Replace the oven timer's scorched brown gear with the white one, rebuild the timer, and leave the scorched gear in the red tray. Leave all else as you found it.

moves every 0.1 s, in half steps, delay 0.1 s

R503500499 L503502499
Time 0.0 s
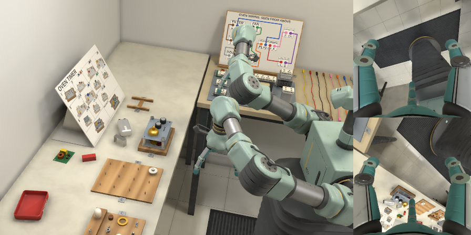C535 R578727631500600500501500400142t500418647i571541647m429541647e576691564 L552746526500600500500500600142t500582647i571459647m429459647e573696459

hold
hold
hold
R502502497
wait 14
R503496499 L502496497
R503484499e499484502 L502484497e500484500
R503468499e499468502 L502466497e500466500
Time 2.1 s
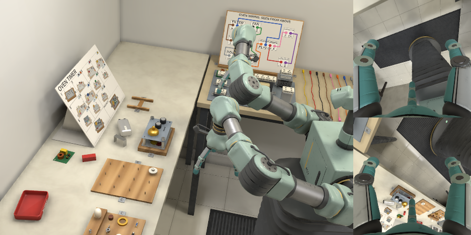C535 R578727630500600500501500400142t500418647i571541647m429541647e576691564 L552746526500600500500500600142t500582647i571459647m429459647e573696459

R503448499e500448500 L503448499e501448503
R504434498e504436500 L503434499e502434504
R504430498e504434500 L503432499e502434504
R504436498e502438501 L504436498e502436504
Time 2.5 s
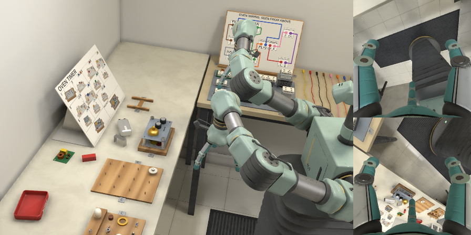C535 R578720631500600500501500400142t500418647i571541647m429541647e576684564 L552739525500600500499500600142t500582647i571459647m429459647e573690459

R501440498e500442500 L504442498e501440503
R501444498e499444502 L503444499e499442502
R501444498e497444501 L501446498e499442502
R503446499e497444501 L503448499e497444501
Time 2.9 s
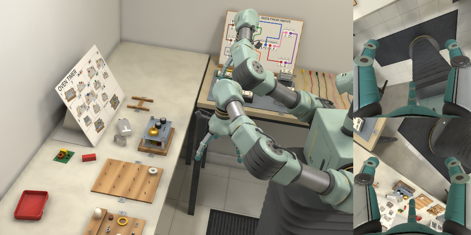C535 R578711630500600500501500400142t500418647i571541647m429541647e576675564 L552729525500600500500500600142t500582647i571459647m429459647e573680459

R503454499e493450500 L503456499e496448500
R504468498 L504470498
R504484498
hold
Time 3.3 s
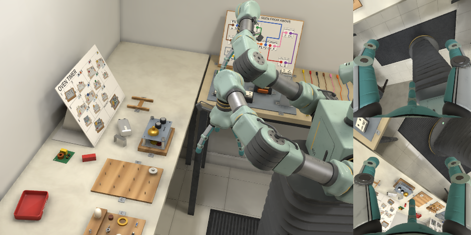C535 R578703631500600500501500400142t500418647i571541647m429541647e576666564 L552721526500600500500500600142t500582647i571459647m429459647e573672459

hold
hold
B502500498
B507499494
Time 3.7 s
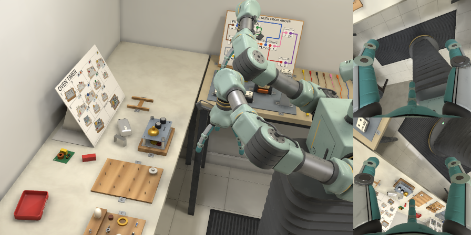C535 R578702631500600500501500400142t500418647i571541647m429541647e576666564 L552721525500600500500500600142t500582647i571459647m429459647e573671459

B515499487
B522498481
B529497475
B535496470
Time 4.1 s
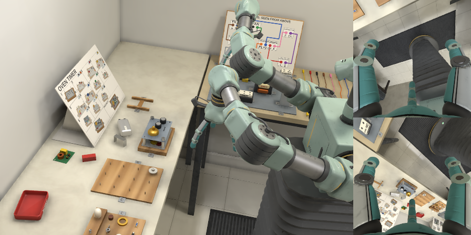C535 R576702634500600500496500400142t500418647i571541647m429541647e572666568 L546721530500600500504500600142t500582647i571459647m429459647e565672462

B540496465
B545495462
B549494458
B552494456
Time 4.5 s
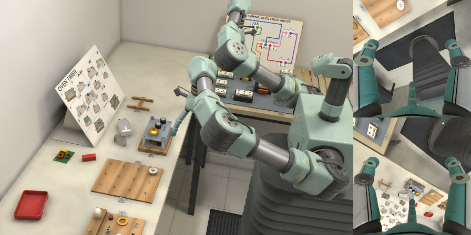C535 R571702645500600500486500401142t500418647i571541647m429541647e560666578 L530721545500600500514500599142t500582647i571459647m429459647e544672474

B553493454
B554493453
B554493452
B554494453
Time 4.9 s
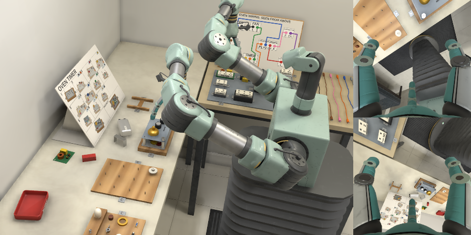C535 R566702660500600500473500404142t500418647i571541647m429541647e547666595 L512721566500600500527500596142t500582647i571459647m429459647e517671494

B552494455
B549494458
B545495462
B540496466
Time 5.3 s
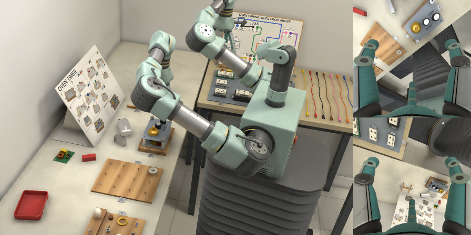C535 R563702674500600500461500408142t500418647i571541647m429541647e536665612 L498721588500600500539500592142t500582647i571459647m429459647e493671516

B534496470
B529497475
B523498481
B515499486
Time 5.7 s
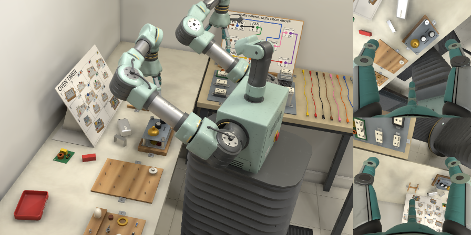C535 R560702683501600500454501411142t500418647i571541647m429541647e530665626 L488721602501600500546499589142t500582647i571459647m429459647e479671534

L514498504 B507499493
hold
hold
hold
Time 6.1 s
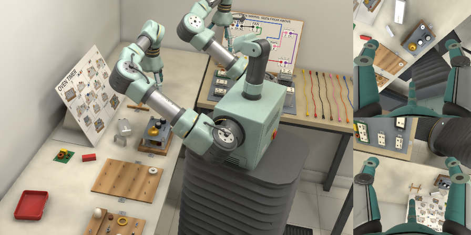C535 R563702685500600500452500412142t500418647i571541647m429541647e529664631 L489720606500600500548500588142t500582647i571459647m429459647e476670539

hold
hold
hold
hold
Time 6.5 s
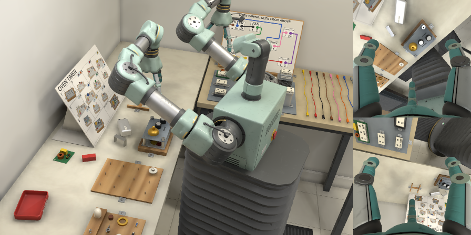C535 R562702686500600500452500412142t500418647i571541647m429541647e529665631 L488721606500600500548500588142t500582647i571459647m429459647e476670539

hold
hold
hold
hold
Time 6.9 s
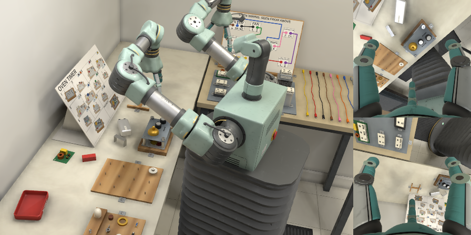C535 R562702685500600500452500412142t500418647i571541647m429541647e529665631 L488721606500600500548500588142t500582647i571459647m429459647e476670539

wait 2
R504502500
Re498486473
Re509464460 L503502499
Re520444451
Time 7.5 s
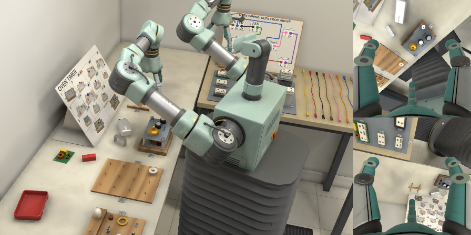C535 R562702685500600500452500412142t500418647i571541647m429541647e529664630 L488721606500600500548500588142t500582647i571459647m429459647e476670539

Re528438449
R504502500e535434449
Re540434452
Re548432455
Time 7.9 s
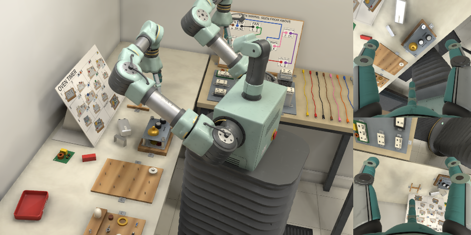C535 R562702685500600500452500412142t500418647i571541647m429541647e535654625 L488721606500600500548500588142t500582647i571459647m429459647e475670539

Re554434461
Re560434465
Re566438471
R502502501t500503500i497498500m503498500e568442475 Lt500497500i497502500m503502500
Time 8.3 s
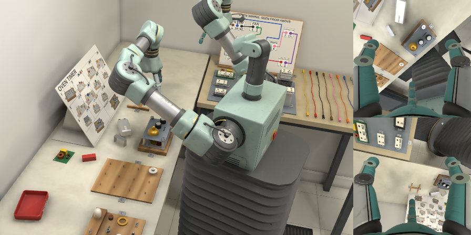C535 R562702685500600500452500412142t500418647i571541647m429541647e544642620 L488721606500600500548500588142t500582647i571459647m429459647e475670539

R494508491500492500500t500512500i490494500m510494500e548460474 L502506489500494500500t500488500i490506500m510506500
R484518480500480500500i490494500m510494500 L500512474500484500500t500488500i490506500m510506500
R466534457500460500500t500510500i491495500m509495500 L494526442500466500500t500490500i490505500m510505500
R447550435502440501500t500507499i491495499m509495499 L491540411500450500500t500493500i491505500m509505500
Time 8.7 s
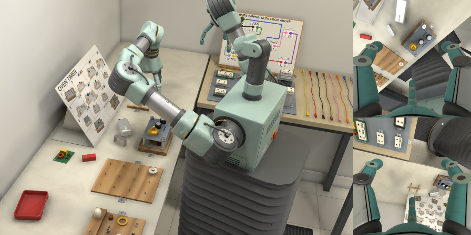C535 R561703684500600500455500411128t500428647i562536647m438536647e555633617 L488721605500600500546500589128t500572647i563464647m437464647e475671538

R431564415500424500500t500506500i491495500m509495500e480504423 L486552384500436500500t500494500i490506500m510506500
R423574405500416500500t500505500i491495500m510495500e495498423 L486558370500428500500t500495500i490506500m509506500
R420578402500410500500t500506500i490494500m510494500e511490434 L485560364500424500500t500494500i491506500m509506500
R422580400499408502500t500507500i490494500m510494500e514490445 L487560364499422502500t500493500i490506500m510506500
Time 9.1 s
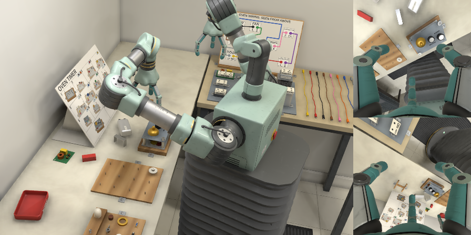C535 R551711673501600500488500401107t500436647i552530647m448530647e554633607 L486728589500600501518499598106t500564647i552470647m448470647e468677524

R424574407499414502500t500508500i490494500m510494500e507494455 L487560364497420501500t500492500i490506500m510505500
R447554431499438502500t500508500i490494500m510494500e497502467 L488560367497422501500t500492500i490506498m510505498
R469532459501464503500t500508500i490494500m510494500 L492546398498440499500t500492500i490506493m510506493
Rt500508500i490494500m510494500 L497528438t500492500i489506489m510506490
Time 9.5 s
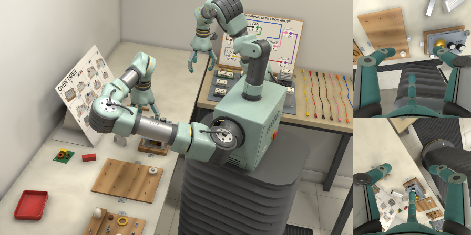C535 R539722659501600500532500405084t500445647i541523647m459523647e558630600 L483737569500600500477500597083t500555647i540477647m459476647e463685504

Rt500508500i489494500m511494500 L502512475t500492500i489506488m511506488
Rt500512500i490494500m510494500 Lt500489494i490505492m510506492
Rt500512500i495497500m505497500 Lt500488490i492504495m509505495
Rt500512500i496498500m504498500 Lt500488488i498501498m503502498
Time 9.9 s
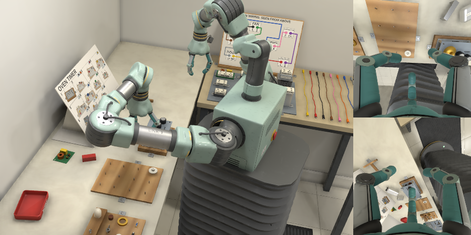C535 R538724657500600500539500408058t500455647i529517647m471517647e558630599 L482740561500600500462500593056t500545646i527485634m473484634e463689496

Rt500509500i499500500m501499500 Lt500488490i497502499m503502499
Rt500508498i487493496m513493496 Lt500490495
Rt500502500i499500500m501500500 Lt500493498
R507504504t500508498i491495497m509495497 L508502503t500500502i494504497m507504497
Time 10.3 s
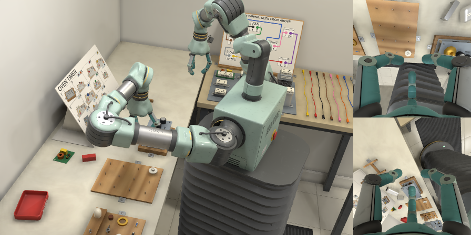C535 R537724657500600500539500408042t500468646i524514646m476514646e558630599 L482740560500600500462500593038t500529633i523487632m477487632e463689496

Rt500501501i505503502m495503502 Lt500507502i500500501m501500500
Ri504502501 Lt500500499
Rt500498501 Lt500496498
R504502500 Lm498499501
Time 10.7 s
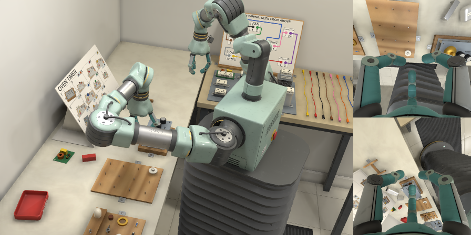C535 R538724657500600500539500408037t500472646i522513646m478513646e558630599 L482740561500600500462500593036t500531635i521488632m480488632e463689496

hold
Rm499500500
hold
R508500505498504499500
R519500512498512496500
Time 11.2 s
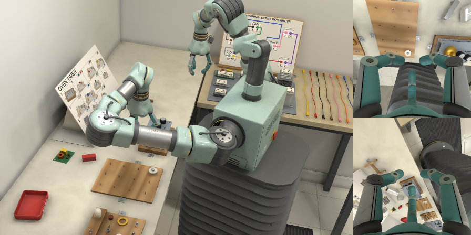C535 R538724657500600500539500408041t500471647i525514647m475514647e558630599 L482740561500600500462500593034t500525633i522487633m478487633e463689496

R531498522497522493500
R544498531496534491500
R560494540497546486500e470516524
R576492548496558483500e470518533
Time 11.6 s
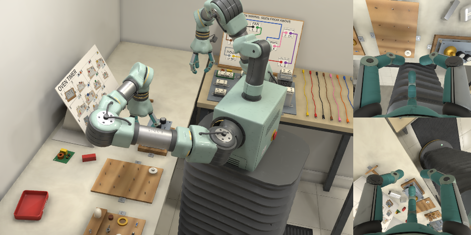C535 R542723660503600498528498404041t500471647i525514647m475514647e557631601 L482740561500600500462500593034t500525633i522487633m478487633e463689496

R591488554497570479500e468522539
R608484557500582474500e464526546
R623478557501594469500e462530549
R635470553504604464500e459534552
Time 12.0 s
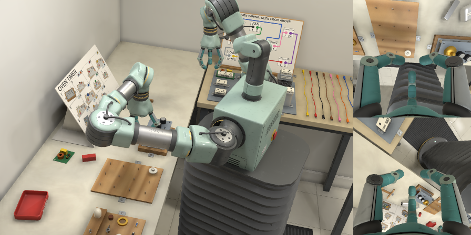C535 R556721667513599494490495401041t500471647i525514647m475514647e555632608 L482740561500600500462500593034t500525633i522487633m478487633e463689496

R647462544505612458500e459538557
R655452535510620452500e458542559
R659442523513626446500e457546560
R657430510518630443500e457550560
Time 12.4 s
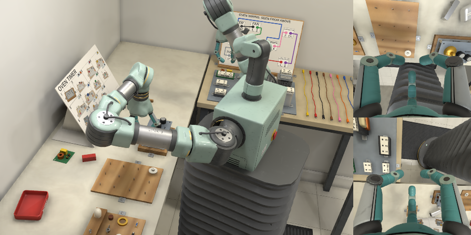C535 R578715674527595485436506423041t500471647i525514647m475514647e552636618 L482740561500600500462500593034t500525633i522487633m478487633e463689496

R651420497524634437500e460552560
R641412483529636433500e461554558
R627404472532636428500e463556555
R610400461536632426500e464558553
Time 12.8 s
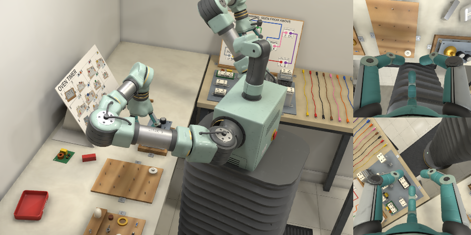C535 R601702673541586471409538484042t500471647i525514647m475514647e548642629 L482740561500600500462500593034t500525633i522487633m478487633e463689496

R591396454537628424500e464558548
R572398446540622423500e468558543
R553400444541616424500e468556539
R536406444543608425500e470554533
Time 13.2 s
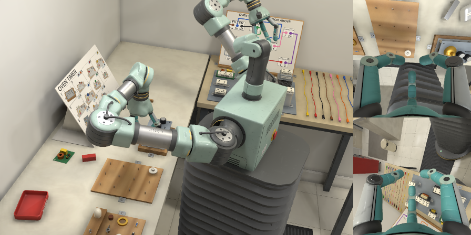C535 R615686666548576456441565548042t500471647i525514647m475514647e545649639 L482740561500600500462500593034t500525633i522487633m478487633e463689496

R520414446541598429500e472552529
R508426450538588434500e473548523
R499436457533576441500e476544518
R495448463531566448500e477538514
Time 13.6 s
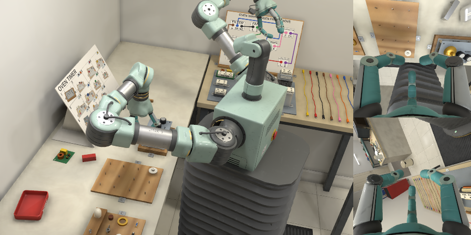C535 R617672657550568446500562579042t500471647i525514647m475514647e544656645 L482740561500600500462500593034t500525633i522487633m478487633e463689496

R493458470525554457500e479534508
R495470478520540465500e479528503
R496482483513528475500
R501490491
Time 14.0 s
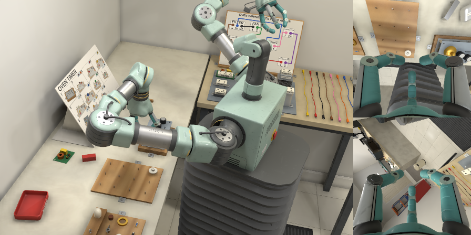C535 R616665652549565442536546581042t500471647i525514647m475514647e543660649 L482740561500600500462500593034t500525633i522487633m478487633e463689496

hold
hold
hold
R504504500
hold
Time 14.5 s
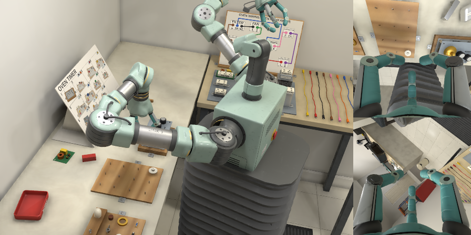C535 R615664651549564441542543580042t500471647i525514647m475514647e543661650 L482740561500600500462500593034t500525633i522487633m478487633e463689496

hold
R504506500
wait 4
Re485526505
R506504502e488552530
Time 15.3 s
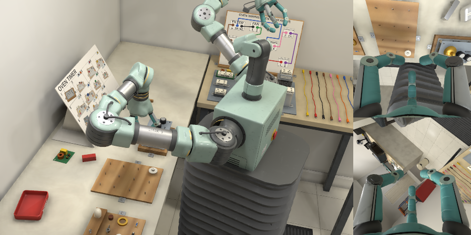C535 R615664651549564441541543580042t500471647i525514647m475514647e542661650 L482740561500600500462500593034t500525633i522487633m478487633e463689496

Re495578556
Re505588570
Re515590574
Re525588573
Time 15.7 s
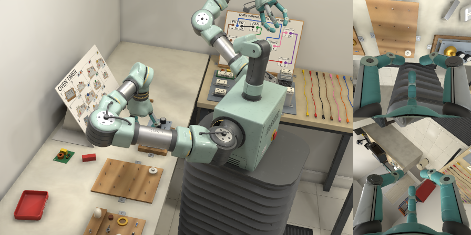C535 R615664651549564440542543580042t500471647i525514647m475514647e544670659 L482740561500600500462500593034t500525633i522487633m478487633e463689496

Re534580569
Re542574565
Re546564558
Re553560555
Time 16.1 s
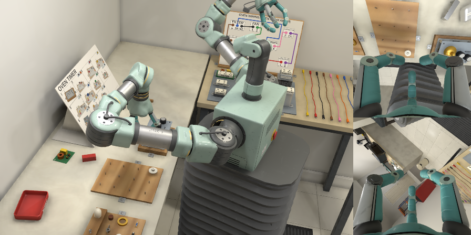C535 R615664651549564441542543580042t500471647i525514647m475514647e551682672 L482740561500600500462500593034t500525633i522487633m478487633e463689496

Re554554549
Re557546544
Re554532534
hold
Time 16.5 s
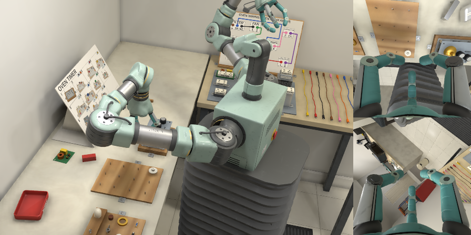C535 R615664651549564441542543580042t500471647i525514647m475514647e563691682 L482740561500600500462500593034t500525633i522487633m478487633e463689496

hold
hold
hold
hold
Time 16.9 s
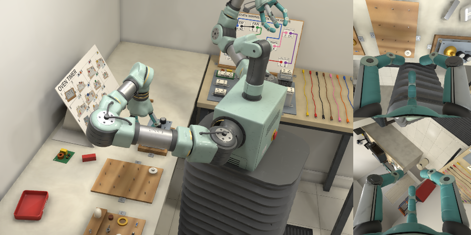C535 R615664651549564440541543580042t500471647i525514647m475514647e570694685 L482740561500600500462500593034t500525633i522487633m478487633e463689496

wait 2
R506502499
R499500494501502498500
R489494484500506496500
R473488471503512492500e466498486
R457482456502516489500e465498485
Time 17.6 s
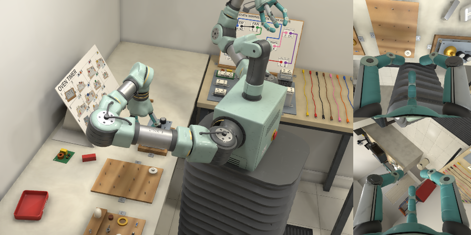C535 R614664651549564440543542580042t500471647i525514647m475514647e570694685 L482740561500600500462500593034t500525633i522487633m478487633e463689496

R440478442502522485500e463496484
R420478428505528482500e460496481
R403480414507534481500e461490480
R385486405510540480500e457492478
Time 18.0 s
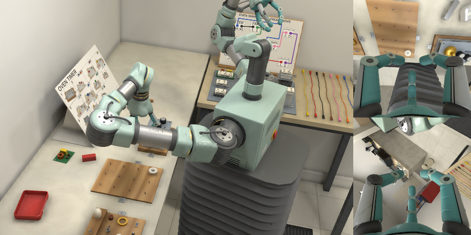C535 R606660643547561436553538576042t500471647i525514647m475514647e568693685 L482740561500600500462500593034t500525633i522487633m478487633e463689496

R367498396513546480500e456492476
R352514394518550479500e454494475 L503500502
R336532393522552481500e452494474
R327554396528554482500e454496475
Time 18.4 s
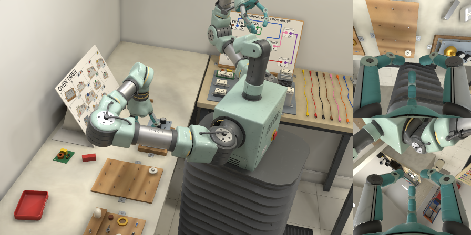C535 R586658628540560431572526564042t500471647i525514647m475514647e565692683 L482740561500600500462500593034t500525633i522487633m478487633e463689496

R321576405533554486500e457494475
R320598414538554489500e458496476
R325620428542552494500e461494475
R331636444545550496500e463496476
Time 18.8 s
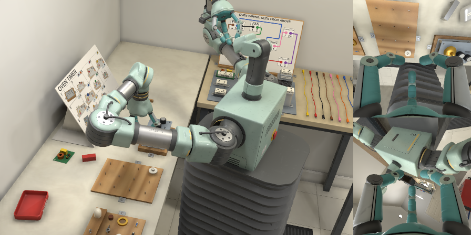C535 R558668613527568432589509545042t500471647i525514647m475514647e559691680 L482740561500600500462500593034t500525633i522487633m478487633e463689496

R343650464549546501500e465498477
R355658481551540502500e466500478
R371662498553534506500e466496476
R386660510553530506500e467496477
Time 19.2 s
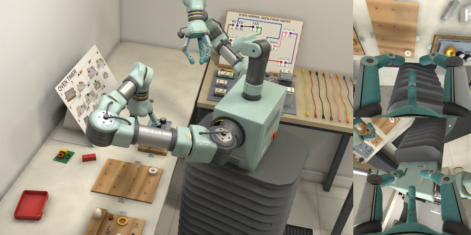C535 R532689606514583446597499523042t500471647i525514647m475514647e555691677 L482740561500600500462500593034t500525633i522487633m478487633e463689496

R404654524554524508500
R419644534551520509500
R435632539550514508500
R447618542545510507500
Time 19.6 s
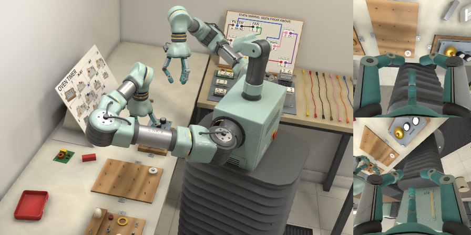C535 R515713608506595469600496509042t500471647i525514647m475514647e553691676 L482740561500600500462500593034t500525633i522487633m478487633e463689496

R460600541539506506500
R469584537533504507500
R477566533527502506500
R486550526520502506500
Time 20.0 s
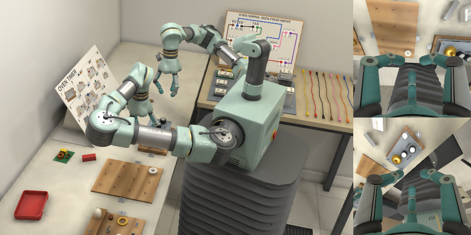C535 R507729615502599490600498504042t500471647i525514647m475514647e550692674 L482740561500600500462500593034t500525633i522487633m478487633e463689496

R493534519514500504500
hold
hold
hold
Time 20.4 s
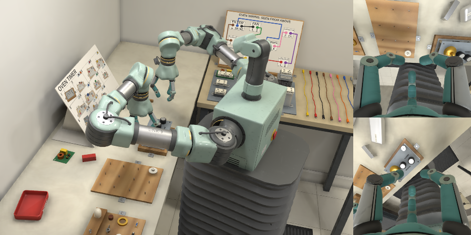C535 R505735619500600500600500503042t500471647i525514647m475514647e550692674 L482740561500600500462500593034t500525633i522487633m478487633e463689496

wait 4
R503500499
hold
hold
R504500500
hold
hold
R504514500 L504506490500494500500
R504532500 L500512474500484500500
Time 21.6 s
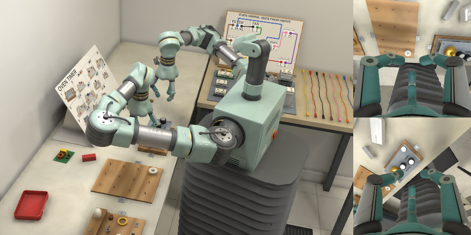C535 R505735619500600500600500503042t500471647i525514647m475514647e550692674 L482740561500600500462500593034t500525633i522487633m478487633e463689496

R504566500 L495526445500468500500
R504592500 L492536419500454500500
R506602499 L488544400500442500500
R504596500 L490546394500440500500
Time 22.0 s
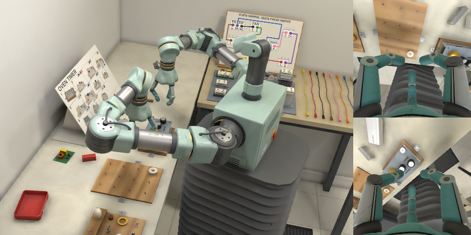C535 R505743619500600500600500503042t500471647i525514647m475514647e550697675 L481743554500600500451500587034t500525633i522487633m478487633e464692489

R504580500 L492540409500448500500
R506562502 L495530433499460502500
R506540502 L499518461
hold
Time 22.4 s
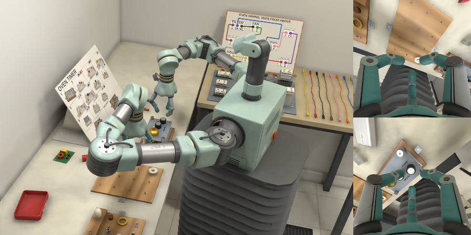C535 R505756619500600500600500504042t500471647i525514647m475514647e550706676 L479749539500600501428500570034t500525633i522487633m478487633e468698472

hold
L504502500500498500500
hold
hold
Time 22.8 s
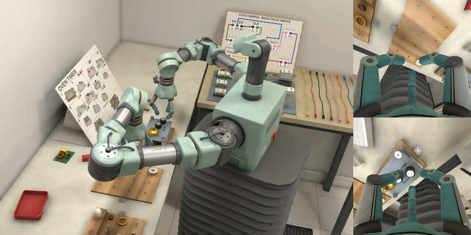C535 R505758619500600500600500503042t500471647i525514647m475514647e550708676 L478750537500600500425500566034t500525633i522487633m478487633e469699470

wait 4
L505500503
hold
hold
R501514498500502500500
R499526497
R498540496
R499546497
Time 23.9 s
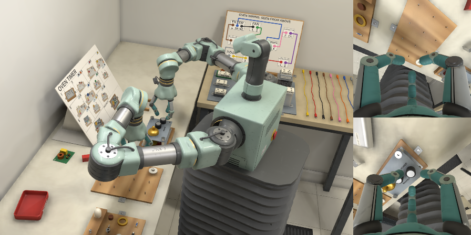C535 R505760619500600500600500503042t500471647i525514647m475514647e549709676 L478750537500600500425500566034t500525633i522487633m478487633e468699470

R501542498
R503534499
hold
hold
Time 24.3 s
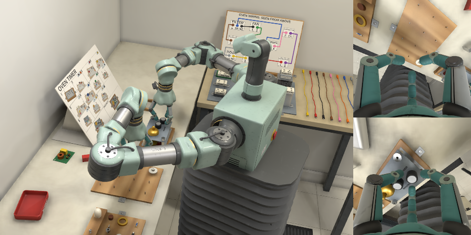C535 R504766618500600500600500503042t500471647i525514647m475514647e549713675 L478750537500600500425500566034t500525633i522487633m478487633e468699470

hold
hold
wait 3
Rt500508500i493496500m508495500
Rt500512500i490494500m511494500
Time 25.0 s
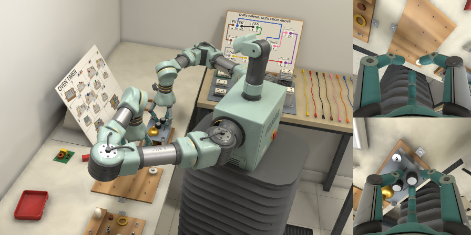C535 R504767618500600500600500503041t500471647i525514647m475514647e549713675 L478750537500600500425500566034t500525633i522487633m478487633e468699470

Rt500512500i490494500m511494499
Rt500503499i496497498m505497498
Rt500509495i489493493m512493493
Rt500516491i479488487m521488486
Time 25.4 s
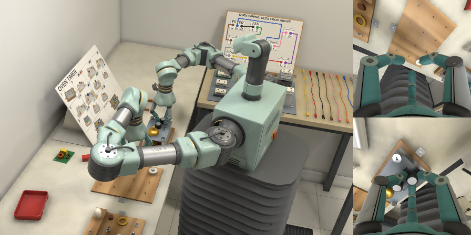C535 R504767618500600500600500503024t500480647i518510647m483510647e549713675 L478750537500600500425500566034t500525633i522487633m478487633e468699470

Rt500521489i475486484m526485483
Rm525486484
Rt500519490
hold
hold
Rm524487484
hold
R503496502
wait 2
R503492502
R503488502
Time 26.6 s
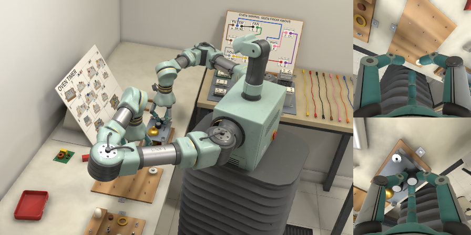C535 R504767618500600500600500503021t500481646i516509646m484508646e549714675 L478750537500600500425500566034t500525633i522487633m478487633e468699470

R503486502
R503488502
R503490502
R503488502
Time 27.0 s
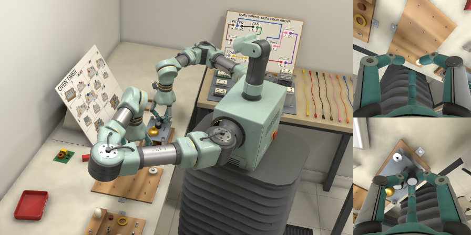C535 R504765618500600500600500503020t500482645i516509645m484508646e549712675 L478750537500600500425500566034t500525633i522487633m478487633e468699470

R503478502
R505466503
R509460515
R518460535
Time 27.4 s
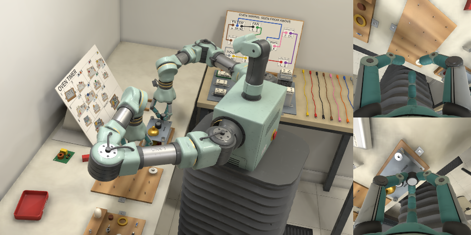C535 R504761619500600500600500503020t500482645i516509645m484508646e549710675 L478750537500600500425500566034t500525633i522487633m478487633e468699470

R531470567
R543482596m524488484
R552492619
R556500628
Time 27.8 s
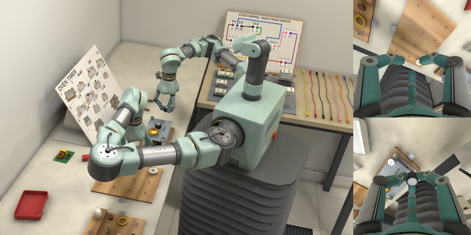C535 R508757629500600500600500503020t500482645i516509645m485508646e556706680 L478750537500600500425500566034t500525633i522487633m478487633e468699470

R557510629
R557522627
R549546612
R542568594
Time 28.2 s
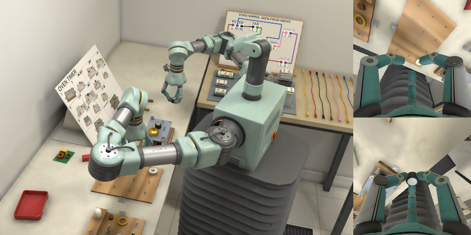C535 R516758648500600500600500503020t500482645i516509646m485509645e574705688 L478750537500600500425500566034t500525633i522487633m478487633e469699470

R531592567
R521606545
R513608525
R510602511
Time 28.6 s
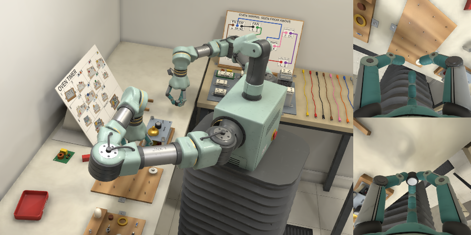C535 R520771658500600500600500503020t500482645i516509646m485509645e585711691 L478750537500600500425500566034t500525633i522487633m478487633e469699470

R507580504
R504556500m523488485
hold
hold
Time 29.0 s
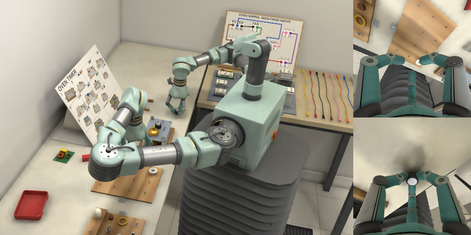C535 R521783659500600500600500503020t500482645i516509646m485509645e586718691 L478750537500600500425500566034t500525633i522487633m478487633e469699470

hold
R503504502
hold
hold
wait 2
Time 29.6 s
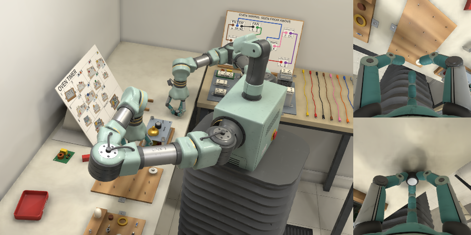C535 R521784659500600500600500503020t500482645i516509646m485509645e586719691 L478750537500600500425500566034t500525633i522487633m478487633e469699470

R503504499
R503506499
hold
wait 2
Rt500510496i487493493m512493494
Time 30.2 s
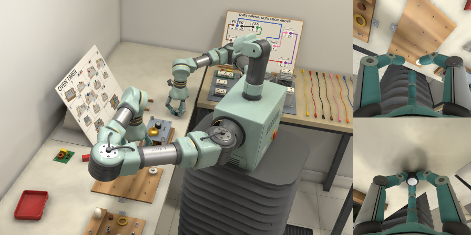C535 R521784659500600500600500503020t500482645i517509646m485509645e586719691 L478750537500600500425500566034t500525633i522487633m478487633e469699470

Rt500500501i499500500m501500500
Rt500498500i501501500m499501500
Rt500497500i502501500m498501500
Rt500497499i502501500m497501500
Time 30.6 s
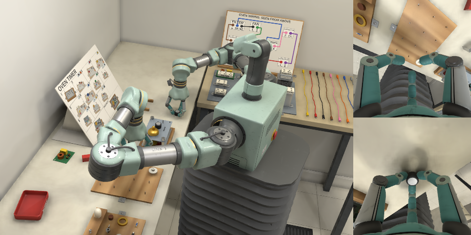C535 R521784659500600500600500503024t500480646i519510646m483510646e586719691 L478750537500600500425500566034t500525633i522487633m478487633e469699470

Rt500492500i507504500m492504500
Rt500491500i508505500m490505500
Rt500492501i508505501m492505501
Ri506504501
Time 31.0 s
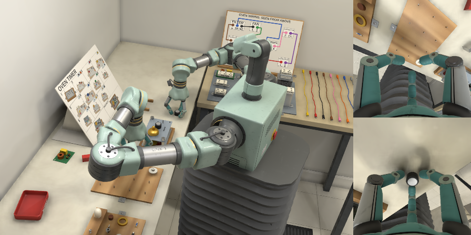C535 R521785659500600500600500503040t500472646i524514646m476514646e586719691 L478750537500600500425500566034t500525633i522487633m478487633e469699470

Ri503502501
R503496502
R503488502i501501500m498501500
R503472502m499501500
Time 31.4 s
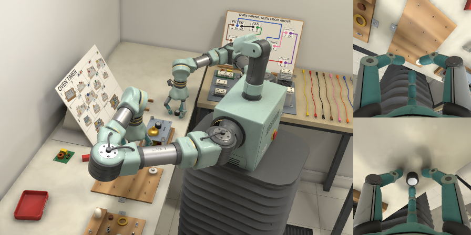C535 R521784659500600500600500503047t500469647i528516647m473515647e586719691 L478750537500600500425500566034t500525633i522487633m478487633e469699470

R502452501i499500500
R501430498
R500410493
R494400480
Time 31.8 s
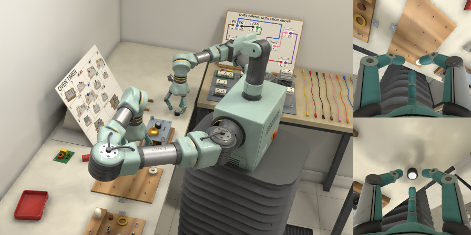C535 R521777659500600500600500502047t500469647i528516647m473516647e586716691 L478750537500600500425500566034t500525633i522487633m478487633e469699470

R487400461
R476412437
R466432412498496499500
R457454392498494499500
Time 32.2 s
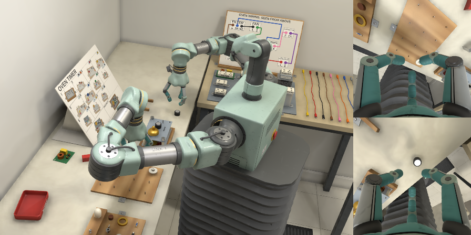C535 R518762653500600500600500503047t500469647i527516647m473516647e582708691 L478750537500600500425500566034t500525633i522487633m478487633e469699470

R452476379500492500500
R449488372500492500500
R446496368500492500500
R449500368500494500500
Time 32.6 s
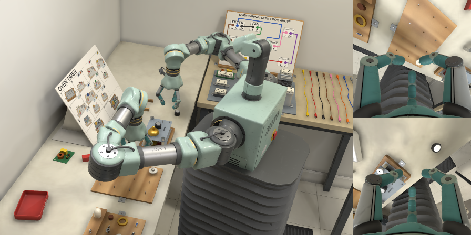C535 R510757635500600500600500506047t500469647i527516647m473516647e566705685 L478750537500600500425500566034t500525633i522487633m478487633e469699470

R448504370500494500500
R454512383500494500500
R464522404
R477536433
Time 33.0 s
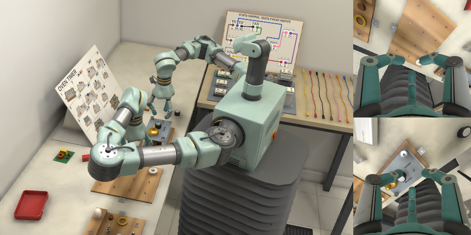C535 R502758616501600501600499510047t500469647i527516647m473516647e548705674 L478750537500600500425500566034t500525633i522487633m478487633e468699470

R489550462499498502500e458542461 Le504506490
R498552485
R502544497
R503530499
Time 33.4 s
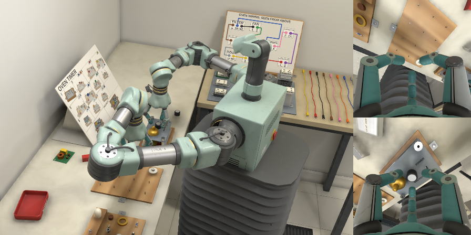C535 R499764609501600500599499511047t500469647i527516647m473516647e541710668 L478750537500600500425500566034t500525633i522487633m478487633e468699470

hold
hold
hold
hold
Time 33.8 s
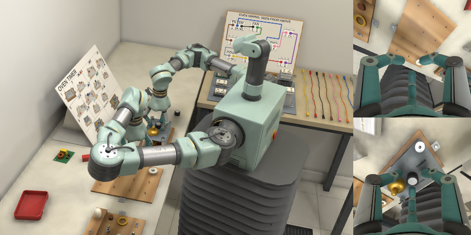C535 R499767609500600500599500511046t500469647i527516647m473516647e541712668 L478750537500600500425500566034t500525633i522487633m478487633e468699470

hold
Ri501500500
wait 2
Rt500508500i493496500m507496500
Rt500512500i490494500m510494500
Rt500512500i489494500m510494500
Rt500508500m508495500
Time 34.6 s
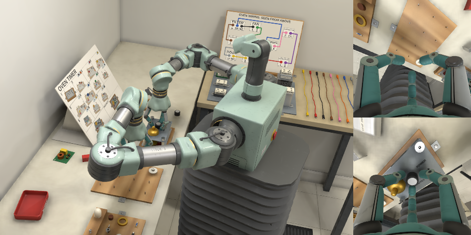C535 R499767609500600500599500511031t500477647i521511647m479513647e541712668 L478750537500600500425500566034t500525633i522487633m478487633e468699470

Rt500506498i492496497m508495497
R504502500t500512494i485491491m515491491
Rt500515492i481489488m519489488
Rm518490489
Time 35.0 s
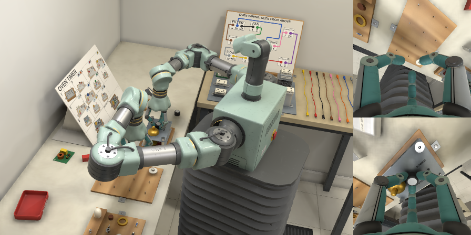C535 R499767609500600500599500511022t500482646i517509646m483510646e541713668 L478750537500600500425500566034t500525633i522487633m478487633e468699470

Ri483490490m517490490
Rt500513493
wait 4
R503498499
R503496499
hold
hold
R504494500t500517492i479488487m520488488
R504490500t500519490i477486485m522486485
R504488500i476486484m524486485
R504486500
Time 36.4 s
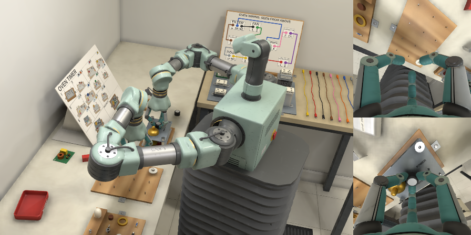C535 R499766609500600500599500511021t500482646i516509646m484510646e541712668 L478750537500600500425500566034t500525633i522487633m478487633e468699470

R504490500t500514493i483489490m517490490
R503488502t500513494i484490491m516490491
R503478502
R503468502
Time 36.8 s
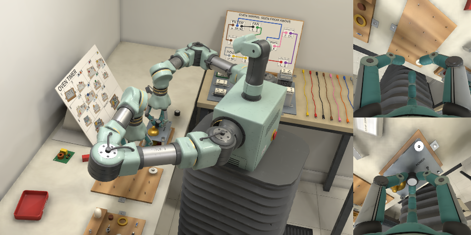C535 R499764609500600500599500511021t500482646i516509646m484510646e541711668 L478750537500600500425500566034t500525633i522487633m478487633e468699470

R506460516
R508460536
R510470570
R512480600
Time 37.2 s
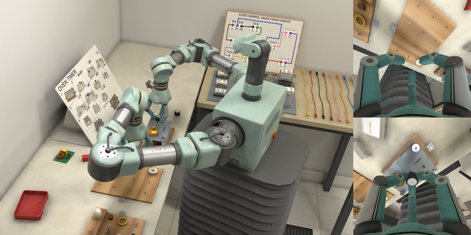C535 R499758612500600500599500511021t500482646i516509646m484510646e542707669 L478750537500600500425500566034t500525633i522487633m478487633e468699470

R513492625
R515498636
R517500641
R517504641
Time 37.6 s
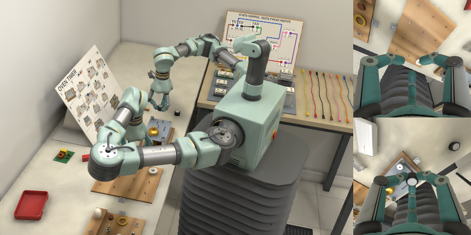C535 R501757630500600500599500511021t500482646i516509646m484510646e553704678 L478750537500600500425500566034t500525633i522487633m478487633e468699470

R515512640
R515526636500500500500
R514546618
R513570599
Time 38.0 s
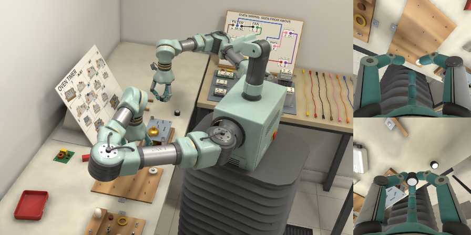C535 R502758651500600500599500511021t500482646i516509646m484510646e566703685 L478750537500600500425500566034t500525633i522487633m478487633e469699470

R511590569
R507604545
R507606523
R505600510e480562490
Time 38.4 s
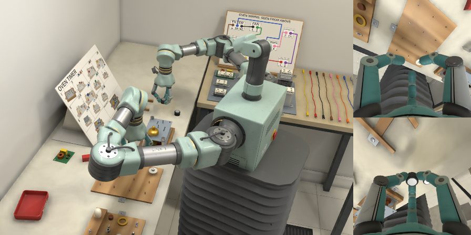C535 R503771662501600500599499511021t500482646i516509646m484510646e572709688 L478750537500600500425500566034t500525633i522487633m478487633e469699470

R505580503e479552489
R503556502e479540489
R503532499t500514493i484489491m515489491
hold
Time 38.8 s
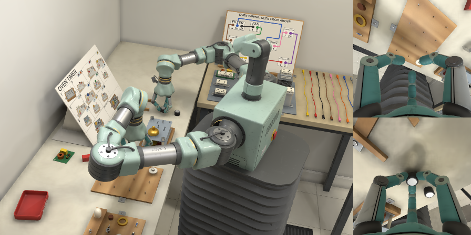C535 R504783663500600500599500511021t500482646i516509646m484510646e572717687 L478750537500600500425500566034t500525633i522487633m478487633e469699470

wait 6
R503504502
hold
hold
Rt500511495i488492494m512492494
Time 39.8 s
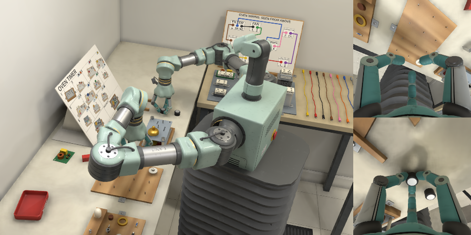C535 R504784663500600500599500511021t500482646i517508646m483509646e572719687 L478750537500600500425500566034t500525633i522487633m478487633e469699470

Rt500504498i496497498m504497498
Rt500499500i501500500m499500500
Rt500498500i502501500m498501500
Rt500497500i503502500m497501500
Rt500496500i503502500m497502500
Rt500490500i508505500m491505500
Rt500489500i508505500m493505500
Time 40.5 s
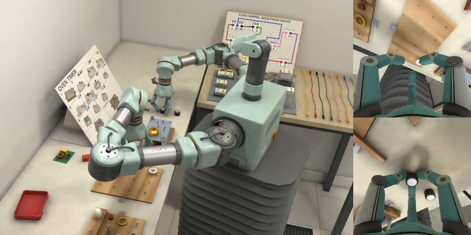C535 R504785663500600500599500511028t500478646i520510646m480511646e572719687 L478750537500600500425500566034t500525633i522487633m478487633e469699470

Rt500490500
hold
R503500499t500500501i501501501m499501501
R503492499
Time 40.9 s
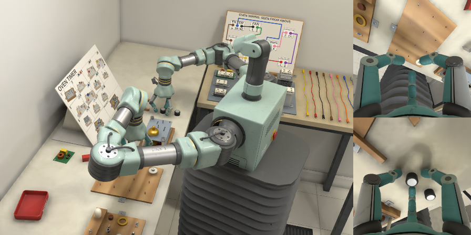C535 R504785663500600500599500511047t500467646i527515646m474515646e572719687 L478750537500600500425500566034t500525633i522487633m478487633e469699470

R503480499
R504462500t500501500
R503442499
R502418494
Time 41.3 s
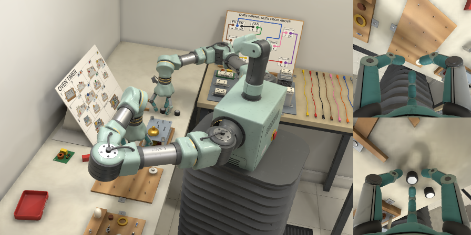C535 R504782663500600500599500511047t500468647i527515647m473516647e572717687 L478750537500600500425500566034t500525633i522487633m478487633e469699470

R498402485500504500500
R493404470500520500500
R490416456500542500500
R488440452500580500500
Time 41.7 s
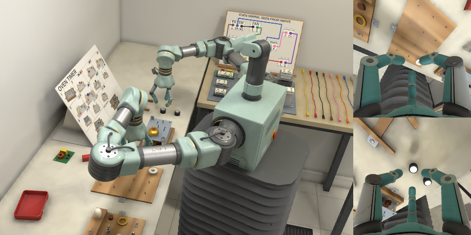C535 R503769661500600500600500509047t500468647i527515647m473516647e571710687 L478750537500600500425500566034t500525633i522487633m478487633e469699470

R488460452500614500500
R489476450500638500500
R488486445500650500500
R485492438500654500500
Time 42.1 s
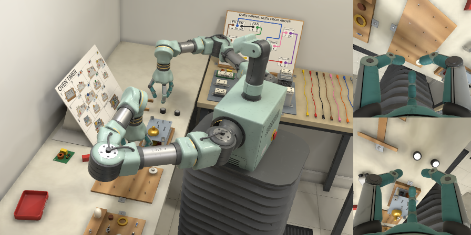C535 R501761653500600500592500460047t500468647i527515647m473516647e566708685 L478750537500600500425500566034t500525633i522487633m478487633e469699470

R484498433500656500500
R483500427500656500500e421548452
R481502426500658500500e422548450
R482502424500658500500e423548446
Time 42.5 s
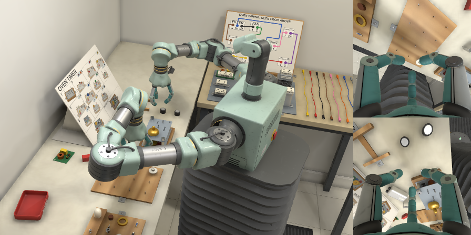C535 R498759644500600500535500406047t500468647i527515647m473516647e559713682 L478750537500600500425500566034t500525633i522487633m478487633e469699470

R483504427500658500500
R484504435500654500500e434526448
R486506444500648500500e444518454
R488516452500616500500e452512460
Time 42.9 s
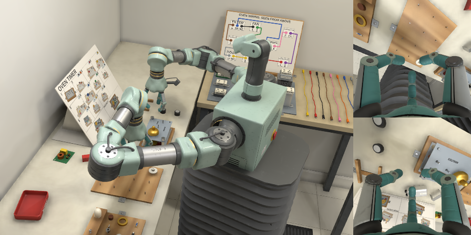C535 R494759632501600500455500411047t500468647i527515647m473516647e550720675 L478750537500600500425500566034t500525633i522487633m478487633e469699470

R490526456499578502500e459512464
R494538468499542502500
R499546480
R503544492
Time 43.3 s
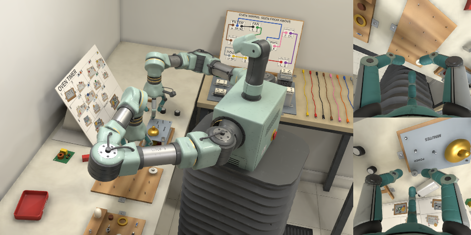C535 R492762625500600500417500444047t500468647i527515647m473516647e546722671 L478750537500600500425500566034t500525633i522487633m478487633e468699470

R504534498500502500500
R504522500
hold
hold
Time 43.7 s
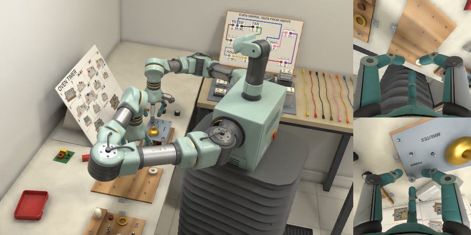C535 R492768624500600500415500447047t500468647i527515647m473516647e546726671 L478750537500600500425500566034t500525633i522487633m478487633e468699470

hold
Ri500501500
R502502501
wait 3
R502502501500498500500t500504500i497499500m503498500
R501502503500496500500t500512500i490494500m511494500
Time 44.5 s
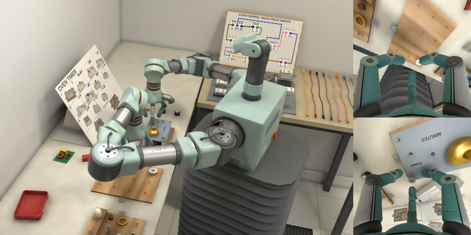C535 R492768624500600500415500447047t500468647i527515647m473516647e546726671 L478750537500600500425500566034t500525633i522487633m478487633e468699470

R502502504500494500500t500513500i490494500m511493500
R503502502500492500500t500513500i489494500m511493500
R503502502500492500500t500511500i489494500m510494500
R504502500500492500500t500506500i495497500m506497500
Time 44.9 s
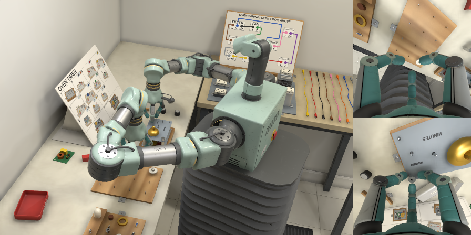C535 R492768625501600500417500445023t500481647i518510647m483510647e546726671 L478750537500600500425500566034t500525633i522487633m478487633e468699470

R504502500500492500500t500501499i495497499m505497499
R503504499499490502500t500505497i496497497m504497497
R503504499499484502500t500509496i491494495m509495495
R504504500500468500500t500510496i490494494m510495494
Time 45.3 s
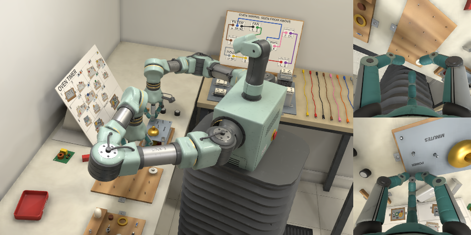C535 R492768625501600500419500441013t500485647i513508647m488506647e546725671 L478750537500600500425500566034t500525633i522487633m478487633e468699470

R504502500500432500500t500510496
R503502499500392500500i489493494m512495494
R503502499499360502500t500510495i489491493m514495492
R503500499499344502500t500511495i488490493m515495492
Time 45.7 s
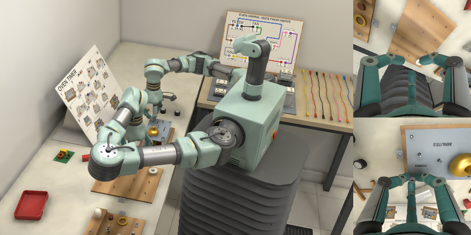C535 R492769625501600500439500421011t500487647i511509646m488505646e546723671 L478750537500600500425500566034t500525633i522487633m478487633e468699470

R503500502499338502500t500512494i488489492m516495491
R504500500500336500500i486489491m517495491
R504502500500336500500
R504502500500336500500e485458490
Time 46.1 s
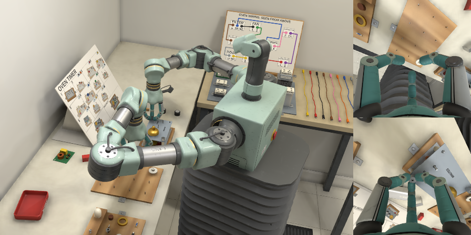C535 R492769625500600500516500401010t500487646i512508646m489505646e546716673 L478750537500600500425500566034t500525633i522487633m478487633e468699470

R503502502500336500500
R503500502500334500500t500512494i486488491m517495491
R503500502500334500500
R503500502498334499500
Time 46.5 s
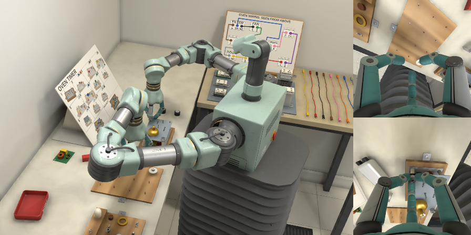C535 R492769624500600500586500448010t500487646i512508646m489505646e546709673 L478750537500600500425500566034t500525633i522487633m478487633e469699470

R503502502498336499500
R502502504499336502500i486487490m518495490
R502500504499336502500
R502500504499334502500
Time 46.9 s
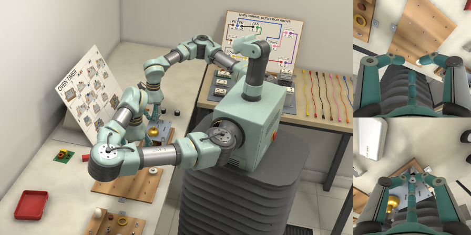C535 R492769624501600500595499532010t500488646i512508646m489506646e546703673 L478750537500600500425500566034t500525633i522487633m478487633e468699470

R502500504500334500500
R502502504500334500500
R501502503499334502500e480480480
R501502503499336502500
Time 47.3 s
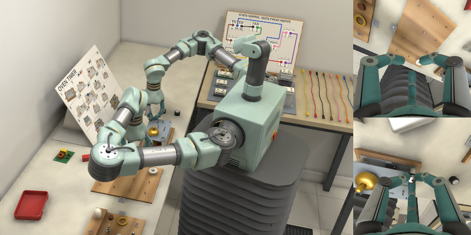C535 R492768624501600500537500593010t500487646i512508646m489506646e546697672 L478750537500600500425500566034t500525633i522487633m478487633e468699470

R501500503499336502500
R501500503499336502500
R499500502499334502500m518496490
R499500502500334500500
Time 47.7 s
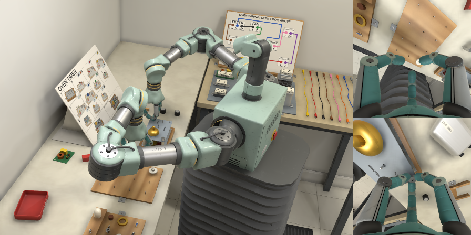C535 R492768624500600500454501589010t500487646i512507646m489506646e546694671 L478750537500600500425500566034t500525633i522487633m478487633e468699470

R499500502499334502500
R500500500501342503500
R500500500499382502500
Ri485490491
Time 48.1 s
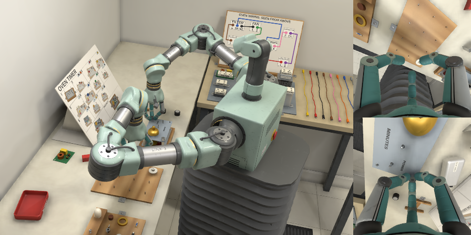C535 R492768625501600500403501523010t500487647i513507646m490506646e546690670 L478750537500600500425500566034t500525633i522487633m478487633e468699470

R501502498500468500500
hold
hold
hold
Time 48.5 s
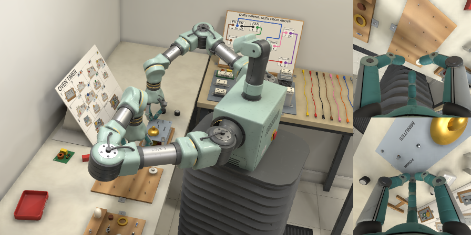C535 R492768625501600500400501492010t500487647i513507646m490506646e546689670 L478750537500600500425500566034t500525633i522487633m478487633e469699470

hold
R501500498502512501500t500509495i488492493m513496494
R501498498502528501500t500503499i496497498m504499498
R501494498502570501500t500499500i501500500m499500500
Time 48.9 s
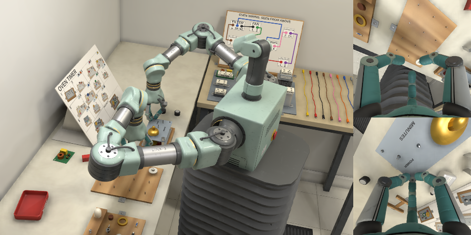C535 R492768625501600500400501494011t500487647i513507646m490506646e546689670 L478750537500600500425500566034t500525633i522487633m478487633e469699470

R501488498499612502500t500498500i502501500m498501500
R503486499499646502500t500498500i502502500m497502500
R503486499499662502500t500497499i503503500m497502500
R504492500500666500500t500496499m495503500
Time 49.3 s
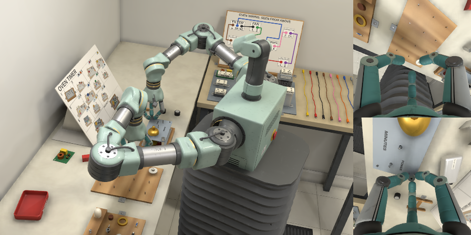C535 R491767625500600500412500547016t500483647i515508646m487508646e546689670 L478750537500600500425500566034t500525633i522487633m478487633e469699470

R504498500500668500500
R504502500500670500500e483534494
R504502500500670500500
R504502500500670500500
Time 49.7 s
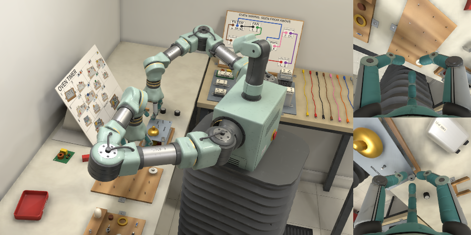C535 R492766624500600500480500598024t500480646i518510647m483510646e546692671 L478750537500600500425500566034t500525633i522487633m478487633e469699470

R504502500501670498500
R504502500501670498500
R504502500500670500500
R504502500502670501500
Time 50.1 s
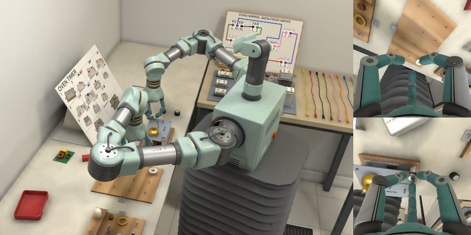C535 R492766625501600500564500577024t500480646i518510647m483511646e546697672 L478750537500600500425500566034t500525633i522487633m478487633e468699470

R503502502502668501500
R504500500500668500500e478540486
R504502500500668500500
R504502500500670500500
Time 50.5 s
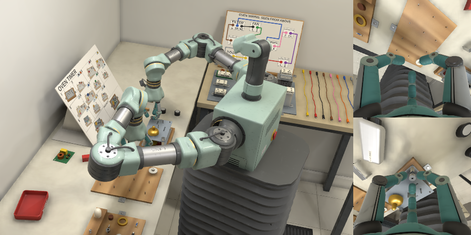C535 R492766625500600500600500500024t500480646i518510647m483511646e547702673 L478750537500600500425500566034t500525633i522487633m478487633e468699470

R503502502500670500500
R503502502500670500500
R503502499500670500500
R503502499500670500500
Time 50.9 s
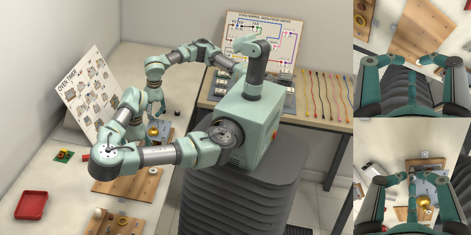C535 R492766625500600500563500422024t500480646i518510647m483511646e547708673 L478750537500600500425500566034t500525633i522487633m478487633e468699470

R503502499500670500500e476550478
R504504500500668500500
R504508500500668500500
R504514500500668500500
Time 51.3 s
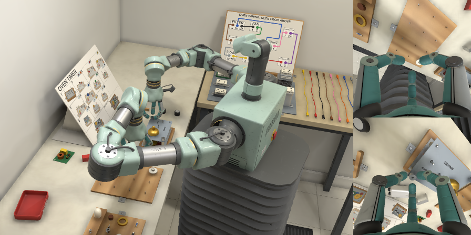C535 R492766625500600500479500402024t500479646i518510647m483511646e546715673 L478750537500600500425500566034t500525633i522487633m478487633e469699470

R504518500500662500500
R504516500500620500500
R504510500500572500500
R502506501500532500500
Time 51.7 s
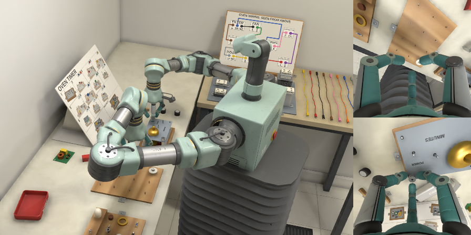C535 R492768625500600500417500445024t500479646i518510647m483511646e546724672 L478750537500600500425500566034t500525633i522487633m478487633e469699470

hold
hold
hold
R504502500500498500500t500504500i496498500m503498500
R504502500500494500500t500509500m508495500
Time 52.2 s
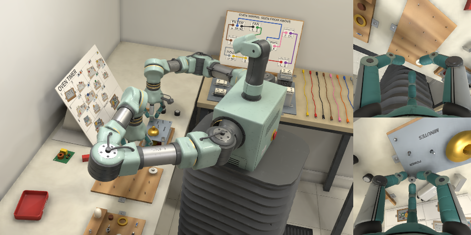C535 R492768625500600500412500452024t500480646i518510647m483510646e546725671 L478750537500600500425500566034t500525633i522487633m478487633e468699470

R504502500500484500500t500504500i496498500m503498500
R504502500500468500500t500505500i496498500m504497500
R504502500500430500500t500499500i496498500m503498500
R504502500500390500500t500504498i496497498m504497498
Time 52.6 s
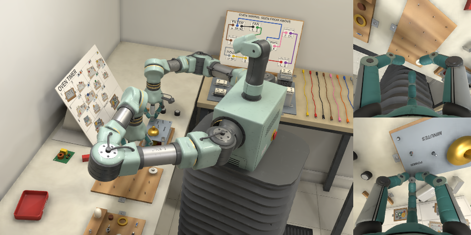C535 R492768624500600500417500444014t500485647i513508647m487507647e546724671 L478750537500600500425500566034t500525633i522487633m478487633e468699470

R503502502500358500500t500509495i491494494m510494494
R503502502500340500500t500514493i487490490m515492490
R503500502499334502500i487489491m516493491
R504500500499332502500m515494491
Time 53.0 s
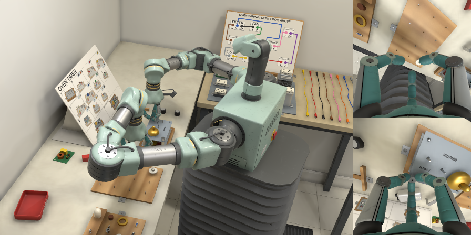C535 R492769625500600500474500403010t500487645i512509646m489505645e546719672 L478750537500600500425500566034t500525633i522487633m478487633e468699470

R504500500499332502500
R504500500500332500500i487488491m516495492e481458488
R503500502500332500500
R503500502500332500500
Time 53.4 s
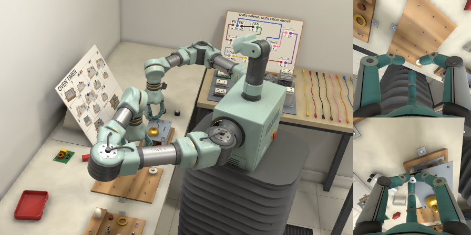C535 R492769624500600500558500419010t500487645i512509646m489505646e546711673 L478750537500600500425500566034t500525633i522487633m478487633e468699470

R503500502500332500500
R503500502500332500500i488487491m516495491
R503500502500332500500
R502500504500332500500
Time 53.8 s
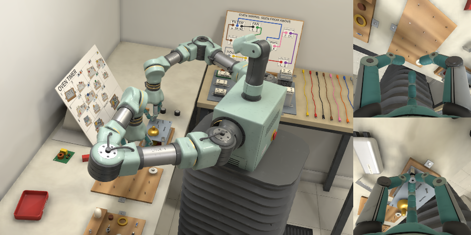C535 R492769624500600500600500493010t500487645i512508646m489506646e546705673 L478750537500600500425500566034t500525633i522487633m478487633e468699470

R502500504500330500500
R502500504499330502500
R502500504499330502500
R502500504499332502500
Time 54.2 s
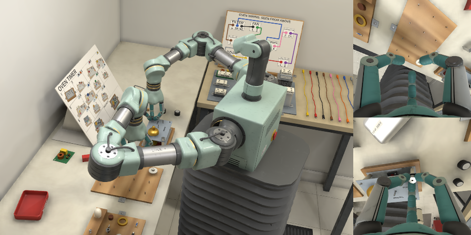C535 R492769624501600500569500573010t500487645i512508646m489506646e546699672 L478750537500600500425500566034t500525633i522487633m478487633e468699470

R501500503499332502500t500511495i488487491m517496491
R501500503500332500500
R499500502500332500500
R499500502499330502500
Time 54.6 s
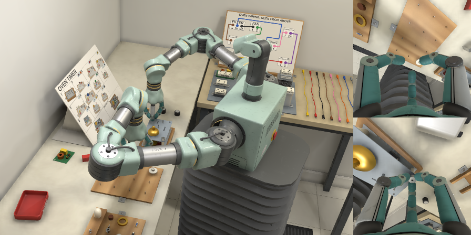C535 R492769624501600500488500599010t500487646i513507646m490506646e546694671 L478750537500600500425500566034t500525633i522487633m478487633e468699470

R499500502499330502500
R500500500499330502500
R500500500499330502500
R501500498499338502500
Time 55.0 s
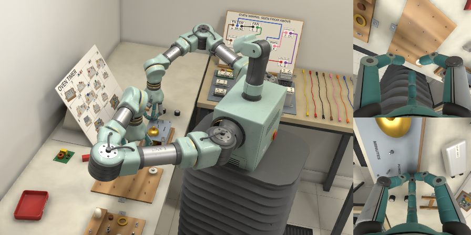C535 R492768625500600500415501553010t500486646i513506646m490506645e546690670 L478750537500600500425500566034t500525633i522487633m478487633e468699470

R501500498500380500500
R501500498500428500500
Rt500512494m514495492
hold
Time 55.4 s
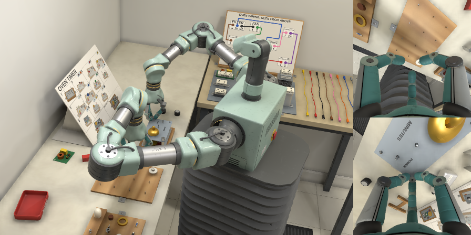C535 R492768625501600500400501495010t500486646i513506646m491506645e546688669 L478750537500600500425500566034t500525633i522487633m478487633e469699470

R504500498
hold
R504500498501502503500t500509496i489492494m511496495
R504498498501512503500t500503498i496497498m504499498
R504498498500528500500t500499500i501500500m499500500
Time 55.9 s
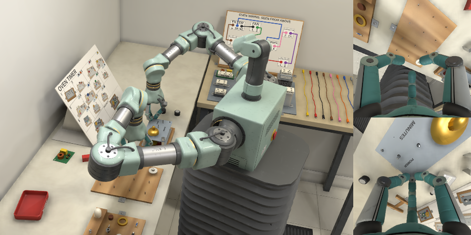C535 R492768625501600500400501492010t500486646i513506646m490506645e546687669 L478750537500600500425500566034t500525633i522487633m478487633e469699470

R504492498500570500500t500498500i502501500m498501500e481514488
R503488499500612500500t500497500i503501500m498502500e484518492
R503486499500644500500t500497499i503502499m497502499
R504490500500660500500t500497500i502501500
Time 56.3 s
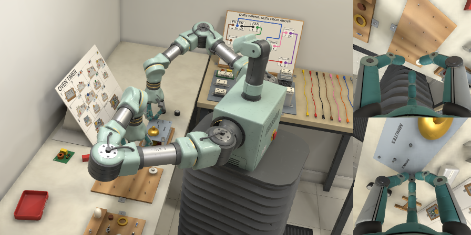C535 R492767625500600500402500519016t500483647i515507646m488507646e546688670 L478750537500600500425500566034t500525633i522487633m478487633e469699470

R504494500500666500500i501501500m497502500
R504498500502668501500i500501501m497502501
R504500500500670500500t500499500m497501501
R503502502502670501500i500501500
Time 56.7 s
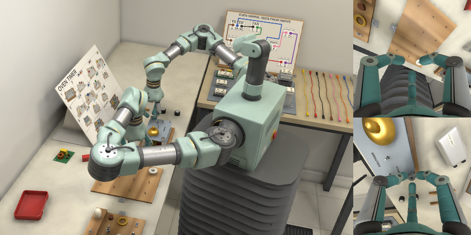C535 R492766624500600500449500586022t500481646i517509646m485509646e546691671 L478750537500600500425500566034t500525633i522487633m478487633e469699470

R503502502500670500500
R503502502500670500500
R504502500500670500500
R504502500500668500500
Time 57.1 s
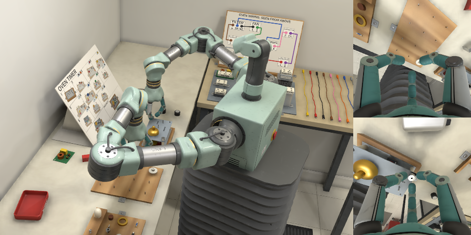C535 R492766625500600500535500594023t500480646i517509646m483510646e546695672 L478750537500600500425500566034t500525633i522487633m478487633e468699470

R504502500500668500500
R504502500500668500500e482542491
R503502499502670501500
R503502499500670500500
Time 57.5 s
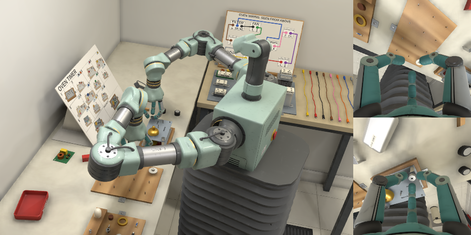C535 R492766625500600500595500532023t500480646i517510646m483510646e547699673 L478750537500600500425500566034t500525633i522487633m478487633e468699470

R504500500500670500500
R504502500500670500500
R504502500500670500500
R504502500501670498500
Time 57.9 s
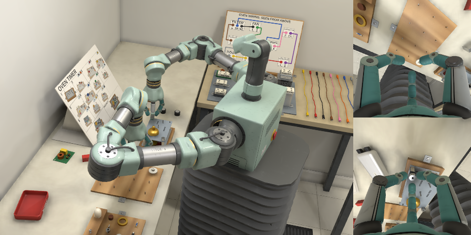C535 R492766625500600500585500447023t500480646i517510646m483510646e547706673 L478750537500600500425500566034t500525633i522487633m478487633e469699470

R504502500500670500500
R503502499500668500500
R503504499500668500500
R504508500500668500500
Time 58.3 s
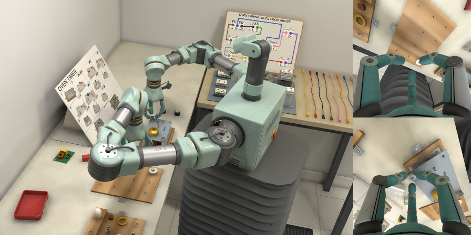C535 R492766625500600500512500401024t500480646i517510646m483510646e546712673 L478750537500600500425500566034t500525633i522487633m478487633e469699470

R503514502500670500500
R504518500500662500500e480560475
R503516499500620500500
R503510499500572500500
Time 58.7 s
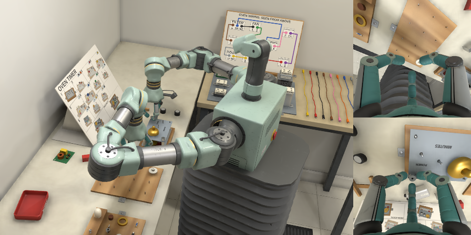C535 R492767625500600500431500427024t500480646i517510646m483510646e546719672 L478750537500600500425500566034t500525633i522487633m478487633e469699470

hold
hold
hold
hold
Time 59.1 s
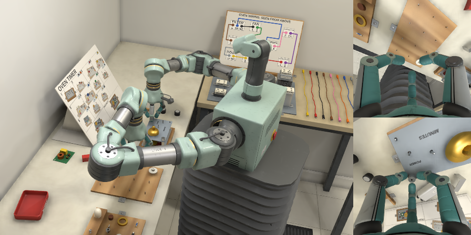C535 R492768624500600500412500452024t500480646i517510646m483510646e546723671 L478750537500600500425500566034t500525633i522487633m478487633e469699470

R504502500500498500500t500504500i497499500m503498500
R504502500500494500500i496498500m504498500
R504502500500484500500t500504500
R504502500500468500500t500504500i496498500m504498500
R503500502500430500500t500504500i496498500m504498500
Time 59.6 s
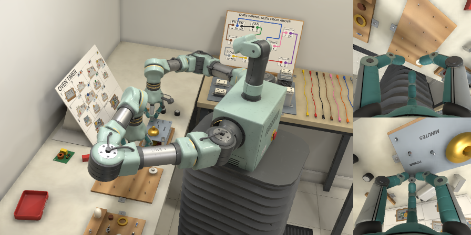C535 R492768624500600500413500450017t500484646i514508646m486508646e546723671 L478750537500600500425500566034t500525633i522487633m478487633e469699470

R503500502500390500500t500499500i501500500m504498500
R503500502499358502500t500503498i496497497m504498497
R503502502499342502500t500508496i490493494m509495494
R504502500500334500500t500512494i485491491m514492491
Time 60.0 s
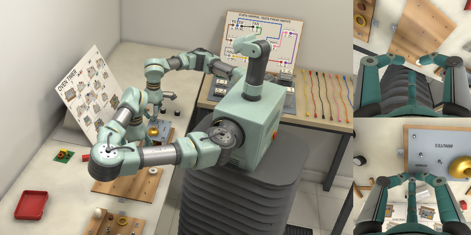C535 R492768625500600500445500417014t500484647i514508647m488506647e546719672 L478750537500600500425500566034t500525633i522487633m478487633e469699470

R504500500500332500500t500511495i485490491m515493491
R504500500500332500500 L506500502
R504500500498332499500i486489491
R504500500500332500500m515495491
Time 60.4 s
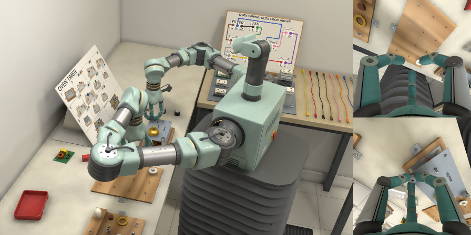C535 R492768624500600500528500404010t500487645i511509646m488504645e546712673 L478750537500600500425500566034t500525633i522487633m478487633e469699470

R503500502500332500500
R503500502499332502500
R503500502500330500500i487488491m516496492
R503500502500330500500
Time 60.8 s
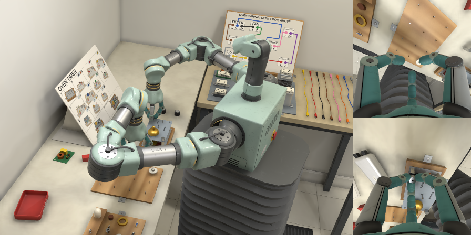C535 R492768624500600500592500461010t500488645i511509646m488504645e546705673 L478750537500600500425500566034t500525633i522487633m478487633e469699470

R503500502500330500500
R502500504500332500500e481474481
R502500504499332502500
R502500504499332502500m517497491
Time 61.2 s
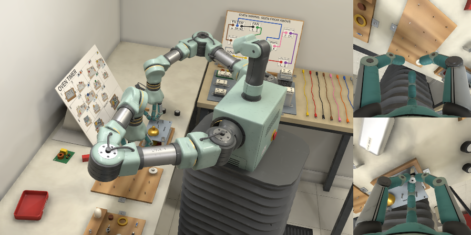C535 R492768624500600500589499547010t500487645i511509646m488505645e546699672 L478750537500600500425500566034t500525633i522487633m478487633e468699470

R502500504499332502500
R501500503500332500500
R501500503500330500500
R501500503500330500500
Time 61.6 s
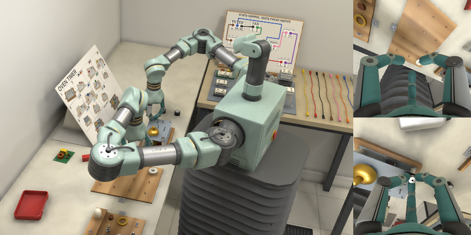C535 R492768624500600500521500598010t500487646i512508646m489505645e546695672 L479750537500600500425500566034t500525633i522487633m478487633e468699470

R501500503499330502500
R501500503499332502500
R499500502499332502500
R500498500499330502500
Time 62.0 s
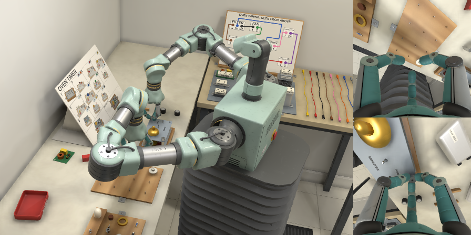C535 R492768625500600500437501578010t500487646i512508646m489505645e546691671 L478750537500600500425500566034t500525633i522487633m478487633e468699470

R500500500500338500500
R500500500500380500500m516498492
R501500498502428501500
hold
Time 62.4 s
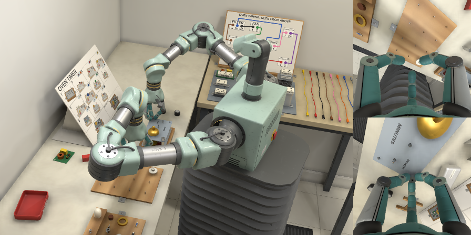C535 R492768625501600500400501506010t500487646i512508646m489505645e546688669 L478750537500600500425500566034t500525633i522487633m478487633e469699470

hold
hold
hold
R503498499499510502500t500508496i489493494m511497495
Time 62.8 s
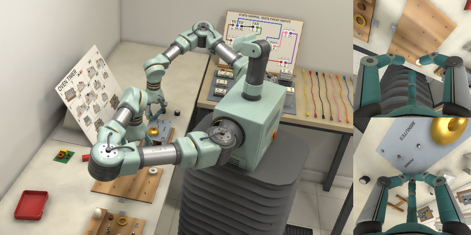C535 R492768625500600500400500492010t500487646i512507646m489506645e546687669 L478750537500600500425500566034t500525633i522487633m478487633e469699470

R503496499499528502500t500503498i496497498m504499498
R503492499499570502500t500499500i501500500m499500500
R501488498500612500500t500498500i502501500m498501500
R503486499500644500500t500497500i502502500m497502500
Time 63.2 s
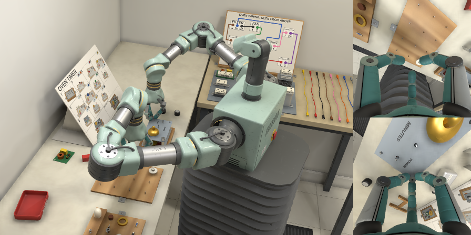C535 R492768625500600500400500504013t500486646i514507646m489506646e546687669 L478750537500600500425500566034t500525633i522487633m478487633e469699470

R503488499500660500500i503502500
R504494500500666500500t500498500i502501500
R504498500500670500500t500498500m497502500
R504500500500670500500t500498500i501501500
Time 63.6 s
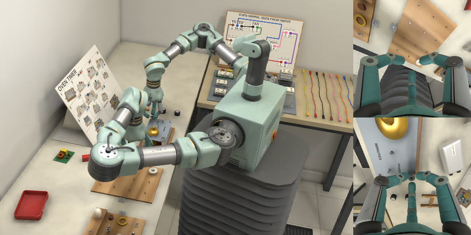C535 R492766624500600500431500573019t500483646i516509646m486508646e546689670 L478750537500600500425500566034t500525633i522487633m478487633e469699470

R504500500500670500500t500498500m497502501
R504502500500670500500e481536493
R503502502500670500500
R503502502500670500500
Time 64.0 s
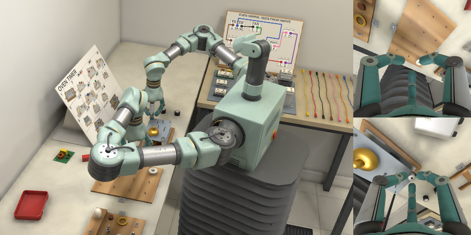C535 R492765624500600500513500599023t500480646i517510646m483510646e546692671 L478750537500600500425500566034t500525633i522487633m478487633e469699470

R504502500500670500500
R504502500500670500500
R504502500500668500500
R504502500500668500500
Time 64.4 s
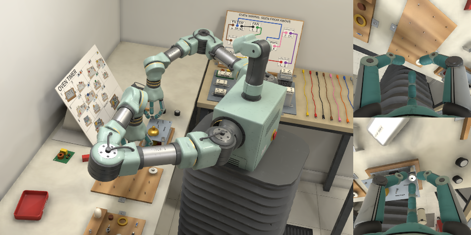C535 R492765625500600500585500552024t500480646i517510646m483510646e547697672 L478750537500600500425500566034t500525633i522487633m478487633e469699470

R504502500501668498500
R504502500501670498500
R504502500500670500500
R504502500500670500500
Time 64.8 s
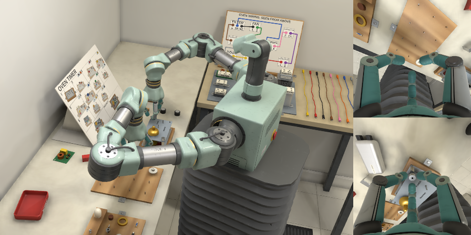C535 R492765625500600500594500467024t500480646i517510646m483510646e547702673 L478750537500600500425500566034t500525633i522487633m478487633e469699470

R504502500502670501500
R504502500500670500500e479546484 Le504504490
R503502499500670500500
R503504499500670500500
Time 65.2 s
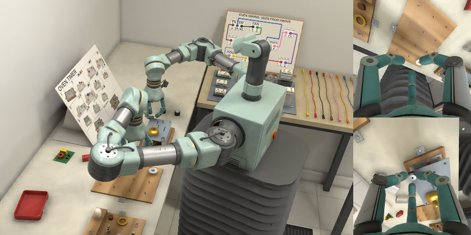C535 R492766625500600500534500406024t500480646i517510646m483510646e547708673 L478750537500600500425500566034t500525633i522487633m478487633e469699470

R503508502500668500500
R504514500500668500500
R504518500500660500500
R504516500500620500500
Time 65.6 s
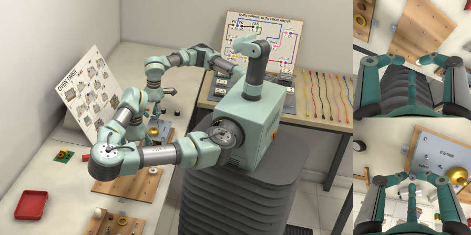C535 R492766625500600500449500414024t500480646i517510646m483510646e546716673 L478750537500600500425500566034t500525633i522487633m478487633e469698470

R503510499500572500500
hold
R504502500500512500500
hold
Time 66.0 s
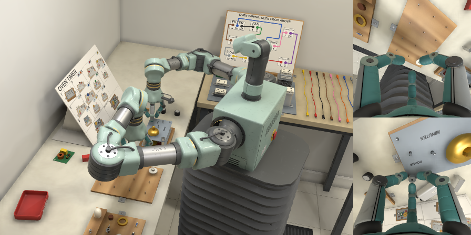C535 R492768625500600500413500451024t500480646i517510646m483510646e546721672 L478750537500600500425500566034t500525633i522487633m478487633e469698470

R503502502
Rt500503500i497498500m503498500
R502502501500498500500t500504500m504498500
R503502499500494500500i496498500
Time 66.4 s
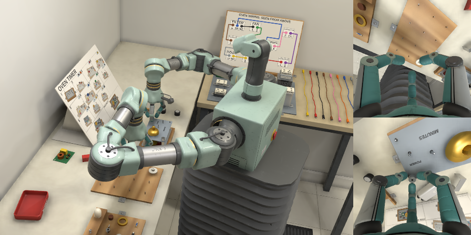C535 R492768625500600500412500452023t500480646i517510646m483510646e546721672 L478750537500600500425500566034t500525633i522487633m478487633e469698470

R503502499500484500500t500504500i496498500m504498500
R504500500500468500500t500504500i496498500m504498500
R504500500500430500500t500499500i500499500m501500500
R503500502500390500500t500504498i495497497m505497497
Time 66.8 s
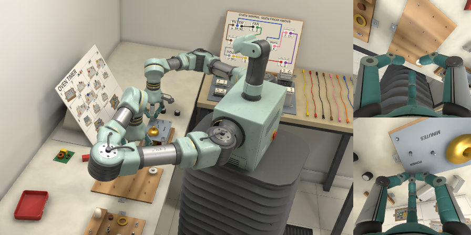C535 R492768624500600500415500447014t500484647i513508647m488507647e546720672 L478750537500600500425500566034t500525633i522487633m478487633e469698470

R503502502499358502500t500507496i491494494m509495494
R504502500500340500500
R504500500499334502500t500507497i490493494m510495495
R504500500500332500500t500507497i489492494m511495494
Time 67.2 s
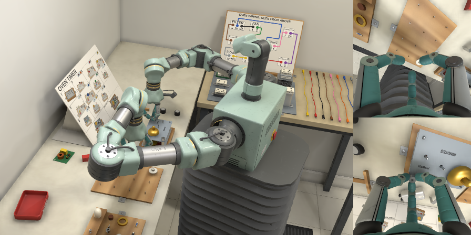C535 R492768625500600500463500407011t500486645i512508646m488506645e546715673 L478750537500600500425500566034t500525633i522487633m478487633e469698470

R503500502498332499500t500509496i487491492m513495493
R503500502500332500500t500509495i486489491m515494491e484464488
R503500502500332500500t500509495 Le503510492
R503500502499332502500
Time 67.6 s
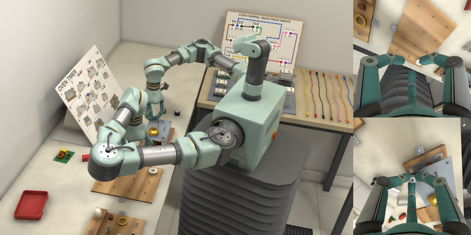C535 R492768624500600500549500413011t500487645i511509646m488505645e546708673 L478750537500600500425500566034t500525633i522487633m478487633e469698470

R503500502500332500500
R505498503500332500500
R503498502500332500500
R502500504499330502500i487489491m516495492
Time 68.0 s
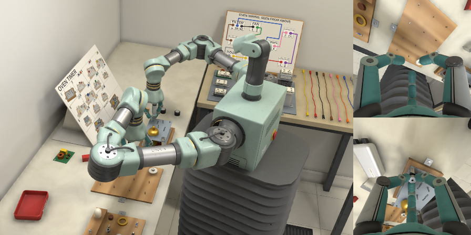C535 R492768624500600500598500482010t500487645i511508646m488505645e546703673 L478750537500600500425500566034t500525633i522487633m478487633e468699470

R502500504499330502500
R502500504499330502500
R502500504499332502500
R501500503500332500500m517496491
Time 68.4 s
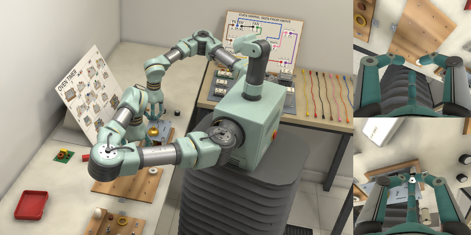C535 R492768624500600500576500565011t500487645i511508645m488505646e546698672 L479750537500600500425500566034t500525633i522487633m478487633e468699470

R501500503500332500500
R501498503499332502500
R501498503499330502500
R500500500499330502500
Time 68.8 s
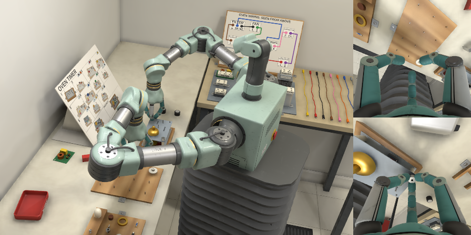C535 R492768625501600500499500600011t500486645i511508645m489506645e546693671 L478750537500600500425500566034t500525633i522487633m478487633e468699470

R500500500499330502500
R500500500499332502500
R500500500499332502500
R503498499500338500500
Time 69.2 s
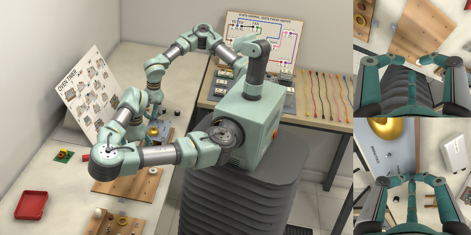C535 R492768625500600500422501562011t500486645i512507645m489506645e546689670 L478750537500600500425500566034t500525633i522487633m478487633e468699470

R503498499500380500500
R503500499500428500500
hold
Rt500509496i488492493m513496493
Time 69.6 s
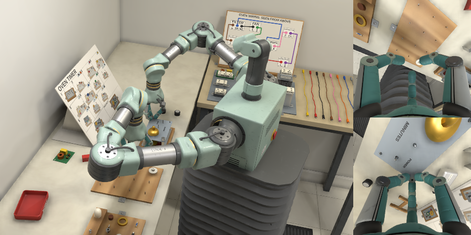C535 R492768625501600500400501497011t500486645i512507645m489506645e546687669 L478750537500600500425500566034t500525633i522487633m478487633e468699470

Rt500510495i487491492m515495492
Rt500508496i489492493m512497493
Rt500505498i493495496m508499496
R503498499500510500500t500502499i498498499m503500499
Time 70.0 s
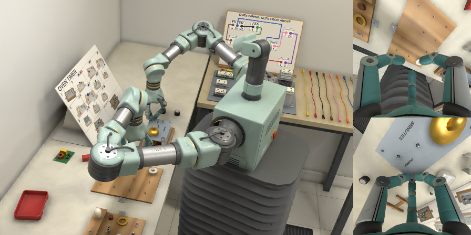C535 R492768625501600500400501492011t500486645i512507646m489506645e546687669 L478750537500600500425500566034t500525633i522487633m478487633e468699470

R503496499502528501500t500499500i501500500m499500500
R503492499502570501500t500498500i502501500m498501500
R504488500502610501500t500497500i503502500m498502500
R504488500500644500500
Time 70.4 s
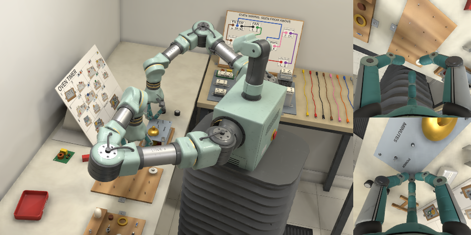C535 R492767625500600500401500511015t500483646i514508646m487507646e545687669 L478750537500600500425500566034t500525633i522487633m478487633e468699470

R506490502500660500500t500499499m499501500
R503494502500666500500t500499500m497501500
R504498500500668500500i501501500m497502500
R504500500500668500500t500498501i502501500m497502501
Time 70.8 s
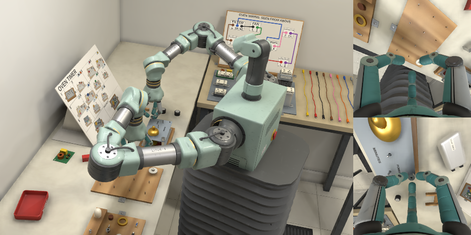C535 R492765625500600500440500580020t500482645i516509646m485508646e546688670 L478750537500600500425500566034t500525633i522487633m478487633e468699470

R504502500500670500500
R504502500502670501500m498501501
R504502500502670501500
R504502500502670501500e483536494
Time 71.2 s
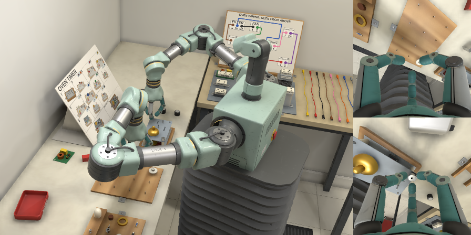C535 R492765625500600500524500597024t500480646i518510646m483510647e546691671 L478750537500600500425500566034t500525633i522487633m478487633e468699470

R504502500500670500500
R504502500500670500500
R503502502500670500500
R503500502500668500500
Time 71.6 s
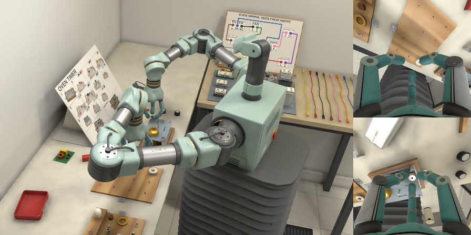C535 R492765625500600500591500542025t500480646i518510646m482510647e547696672 L478750537500600500425500566034t500525633i522487633m478487633e468699470

R504502500500668500500
R504502500500668500500
R504502500500670500500
R504502500500670500500
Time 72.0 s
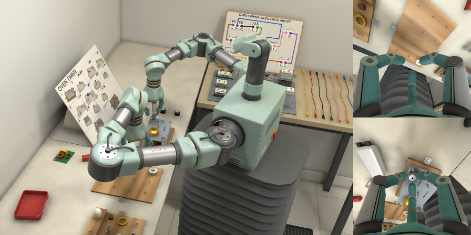C535 R492765625500600500590500457025t500480646i518510646m482510647e547701673 L478750537500600500425500566034t500525633i522487633m478487633e468699470

R504502500500670500500
R504502500501670498500
R503502499501670498500
R503504499500670500500
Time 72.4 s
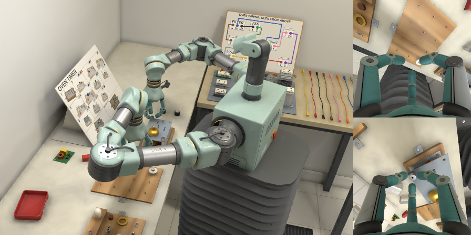C535 R492765625500600500523500403025t500480646i518510646m482510647e547707673 L478750537500600500425500566034t500525633i522487633m478487633e468699470

R503508499500670500500
R504514500500668500500
R504518500500660500500
R503516502500620500500
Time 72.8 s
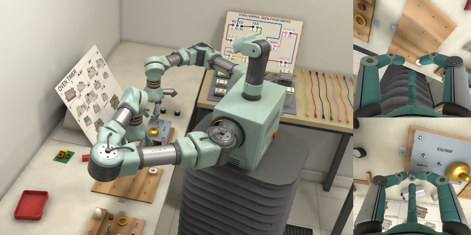C535 R492766625500600500439500421025t500480646i518510646m482510647e546713673 L478750537500600500425500566034t500525633i522487633m478487633e468699470

R503510502500572500500
hold
hold
hold
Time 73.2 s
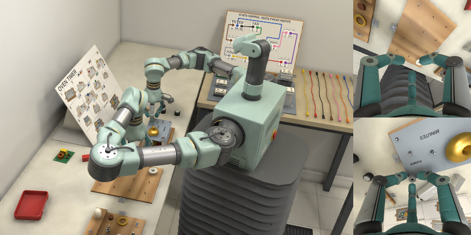C535 R492768625500600500413500452025t500480646i518510646m482510647e546718673 L478750537500600500425500566034t500525633i522487633m478487633e468699470

R503502499
Rt500504500i497498500m504498500
R503502499500498500500i492495500m504497500
R504502500500494500500t500504500m504497500
R504502500500484500500t500504500i496498500m505497500
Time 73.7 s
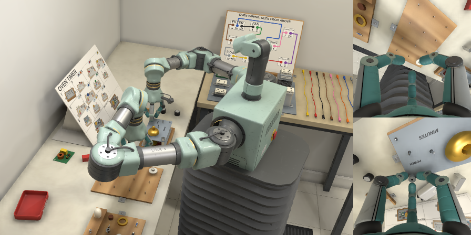C535 R492768625500600500412500452019t500483646i515509646m484509647e546719672 L478750537500600500425500566034t500525633i522487633m478487633e468699470

R504502500500470500500t500502500i501501500m505498500
R504502500500430500500t500503499i495497498m504498498
R504502500500390500500t500507496i489493494m508495494
R504500500500356500500t500508495i486491492m510495493
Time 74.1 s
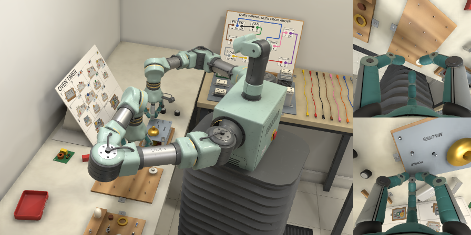C535 R492768625500600500420500440014t500484647i513508647m488507647e546717673 L478750537500600500425500566034t500525633i522487633m478487633e468699470

R504500500499342502500i488491493e485462490
R503500502499334502500t500508496i488490492m512496494
R503500502499332502500t500509496i487489491m514496493
R503500502500332500500t500510495i485488490m515495492
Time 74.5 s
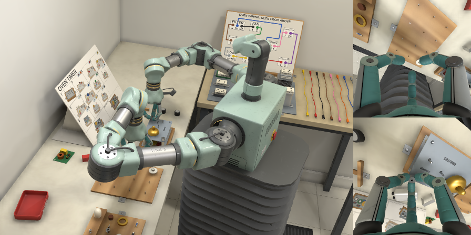C535 R492768624500600500485500401011t500486645i511508646m488505645e546712673 L478751537500600500425500566034t500525633i522487633m478487633e468699470

R503500502500332500500
R503500502500332500500
R503500502499332502500m516495492
R503500502499332502500m516496492
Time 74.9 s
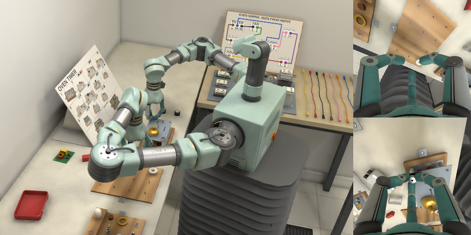C535 R492768624501600500566500425011t500487645i511508646m488505645e546705673 L478750537500600500425500566034t500525633i522487633m478487633e468699470

R503500502499332502500
R502500501500330500500
R502500501500330500500
R501500503500330500500i486487490
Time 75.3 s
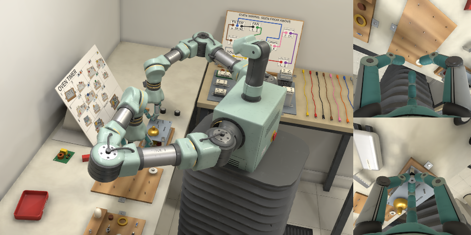C535 R492768624500600500600500504011t500486645i511508646m488506646e546700672 L478750537500600500425500566034t500525633i522487633m478487633e468699470

R501500503499332502500
R501500503499332502500
R501500503499332502500
R502500501499330502500
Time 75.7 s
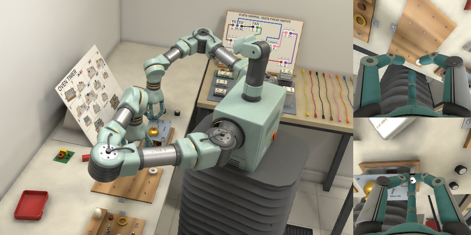C535 R492768624501600500560500580011t500486645i511507646m488506646e546695671 L479750537500600500425500566034t500525633i522487633m478487633e468700470

R502500501499330502500
R502500501499330502500m516497492
R502500501500332500500
R502502501500332500500
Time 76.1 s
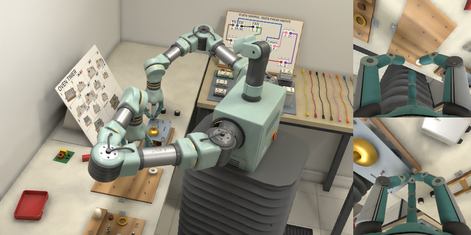C535 R492768625500600500476500597011t500486645i512507646m489506645e546691670 L478750537500600500425500566034t500525633i522487633m478487633e468700470

R502502501500332500500
R503502499500330500500
R503502499499338502500i483491490m513495492
R503500499500380500500i482494490m512492492
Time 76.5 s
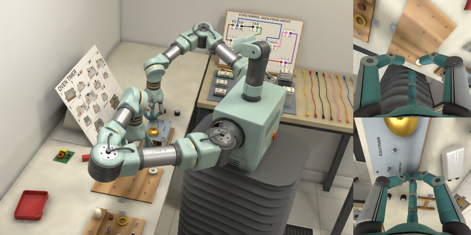C535 R492768625500600500410500544011t500486645i513503646m491509645e546688669 L478750537500600500425500566034t500525633i522487633m478487633e468700470

R503500502500428500500i482496491m511490493
R503502502i481497490m510490493
Rt500508496i483498492m508491494
Rt500506498i486499494m506493496
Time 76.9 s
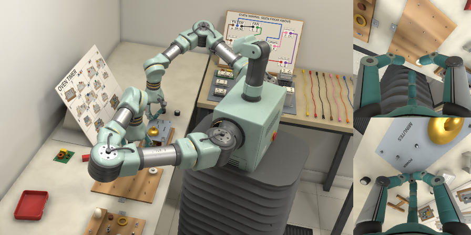C535 R492768624500600500400500493010t500486645i513503646m491509645e546686668 L478750537500600500425500566034t500525633i522487633m478487633e468700470

R503502502t500507497i485498493m509492495
Rt500509496i484496492m511492493
R503494502500504500500t500508496i486497493m511493494
R503486502500508500500t500507497i488497494m509494495
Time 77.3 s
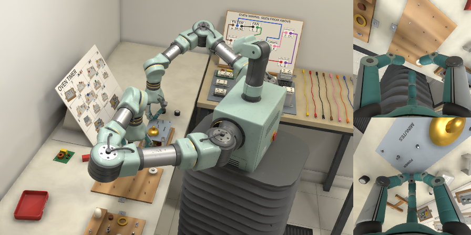C535 R492768624500600500400500491011t500485646i511505646m488507646e546686668 L478750537500600500425500566034t500525633i522487633m478487633e468700470

R503474502500518500500t500506497i489498494m508495495
R504464505500530500500i489499495m508495495
R505460515500542500500t500504499i492500497m507496497
R506460532500550500500t500502499i495500498m506497497
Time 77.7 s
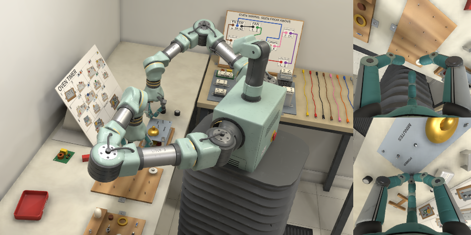C535 R492765625500600500400500499011t500486645i510506645m487507646e546684668 L478750537500600500425500566034t500525633i522487633m478487633e468699470

R506474561500554500500
R508490588500554500500i496499498m508496496
R510518599500550500500
R510546596500544500500
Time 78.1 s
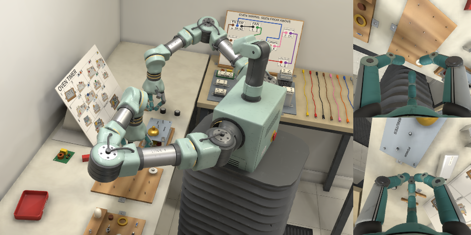C535 R492760632500600500403500525012t500485646i510507646m486507646e551682671 L478750537500600500425500566034t500525633i522487633m478487633e468699470

R508582576502532501500m507497497
R504606553
R505616529
R505608515
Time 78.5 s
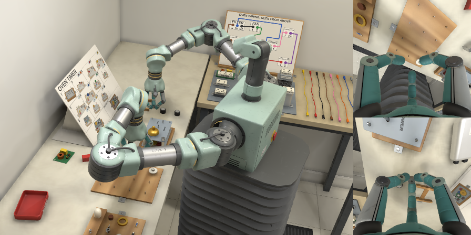C535 R492769644500600500410500543012t500485645i510507646m486507646e555689676 L479750537500600500425500566034t500525633i522487633m478487633e469700470

R506584506
R505558503
R504534500
hold
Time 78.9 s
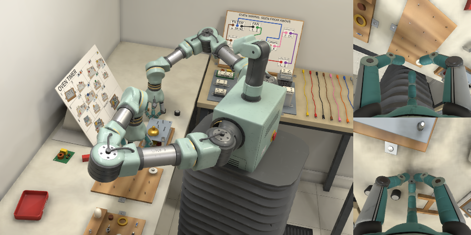C535 R493783646500600500410500545012t500485645i510507646m486508646e553697677 L478750537500600500425500566034t500525633i522487633m478487633e469700470

hold
hold
Ri496499499m505497498
Rt500501500i499500500m502499500
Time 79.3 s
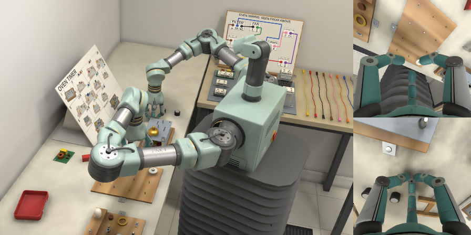C535 R492785646500600501411500545012t500485645i510507646m487507646e553698677 L479750537500600500425500566034t500525633i522487633m478487633e469700470

Rt500499500i501500500m499500500
Rt500498500i502501500m498501500
Rt500496500i503502500m497502500
Rt500495500i504503500m496503500
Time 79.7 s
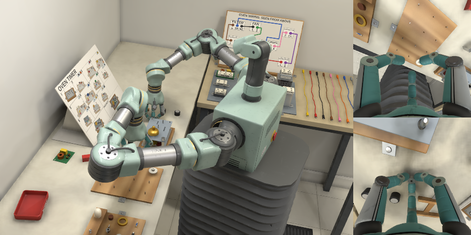C535 R492785646500600501410500545014t500484646i512507646m486508646e553698677 L478750537500600500425500566034t500525633i522487633m478487633e469700470

Rt500491501i510506501m492505501
Rt500490501i511506501m492506501
Rt500490501i511506501m492505501
Ri508505501m494504501
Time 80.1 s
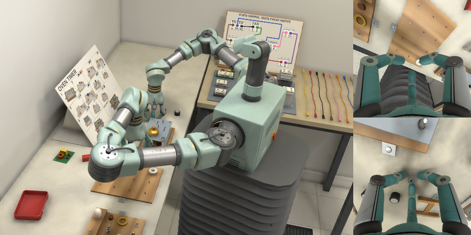C535 R492785646500600501410500545030t500476646i519512646m480512646e553699677 L478750537500600500425500566034t500525633i522487633m478487633e468700470

R504502500i505502501m496502501
R504494500t500503500i496497499m504498499
R504482500t500508498i490494497m509494497
R504460500
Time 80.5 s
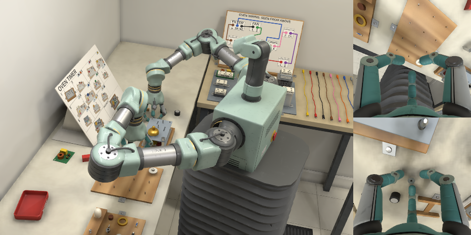C535 R492784646500600501410500545036t500473646i522513646m478513646e553698677 L478750537500600500425500566034t500525633i522487633m478487633e468700470

R504438500
R506414494t500497502i505503503m495503503
R507398485500502500500m494504503
R512394467498512499500t500497502
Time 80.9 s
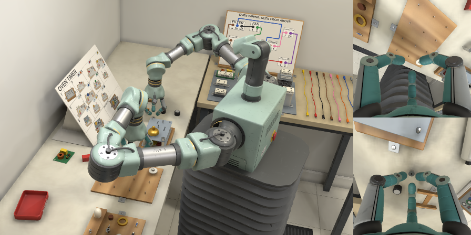C535 R493775646500600501410500545025t500478645i517510645m483509645e554694677 L478750537500600500425500566034t500525633i522487633m478487633e469700470

R514404452498530499500
R515430448498568499500
R513456454500606500500
R514474459500634500500
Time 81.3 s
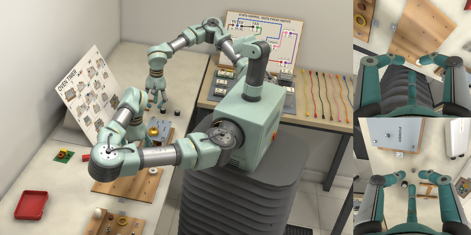C535 R494761639500600500421500561032t500476647i521512647m479512646e556685675 L478750537500600500425500566034t500525633i522487633m478487633e469700470

R513484461500648500500
R515490458500654500500
R516494453500658500500
R516496446500658500500
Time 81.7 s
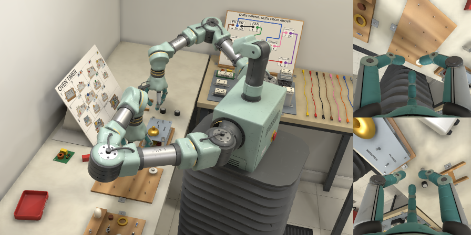C535 R495758633500600500485500599032t500476647i521512647m479512646e555684674 L478750537500600500425500566034t500525633i522487633m478487633e468700470

R516498441500660500500
R517500437500660500500
R518502435500660500500
R519502434500658500500
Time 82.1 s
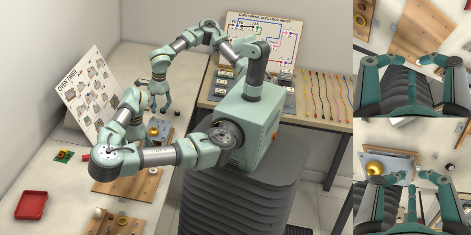C535 R497757624500600500563500578032t500476647i521512647m479512646e551686673 L478750537500600500425500566034t500525633i522487633m478487633e468700470

R519502434500658500500
R519502434500658500500
R519502434500660500500
R519502434500660500500
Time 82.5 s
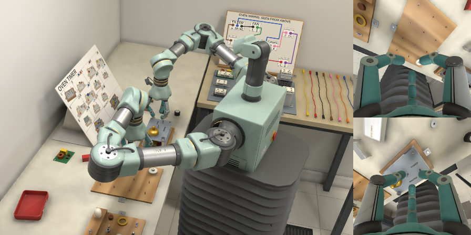C535 R499757614500600500600500507032t500476647i521512647m479512646e546689670 L478750537500600500425500566034t500525633i522487633m478487633e468700470

R519502434500660500500
R519502434500660500500
R519502434500660500500
R518502435500658500500
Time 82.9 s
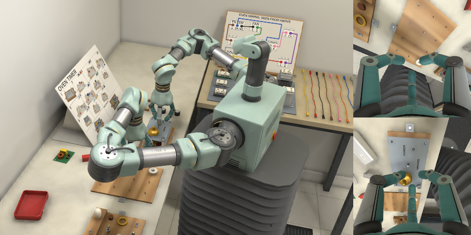C535 R502757604500600500572500430032t500476647i521512647m479512646e540694666 L478750537500600500425500566034t500525633i522487633m478487633e468699470

R517502440500658500500
R516504449500658500500
R514508456500652500500
R514524459500616500500
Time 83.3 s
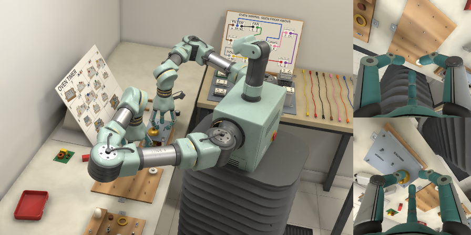C535 R504757594500600500497500400032t500476647i521512647m479512646e534700661 L478750537500600500425500566034t500525633i522487633m478487633e468699470

R514542459500574500500
R512554467
R508556479500516500500
R505546492
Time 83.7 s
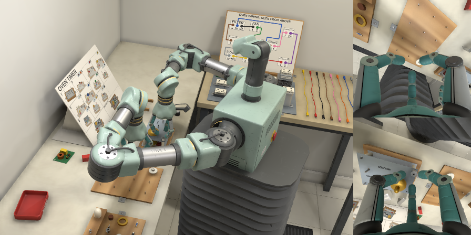C535 R505763589501600500458500409032t500476647i521512647m479512646e530707656 L478750537500600500425500566034t500525633i522487633m478487633e468699470

R504534498
hold
hold
hold
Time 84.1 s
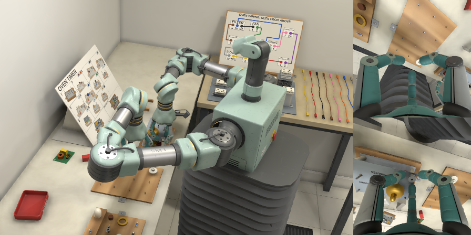C535 R505768588501600500456500410032t500476647i521512647m479512646e529712655 L478750537500600500425500566034t500525633i522487633m478487633e468699470

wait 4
R504502500499498502500t500508500i492496500m507496500
R503502502499496502500t500512500i489494500m510494500
R503502502500494500500t500512500m510494500
R503502502500490500500t500504499i494497498m505497498
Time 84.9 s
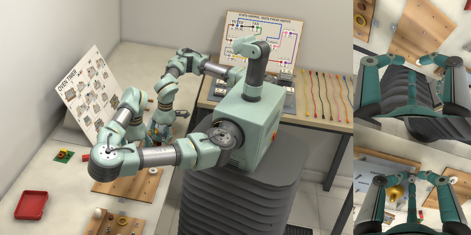C535 R505768588500600500457500410021t500482647i516510647m484509647e529712656 L478750537500600500425500566034t500525633i522487633m478487633e468699470

R504502500500482500500t500506496i490494494m509495495
R504502500500468500500t500511493i484490489m514492490
R504502500500430500500i484489489m514492491
R503500502499390502500t500509496i487490492m511494494
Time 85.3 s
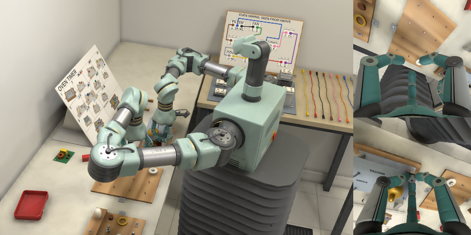C535 R505769588500600500464500407012t500486646i512509647m488506646e530712656 L478750537500600500425500566034t500525633i522487633m478487633e468699470

R503500502499360502500t500507497i492493495m509496496
R502500501499344502500t500508496i490492494m511495494
R502500501500338500500t500510495i488491492m512494493
R502500501500334500500t500511494i487490491m514493491
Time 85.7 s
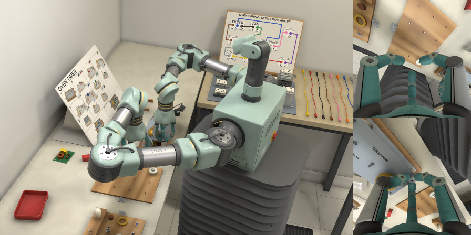C535 R505769588500600500525500403011t500486646i512508646m488507646e530706656 L478750537500600500425500566034t500525633i522487633m478487633e468699470

R503500499500334500500
R503500499499334502500t500510495m513492492
R503500502499334502500i486490491
R503500502499334502500
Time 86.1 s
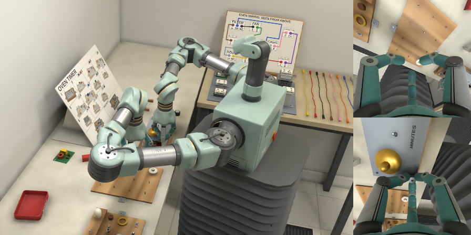C535 R505769588500600500590500457011t500487645i512507646m489507645e530699655 L478750537500600500425500566034t500525633i522487633m478487633e468699470

R503500502500334500500
R503500499500334500500
R503500499500334500500
R503500499500334500500
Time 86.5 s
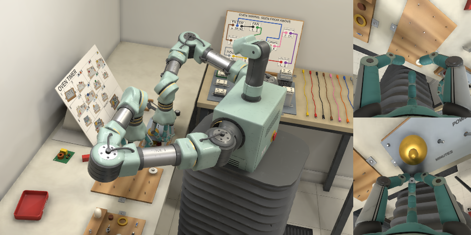C535 R505769588500600500591500541011t500487645i512507646m488506645e530692653 L478750537500600500425500566034t500525633i522487633m478487633e468699470

R504500500500332500500
R503500499499332502500
R504500500500334500500
R504500500500334500500
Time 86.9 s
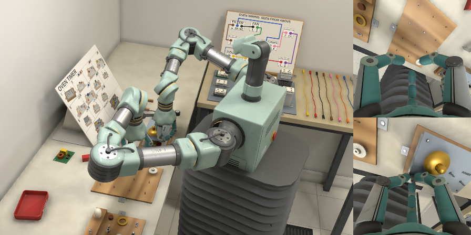C535 R505769588500600500527500596011t500487645i512507646m488506645e530687651 L478750537500600500425500566034t500525633i522487633m478487633e468699470

R504500500500334500500
R504500500500334500500
R504500500500334500500
R504500500500334500500
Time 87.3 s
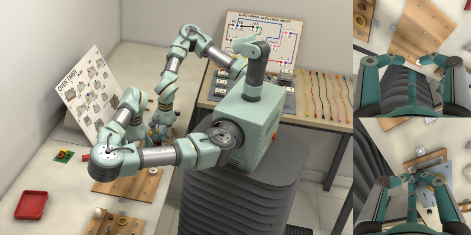C535 R505769588500600500444500583011t500486646i511507646m488506645e531683650 L478750537500600500425500566034t500525633i522487633m478487633e468699470

R504500500500334500500
R503500502500334500500i488490492m514493492
R503500502500332500500
R503500502500340500500
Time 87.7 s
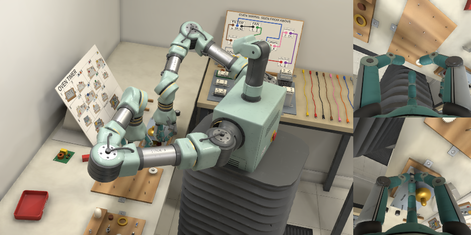C535 R505768588500600500401500511011t500486646i511507646m488506645e531679648 L478750537500600500425500566034t500525633i522487633m478487633e468699470

R503500502500382500500
R503500502500430500500
R503500502500468500500
Rt500507497i491494495m508495496
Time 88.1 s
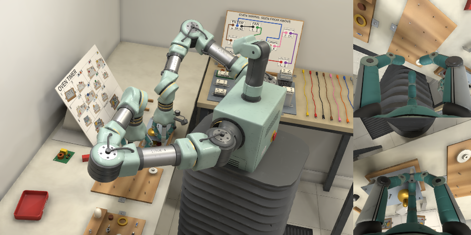C535 R505768588500600500417500445011t500486646i512506646m489507645e531677647 L478750537500600500425500566034t500525633i522487633m478487633e468699470

hold
hold
Rt500508496i490493494m509495495
R504502500500502500500t500507497i492494496m508496496
R504500500500512500500t500502499i497498499m503498499
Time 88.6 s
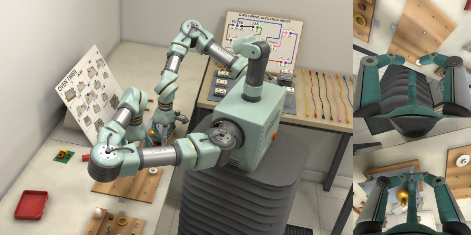C535 R505768588500600500420500440012t500486646i512507646m489507646e531677647 L478750537500600500425500566034t500525633i522487633m478487633e468699470

R504498500500528500500t500499500i501500500m499500500
R504494500500570500500t500498500i502501500m498501500
R504490500500610500500t500497500i503502500m497502500
R504488500500644500500t500497500m497502500
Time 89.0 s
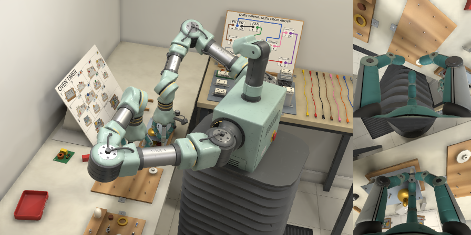C535 R505768588500600500413500451015t500484646i514507647m487508646e531677647 L478750537500600500425500566034t500525633i522487633m478487633e468699470

R504488500500660500500
R504494500500666500500t500498500i502501500m498501500
R503498502502668501500i502501500m498501500
R504500500502668501500t500499500
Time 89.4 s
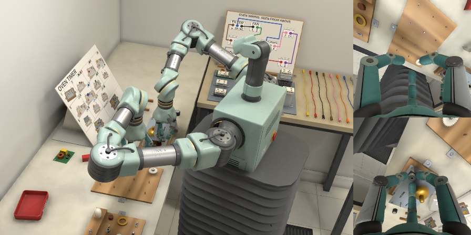C535 R505766588500600500403500526021t500481646i516509647m484509646e532678649 L478750537500600500425500566034t500525633i522487633m478487633e468699470

R504502500500670500500t500499500i501501500
R504502500500670500500
R504502500500670500500m499500500
R504502500500670500500
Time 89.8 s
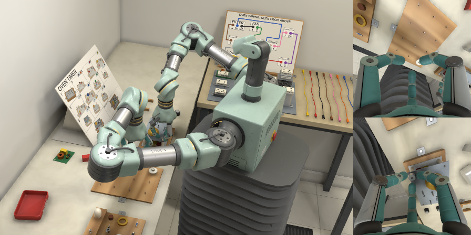C535 R505766588500600500459500591024t500480646i518510647m483510646e531681650 L478750537500600500425500566034t500525633i522487633m478487633e468699470

R504502500502670501500
R504502500502670501500
R504502500500670500500
R503500502500668500500
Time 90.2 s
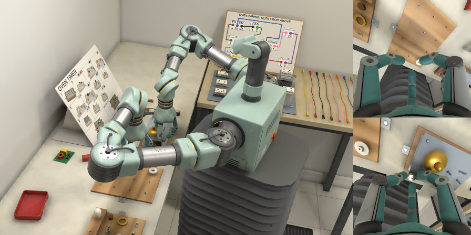C535 R505766588500600500545500589024t500480646i518510647m482510646e531685652 L478750537500600500425500566034t500525633i522487633m478487633e468699470

R503502502500668500500
R502502501502668501500
R504502500502670501500
R504502500502670501500
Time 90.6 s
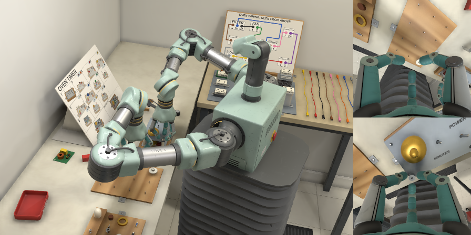C535 R505766588500600500598500522024t500480646i518510647m482510646e531690653 L478750537500600500425500566034t500525633i522487633m478487633e468699470

R504502500500670500500
R504502500500670500500
R504502500500670500500
R504504500500670500500
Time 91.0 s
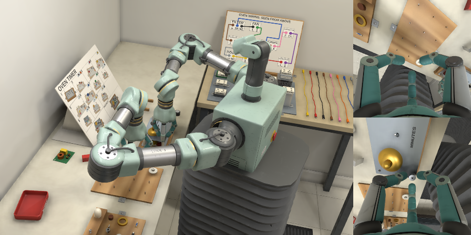C535 R505766588500600500579500438024t500480646i518510647m482510646e530696655 L478750537500600500425500566034t500525633i522487633m478487633e468699470

R504508500500670500500e488544490
R503514499500670500500
R503518499502660501500
R503516499500620500500
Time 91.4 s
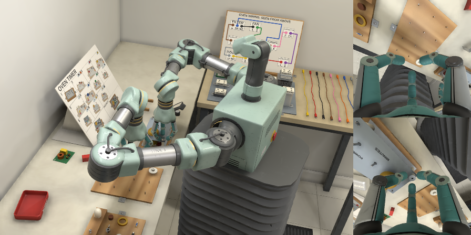C535 R505767588500600500501500400024t500480646i518510647m482510646e530703656 L478750537500600500425500566034t500525633i522487633m478487633e468699470

R504510500500572500500
hold
hold
hold
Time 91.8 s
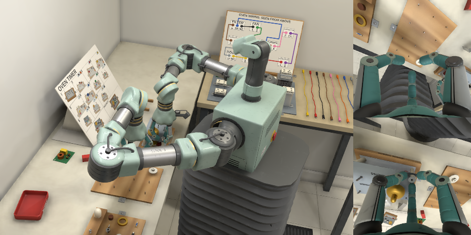C535 R505768588500600500452500412024t500480646i518510647m482510646e530708656 L478750537500600500425500566034t500525633i522487633m478487633e468699470

hold
R504502500500498500500t500503500i496498500m503499500
R504502500500494500500t500504500i495498500m508496500
R504502500500484500500t500504500i495498500m506497500
R504502500500468500500t500504500i495497500
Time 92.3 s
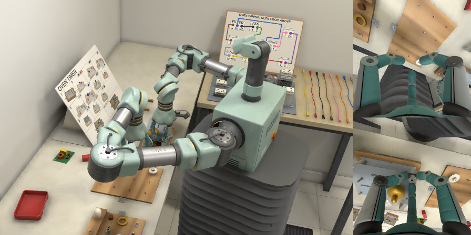C535 R505768588500600500451500413020t500482646i515509647m485509646e530708656 L478750537500600500425500566034t500525633i522487633m478487633e468699470

R504502500500430500500t500504500i496497500m499500500
R504502500500388500500t500504501i499499500
R503502499499356502500t500502499i496497497m504498498
R502502501499340502500t500505497i491494495m511495495
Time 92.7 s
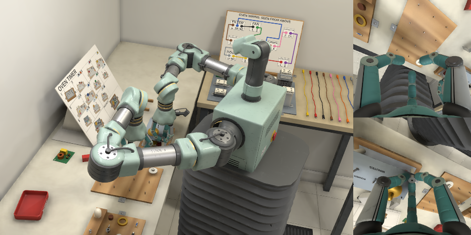C535 R505768588501600500478500402014t500485647i512508648m486507647e530706656 L478750537500600500425500566034t500525633i522487633m478487633e468699470

R502502501499336502500t500508494i487491491m515492492
R502500501500334500500t500511494i485490491m516492491
R502500501500332500500t500512494i484490490m516491491
R502500501500332500500
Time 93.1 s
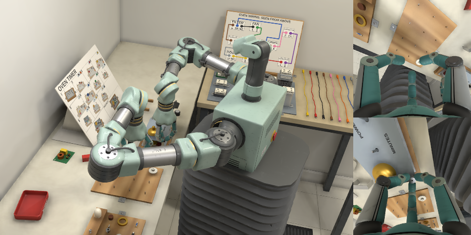C535 R505769588500600500558500419011t500486646i511507646m488507646e530699655 L478750537500600500425500566034t500525633i522487633m478487633e468699470

R502500501499330502500i485489490
R502500501499330502500
R503500499499330502500
R503500499500332500500
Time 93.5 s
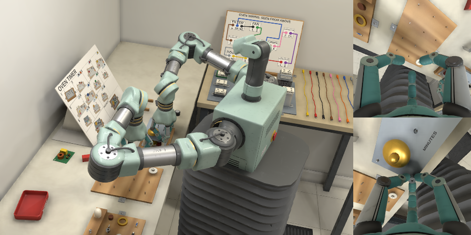C535 R505768588500600500600500493010t500487646i511508646m489507646e530693653 L478750537500600500425500566034t500525633i522487633m478487633e468699470

R503500499500332500500
R503500499500332500500
R503500499500330500500
R503500499499330502500
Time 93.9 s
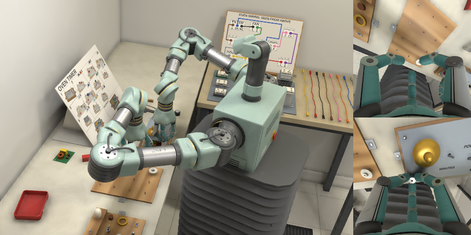C535 R505768588500600500569500573011t500487646i511508646m489507646e530687652 L478750537500600500425500566034t500525633i522487633m478487633e468699470

R504500500500330500500
R504500500500332500500
R504500500500332500500
R504500500500332500500
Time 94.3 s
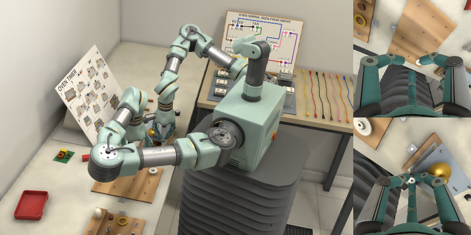C535 R505768588500600500487500599011t500486646i511507646m489507646e531683650 L478750537500600500425500566034t500525633i522487633m478487633e468699470

R504500500500330500500
R504500500500330500500
R504500500500330500500
R504500500500332500500
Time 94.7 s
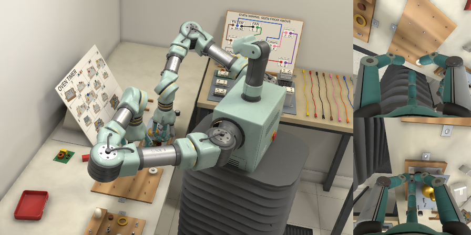C535 R505768588500600500415500553010t500486646i511507646m489507646e531679648 L478750537500600500425500566034t500525633i522487633m478487633e468699470

R504500500500332500500
R504500500500340500500
R503500502500380500500
R503500502500428500500i486489491
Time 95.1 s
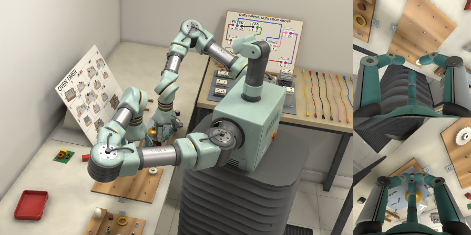C535 R505768588500600500405500468010t500486646i511507646m489507646e531677647 L478750537500600500425500566034t500525633i522487633m478487633e468699470

hold
hold
hold
Rm514490491
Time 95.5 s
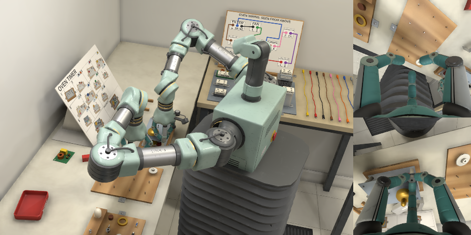C535 R505768588500600500419500441010t500486646i511507646m489507646e531676647 L478750537500600500425500566034t500525633i522487633m478487633e468699470

R504500500500502500500t500509495i489492493m510492493
R504500500500510500500t500503499i496497498m504497498
R504498500500528500500t500499500i501500500m499500500
R504494500500568500500t500498500i502501500m498501500
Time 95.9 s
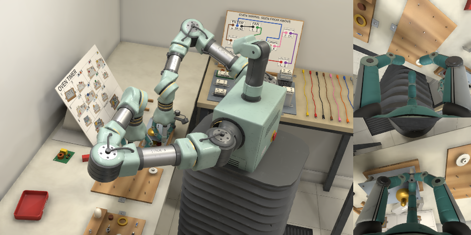C535 R505768588500600500419500442011t500486646i512507647m489507646e531676647 L478750537500600500425500566034t500525633i522487633m478487633e468699470

R504490500500610500500t500497500i502502500m497502500
R504488500500644500500t500496500i503503500m497502500
R504490500500660500500t500496500i504503500m496502500
R504494500500666500500t500498500
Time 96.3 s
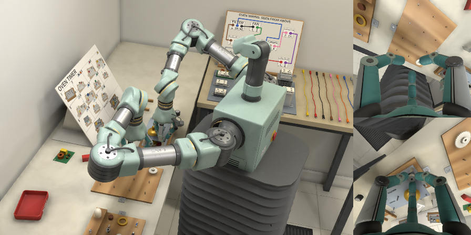C535 R505767588500600500401500483018t500482646i514508647m486509646e532677647 L478750537500600500425500566034t500525633i522487633m478487633e468699470

R503498502500668500500t500499500m497501500
R503500502500670500500e490516494
R503500502500670500500m499500500
R504500500500670500500
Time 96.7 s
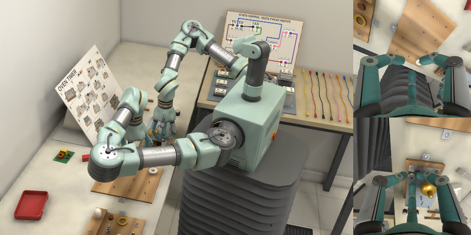C535 R505766588500600500424500565024t500480647i517510647m483510646e532678649 L478750537500600500425500566034t500525633i522487633m478487633e468699470

R504502500500670500500
R504502500500670500500
R504502500500670500500
R504502500502668501500
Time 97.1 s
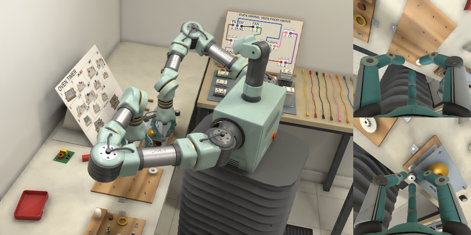C535 R505766588500600500502500600025t500480647i517510647m482510647e532681650 L478750537500600500425500566034t500525633i522487633m478487633e468700470

R504502500502668501500
R504502500500670500500
R504502500500670500500
R504502500500670500500
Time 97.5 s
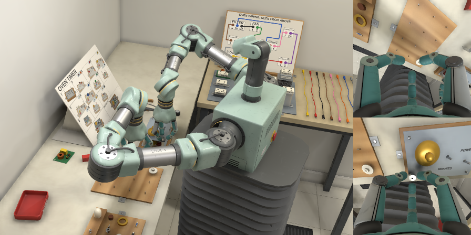C535 R505766588500600500579500562025t500480647i517510647m482510647e531684651 L478750537500600500425500566034t500525633i522487633m478487633e468700470

R504502500500670500500
R504502500500670500500
R504502500500670500500
R504502500500670500500
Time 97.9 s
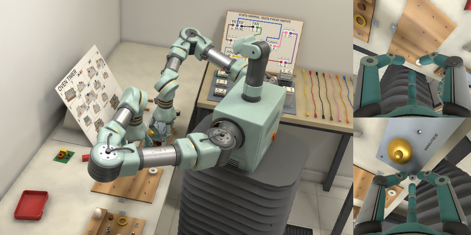C535 R505766588500600500597500478025t500480647i517510647m482510647e531689653 L478750537500600500425500566034t500525633i522487633m478487633e468700470

R504502500500668500500
R504504500500668500500
R503508502500670500500
R503514502500670500500
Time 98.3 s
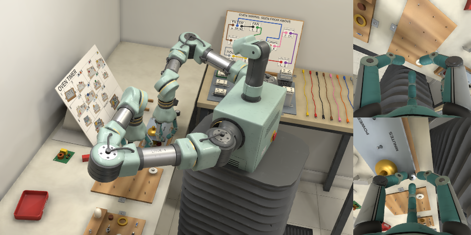C535 R505766588500600500545500410025t500480647i517510647m482510647e530695655 L478750537500600500425500566034t500525633i522487633m478487633e468700470

R503518502500662500500
R504516500500620500500
R503510499500572500500
hold
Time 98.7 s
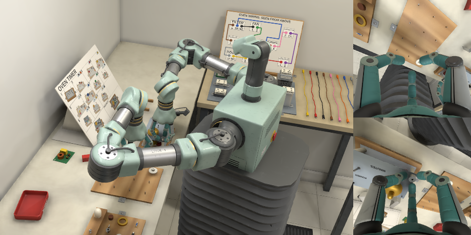C535 R505768588500600500463500407025t500480647i517510647m482510647e530703656 L478750537500600500425500566034t500525633i522487633m478487633e468700470

R503502499
hold
hold
R504502500500498500500t500504500i496498500m503498500
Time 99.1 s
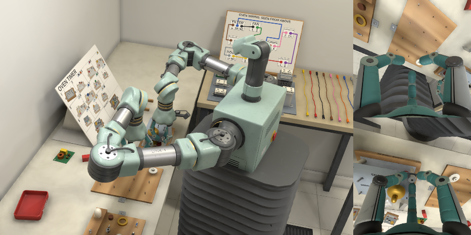C535 R505768588500600500451500413025t500480647i517510647m482510647e530704656 L478750537500600500425500566034t500525633i522487633m478487633e468700470

R504502500500494500500t500505500i496497500m504497500
R504502500500484500500t500505500i496497500
R504502500500468500500t500505500i495497500m504497500
R504502500500430500500t500503500i495497500m504498500
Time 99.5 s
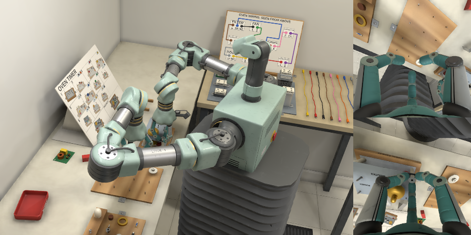C535 R505768588500600500454500411016t500484647i514508647m486508647e530704655 L478750537500600500425500566034t500525633i522487633m478487633e468700470

R504502500500390500500t500501499i498499499m501500499
R504502500500358500500t500506497i493495496m507497496
R503502502500342500500t500510494i488491491m513494492
R503500502500334500500t500513493i485489490m516492490
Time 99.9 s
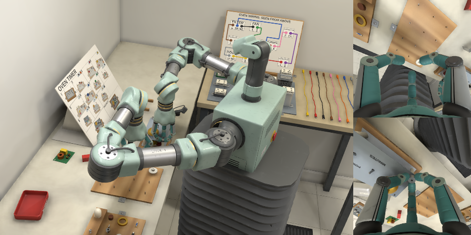C535 R505768588500600500508500400012t500486646i511508647m487507646e530700655 L478750537500600500425500566034t500525633i522487633m478487633e468700470

R503500502500332500500m515492491
R502500501499332502500i487489491
R502500501499332502500
R502500501499330502500
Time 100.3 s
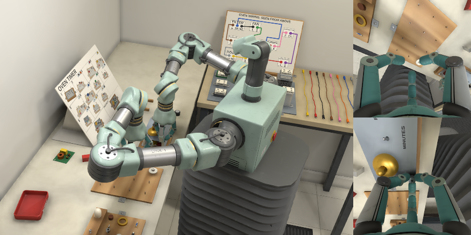C535 R505768588500600500581500442011t500487646i510508646m488507645e530694654 L478750537500600500425500566034t500525633i522487633m478487633e468700470

R503498499500330500500t500511495
R503498499500330500500
R503498499500332500500
R503500499500332500500
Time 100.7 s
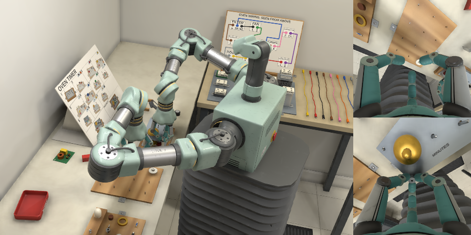C535 R505768588500600500596500526011t500487646i510508646m488507645e530689652 L478750537500600500425500566034t500525633i522487633m478487633e468700470

R503500499499332502500
R503500499499330502500i488487491m514491492
R503498499499330502500
R503500499500330500500
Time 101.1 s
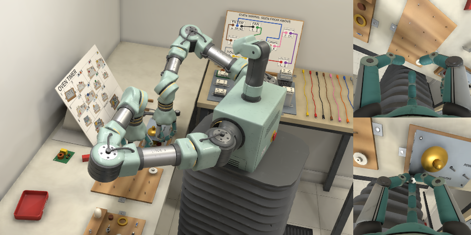C535 R505768588500600500541500591011t500487646i510508646m488507646e531684650 L478750537500600500425500566034t500525633i522487633m478487633e468700470

R503500499500330500500
R503500499500332500500
R504500500500332500500
R504500500500332500500
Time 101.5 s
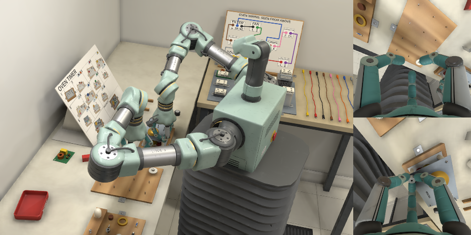C535 R505768588500600500455500590011t500486646i511507646m488507646e531681649 L478750537500600500425500566034t500525633i522487633m478487633e468700470

R504500500500330500500
R504500500500330500500
R504500500500330500500
R504500500500332500500
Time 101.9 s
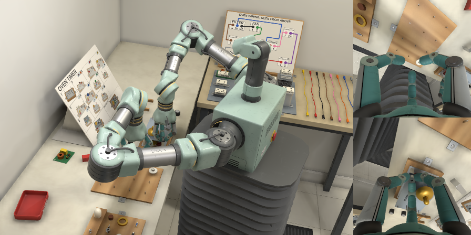C535 R505768588500600500402500522010t500486646i511507646m488506646e531678648 L478750537500600500425500566034t500525633i522487633m478487633e468700470

R504500500500340500500
R504500500500380500500
hold
Rt500513493i488488491m513492492
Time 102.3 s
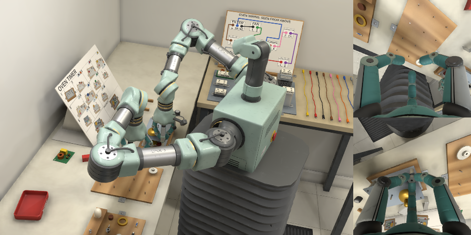C535 R505768588500600500415500448010t500486646i511507646m488506646e532676646 L478750537500600500425500566034t500525633i522487633m478487633e468700470

R504500500500488500500
hold
hold
hold
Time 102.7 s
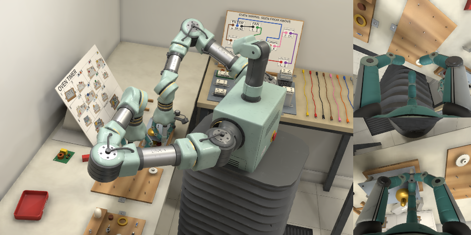C535 R505768588500600500420500440010t500486646i511506646m488506646e532676646 L478750537500600500425500566034t500525633i522487633m478487633e468700470

R504498500500512500500t500509495i491491493m510494494
R504498500500528500500t500503498i497497498m503498498e491500487
R504492500502570501500t500499500i501500500m499500500
R506488502502612501500t500498500i502501500m498501500
R506486502502644501500t500497500i502502500m497501500
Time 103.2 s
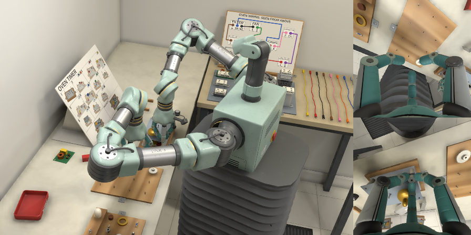C535 R505768588500600500413500451013t500485646i512507646m487507646e532675646 L478750537500600500425500566034t500525633i522487633m478487633e468699470

R504488500500660500500t500496500i503502500m497502500
R503494502500666500500t500497500i503502500
R503498502500668500500t500498500i503502500m498502500
R503500502500668500500m498501500
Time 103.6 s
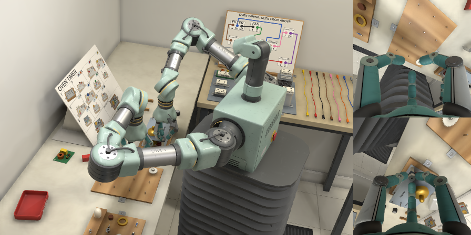C535 R505766588500600500403500526020t500481647i515509646m484508646e532675647 L478750537500600500425500566034t500525633i522487633m478487633e468699470

R504500500499670502500i502501500
R504502500501670503500
R504502500502670501500m499501500
R504502500500670500500
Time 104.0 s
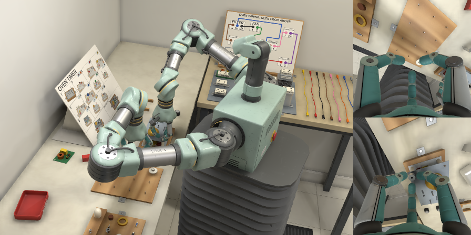C535 R505765588500600500459500591024t500480646i517510646m483509646e532677648 L478750537500600500425500566034t500525633i522487633m478487633e468700470

R503502499500670500500
R504502500500670500500
R504502500500668500500e487522494
R503502502500668500500
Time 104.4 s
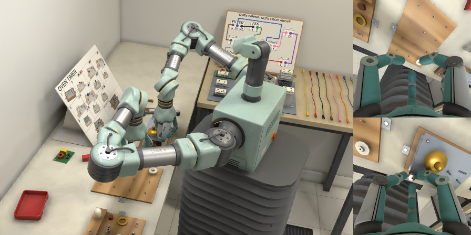C535 R505766588500600500545500589025t500480646i518510646m482510646e532681650 L478750537500600500425500566034t500525633i522487633m478487633e468700470

R504502500500670500500
R504502500500670500500
R504502500502670501500
R504502500502670501500
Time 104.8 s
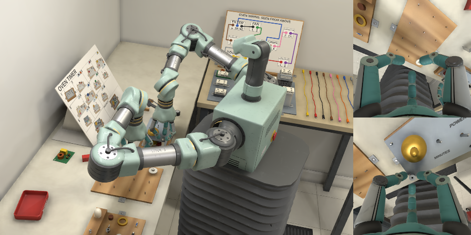C535 R505765588500600500598500522025t500480646i518510646m482510646e531683651 L478750537500600500425500566034t500525633i522487633m478487633e468699470

R504502500500670500500
R504502500500670500500
R503502502500670500500
R503504502500668500500
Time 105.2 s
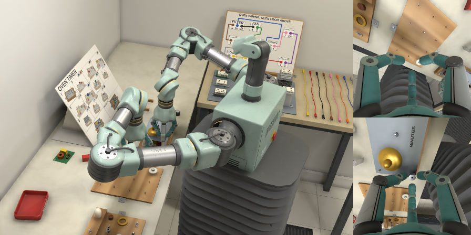C535 R505765588500600500578500438025t500480646i518510646m482510646e531688653 L478750537500600500425500566034t500525633i522487633m478487633e468699470

R504508500500668500500
R504514500500670500500
R504518500500662500500e487544494
R504516500500620500500e488534492
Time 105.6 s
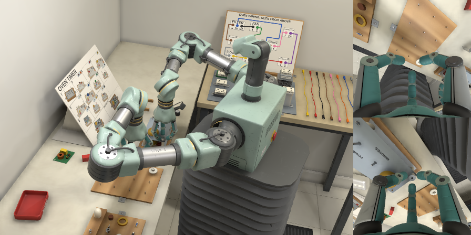C535 R505766588500600500502500400025t500480646i518510646m482510646e530694654 L478750537500600500425500566034t500525633i522487633m478487633e468699470

R503510502500572500500
hold
hold
R503502499
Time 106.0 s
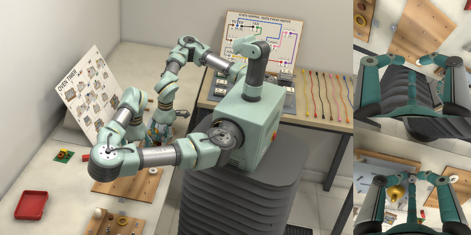C535 R505768588500600500452500412025t500480646i518510646m482510646e530698655 L478750537500600500425500566034t500525633i522487633m478487633e468699470

hold
hold
R504502500500498500500t500504500i497498500m503499500
R504502500500494500500t500505500i496498500m508495500
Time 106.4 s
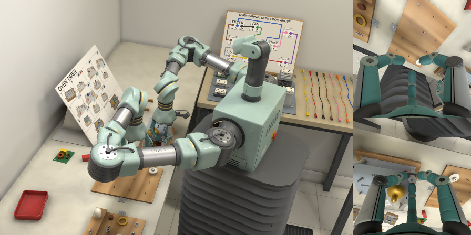C535 R505768588500600500451500413025t500480646i518510646m482510646e530698655 L478750537500600500425500566034t500525633i522487633m478487633e468699470

R504502500500484500500
R504502500502470501500t500505500i496498500m504498500
R504502500502432501500t500499500i496498500m500501500
R504502500500396500500t500499500i496498500m499501500
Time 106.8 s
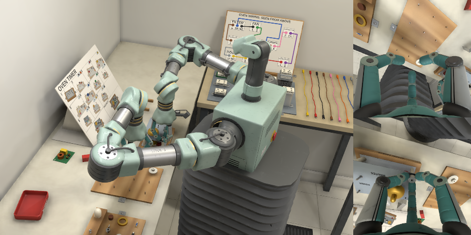C535 R505768588500600500456500410015t500484647i514508646m488507647e530698655 L478750537500600500425500566034t500525633i522487633m478487633e468699470

R504500500500366500500t500503498i497498498m505498498
R503500502500352500500t500509497i493495495m510494495
R503500502500344500500t500513494i488491491m516491491
R503502502500342500500t500513494i485489490m516490490
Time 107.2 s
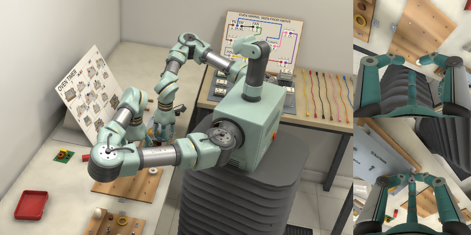C535 R505768588500600500515500401012t500485646i511509646m488507646e530694654 L478750537500600500425500566034t500525633i522487633m478487633e468699470

R504500500500342500500i486489491
R503500502500342500500
R503500502500342500500
R502500501500342500500
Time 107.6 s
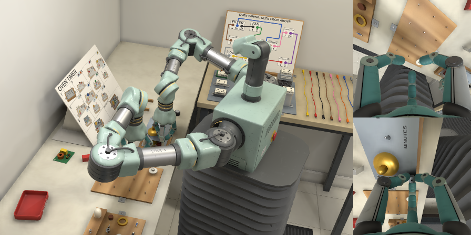C535 R505768588500600500583500444010t500486646i510508646m489507646e530689652 L478750537500600500425500566034t500525633i522487633m478487633e468699470

R502500501500342500500
R502500501500342500500
R502500501500342500500
R502500501500342500500
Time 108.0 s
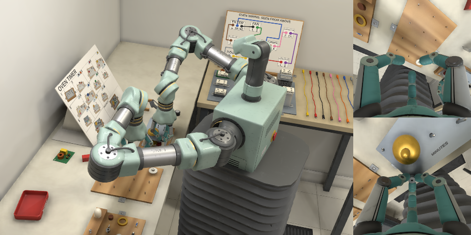C535 R505768588500600500597500523010t500486646i510508646m489507646e531685651 L478750537500600500425500566034t500525633i522487633m478487633e468699470

R502500501500342500500
R502500501498342499500i488489492
R503500499498342499500
R503500499498342499500
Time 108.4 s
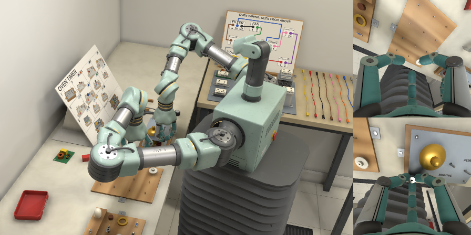C535 R505768588500600501549499587010t500486646i510508645m489507646e531681649 L478750537500600500425500566034t500525633i522487633m478487633e468699470

R503500499499342502500
R503500499499340502500
R503500499499340502500
R503500499500342500500
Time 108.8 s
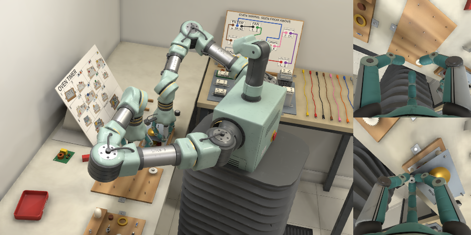C535 R505768588500600500469500595010t500486646i510508646m489507646e531679648 L478750537500600500425500566034t500525633i522487633m478487633e468699470

R503500499500342500500e492486476
R503500499500342500500
R504500500500342500500
R504500500500342500500
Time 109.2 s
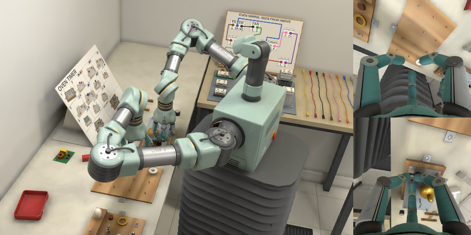C535 R505768588500600500409500542010t500486646i510508646m489507646e531676646 L478750537500600500425500566034t500525633i522487633m478487633e468699470

R504500500500342500500t500513493i489489492m516492490
R504500500500348500500
R504500500500388500500
R504500500500432500500
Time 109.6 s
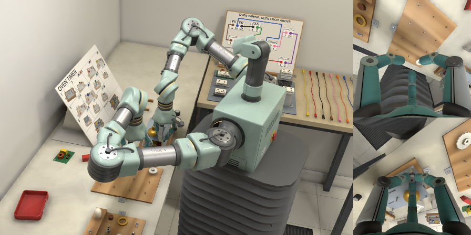C535 R505768588500600500408500462010t500486646i511508646m490507646e532674645 L478750537500600500425500566034t500525633i522487633m478487633e468699470

Rm514490491
Rt500509495i493492495m510493494
hold
hold
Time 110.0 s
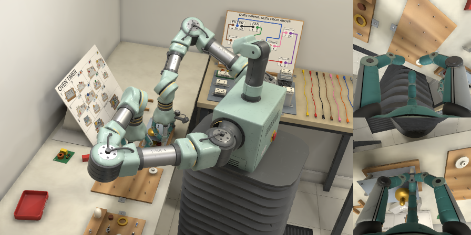C535 R505768588500600500423500437010t500486646i511508646m490507646e532674645 L478750537500600500425500566034t500525633i522487633m478487633e468699470

R504500500500512500500t500508497i494494497m507495496
R504498500500528500500t500503499i498498499m502498499
R504494500500570500500t500499500i500501500m499500500
R504488500499610502500t500498500i501501500m498501500
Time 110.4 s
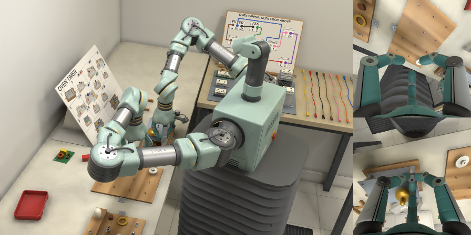C535 R505768588500600500420500440012t500485647i512507646m489507646e532674645 L478750537500600500425500566034t500525633i522487633m478487633e468699470

R504486500499644502500t500497499i502502499m497501499
R504488500500660500500t500497499i504502499m497501499
R504494500500666500500i503502500m497502500e491508492
R504498500500668500500i503501501m497502501
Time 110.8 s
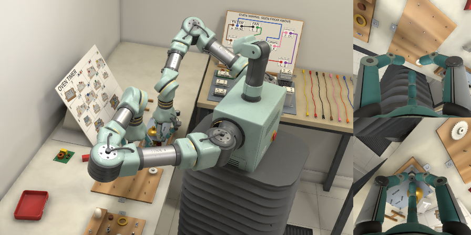C535 R505766588500600500400500499017t500482646i514509646m487509646e532674646 L478750537500600500425500566034t500525633i522487633m478487633e468699470

R504500500500670500500t500499501m497501501
R504502500500670500500t500499501i502500501
R504502500500670500500
R503502502500670500500m499500500
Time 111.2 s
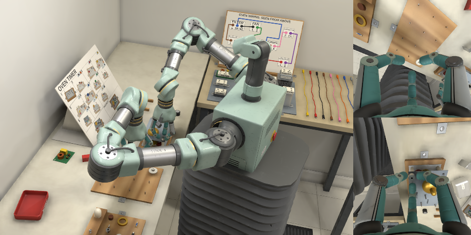C535 R505765588500600500436500577023t500480647i517510646m484510646e532675647 L478750537500600500425500566034t500525633i522487633m478487633e468699470

R504502500500670500500
R504502500500670500500
R504502500502670501500
R504502500502668501500
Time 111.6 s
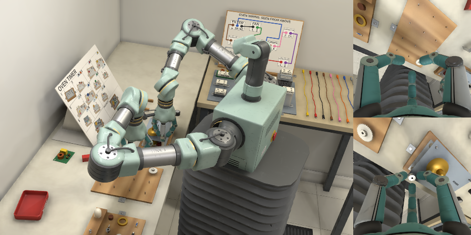C535 R505765588500600500519500598024t500480647i517510647m483510646e532677648 L478750537500600500425500566034t500525633i522487633m478487633e468699470

R504502500500668500500e488518492
R504502500500668500500
R504502500500670500500
R504502500500670500500
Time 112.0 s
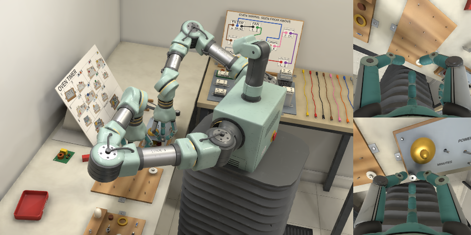C535 R505765588500600500588500548024t500480647i517510647m483510646e532679649 L478750537500600500425500566034t500525633i522487633m478487633e468700470

R503502502500670500500
R503502502500670500500
R504502500500670500500
R504502500500670500500
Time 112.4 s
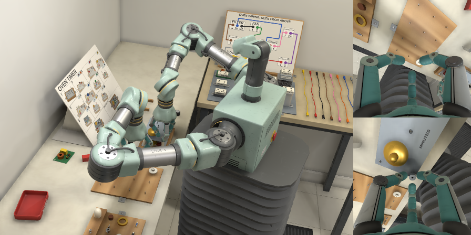C535 R505765588500600500592500462024t500480647i517510647m483510646e532682651 L478750537500600500425500566034t500525633i522487633m478487633e468700470

R504506500500670500500
R504510500500670500500
R504514500500670500500
R504518500500662500500
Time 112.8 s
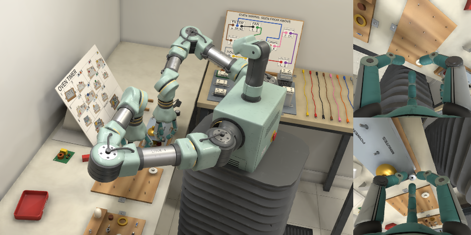C535 R505766588500600500529500404024t500480647i517510647m483510646e531687653 L478750537500600500425500566034t500525633i522487633m478487633e468700470

R504516500500620500500
R504510500500572500500
hold
hold
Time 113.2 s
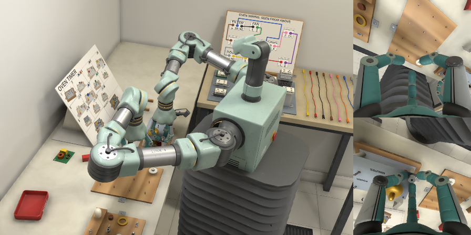C535 R505768588500600500460500408024t500480647i517510647m483510646e530693654 L478750537500600500425500566034t500525633i522487633m478487633e468700470

R503502502
hold
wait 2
R504502500500498500500t500505500i495497500m504498500
R504502500500494500500e491494485
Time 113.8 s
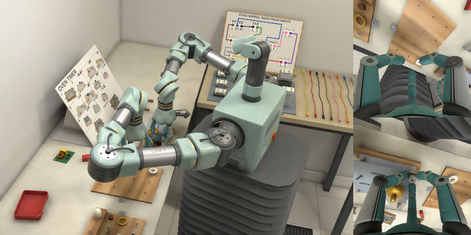C535 R505768588500600500455500411024t500480647i517510647m483510646e530694654 L478750537500600500425500566034t500525633i522487633m478487633e468700470

R504502500500484500500t500505500m504498500
R503502499502468501500t500505500i495497500m504497500
R503502499500432500500t500505500m504497500
R503502499500396500500t500502499i498499499m501499499
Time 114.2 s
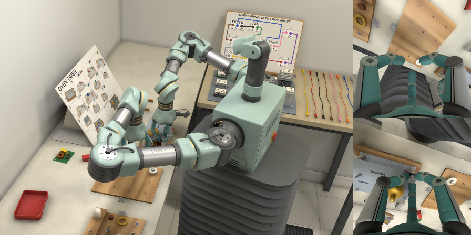C535 R505768588500600500461500408014t500485647i513508647m486508647e530692654 L478750537500600500425500566034t500525633i522487633m478487633e468700470

R503502499500366500500t500506496i492495495m507497496
R503502499500352500500t500511494i486491491m513494492
R503500499499346502500t500514493i484489489m516492490
R503500502500344500500t500513493
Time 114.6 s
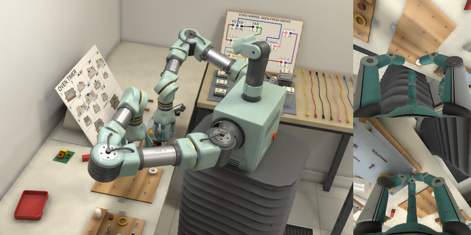C535 R505768588500600500520500402012t500486646i511508647m488506646e530689652 L478750537500600500425500566034t500525633i522487633m478487633e468700470

R503500502499342502500m515493492
R503500502500342500500i485489490
R504500500500342500500t500512494
R503500499500342500500
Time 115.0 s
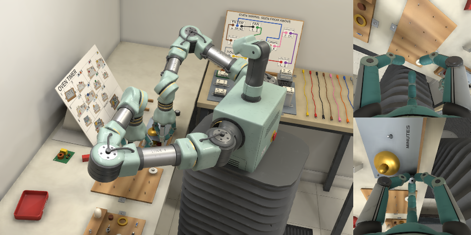C535 R505768588500600500585500448011t500487646i511508646m488507646e531685651 L478750537500600500425500566034t500525633i522487633m478487633e468700470

R503500499500342500500e492478476
R503500499500342500500
R504500500499342502500
R504500500499342502500i485487490m516493491
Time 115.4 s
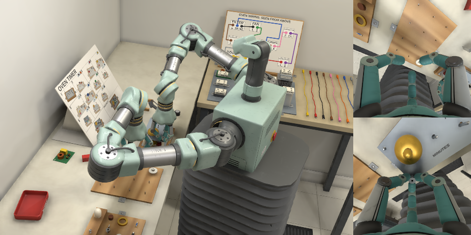C535 R505768588500600500596500527011t500487646i511508646m488507646e531681649 L478750537500600500425500566034t500525633i522487633m478487633e468699470

R502500501500342500500
R502500501500342500500
R502500501500342500500
R504500500500342500500
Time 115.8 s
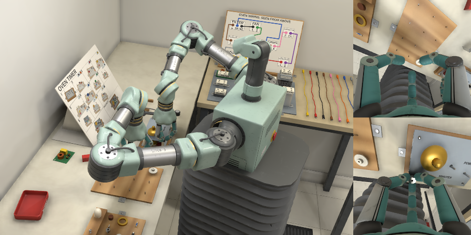C535 R505768588500600500545500589011t500487646i511507647m488507646e531678648 L478750537500600500425500566034t500525633i522487633m478487633e468699470

R503502502500342500500
R504502500500342500500
R503502499500342500500
R503502499500342500500
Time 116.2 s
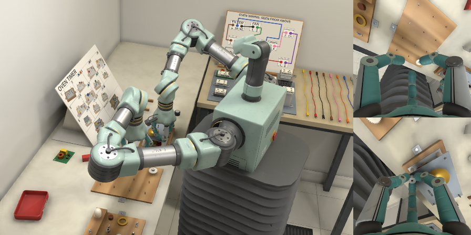C535 R505768588500600500465500594011t500487646i512507647m489507646e531676647 L478750537500600500425500566034t500525633i522487633m478487633e468699470

R503502499500342500500
R503502499500342500500
R503502499500342500500
R504502500500342500500
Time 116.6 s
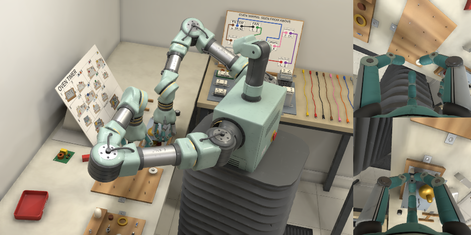C535 R505768588500600500407500537011t500487646i511507647m489507646e532675646 L478750537500600500425500566034t500525633i522487633m478487633e468699470

R504502500500342500500
R504502500500350500500e492496483
R504502500500388500500
hold
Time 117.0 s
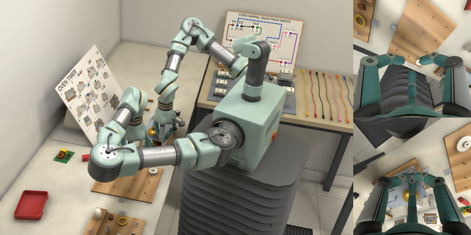C535 R505768588500600500409500458011t500487646i512506647m489507646e532673645 L478750537500600500425500566034t500525633i522487633m478487633e468699470

hold
R504502500500490500500i484489489m514493492
hold
hold
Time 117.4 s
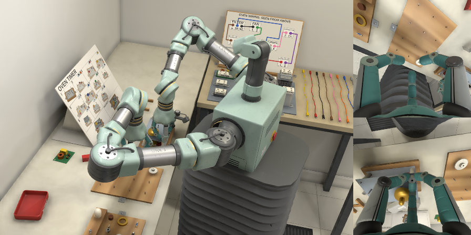C535 R505768588500600500425500434011t500487646i512506647m489507646e532672644 L478750537500600500425500566034t500525633i522487633m478487633e468699470

hold
R504496500t500511494i485490490m513493493
R504488500500502500500t500510495i487491492m511495494
R504474500500514500500t500509496i489492493m509495495
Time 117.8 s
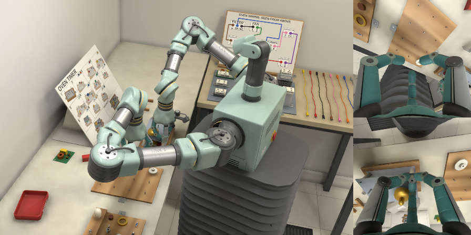C535 R505768588500600500425500433011t500486646i512506646m489507646e532672644 L478750537500600500425500566034t500525633i522487633m478487633e468699470

R503462502500526500500t500508496m508496496
R504454517500540500500i490493494
R505450537500550500500t500507496m507497496
R507460571500562500500t500507497i491493495m507497497
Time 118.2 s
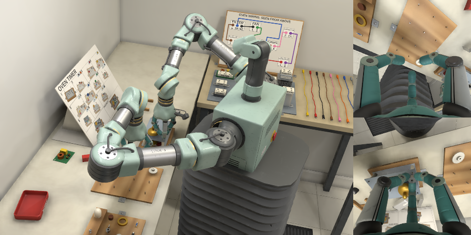C535 R505762589500600500417500444011t500486646i512506647m489507646e534669645 L478750537500600500425500566034t500525633i522487633m478487633e468699470

R509474601500574500500m506497497
R509488627500578500500
R510496640500576500500
R512500645500574500500i491494495
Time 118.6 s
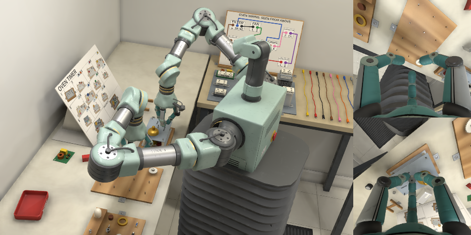C535 R505757603500600500402500478012t500486647i512506647m488507646e543667655 L478750537500600500425500566034t500525633i522487633m478487633e468699470

R512502645502574501500e563512564
R510510644502580501500m506497497e559516557
R510522640502584501500e550522548
R510544625500570500500
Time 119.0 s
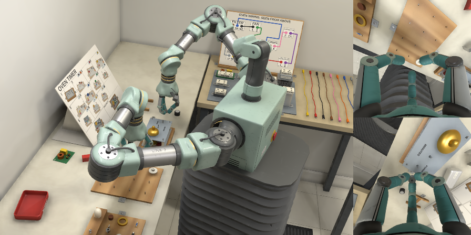C535 R506758625500600500402500518012t500486647i512506647m488507646e556668668 L478750537500600500425500566034t500525633i522487633m478487633e468699470

R509566605501550498500e514562542
R509590575501528498500e492580535
R506604549
R504610527
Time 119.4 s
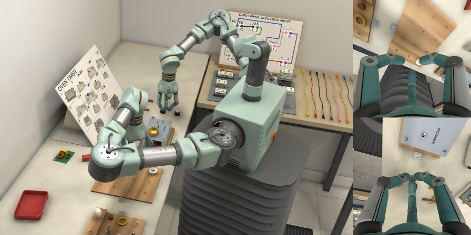C535 R507767641500600500410501544012t500486647i512506647m488507646e563676676 L478750537500600500425500566034t500525633i522487633m478487633e469700470

R504604512e461580506
R505582503e464570501
R504558500e475560503
R504532500e479540499
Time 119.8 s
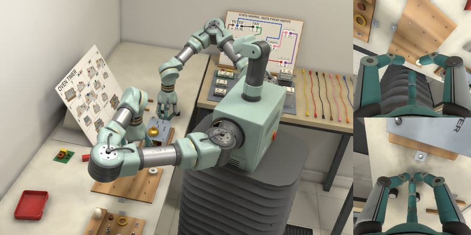C535 R507782643501600500411501545012t500486647i512506647m488507646e560687679 L478750537500600500425500566034t500525633i522487633m478487633e469700470

Re482522495
hold
R504506500
hold
hold
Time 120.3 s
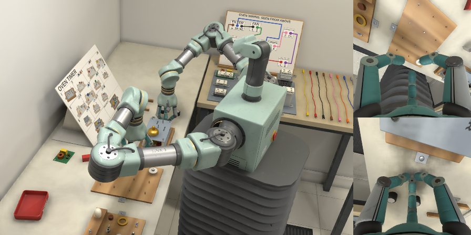C535 R507784643500600500411500545011t500486647i512506646m488507646e560692680 L479750537500600500425500566034t500525633i522487633m478487633e469700470

R503502499
hold
hold
Rm505496497
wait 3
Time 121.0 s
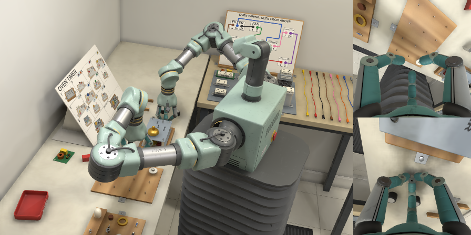C535 R507784643500600500411500545012t500486647i512506646m488507646e560692680 L478750537500600500425500566034t500525633i522487633m478487633e468700470

hold
Rt500505498i494496497m504498498
Rt500501499i498499499m501499499
Rt500499500i501500500m499500500
Rt500498500i502501500m498501500
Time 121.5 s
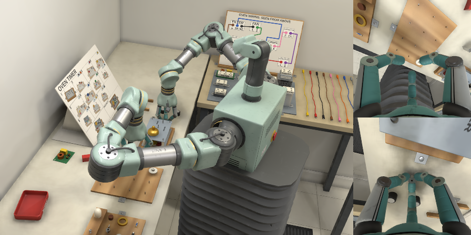C535 R507784643500600500411500545012t500486647i512507647m487507646e560692680 L478750537500600500425500566034t500525633i522487633m478487633e469700470

Rt500497500i503502500m497502500
Rt500495500i505503500m496503500
Rt500486500i513507500m489507501
Rt500475499i519510500m483511501
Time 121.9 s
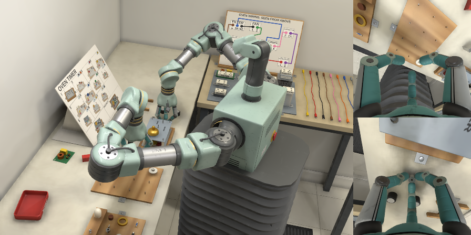C535 R507784643500600500411500545019t500482647i514509646m484508646e560692680 L478750537500600500425500566034t500525633i522487633m478487633e469700470

Rt500472498i520511500m484510500
Rt500483499i517510500m486508500
Rt500498500i512507499m490506499
Rt500505501i508505499m496502500
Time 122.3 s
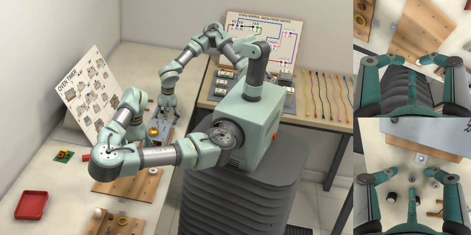C535 R507784643500600500411500545065t500455645i534519646m468518647e560692680 L478750537500600500425500566034t500525633i522487633m478487633e469700470

Ri504502499m500501500
Ri497498501m502499501
Ri494497501
Rm502499500
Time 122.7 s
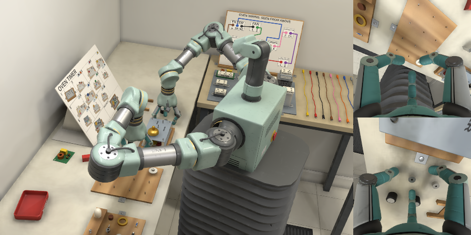C535 R507784643500600500411500545070t500460646i541523646m464521646e560692680 L478750537500600500425500566034t500525633i522487633m478487633e469700470

R504502500m502499500
hold
R504500500i499499500
R505494503i499499500
R505482503m499500500
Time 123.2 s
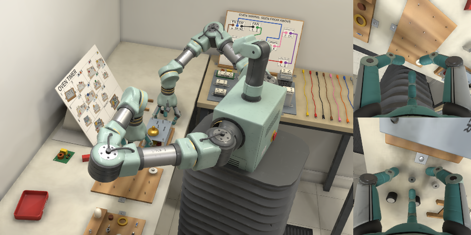C535 R507784643500600500411500545064t500460646i535521647m466520647e560692680 L478750537500600500425500566034t500525633i522487633m478487633e469700470

R505462503
R504438500
R502414497
R499396487
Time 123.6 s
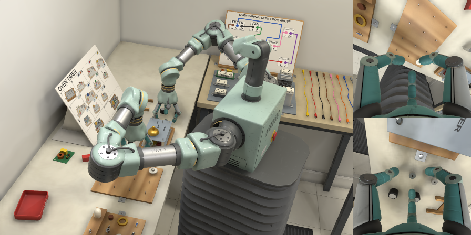C535 R508780643500600500411500545064t500460646i535520647m465520647e562689680 L478750537500600500425500566034t500525633i522487633m478487633e469700470

R495388471
R492394457500510500500
R489414450500548500500
R489440450500592500500
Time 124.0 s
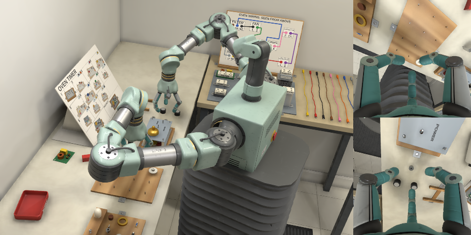C535 R506764640500600500411500545064t500460646i535520647m465520647e564679678 L478750537500600500425500566034t500525633i522487633m478487633e469700470

R490462453500626500500
R490474456500644500500
R491482454500652500500e452490464
R491486451500656500500
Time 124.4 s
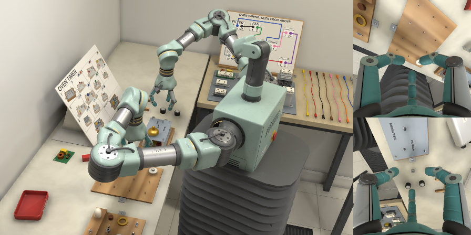C535 R504755632500600500447500585064t500460646i535520647m465520647e560675674 L478750537500600500425500566034t500525633i522487633m478487633e468700470

R490490446499656502500
R487494439499656502500
R486498436500656500500
R484500433500658500500
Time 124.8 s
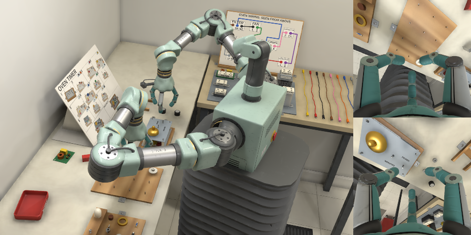C535 R502753624500600500525500597064t500460646i535520647m465520647e555674670 L478750537500600500425500566034t500525633i522487633m478487633e468700470

R483500430500658500500
R484502428500658500500
R484502428500658500500
R485502431500658500500
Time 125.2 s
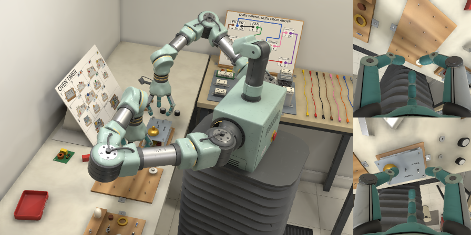C535 R499753614500600500588500548064t500460646i535520647m465520647e548675665 L478750537500600500425500566034t500525633i522487633m478487633e468700470

R485504438500656500500
R488508445502648501500e445512446
R491518451502618501500
R493532460499580502500
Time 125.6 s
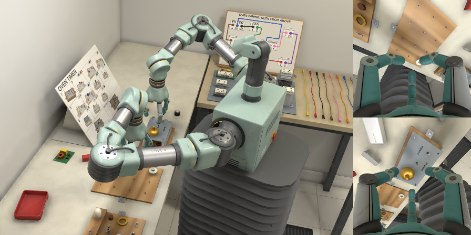C535 R496753604501600500595500469064t500460646i535520647m465520647e541676659 L478750537500600500425500566034t500525633i522487633m478487633e468699470

R497552472499544502500
R500566486
R502570494
R504562498
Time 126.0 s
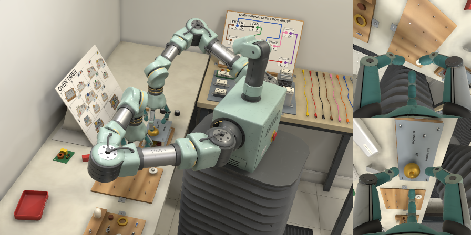C535 R494759599500600500579500438064t500460646i535520647m465520647e536680655 L478750537500600500425500566034t500525633i522487633m478487633e468699470

R504548500
R504532500
R504520500
hold
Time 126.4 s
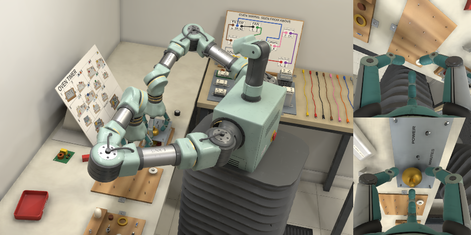C535 R494767598500600500578500437064t500460646i535520647m465520647e534685655 L478750537500600500425500566034t500525633i522487633m478487633e468699470

hold
hold
Ri499500500m501500500
Rt500509500i492495500m508496500
Rt500511500i490494500m511494500
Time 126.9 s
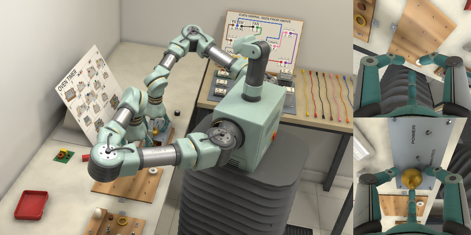C535 R494768598500600500578500438064t500460646i534520647m465520647e533686655 L478750537500600500425500566034t500525633i522487633m478487633e468699470

Rt500511500i490494500m511494500
Rt500508500i493496500
Rt500506498i492496497m508496497
Rt500516494i480488490m520489490
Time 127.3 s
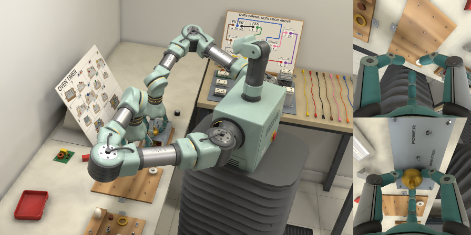C535 R494768598500600500578500438044t500470647i526515647m474515647e533686655 L478750537500600500425500566034t500525633i522487633m478487633e468699470

Rt500525488i469482481m530482481
Rt500525488i470482481m530482481
hold
Ri471483482m529482482
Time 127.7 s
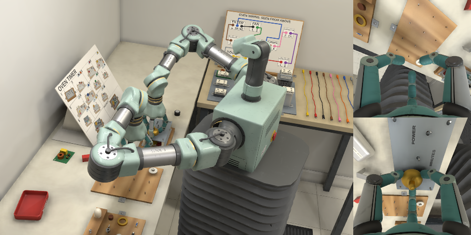C535 R494768598500600500578500438040t500471646i524514646m476515646e533686655 L478750537500600500425500566034t500525633i522487633m478487633e468699470

hold
Rm528481482
hold
hold
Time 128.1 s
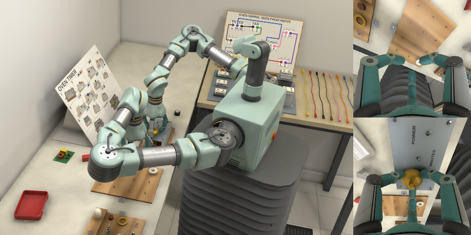C535 R494768598500600500578500438040t500472646i524514646m476515646e533686655 L478750537500600500425500566034t500525633i522487633m478487633e468699470

R503492502
R503480502 L506500506
R504460500 L510502518
R503444502 L514506537
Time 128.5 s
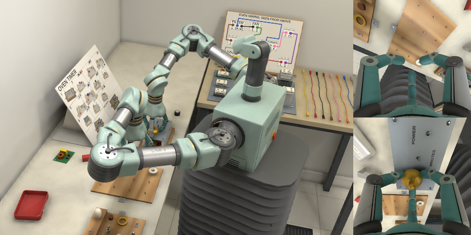C535 R494767598500600500578500438040t500472646i524514646m476515646e534686655 L478750537500600500425500566034t500525633i522487633m478487633e468699470

R499440516 L525512573
R492448538 L534516607
R485464571 L542520634
R476478601 L544520650
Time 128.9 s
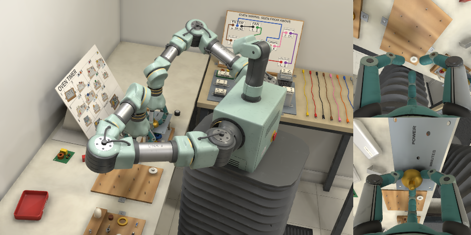C535 R493758601500600500578500437040t500471646i524514646m476515646e536680656 L481752548500600500425500566034t500525633i522487633m478487633e465700480

R471490624 L548522654
R467496633 L549522657
R465500637 L550524655
R464500638 L550524655
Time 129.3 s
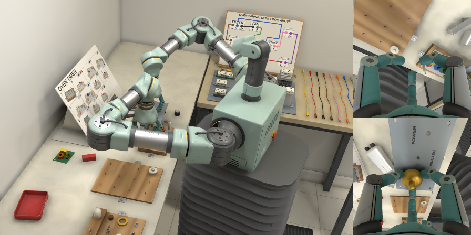C535 R488756619500600500578500437040t500471646i524514646m476515646e543680663 L488755571500600500425500566034t500525633i522487633m478487633e461701506

R463502640 L548524654
R464502641 L547524653
R465504639 L544528642
R467508638m528480482 L540532623
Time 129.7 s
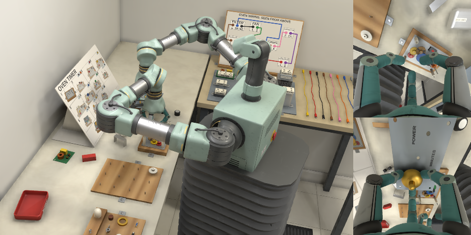C535 R482757640500600499578500437040t500471646i524514646m476515646e548682669 L494758594500600499425500566034t500525633i522487633m478487633e464703531

R469526627 L531538589
R474546611 L520540558
R480574582 L511532531
R489594555i472483483
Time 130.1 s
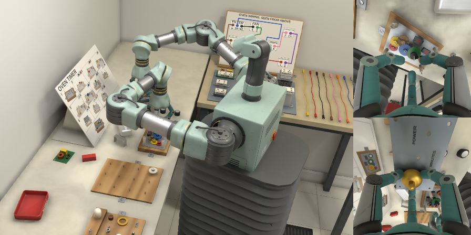C535 R477761659500600499578499438040t500471646i523514645m476514646e548686671 L498764608500600500425500566034t500525633i522487633m478487633e469706547

R498604529
R502598515
R504578505 L506502502500500500500
R504554500
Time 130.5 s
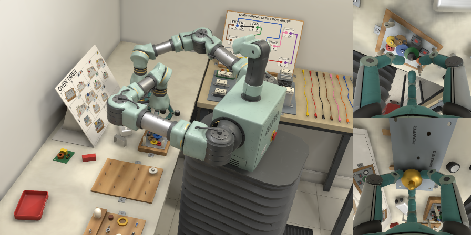C535 R475775664500600500578500438040t500471646i523514645m476514646e546696672 L499765609500600500425500566034t500525633i522487633m478487633e470708548

R504530500
Ri473482483
hold
hold
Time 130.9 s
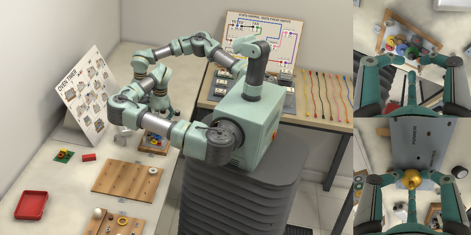C535 R475780664500600500578500438040t500471646i524514645m476514646e545700672 L499765609500600500425500566034t500525633i522487633m478487633e470708548

hold
hold
hold
L501502498
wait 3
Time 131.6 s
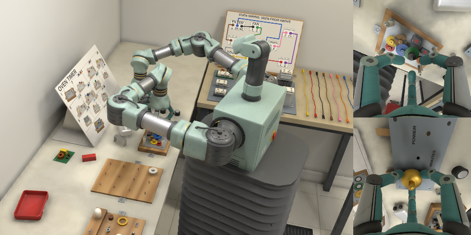C535 R475781665500600500578500438040t500471646i524514645m476514646e545700672 L499766609500600500425500566034t500525633i522487633m478487633e470708548

hold
L504514500
L504526500
L504544500
L506552499500502500500
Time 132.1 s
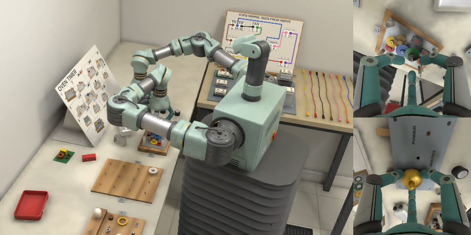C535 R475780665500600500578500438040t500471646i524514645m476514646e545700672 L499767609500600500425500566034t500525633i522487633m478487633e470709548

L504550500
L504538500
L504524500
hold
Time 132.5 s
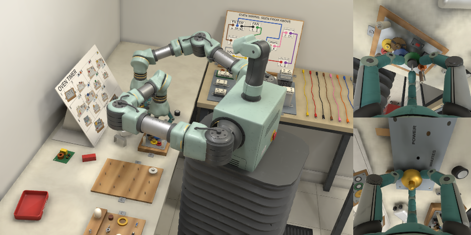C535 R475781665500600500578500438040t500471646i524514645m476514646e545700672 L499774609500600500425500566034t500525633i522487633m478487633e470714548

hold
hold
Rt500525488i473482484m528480482
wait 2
Lt500492500i492504500m507504500
L506500502t500499500i498501499m501501500
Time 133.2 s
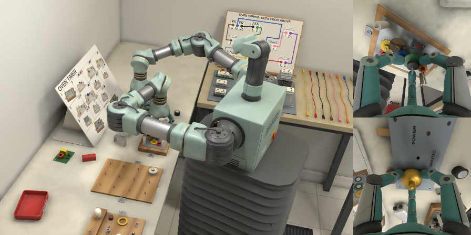C535 R475781665500600500578500438040t500471646i524514645m476514646e545700672 L499775609500600500425500566034t500525633i522487633m478487633e470715548

Lt500497498i495503497m505503497
Lt500497500i495503500m504503500
Lt500497500i496502500m504502500
Lt500497501i497502501
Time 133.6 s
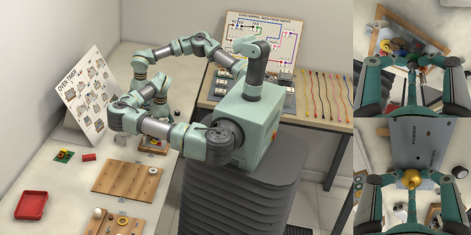C535 R475781665500600500578500438040t500471646i524514645m476514646e545700672 L499775609500600500425500566024t500521632i517490631m483490631e470715548

Lt500496500i501500500m503502500
Li501500500
Lt500500499i498501499m501501499
Lt500499498i493504496m504502497
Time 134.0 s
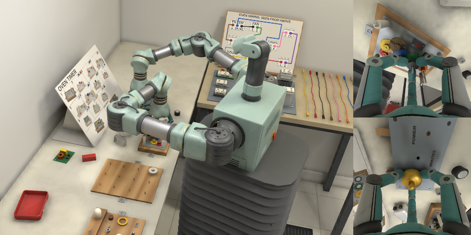C535 R475781665500600500578500438040t500471646i524513645m476514646e545700672 L499775609500600500425500566019t500517633i516491633m486492633e470715548

Lt500496497i490505494m507504495
Li492505495
Li493504496
hold
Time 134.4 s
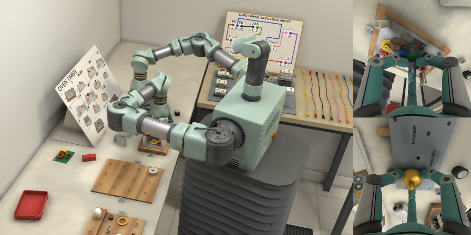C535 R475780664500600500578500438040t500471646i524513645m476514646e545700672 L499775609500600500425500566016t500517632i513492632m486492632e470715548

Ri474482485
hold
Lt500495497
Li493505495m507504495
Li492505495
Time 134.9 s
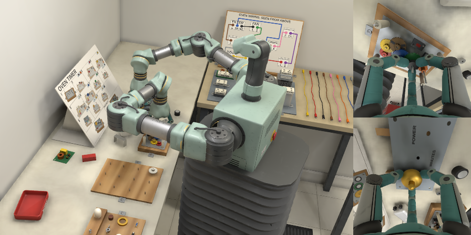C535 R475781665500600500578500438040t500471646i524513645m476514646e545700672 L499775609500600500425500566016t500517632i513492632m487492632e470715548

Lm507505495
L503500502
L503486502m508505495
L503468502
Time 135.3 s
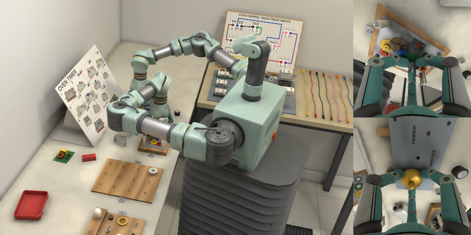C535 R475781665500600500578500438040t500471646i524513645m476514646e545700672 L499775609500600500425500566016t500517632i513492632m487492632e470715548

L503446502i491505494m508505494
L501432498t500494497i491506494m509506494
L495434482
L484444461t500494496e477468447
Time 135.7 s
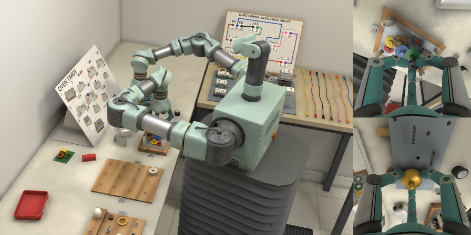C535 R475781665500600500578500438040t500471646i524513645m476514646e545700672 L499767609500600500425500566016t500517632i513492631m487492632e470710548

L470464424498500499500e466486416
L459480393
L448490370
L445496360
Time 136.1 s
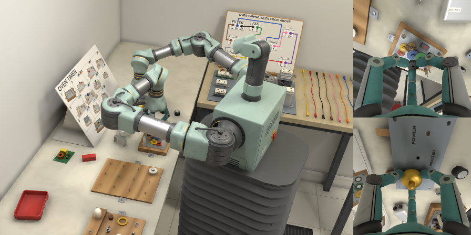C535 R475781665500600500578500438040t500471646i524513645m476514646e545700672 L494761598500600500425500566016t500517631i513492631m487492632e466706539

L442500356
L442502356
Rt500526487i475482485 L442502356
L444506357
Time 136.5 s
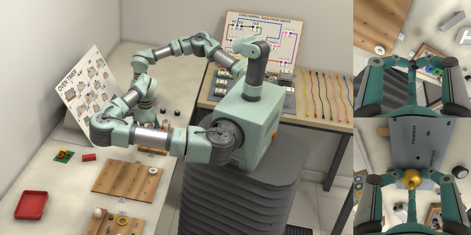C535 R475781664500600500578500438040t500471646i524513645m476514646e545700672 L485761576500600500425500566016t500517631i513492631m487492632e461705516

L448524367
L455546381
L467576410
L478600438
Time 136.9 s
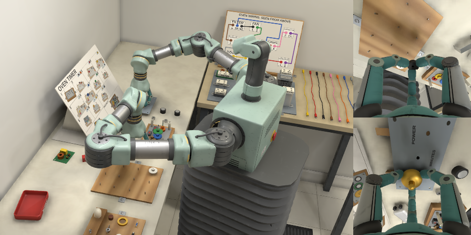C535 R475780664500600500578500438040t500471646i524513645m476514646e546700672 L476765556501600500425500566016t500517631i513492631m487492632e461706491

L490610467
L498608485
L502584494
L504558498
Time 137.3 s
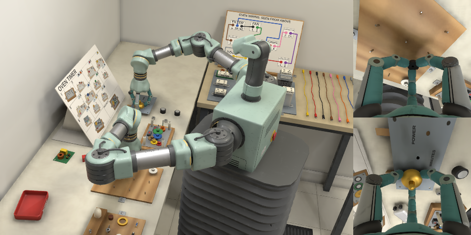C535 R475781665500600500578500438040t500471646i524513645m476514646e546700672 L473781550501600500425501566016t500517631i513492631m487492632e463715483

R506500499 L504532500m508506493
hold
hold
hold
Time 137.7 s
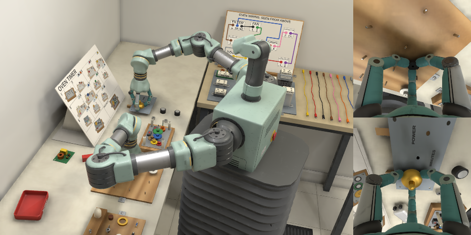C535 R475781664500600500578500438040t500471646i524513645m476514646e546700672 L474786550500600500425501566016t500517631i513492631m487493632e464719482

L503502502
Lt500495497i493505496m507505494
Lt500496498i495504497m506504495
hold
hold
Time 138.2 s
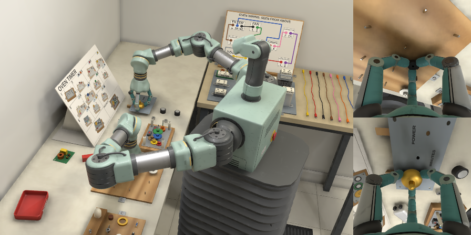C535 R475781664500600500578500438040t500471646i524513645m476514646e546700672 L473786550500600500425500566016t500518632i513493632m487493631e464719483

Lt500498499i497502499m503502498
Lt500500499i499500500m501500500
Lt500501500i501499500m499499500
Lt500503500i502498500m498499500
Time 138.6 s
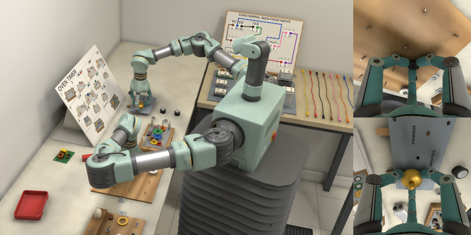C535 R475781664500600500578500438040t500471646i524513645m476514646e546700672 L473786550500600500425500566017t500519632i514492632m486492632e464719483

Lt500504500i504498500m497498500
Lt500505500i506497500m494497500
Lt500503500i506497500
hold
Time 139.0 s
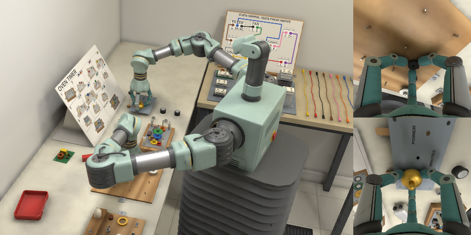C535 R475781664500600500578500438040t500471646i524513645m476514646e546700672 L473786550500600500425500566027t500523632i518490632m482490632e464719483

Lt500500501m498499501
Rt500525488i475483486m527479482 Li501499501m499499501
L504486500
L504462500
L506430506
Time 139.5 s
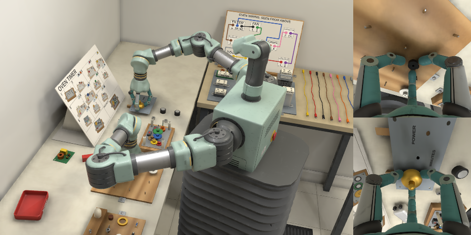C535 R475781664500600500578500438040t500471646i524513645m476513646e546700672 L473786550500600500425500566032t500524633i521488633m479488633e464719482

L509404515
L516396531500504500500
L525404549500510500500
L536426573500520500500
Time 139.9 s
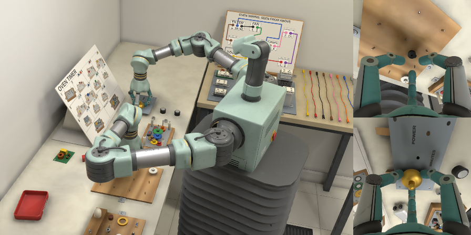C535 R475780664500600500578500438040t500471646i524513645m476513646e546700672 L474774552500600500425500567032t500524633i521488633m479488633e463712484

L546452598500530500500
L556474621500538500500
L563488635500542500500
L567496645500542500500
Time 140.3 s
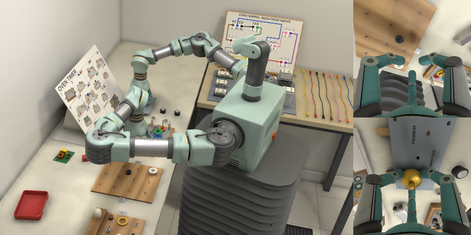C535 R475781664500600500578500438040t500471646i524513645m476513646e546700672 L479764564500600500435500576032t500524633i521488633m479488633e461706499

L568498646500544500500
L568500646500542500500
L568500643500542500500
L564504631500538500500
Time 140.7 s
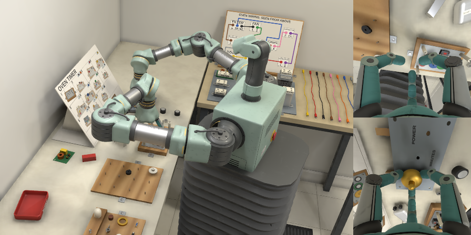C535 R475781664500600500578500438040t500471646i524513645m476513646e545700672 L489764586500600500453501589032t500524633i521488633m479488633e462704524

L553506610502536501500
L542514586502528501500
L529522562
L520524539
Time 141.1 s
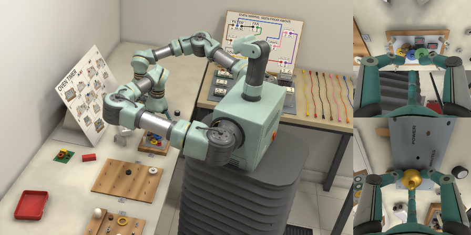C535 R475781665500600500578500438040t500471646i524513645m476513646e545700672 L497764604500600499471501596032t500524633i521488633m479488633e468703543

hold
L508510510
hold
hold
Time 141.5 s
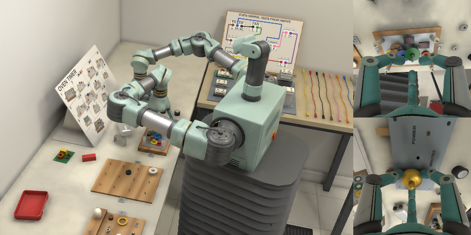C535 R475781664500600500578500438040t500471646i524513645m476513646e545700672 L499767609500600500475500597032t500524633i521488633m479488633e470705548

hold
L504502500
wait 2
Rt499526487i476483486 L504514500t500495500i495503500m505502500
L504528500
L504546500
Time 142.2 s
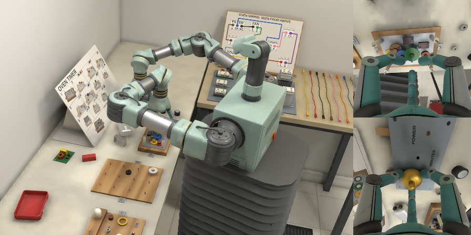C535 R475781664500600500578500438040t500471645i524513645m476513646e545700672 L499768609500600500475500597028t500521633i519489633m481489633e470705548

L504554500t500499499i497502498m503502498
L504550500t500499500i499501500m501501500
L503538499t500499499i496502498m503502498
L503524499t500496497i493504496m507504496
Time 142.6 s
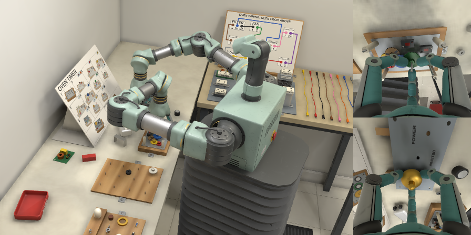C535 R475781664500600500578500438040t500471645i524513645m476513646e545700672 L499775609500600500475500597021t500519632i516491632m484491632e470710548

Lt500500501i500500501m499500500
Lt500501501m498499502
hold
Li503498501
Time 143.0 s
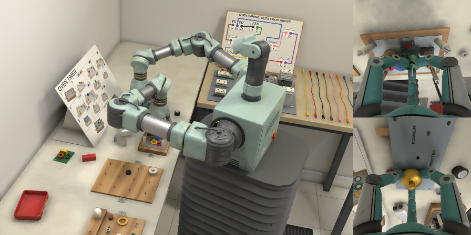C535 R475781664500600500578500438040t500471645i524513645m476513646e545700672 L499777609500600500475500597017t500517632i514492632m486492632e470712548

L503502502t500501501m498499501
Li503498501
hold
Lm498499501
hold
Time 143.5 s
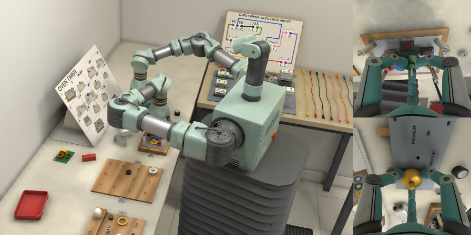C535 R475781664500600500578500438040t500471645i524513645m476513646e545700672 L499777609500600500475500597020t500518632i516491632m484491632e470712548

Lt500501501
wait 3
Li500500501
Lt500495501i496502501m504502501
Lt500495500i496502500m504502500
Lt500495500i496503500m504503500
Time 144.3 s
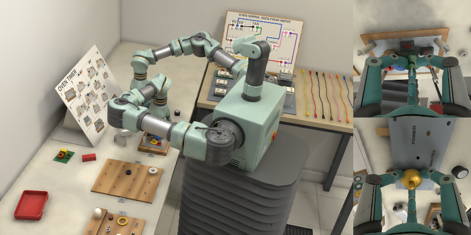C535 R475781664500600500578500438040t500471645i524513645m476513646e545700672 L499777609500600500475500597020t500518633i516491633m484491633e470712548

Lt500495500i495503500m505503500
Lt500496500
Lt500500499i499500500m501500500
Lt500498497i495503496m504502496
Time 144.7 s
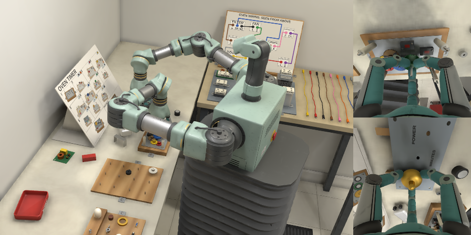C535 R475781664500600500578500438040t500471645i524513645m476513646e545700672 L499777609500600500475500597008t500511633i511494633m489494633e470712548

Lt500495495i491505492m509505492
Lt500492495i489507491m511506491
hold
Li490506493
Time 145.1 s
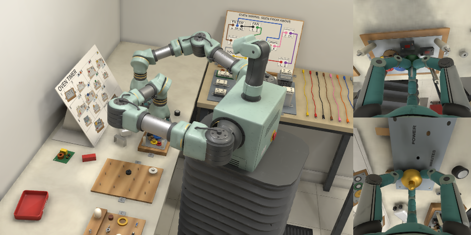C535 R475781664500600500578500438040t500471645i524513645m476513646e545700672 L499777609500600500475500597005t500511631i510494631m491495631e470712548

Ri477483487m528479481 Lm509505494
hold
hold
L503488499
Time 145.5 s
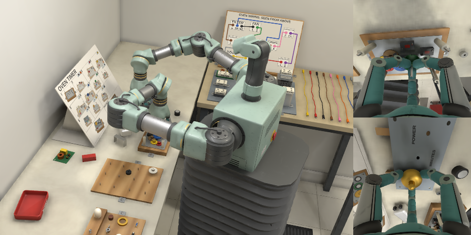C535 R475781664500600500578500438040t500471645i524513646m476513646e545700672 L499777609500600500475500597005t500510631i510494631m491495631e470712548

L503476499
L503460499
L504452500e495478490
L504446500
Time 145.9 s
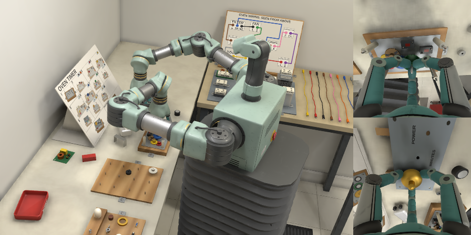C535 R475781664500600500578500437040t500471645i524513646m476513646e545700672 L499774609500600500475500597005t500510631i510494631m491495631e470710548

L503442502
L503438502
L501436498
L495440485
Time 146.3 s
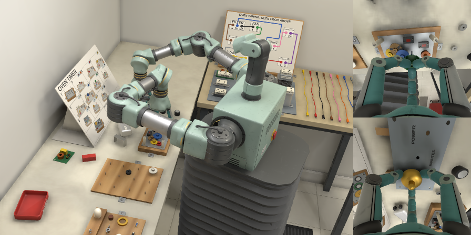C535 R475781664500600500578500438040t500471645i524513646m476513646e545700672 L499766609500600500475500597005t500510631i510494631m491495631e470705548

L483450468
L464466437
L447480409
L434490389
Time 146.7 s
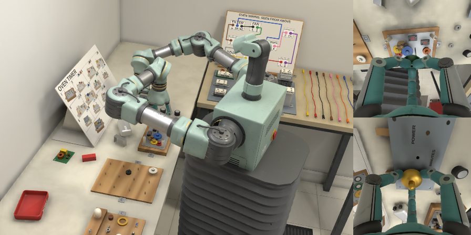C535 R475781664500600500578500438040t500471645i524513646m476513646e545700672 L497757606500600500475500597005t500510631i510494631m491495631e469698544

L428498378
L425500376
L426502374
L426502374
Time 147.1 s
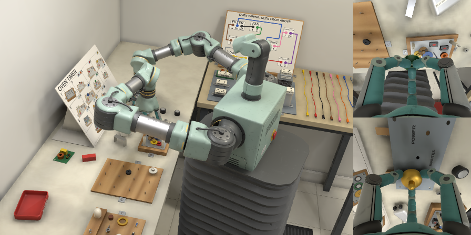C535 R475781664500600500578500438040t500471645i524513646m476513646e545700672 L486756588500600500475500597005t500510631i510494631m491495631e463697524

L428508378
L433526386e501528361
L442550401e505542377
L458578425
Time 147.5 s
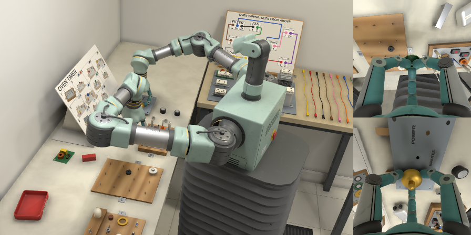C535 R475780664500600500578500438040t500471645i524513646m476513646e545700672 L474757570500600500475500597005t500510631i510494631m491495631e461697502

L473596449
L487598473
L496586488
L502560497
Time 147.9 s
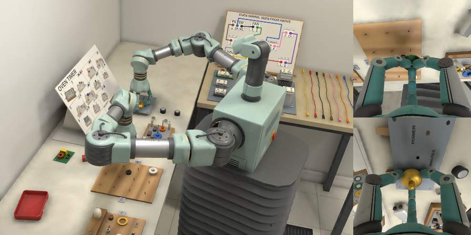C535 R475781664500600500578500438040t500471645i524513646m476513646e546700672 L468770560500600500475500597005t500510631i510494631m491495631e462705491

hold
hold
hold
hold
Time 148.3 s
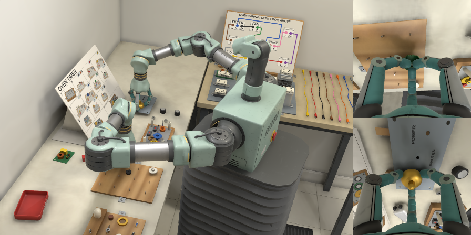C535 R475781664500600500578500438040t500471645i524513646m476513646e546700672 L468777559500600500475500597005t500510631i510494631m491495631e461710491

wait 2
L504502500
L504504500
L506508502
L504510500
L504512500t500493494m508506494
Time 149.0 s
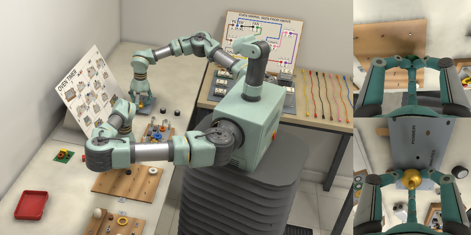C535 R475781664500600500578500438040t500471645i524513646m476513646e546700672 L468777559500600500475500597005t500510631i510494631m491495631e461710491

L504514500
L504514500
L504514500
L503514502
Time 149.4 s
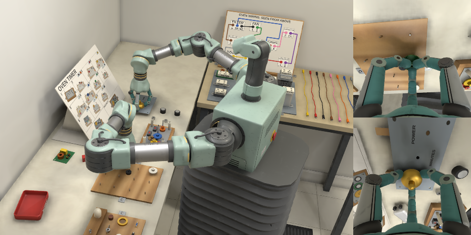C535 R475781664500600500578500438040t500471645i524513646m476513646e546700672 L468779559500600500475500597005t500510631i510494631m491495631e461711491

L503514502
L503512502
L504508500
hold
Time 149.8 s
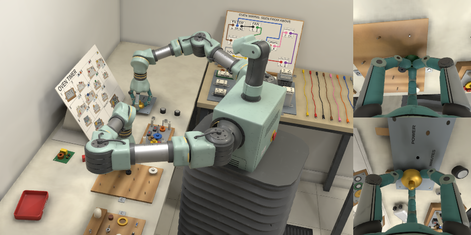C535 R475781664500600500578500438040t500471645i524513646m476513646e545700672 L468781559500600500475500597005t500510631i510494631m491495631e461712491

hold
Lt500496497i495503496m505502497
Lt500500501i499500500m501500500
Lt500502500i501499500m499499500
Lt500503500i502499500m497499500
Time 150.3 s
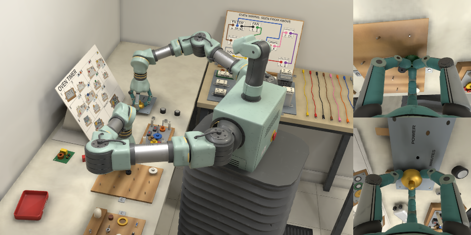C535 R475781664500600500578500438040t500471645i524513646m476513646e545700672 L468781559500600500475500597006t500511631i510494631m491495631e461713491

Lt500504500i503498500m496498500
Lt500504500i503498500
Li504498500m497498500
Li503498501m497498501
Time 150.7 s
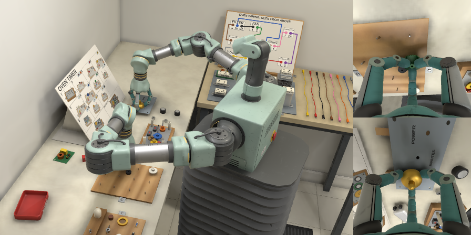C535 R475781664500600500578500438040t500471645i524513646m476513646e545700672 L468781559500600500475500597012t500514631i512493631m488494631e461713491

L504488500t500502500i503498501
Ri477484488m527478482 L503466502
L507436507t500501501
L514408516i500500501
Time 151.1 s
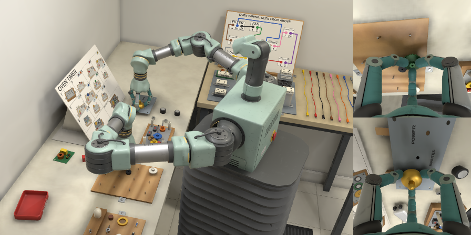C535 R475781664500600500578500438040t500471645i524513646m476513646e545700672 L468780559500600500475500597018t500517631i515491631m485492631e461712491

L530402535500490500500t500500501m500499501
L548412562500472500500
L567438588500452500500t500501501
L582466609500442500500
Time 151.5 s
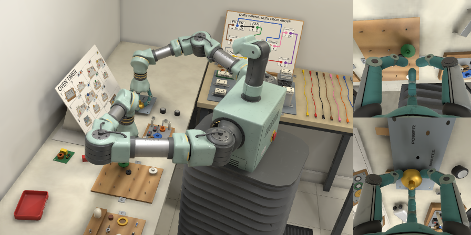C535 R475780664500600500578500438040t500471645i524513646m476513646e546700672 L471767563500600500471500596019t500517632i515491632m485492632e461704495

L591486622498436499500
L595496627500436500500
L596500628500434500500
L596502628500434500500
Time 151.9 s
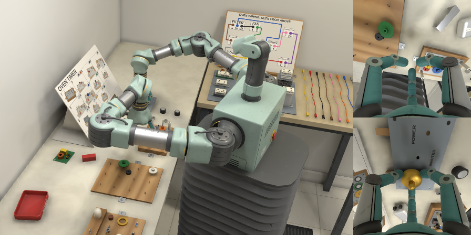C535 R475781664500600500578500437040t500471645i524513646m476513646e545700672 L482762580500600500442500582019t500518632i515491632m485491632e461704516

L588510615500440500500
L573520597500450500500
L552540567502466501500
L531562537
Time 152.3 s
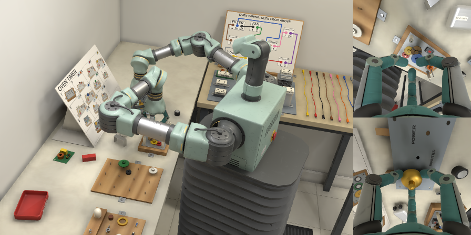C535 R475781664500600500578500438040t500471645i524513646m476513646e545700672 L496763598500600499420500559019t500518632i515491632m485491632e466708538

L515572517
L508572505
L505560503
L504544500500500500500
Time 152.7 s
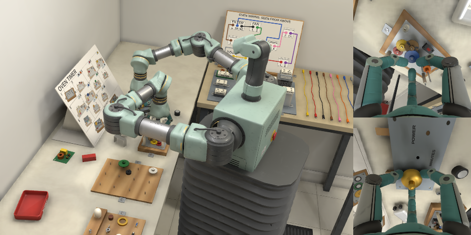C535 R475780664500600500578500438040t500471645i524513646m476513646e545700672 L499772603500600500415500552019t500518632i515491632m485491632e468715543

L504528500
hold
L503508499
hold
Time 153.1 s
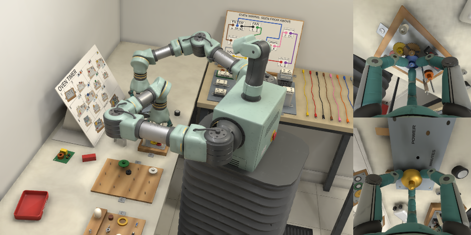C535 R475781664500600500578500438040t500471645i524513646m476513646e545700672 L499778603500600500415500552019t500518632i515491632m485491632e468718543

hold
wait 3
Lt500495500i496502500m504502500
hold
Li496502500m504502500
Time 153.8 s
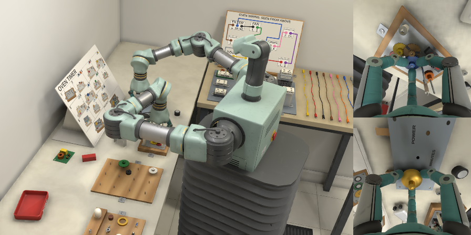C535 R475781664500600500578500438040t500471645i524513646m476513646e545700672 L499778603500600500415500552018t500517632i515491632m485491632e468719543

Lt500496500i496503500m504503500
Lt500501500i500501500m500501500
Lt500497498i496503497m505503497
Ri476484487 Lt500494495i491505493m509505493
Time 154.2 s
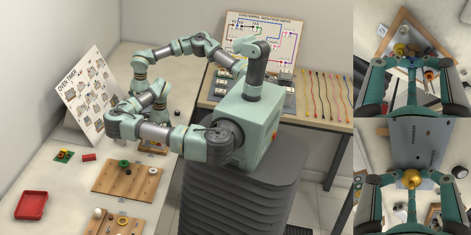C535 R475781664500600500578500438040t500471645i524513646m476513646e545700672 L499778603500600500415500552008t500512633i511494632m490494633e468719543

Lt500491494i488506491m512506491
Lm510506492
Lt500495497i492505494m508505494
hold
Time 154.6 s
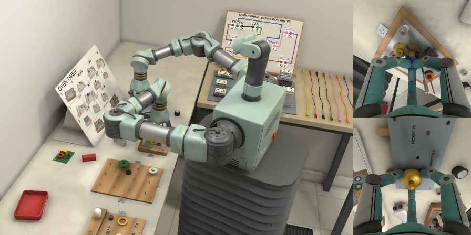C535 R475781664500600500578500438040t500471645i524513646m476513646e545700672 L499778603500600500415500552005t500511631i510494631m491495631e468719543

Lt500496498i493504496m506504496
hold
hold
L503490502i493504495
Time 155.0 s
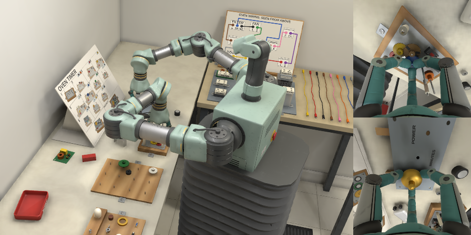C535 R475780664500600500578500438040t500471645i524513646m476513646e545700672 L499778603500600500415500552005t500511631i510494631m491495631e468719543

L503478502
L503462502
L504450500t500495497m507504495
L504442500i492505494
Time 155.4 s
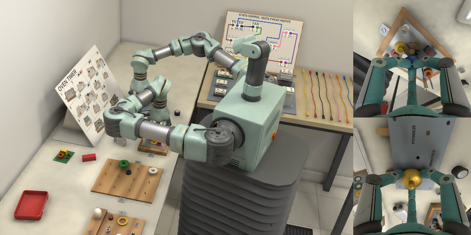C535 R475781664500600500578500438040t500471645i524513646m476513646e545700672 L499775603500600500415500552006t500511631i509494631m491495631e468717543

L503438499
L498442485
L491450466
L479466432e470488417
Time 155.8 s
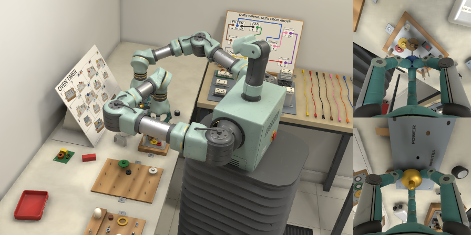C535 R475781664500600500578500438040t500471645i524513646m476513646e545700672 L499765602500600500415500552005t500511631i509494631m491495631e467710543

L468480401
L461492380
L456498368
L456500365
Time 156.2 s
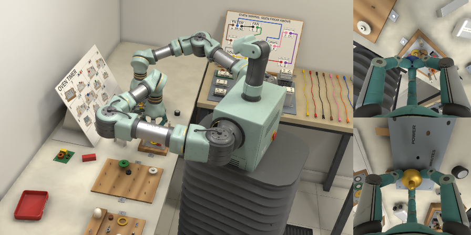C535 R475781664500600500578500438040t500471645i524513646m476513646e545700672 L493762588500600500415500552005t500511631i509494631m491495631e463708530

L458502366
L460510370t500494496i492505493m508504494
L462522381
L472550406
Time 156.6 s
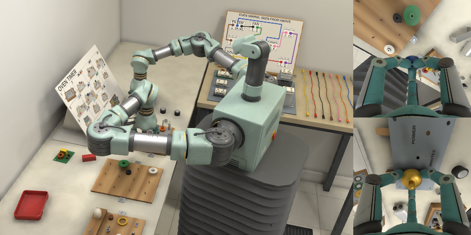C535 R475780664500600500578500438040t500471645i524513646m476513646e545700672 L486762567500600500415500552005t500511631i509495631m491495631e460708507

L481572433
L491584461
L497580482
L503558492
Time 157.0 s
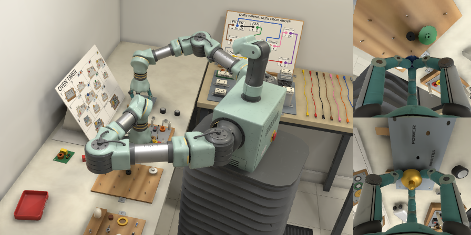C535 R475780664500600500578500438040t500471645i524513646m476513646e545700672 L483772556500600500415500553005t500511631i510495631m491495631e461713492

L504534498
L504514500
hold
hold
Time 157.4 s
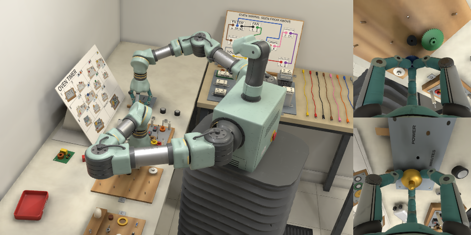C535 R475781664500600500578500438040t500471645i524513646m476513646e545700672 L482778556500600500415500552005t500511631i509495631m491495631e462717491

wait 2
L503502502
L505504503
L505508503
L505510503
L503512502
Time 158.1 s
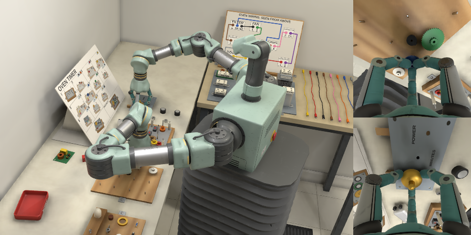C535 R475781664500600500578500438040t500471645i524513646m476513646e545700672 L483779556500600500415500553005t500511631i509495631m491495631e462718491

L503514502
L504514500
L504514500
L504514500
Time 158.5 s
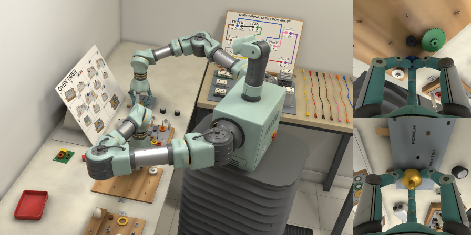C535 R475781664500600500578500438040t500471645i524513646m476513646e545700672 L482780556500600500415500552005t500511631i510495631m491495631e462719491

L504514500
L504512500
hold
hold
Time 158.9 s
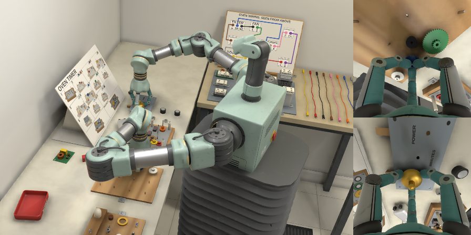C535 R475781664500600500578500438040t500471645i524513646m476513646e545700672 L483782556500600500415500552005t500511631i510495631m491495631e462720491

hold
Lt500497498i495503497m504503497
Lt500500501i499500500m501500500
Lt500502500i501499500m499499500
Lt500503500i503498500m497498500
Lt500504500i503498500m497498500
hold
Lt500503500i503499500m497499500
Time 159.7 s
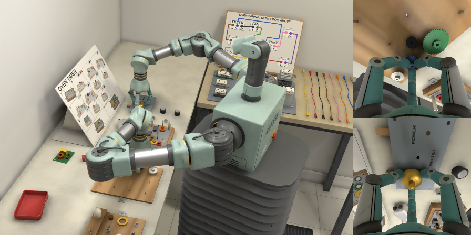C535 R475781664500600500578500438040t500471645i524513646m476513646e545700672 L483782556500600500415500552011t500514631i512493631m489493631e462720491

hold
L503490502t500502501i502499501m498499501
L503466502
L505436508m499499501
L507412514
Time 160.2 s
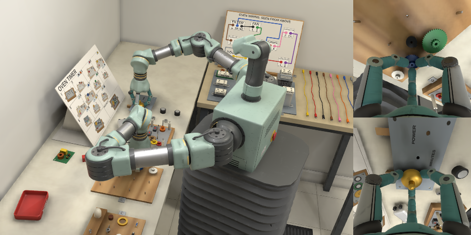C535 R475781664500600500578500438040t500471645i524513646m476513646e545700672 L482780556500600500415500552016t500517632i514492631m487492631e462720491

L512404529500504500500m499499501
L518412550500512500500t500500501
L524434574500522500500i501500501
L529458599498530499500
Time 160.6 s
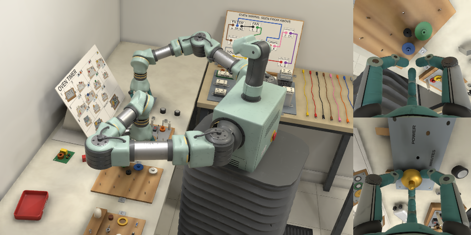C535 R475780664500600500578500438040t500471645i524513646m476513646e545700672 L484766561500600500416500555017t500517632i514492632m486492632e461711495

L533478619498536499500
L536490632500540500500
L539496636500542500500
L540500637502542501500
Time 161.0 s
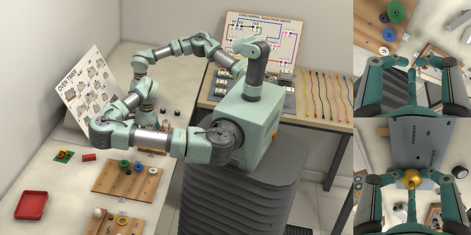C535 R475781664500600500578500437040t500471645i524513646m476513646e545700672 L488762578500600499428501569018t500517633i515492632m486491632e460706514

L537508624502538501500
L531522600502528501500
L521542571502518501500
L513564539500510500500
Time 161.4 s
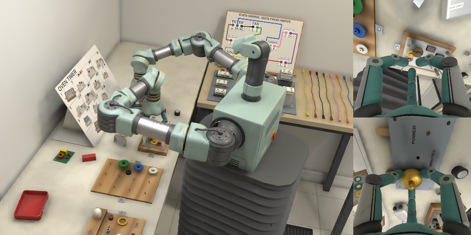C535 R475781664500600500578500438040t500471645i524513646m476513646e545700672 L493764596500600499442500582018t500517633i515492632m486491632e464705533

L507576519
L506578506
L506566502
L504548500
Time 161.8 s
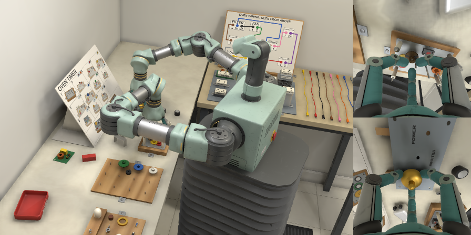C535 R475781664500600500578500438040t500471645i524513646m476513646e545700672 L493774600500600499445501584018t500517633i515492632m486491632e466711538

L504530500
hold
hold
Lm499500500
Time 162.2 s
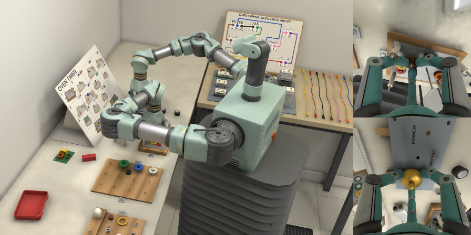C535 R475780664500600500578500438040t500471645i524513646m476513646e545700672 L494779600500600500445500584018t500517633i515492632m486491632e466715538

hold
Li500499500
Lt500501500
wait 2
Lt500495500i496502500m504502500
hold
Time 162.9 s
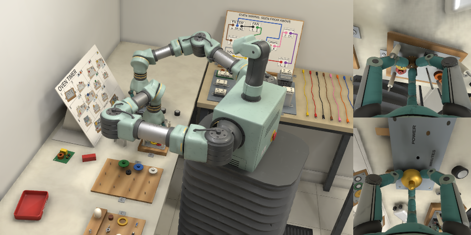C535 R475781664500600500578500438040t500471645i524513646m476513646e545700672 L494779600500600500445500584018t500517632i515491632m485491632e466715538

Lm504502500
Lt500496500i496503500m504502500
Lt500499499i498502499m502501499
Lt500497497i494504496m505503496
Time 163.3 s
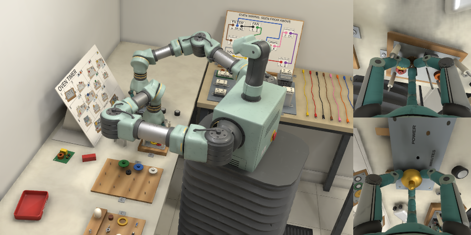C535 R475781664500600500578500438040t500471645i524513646m476513646e545700672 L494779600500600500445500584008t500512632i511494633m490494632e466715538

Lt500495495i491505493m508505493
Lt500494496
Lt500494497i491505494m508504495
Lt500495498i493504495m507503496
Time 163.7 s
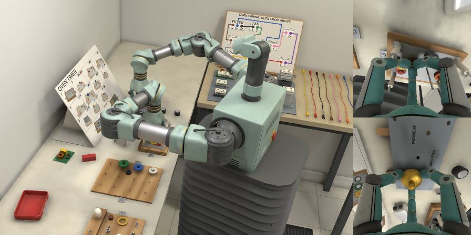C535 R475781664500600500578500438040t500471645i524513646m476513646e545700672 L494779600500600500445501584006t500511631i510494631m491495631e466715538

hold
hold
L504490500
L504478500
L504462500
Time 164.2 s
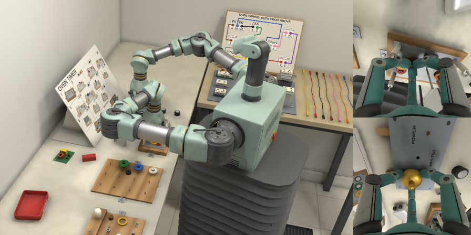C535 R475781664500600500578500438040t500471645i524513646m476513646e545700672 L494779600500600500445500584005t500510631i510494632m491495631e466715538

L503452502
L503442502
L501438498e493472481
L495442482e490470467
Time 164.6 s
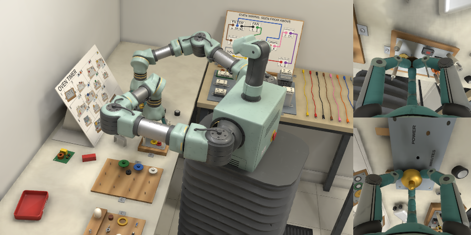C535 R475780664500600500578500438040t500471645i524513646m476513646e545700672 L494771600500600500445500584005t500510631i510494631m491495631e466711538

L483450460e483476444
Rt499526488i477483487m526479483 L465468425500500500500
L451480395
L439492373
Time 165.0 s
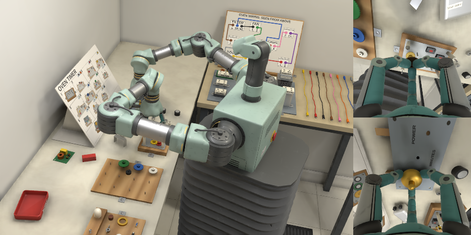C535 R475781664500600500578500438040t500471645i524513646m476513646e545700672 L490764593500600500445500584005t500510631i510494631m491495631e464706533

L435500361
L434502358
L434502358
L434502358
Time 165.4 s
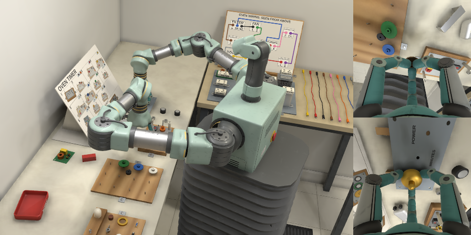C535 R475781664500600500578500438040t500471645i524513646m476513646e545700672 L479763572500600500445500584005t500510631i510494631m491495631e460705510

L432502357
L432502357
L432502357
L432504357
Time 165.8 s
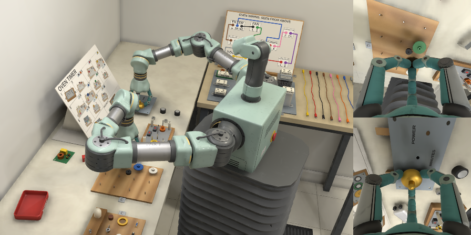C535 R475780664500600500578500438040t500471645i524513646m476513646e546700672 L468763551500600500445500584005t500510631i510494631m491495631e463704485

L432502357
L432502357
L431502359
L426502363
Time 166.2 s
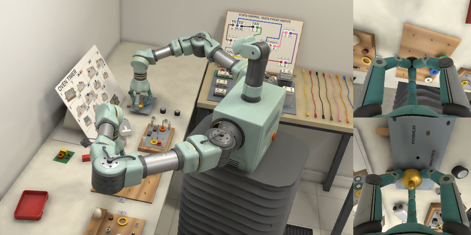C535 R475780664500600500578500438040t500471645i524513646m476513646e546700672 L457764529501600500445500584005t500510631i510494631m491495631e472704463

L417502371499496502500
L399500388498478506500
L381500407499454509500
L366500435500434514500t500495497i492505494
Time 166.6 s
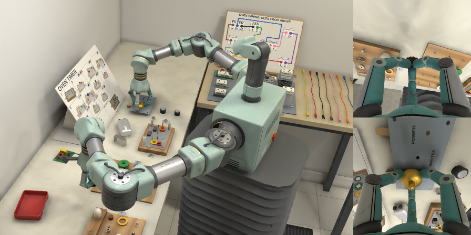C535 R475780664500600500578500438040t500471645i524513646m476513646e546700672 L443764510500600500441499581005t500510631i510494631m491495631e480705449

L356498458502422515500t500494496i491506493m508504495
L350498478504416519500t500493496i489507492m510504494
L348498488507412519500t500493495i489507491m510505493
L348500493509406520500
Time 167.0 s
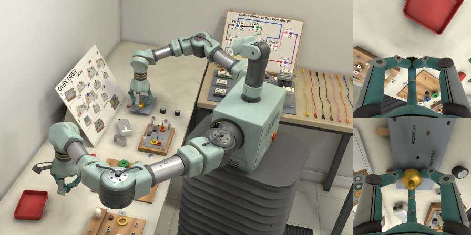C535 R475781664500600500578500438040t500471645i524513646m476513646e546700672 L421764502492600500415493551005t500510631i510494632m491495631e479706452

L353504496510404521500
L375524498510420518500
L403544500507442514500
L438558501
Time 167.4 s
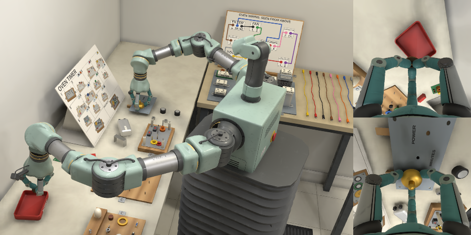C535 R475781664500600500578500438040t500471645i524513646m476513646e546700672 L398765501484599499402484508005t500510631i510494632m491495631e471707463

L467558503503484507500
L488542504
Lt500494496i490506492m508504494
Lt500496497i492505494m507502496
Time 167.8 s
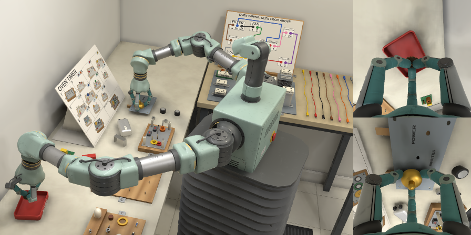C535 R475781664500600500578500437040t500471645i524513646m476513646e546700672 L392773501481598499402481497005t500510631i510494632m491495631e468712468

hold
hold
hold
hold
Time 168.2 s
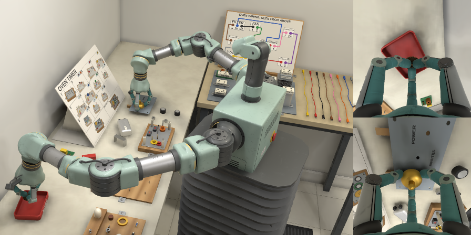C535 R475780664500600500578500438040t500471645i524513646m476513646e546700672 L391774501480598499402480497005t500510631i510494632m491494631e468712468

hold
L508500503
L508498503
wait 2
L510510504500500496500
L512526508501502491500
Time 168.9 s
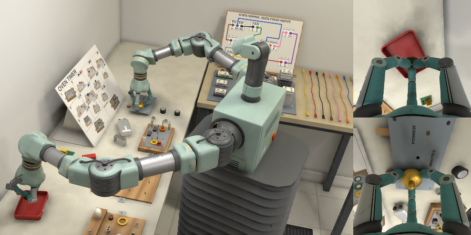C535 R475781664500600500578500438040t500471645i524513646m476513646e546700672 L392774501480598499402480497005t500510631i510494632m491494631e468712468

L513544509499502490500
L512554508500502493500
L510548504
L508536503
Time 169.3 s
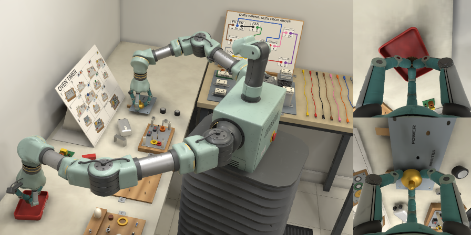C535 R475781664500600500578500438040t500471645i524513646m476513646e546700672 L393780502485599499401485498005t500510631i510494632m491494631e467714471

L508522503
hold
L506504502500500500500
hold
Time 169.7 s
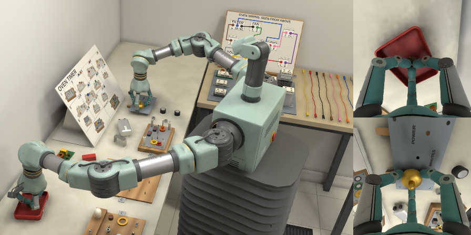C535 R475780664500600500578500438040t500471645i524513646m476513646e546700672 L393784502485599500401485498005t500510631i510494632m491494631e467717471

hold
Lm506503496
Lt500497498i494504495m505503497
Lt500499499i498501498m502501499
Lt500501500i501500500m500499500
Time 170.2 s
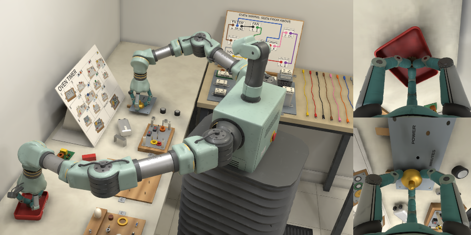C535 R475780664500600500578500438040t500471645i524513646m476513646e546700672 L393784502485599500401485498005t500511631i510495632m491495631e467717471

Lt500502500i502499500m498498500
Lt500503500i503498500m497498500
Lt500504500i503498500m497498500
hold
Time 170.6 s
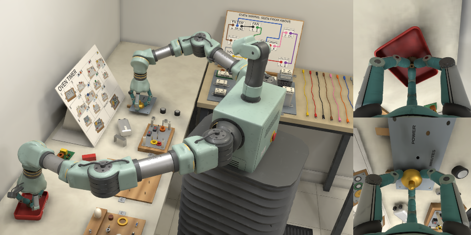C535 R475781664500600500578500438040t500471645i524513646m476513646e546700672 L393784502485599500401485498011t500513632i512493632m489493632e467717471

Lm498499500
L507496500t500502501m498499501
L507486500
L507470500
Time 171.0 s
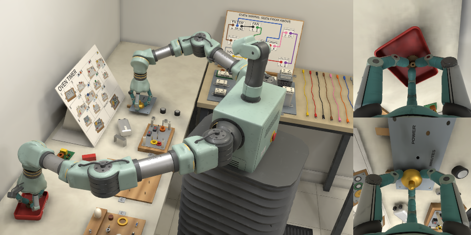C535 R475781664500600500578500438040t500471645i524513646m476513646e546700672 L393783502485599500401485498016t500516632i514492632m486492632e467717471

L506442502m499500500
L509420501
L522412502i501499501
L541418503
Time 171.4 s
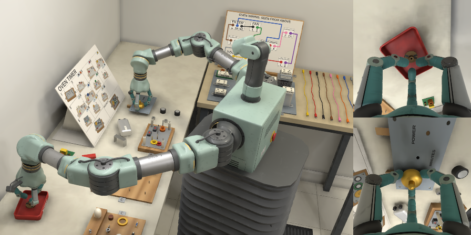C535 R475781664500600500578500438040t500471645i524513646m476513646e546700672 L393775502485599500401485498018t500517633i514492632m486491632e467713471

L576440504
L608464502
L634484502
L647494504
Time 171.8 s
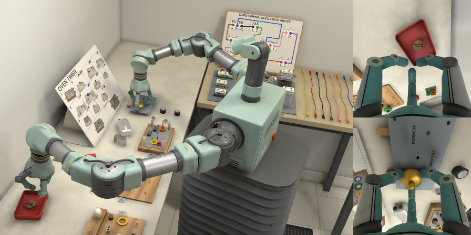C535 R475781664500600500578500438040t500471645i524513646m476513646e546700672 L403766503485599500401485498018t500517633i515491633m485491632e471708463

L653498505
L657500508
L657500515
L655500525499502497500
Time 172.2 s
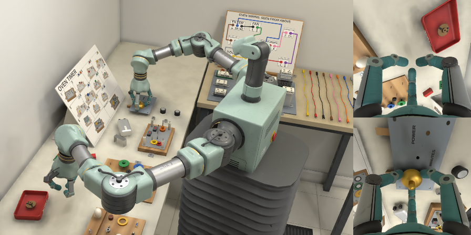C535 R475780664500600500578500438040t500471645i524513646m476513646e546700672 L425765503484599500401484498018t500517633i515491633m485491632e480709450

L649500541498516496500
L643502556495530492500
L633502573494546491500
L627502588495556490500
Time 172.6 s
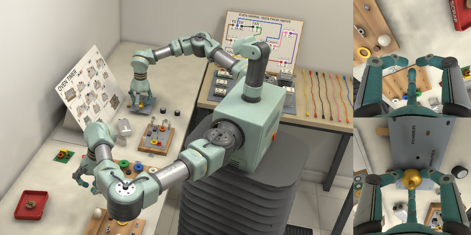C535 R475780664500600500578500438040t500471645i524513646m476513646e546700672 L447765509486599499401486507018t500517633i515491633m485491632e484709444

L620500598495560490500
Re477508480 L615500602495560490500e440492578
L614500604495560490500
L614500604495560490500
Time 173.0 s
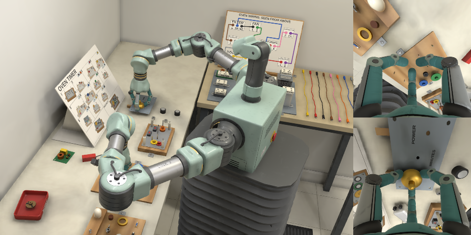C535 R475781664500600500578500437040t500471645i524513646m476513646e546700672 L465766523490600500407491537018t500517633i515491633m485491632e478709452

L614500604495562490500
L614502604498562489500
L611508602498568489500
L606516598499570487500
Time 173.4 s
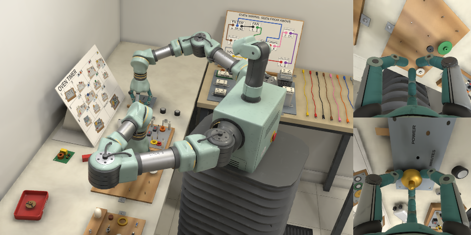C535 R475781664500600500578500438040t500471645i524513646m476513646e546700672 L482765539495600500424497565018t500517633i515491633m485491632e467707471

L591540584499554490500
L572560565
L550570541
L528562523501506498500
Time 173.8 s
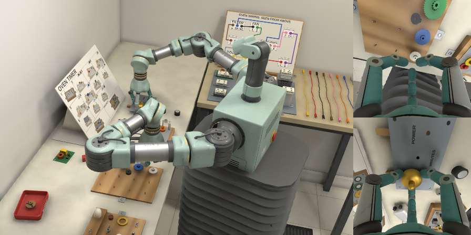C535 R475781665500600500578500437040t500471645i524513646m476513646e546700672 L495771551500600499444500583018t500517633i515491633m485491632e461711492

L515542510
hold
hold
hold
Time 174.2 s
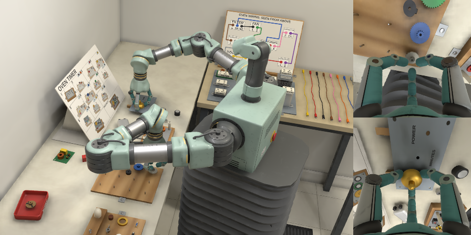C535 R475780664500600500578500438040t500471645i524513646m476513646e545700672 L497778553500600500445500584018t500517633i515491633m485491632e461717496

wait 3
L503514502
L503528502
L505534503
L505532503
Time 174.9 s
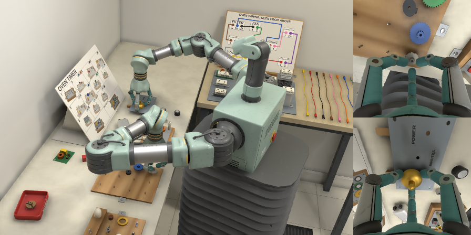C535 R475780664500600500578500438040t500471645i524513646m476513646e546700672 L497779553501600500445500584018t500517633i515491633m485491632e461718496

L506522502
L504512500
hold
hold
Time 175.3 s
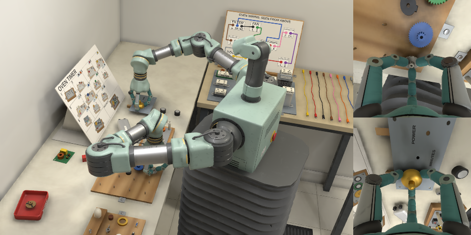C535 R475781664500600500578500438040t500471645i524513646m476513646e546700672 L497783553500600500445500584018t500517633i515491633m485491632e461720496

hold
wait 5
Lt500495500i496503500m504502500
hold
L504502500i496503500m504502500
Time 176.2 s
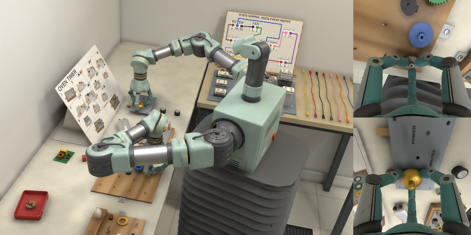C535 R475781664500600500578500438040t500471645i524513646m476513646e545700672 L497783553500600500445500584015t500515632i513492633m487492632e461720496

Lt500496500i496502500m504503500
Lt500498498i496502497m504502497
Lt500495496i492504494m508505494
Lt500492493i488507490m511506490
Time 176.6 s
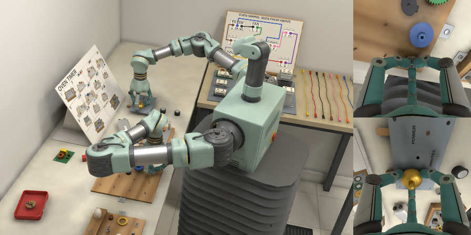C535 R475781664500600500578500438040t500471645i524513646m476513646e545700672 L497783553500600500445500584007t500511632i510494632m490494632e461720496

Lt500493495i489506492m510506492
Lt500496498i493504496m506503496
hold
hold
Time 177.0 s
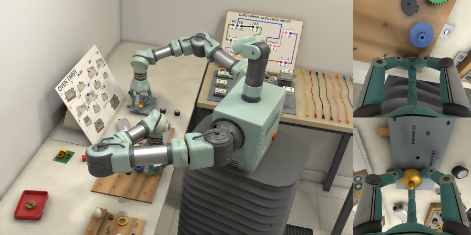C535 R475781664500600500578500438040t500471645i524513646m476513646e545700672 L497783553500600500445500584005t500511631i509495631m491495631e461720496

Li493504495
hold
hold
Rt499526488i477484487m526478483
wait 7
L504494500
L504484500
L504468500
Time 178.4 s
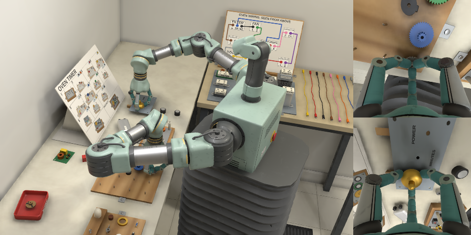C535 R475781664500600500578500438040t500471645i524513646m476513646e546700672 L497783553501600500445500584005t500511631i509495631m491495631e461720496

L503454502
L502434511
L502418523
L502416549
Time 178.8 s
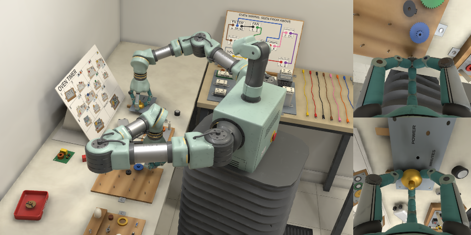C535 R475781664500600500578500438040t500471645i524513646m476513646e546700672 L497775554500600500445500584005t500511631i509495631m491495631e461716496

L499428575
L497452605
L496474625
L495488637
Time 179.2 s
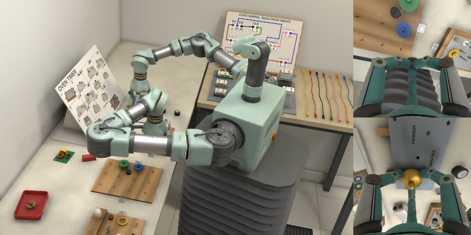C535 R475780664500600500578500438040t500471645i524513646m476513646e546700672 L496765565500600500445500584005t500511631i509495631m491495631e460708506

L496496640
L496500640i494505495m507502496
L495506634
L496516614i493505494m508502495
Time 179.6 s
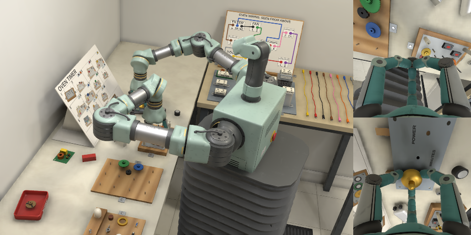C535 R475781664500600500578500437040t500471645i524513646m476513646e545700672 L495764586501600499445501584005t500511631i510495631m491495631e462706524

L496530588t500495497i491505493m508504494
L499544554t500494496i490506492m509505493
L502550527t500493496i489506492
L502542511
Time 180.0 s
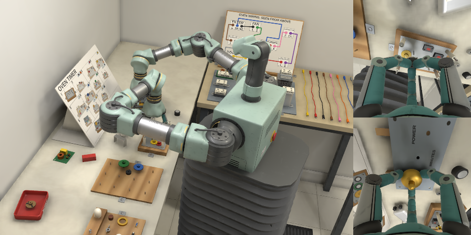C535 R475781664500600500578500438040t500471645i524513646m476513646e545700672 L494768599501600499445501584005t500511631i510496631m491494631e465708537

hold
L503512502
hold
hold
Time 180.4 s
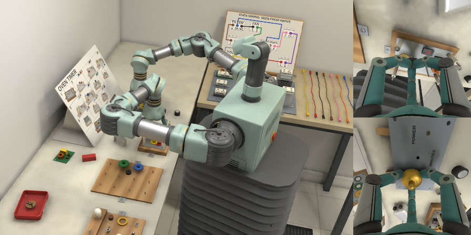C535 R475781664500600500578500438040t500471645i524513646m476513646e545700672 L494772600501600500445500584005t500511631i510496631m491494631e466711538

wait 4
L503502499
hold
hold
L504504500499500502500
L504506500t500494496i489505491m509506493
L504508500496500502500
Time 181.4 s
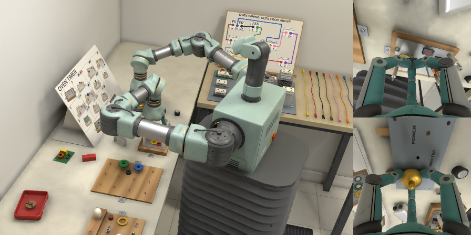C535 R475781664500600500578500438040t500471645i524513646m476513646e545700672 L494772600500600500445500584005t500511631i510496631m491494631e465711538

L504510500
L504514500
L504516500
L504516500
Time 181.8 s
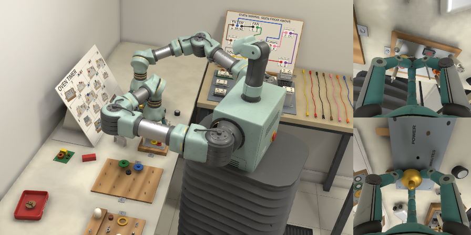C535 R475781664500600500578500438040t500471645i524513646m476513646e545700672 L494774599500600498445501584005t500511631i510495631m491494631e466712539

L504516500
L504516500
L504516500
L504516500
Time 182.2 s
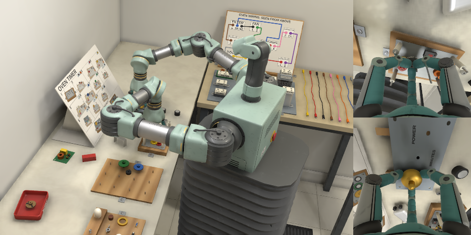C535 R475781664500600500578500438040t500471645i524513646m476513646e545700672 L494776599500600498445501584005t500511631i510496631m491494631e466713539

L504516500
L504516500
L504516500
L504514500
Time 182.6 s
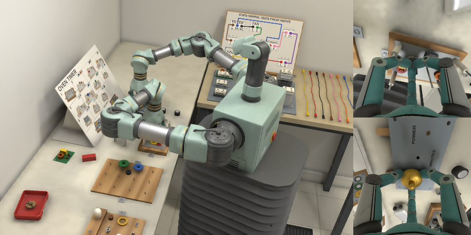C535 R475781664500600500578500438040t500471645i524513646m476513646e545700672 L494778599500600498445501584005t500511631i510496631m491494631e466714539

hold
Li488504491m509507493
R506500499 L503502499
L504500500
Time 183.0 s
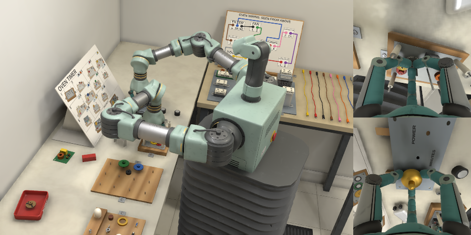C535 R475780664500600500578500438040t500471645i524513646m476513646e545700672 L494779599499600498445501584005t500511631i510495631m491494631e466715539

hold
hold
hold
hold
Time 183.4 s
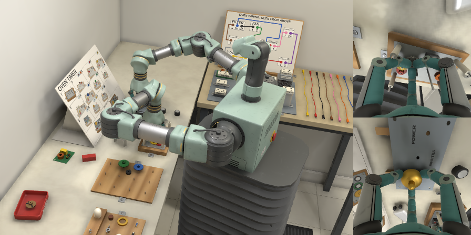C535 R475780664500600500578500438040t500471645i524513646m476513646e546700672 L494779599500600498445501584005t500511631i509495631m491495631e466715539

Lt500495497i492503494m507505495
Lt500499499i498501499m502501499
Lt500501500i501500500m500499500
Lt500503500i502500500m498498500
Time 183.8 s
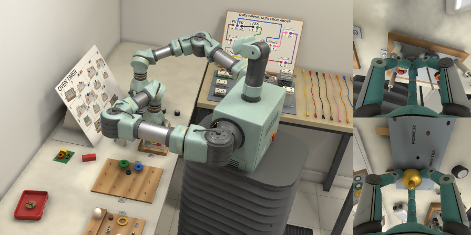C535 R475780664500600500578500438040t500471645i524513646m476513646e546700672 L494779599500600498445501584006t500511631i509494631m490496631e466715539

Lt500504500i503499500m497497500
Lt500504500i503498500m497497500
hold
Li503498500m498499500
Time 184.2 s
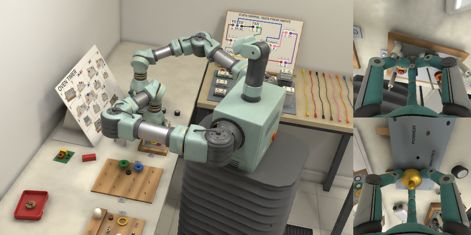C535 R475780664500600500578500438040t500471645i524513646m476513646e546700672 L494779599500600498445501584014t500516631i513493632m487493632e466715539

L503498502t500501501i502499501m498499501
L503482502
L503458502
L504426500t500501500
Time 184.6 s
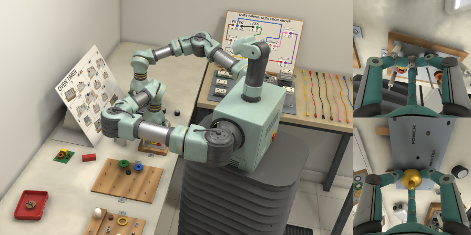C535 R475780664500600500578500438040t500471645i524513646m476513646e546700672 L494778599500600498445501584018t500517632i515492632m486492632e466715539

L503406495500498500500
L498410477500494500500m499500500
L490430453500486500500
L480458416500476500500
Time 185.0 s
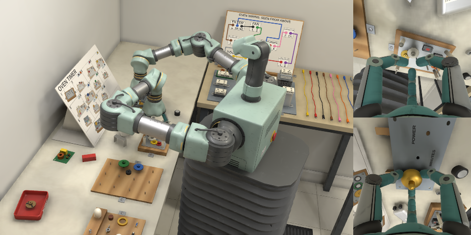C535 R475780664500600500578500438040t500471645i524513646m476513646e545700672 L493765598499600499444501583019t500518632i515492633m485491632e466706538

L473480383500466500500
L468492361502460501500
L467502351502456501500
L468516354501452498500
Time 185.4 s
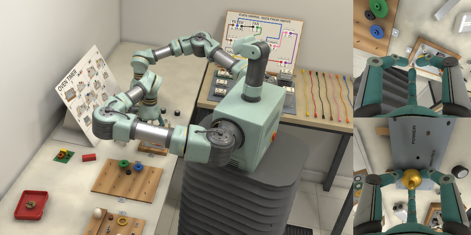C535 R475780664500600500578500438040t500471645i524513646m476513646e545700672 L489761581499600500431500572019t500518632i515492633m485491632e462704523

L471534363501452498500
L477562388498464499500
L483582415498478499500
L493584448
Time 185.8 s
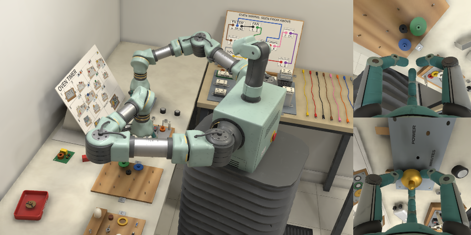C535 R475780664500600500578500438040t500471645i524513646m476513646e546700672 L484767561500600500416500555019t500518632i515492633m485491632e460708499

L497570475
L502546489
hold
hold
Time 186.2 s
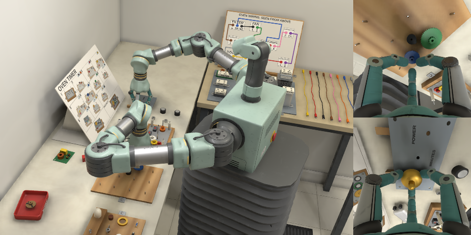C535 R475780664500600500578500438040t500471645i524513646m476513646e546700672 L482777556501600500415501552019t500518632i515492633m485491632e462716491

hold
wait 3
L503512502
L505524503
L505532503
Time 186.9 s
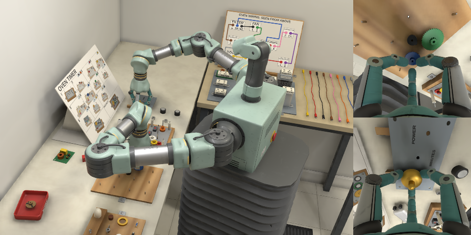C535 R475780664500600500578500438040t500471645i524513646m476513646e546700672 L482778556501600500415501552019t500518632i515492633m485491632e462716491

L503530502
hold
hold
hold
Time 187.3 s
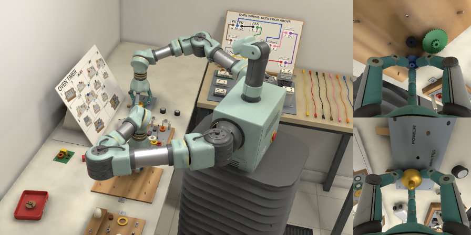C535 R475780664500600500578500438040t500471645i524513646m476513646e546700672 L482782556501600500415501552019t500518632i515492633m485491632e462719491

Rt499526487i478483486m527479483
Li501499500
hold
Lt500500501m500499501
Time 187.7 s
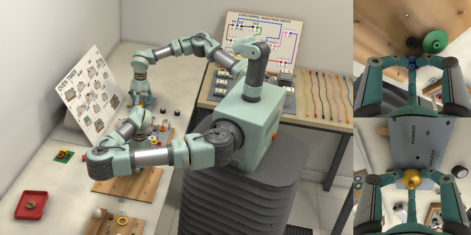C535 R475780664500600500578500438040t500470645i524513646m476513646e546700672 L482782556501600500415501552019t500518632i515491632m485492632e462719491

hold
hold
Lt500495500i496502500m504502500
hold
Lm504503500
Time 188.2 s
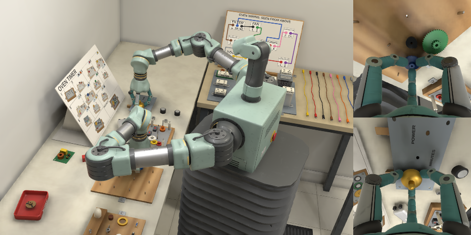C535 R475780664500600500578500438040t500470645i524512645m476513646e546700672 L482782556501600500415501552018t500517632i515491632m485491633e462719491

Lt500496500i496503500m504503500
Li496502500
Lt500499500i498501499m502501499
Lt500497497i495503495m506504495
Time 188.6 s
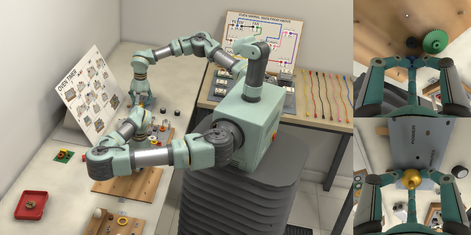C535 R475780664500600500578500438040t500470645i524512645m476513646e546700672 L482782556501600500415501552008t500511632i510494632m490494633e462719491

Lt500493494i490506491m511506491
Lm511506491
hold
Lm509505493
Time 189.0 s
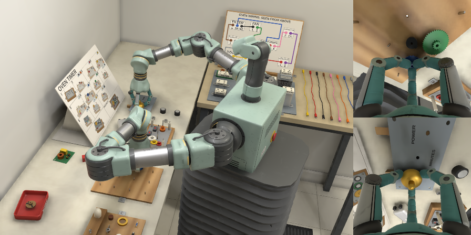C535 R475780664500600500578500438040t500470645i524512645m476513646e546700672 L482782556501600500415501552005t500511631i510494631m491495631e462719491

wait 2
L503494502
L503484502
L503468502
L505454503
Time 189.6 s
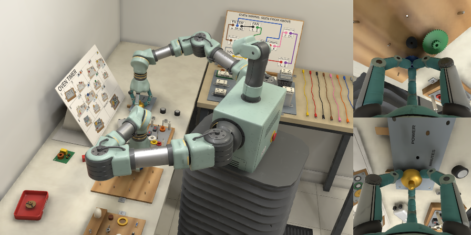C535 R475780664500600500578500438040t500470645i524512645m476513646e546700672 L482782556501600500415501552005t500511631i510494631m491495631e462719491

L508432510
Rt499526487i478484487 L512414522
L521414549
L531426577
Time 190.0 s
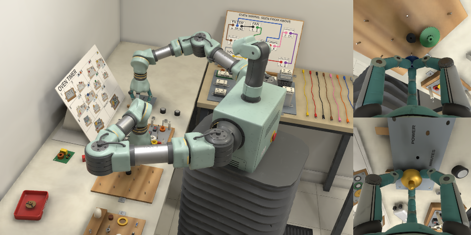C535 R475780664500600500578500438040t500470645i524512645m476513646e546700672 L483773557501600500415500552005t500511631i510494631m491495631e461713492

L542452605
L549474624
L553490636
L555498640
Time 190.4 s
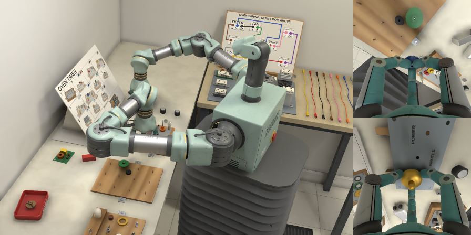C535 R475780664500600500578500438040t500470645i524513646m476513646e546700672 L487763570501600500415501552005t500511631i510494631m491495631e460708508

L555502640
L552506633
L545516615502500501500
L535528586
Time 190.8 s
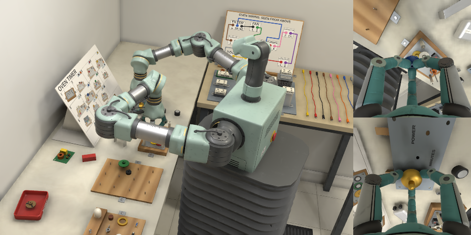C535 R475780664500600500578500438040t500470645i524513646m476513646e546700672 L495763591501600499415501552005t500511631i510494631m491495631e464708532

L522540555
L513544527
L507534512
L505522503
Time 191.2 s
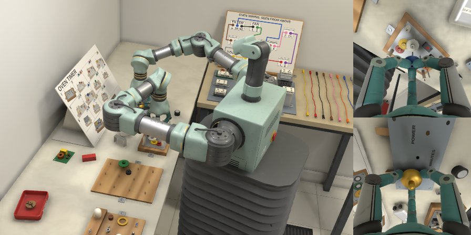C535 R475780664500600500578500438040t500470645i524513646m476513646e545700672 L499768602500600500415501552005t500511631i510494631m491495631e467711542

hold
hold
hold
hold
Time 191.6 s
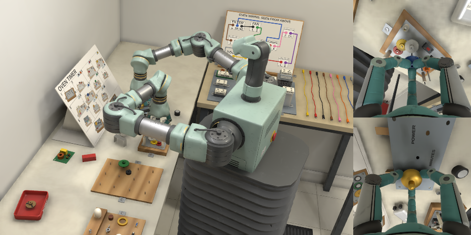C535 R475780664500600500578500438040t500470645i524513646m476513646e545700672 L499770603500600500415500552005t500511631i510494631m491495631e467712543

L504502500
L504504500
L504508500
L504512500t500493495i491506494m509506493
L504514500
L504516500
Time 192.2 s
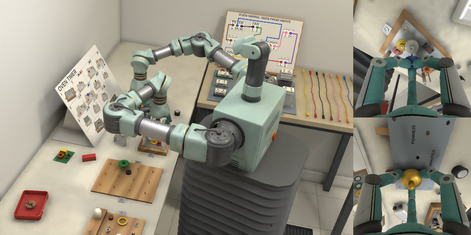C535 R475780664500600500578500438040t500470645i524513646m476513646e546700672 L499771603500600500415500552005t500511631i509494631m491495631e467713543

L504516500
L504516500
L504516500
L504514500
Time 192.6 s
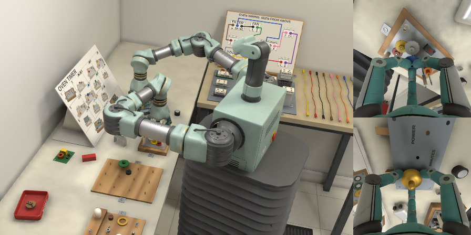C535 R475780664500600500578500438040t500470645i524513646m476513646e546700672 L499773603500600500415500552005t500511631i509494631m491495631e467714543

L502514501
L502516501
L502516501
L504516500
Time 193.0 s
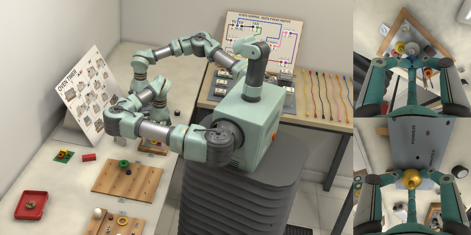C535 R475780664500600500578500438040t500470645i524513646m476513646e546700672 L499776603500600500415500552005t500511631i509494631m491495631e468716542

L504516500
Rt499526488i478485487m527478483 L504516500
L504514500
hold
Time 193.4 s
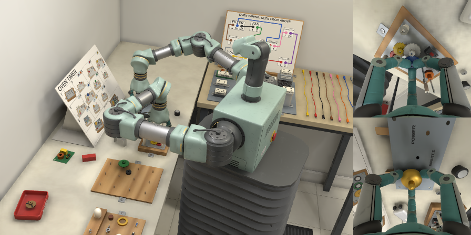C535 R475780664500600500578500438040t500470645i524513646m476513646e546700672 L499778603500600500415500552005t500511631i509494631m491495631e468717542

hold
hold
Lt500496498i495503497m504503497
Lt500499500i499500500m501500500
Lt500502500i501499500m499499500
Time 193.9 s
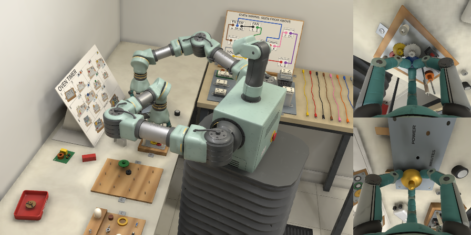C535 R475780664500600500578500438040t500470645i524513646m476513646e546700672 L499778603500600500415500552005t500511631i509494631m491495631e468718542

Lt500503500i503499500m498499500
Lt500504500i504498500m497498500
Lt500504500i504498500m496498500
Lt500504500m496498500
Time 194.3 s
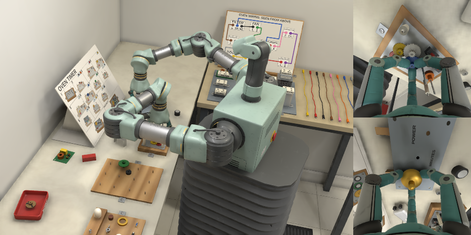C535 R475780664500600500578500438040t500470645i524513645m476513646e546700672 L499778603500600500415500552011t500514631i512493631m489494631e468718542

Lt500504500i503498500
Lm497499501
Li502499501
L502492501t500501501
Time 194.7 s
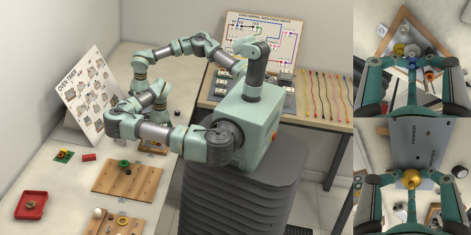C535 R475780664500600500578500438040t500470645i524513645m476513646e545700672 L499778603500600500415500552018t500518631i515491631m486492631e468718542

L502476501t500500501m499499501
L502448501i500500501
L504420500
L500410493500504500500t500500501
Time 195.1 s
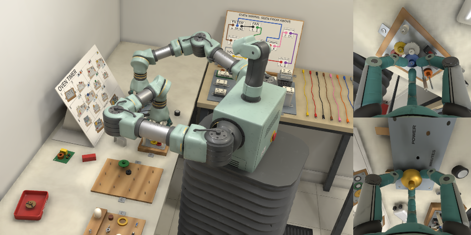C535 R475781664500600500578500438040t500470645i524513645m475513646e545700672 L499774603500600500415500552020t500518632i516491632m485491632e467716542

L488420478500510500500
L469444452500522500500
L448468422500538500500m500499501
L432486399500552500500
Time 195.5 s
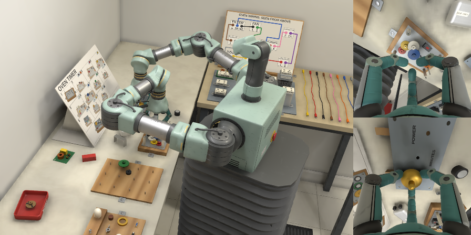C535 R475780664500600500578500438040t500470645i524513645m475513646e546700672 L496762599500600500418500558020t500518632i515491632m485491632e466707539

L421494386500560500500
L418500379499562502500
L417500378499562502500
L420508380499566502500
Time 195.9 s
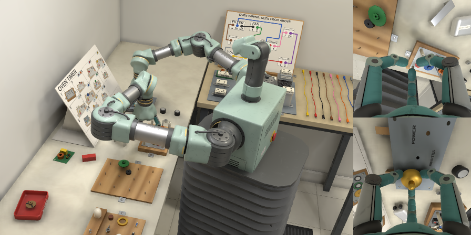C535 R475780664500600500578500438040t500470645i524513645m475513646e545700672 L484761582500600501439500579020t500518632i515491632m485490633e462702520

L421520386500570500500
L432542399498562499500
L446568421
L466580445499522502500
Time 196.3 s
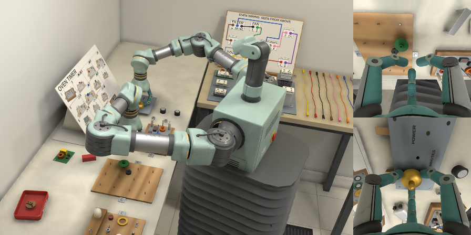C535 R475780664500600500578500438040t500470645i524513645m475513646e546700672 L471764565501600501469500595020t500518632i515491632m485490633e461701498

L482576469
L495558485
hold
hold
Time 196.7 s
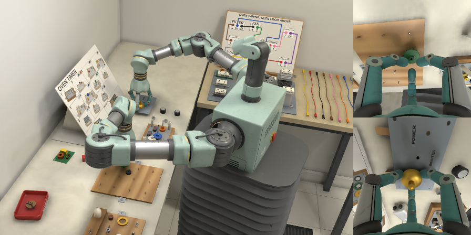C535 R475781664500600500578500438040t500470645i524513645m475513646e546700672 L468775559500600500475500597020t500518632i515491632m485490633e462706491

L504506500500500500500
hold
hold
hold
hold
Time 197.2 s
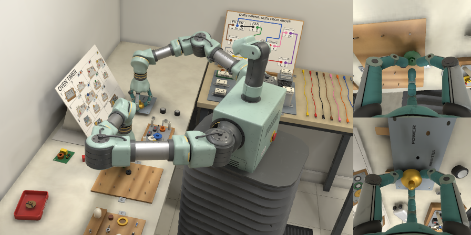C535 R475780664500600500578500438040t500470645i524513645m475513646e546700672 L468776559500600500475500597020t500518632i515491632m485490633e462708491

L503514502
L503524502
L503532502
L504528500
L504520500
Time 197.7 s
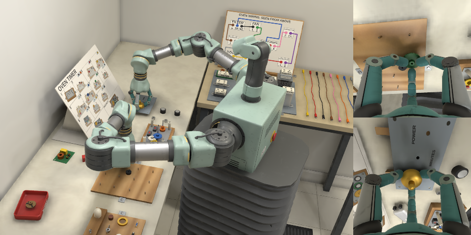C535 R475780664500600500578500438040t500470645i524513645m475513646e546700672 L468780559500600500475500597020t500518632i515491632m485490633e461709491

Rt499526488i479484488m528478482
hold
hold
Li501500501m499501500
hold
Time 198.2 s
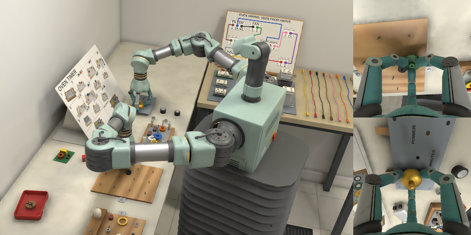C535 R475780664500600500578500438040t500470645i524513646m476513646e546700672 L468781559500600500475500597020t500518632i515491632m485490632e461710491

Li501499501
Lt500501501m499500501
Rt499526488
Lm499500501
Lm498500501
Li501499502
Lt500497501i498501501m502502501
Rt499526488 Lt500496501i496502501m504502501
Rt499526488 Lt500495500
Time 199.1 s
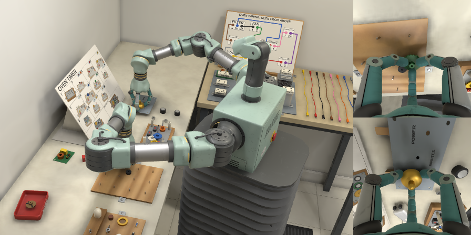C535 R475780664500600500578500438040t500470645i524513646m476513646e546700672 L468781559500600500475500597018t500517633i515491632m485492632e461710491

Rt499526488 Lt500496500i496503500m505502500
Rt499526488 Lt500496500i496503500m504502500
Rt499526488 Lt500499499i498502498m503501498
Rt499526488 Lt500496497i494504495m506503495
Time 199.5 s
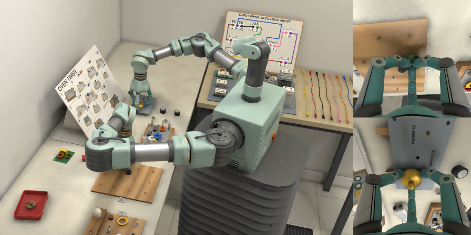C535 R475780664500600500578500438040t500470645i524513646m476513646e546700672 L468781559500600500475500597008t500512633i510494633m490494632e461710491

Rt499526488 Lt500493495i489506492m510506492
Rt499526488 Lt500492495i489506492m511506492
Rt499526488 Lm510505493
Rt499526488
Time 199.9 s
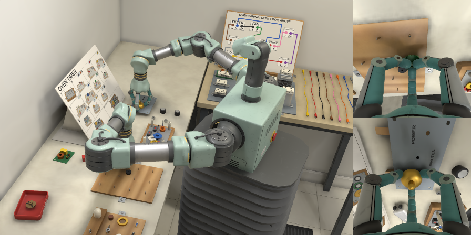C535 R475780664500600500578500438040t500470645i524513646m476513646e546700672 L468781559500600500475500597005t500511631i510495631m491495631e461711491

Rt499526488
Rt499526488
Rt499526488
Rt499526488
Rt499526489 L504500500
Rt499526489 L503494502
Rt499526488 L503484502
L503468502
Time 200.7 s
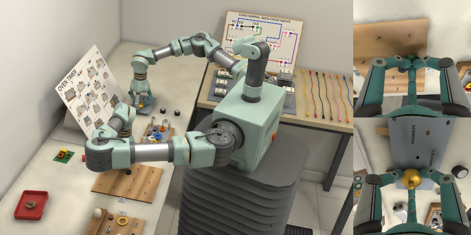C535 R475780664500600500578500438040t500470645i524512646m476513646e546700672 L468781559500600500475500597005t500511631i510495631m491495631e461711491

L503452502
L507428507
L515408517
L529402540
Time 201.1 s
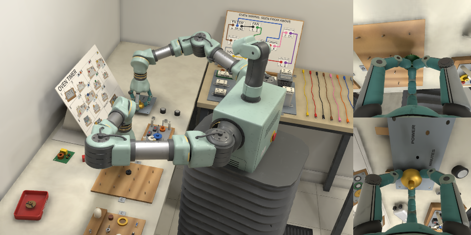C535 R475780664500600500578500438040t500470645i524512646m476513646e546700672 L468773559500600500475500597005t500511631i510495631m491495631e462707491

L544408564
L561434591
L574458614
L583480627
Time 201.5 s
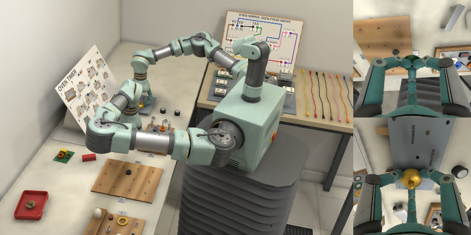C535 R475780664500600500578500438040t500470645i524512646m476513646e546700672 L474760569500600500475500597005t500511631i510495631m491495631e461698499

L587492631
L589498633
L590502634
L587504631
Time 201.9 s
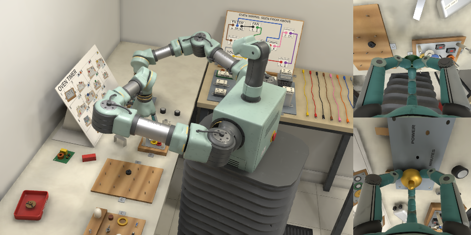C535 R475780664500600500578500437040t500470645i524512646m476513646e546700672 L486758589500600500475500597005t500511631i510495631m491495631e463697522

L582510624
L565518596
L546524565m509506493
L526522533
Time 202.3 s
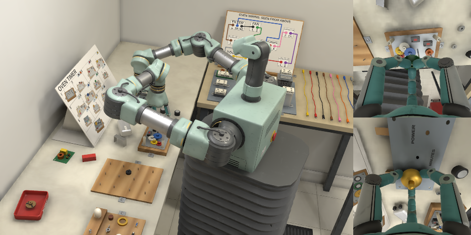C535 R475780664500600500578500438040t500470645i524512646m476513646e546700672 L497760606500600500475500597005t500511631i510495631m491495631e469698543

L514514516
hold
hold
hold
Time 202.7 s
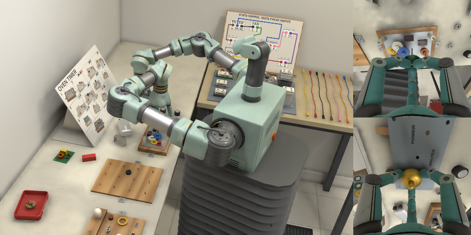C535 R475780664500600500578500438040t500470645i524512646m476513646e545700672 L499762609500600500475500597005t500511631i510495631m491495631e471700548

L504502500
hold
L504504500
L503506499499500502500
L504510500
L504514500
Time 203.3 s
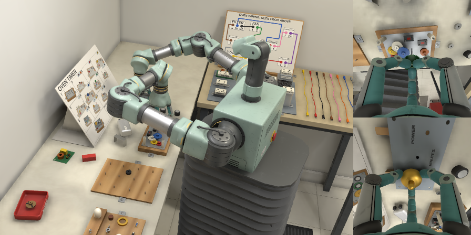C535 R475780664500600500578500438040t500470645i524512646m476513646e545700672 L499762609500600500475500597005t500511631i510495631m491495631e471700548

L504516500
L504516500
L503516499
L504516500
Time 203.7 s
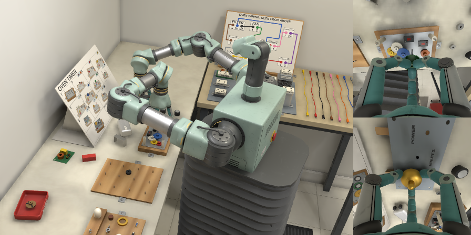C535 R475780664500600500578500438040t500470645i524512646m476513646e545700672 L499764609499600500475500597005t500511631i510494631m491495631e471701548

L504516500
L504516500
L504516500
L504516500
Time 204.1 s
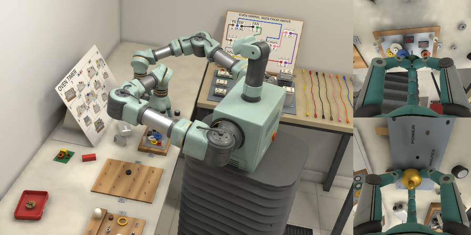C535 R475780664500600500578500438040t500470645i524512646m476513646e545700672 L499766609499600500475500597005t500511631i510494631m491495631e471702548

Rt499526488i479486488m527478482 L504516500
Rt499526488 L504516500
Rt499527487 L504518500
Rt499527487 L504518500
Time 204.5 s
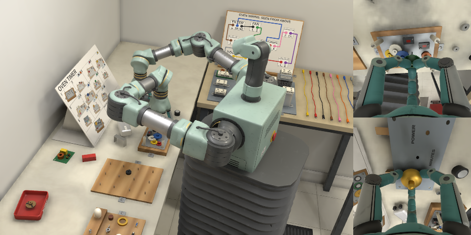C535 R475780664500600500578500438040t500470645i524512646m476512646e545700672 L499769609499600500475500597005t500511631i510494631m491495631e471704548

Rt499526488 L504516500
L504516500
L504516500
Rt499526488 L504516500
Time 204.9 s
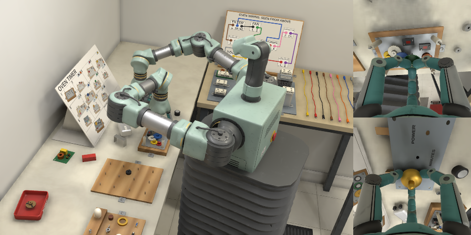C535 R475780664500600500578500438040t500470645i524512646m476512646e546700672 L499771609499600500475500597005t500511631i510494631m491495631e470705549

Rt499527488 L504516500
Rt499527488 L504516500
Rt499526488 L504518500
L504518500
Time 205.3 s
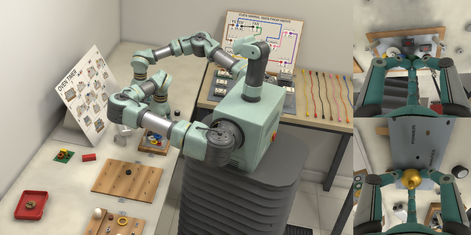C535 R475780664500600500578500438040t500470645i524512646m476512646e546700672 L499773609499600500475500597005t500511631i510495631m491495631e470707549

Rt499526488 L504518500
Rt499527487 L504516500t500493495m508506494
Rt499527487 L504516500
Rt499526488 L504516500
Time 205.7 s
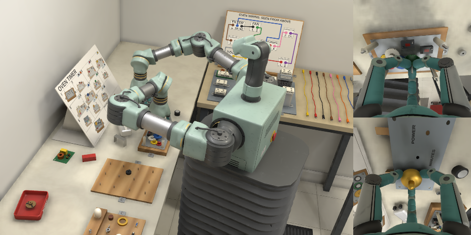C535 R475780664500600500578500438040t500470645i524512646m476512646e546700672 L499776609499600500475500597005t500511631i510495631m491495631e470709549

hold
hold
Rt499526488
Rt499527487
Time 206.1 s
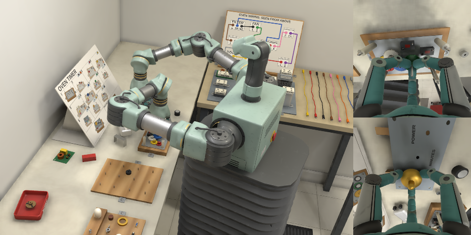C535 R475780664500600500578500438040t500470645i524512646m476512646e546700672 L499777609499600500475500597005t500511631i510495631m491495631e470710549

Rt499527487
Rt499526488
Lt500495496i492505494m507504496
Lt500498499i497502498m502501499
Rt499526487 Lt500501500i501500500m499500500
Rt499527487 Lt500502500i502499500m498499500
Rt499526488 Lt500504500i503498500m497498500
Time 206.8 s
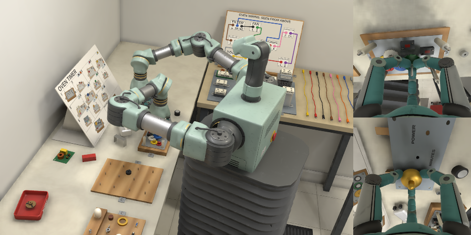C535 R475780664500600500578500438040t500470645i524512646m476512646e546700672 L500777609500600500475500597007t500512632i511494632m490495631e470710549

L502502501t500504500i503498500m496498500
Lt500513501i511493500m490494500
Lt500514502i510494501m490494501
Lt500513502i509495501
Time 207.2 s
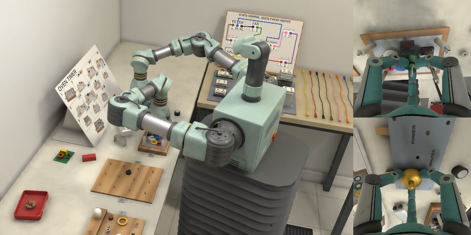C535 R475780664500600500578500438040t500470645i524512646m476513646e546700672 L499777609500600500475500597022t500520632i517490631m484492631e470710549

Lt500508501i504498501m495496502
Lt500508500i501499501
Lt500501500i500500501m499499501
Lt500498500
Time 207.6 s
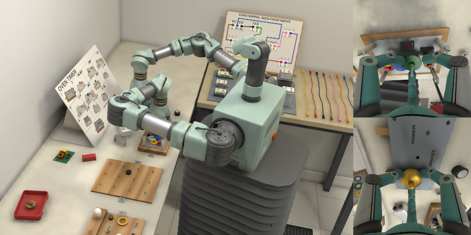C535 R475780664500600500578500438040t500470645i524512646m476513646e545700672 L499777609500600500475500597038t500532633i522487632m479488632e470710549

Lt500496500
hold
Lt500496500
L504502500t500495498i496502498m504502498
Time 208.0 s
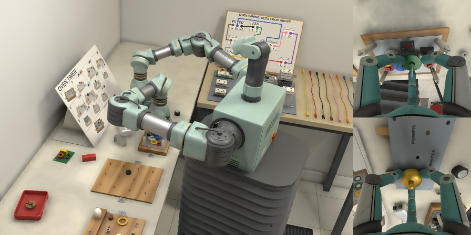C535 R475780664500600500578500438040t500470645i524512646m476513646e545700672 L499777609499600500475500597036t500529633i522488632m479488632e470710549

L504488500t500492497i491505496m509505496
L504468500t500499500i500500501m499499501
L504438500i503498502
L502418497
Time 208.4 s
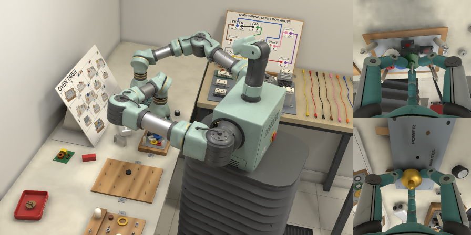C535 R475781664500600500578500438040t500470645i524512646m476513646e545700672 L499775609500600500475500597026t500523631i517490631m483490631e470709549

L495418482500496500500
L485434460500490500500
L471458427500478500500
L456478394500468500500
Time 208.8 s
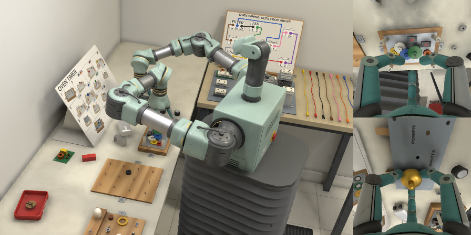C535 R475780664500600500578500438040t500470645i524512646m476513646e545700672 L498763606499600500473500596034t500525633i521488633m478487633e470700546

L447492371500462500500
L443498359500458500500
L441500355498458499500
L441502355498458499500e477522324
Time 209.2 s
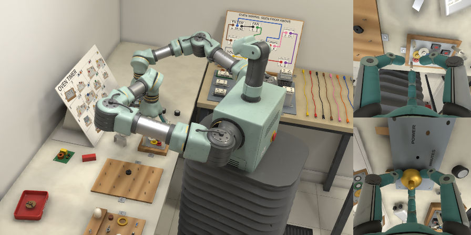C535 R475780664500600500578500438040t500470645i524512646m476513646e545700672 L489761587499600501454499589034t500525633i521487633m478487633e463699528

L441502358498456499500
L444506362498456499500
L453516377498458499500
L460528396498464499500
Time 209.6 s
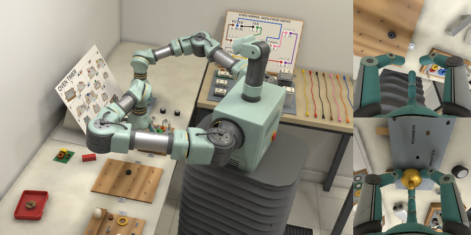C535 R475780664500600500578500438040t500470645i524512646m476513646e546700672 L480761566500600501435500576034t500525633i521487633m478487633e461702503

L469556418499474502500
L476578437
L486584458
L493572474
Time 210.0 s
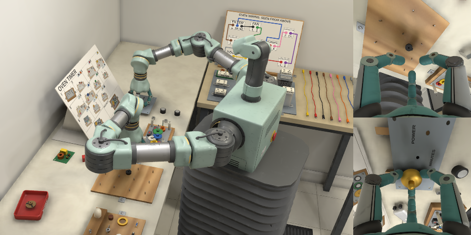C535 R475780664500600500578500438040t500470645i524512646m476513646e546700672 L474769553500600500426500567034t500525633i521487633m478487633e463706486

L499548490
L502526497500500500500
hold
hold
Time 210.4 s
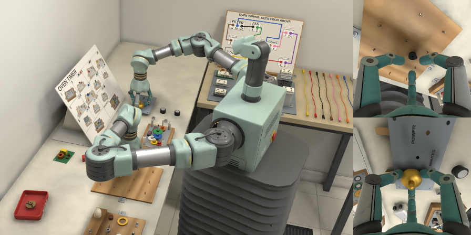C535 R475780664500600500578500438040t500470645i524512646m476513646e546700672 L473777550500600500425500566034t500525633i521487633m478487633e463712483

hold
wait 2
L503504502500514500500
L503510502500532500500
L503518502500564500500
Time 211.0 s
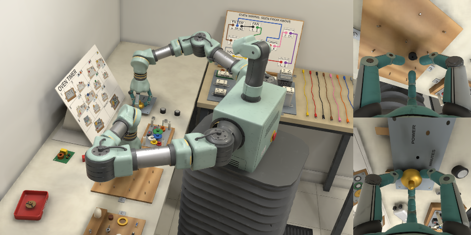C535 R475780664500600500578500438040t500470645i524512646m476513646e546700672 L473777550500600500427500568034t500525633i521487633m478487633e463712482

L503526502500594500500
L503532502500618500500
L504534500500628500500
L506532502500618500500
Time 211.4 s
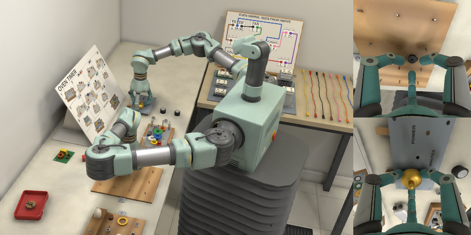C535 R475780664500600500578500438040t500470645i524512646m476513646e546700672 L473781551500600500466500594034t500525633i521487633m478487633e463711483

Rt499526488i480485488 L504528500500600500500
L504524500500566500500
L504522500
L504516500500516500500
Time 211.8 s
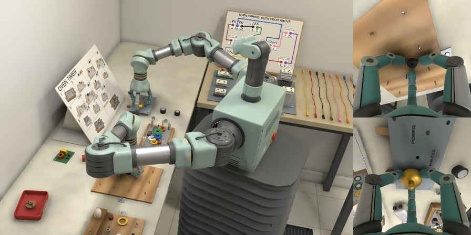C535 R475780664500600500578500438040t500470645i524512646m476513646e546700672 L473785551501600500516500599034t500525633i521487633m478487633e463710484

hold
hold
hold
hold
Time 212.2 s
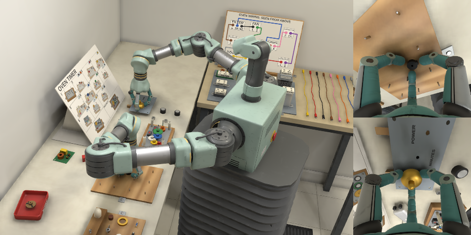C535 R475780664500600500578500438040t500470645i524512646m476513646e546700672 L473786551501600500521500598034t500525632i521487632m478488632e463711484

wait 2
Lt500494500i494504500m507504500
Li491506500m510505500
Lm509505500
Lt500497500i496502500m504502500
Lt500501499i499500499m501501499
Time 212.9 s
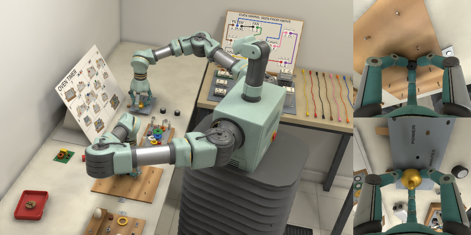C535 R475780664500600500578500438040t500470645i524512646m476513646e546700672 L473786551501600500521500598020t500520632i515491632m485491632e463711484

Lt500498498i495503497m505503497
Lt500495496i491505494m509505494
Lt500493496i490505493m510506493
Li491505494m509505494
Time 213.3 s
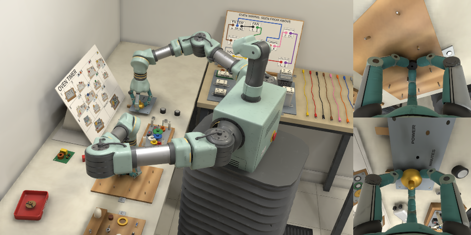C535 R475780664500600500578500438040t500470645i524512646m476513646e546700672 L473786550501600500521500598018t500519631i514492631m486492632e463711484

hold
hold
L505480503
L505454503t500495497
L506422509
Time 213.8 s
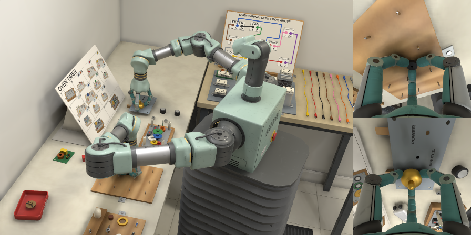C535 R475780664500600500578500438040t500470645i524512646m476513646e546700672 L473786551501600500520500598018t500519631i514492631m486493631e463711484

L511404516
L521398535499494502500
L530406557500484500500
L542428586500460500500e489464583
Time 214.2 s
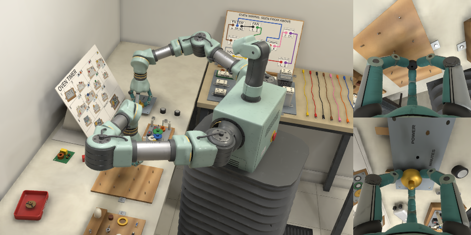C535 R475780664500600500578500438040t500470645i524512646m476513646e546700672 L474772553500600500519500598018t500519631i514492631m486493631e463703485

L551450609500436500500
L558472625500424500500
L562486633500424500500
L563496635500426500500
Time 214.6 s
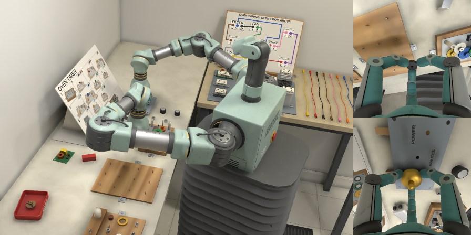C535 R475781664500600500578500437040t500470645i524512645m476513646e546700672 L481764569500600500489500599018t500519631i514492631m486493631e461698501

L565500636500430500500
L565502636500430500500
L566502635500430500500
L563506628500430500500
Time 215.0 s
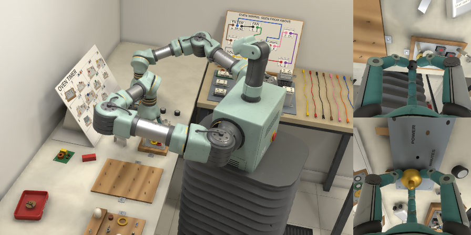C535 R475780664500600500578500438040t500470645i524512646m476513646e546700672 L490763590500600500453500588018t500519631i514492631m486493631e463701525

L558510618502434501500
L544518590502450501500
L532524561
L517520532
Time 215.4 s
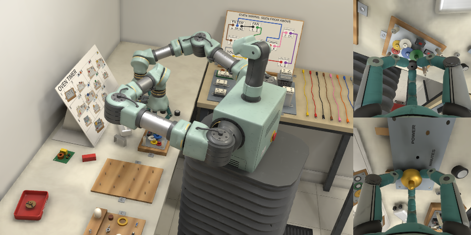C535 R475780664500600500578500438040t500470645i524512645m476513646e546700672 L498765607500600500427500569018t500519631i514492631m486493631e468704544

L509514515
hold
hold
L504502500
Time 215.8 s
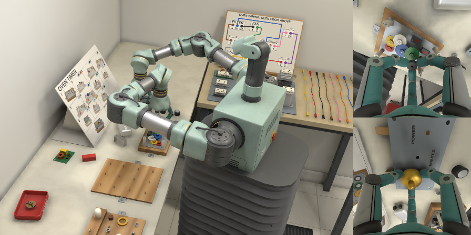C535 R475780664500600500578500438040t500470645i524512646m476513646e545700672 L499767610500600500425500566018t500519631i514492631m486493631e470706548

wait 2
L503504499498500499500
L503506499498500496500
L503510499
L504514500
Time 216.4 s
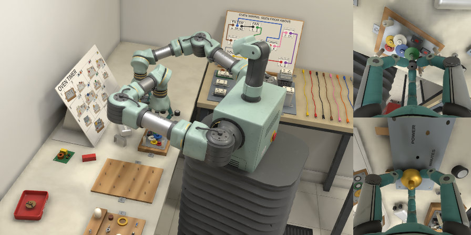C535 R475780664500600500578500438040t500470645i524512646m476513646e545700672 L499767609501600500425501566018t500519631i514492631m486493631e470706548

L504516500
L504516500
L504516500
L504516500
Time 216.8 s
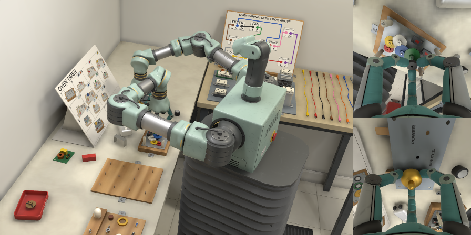C535 R475780664500600500578500438040t500470645i524512646m476513646e545700672 L499769609502600499425502566018t500519631i514492631m486493631e470708548

L504518500
L504518500
Rt499526488i479486489m527477482 L504518500
L504518500t500495499i490505494m510504494
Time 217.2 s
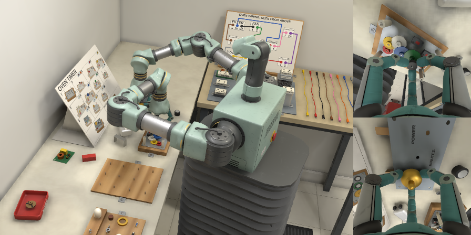C535 R475780664500600500578500438040t500470645i524512646m476513646e545700672 L499772609502600499425502566018t500519631i514493631m486493631e470710548

L504516500
L504516500
L504516500
L504516500
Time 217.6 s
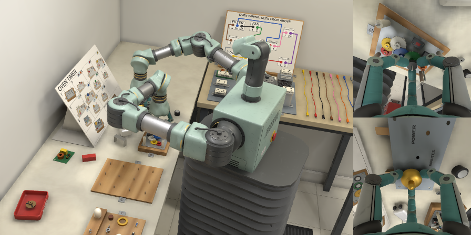C535 R475780664500600500578500438040t500470645i524513646m476512646e546700672 L499774609502600499425502566018t500519632i514493632m486492631e470711548

L503512502
L503508502
hold
hold
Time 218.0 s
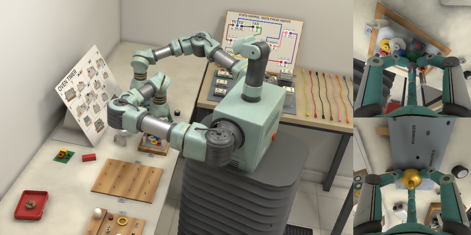C535 R475780664500600500578500438040t500470645i524513646m476512646e546700672 L499775609502600499425502566018t500519632i514493631m487492631e470712548

Lt500497499i495502497m505503497
Lt500500501i499500500m501500500
Lt500502500i501499500m499499500
Lt500503500i502499500m497499500
Lt500504500i503498500m496498500
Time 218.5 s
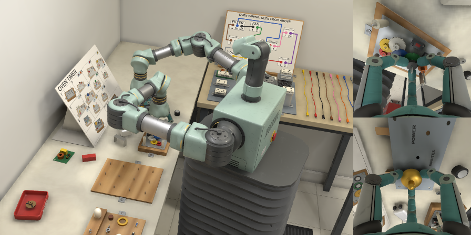C535 R475780664500600500578500438040t500470645i524513646m476512646e546700672 L499775610502600499425502566021t500521632i516492632m486492632e470712548

Lt500505500i506497500m493496500
Lt500503500i505496500
Li504497501m496497501
hold
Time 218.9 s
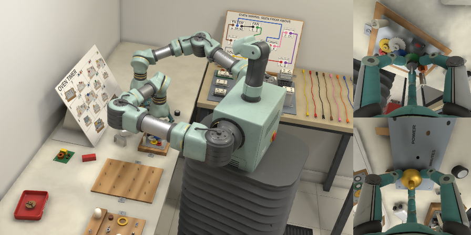C535 R475780664500600500578500437040t500470645i524513646m476512646e545700672 L499776610502600499425502566032t500525632i521489632m479488632e470712548

hold
R504496500 L503494499
R504490500 L503484499
R504474500 L503462499
R506454499 L504436500
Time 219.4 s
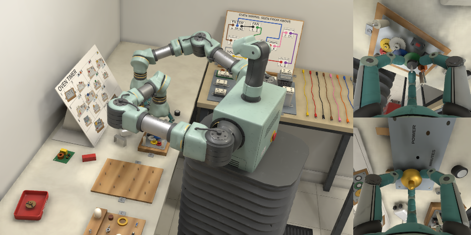C535 R475780664500600500578500438040t500470645i524513646m476512646e546700672 L499774609502600499425502566034t500525632i522488633m479487633e470712548

R508432495 L502414497
R511410486 L501396491
R516404468 L497394475
R524412437 L490398453
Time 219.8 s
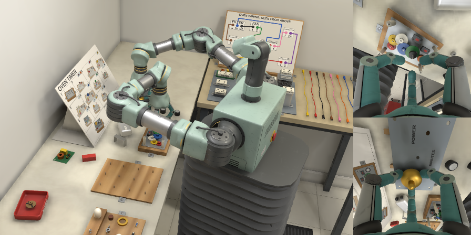C535 R475769663500600500578500438040t500470645i524513646m476512646e547694672 L499761609502600499425502566034t500525632i522488633m479487633e470704547

R532434409 L481416426e473454416
R539460383 L472440399
R542480368 L466466379
R544494360 L462484366
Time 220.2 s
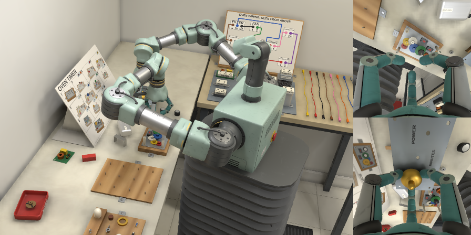C535 R479759650499600500578501438040t500470645i524513646m476512646e549686671 L496749598502600500425501566034t500525632i522488633m479487633e467695538

R546500358 L462494362
R548500358 L462498359
R548500358 L462500359
R548500358 L462502359
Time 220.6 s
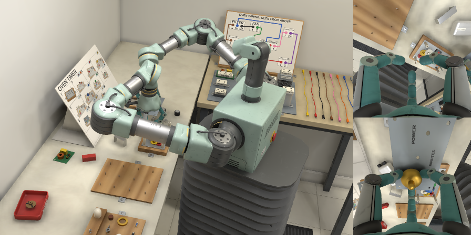C535 R485759628499600500578501437040t500470645i524513646m476512646e546683667 L489747576502600500425501566034t500525632i522488633m479487633e462694517

R547502359 L462502359
R544506364 L462502359
R539514387t499526487i480485488m526478482 L464502363
R528522418t499526488 L465506369
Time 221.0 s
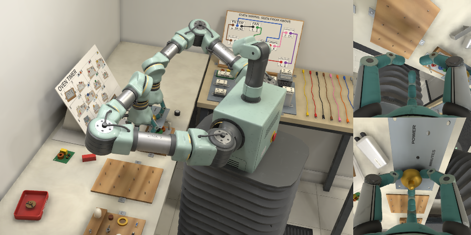C535 R492759607500600500578501437040t500470645i524513646m476512646e540682660 L482747555502600500425501566034t500525632i522488633m479487633e463694493

R521524452 L473514390
R512518477 L481522422
L490522456
L499518480
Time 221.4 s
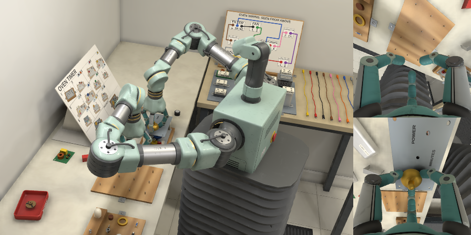C535 R494762598500600500578500437040t500470645i524512645m476512646e535683656 L477749538502600500425502566034t500525632i522488633m479487633e468696472

hold
L503504499
hold
hold
hold
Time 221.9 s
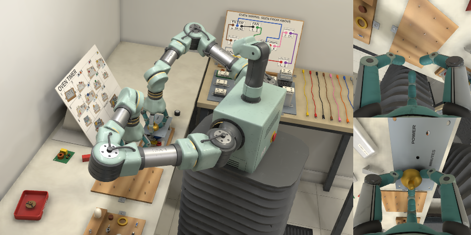C535 R494762598500600500578500438040t500470645i524512645m476512646e535684655 L477751536502600499425502566034t500525632i522488633m479487633e469698469

hold
hold
L505500503
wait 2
R504502500t499526487m527478482 L505500503
R507504500501496498500t499526487
R507508500t499526487
R507512500t499526488
R506514499
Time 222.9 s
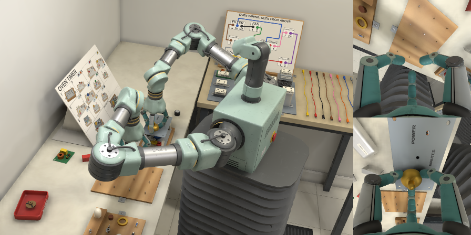C535 R495763598500600500579500438040t500470645i524512645m476512646e535684655 L477751537502600499425502566034t500525632i522488633m479487633e469698469

R504514500
R504514500
R504514500
R504516500
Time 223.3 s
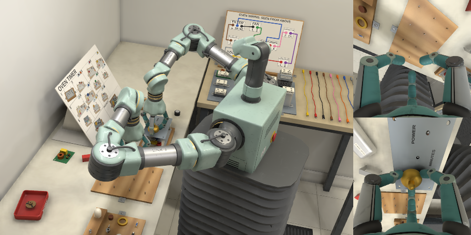C535 R495765598501600500579500439040t500470645i524512645m476512646e534685655 L477751537502600499425502566034t500525632i522488633m479487633e469698469

R504516500
R504516500
R504514500
R504512500
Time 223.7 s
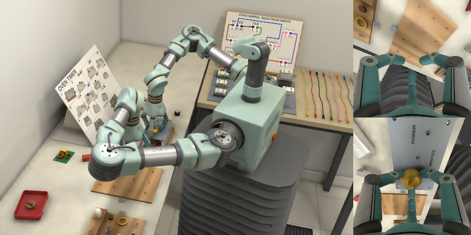C535 R495767598501600500579500439040t500470645i524512645m476512646e534687655 L477751537502600499425502566034t500525632i522488633m479487633e469698469

hold
hold
hold
hold
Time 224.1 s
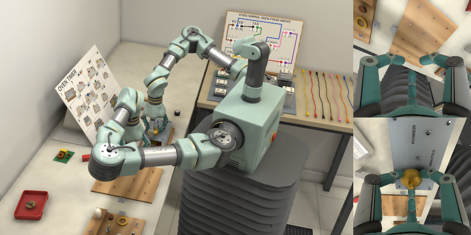C535 R495768598501600500579500439040t500470645i524512645m476512646e533687655 L477751537502600499425502566034t500525632i522488633m479487633e469698469

R504502500t499514495i489492495m515488493
Rt500501500i499500500m501500500
Rt500498500i501501500m499501500
Rt500498500i502501500m498501500
Rt500497500i503501500m497501500
Rt500495500i506504500m493504500
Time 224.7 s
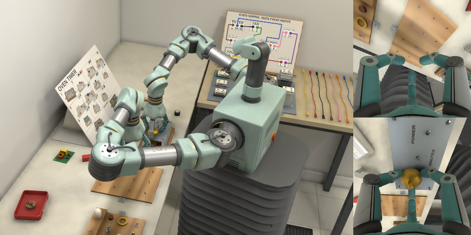C535 R495768598501600500579500439045t500467646i526514646m474514646e533687655 L477751537502600499425502566034t500525632i522488633m479487633e469698469

Rt500494500
Rt500497500i504504500m495504500
Rt500500501
Rt500501501
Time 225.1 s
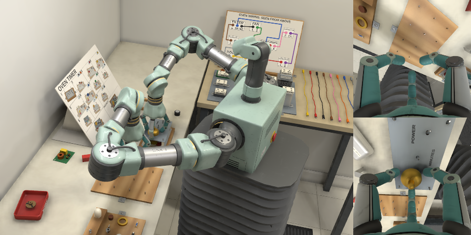C535 R495768598501600500579500439058t500462646i532517646m468517646e533687655 L477751537502600499425502566034t500525632i522488633m479487633e469698469

R503494502
R504476500
R504450500
R504422500
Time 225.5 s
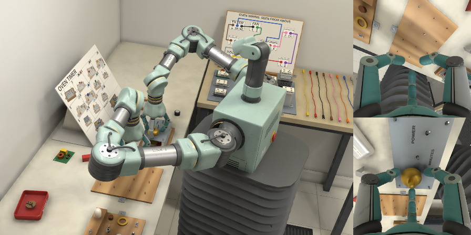C535 R495767598501600500579500439059t500463647i532518646m467519646e533687655 L477751537502600499425502566034t500525632i522488633m479487633e469698469

R507414507500492500500
R510426518500480500500
R513448532500452500500
R515470543500414500500
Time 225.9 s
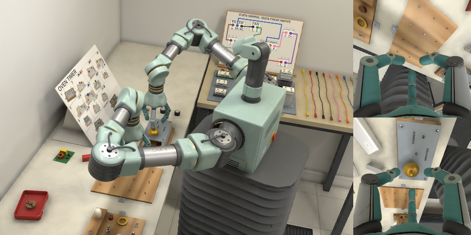C535 R495755599500600500582500443059t500463647i532519646m467519646e537679655 L477751537502600499425502566034t500525632i522488633m479487633e469698469

R519484552500380500500
R521494561500358500500
R523498567500350500500
R524502570500346500500e530492527
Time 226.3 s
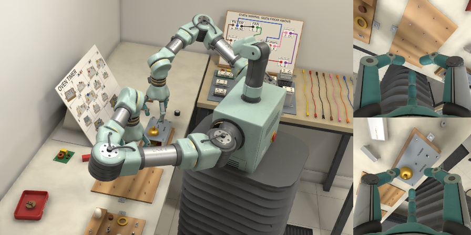C535 R497752607500600501600500499059t500463647i532519646m467519646e543676660 L477751537502600499425502566034t500525632i522488633m479487633e469698469

R525502573498344499500e532494528
R525502573500344500500e532494525
R524502570500344500500
R523506567500344500500
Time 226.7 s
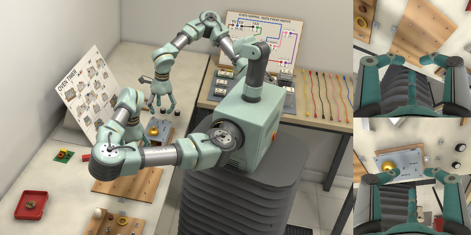C535 R500752618500600500570500572059t500463647i532519646m467519646e550674666 L477751537502600499425502566034t500525632i522488633m479487633e469697469

R521508561500344500500
R518512557500344500500
R517514551500344500500
R516516549500344500500
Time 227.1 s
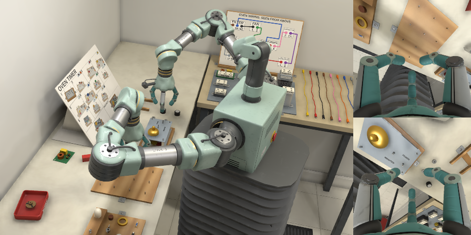C535 R503753627500600500495500600059t500463647i532519646m467519646e557674672 L477751537502600499425502566034t500525632i522488633m479487633e469698469

R515518543500346500500
R515522540500350500500
R517536544500376500500
R519560555500418500500
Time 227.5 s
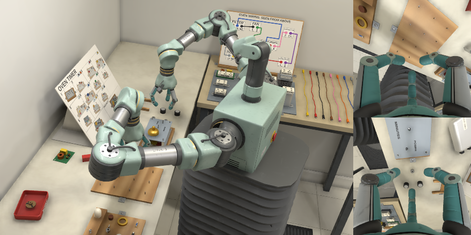C535 R505755633500600500425500566059t500463647i532519646m467519646e562676675 L477751537502600499425502566034t500525632i522488633m479487633e469698469

R520584558e495544516
R518602550
R513602535
R509586520
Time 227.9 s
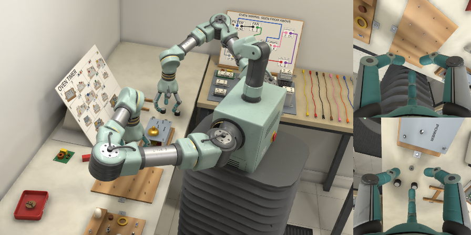C535 R507767641500600500411500545059t500463647i532519646m467519646e564681679 L477751537502600499425502566034t500525632i522488633m479487633e469698469

R506562509
R505536503
hold
hold
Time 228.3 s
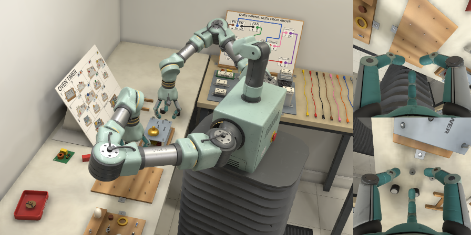C535 R508777643500600500410500545059t500463647i532519646m467519646e563688680 L477751537502600499425502566034t500525632i522488633m479487633e469698469

hold
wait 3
R502512501t500508500i493496500m507496500
R502522501t500512500i490494500m510495500
R502534501t500512500m510495500
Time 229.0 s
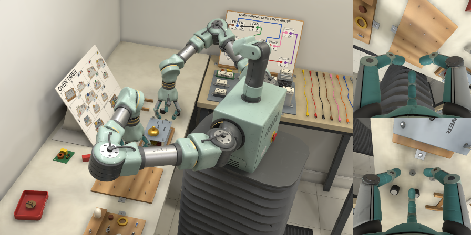C535 R508777643500600500410500545053t500466647i530517646m470517646e563688680 L477751537502600499425502566034t500525632i522488633m479487633e469698469

R503540499t500505500i491495500m509495500
R504538500t500505500i496498500m504498500
R504530500i496498500m504498500
R504520500t500505499i497498499m504498499
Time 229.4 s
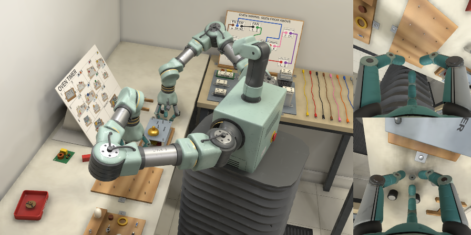C535 R507783643500600500410500545032t500476647i520512646m479512646e561691680 L477751537502600499425502566034t500525632i522488633m479487633e469698469

Rt500512495i486492493m514492493
Rt500504499i496498499m504497499
Rt500497501i502501502m498501502
Rt500493503i507504504m493504504
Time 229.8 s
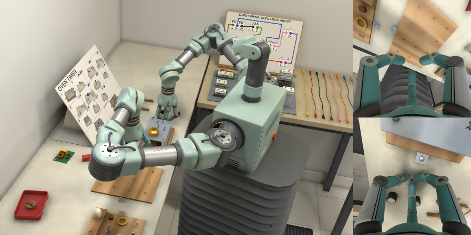C535 R507784643500600500411500545015t500484644i513508643m487508644e561693681 L477751537502600499425502566034t500525632i522488633m479487633e469698469

hold
Rt500499501
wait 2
R504504500t500509500i493496500m507496500
R504506500t500506500i490494500m510494500
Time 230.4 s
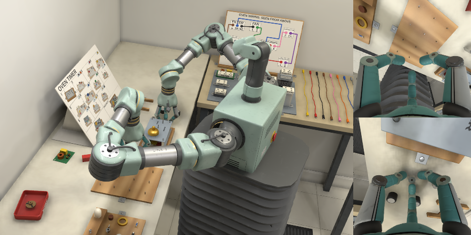C535 R508784643500600500410500545028t500478647i519511647m481511647e561693681 L477751537502600499425502566034t500525632i522488633m479487633e469698469

Rt500506500i493496500m507496500
Rt500505500i495497500m505497500
Rt500504498i497498498m503499498
Rt500507496i493496495m507496495
R503508502t500507496i491495494m509495494
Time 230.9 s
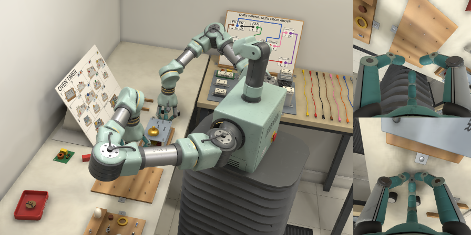C535 R507784643500600500410500545013t500485648i512507648m487507648e561693681 L477751537502600499425502566034t500525632i522488633m479487633e469698469

Ri492495495
Rm507496496
Ri493495496
hold
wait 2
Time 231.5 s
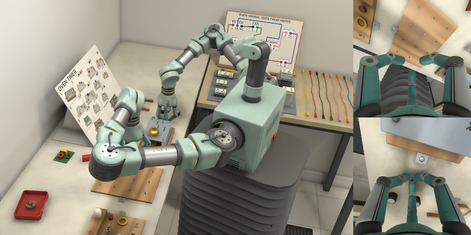C535 R507785643500600500410500545012t500486646i512507646m488507646e561693681 L477751537502600499425502566034t500525632i522488633m479487633e469698469

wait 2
R503484502
R504458500
R505426496
R503404488
R503394473
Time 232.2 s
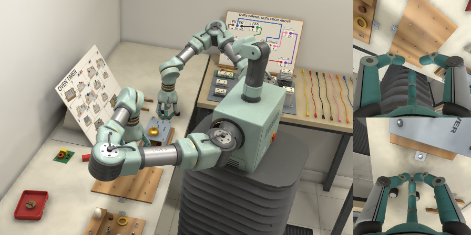C535 R507778643500600500410500545012t500486646i512507646m488507646e562690680 L477751537502600499425502566034t500525632i522488633m479487633e469698469

R503396454500494500500
R501410427500468500500
R500428403500438500500
R499452383500418500500
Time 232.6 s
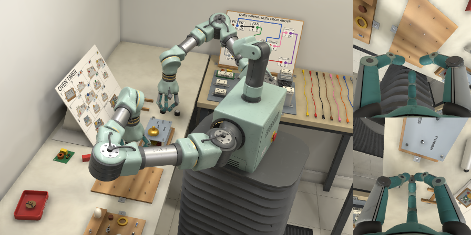C535 R507763635500600500407500538012t500486646i512507646m488507646e563680678 L477751537502600499425502566034t500525632i522488633m479487633e469698469

R499470369500410500500
R500486360500410500500
R499496357500412500500
R500502355500412500500
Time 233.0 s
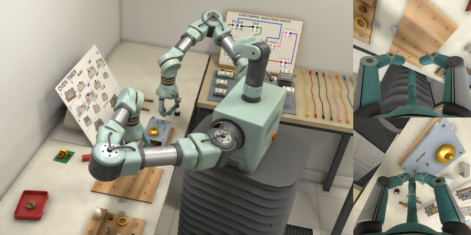C535 R506757616500600500400500493012t500486646i512507646m488507646e553674669 L477751537502600499425502566034t500525632i522488633m479487633e469698469

R498506359500414500500
R500520377500420500500
R501534401500430500500
R502544435498446499500
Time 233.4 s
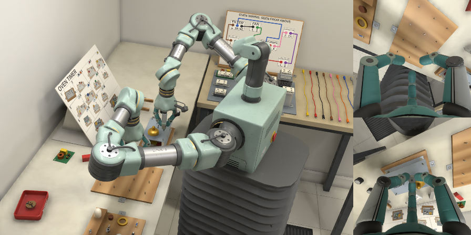C535 R505758595500600501413500450012t500486646i512507646m488507646e540673655 L477751536502600499425502566034t500525632i522488633m479487633e469698469

R502546463497462501500
R504534483
R505522496499490502500
hold
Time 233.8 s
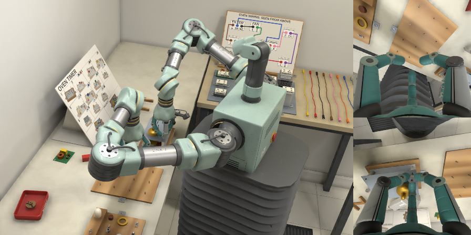C535 R505764588500600500425500434012t500486646i512507646m488507646e533677649 L477751537502600499425502566034t500525632i522488633m479487633e469697469

R504504500
hold
hold
R503502499501500498500
R503506499500500496500
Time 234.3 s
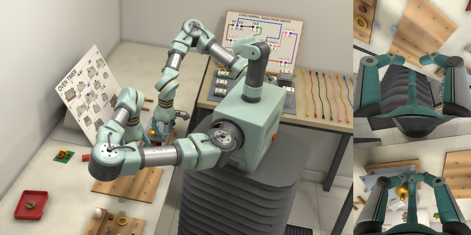C535 R505765588500600500426500433012t500486646i512507646m488507646e533677648 L477751537502600499425502566034t500525632i522488633m479487633e469697469

R503508499
R503514499
R504516500
R504518500
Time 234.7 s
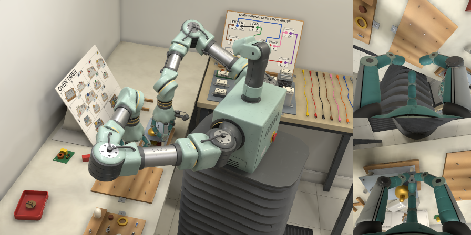C535 R505766588502600500426501433012t500486646i512507646m488507646e532678648 L477751537502600499425502566034t500525632i522488633m479487633e469697469

R504514500
hold
R504506500
hold
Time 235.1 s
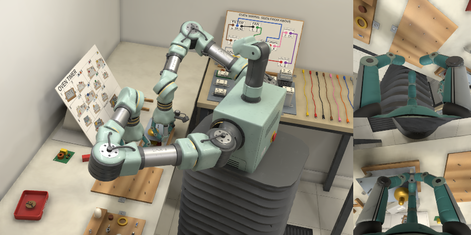C535 R505768588502600500426501433012t500486646i512507646m488507646e531679648 L477751537502600499425502566034t500525632i522488633m479487633e469698469

hold
R504502500501546503500t500511495i489494494m511494495
R503502502501592503500t500513493i486492491m514492492
R503502502500632504500i485492491e492514495
R503502502501650503500t500513493m514491492
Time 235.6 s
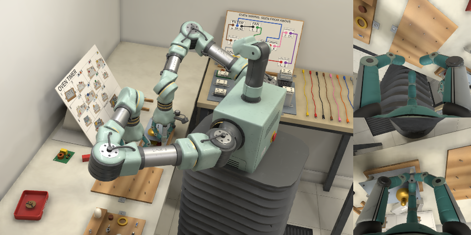C535 R505768588501600500416501446011t500486646i511507646m488507646e531680648 L477751537502600499425502566034t500525632i522488633m479487633e469697469

R502502501501658503500
R502502501500660500500
R502502501500660500500
R502502501500660500500
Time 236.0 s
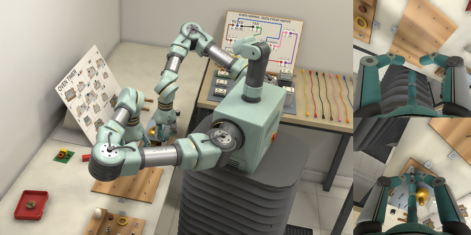C535 R505768588500600500403500523011t500487646i511507646m489507646e531681649 L477751537502600499425502566034t500525632i522488633m479487633e469698469

R503502499502660501500
R504502500502660501500
R504502500501660503500
R504502500499660502500i487490492
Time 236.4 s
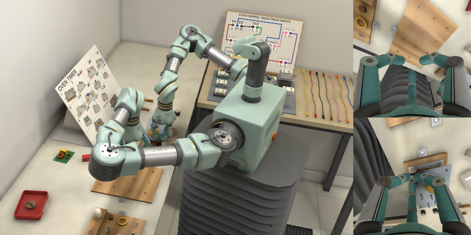C535 R505768588500600500451500587010t500487646i510508645m488507646e531685651 L477751537502600499425502566034t500525632i522488633m479487633e469698469

R503502502499660502500
R503502502500660500500
R503502499500660500500
R503502499500660500500
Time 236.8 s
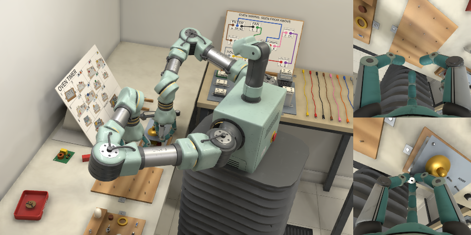C535 R505768588500600500532500595011t500487646i511507646m488507646e531689653 L477751537502600499425502566034t500525632i522488633m479487633e469698469

R503502499500660500500
R502502501500660500500
R502502501500660500500
R502502501500662500500
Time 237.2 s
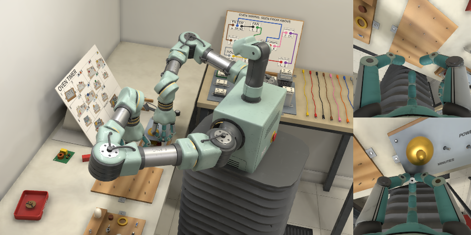C535 R505768588500600500592500539011t500487646i511507646m489508646e530694654 L477751537502600499425502566034t500525632i522488633m479487633e469698469

R502502501502660501500
R503502502502660501500
R503502502500660500500m514489491
R503502502500660500500
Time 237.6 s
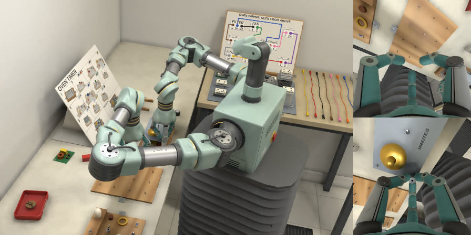C535 R505768588500600500591500458011t500487646i511507646m489508646e530700655 L477751537502600499425502566034t500525632i522488633m479487633e469698469

R503502502500660500500
R504502500500660500500
R504502500500660500500
R504502500500654500500
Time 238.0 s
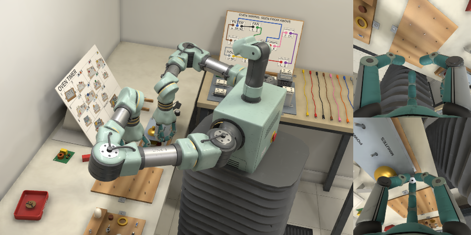C535 R505768588500600500530500404011t500487646i511507646m489507646e530707656 L477751537502600499425502566034t500525632i522488633m479487633e469698469

R504502500500614500500
R503502499500568500500
hold
hold
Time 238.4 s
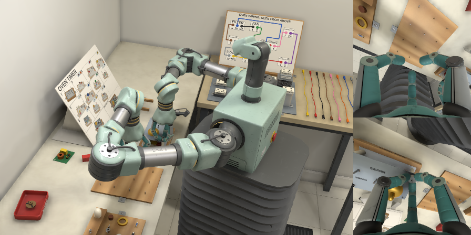C535 R505768588500600500464500407011t500487646i512507646m489507646e530713656 L477751537502600499425502566034t500525632i522488633m479487633e469698469

Ri485491491
hold
Rt500509495i488493493m510493494
R504502500500490500500t500503498i496498498m504498498
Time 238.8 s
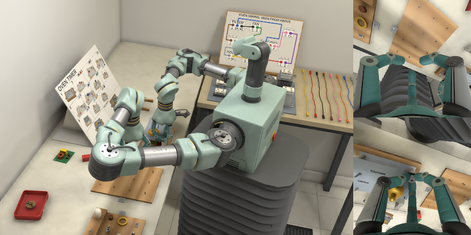C535 R505768588500600500460500408010t500487646i512507646m489507646e530713656 L477751537502600499425502566034t500525632i522488633m479487633e469698469

R503500502500472500500t500499500i501500500m499500500
R503494502502430501500t500498500i502501500m498501500
R503490502502388501500t500497500i503502500m497502500
R504486500500356500500t500496500i504502500m497502500
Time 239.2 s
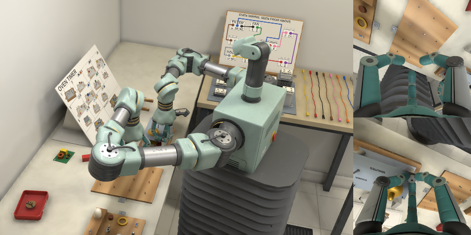C535 R505768588500600500471500404014t500485646i513508647m487508646e530712656 L477751537502600499425502566034t500525632i522488633m479487633e469698469

R504488500500342500500t500497500
R504492500500336500500m498501500
R503496502500332500500t500499500m498501500
R504498500500330500500i501500500
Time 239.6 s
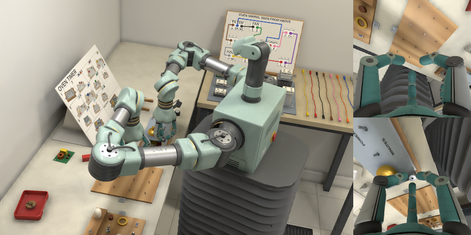C535 R505766588500600500546500411021t500481646i516510647m485509646e530703655 L477751537502600499425502566034t500525632i522488633m479487633e469698469

R504500500500330500500t500499500
R504502500500332500500m499500500
R504502500500332500500
R503500502500332500500
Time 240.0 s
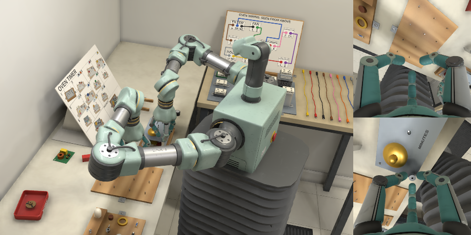C535 R505766588500600500598500480024t500480646i517510647m483510646e530696655 L477751537502600499425502566034t500525632i522488633m479487633e469698469

R503500502500330500500
R504500500500330500500
R503500499500330500500
R504502500500330500500
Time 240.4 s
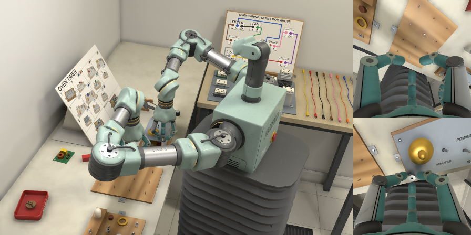C535 R505766588500600500577500563024t500480646i517510647m483510646e531690653 L477751537502600499425502566034t500525632i522488633m479487633e469698469

R504502500500330500500
R504502500500330500500
R504500500500332500500
R503500502500332500500
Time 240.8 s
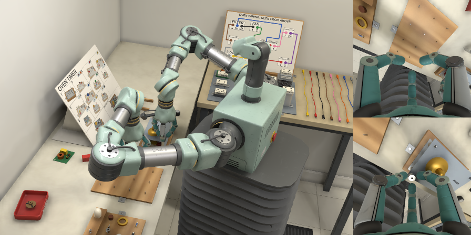C535 R505766588500600500500500600024t500480646i517510647m483510646e531685652 L477751537502600499425502566034t500525632i522488633m479487633e469698469

R503500502500332500500
R503502502500330500500
R504502500500330500500
R503504499500330500500
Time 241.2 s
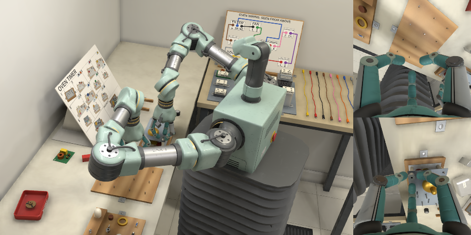C535 R505765588500600500423500563024t500480646i517510647m483510646e532681650 L477751537502600499425502566034t500525632i522488633m479487633e469698469

R503508499500330500500
R503514499500330500500
R504518500500338500500
R503516502500380500500
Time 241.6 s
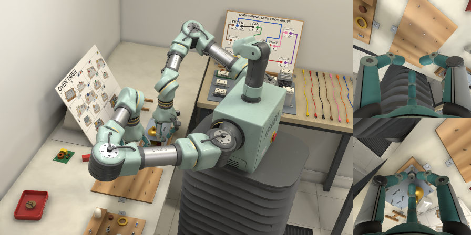C535 R505766588500600500402500480024t500480646i517510647m483510646e532679649 L477751537502600499425502566034t500525632i522488633m479487633e469698469

R504510500500428500500
hold
hold
hold
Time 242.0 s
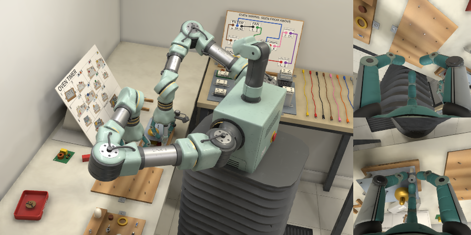C535 R505768588500600500425500434024t500480646i517510647m483510646e532679648 L477751537502600499425502566034t500525632i522488633m479487633e469698469

hold
R503502502502502501500t500503500i496498500m503498500
R503502502502506501500t500509500m504498500
R503502502500516500500t500504500i496498500
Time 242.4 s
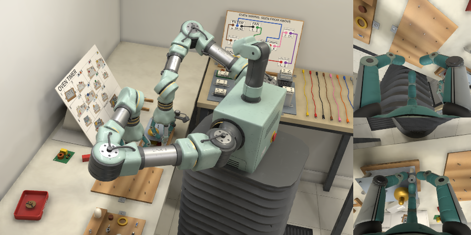C535 R505768588500600500426500433021t500481646i516509647m484509646e532679648 L477751537502600499425502566034t500525632i522488633m479487633e469698469

R504502500500532500500t500504500i496497500m504498500
R504502500500570500500t500498500i495497500m504498500
R504502500500610500500i499500500m504498500
R503502502500642500500t500504498i495498497m503498498
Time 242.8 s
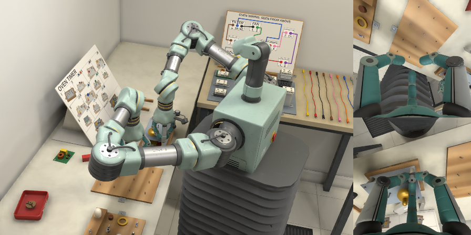C535 R505768588500600500413500450014t500484647i513507648m488508647e531679648 L477751537502600499425502566034t500525632i522488633m479487633e469698469

R503502502500660500500t500509496i489494493m509494494
R506502502500666500500t500514494i484491490m514491490
R504502500502668501500t500513494m514490491
R504500500502668501500
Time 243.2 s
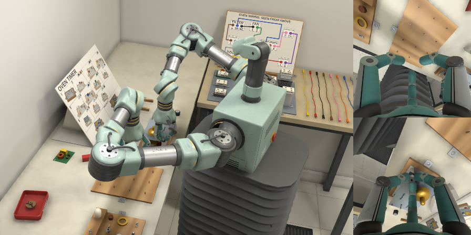C535 R505768588500600500404500529011t500485646i511507646m490508645e531682649 L477751537502600499425502566034t500525632i522488633m479487633e469698469

R504500500502670501500i486491491m512490492
R504500500499670502500
R504500500499670502500e489540502
R503500499499668502500
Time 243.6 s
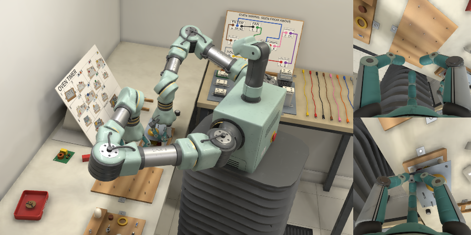C535 R505768588500600500461500592010t500486646i510507646m490508645e531685651 L477751537502600499425502566034t500525632i522488633m479487633e469697469

R503500499500668500500
R503500499502668501500
R503500499502670501500
R503502499502670501500
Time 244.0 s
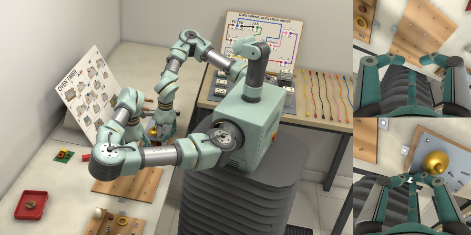C535 R505768588500600500546500589010t500486646i510507646m490508646e531691653 L477751537502600499425502566034t500525632i522488633m479487633e469698469

R503500499500670500500
R502500501499668502500
R502500501499668502500
R502500501502668501500
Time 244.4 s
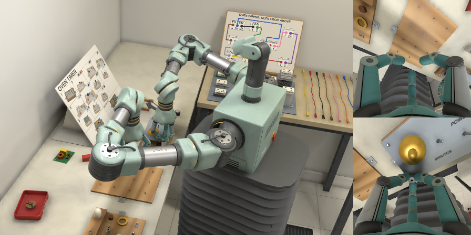C535 R505768588500600500598500520010t500486646i510507646m490508646e530696654 L477751537502600499425502566034t500525632i522488633m479487633e469698469

R502500501500670500500
R502500501500670500500t500512494i488490492
R502502501500670500500
R502502501500670500500e489556491
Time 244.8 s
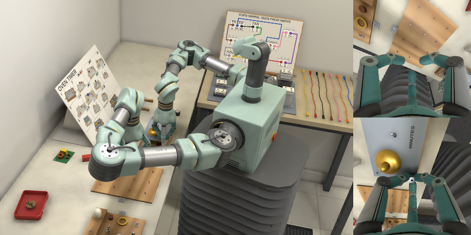C535 R505768588500600500578500437010t500486646i510507646m490508646e530703656 L477751537502600499425502566034t500525632i522488633m479487633e469698469

R502500501500670500500
R502500501500670500500
R503500502500660500500
R503502502500620500500
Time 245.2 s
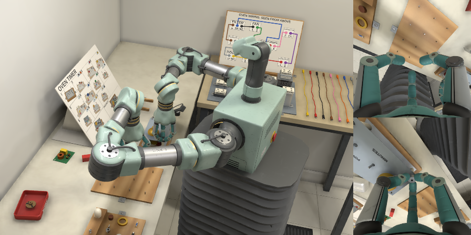C535 R505768588500600500500500400010t500486646i511507646m490508646e530711656 L477751537502600499425502566034t500525632i522488633m479487633e469698469

hold
hold
R503500502
hold
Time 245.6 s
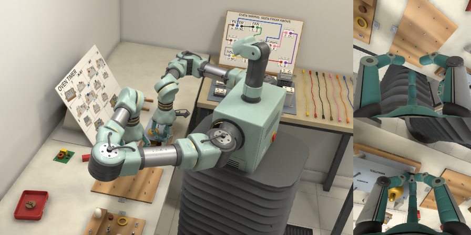C535 R505768588500600500460500408010t500486646i511507646m490508646e530716656 L477751537502600499425502566034t500525632i522488633m479487633e469698469

hold
R503500502500488500500t500509495i490492494m509492494
R503498502502472501500t500503498i496497498m503497498
R503492502502430501500t500499500i501500500m499500500
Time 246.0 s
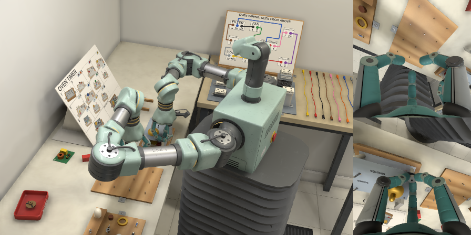C535 R505768588500600500461500408011t500486646i511507646m490508646e530716656 L477751537502600499425502566034t500525632i522488633m479487633e469698469

R503488502502388501500t500498500i502501500m498501500
R503486502500354500500t500497500i503501500m497502500
R504488500500338500500t500496500i503501499m497502500
R504492500500334500500t500497500
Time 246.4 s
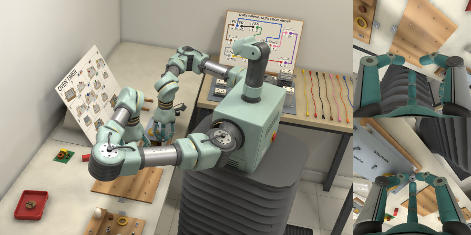C535 R505766588500600500516500401017t500483646i514509647m487509646e530710656 L477751537502600499425502566034t500525632i522488633m479487633e469698469

R504496500500332500500i503501500m497501500
R504500500500332500500t500499500m497500500
R504502500500330500500
R504502500500330500500t500499501m498500501
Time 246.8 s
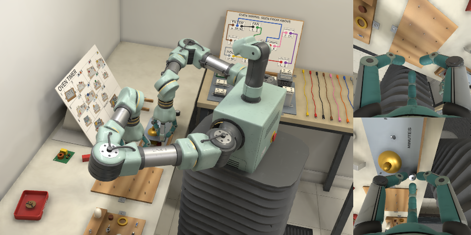C535 R505766588500600500586500449022t500481646i516510646m484510646e530702656 L477751537502600499425502566034t500525632i522488633m479487633e469698469

R504500500500330500500
R504500500500332500500i501500500
R504500500500332500500
R504502500500332500500
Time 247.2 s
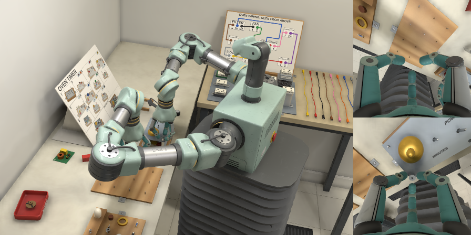C535 R505766588500600500594500535024t500480647i517510646m482510647e531695654 L477751537502600499425502566034t500525632i522488633m479487633e469698469

R503502502500330500500
R503502502500330500500
R503502502500330500500
R504500500500330500500
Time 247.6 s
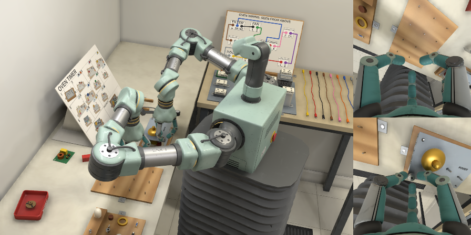C535 R505766588500600500532500595024t500480647i518510646m482510647e531689653 L477751537502600499425502566034t500525632i522488633m479487633e469698469

R504502500500330500500
R504502500500330500500
R503502499500330500500
R503502499500332500500
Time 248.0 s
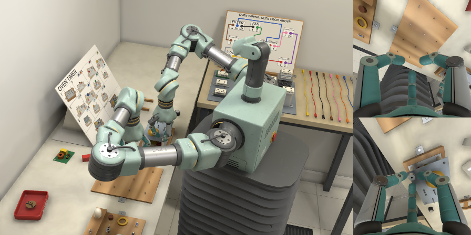C535 R505766588500600500447500585024t500480647i518510646m482510647e532684651 L477751537502600499425502566034t500525632i522488633m479487633e469698469

R503502502500332500500
R504504500500332500500
R504508500500330500500
R504512500500330500500
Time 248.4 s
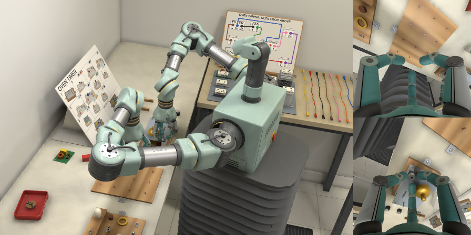C535 R505766588500600500401500513024t500480647i518510646m482510647e532681650 L477751537502600499425502566034t500525632i522488633m479487633e469698469

R504518500500338500500
R504516500500380500500
R504510500500428500500
hold
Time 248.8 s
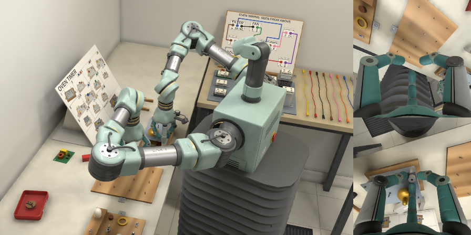C535 R505768588500600500420500439024t500480647i518510646m482510647e532679648 L477751537502600499425502566034t500525632i522488633m479487633e469698469

R503502502
hold
hold
hold
R504502500500502500500t500505500i497498500m504497500
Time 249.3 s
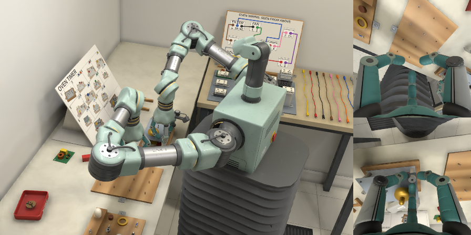C535 R505768588500600500426500433024t500480647i518510646m482510647e532679648 L477751537502600499425502566034t500525632i522488633m479487633e469698469

R504502500500506500500t500506500i496498500
R504502500500516500500t500506500m505497500
R504502500500532500500t500506500i496498500m505497500
R503502499500570500500t500501499i496498500m505498499
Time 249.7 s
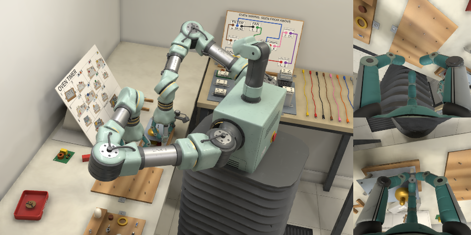C535 R505768588500600500423500436015t500485647i514509646m486508647e532679648 L477751537502600499425502566034t500525632i522488633m479487633e469698469

R503502499500610500500t500500499i498499500m501499499
R503502499500642500500t500507497i494497497m506496496
R504502500500658500500t500513494i489494493m511492493
R504502500500666500500t500516492i485491490m516489490
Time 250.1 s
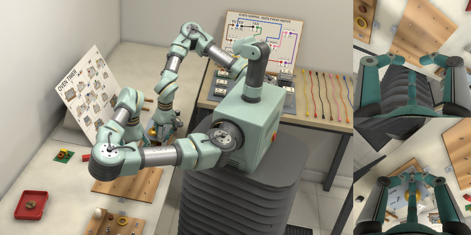C535 R505768588500600500401500486012t500485647i512507646m489508646e531681649 L477751537502600499425502566034t500525632i522488633m479487633e469698469

R504502500502668501500i486491491
R503502499502670501500e487536501
R503500499502668501500t500514493i487491492m514488491
R503500499501668503500
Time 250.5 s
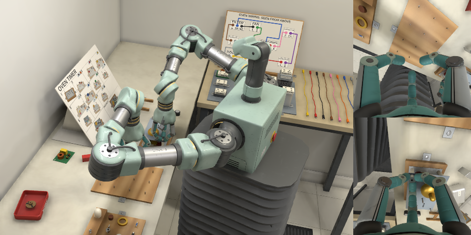C535 R505768588500600500426500567010t500487647i511507646m490508646e531684650 L477751537502600499425502566034t500525632i522488633m479487633e469698469

R502500501499668502500
R502502501499670502500
R502502501499670502500
R502502501500670500500
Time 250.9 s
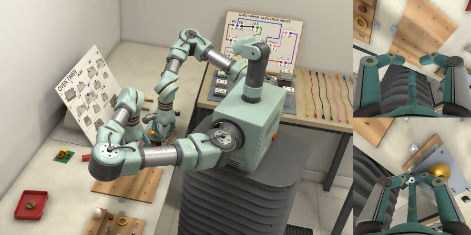C535 R505768588500600500504500600010t500487647i511508645m489507646e531690653 L477751537502600499425502566034t500525632i522488633m479487633e469698469

R502502501502670501500i489490492m514487490
R502500501502670501500
R502502501502668501500
R502502501500668500500
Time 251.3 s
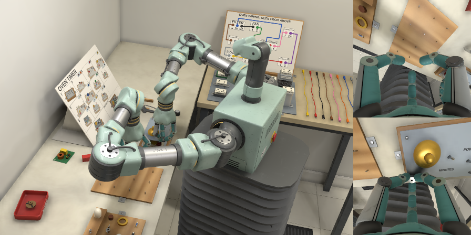C535 R505768588500600500580500560010t500487647i511508645m489507646e530695654 L477751537502600499425502566034t500525632i522488633m479487633e469698469

R502502501500668500500
R502502501500670500500
R502500501502670501500e488550492
R503502502502670501500
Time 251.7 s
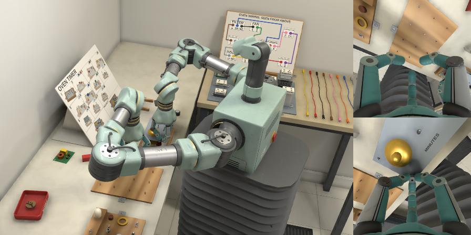C535 R505768588500600500597500476010t500487647i511508646m489507646e530701655 L477751537502600499425502566034t500525632i522488633m479487633e469698469

R503502502502670501500
R503502502500670500500
R503502502500668500500
R503502502500668500500
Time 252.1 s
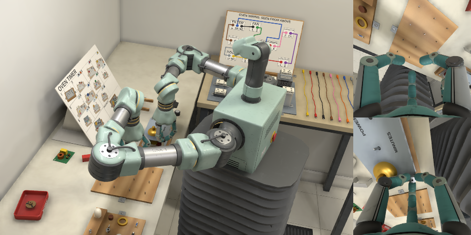C535 R505768588500600500543500410010t500487647i512507646m489507646e530709656 L477751537502600499425502566034t500525632i522488633m479487633e469698469

R503502502500660500500
R504502500500620500500
R504500500500572500500
hold
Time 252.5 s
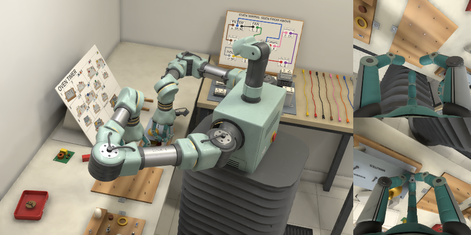C535 R505768588500600500468500405010t500487647i512507646m489507646e529717655 L477751537502600499425502566034t500525632i522488633m479487633e469698469

Rt500510496i492493496m509490494
hold
Rt500511495i492493495
R504502500500498500500t500509496i494495496m507493495
R504500500500490500500t500503499i498498499m503498499
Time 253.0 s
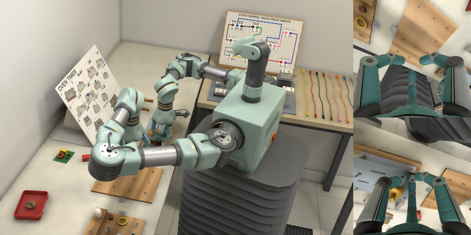C535 R505768588500600500460500408011t500486647i512507646m489506646e529718655 L477751537502600499425502566034t500525632i522488633m479487633e469698469

R504500500500472500500t500499500i501500500m500501500
R504494500500432500500t500498500i502501500m498501500
R504490500500388500500t500497500i503501500m497501500
R503486502500356500500t500496499i504502499m496501499
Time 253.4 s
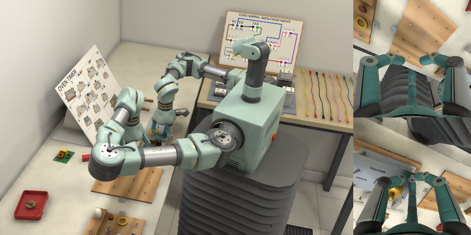C535 R505768588500600500471500404014t500485648i514508646m488508647e529716655 L477751537502600499425502566034t500525632i522488633m479487633e469698469

R503488502500340500500t500495499i505503500m496502500
R504492500500334500500i502501500
R504496500500332500500t500498500i501501501e495454490
R504500500500332500500m499501500
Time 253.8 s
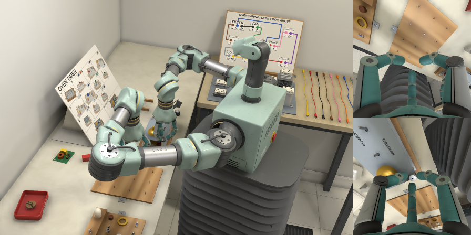C535 R505766588500600500547500412024t500480647i518510646m484509647e530707656 L477751537502600499425502566034t500525632i522488633m479487633e469698469

R504500500500332500500
R504502500500332500500
R504502500500330500500
R504502500500330500500
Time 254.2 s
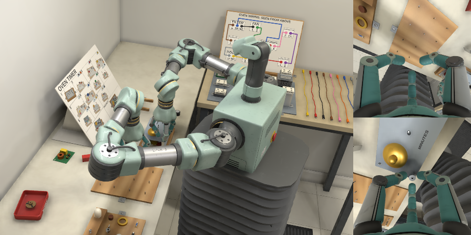C535 R505766588500600500598500480025t500479647i518510647m483510647e530700655 L477751537502600499425502566034t500525632i522488633m479487633e469697469

R503500502500330500500
R503500502500332500500
R502500501500332500500
R503502499500330500500
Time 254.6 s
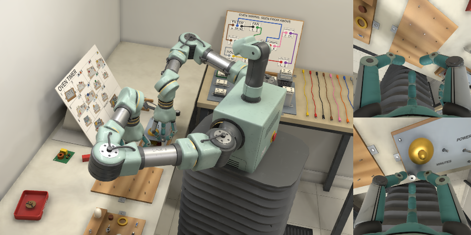C535 R505766588500600500577500563025t500479647i518510647m483510647e531694654 L477751537502600499425502566034t500525632i522488633m479487633e469697469

R504502500500330500500
R504502500500330500500
R504502500500330500500
R504502500501332498500
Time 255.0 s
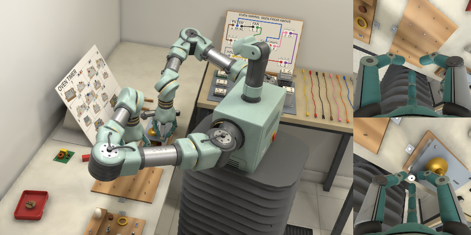C535 R505766588499600500500500600025t500479647i518510647m483510647e531688653 L477751537502600499425502566034t500525632i522488633m479487633e469697469

R504502500501332498500
R504500500500332500500
R503502502500330500500
R503504502500330500500
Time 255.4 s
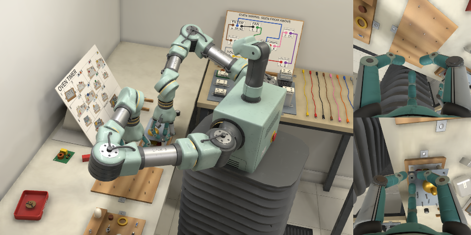C535 R505766588500600500423500563025t500479647i518510647m483510647e531683651 L477751537502600499425502566034t500525632i522488633m479487633e469697469

R503508502500330500500
R504514500500330500500
R503518499500338500500
R503516499500380500500
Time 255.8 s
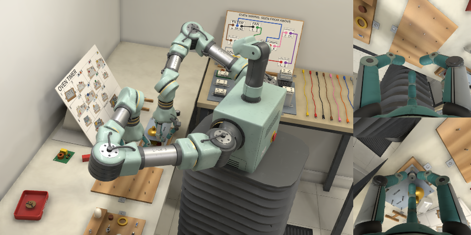C535 R505767588500600500402500480025t500479647i518510647m483510647e532680650 L477751537502600499425502566034t500525632i522488633m479487633e469697469

R504510500500428500500
hold
hold
hold
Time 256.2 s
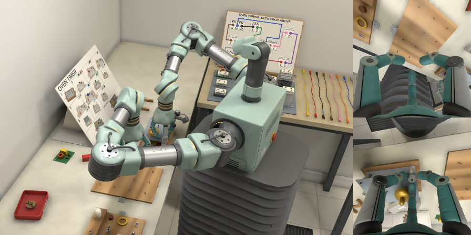C535 R505768588500600500425500434025t500479647i518510647m483510647e531680649 L477751537502600499425502566034t500525632i522488633m479487633e469697469

hold
R504502500500502500500t500505500i496498500m503498500
R504502500500506500500i496497500m504497500
R504502500500516500500t500505500i495497500
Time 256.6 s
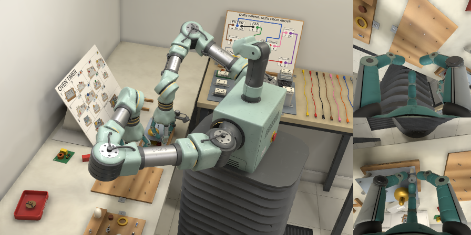C535 R505768588500600500426500433022t500481647i517510647m484509647e531680649 L477751537502600499425502566034t500525632i522488633m479487633e469697469

R503502502500532500500t500505500i495497500m504497500
R503502502500570500500t500505500i495497500m505498500
R502502501500610500500t500503498i496498497m504498498
R503502499500642500500t500506496i491495494m507496495
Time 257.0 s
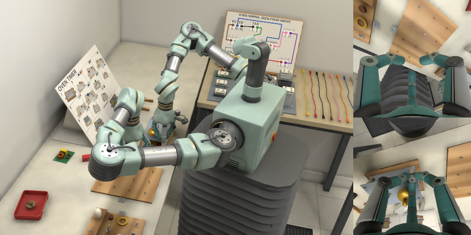C535 R505768588500600500413500450013t500486647i514507648m488508647e531680649 L477751537502600499425502566034t500525632i522488633m479487633e469697469

R503502499500660500500t500508495i487494492m510493493
R504502500502666501500t500510495i486494492m511492493
R504500500502668501500t500511495i485493492m512492493
R504500500502668501500t500512494i485492491m513491492e487538501
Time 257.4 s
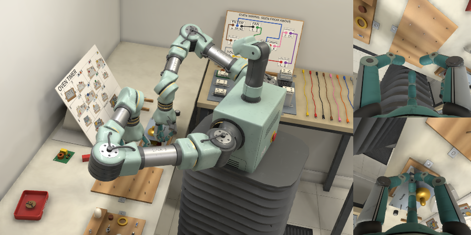C535 R505768588500600500404500529011t500486646i512507646m489507646e531683650 L477751537502600499425502566034t500525632i522488633m479487633e469697469

R504500500499668502500
R504500500499670502500
R504500500499670502500
R503500499500670500500
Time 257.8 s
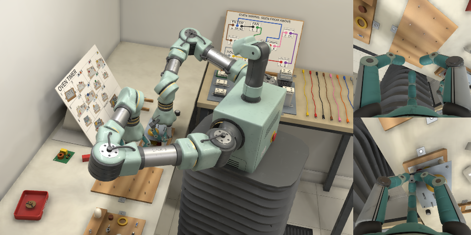C535 R505768588500600500461500592011t500486646i512507646m489507646e531688652 L477751537502600499425502566034t500525632i522488633m479487633e469697469

R503500499500670500500
R502500501500668500500
R502500501502668501500
R502500501502668501500m513490492
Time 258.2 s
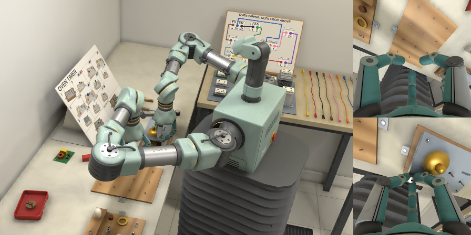C535 R505768588500600500547500589011t500486646i511507646m489507646e530694654 L477751537502600499425502566034t500525632i522488633m479487633e469697469

R502500501502670501500
R502500501500670500500
R502500501499670502500
R502500501499670502500
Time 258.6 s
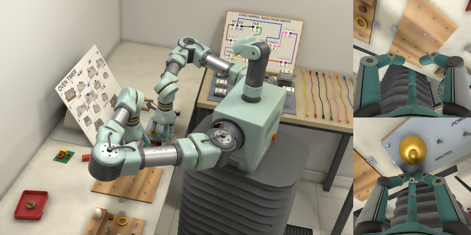C535 R505768588500600500598500520011t500487646i511507646m488507646e530700655 L477751537502600499425502566034t500525632i522488633m479487633e469697469

R502500501502668501500m513489491
R502500501502668501500
R502500501500668500500
R502500501500670500500e491558487 Le503508492
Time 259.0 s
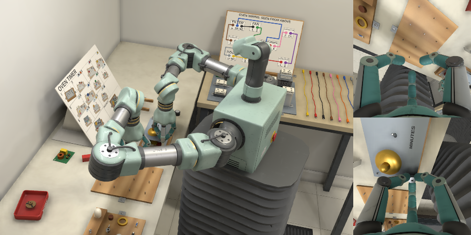C535 R505768588500600500578500437011t500487646i511507646m488507646e530707656 L477751537502600499425502566034t500525632i522488633m479487633e469697469

R503500502500670500500
R503500502500670500500
R503500502502660501500
R503500502502620501500
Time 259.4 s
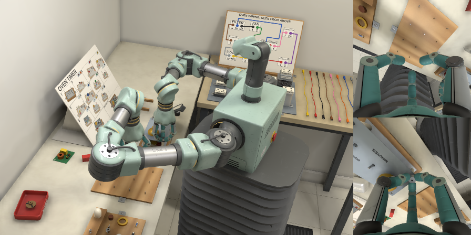C535 R505768588500600500500500400011t500487646i511507646m489507646e530716656 L477751537502600499425502566034t500525632i522488633m479487633e469698469

hold
R503500502500532500500
hold
hold
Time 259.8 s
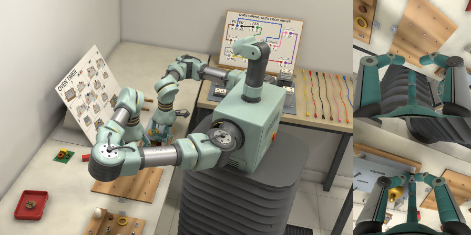C535 R505768588500600500460500408011t500487646i512507646m489507646e529720655 L477751537502600499425502566034t500525632i522488633m479487633e469698469

Ri486490491
R503500502500498500500t500509496i490492494m509491494
R503500502500488500500t500503499i496497498m503497498
R503498502500470500500t500499500i500501500m499500500
R503492502500430500500t500498500i501502500m498501500
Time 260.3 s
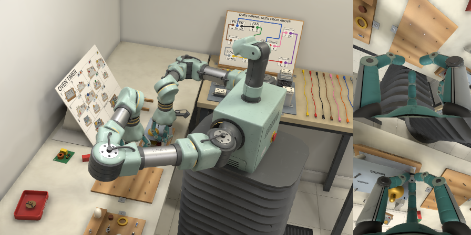C535 R505768588500600500460500408011t500486646i512507646m489507646e529720655 L477751537502600499425502566034t500525632i522488633m479487633e469698469

R504488500500388500500t500497500i502502500m497502500
R504486500500356500500t500496499i503501499m497502499
R504488500500340500500m497502500
R504492500500334500500t500498500
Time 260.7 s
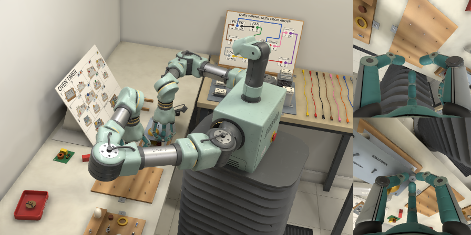C535 R505767588500600500506500400018t500483646i515509646m486509646e529714655 L477751537502600499425502566034t500525632i522488633m479487633e469698469

R504496500500332500500t500498501i502501501m498501501
R504500500500332500500
R504502500500332500500
R504502500500332500500e494462484
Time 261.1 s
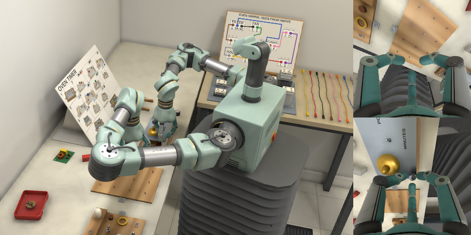C535 R505766588500600500580500440023t500480647i517510646m484510646e530705656 L477751537502600499425502566034t500525632i522488633m479487633e469698469

R503502499500330500500m499500500
R503500499498330499500
R504500500498330499500
R503500502500330500500
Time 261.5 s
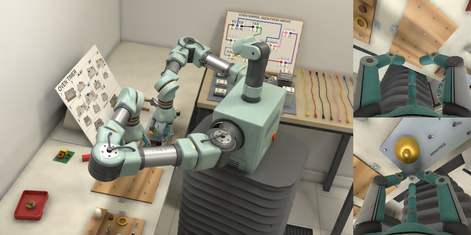C535 R505766588500600501597500524024t500480647i517510647m483510646e530699655 L477751537502600499425502566034t500525632i522488633m479487633e469698469

R504502500500330500500
R504502500500332500500
R504502500500332500500
R503502502500332500500
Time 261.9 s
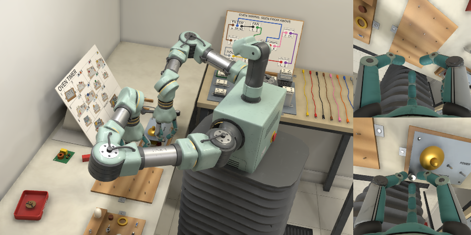C535 R505766588500600500542500591024t500480647i517510647m482510646e531692654 L477751537502600499425502566034t500525632i522488633m479487633e469698469

R503500502500330500500
R504500500498330499500
R504502500500330500500
R503502499500330500500
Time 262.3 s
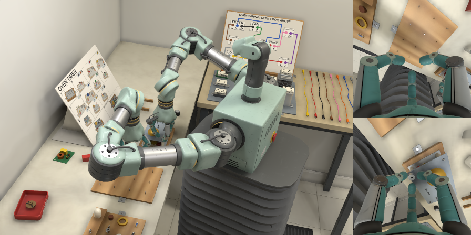C535 R505766588500600500457500590024t500480647i517510647m482510646e531687652 L477751537502600499425502566034t500525632i522488633m479487633e469698469

R502502501500330500500
R504504500500332500500
R503508502500332500500
R504514500500332500500
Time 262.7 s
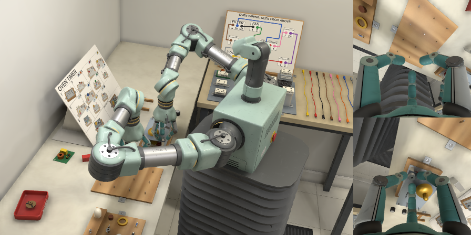C535 R505766588500600500403500523024t500480647i517510647m482510646e532683651 L477751537502600499425502566034t500525632i522488633m479487633e469698469

R504518500500338500500
R504516500500380500500
R504510500500428500500
hold
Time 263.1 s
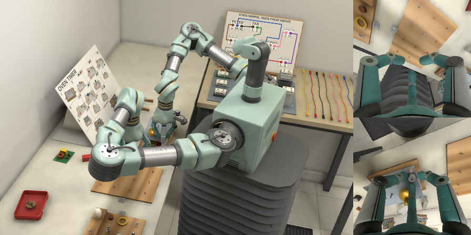C535 R505768588500600500417500444024t500480647i517510647m482510646e531681649 L477751537502600499425502566034t500525632i522488633m479487633e469698469

R504502500500488500500
hold
hold
hold
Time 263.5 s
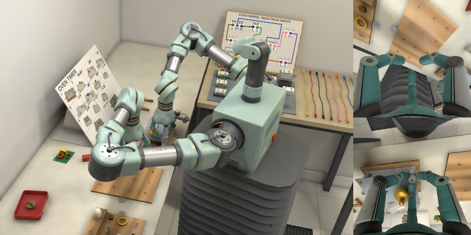C535 R505768588500600500426500433024t500480647i517510647m482510646e531681649 L477751537502600499425502566034t500525632i522488633m479487633e469698469

R502502501500502500500t500504500i496497500m503498500
R503502502500506500500t500505500m504498500
R504502500500516500500t500505500i495497500
R504502500500532500500t500505500i495497500m504498500
R504502500502570501500t500501500m504498501
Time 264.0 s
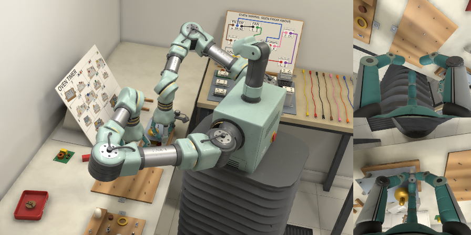C535 R505768588500600500424500435017t500484647i514508647m485508646e531681649 L477751537502600499425502566034t500525632i522488633m479487633e469698469

R504502500502610501500i499500499m504498500
R502502501502642501500t500504498i494497497m503498498
R503502502500660500500t500510495i488494493m508494494
R504502500499666502500t500514493i483491490m513490490
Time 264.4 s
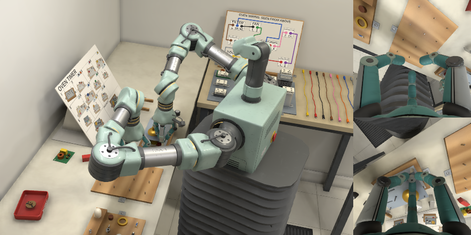C535 R505768588500600501403500475013t500485647i513507647m488508647e531682649 L477751537502600499425502566034t500525632i522488633m479487633e469698469

R504502500499668502500t500515493i483491490m513490491e488540504
R504502500499668502500t500514493
R504500500500670500500
R504500500500670500500i485490491
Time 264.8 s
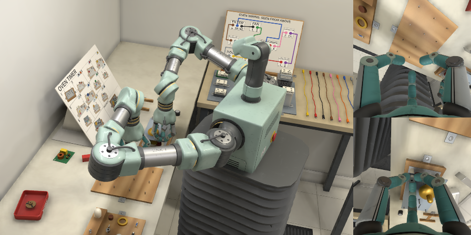C535 R505768588500600500418500558010t500486646i510507646m489508646e531687652 L477751537502600499425502566034t500525632i522488633m479487633e469698469

R504500500500670500500m512489492
R504500500500668500500
R503500499502668501500
R503502499502668501500
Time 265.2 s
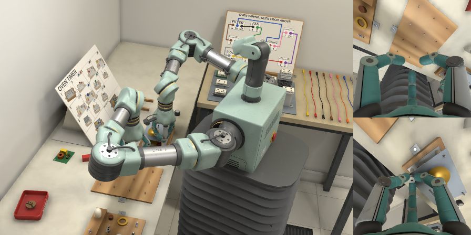C535 R505768588500600500493500600010t500486646i510507646m489507646e530692653 L477751537502600499425502566034t500525632i522488633m479487633e469698469

R503502499502670501500
R503500499499670502500
R503500499499670502500
R503500499499668502500i486489491m513488491
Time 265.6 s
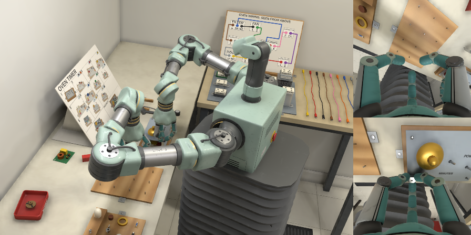C535 R505768588500600500573500568010t500486646i510507646m489507646e530697654 L477751537502600499425502566034t500525632i522488633m479487633e469698469

R502502501500668500500
R502502501500668500500e489552491
R502500501500670500500
R502500501502670501500
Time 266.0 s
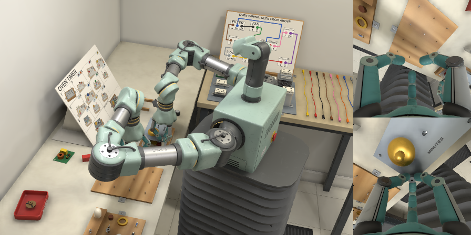C535 R505768588500600500599500488010t500486646i511506647m489508646e530704656 L477751537502600499425502566034t500525632i522488633m479487633e469698469

R502500501500670500500m511486491
R502502501500670500500e489556484
R503502502500670500500i483492490m510485491
R503502502500670500500
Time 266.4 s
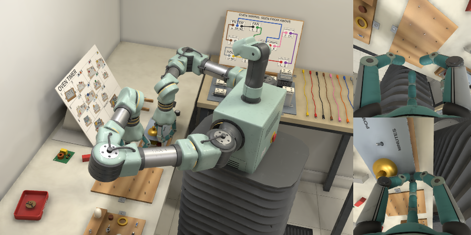C535 R505768588500600500553500415011t500486646i513504647m490508646e530712656 L477751537502600499425502566034t500525632i522488633m479487633e469698469

R504502500500662500500t500509496i485498493m506491495
R504502500500620500500i485501494m506488494
R504502500500572500500i485502494
Rt500510495i484503493m506486493
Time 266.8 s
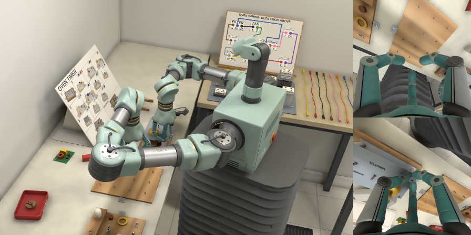C535 R505768588500600500473500404011t500487646i514501646m490508646e529721655 L477751537502600499425502566034t500525632i522488633m479487633e469698469

Rt500511494i482502492m508484492
R504502500500500500500t500512494i480502491m509483491 L504502500
hold
Ri480503491
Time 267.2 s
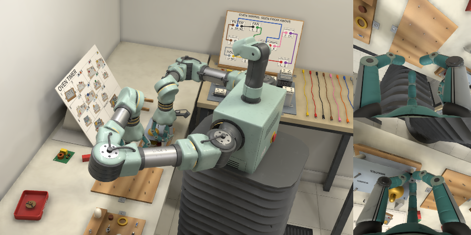C535 R505769588500600500460500408010t500487646i513502646m489508645e529722655 L477751537502600499425502566034t500525632i522488633m479487633e469698469

Rm509483491
hold
Rt500510495i483499492m511487492 L503500502
Rt500505498i493500497m505494497
Rt500499500i501500500m499500500
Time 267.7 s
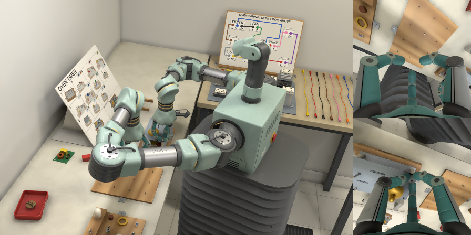C535 R505769588500600500462500408010t500487646i512503646m488508646e529722655 L477751536502600499425502566034t500525632i522488633m479487633e469698469

Rt500498500i501501500m498500500
Rt500497500i502502500m497501500
Rt500496500i502503500m496501500
Rt500494500i505507500m494503500
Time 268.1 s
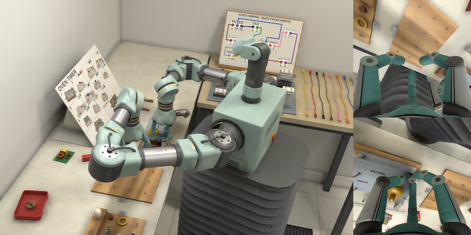C535 R505769588500600500461500408016t500485646i515503646m486510646e529722655 L477751536502600499425502566034t500525632i522488633m479487633e469698469

Ri505507500m495502500
Rt500496500i503505500
Rm499500500
Rm500499501
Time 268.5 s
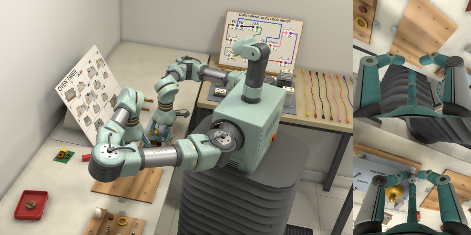C535 R505769588500600500461500408027t500479646i519510646m481512646e529722655 L477751536502600499425502566034t500525632i522488633m479487633e469698469

R503496502
R503488502i500501500
R503474502
R504458500
R501452510500492500500
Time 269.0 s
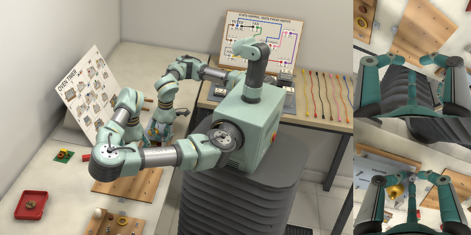C535 R505766588500600500461500408027t500478646i519511646m481511647e529721655 L477751536502600499425502566034t500525632i522488633m479487633e469698469

R499452523500480500500
R496464536500448500500
R496476540500410500500
R495488544500376500500
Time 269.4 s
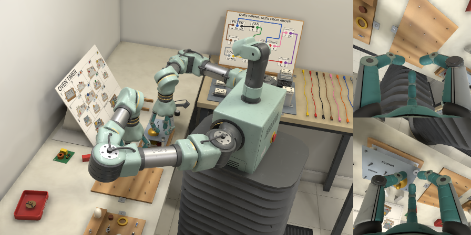C535 R504759592500600500475500403027t500478646i519511646m481511647e530714657 L477751536502600499425502566034t500525632i522488633m479487633e469698469

R493496552499358502500
R491500558499350502500
R490500565500346500500
R490500567500344500500
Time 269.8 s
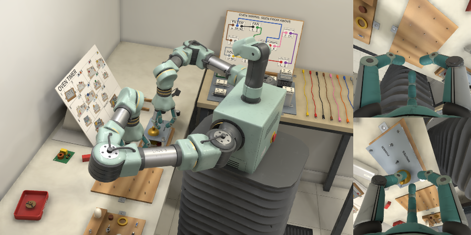C535 R503758599500600500545500411027t500478646i519511646m481511647e535706663 L477751536502600499425502566034t500525632i522488633m479487633e469698469

R490500567500344500500
R490502567499344502500
R487502568499344502500
R489502569499344502500
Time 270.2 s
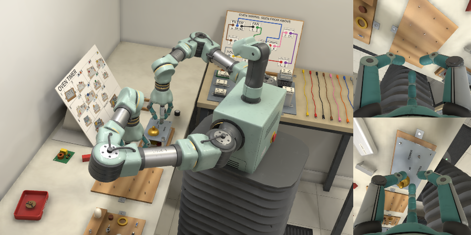C535 R501758609500600500596500472027t500478646i519511646m481511647e542699668 L477751536502600499425502566034t500525632i522488633m479487633e469698469

R489500569500344500500
R489500569502344501500
R489500569502344501500
R490502567501344503500
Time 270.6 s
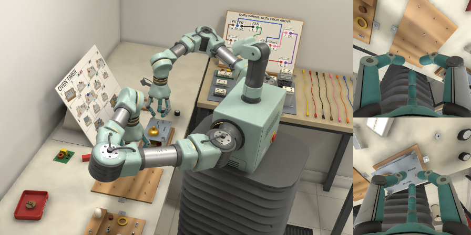C535 R498758620500600500586500550027t500478646i519511646m481511647e548693672 L477751536502600499425502566034t500525632i522488633m479487633e469698469

R490502567499344502500
R491502563500344500500
R491504558500344500500
R492506550502344501500
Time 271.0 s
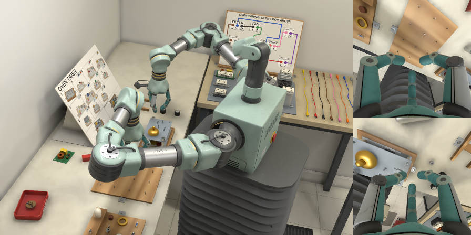C535 R496758630500600500523500597027t500478646i519511646m481511647e553689675 L477751536502600499425502566034t500525632i522488633m479487633e469698469

R494510543500344500500
R495512537500344500500
R496512536500346500500
R496522540499370502500
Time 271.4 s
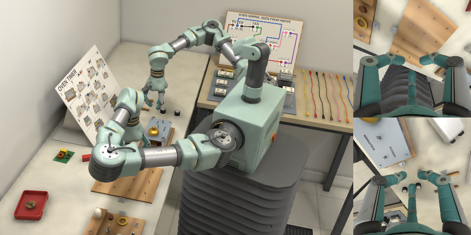C535 R495760636500600500445500583027t500478646i519511646m481511647e555687676 L477751536502600499425502566034t500525632i522488633m479487633e469698469

R494534546501406503500
R494558551500446500500
R493582548
R495588537500490500500
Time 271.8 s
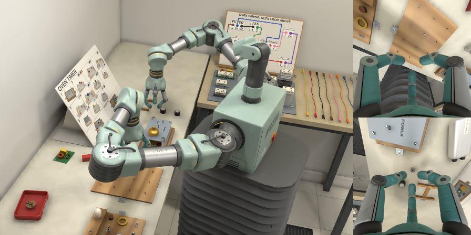C535 R493765643500600500412500547027t500478646i519511646m481511647e557688677 L477751536502600499425502566034t500525632i522488633m479487633e469698469

R499580523
R502554511
hold
R504514500
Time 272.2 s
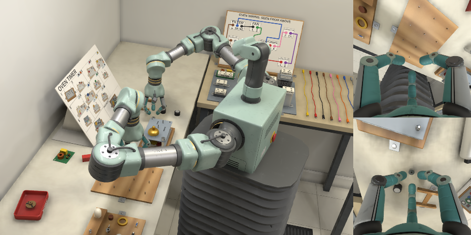C535 R492776647500600499410500545027t500478646i519511646m481511647e556696678 L477751536502600499425502566034t500525632i522488633m479487633e469698469

R504506500
hold
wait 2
R504510500
R504522500
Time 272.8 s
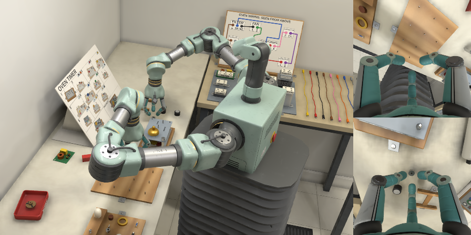C535 R492777647500600500410500545027t500478646i519511646m481511647e556697678 L477751536502600499425502566034t500525632i522488633m479487633e469698469

R504534500
R504540500
R504536500
R504528500
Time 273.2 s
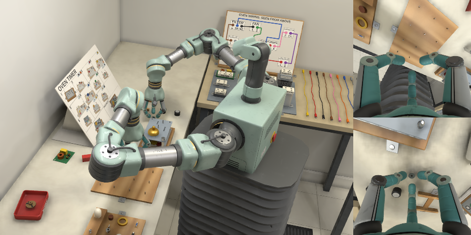C535 R493781647500600500410500545027t500478646i519511646m481511647e555699678 L477751536502600499425502566034t500525632i522488633m479487633e469698469

R504518500
hold
hold
hold
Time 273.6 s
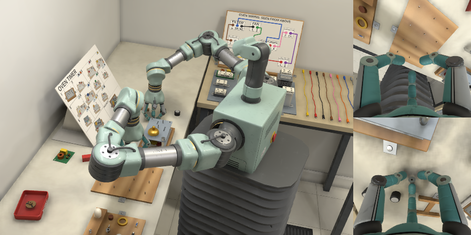C535 R493784647500600500411500545027t500478646i519511646m481511647e555701678 L477751536502600499425502566034t500525632i522488633m479487633e469698469

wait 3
R504504500t500508500i493496500m507496500
R504506500t500501500i498499500m502499499
Rt500504499i494497498m507496497
Rt500506497i492495496m509495495
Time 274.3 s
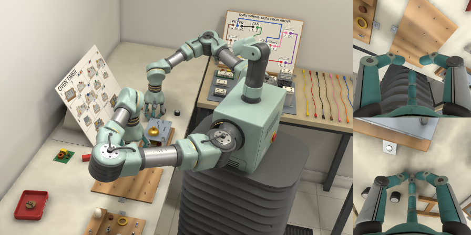C535 R493784647500600500411500545020t500482646i516509646m485509646e555701678 L477751536502600499425502566034t500525632i522488633m479487633e469698469

Rm509495497
hold
Rm505497498
hold
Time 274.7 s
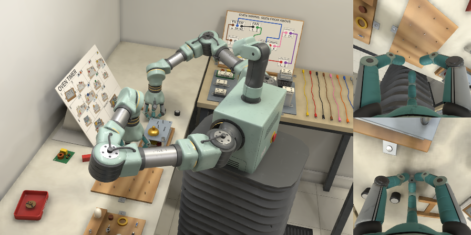C535 R493785647500600500411500545012t500484645i513507645m489507645e555701678 L477751536502600499425502566034t500525632i522488633m479487633e469698469

Ri494498498
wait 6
R504480500
R503456499
R503422495
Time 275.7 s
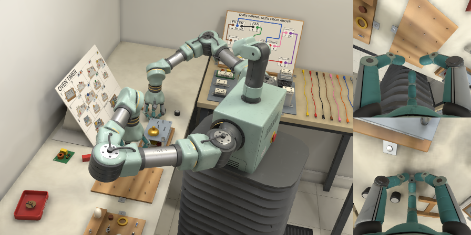C535 R493784647500600500411500545012t500484645i513507645m489507645e555701678 L477751536502600499425502566034t500525632i522488633m479487633e469698469

R504398483500496500500
R504392460500482500500
R502400435500462500500
R499430405500438500500
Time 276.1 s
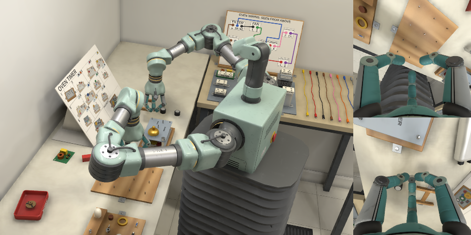C535 R493769643499600500409500541012t500485645i513507645m489507645e556693678 L477751536502600499425502566034t500525632i522488633m479487633e469698469

R498462387500422500500
R500496400501424498500
R500516429500438500500
R503520462500460500500
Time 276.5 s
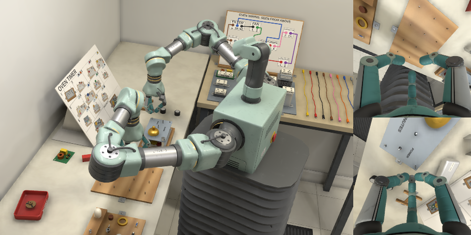C535 R492763628500600500400500505012t500485645i513507645m489507645e550686671 L476751536502600499425502566034t500525632i522488633m479487633e469698469

hold
hold
hold
hold
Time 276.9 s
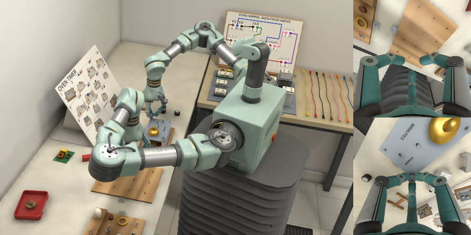C535 R492765625500600500400500492012t500485645i513507645m489507645e547687669 L477751537502600499425502566034t500525632i522488633m479487633e469698469

hold
R502504501499500502500t500503499i495497497m506496497
R502506501500500504500
R502508501
R503510502
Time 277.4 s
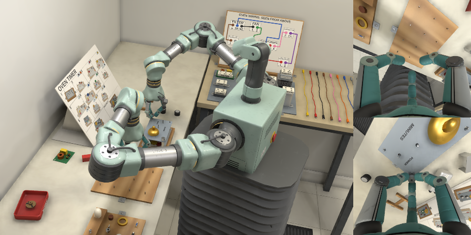C535 R492765625499600500400499492012t500484645i513507645m489506645e547687670 L477751536502600499425502566034t500525632i522488633m479487633e469698469

R504512500
R504514500
R504514500
R504514500
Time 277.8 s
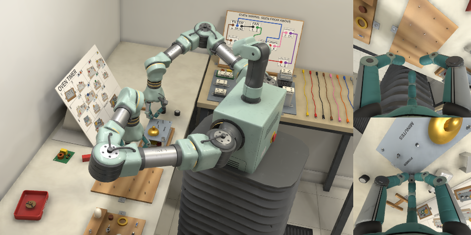C535 R492767625498600500400498492012t500484646i513507645m489506645e547688670 L477751536502600499425502566034t500525632i522488633m479487633e469698469

R504512500
hold
hold
hold
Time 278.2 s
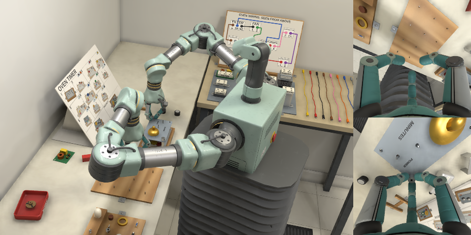C535 R492768625498600500400498492012t500484646i513507645m489506645e547689670 L477751536502600499425502566034t500525632i522488633m479487633e469698469

R504504500501546498500t500508497i491495496m509494495
R504504500499594497500t500511495i487494493m513492492
R504502500499634497500
R503502499498650499500i487494493
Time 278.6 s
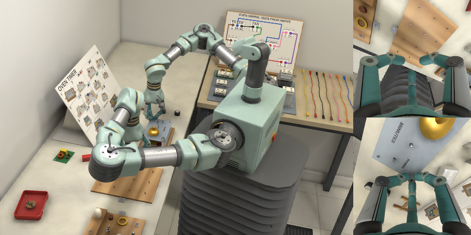C535 R492768625499600500402499517011t500485645i512506645m490507645e547690670 L477751536502600499425502566034t500525632i522488633m479487633e469698469

R503502499498656499500m512491492
R503502499500658500500
R503502499500660500500
R503502499500660500500
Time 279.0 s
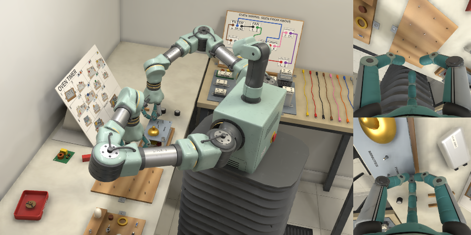C535 R492768625500600500445500583011t500485645i512506645m490507645e546692671 L477751537502600499425502566034t500525632i522488633m479487633e469698469

R503502499499660502500
R503502499499660502500
R500502500499660502500
R500502500500660500500
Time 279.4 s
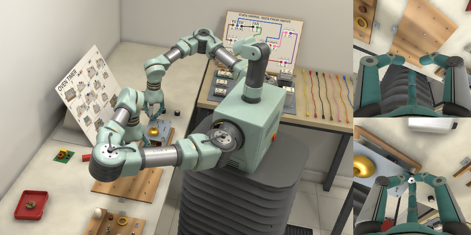C535 R492768625500600500525500597011t500486645i512507645m490507645e547696672 L477751536502600499425502566034t500525632i522488633m479487633e469698469

R500502500500660500500t500509496m512490491
R500502500500660500500
R500502500502660501500
R500502500502660501500e482542491
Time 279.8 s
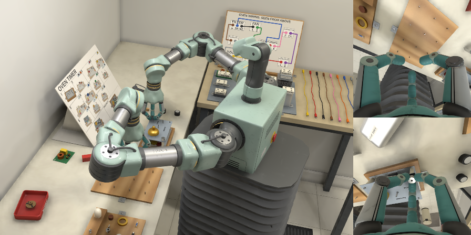C535 R492768624500600500589500546011t500486645i512507645m490507645e546700672 L477751536502600499425502566034t500525632i522488633m479487633e469698469

R499502502502660501500
R501502503499662502500
R501502503499662502500
R501502503499662502500
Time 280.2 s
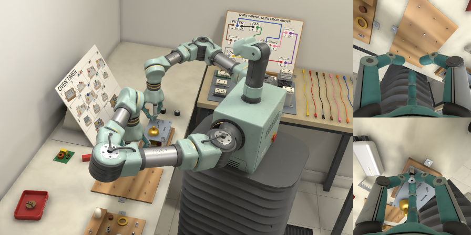C535 R492768624500600500594500465011t500486645i512507645m490507644e546706673 L477751536502600499425502566034t500525632i522488633m479487633e469698469

R501502503500660500500
R501502503500660500500
R501502503500660500500
R502502504500660500500
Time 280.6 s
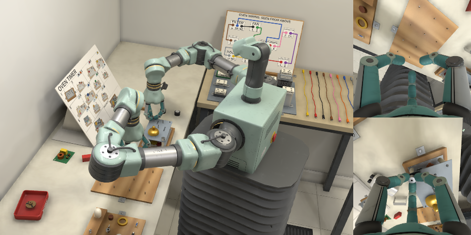C535 R492768624500600500537500407011t500486645i512507645m490507644e546712673 L477751536502600499425502566034t500525632i522488633m479487633e469698469

R502502504500660500500
R502502504500660500500
R503502502500660500500
R503502502500654500500
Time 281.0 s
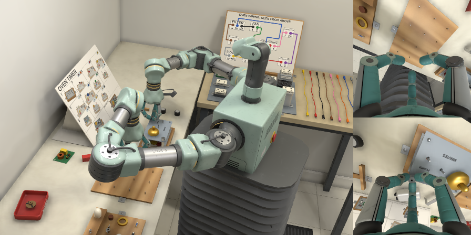C535 R492768624500600500456500410011t500486645i512507645m490507644e546718673 L477751536502600499425502566034t500525632i522488633m479487633e469698469

R503502502500614500500
R503502502500568500500
Rm511489492
R504502500500512500500
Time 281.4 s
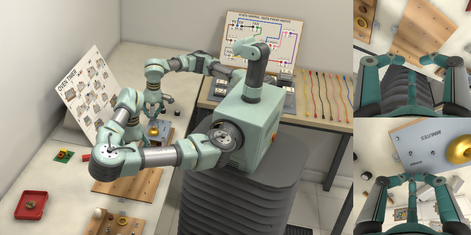C535 R492768624500600500414500449011t500485645i512507645m490507644e546723672 L477751536502600499425502566034t500525632i522488633m479487633e469698469

hold
hold
hold
R504500500500488500500t500507497i491495495m508492495
R503498502500470500500t500502499i497498498m503497498
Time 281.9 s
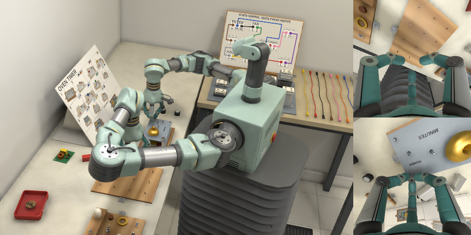C535 R492768624500600500412500452011t500485645i512507645m490506644e546723672 L477751536502600499425502566034t500525632i522488633m479487633e469698469

R503494502500430500500t500499500i501500500m499500500
R503488502500388500500t500498500i502501500m499501500
R503486502499356502500t500498500m498501500
R504486500499340502500
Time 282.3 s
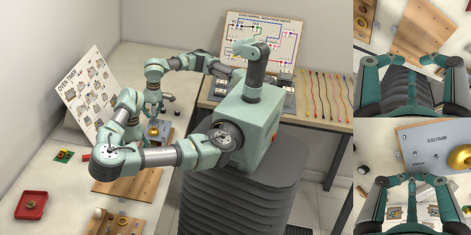C535 R492768625500600500429500430015t500484646i514508645m488507645e546720672 L477751536502600499425502566034t500525632i522488633m479487633e469698469

R504492500499334502500e485454490
R504496500500332500500e486460489
R504500500500332500500t500498500i502501501m498502501
R503500499500332500500i503502501m497502501
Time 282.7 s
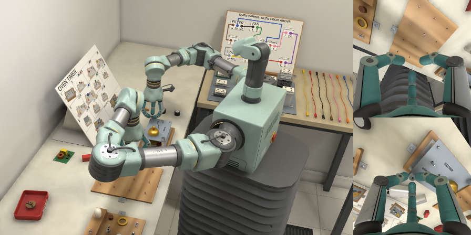C535 R492766625500600500505500400016t500482646i514508645m487508645e546713673 L477751536502600499425502566034t500525632i522488633m479487633e469698469

R503500499500332500500m496502501
R504500500500330500500t500499501i502501501m497501501
R504502500499330502500t500499501m498501501
R503502502499330502500
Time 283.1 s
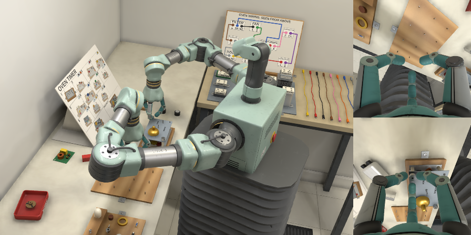C535 R492766624500600500581500441022t500480646i517510646m484510646e546706673 L477751536502600499425502566034t500525632i522488633m479487633e469698469

R503500502499332502500i501500500
R503500502500332500500
R504500500500332500500
R503500499500330500500
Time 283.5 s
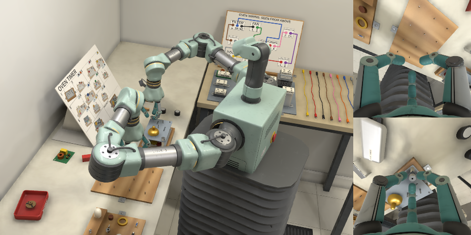C535 R492766625500600500597500525024t500480647i518510646m483510646e547701673 L477751536502600499425502566034t500525632i522488633m479487633e469698469

R504502500500330500500
R504502500500330500500
R504502500500330500500
R503500502499330502500
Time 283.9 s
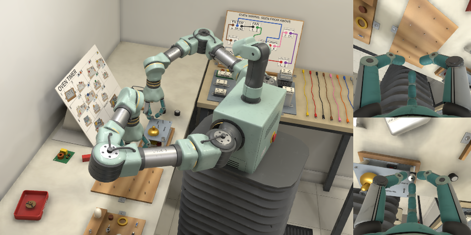C535 R492766625500600500542500591024t500480647i518510646m483510646e547695672 L477751536502600499425502566034t500525632i522488633m479487633e469698469

R504500500499330502500
R503502502500332500500
R504504500500332500500
R504508500500332500500
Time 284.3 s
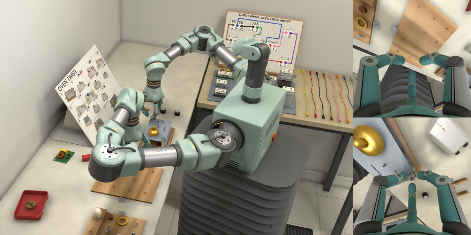C535 R492766625500600500456500590024t500480647i518510646m483510646e547691671 L477751536502600499425502566034t500525632i522488633m479487633e469698469

R504512500500330500500
R504518500500338500500
R504514500500380500500
R502510501500428500500
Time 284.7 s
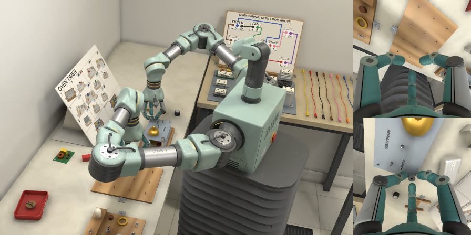C535 R492767625500600500403500523024t500480647i518510646m483510646e547689670 L477751536502600499425502566034t500525632i522488633m479487633e469698469

hold
hold
R504502500
hold
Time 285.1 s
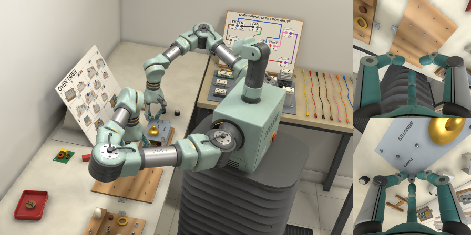C535 R491768625500600500400500492024t500480647i518510646m483510646e546689669 L477751536502600499425502566034t500525632i522488633m479487633e469698469

Rt500505500i497499500m503498500
R504502500500502500500i492496500m504498500
R504502500500506500500t500506500i496498500m504497500
R504502500500514500500i496498500m504497500
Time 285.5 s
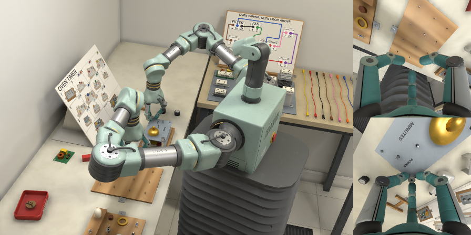C535 R492768624500600500400500492017t500483647i514508647m485509647e546689669 L477751536502600499425502566034t500525632i522488633m479487633e469698469

R504502500500530500500t500500499i496498500m504497500
R503502502500570500500t500504498i496498498m503498498
R503502502500612500500t500509496i490494495m509495495
R503502502500644500500t500514493i485492490m514492490
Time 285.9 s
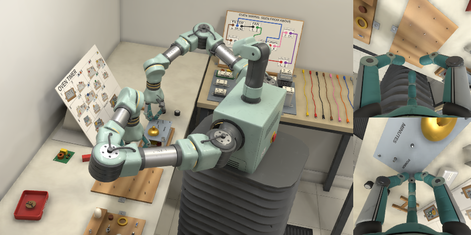C535 R492768624500600500401500513013t500484647i512507647m488507647e546689669 L477751536502600499425502566034t500525632i522488633m479487633e469698469

R503500502502660501500t500510495i489495493m509494494e483528494
R503500502502666501500t500511495i487495493m510492494
R503500502502668501500t500511495i486495492m511491493
R503500502499668502500t500513494i484494491m513490491
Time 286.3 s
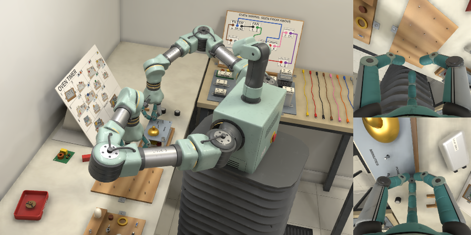C535 R492768624500600500441500581011t500486646i512505646m489507646e546692670 L477751536502600499425502566034t500525632i522488633m479487633e469698469

R504500500499668502500
R504500500499668502500
R504500500500670500500
R504500500500670500500
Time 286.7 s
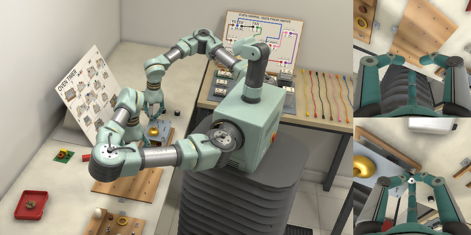C535 R492768625500600500525500597011t500486646i511506646m488507646e547696672 L477751536502600499425502566034t500525632i522488633m479487633e469698469

R504500500500670500500
R504500500500668500500
R504500500500668500500
R503500499500668500500
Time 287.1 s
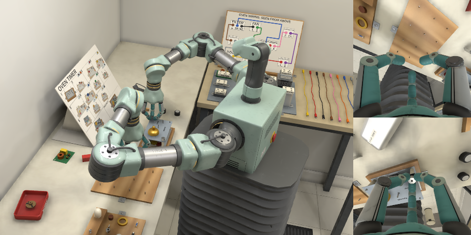C535 R492768625500600500591500542010t500487646i511506646m488507646e547701673 L477751536502600499425502566034t500525632i522488633m479487633e469698469

R503500499500670500500e478540486
R503500499500670500500
R503500499500670500500
R503500499500668500500
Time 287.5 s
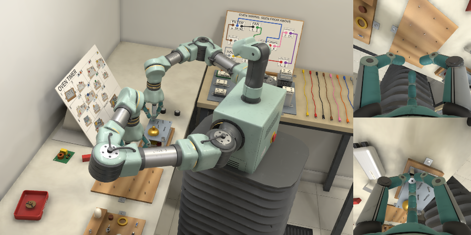C535 R492768625500600500590500456010t500487646i511506646m488508646e547706673 L477751536502600499425502566034t500525632i522488633m479487633e469698469

R502500501500668500500
R502500501500668500500
R502500501500670500500
R502500501500670500500t500511495i483493491m514488491e478552479
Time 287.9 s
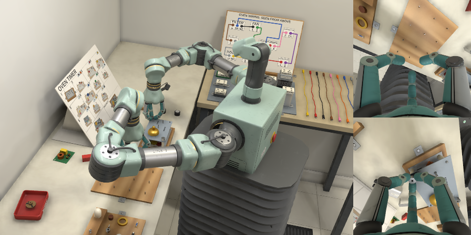C535 R492768625500600500523500403010t500487646i512506646m488508646e546712673 L477751536502600499425502566034t500525632i522488633m479487633e470698469

R502500501500670500500
R502500501500668500500
R502500501499660502500
R502500501501620503500
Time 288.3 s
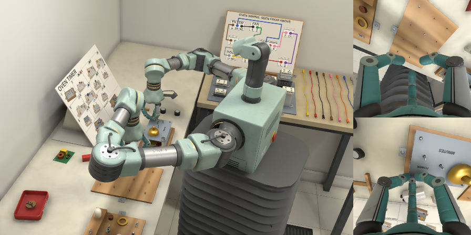C535 R492768624500600500440500420011t500487646i512507646m488507646e546720672 L477751536502600499425502566034t500525632i522488633m479487633e469698469

hold
R502500501500532500500
R501500503500512500500
hold
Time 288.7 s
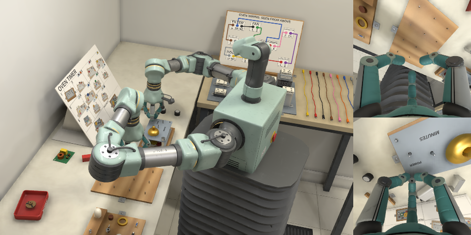C535 R492768624500600500413500451011t500487647i511506646m488507646e546724672 L477751536502600499425502566034t500525632i522488633m479487633e469698469

hold
Ri483494490m513489491
R501500503500496500500t500509495i487496493m510492493
R501500503500488500500t500503499i495498498m504497498
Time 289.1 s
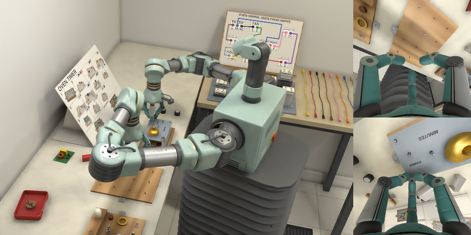C535 R492768624500600500412500453011t500487647i511506646m488507646e546724672 L477751536502600499425502566034t500525632i522488633m479487633e469698469

R501498503502470501500t500499500i501500500m499500500
R503492502501430503500t500498500i502501500m498501500
R503488502501388503500t500497500i502502500m497502500
R503486502500356500500t500497499i503502499m496502500
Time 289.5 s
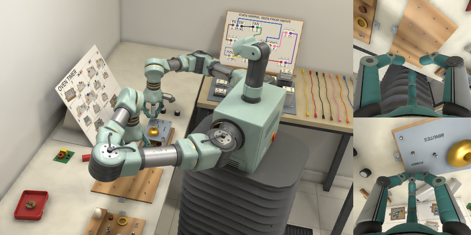C535 R492768625500600500423500436015t500484647i514508647m487507646e546723672 L477751536502600499425502566034t500525632i522488633m479487633e469698469

R504488500500340500500t500496499i504502499m496502500
R504492500500334500500t500497500i503502500
R504498500500332500500t500498500
R504500500500330500500m499501501
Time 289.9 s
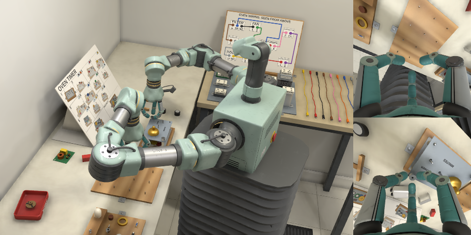C535 R492766625500600500494500400023t500480646i517510646m483509646e546715673 L477751536502600499425502566034t500525632i522488633m479487633e469698469

R504502500500330500500
R504500500500330500500
R504500500500332500500
R504500500500332500500
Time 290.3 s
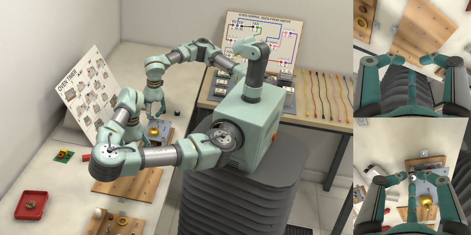C535 R492766625500600500574500433025t500480646i518510646m482510647e547708673 L477751536502600499425502566034t500525632i522488633m479487633e469698469

R503502499500332500500
R503502499500330500500
R504502500500330500500
R503502502500330500500e485478483
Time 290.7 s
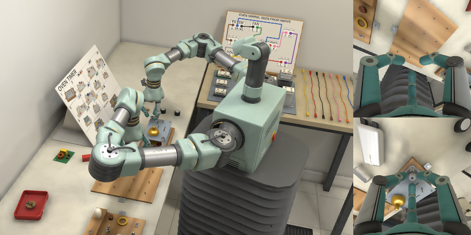C535 R492766624500600500599500514025t500480646i517510646m482510647e547701673 L477751536502600499425502566034t500525632i522488633m479487633e469698469

R503500502499330502500
R504502500500330500500
R504500500500330500500
R503500499500330500500
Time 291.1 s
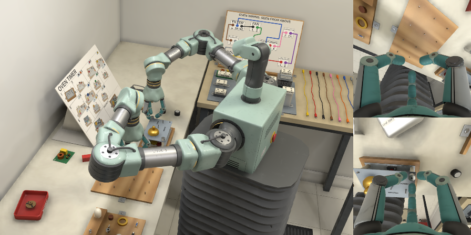C535 R492766625500600500551500586025t500480646i517510646m482510647e547697672 L477751536502600499425502566034t500525632i522488633m479487633e469698469

R504502500500332500500
R503502502500332500500
R503502502500332500500
R503504502500330500500
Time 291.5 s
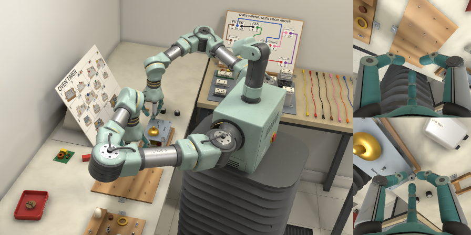C535 R492766625500600500466500594025t500480646i517510646m482510647e547693671 L477751536502600499425502566034t500525632i522488633m479487633e469698469

R504508500500330500500
R504512500500330500500
R504518500500338500500
R504516500500380500500
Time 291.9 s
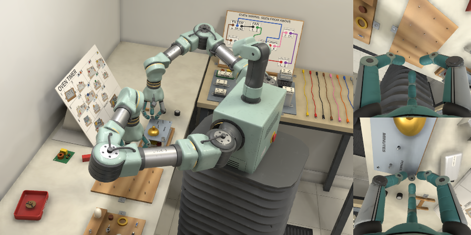C535 R492767625500600500406500533025t500480646i517510646m482510647e547690670 L477751536502600499425502566034t500525632i522488633m479487633e469698469

R504510500500428500500
hold
hold
hold
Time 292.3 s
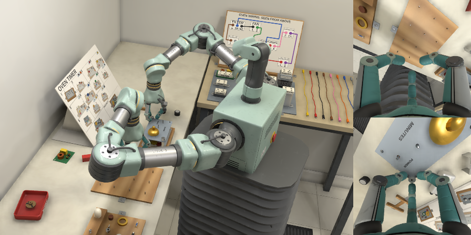C535 R492768625500600500400500492025t500480646i517510646m482510647e546689669 L477751536502600499425502566034t500525632i522488633m479487633e469698469

hold
R502502501500502500500t500504500i497498500m504498500
R502502501500506500500t500505500i496497500m505497500
R502502501500516500500m505497500
R504502500500532500500t500505500i496497500m505497499
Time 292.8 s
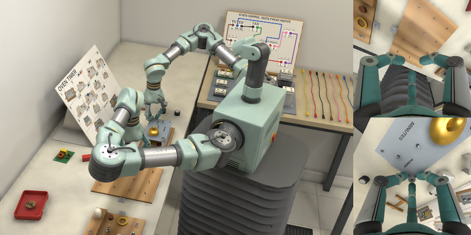C535 R492768625500600500400500492020t500482646i516509647m484509647e546689669 L477751536502600499425502566034t500525632i522488633m479487633e469698469

R504502500500570500500t500500501i496498500m504498500
R504502500500610500500t500501499i499500499m502499499
R504502500500642500500t500506497i493497496m507495496
R504502500500660500500t500511494i489494493m511492492
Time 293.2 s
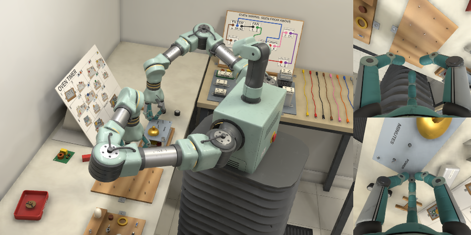C535 R492768625500600500402500521014t500484647i513507647m488508647e546690670 L477751536502600499425502566034t500525632i522488633m479487633e469698469

R504502500500666500500t500511495i487494493m512491492
R504500500499668502500t500511495i487493493m513490492
R504500500499668502500t500512494i485493492m514489491
R503500499500670500500e483534494
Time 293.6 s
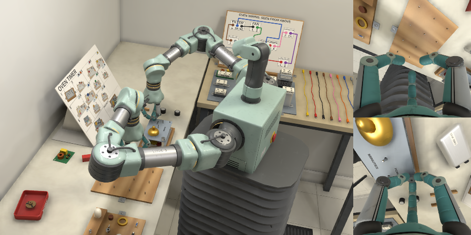C535 R492768625500600500450500587011t500486646i512506645m490507646e546693671 L477751536502600499425502566034t500525632i522488633m479487633e469698469

R503500499500670500500
R503500499500670500500
R503500499500668500500
R503500499500668500500
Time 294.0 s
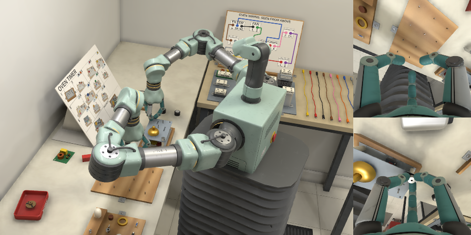C535 R492768625500600500536500593011t500486646i511506646m489508646e547698672 L477751536502600499425502566034t500525632i522488633m479487633e469698469

R502500501500668500500m514488490
R502500501500670500500
R502500501502670501500
R502500501502670501500
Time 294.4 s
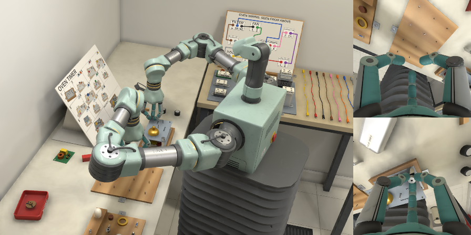C535 R492768625500600500595500532011t500486646i512506646m489508646e547702673 L477751536502600499425502566034t500525632i522488633m479487633e469698469

R502500501502668501500e480544487
R502500501500668500500
R502500501500668500500m514487490
R502500501500670500500
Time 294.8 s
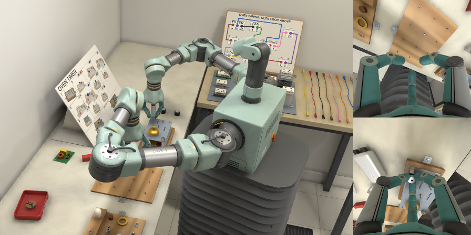C535 R492768624500600500585500447011t500486646i512506646m489508646e546708673 L477751536502600499425502566034t500525632i522488633m479487633e469698469

R502500501500670500500
R501500503500670500500
R501500503502670501500
R501500503502670501500
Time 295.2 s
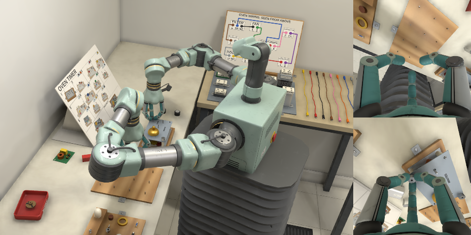C535 R492768624500600500512500401011t500486646i512506646m489507646e546715673 L477751536502600499425502566034t500525632i522488633m479487633e469698469

R502500501502668501500
R503500502500660500500i485493491m513486490
R503500502500620500500
hold
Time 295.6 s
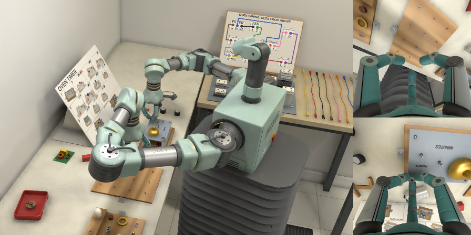C535 R492768624500600500432500427011t500486646i512506646m490507646e546721672 L477751536502600499425502566034t500525632i522488633m479487633e469698469

hold
R503500502
hold
hold
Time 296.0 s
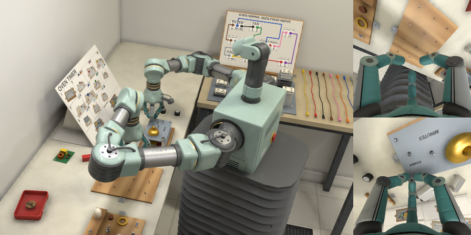C535 R492768624500600500413500451011t500486646i511507646m489507646e546724672 L477751536502600499425502566034t500525632i522488633m479487633e469698469

R503500502500490500500t500509496i489495494m510491493
R503498502500472500500t500503499i496498498m503496498
R503492502499430502500t500499500i501500500m499500500
R503488502501388503500t500498500i502501500m498501500
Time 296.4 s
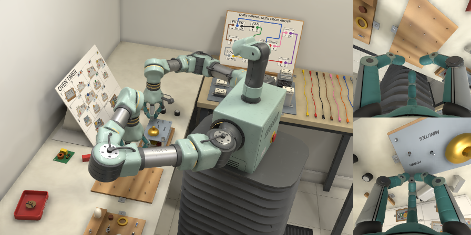C535 R492768624500600500414500448011t500485646i512507646m489507646e545724672 L477751536502600499425502566034t500525632i522488633m479487633e469698469

R503486502499356502500t500497500i503501500m498502500
R503488502500340500500t500497499i503502499m497502499
R504492500500334500500e485452490
R504496500500332500500t500498500i502502500m496502500e483458489
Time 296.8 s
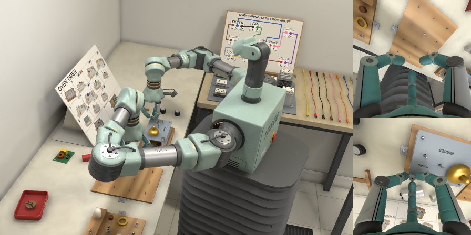C535 R492766625500600500462500407018t500482646i515508646m486508646e546717673 L477751536502600499425502566034t500525632i522488633m479487633e469698469

R504500500500330500500i502501501
R504500500500330500500
R504502500500330500500
R504502500500332500500
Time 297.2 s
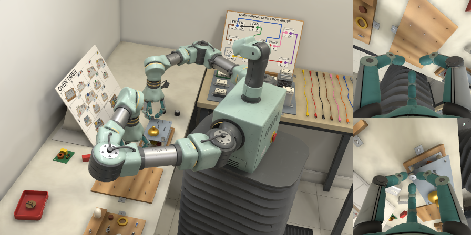C535 R492766625500600500548500412023t500480646i517510646m483510646e546710673 L477751536502600499425502566034t500525632i522488633m479487633e469698469

R503502499499332502500
R502500501499332502500t500499500
R503500502499330502500
R503500502500330500500
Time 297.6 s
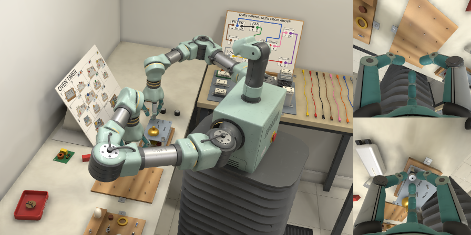C535 R492766624500600500598500481024t500480646i517510646m483510646e547704673 L477751536502600499425502566034t500525632i522488633m479487633e469698469

R504500500500330500500
R504502500500330500500
R504502500500332500500
R504502500500332500500
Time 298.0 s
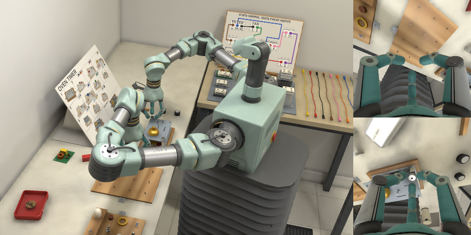C535 R492766625500600500577500564024t500479646i517510646m483510646e547698672 L477751536502600499425502566034t500525632i522488633m479487633e469698469

R504500500500330500500
R504500500499330502500
R504502500500330500500
R503502502500332500500
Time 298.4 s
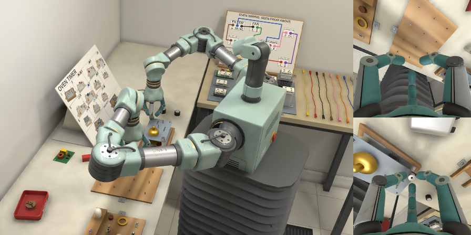C535 R492766624500600500498500600024t500479646i517510646m483510646e547693671 L477751536502600499425502566034t500525632i522488633m479487633e469698469

R502504501500332500500
R503508502500330500500
R504514500500330500500
R504518500500338500500
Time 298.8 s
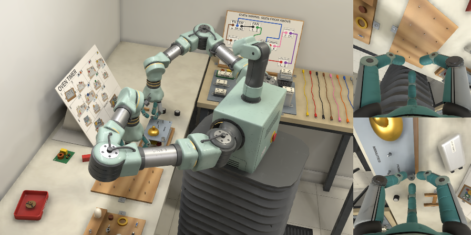C535 R492766625500600500422500562024t500479646i517510646m483510646e547690670 L477751536502600499425502566034t500525632i522488633m479487633e469698469

R504516500500380500500
R504510500500428500500
hold
hold
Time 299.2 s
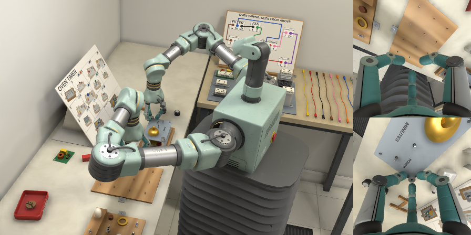C535 R492768625500600500400500497024t500479646i517510646m483510646e546689669 L477751536502600499425502566034t500525632i522488633m479487633e469698469

hold
hold
R503502502500502500500t500504500i497498500m503498500
R502502501500506500500t500510500i496498500
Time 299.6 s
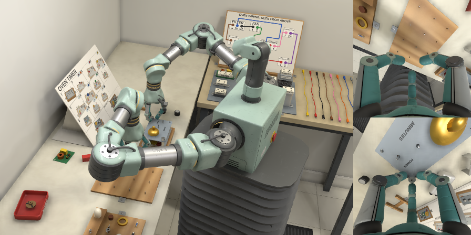C535 R492768625500600500400500492024t500479646i517510646m483510646e546689669 L477751536502600499425502566034t500525632i522488633m479487633e469698469

R503502499500516500500t500507500i496498500m504498500e483516489
R504500500500532500500t500505500i496498500m504498500
R503500499499570502500t500499499i496498500m504498500
R502502501500610500500i496498500m504498500
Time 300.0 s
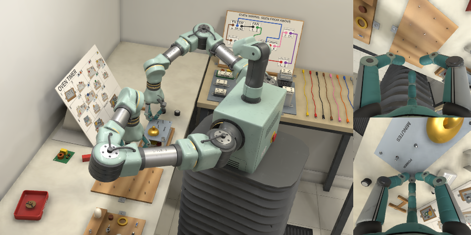C535 R492768625500600500400500501015t500485647i514508647m487508646e546690670 L477751536502600499425502566034t500525632i522488633m479487633e469698469

R503502499500642500500t500504498i496498498m502498499
R503502502500660500500t500511496i491496495m508495495
R504502500500666500500t500515494i486493491m513491491
R504502500499668502500t500515493i485492490m514490490
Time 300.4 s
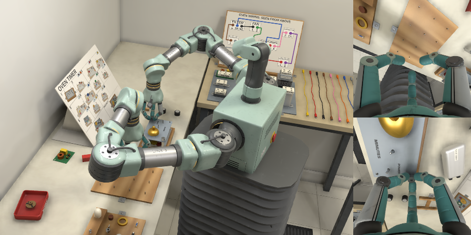C535 R492768624500600500425500566011t500485647i511506646m489508646e546692670 L476751536502600499425502566034t500525632i522488633m479487633e469698469

R503502502500668500500i486492491m513489491
R503500502500670500500
R503500499500670500500
R503500499500670500500i487491492m512488491
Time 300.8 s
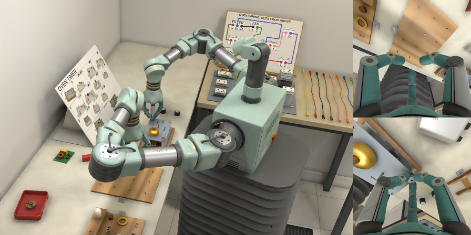C535 R492768625500600500503500600010t500486646i510507646m490508646e546696671 L477751536502600499425502566034t500525632i522488633m479487633e469698469

R503500499502668501500
R503500499500668500500
R503500499502668501500
R502502501500670500500
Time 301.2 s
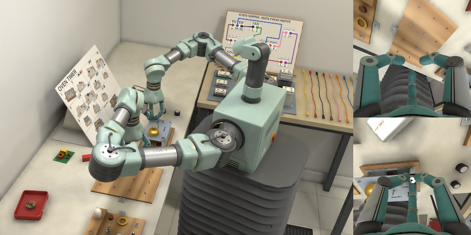C535 R492768625500600500579500561010t500487646i511507646m489508646e547700672 L477751536502600499425502566034t500525632i522488633m479487633e469698469

R502500501500670500500e482544491
R502502501500670500500
R502500501500668500500
R502502501502668501500i487490491m512487491
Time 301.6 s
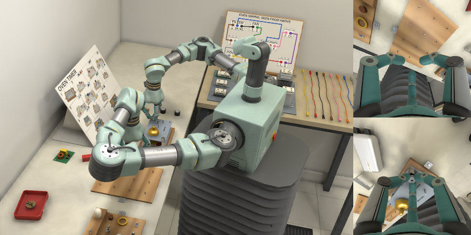C535 R492768625500600500597500477010t500487646i511507646m489508646e547706673 L477751536502600499425502566034t500525632i522488633m479487633e469698469

R502500501502668501500
R502500501500670500500
R502500501500670500500
R501500503500670500500
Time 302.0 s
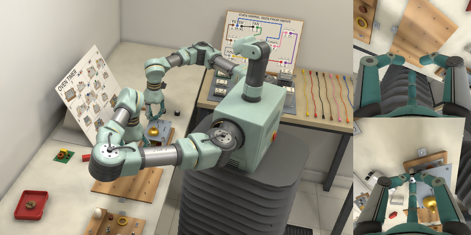C535 R492768624500600500544500410010t500487646i511507646m489508646e546712673 L477751536502600499425502566034t500525632i522488633m479487633e469698469

R502500501500668500500
R502502501500668500500m512486491
R502500501500668500500
R502500501500662500500
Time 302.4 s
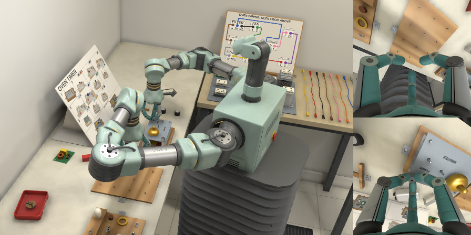C535 R492768624500600500459500409010t500487646i511507646m490508646e546719673 L477751536502600499425502566034t500525632i522488633m479487633e469698469

R502500501500620500500
R503500502500572500500
R503500502i486491491m510486491
hold
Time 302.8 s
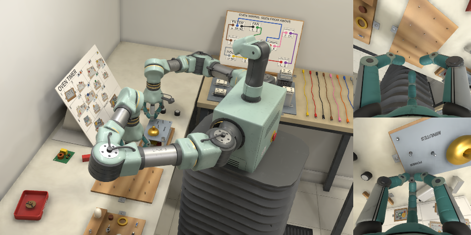C535 R492768624500600500414500449010t500486646i511507646m490507646e546724672 L477751536502600499425502566034t500525632i522488633m479487633e469698469

hold
hold
R503500502502488501500t500510496i490493494m509491494
R503498502502472501500t500503498i496498498m503496498
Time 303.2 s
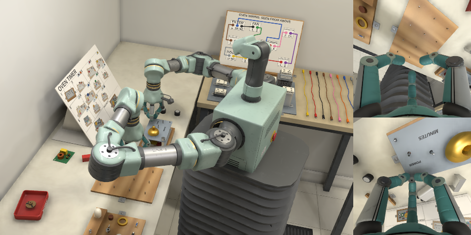C535 R492768624500600500412500452010t500486646i511507646m489507646e546724671 L477751536502600499425502566034t500525632i522488633m479487633e469698469

R503492502502430501500t500499500i501500500m499500500
R503488502500388500500t500498500i502501500m498501500
R503486502499354502500t500497500i503501500m497502500
R503488502500338500500t500496499i503501499m496502499
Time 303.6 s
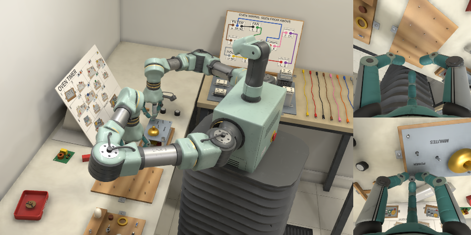C535 R492767625500600500435500424015t500484647i514509647m488508646e546721672 L477751536502600499425502566034t500525632i522488633m479487633e469698469

R504492500500334500500i504502500m496502501
R504496500500332500500t500497500m496501501
R504500500500332500500
R504502500500330500500m498501500
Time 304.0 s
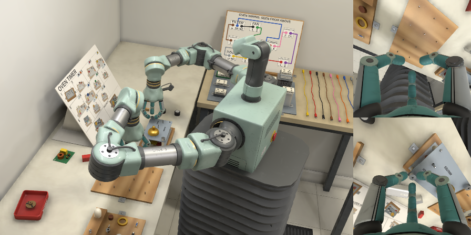C535 R492766625500600500516500401023t500480646i517510646m484510646e546713673 L477751536502600499425502566034t500525632i522488633m479487633e469698469

R504502500500330500500
R504500500500330500500
R504500500500332500500
R503500499500332500500e481468481
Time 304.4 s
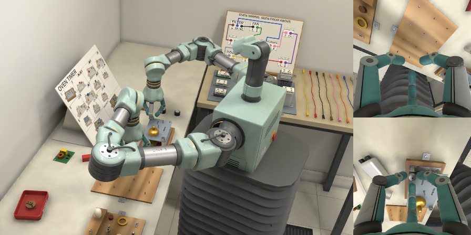C535 R492766625500600500587500450025t500479647i518510647m482510646e546706673 L477751536502600499425502566034t500525632i522488633m479487633e469698469

R504502500500330500500
R504502500500330500500
R503500502500330500500
R504500500500330500500
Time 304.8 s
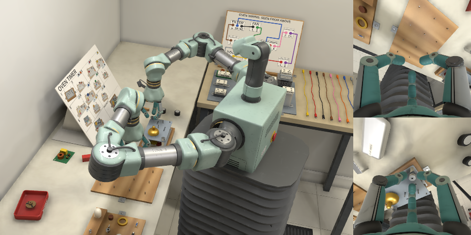C535 R492766625500600500593500536025t500479647i518510647m482510646e547701673 L477751536502600499425502566034t500525632i522488633m479487633e469698469

R504500500500332500500
R504502500500332500500
R502502501500332500500
R502502501500330500500
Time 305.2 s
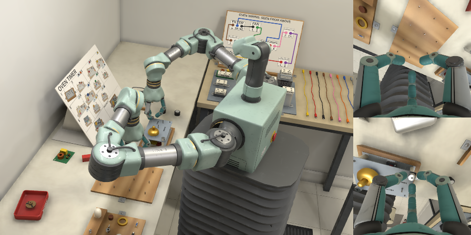C535 R492766624500600500531500595025t500479647i518510647m482510646e547696672 L477751536502600499425502566034t500525632i522488633m479487633e469698469

R503502502500330500500
R504502500500330500500
R504504500500330500500
R504508500500330500500
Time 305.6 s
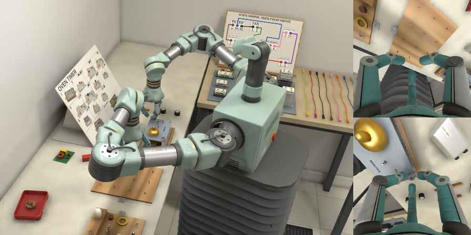C535 R492766625500600500446500584025t500479647i518510647m482510646e547691671 L477751536502600499425502566034t500525632i522488633m479487633e469698469

R504512500500330500500
R504518500500340500500
R504516500500380500500
R504510500500428500500
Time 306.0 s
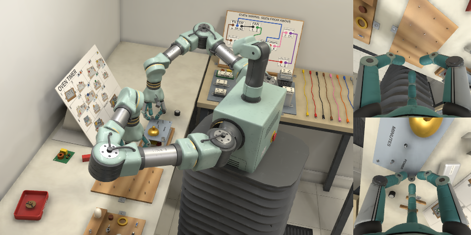C535 R492768624500600500401500513025t500479647i518510647m482510646e546689670 L477751536502600499425502566034t500525632i522488633m479487633e469698469

hold
hold
R503502502
hold
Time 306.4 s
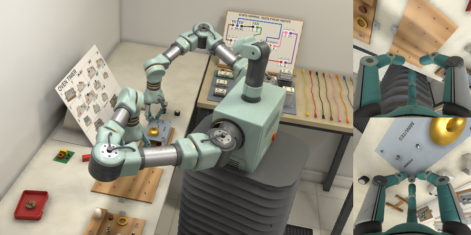C535 R492768624500600500400500492025t500479647i518510647m482510646e546688669 L477751536502600499425502566034t500525632i522488633m479487633e469698469

hold
R504502500500502500500t500504500i497498500m503498500
R504502500500506500500t500505500i496497500m508495500
R504502500500516500500t500505500
R504502500500532500500t500505500i496497500m504498500
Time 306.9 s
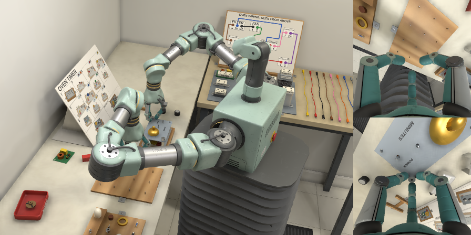C535 R492768625500600500400500493018t500483647i515509647m486508647e546689669 L477751536502600499425502566034t500525632i522488633m479487633e469698469

R504502500500570500500t500501500i496498500m503498500
R503502499500610500500t500502499i499500499m502499499
R502502501500642500500t500506497i493497496m508495496
R504502500500660500500t500511495i488494493m513491492e481530493
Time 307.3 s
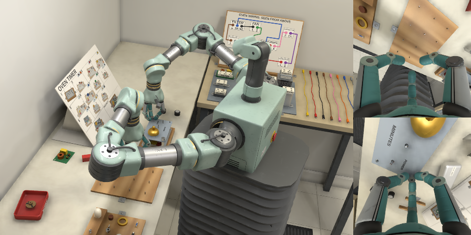C535 R492768625500600500405500530013t500484647i513507647m489508647e546689670 L477751536502600499425502566034t500525632i522488633m479487633e469698469

R504502500500666500500t500514493i485492491m516488489
R504500500500668500500
R503500499499668502500i487492492
R503500499500670500500m514488490
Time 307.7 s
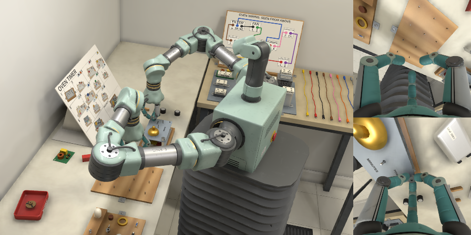C535 R492768625500600500460500592010t500486646i511507645m490507646e546693671 L477751537502600499425502566034t500525632i522488633m479487633e469698469

R503500499502670501500
R503500499500670500500
R501500498502668501500
R500500500501668503500
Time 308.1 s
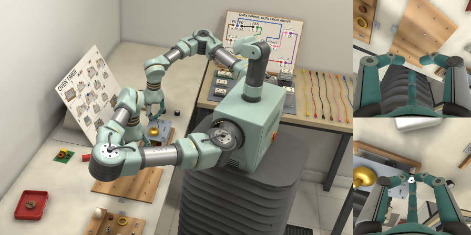C535 R492768625501600500546500589010t500486646i511507645m490508646e546697672 L477751536502600499425502566034t500525632i522488633m479487633e469698469

R500500500502668501500i488492493m514486490e480540490
R500500500499670502500
R500500500500670500500
R499500502500670500500
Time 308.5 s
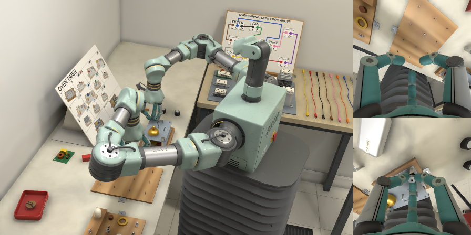C535 R492768624500600500598500521010t500486646i511507646m490508646e546703673 L477751536502600499425502566034t500525632i522488633m479487633e469698469

R501500503502668501500
R501500503502668501500m513485489
R501500503502670501500
R501500503500670500500
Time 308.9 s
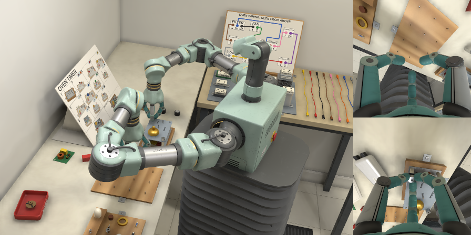C535 R492768624500600500579500438010t500486646i511507646m491508646e546708673 L477751536502600499425502566034t500525632i522488633m479487633e469698469

R501500503500670500500
R502500504500670500500
R502500504502670501500m511484490
R502500504502670501500e479552477
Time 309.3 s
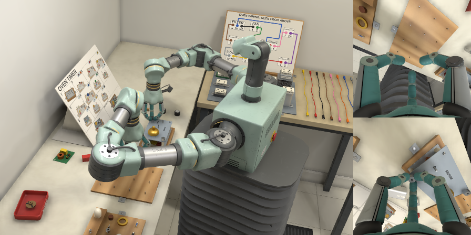C535 R492768624500600500502500400010t500486646i513505646m492508646e546715673 L477751536502600499425502566034t500525632i522488633m479487633e469698469

R505500503500670500500i485495492m510482490
R506500502500662500500
R506502499500620500500i481498491m511487491
R504502500500572500500i480500491m512486490
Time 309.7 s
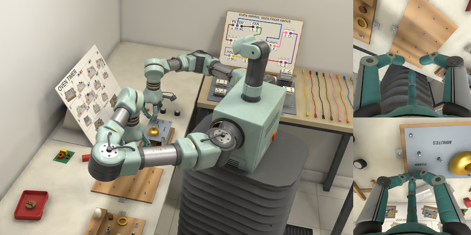C535 R492768625500600500425500434011t500487646i515502646m489504646e546722672 L477751537502600499425502566034t500525632i522488633m479487633e469698469

Rt500510495i479501491m514492491
Ri479502491
R503502499500500500500t500509495i479503491m515493491 L503502499
hold
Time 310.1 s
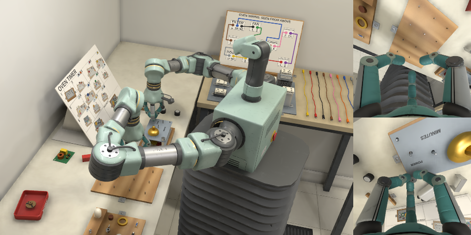C535 R492768625500600500412500452010t500488645i515502646m488502645e546725671 L477751537502600499425502566034t500525632i522488633m479487633e469698469

hold
Rt500508496i478503491m516493491
hold
R504502500500500500500
Ri477503490m516493491
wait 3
R504502500t500506497m517494491
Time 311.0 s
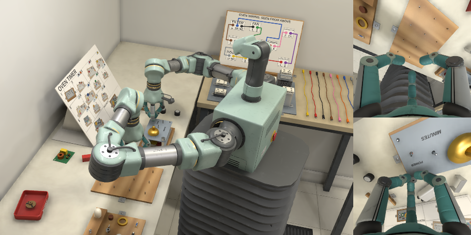C535 R492768625500600500413500451010t500489645i515504646m488503646e546725672 L477751536502600499425502566034t500525632i522488633m479487633e469698468

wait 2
Rm518494490
Rt500504498i488497494m511497494
Rt500501500i497500499m502499499
Rt500499500i501501500m499500500
Rt500497500i502503500m498501500
Rt500496500i502503500m497501500
Rt500493500i504505500m493504500
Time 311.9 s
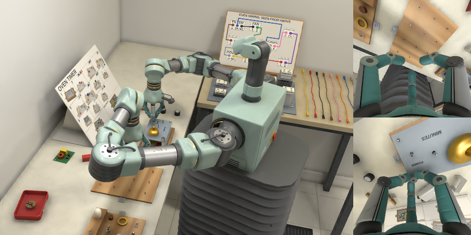C535 R492768625500600500413500451013t500487645i517504646m487505646e546725672 L477751536502600499425502566034t500525632i522488633m479487633e469698469

Rt500486501i511510500m487509500
Ri512511500m490508500
Rt500491501i511511500m494506500
hold
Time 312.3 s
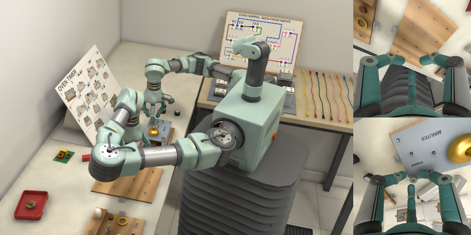C535 R492769625500600500413500451036t500475646i525513646m477511646e546725672 L477751536502600499425502566034t500525632i522488633m479487633e469698469

R502498501i500501500
R502492501i497497500m500501500
R500480500i496496500
R503464499499498502500i496497500
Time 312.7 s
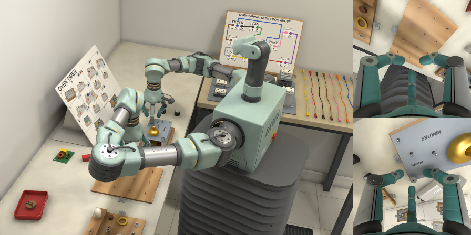C535 R492768625500600500413500451044t500472646i529517646m475514646e546725672 L477751536502600499425502566034t500525632i522488633m479487633e469698469

R504454505499494502500
R508450517500482500500
R514458530500460500500
R516472541500420500500
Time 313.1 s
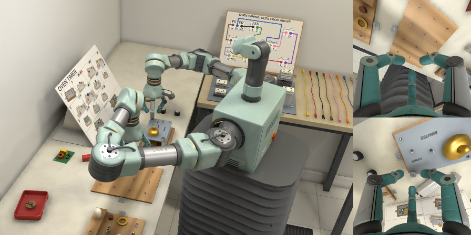C535 R492762626500600500414500448041t500472646i525514646m475514646e546720672 L477751536502600499425502566034t500525632i522488633m479487633e469698469

R518484550500386500500
R522494559500362500500
R523498564500350500500
R524500570500346500500
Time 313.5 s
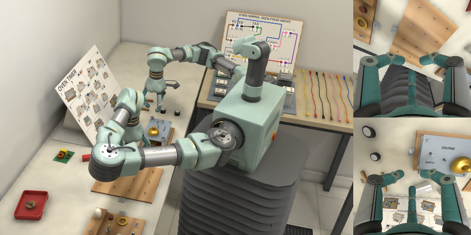C535 R494758632500600500449500414041t500472646i525514646m475514646e551713677 L477751536502600499425502566034t500525632i522488633m479487633e469698469

R525500573500344500500
R525502573500344500500
R523504567500344500500
R522508562500344500500
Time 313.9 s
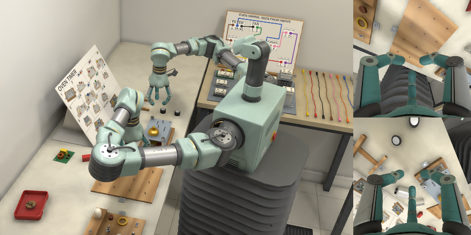C535 R497758643500600500527500404041t500472646i525514646m475514646e559706682 L477751536502600499425502566034t500525632i522488633m479487633e469698468

R519510555500344500500
R518514550500344500500
R518520547500354500500
R518530547500378500500
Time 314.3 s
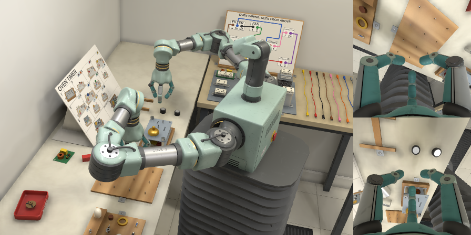C535 R500759652500600500588500453041t500472646i525514646m475514646e566701685 L477751536502600499425502566034t500525632i522488633m479487633e469698468

R519546548500410500500
R518572547500446500500
R517588540
R512584529
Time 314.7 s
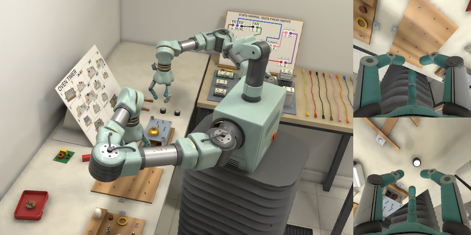C535 R502765659500600500600500507041t500472646i525514646m475514646e570702686 L477751536502600499425502566034t500525632i522488633m479487633e469698468

R508566517499496502500
R505540508
hold
hold
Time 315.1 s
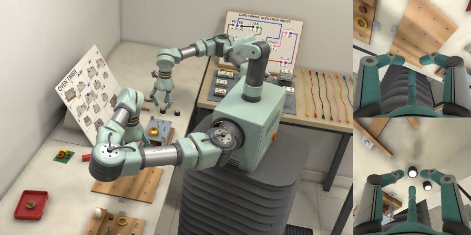C535 R503776663500600500599500512041t500472646i525514646m475514646e572708688 L477751536502600499425502566034t500525632i522488633m479487633e470698468

hold
hold
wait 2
R506518499
R506534499
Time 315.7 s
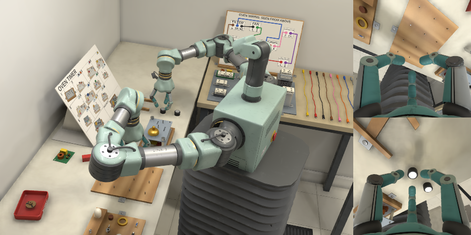C535 R503777663500600500599500512041t500472646i525514646m475514646e572708688 L477751536502600499425502566034t500525632i522488633m479487633e470698468

R507544500
R504540500
R504528500
hold
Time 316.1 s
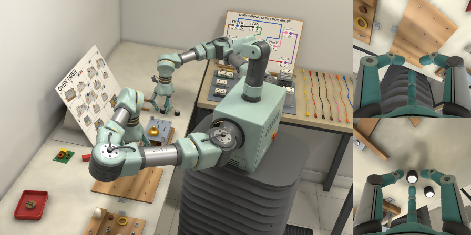C535 R503783662500600500599500512041t500472646i525514646m475514646e572711688 L477751536502600499425502566034t500525632i522488633m479487633e470698468

hold
R504504500
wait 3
Rt500508500i494497500m507496500
Rt500512500i491495500m510494500
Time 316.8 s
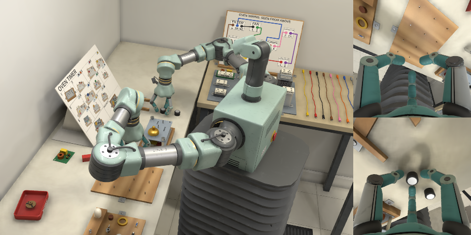C535 R504784662500600500599500512041t500472646i525514646m475514646e572712688 L477751536502600499425502566034t500525632i522488633m479487633e470698468

Rt500512500i491495500m510494500
Rt500505500i492495500m504497500
Rt500503499i497498499m504497498
Rt500511494i487492492m514492491
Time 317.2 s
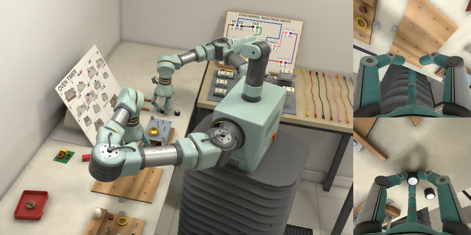C535 R504784662500600500599501512024t500481647i518511647m482510647e572712688 L477751536502600499425502566034t500525632i522488633m479487633e470698468

Rt500519489i478487485m524487484
Rt500521488i475486483m526486483
Rm524486484
Rt500518490
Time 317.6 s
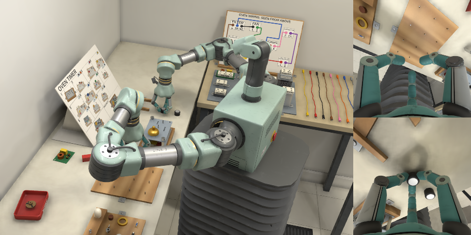C535 R504784662500600500599500512020t500484645i518510646m485509645e572712688 L477751536502600499425502566034t500525632i522488633m479487633e470698468

hold
Rm524486485
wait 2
R503480499
R503454499
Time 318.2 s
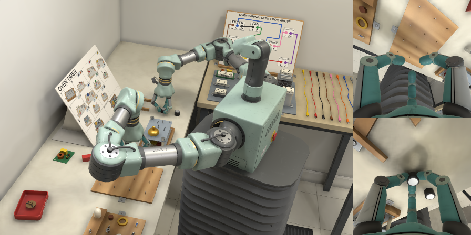C535 R504784662500600500599500512020t500484645i517510646m485509645e572712688 L477751536502600499425502566034t500525632i522488633m479487633e470698468

R503424495
R502404485
R501398465
R499402442501500498500
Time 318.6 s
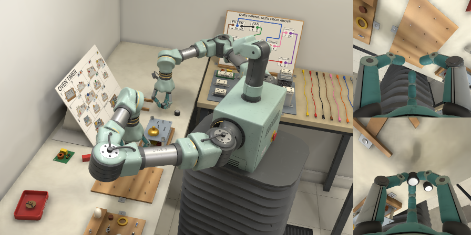C535 R503775662499600500599501512020t500484645i517510646m485509645e572707688 L477751536502600499425502566034t500525632i522488633m479487633e470698468

R497424412
R494446387
R492470367
R493486358
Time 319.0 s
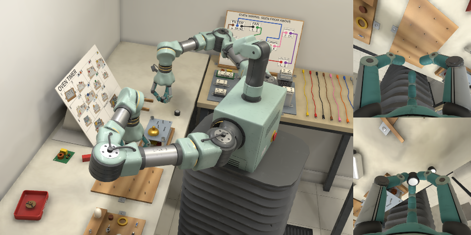C535 R502761651500600500599500512020t500484645i517510646m485509645e567700685 L477751536502600499425502566034t500525632i522488633m479487633e470698468

R494496354
R495502352
R494506356i474487483m524487485
R495510366
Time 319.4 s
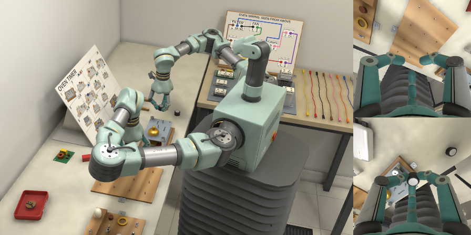C535 R501760629500600501599500512020t500484645i517510646m485509645e554699678 L476751536502600499425502566034t500525632i522488633m479487633e469698468

R496518398
R499524431
R501522465
R502514485
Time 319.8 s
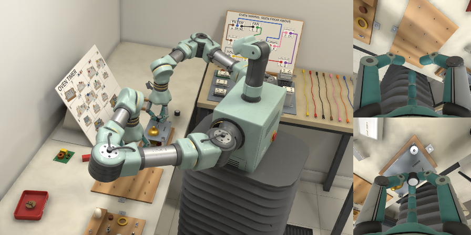C535 R499761611500600501599500512020t500484645i517510646m484509645e543701669 L476751536502600499425502566034t500525632i522488633m479487633e469698469

hold
hold
hold
hold
R501502498498500499500
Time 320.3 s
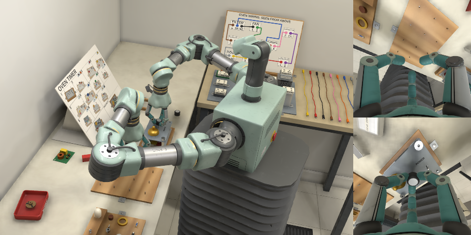C535 R499763609500600500599500512020t500484645i517510646m484509645e541702668 L477751536502600499425502566034t500525632i522488633m479487633e469698469

R501502498499500497500i475486483m524488485
R501506498
R501510498
R502514501
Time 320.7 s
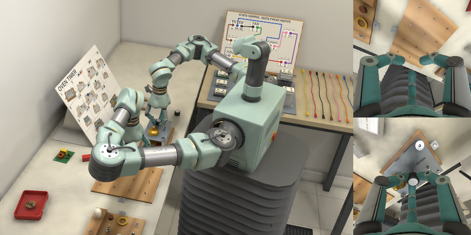C535 R499763609501600500599499512020t500484645i517510645m484509645e541702668 L477751536502600499425502566034t500525632i522488633m479487633e469698469

R502516501
R503516502
R504516500
R504516500
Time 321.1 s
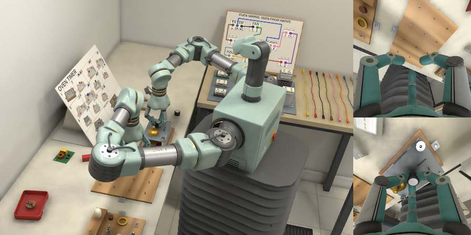C535 R499765609502600500599498512020t500484645i517510645m485509645e540703668 L477751536502600499425502566034t500525632i522488633m479487633e469698469

R504516500
hold
hold
hold
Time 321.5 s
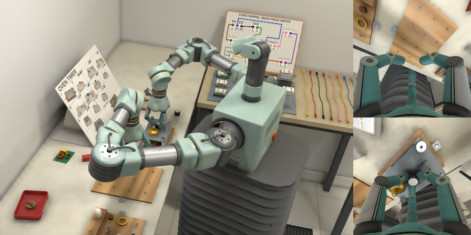C535 R499767609502600500599498512020t500484645i517510645m485509645e540705668 L477751536502600499425502566034t500525632i522488633m479487633e469698469

R504510500
R503514499
R504520500
R504524500m524489486
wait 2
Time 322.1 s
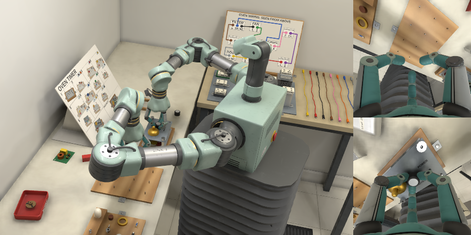C535 R499768609501600500599499512020t500484645i517510645m485509645e540705668 L477751536502600499425502566034t500525632i522488633m479487633e469698469

R504512500i476486486m523486485
R504504500498500499500
R504498500
R504496500
R504496500
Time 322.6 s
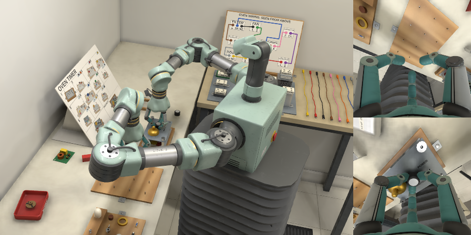C535 R499768609501600500599499512020t500484645i518510645m485509645e540705668 L477751536502600499425502566034t500525632i522488633m479487633e469698469

R504496500
hold
hold
hold
R504502500
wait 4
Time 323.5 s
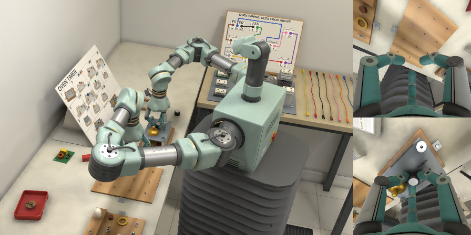C535 R499768609501600500599499512021t500483645i518510646m484509645e541705668 L477751536502600499425502566034t500525632i522488633m479487633e469698469

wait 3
Rt500513493i482490490m517490490
Rt500504498i494497498m505497498
Rt500499500i501500500m499500500
Rt500498500i502501500m498501500
Rt500497500i503502500m497502500
Rt500495500i503502500m496502500
Rt500491500i506504500m493504500
Rt500492501i504503501m494503501
hold
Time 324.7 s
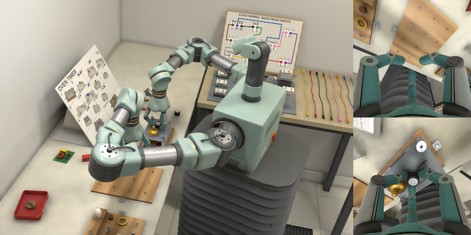C535 R499768609501600499599499512032t500477646i523512646m480512646e541705668 L477751536502600499425502566034t500525632i522488633m479487633e469698469

Rm498501501
R504498500
R503490499t500499500m499501500
R503476499
R502460501
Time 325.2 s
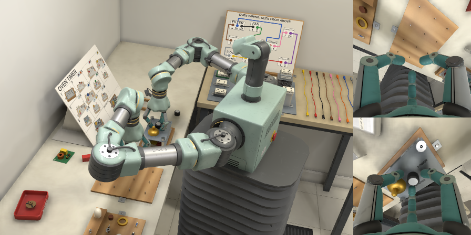C535 R499767609501600499599499512041t500472646i525515647m476514647e541705668 L477751536502600499425502566034t500525632i522488633m479487633e469698469

R504448505
R513448518
R521454537500502500500
R534468569500504500500
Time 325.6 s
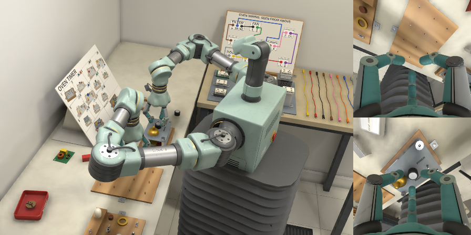C535 R499760609501600500599499512042t500471646i525515647m475515646e541700668 L477751536502600499425502566034t500525632i522488633m479487633e469698469

R546482596500506500500
R553492617500506500500
R560498626500506500500
R560500629502506501500
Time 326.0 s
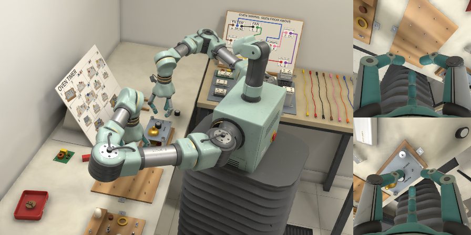C535 R504756621501600499600499509042t500471646i525515647m475515646e552697676 L477751536502600499425502566034t500525632i522488633m479487633e469698469

R562504630502508501500
R560514629502508501500
R556528624502508501500
R550550611
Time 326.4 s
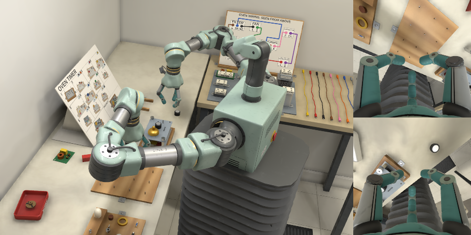C535 R513756641500600500600500506042t500471646i525515647m475515646e570697686 L477751536502600499425502566034t500525632i522488633m479487633e469698468

R542568591500504500500
R532588565500502500500
R523594546
R514586526
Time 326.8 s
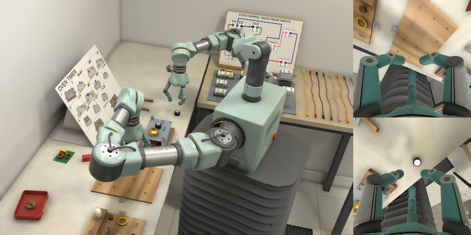C535 R519765656500600500600500503042t500471646i525515647m475515646e584702691 L477751536502600499425502566034t500525632i522488633m479487633e470698468

R510566514
R506542506
hold
hold
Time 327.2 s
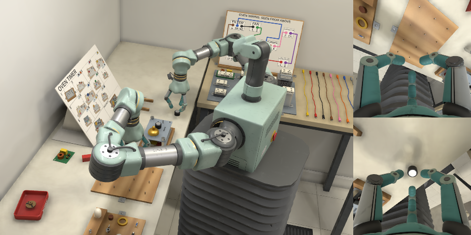C535 R521776659501600500600499503042t500471646i525515647m475515646e586708692 L476751536502600499425502566034t500525632i522488633m479487633e470698468

hold
hold
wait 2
R504518500
R504534500
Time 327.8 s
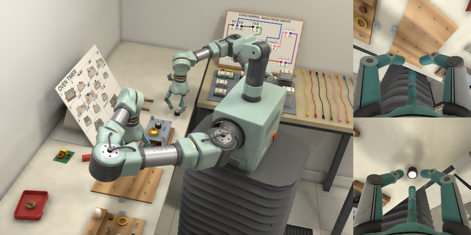C535 R521777659500600500600500503042t500471646i525515647m475515646e586709692 L477751536502600499425502566034t500525632i522488633m479487633e470698468

R504544500
R503540502
R503528502
hold
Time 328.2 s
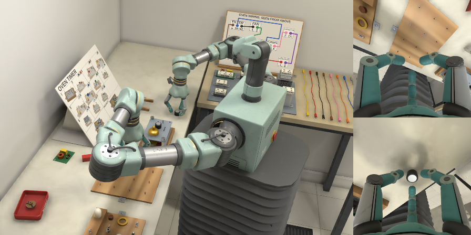C535 R521782659500600500600500503042t500471646i525515647m475515646e585712691 L477751536502600499425502566034t500525632i522488633m479487633e470698468

hold
hold
hold
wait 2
Rt500508500i493496500m507496500
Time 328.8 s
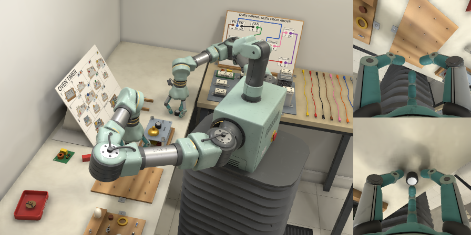C535 R521784659500600500600500503042t500471646i525515647m475515646e585713691 L477751536502600499425502566034t500525632i522488633m479487633e470698468

Rt500512500i490494500m510494500
Rt500512500i489494500m510494500
Rt500502499i496498499m504498499
Rt500508496i488493494m512493494
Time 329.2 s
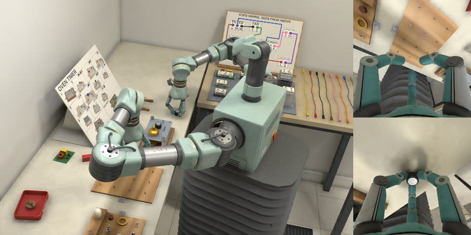C535 R521784659500600500600500503024t500481647i518510647m482510647e585713691 L477751536502600499425502566034t500525632i522488633m479487633e470698468

Rt500516491i479488486m521488487
Rt500521489i474485483m525486483
Rt500519490i475486484m524487484
hold
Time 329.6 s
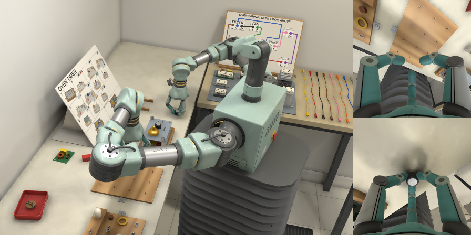C535 R521784659500600500600500503020t500482645i516509646m484509645e585713691 L477751536502600499425502566034t500525632i522488633m479487633e470698468

Rm523487485
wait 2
R503480499
R503456499
R499422494
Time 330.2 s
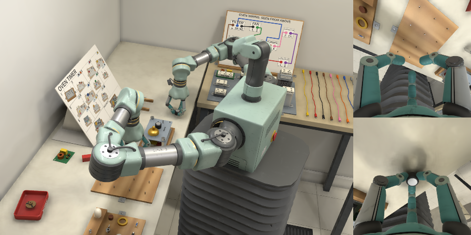C535 R521783659500600500600500503020t500482645i516509646m484508645e585712691 L477751536502600499425502566034t500525632i522488633m479487633e470698468

R497402486
R489394465
R481402440
R469424411
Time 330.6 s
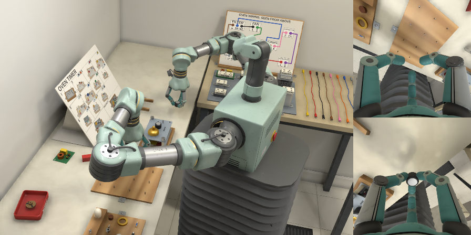C535 R519768657500600500600500503020t500482645i516509646m484508645e585706691 L477751536502600499425502566034t500525632i522488633m479487633e470698468

R458448388
R450472371
R448488362
R450500363
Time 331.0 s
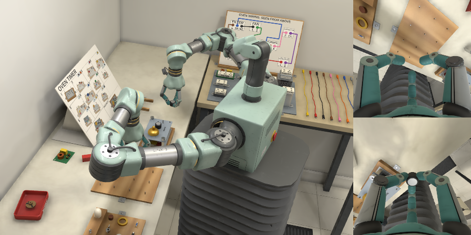C535 R513760640500600500600500503020t500482645i516509646m484508645e572700687 L476751536502600499425502566034t500525632i522488633m479487633e470698468

R454508371
R465518399
R478524431i476485484m524488485
R489522465
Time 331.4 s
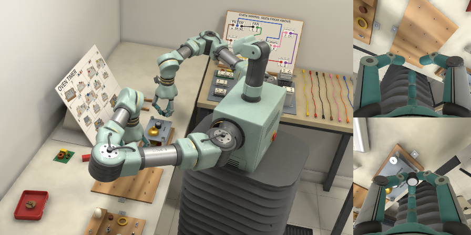C535 R505761621501600500600499503020t500482645i516509646m484508645e553701678 L476751536502600499425502566034t500525632i522488633m479487633e469698469

hold
hold
R503504499
hold
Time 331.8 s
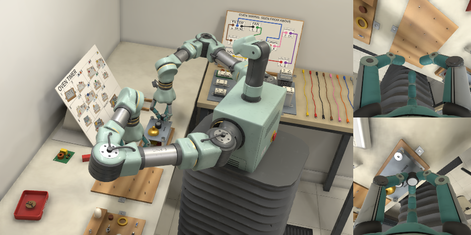C535 R504763618500600500600500503020t500482645i517509646m485509645e549702675 L477751536502600499425502566034t500525632i522488633m479487633e469698469

hold
R504504500
R503506499
R503508499
R503510499
R503512499
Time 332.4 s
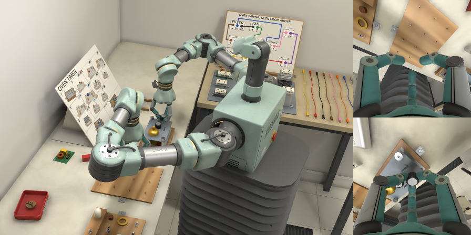C535 R504763618500600500600500503020t500482645i517509646m485509645e549703675 L477751536502600499425502566034t500525632i522488633m479487633e469698469

R504514500i475486484m522488486
R504516500
R504516500
R504516500
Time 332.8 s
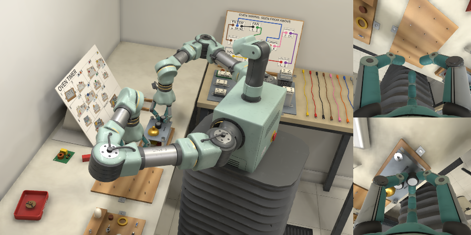C535 R504765618500600500600500503020t500482645i517509646m485509645e549704675 L477751536502600499425502566034t500525632i522488633m479487633e469698469

R504514500
R504512500
hold
hold
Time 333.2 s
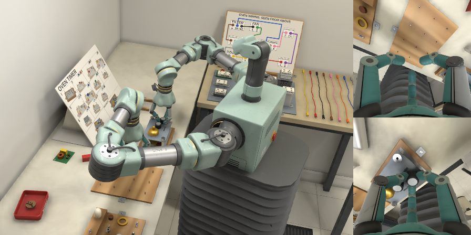C535 R504767618500600500600500503020t500482645i517509646m485509645e549705675 L477751536502600499425502566034t500525632i522488633m479487633e469698469

hold
R504510500
R504516500
R504520500
R504524500
hold
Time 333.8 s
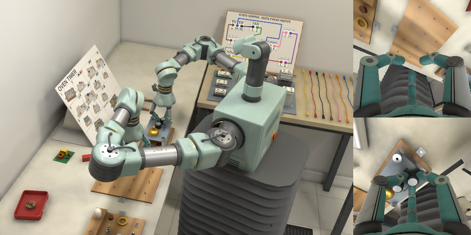C535 R504768618500600500600500503020t500483645i517509646m485509645e549706675 L477751536502600499425502566034t500525632i522488633m479487633e469698469

Ri475486484m523487485
R504512500
R504504500
R504500500
R504496500
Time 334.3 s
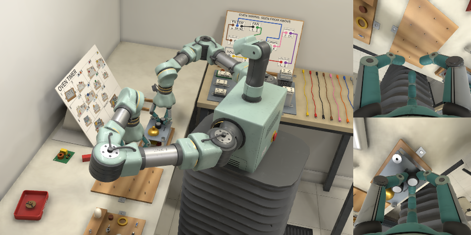C535 R504768618500600500600500503020t500483645i517509645m485509644e549706675 L477751536502600499425502566034t500525632i522488633m479487633e469698469

hold
R504496500
hold
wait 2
R504502500
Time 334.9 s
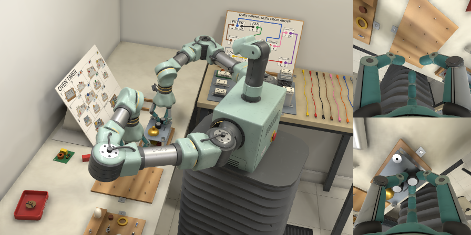C535 R504768618500600500600500503020t500482645i517509646m485509645e549705675 L477751536502600499425502566034t500525632i522488633m479487633e469698469

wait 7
Rt500513494i482490490m517490491
Rt500504499i494497498m505497498
Rt500499500i501500500m499500500
Rt500498500i502501500m498501500
Rt500497499i502502499m498502499
Rt500496500i503502500m496502500
Rt500491500i507505500m492505500
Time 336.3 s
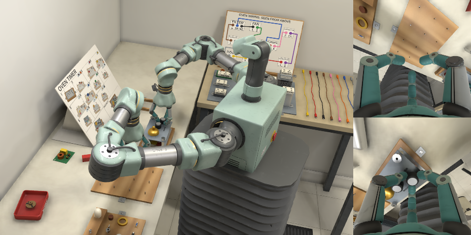C535 R504768618500600500600500503025t500479646i519510646m483510645e549706675 L477751536502600499425502566034t500525632i522488633m479487633e469698469

Rt500492501i506504501m493504501
hold
Rm497502501
R503498499
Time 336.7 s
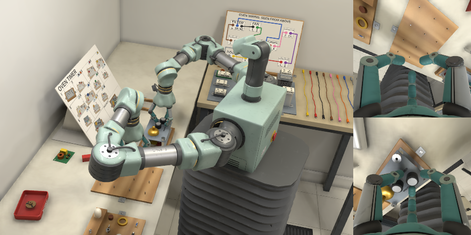C535 R504768618500600500600500503042t500471646i526514646m475514646e549706675 L477751536502600499425502566034t500525632i522488633m479487633e469698469

R503490499
R503478499i500501500
R504462500
R505444503
R507422507
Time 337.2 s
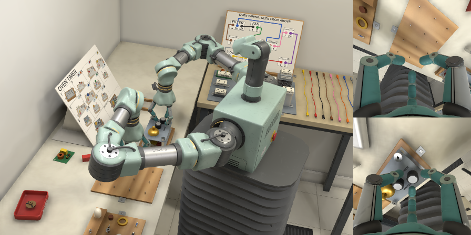C535 R504765618500600500600500503043t500470646i526515647m474515646e549704675 L477751536502600499425502566034t500525632i522488633m479487633e469698469

R512406515500502500500
R526400531500510500500
R540408552500520500500
R559430575500536500500
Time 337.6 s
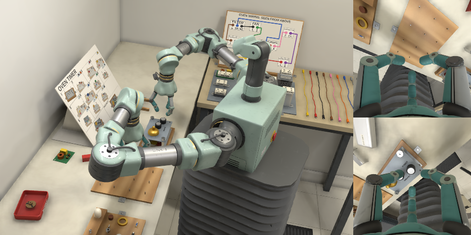C535 R505752620500600500600500501043t500470646i526515647m474515646e552695676 L476751536502600499425502566034t500525632i522488633m479487633e469698469

R570456595500548500500
R576482603500556500500
R572500598500554500500
R556514576500538500500
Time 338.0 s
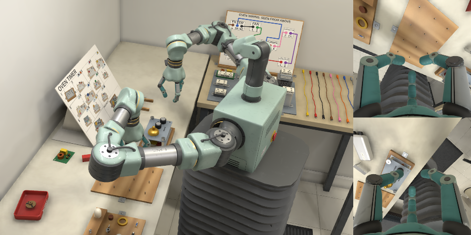C535 R514743632500600500598500480043t500470646i526515647m474515646e566691683 L477751536502600499425502566034t500525632i522488633m479487633e469698469

R538522548
R522520526
hold
R507508504
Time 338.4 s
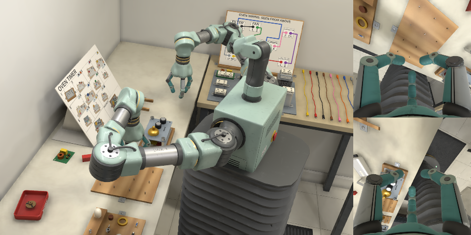C535 R521745642500600500593500465043t500470646i526515647m474515646e577694688 L477751536502600499425502566034t500525632i522488633m479487633e470698468

hold
hold
hold
hold
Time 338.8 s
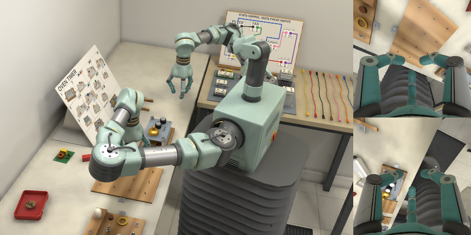C535 R521746642500600500593500464043t500470646i526515647m474515646e578694688 L477751536502600499425502566034t500525632i522488633m479487633e470698468

hold
hold
hold
hold
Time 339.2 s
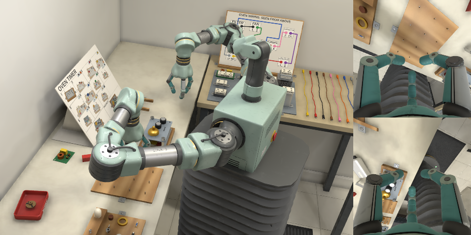C535 R521746642500600500593500464043t500470646i526515647m474515646e578694688 L477751536502600499425502566034t500525632i522488633m479487633e469698468

hold
hold
hold
hold
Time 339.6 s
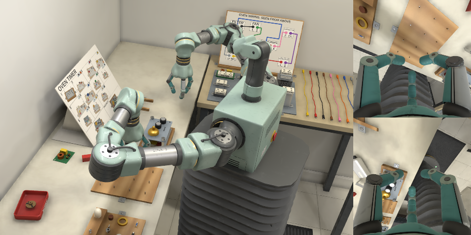C535 R521746642500600500593500464043t500470646i526515647m474515646e578694688 L477751536502600499425502566034t500525632i522488633m479487633e469698468

done
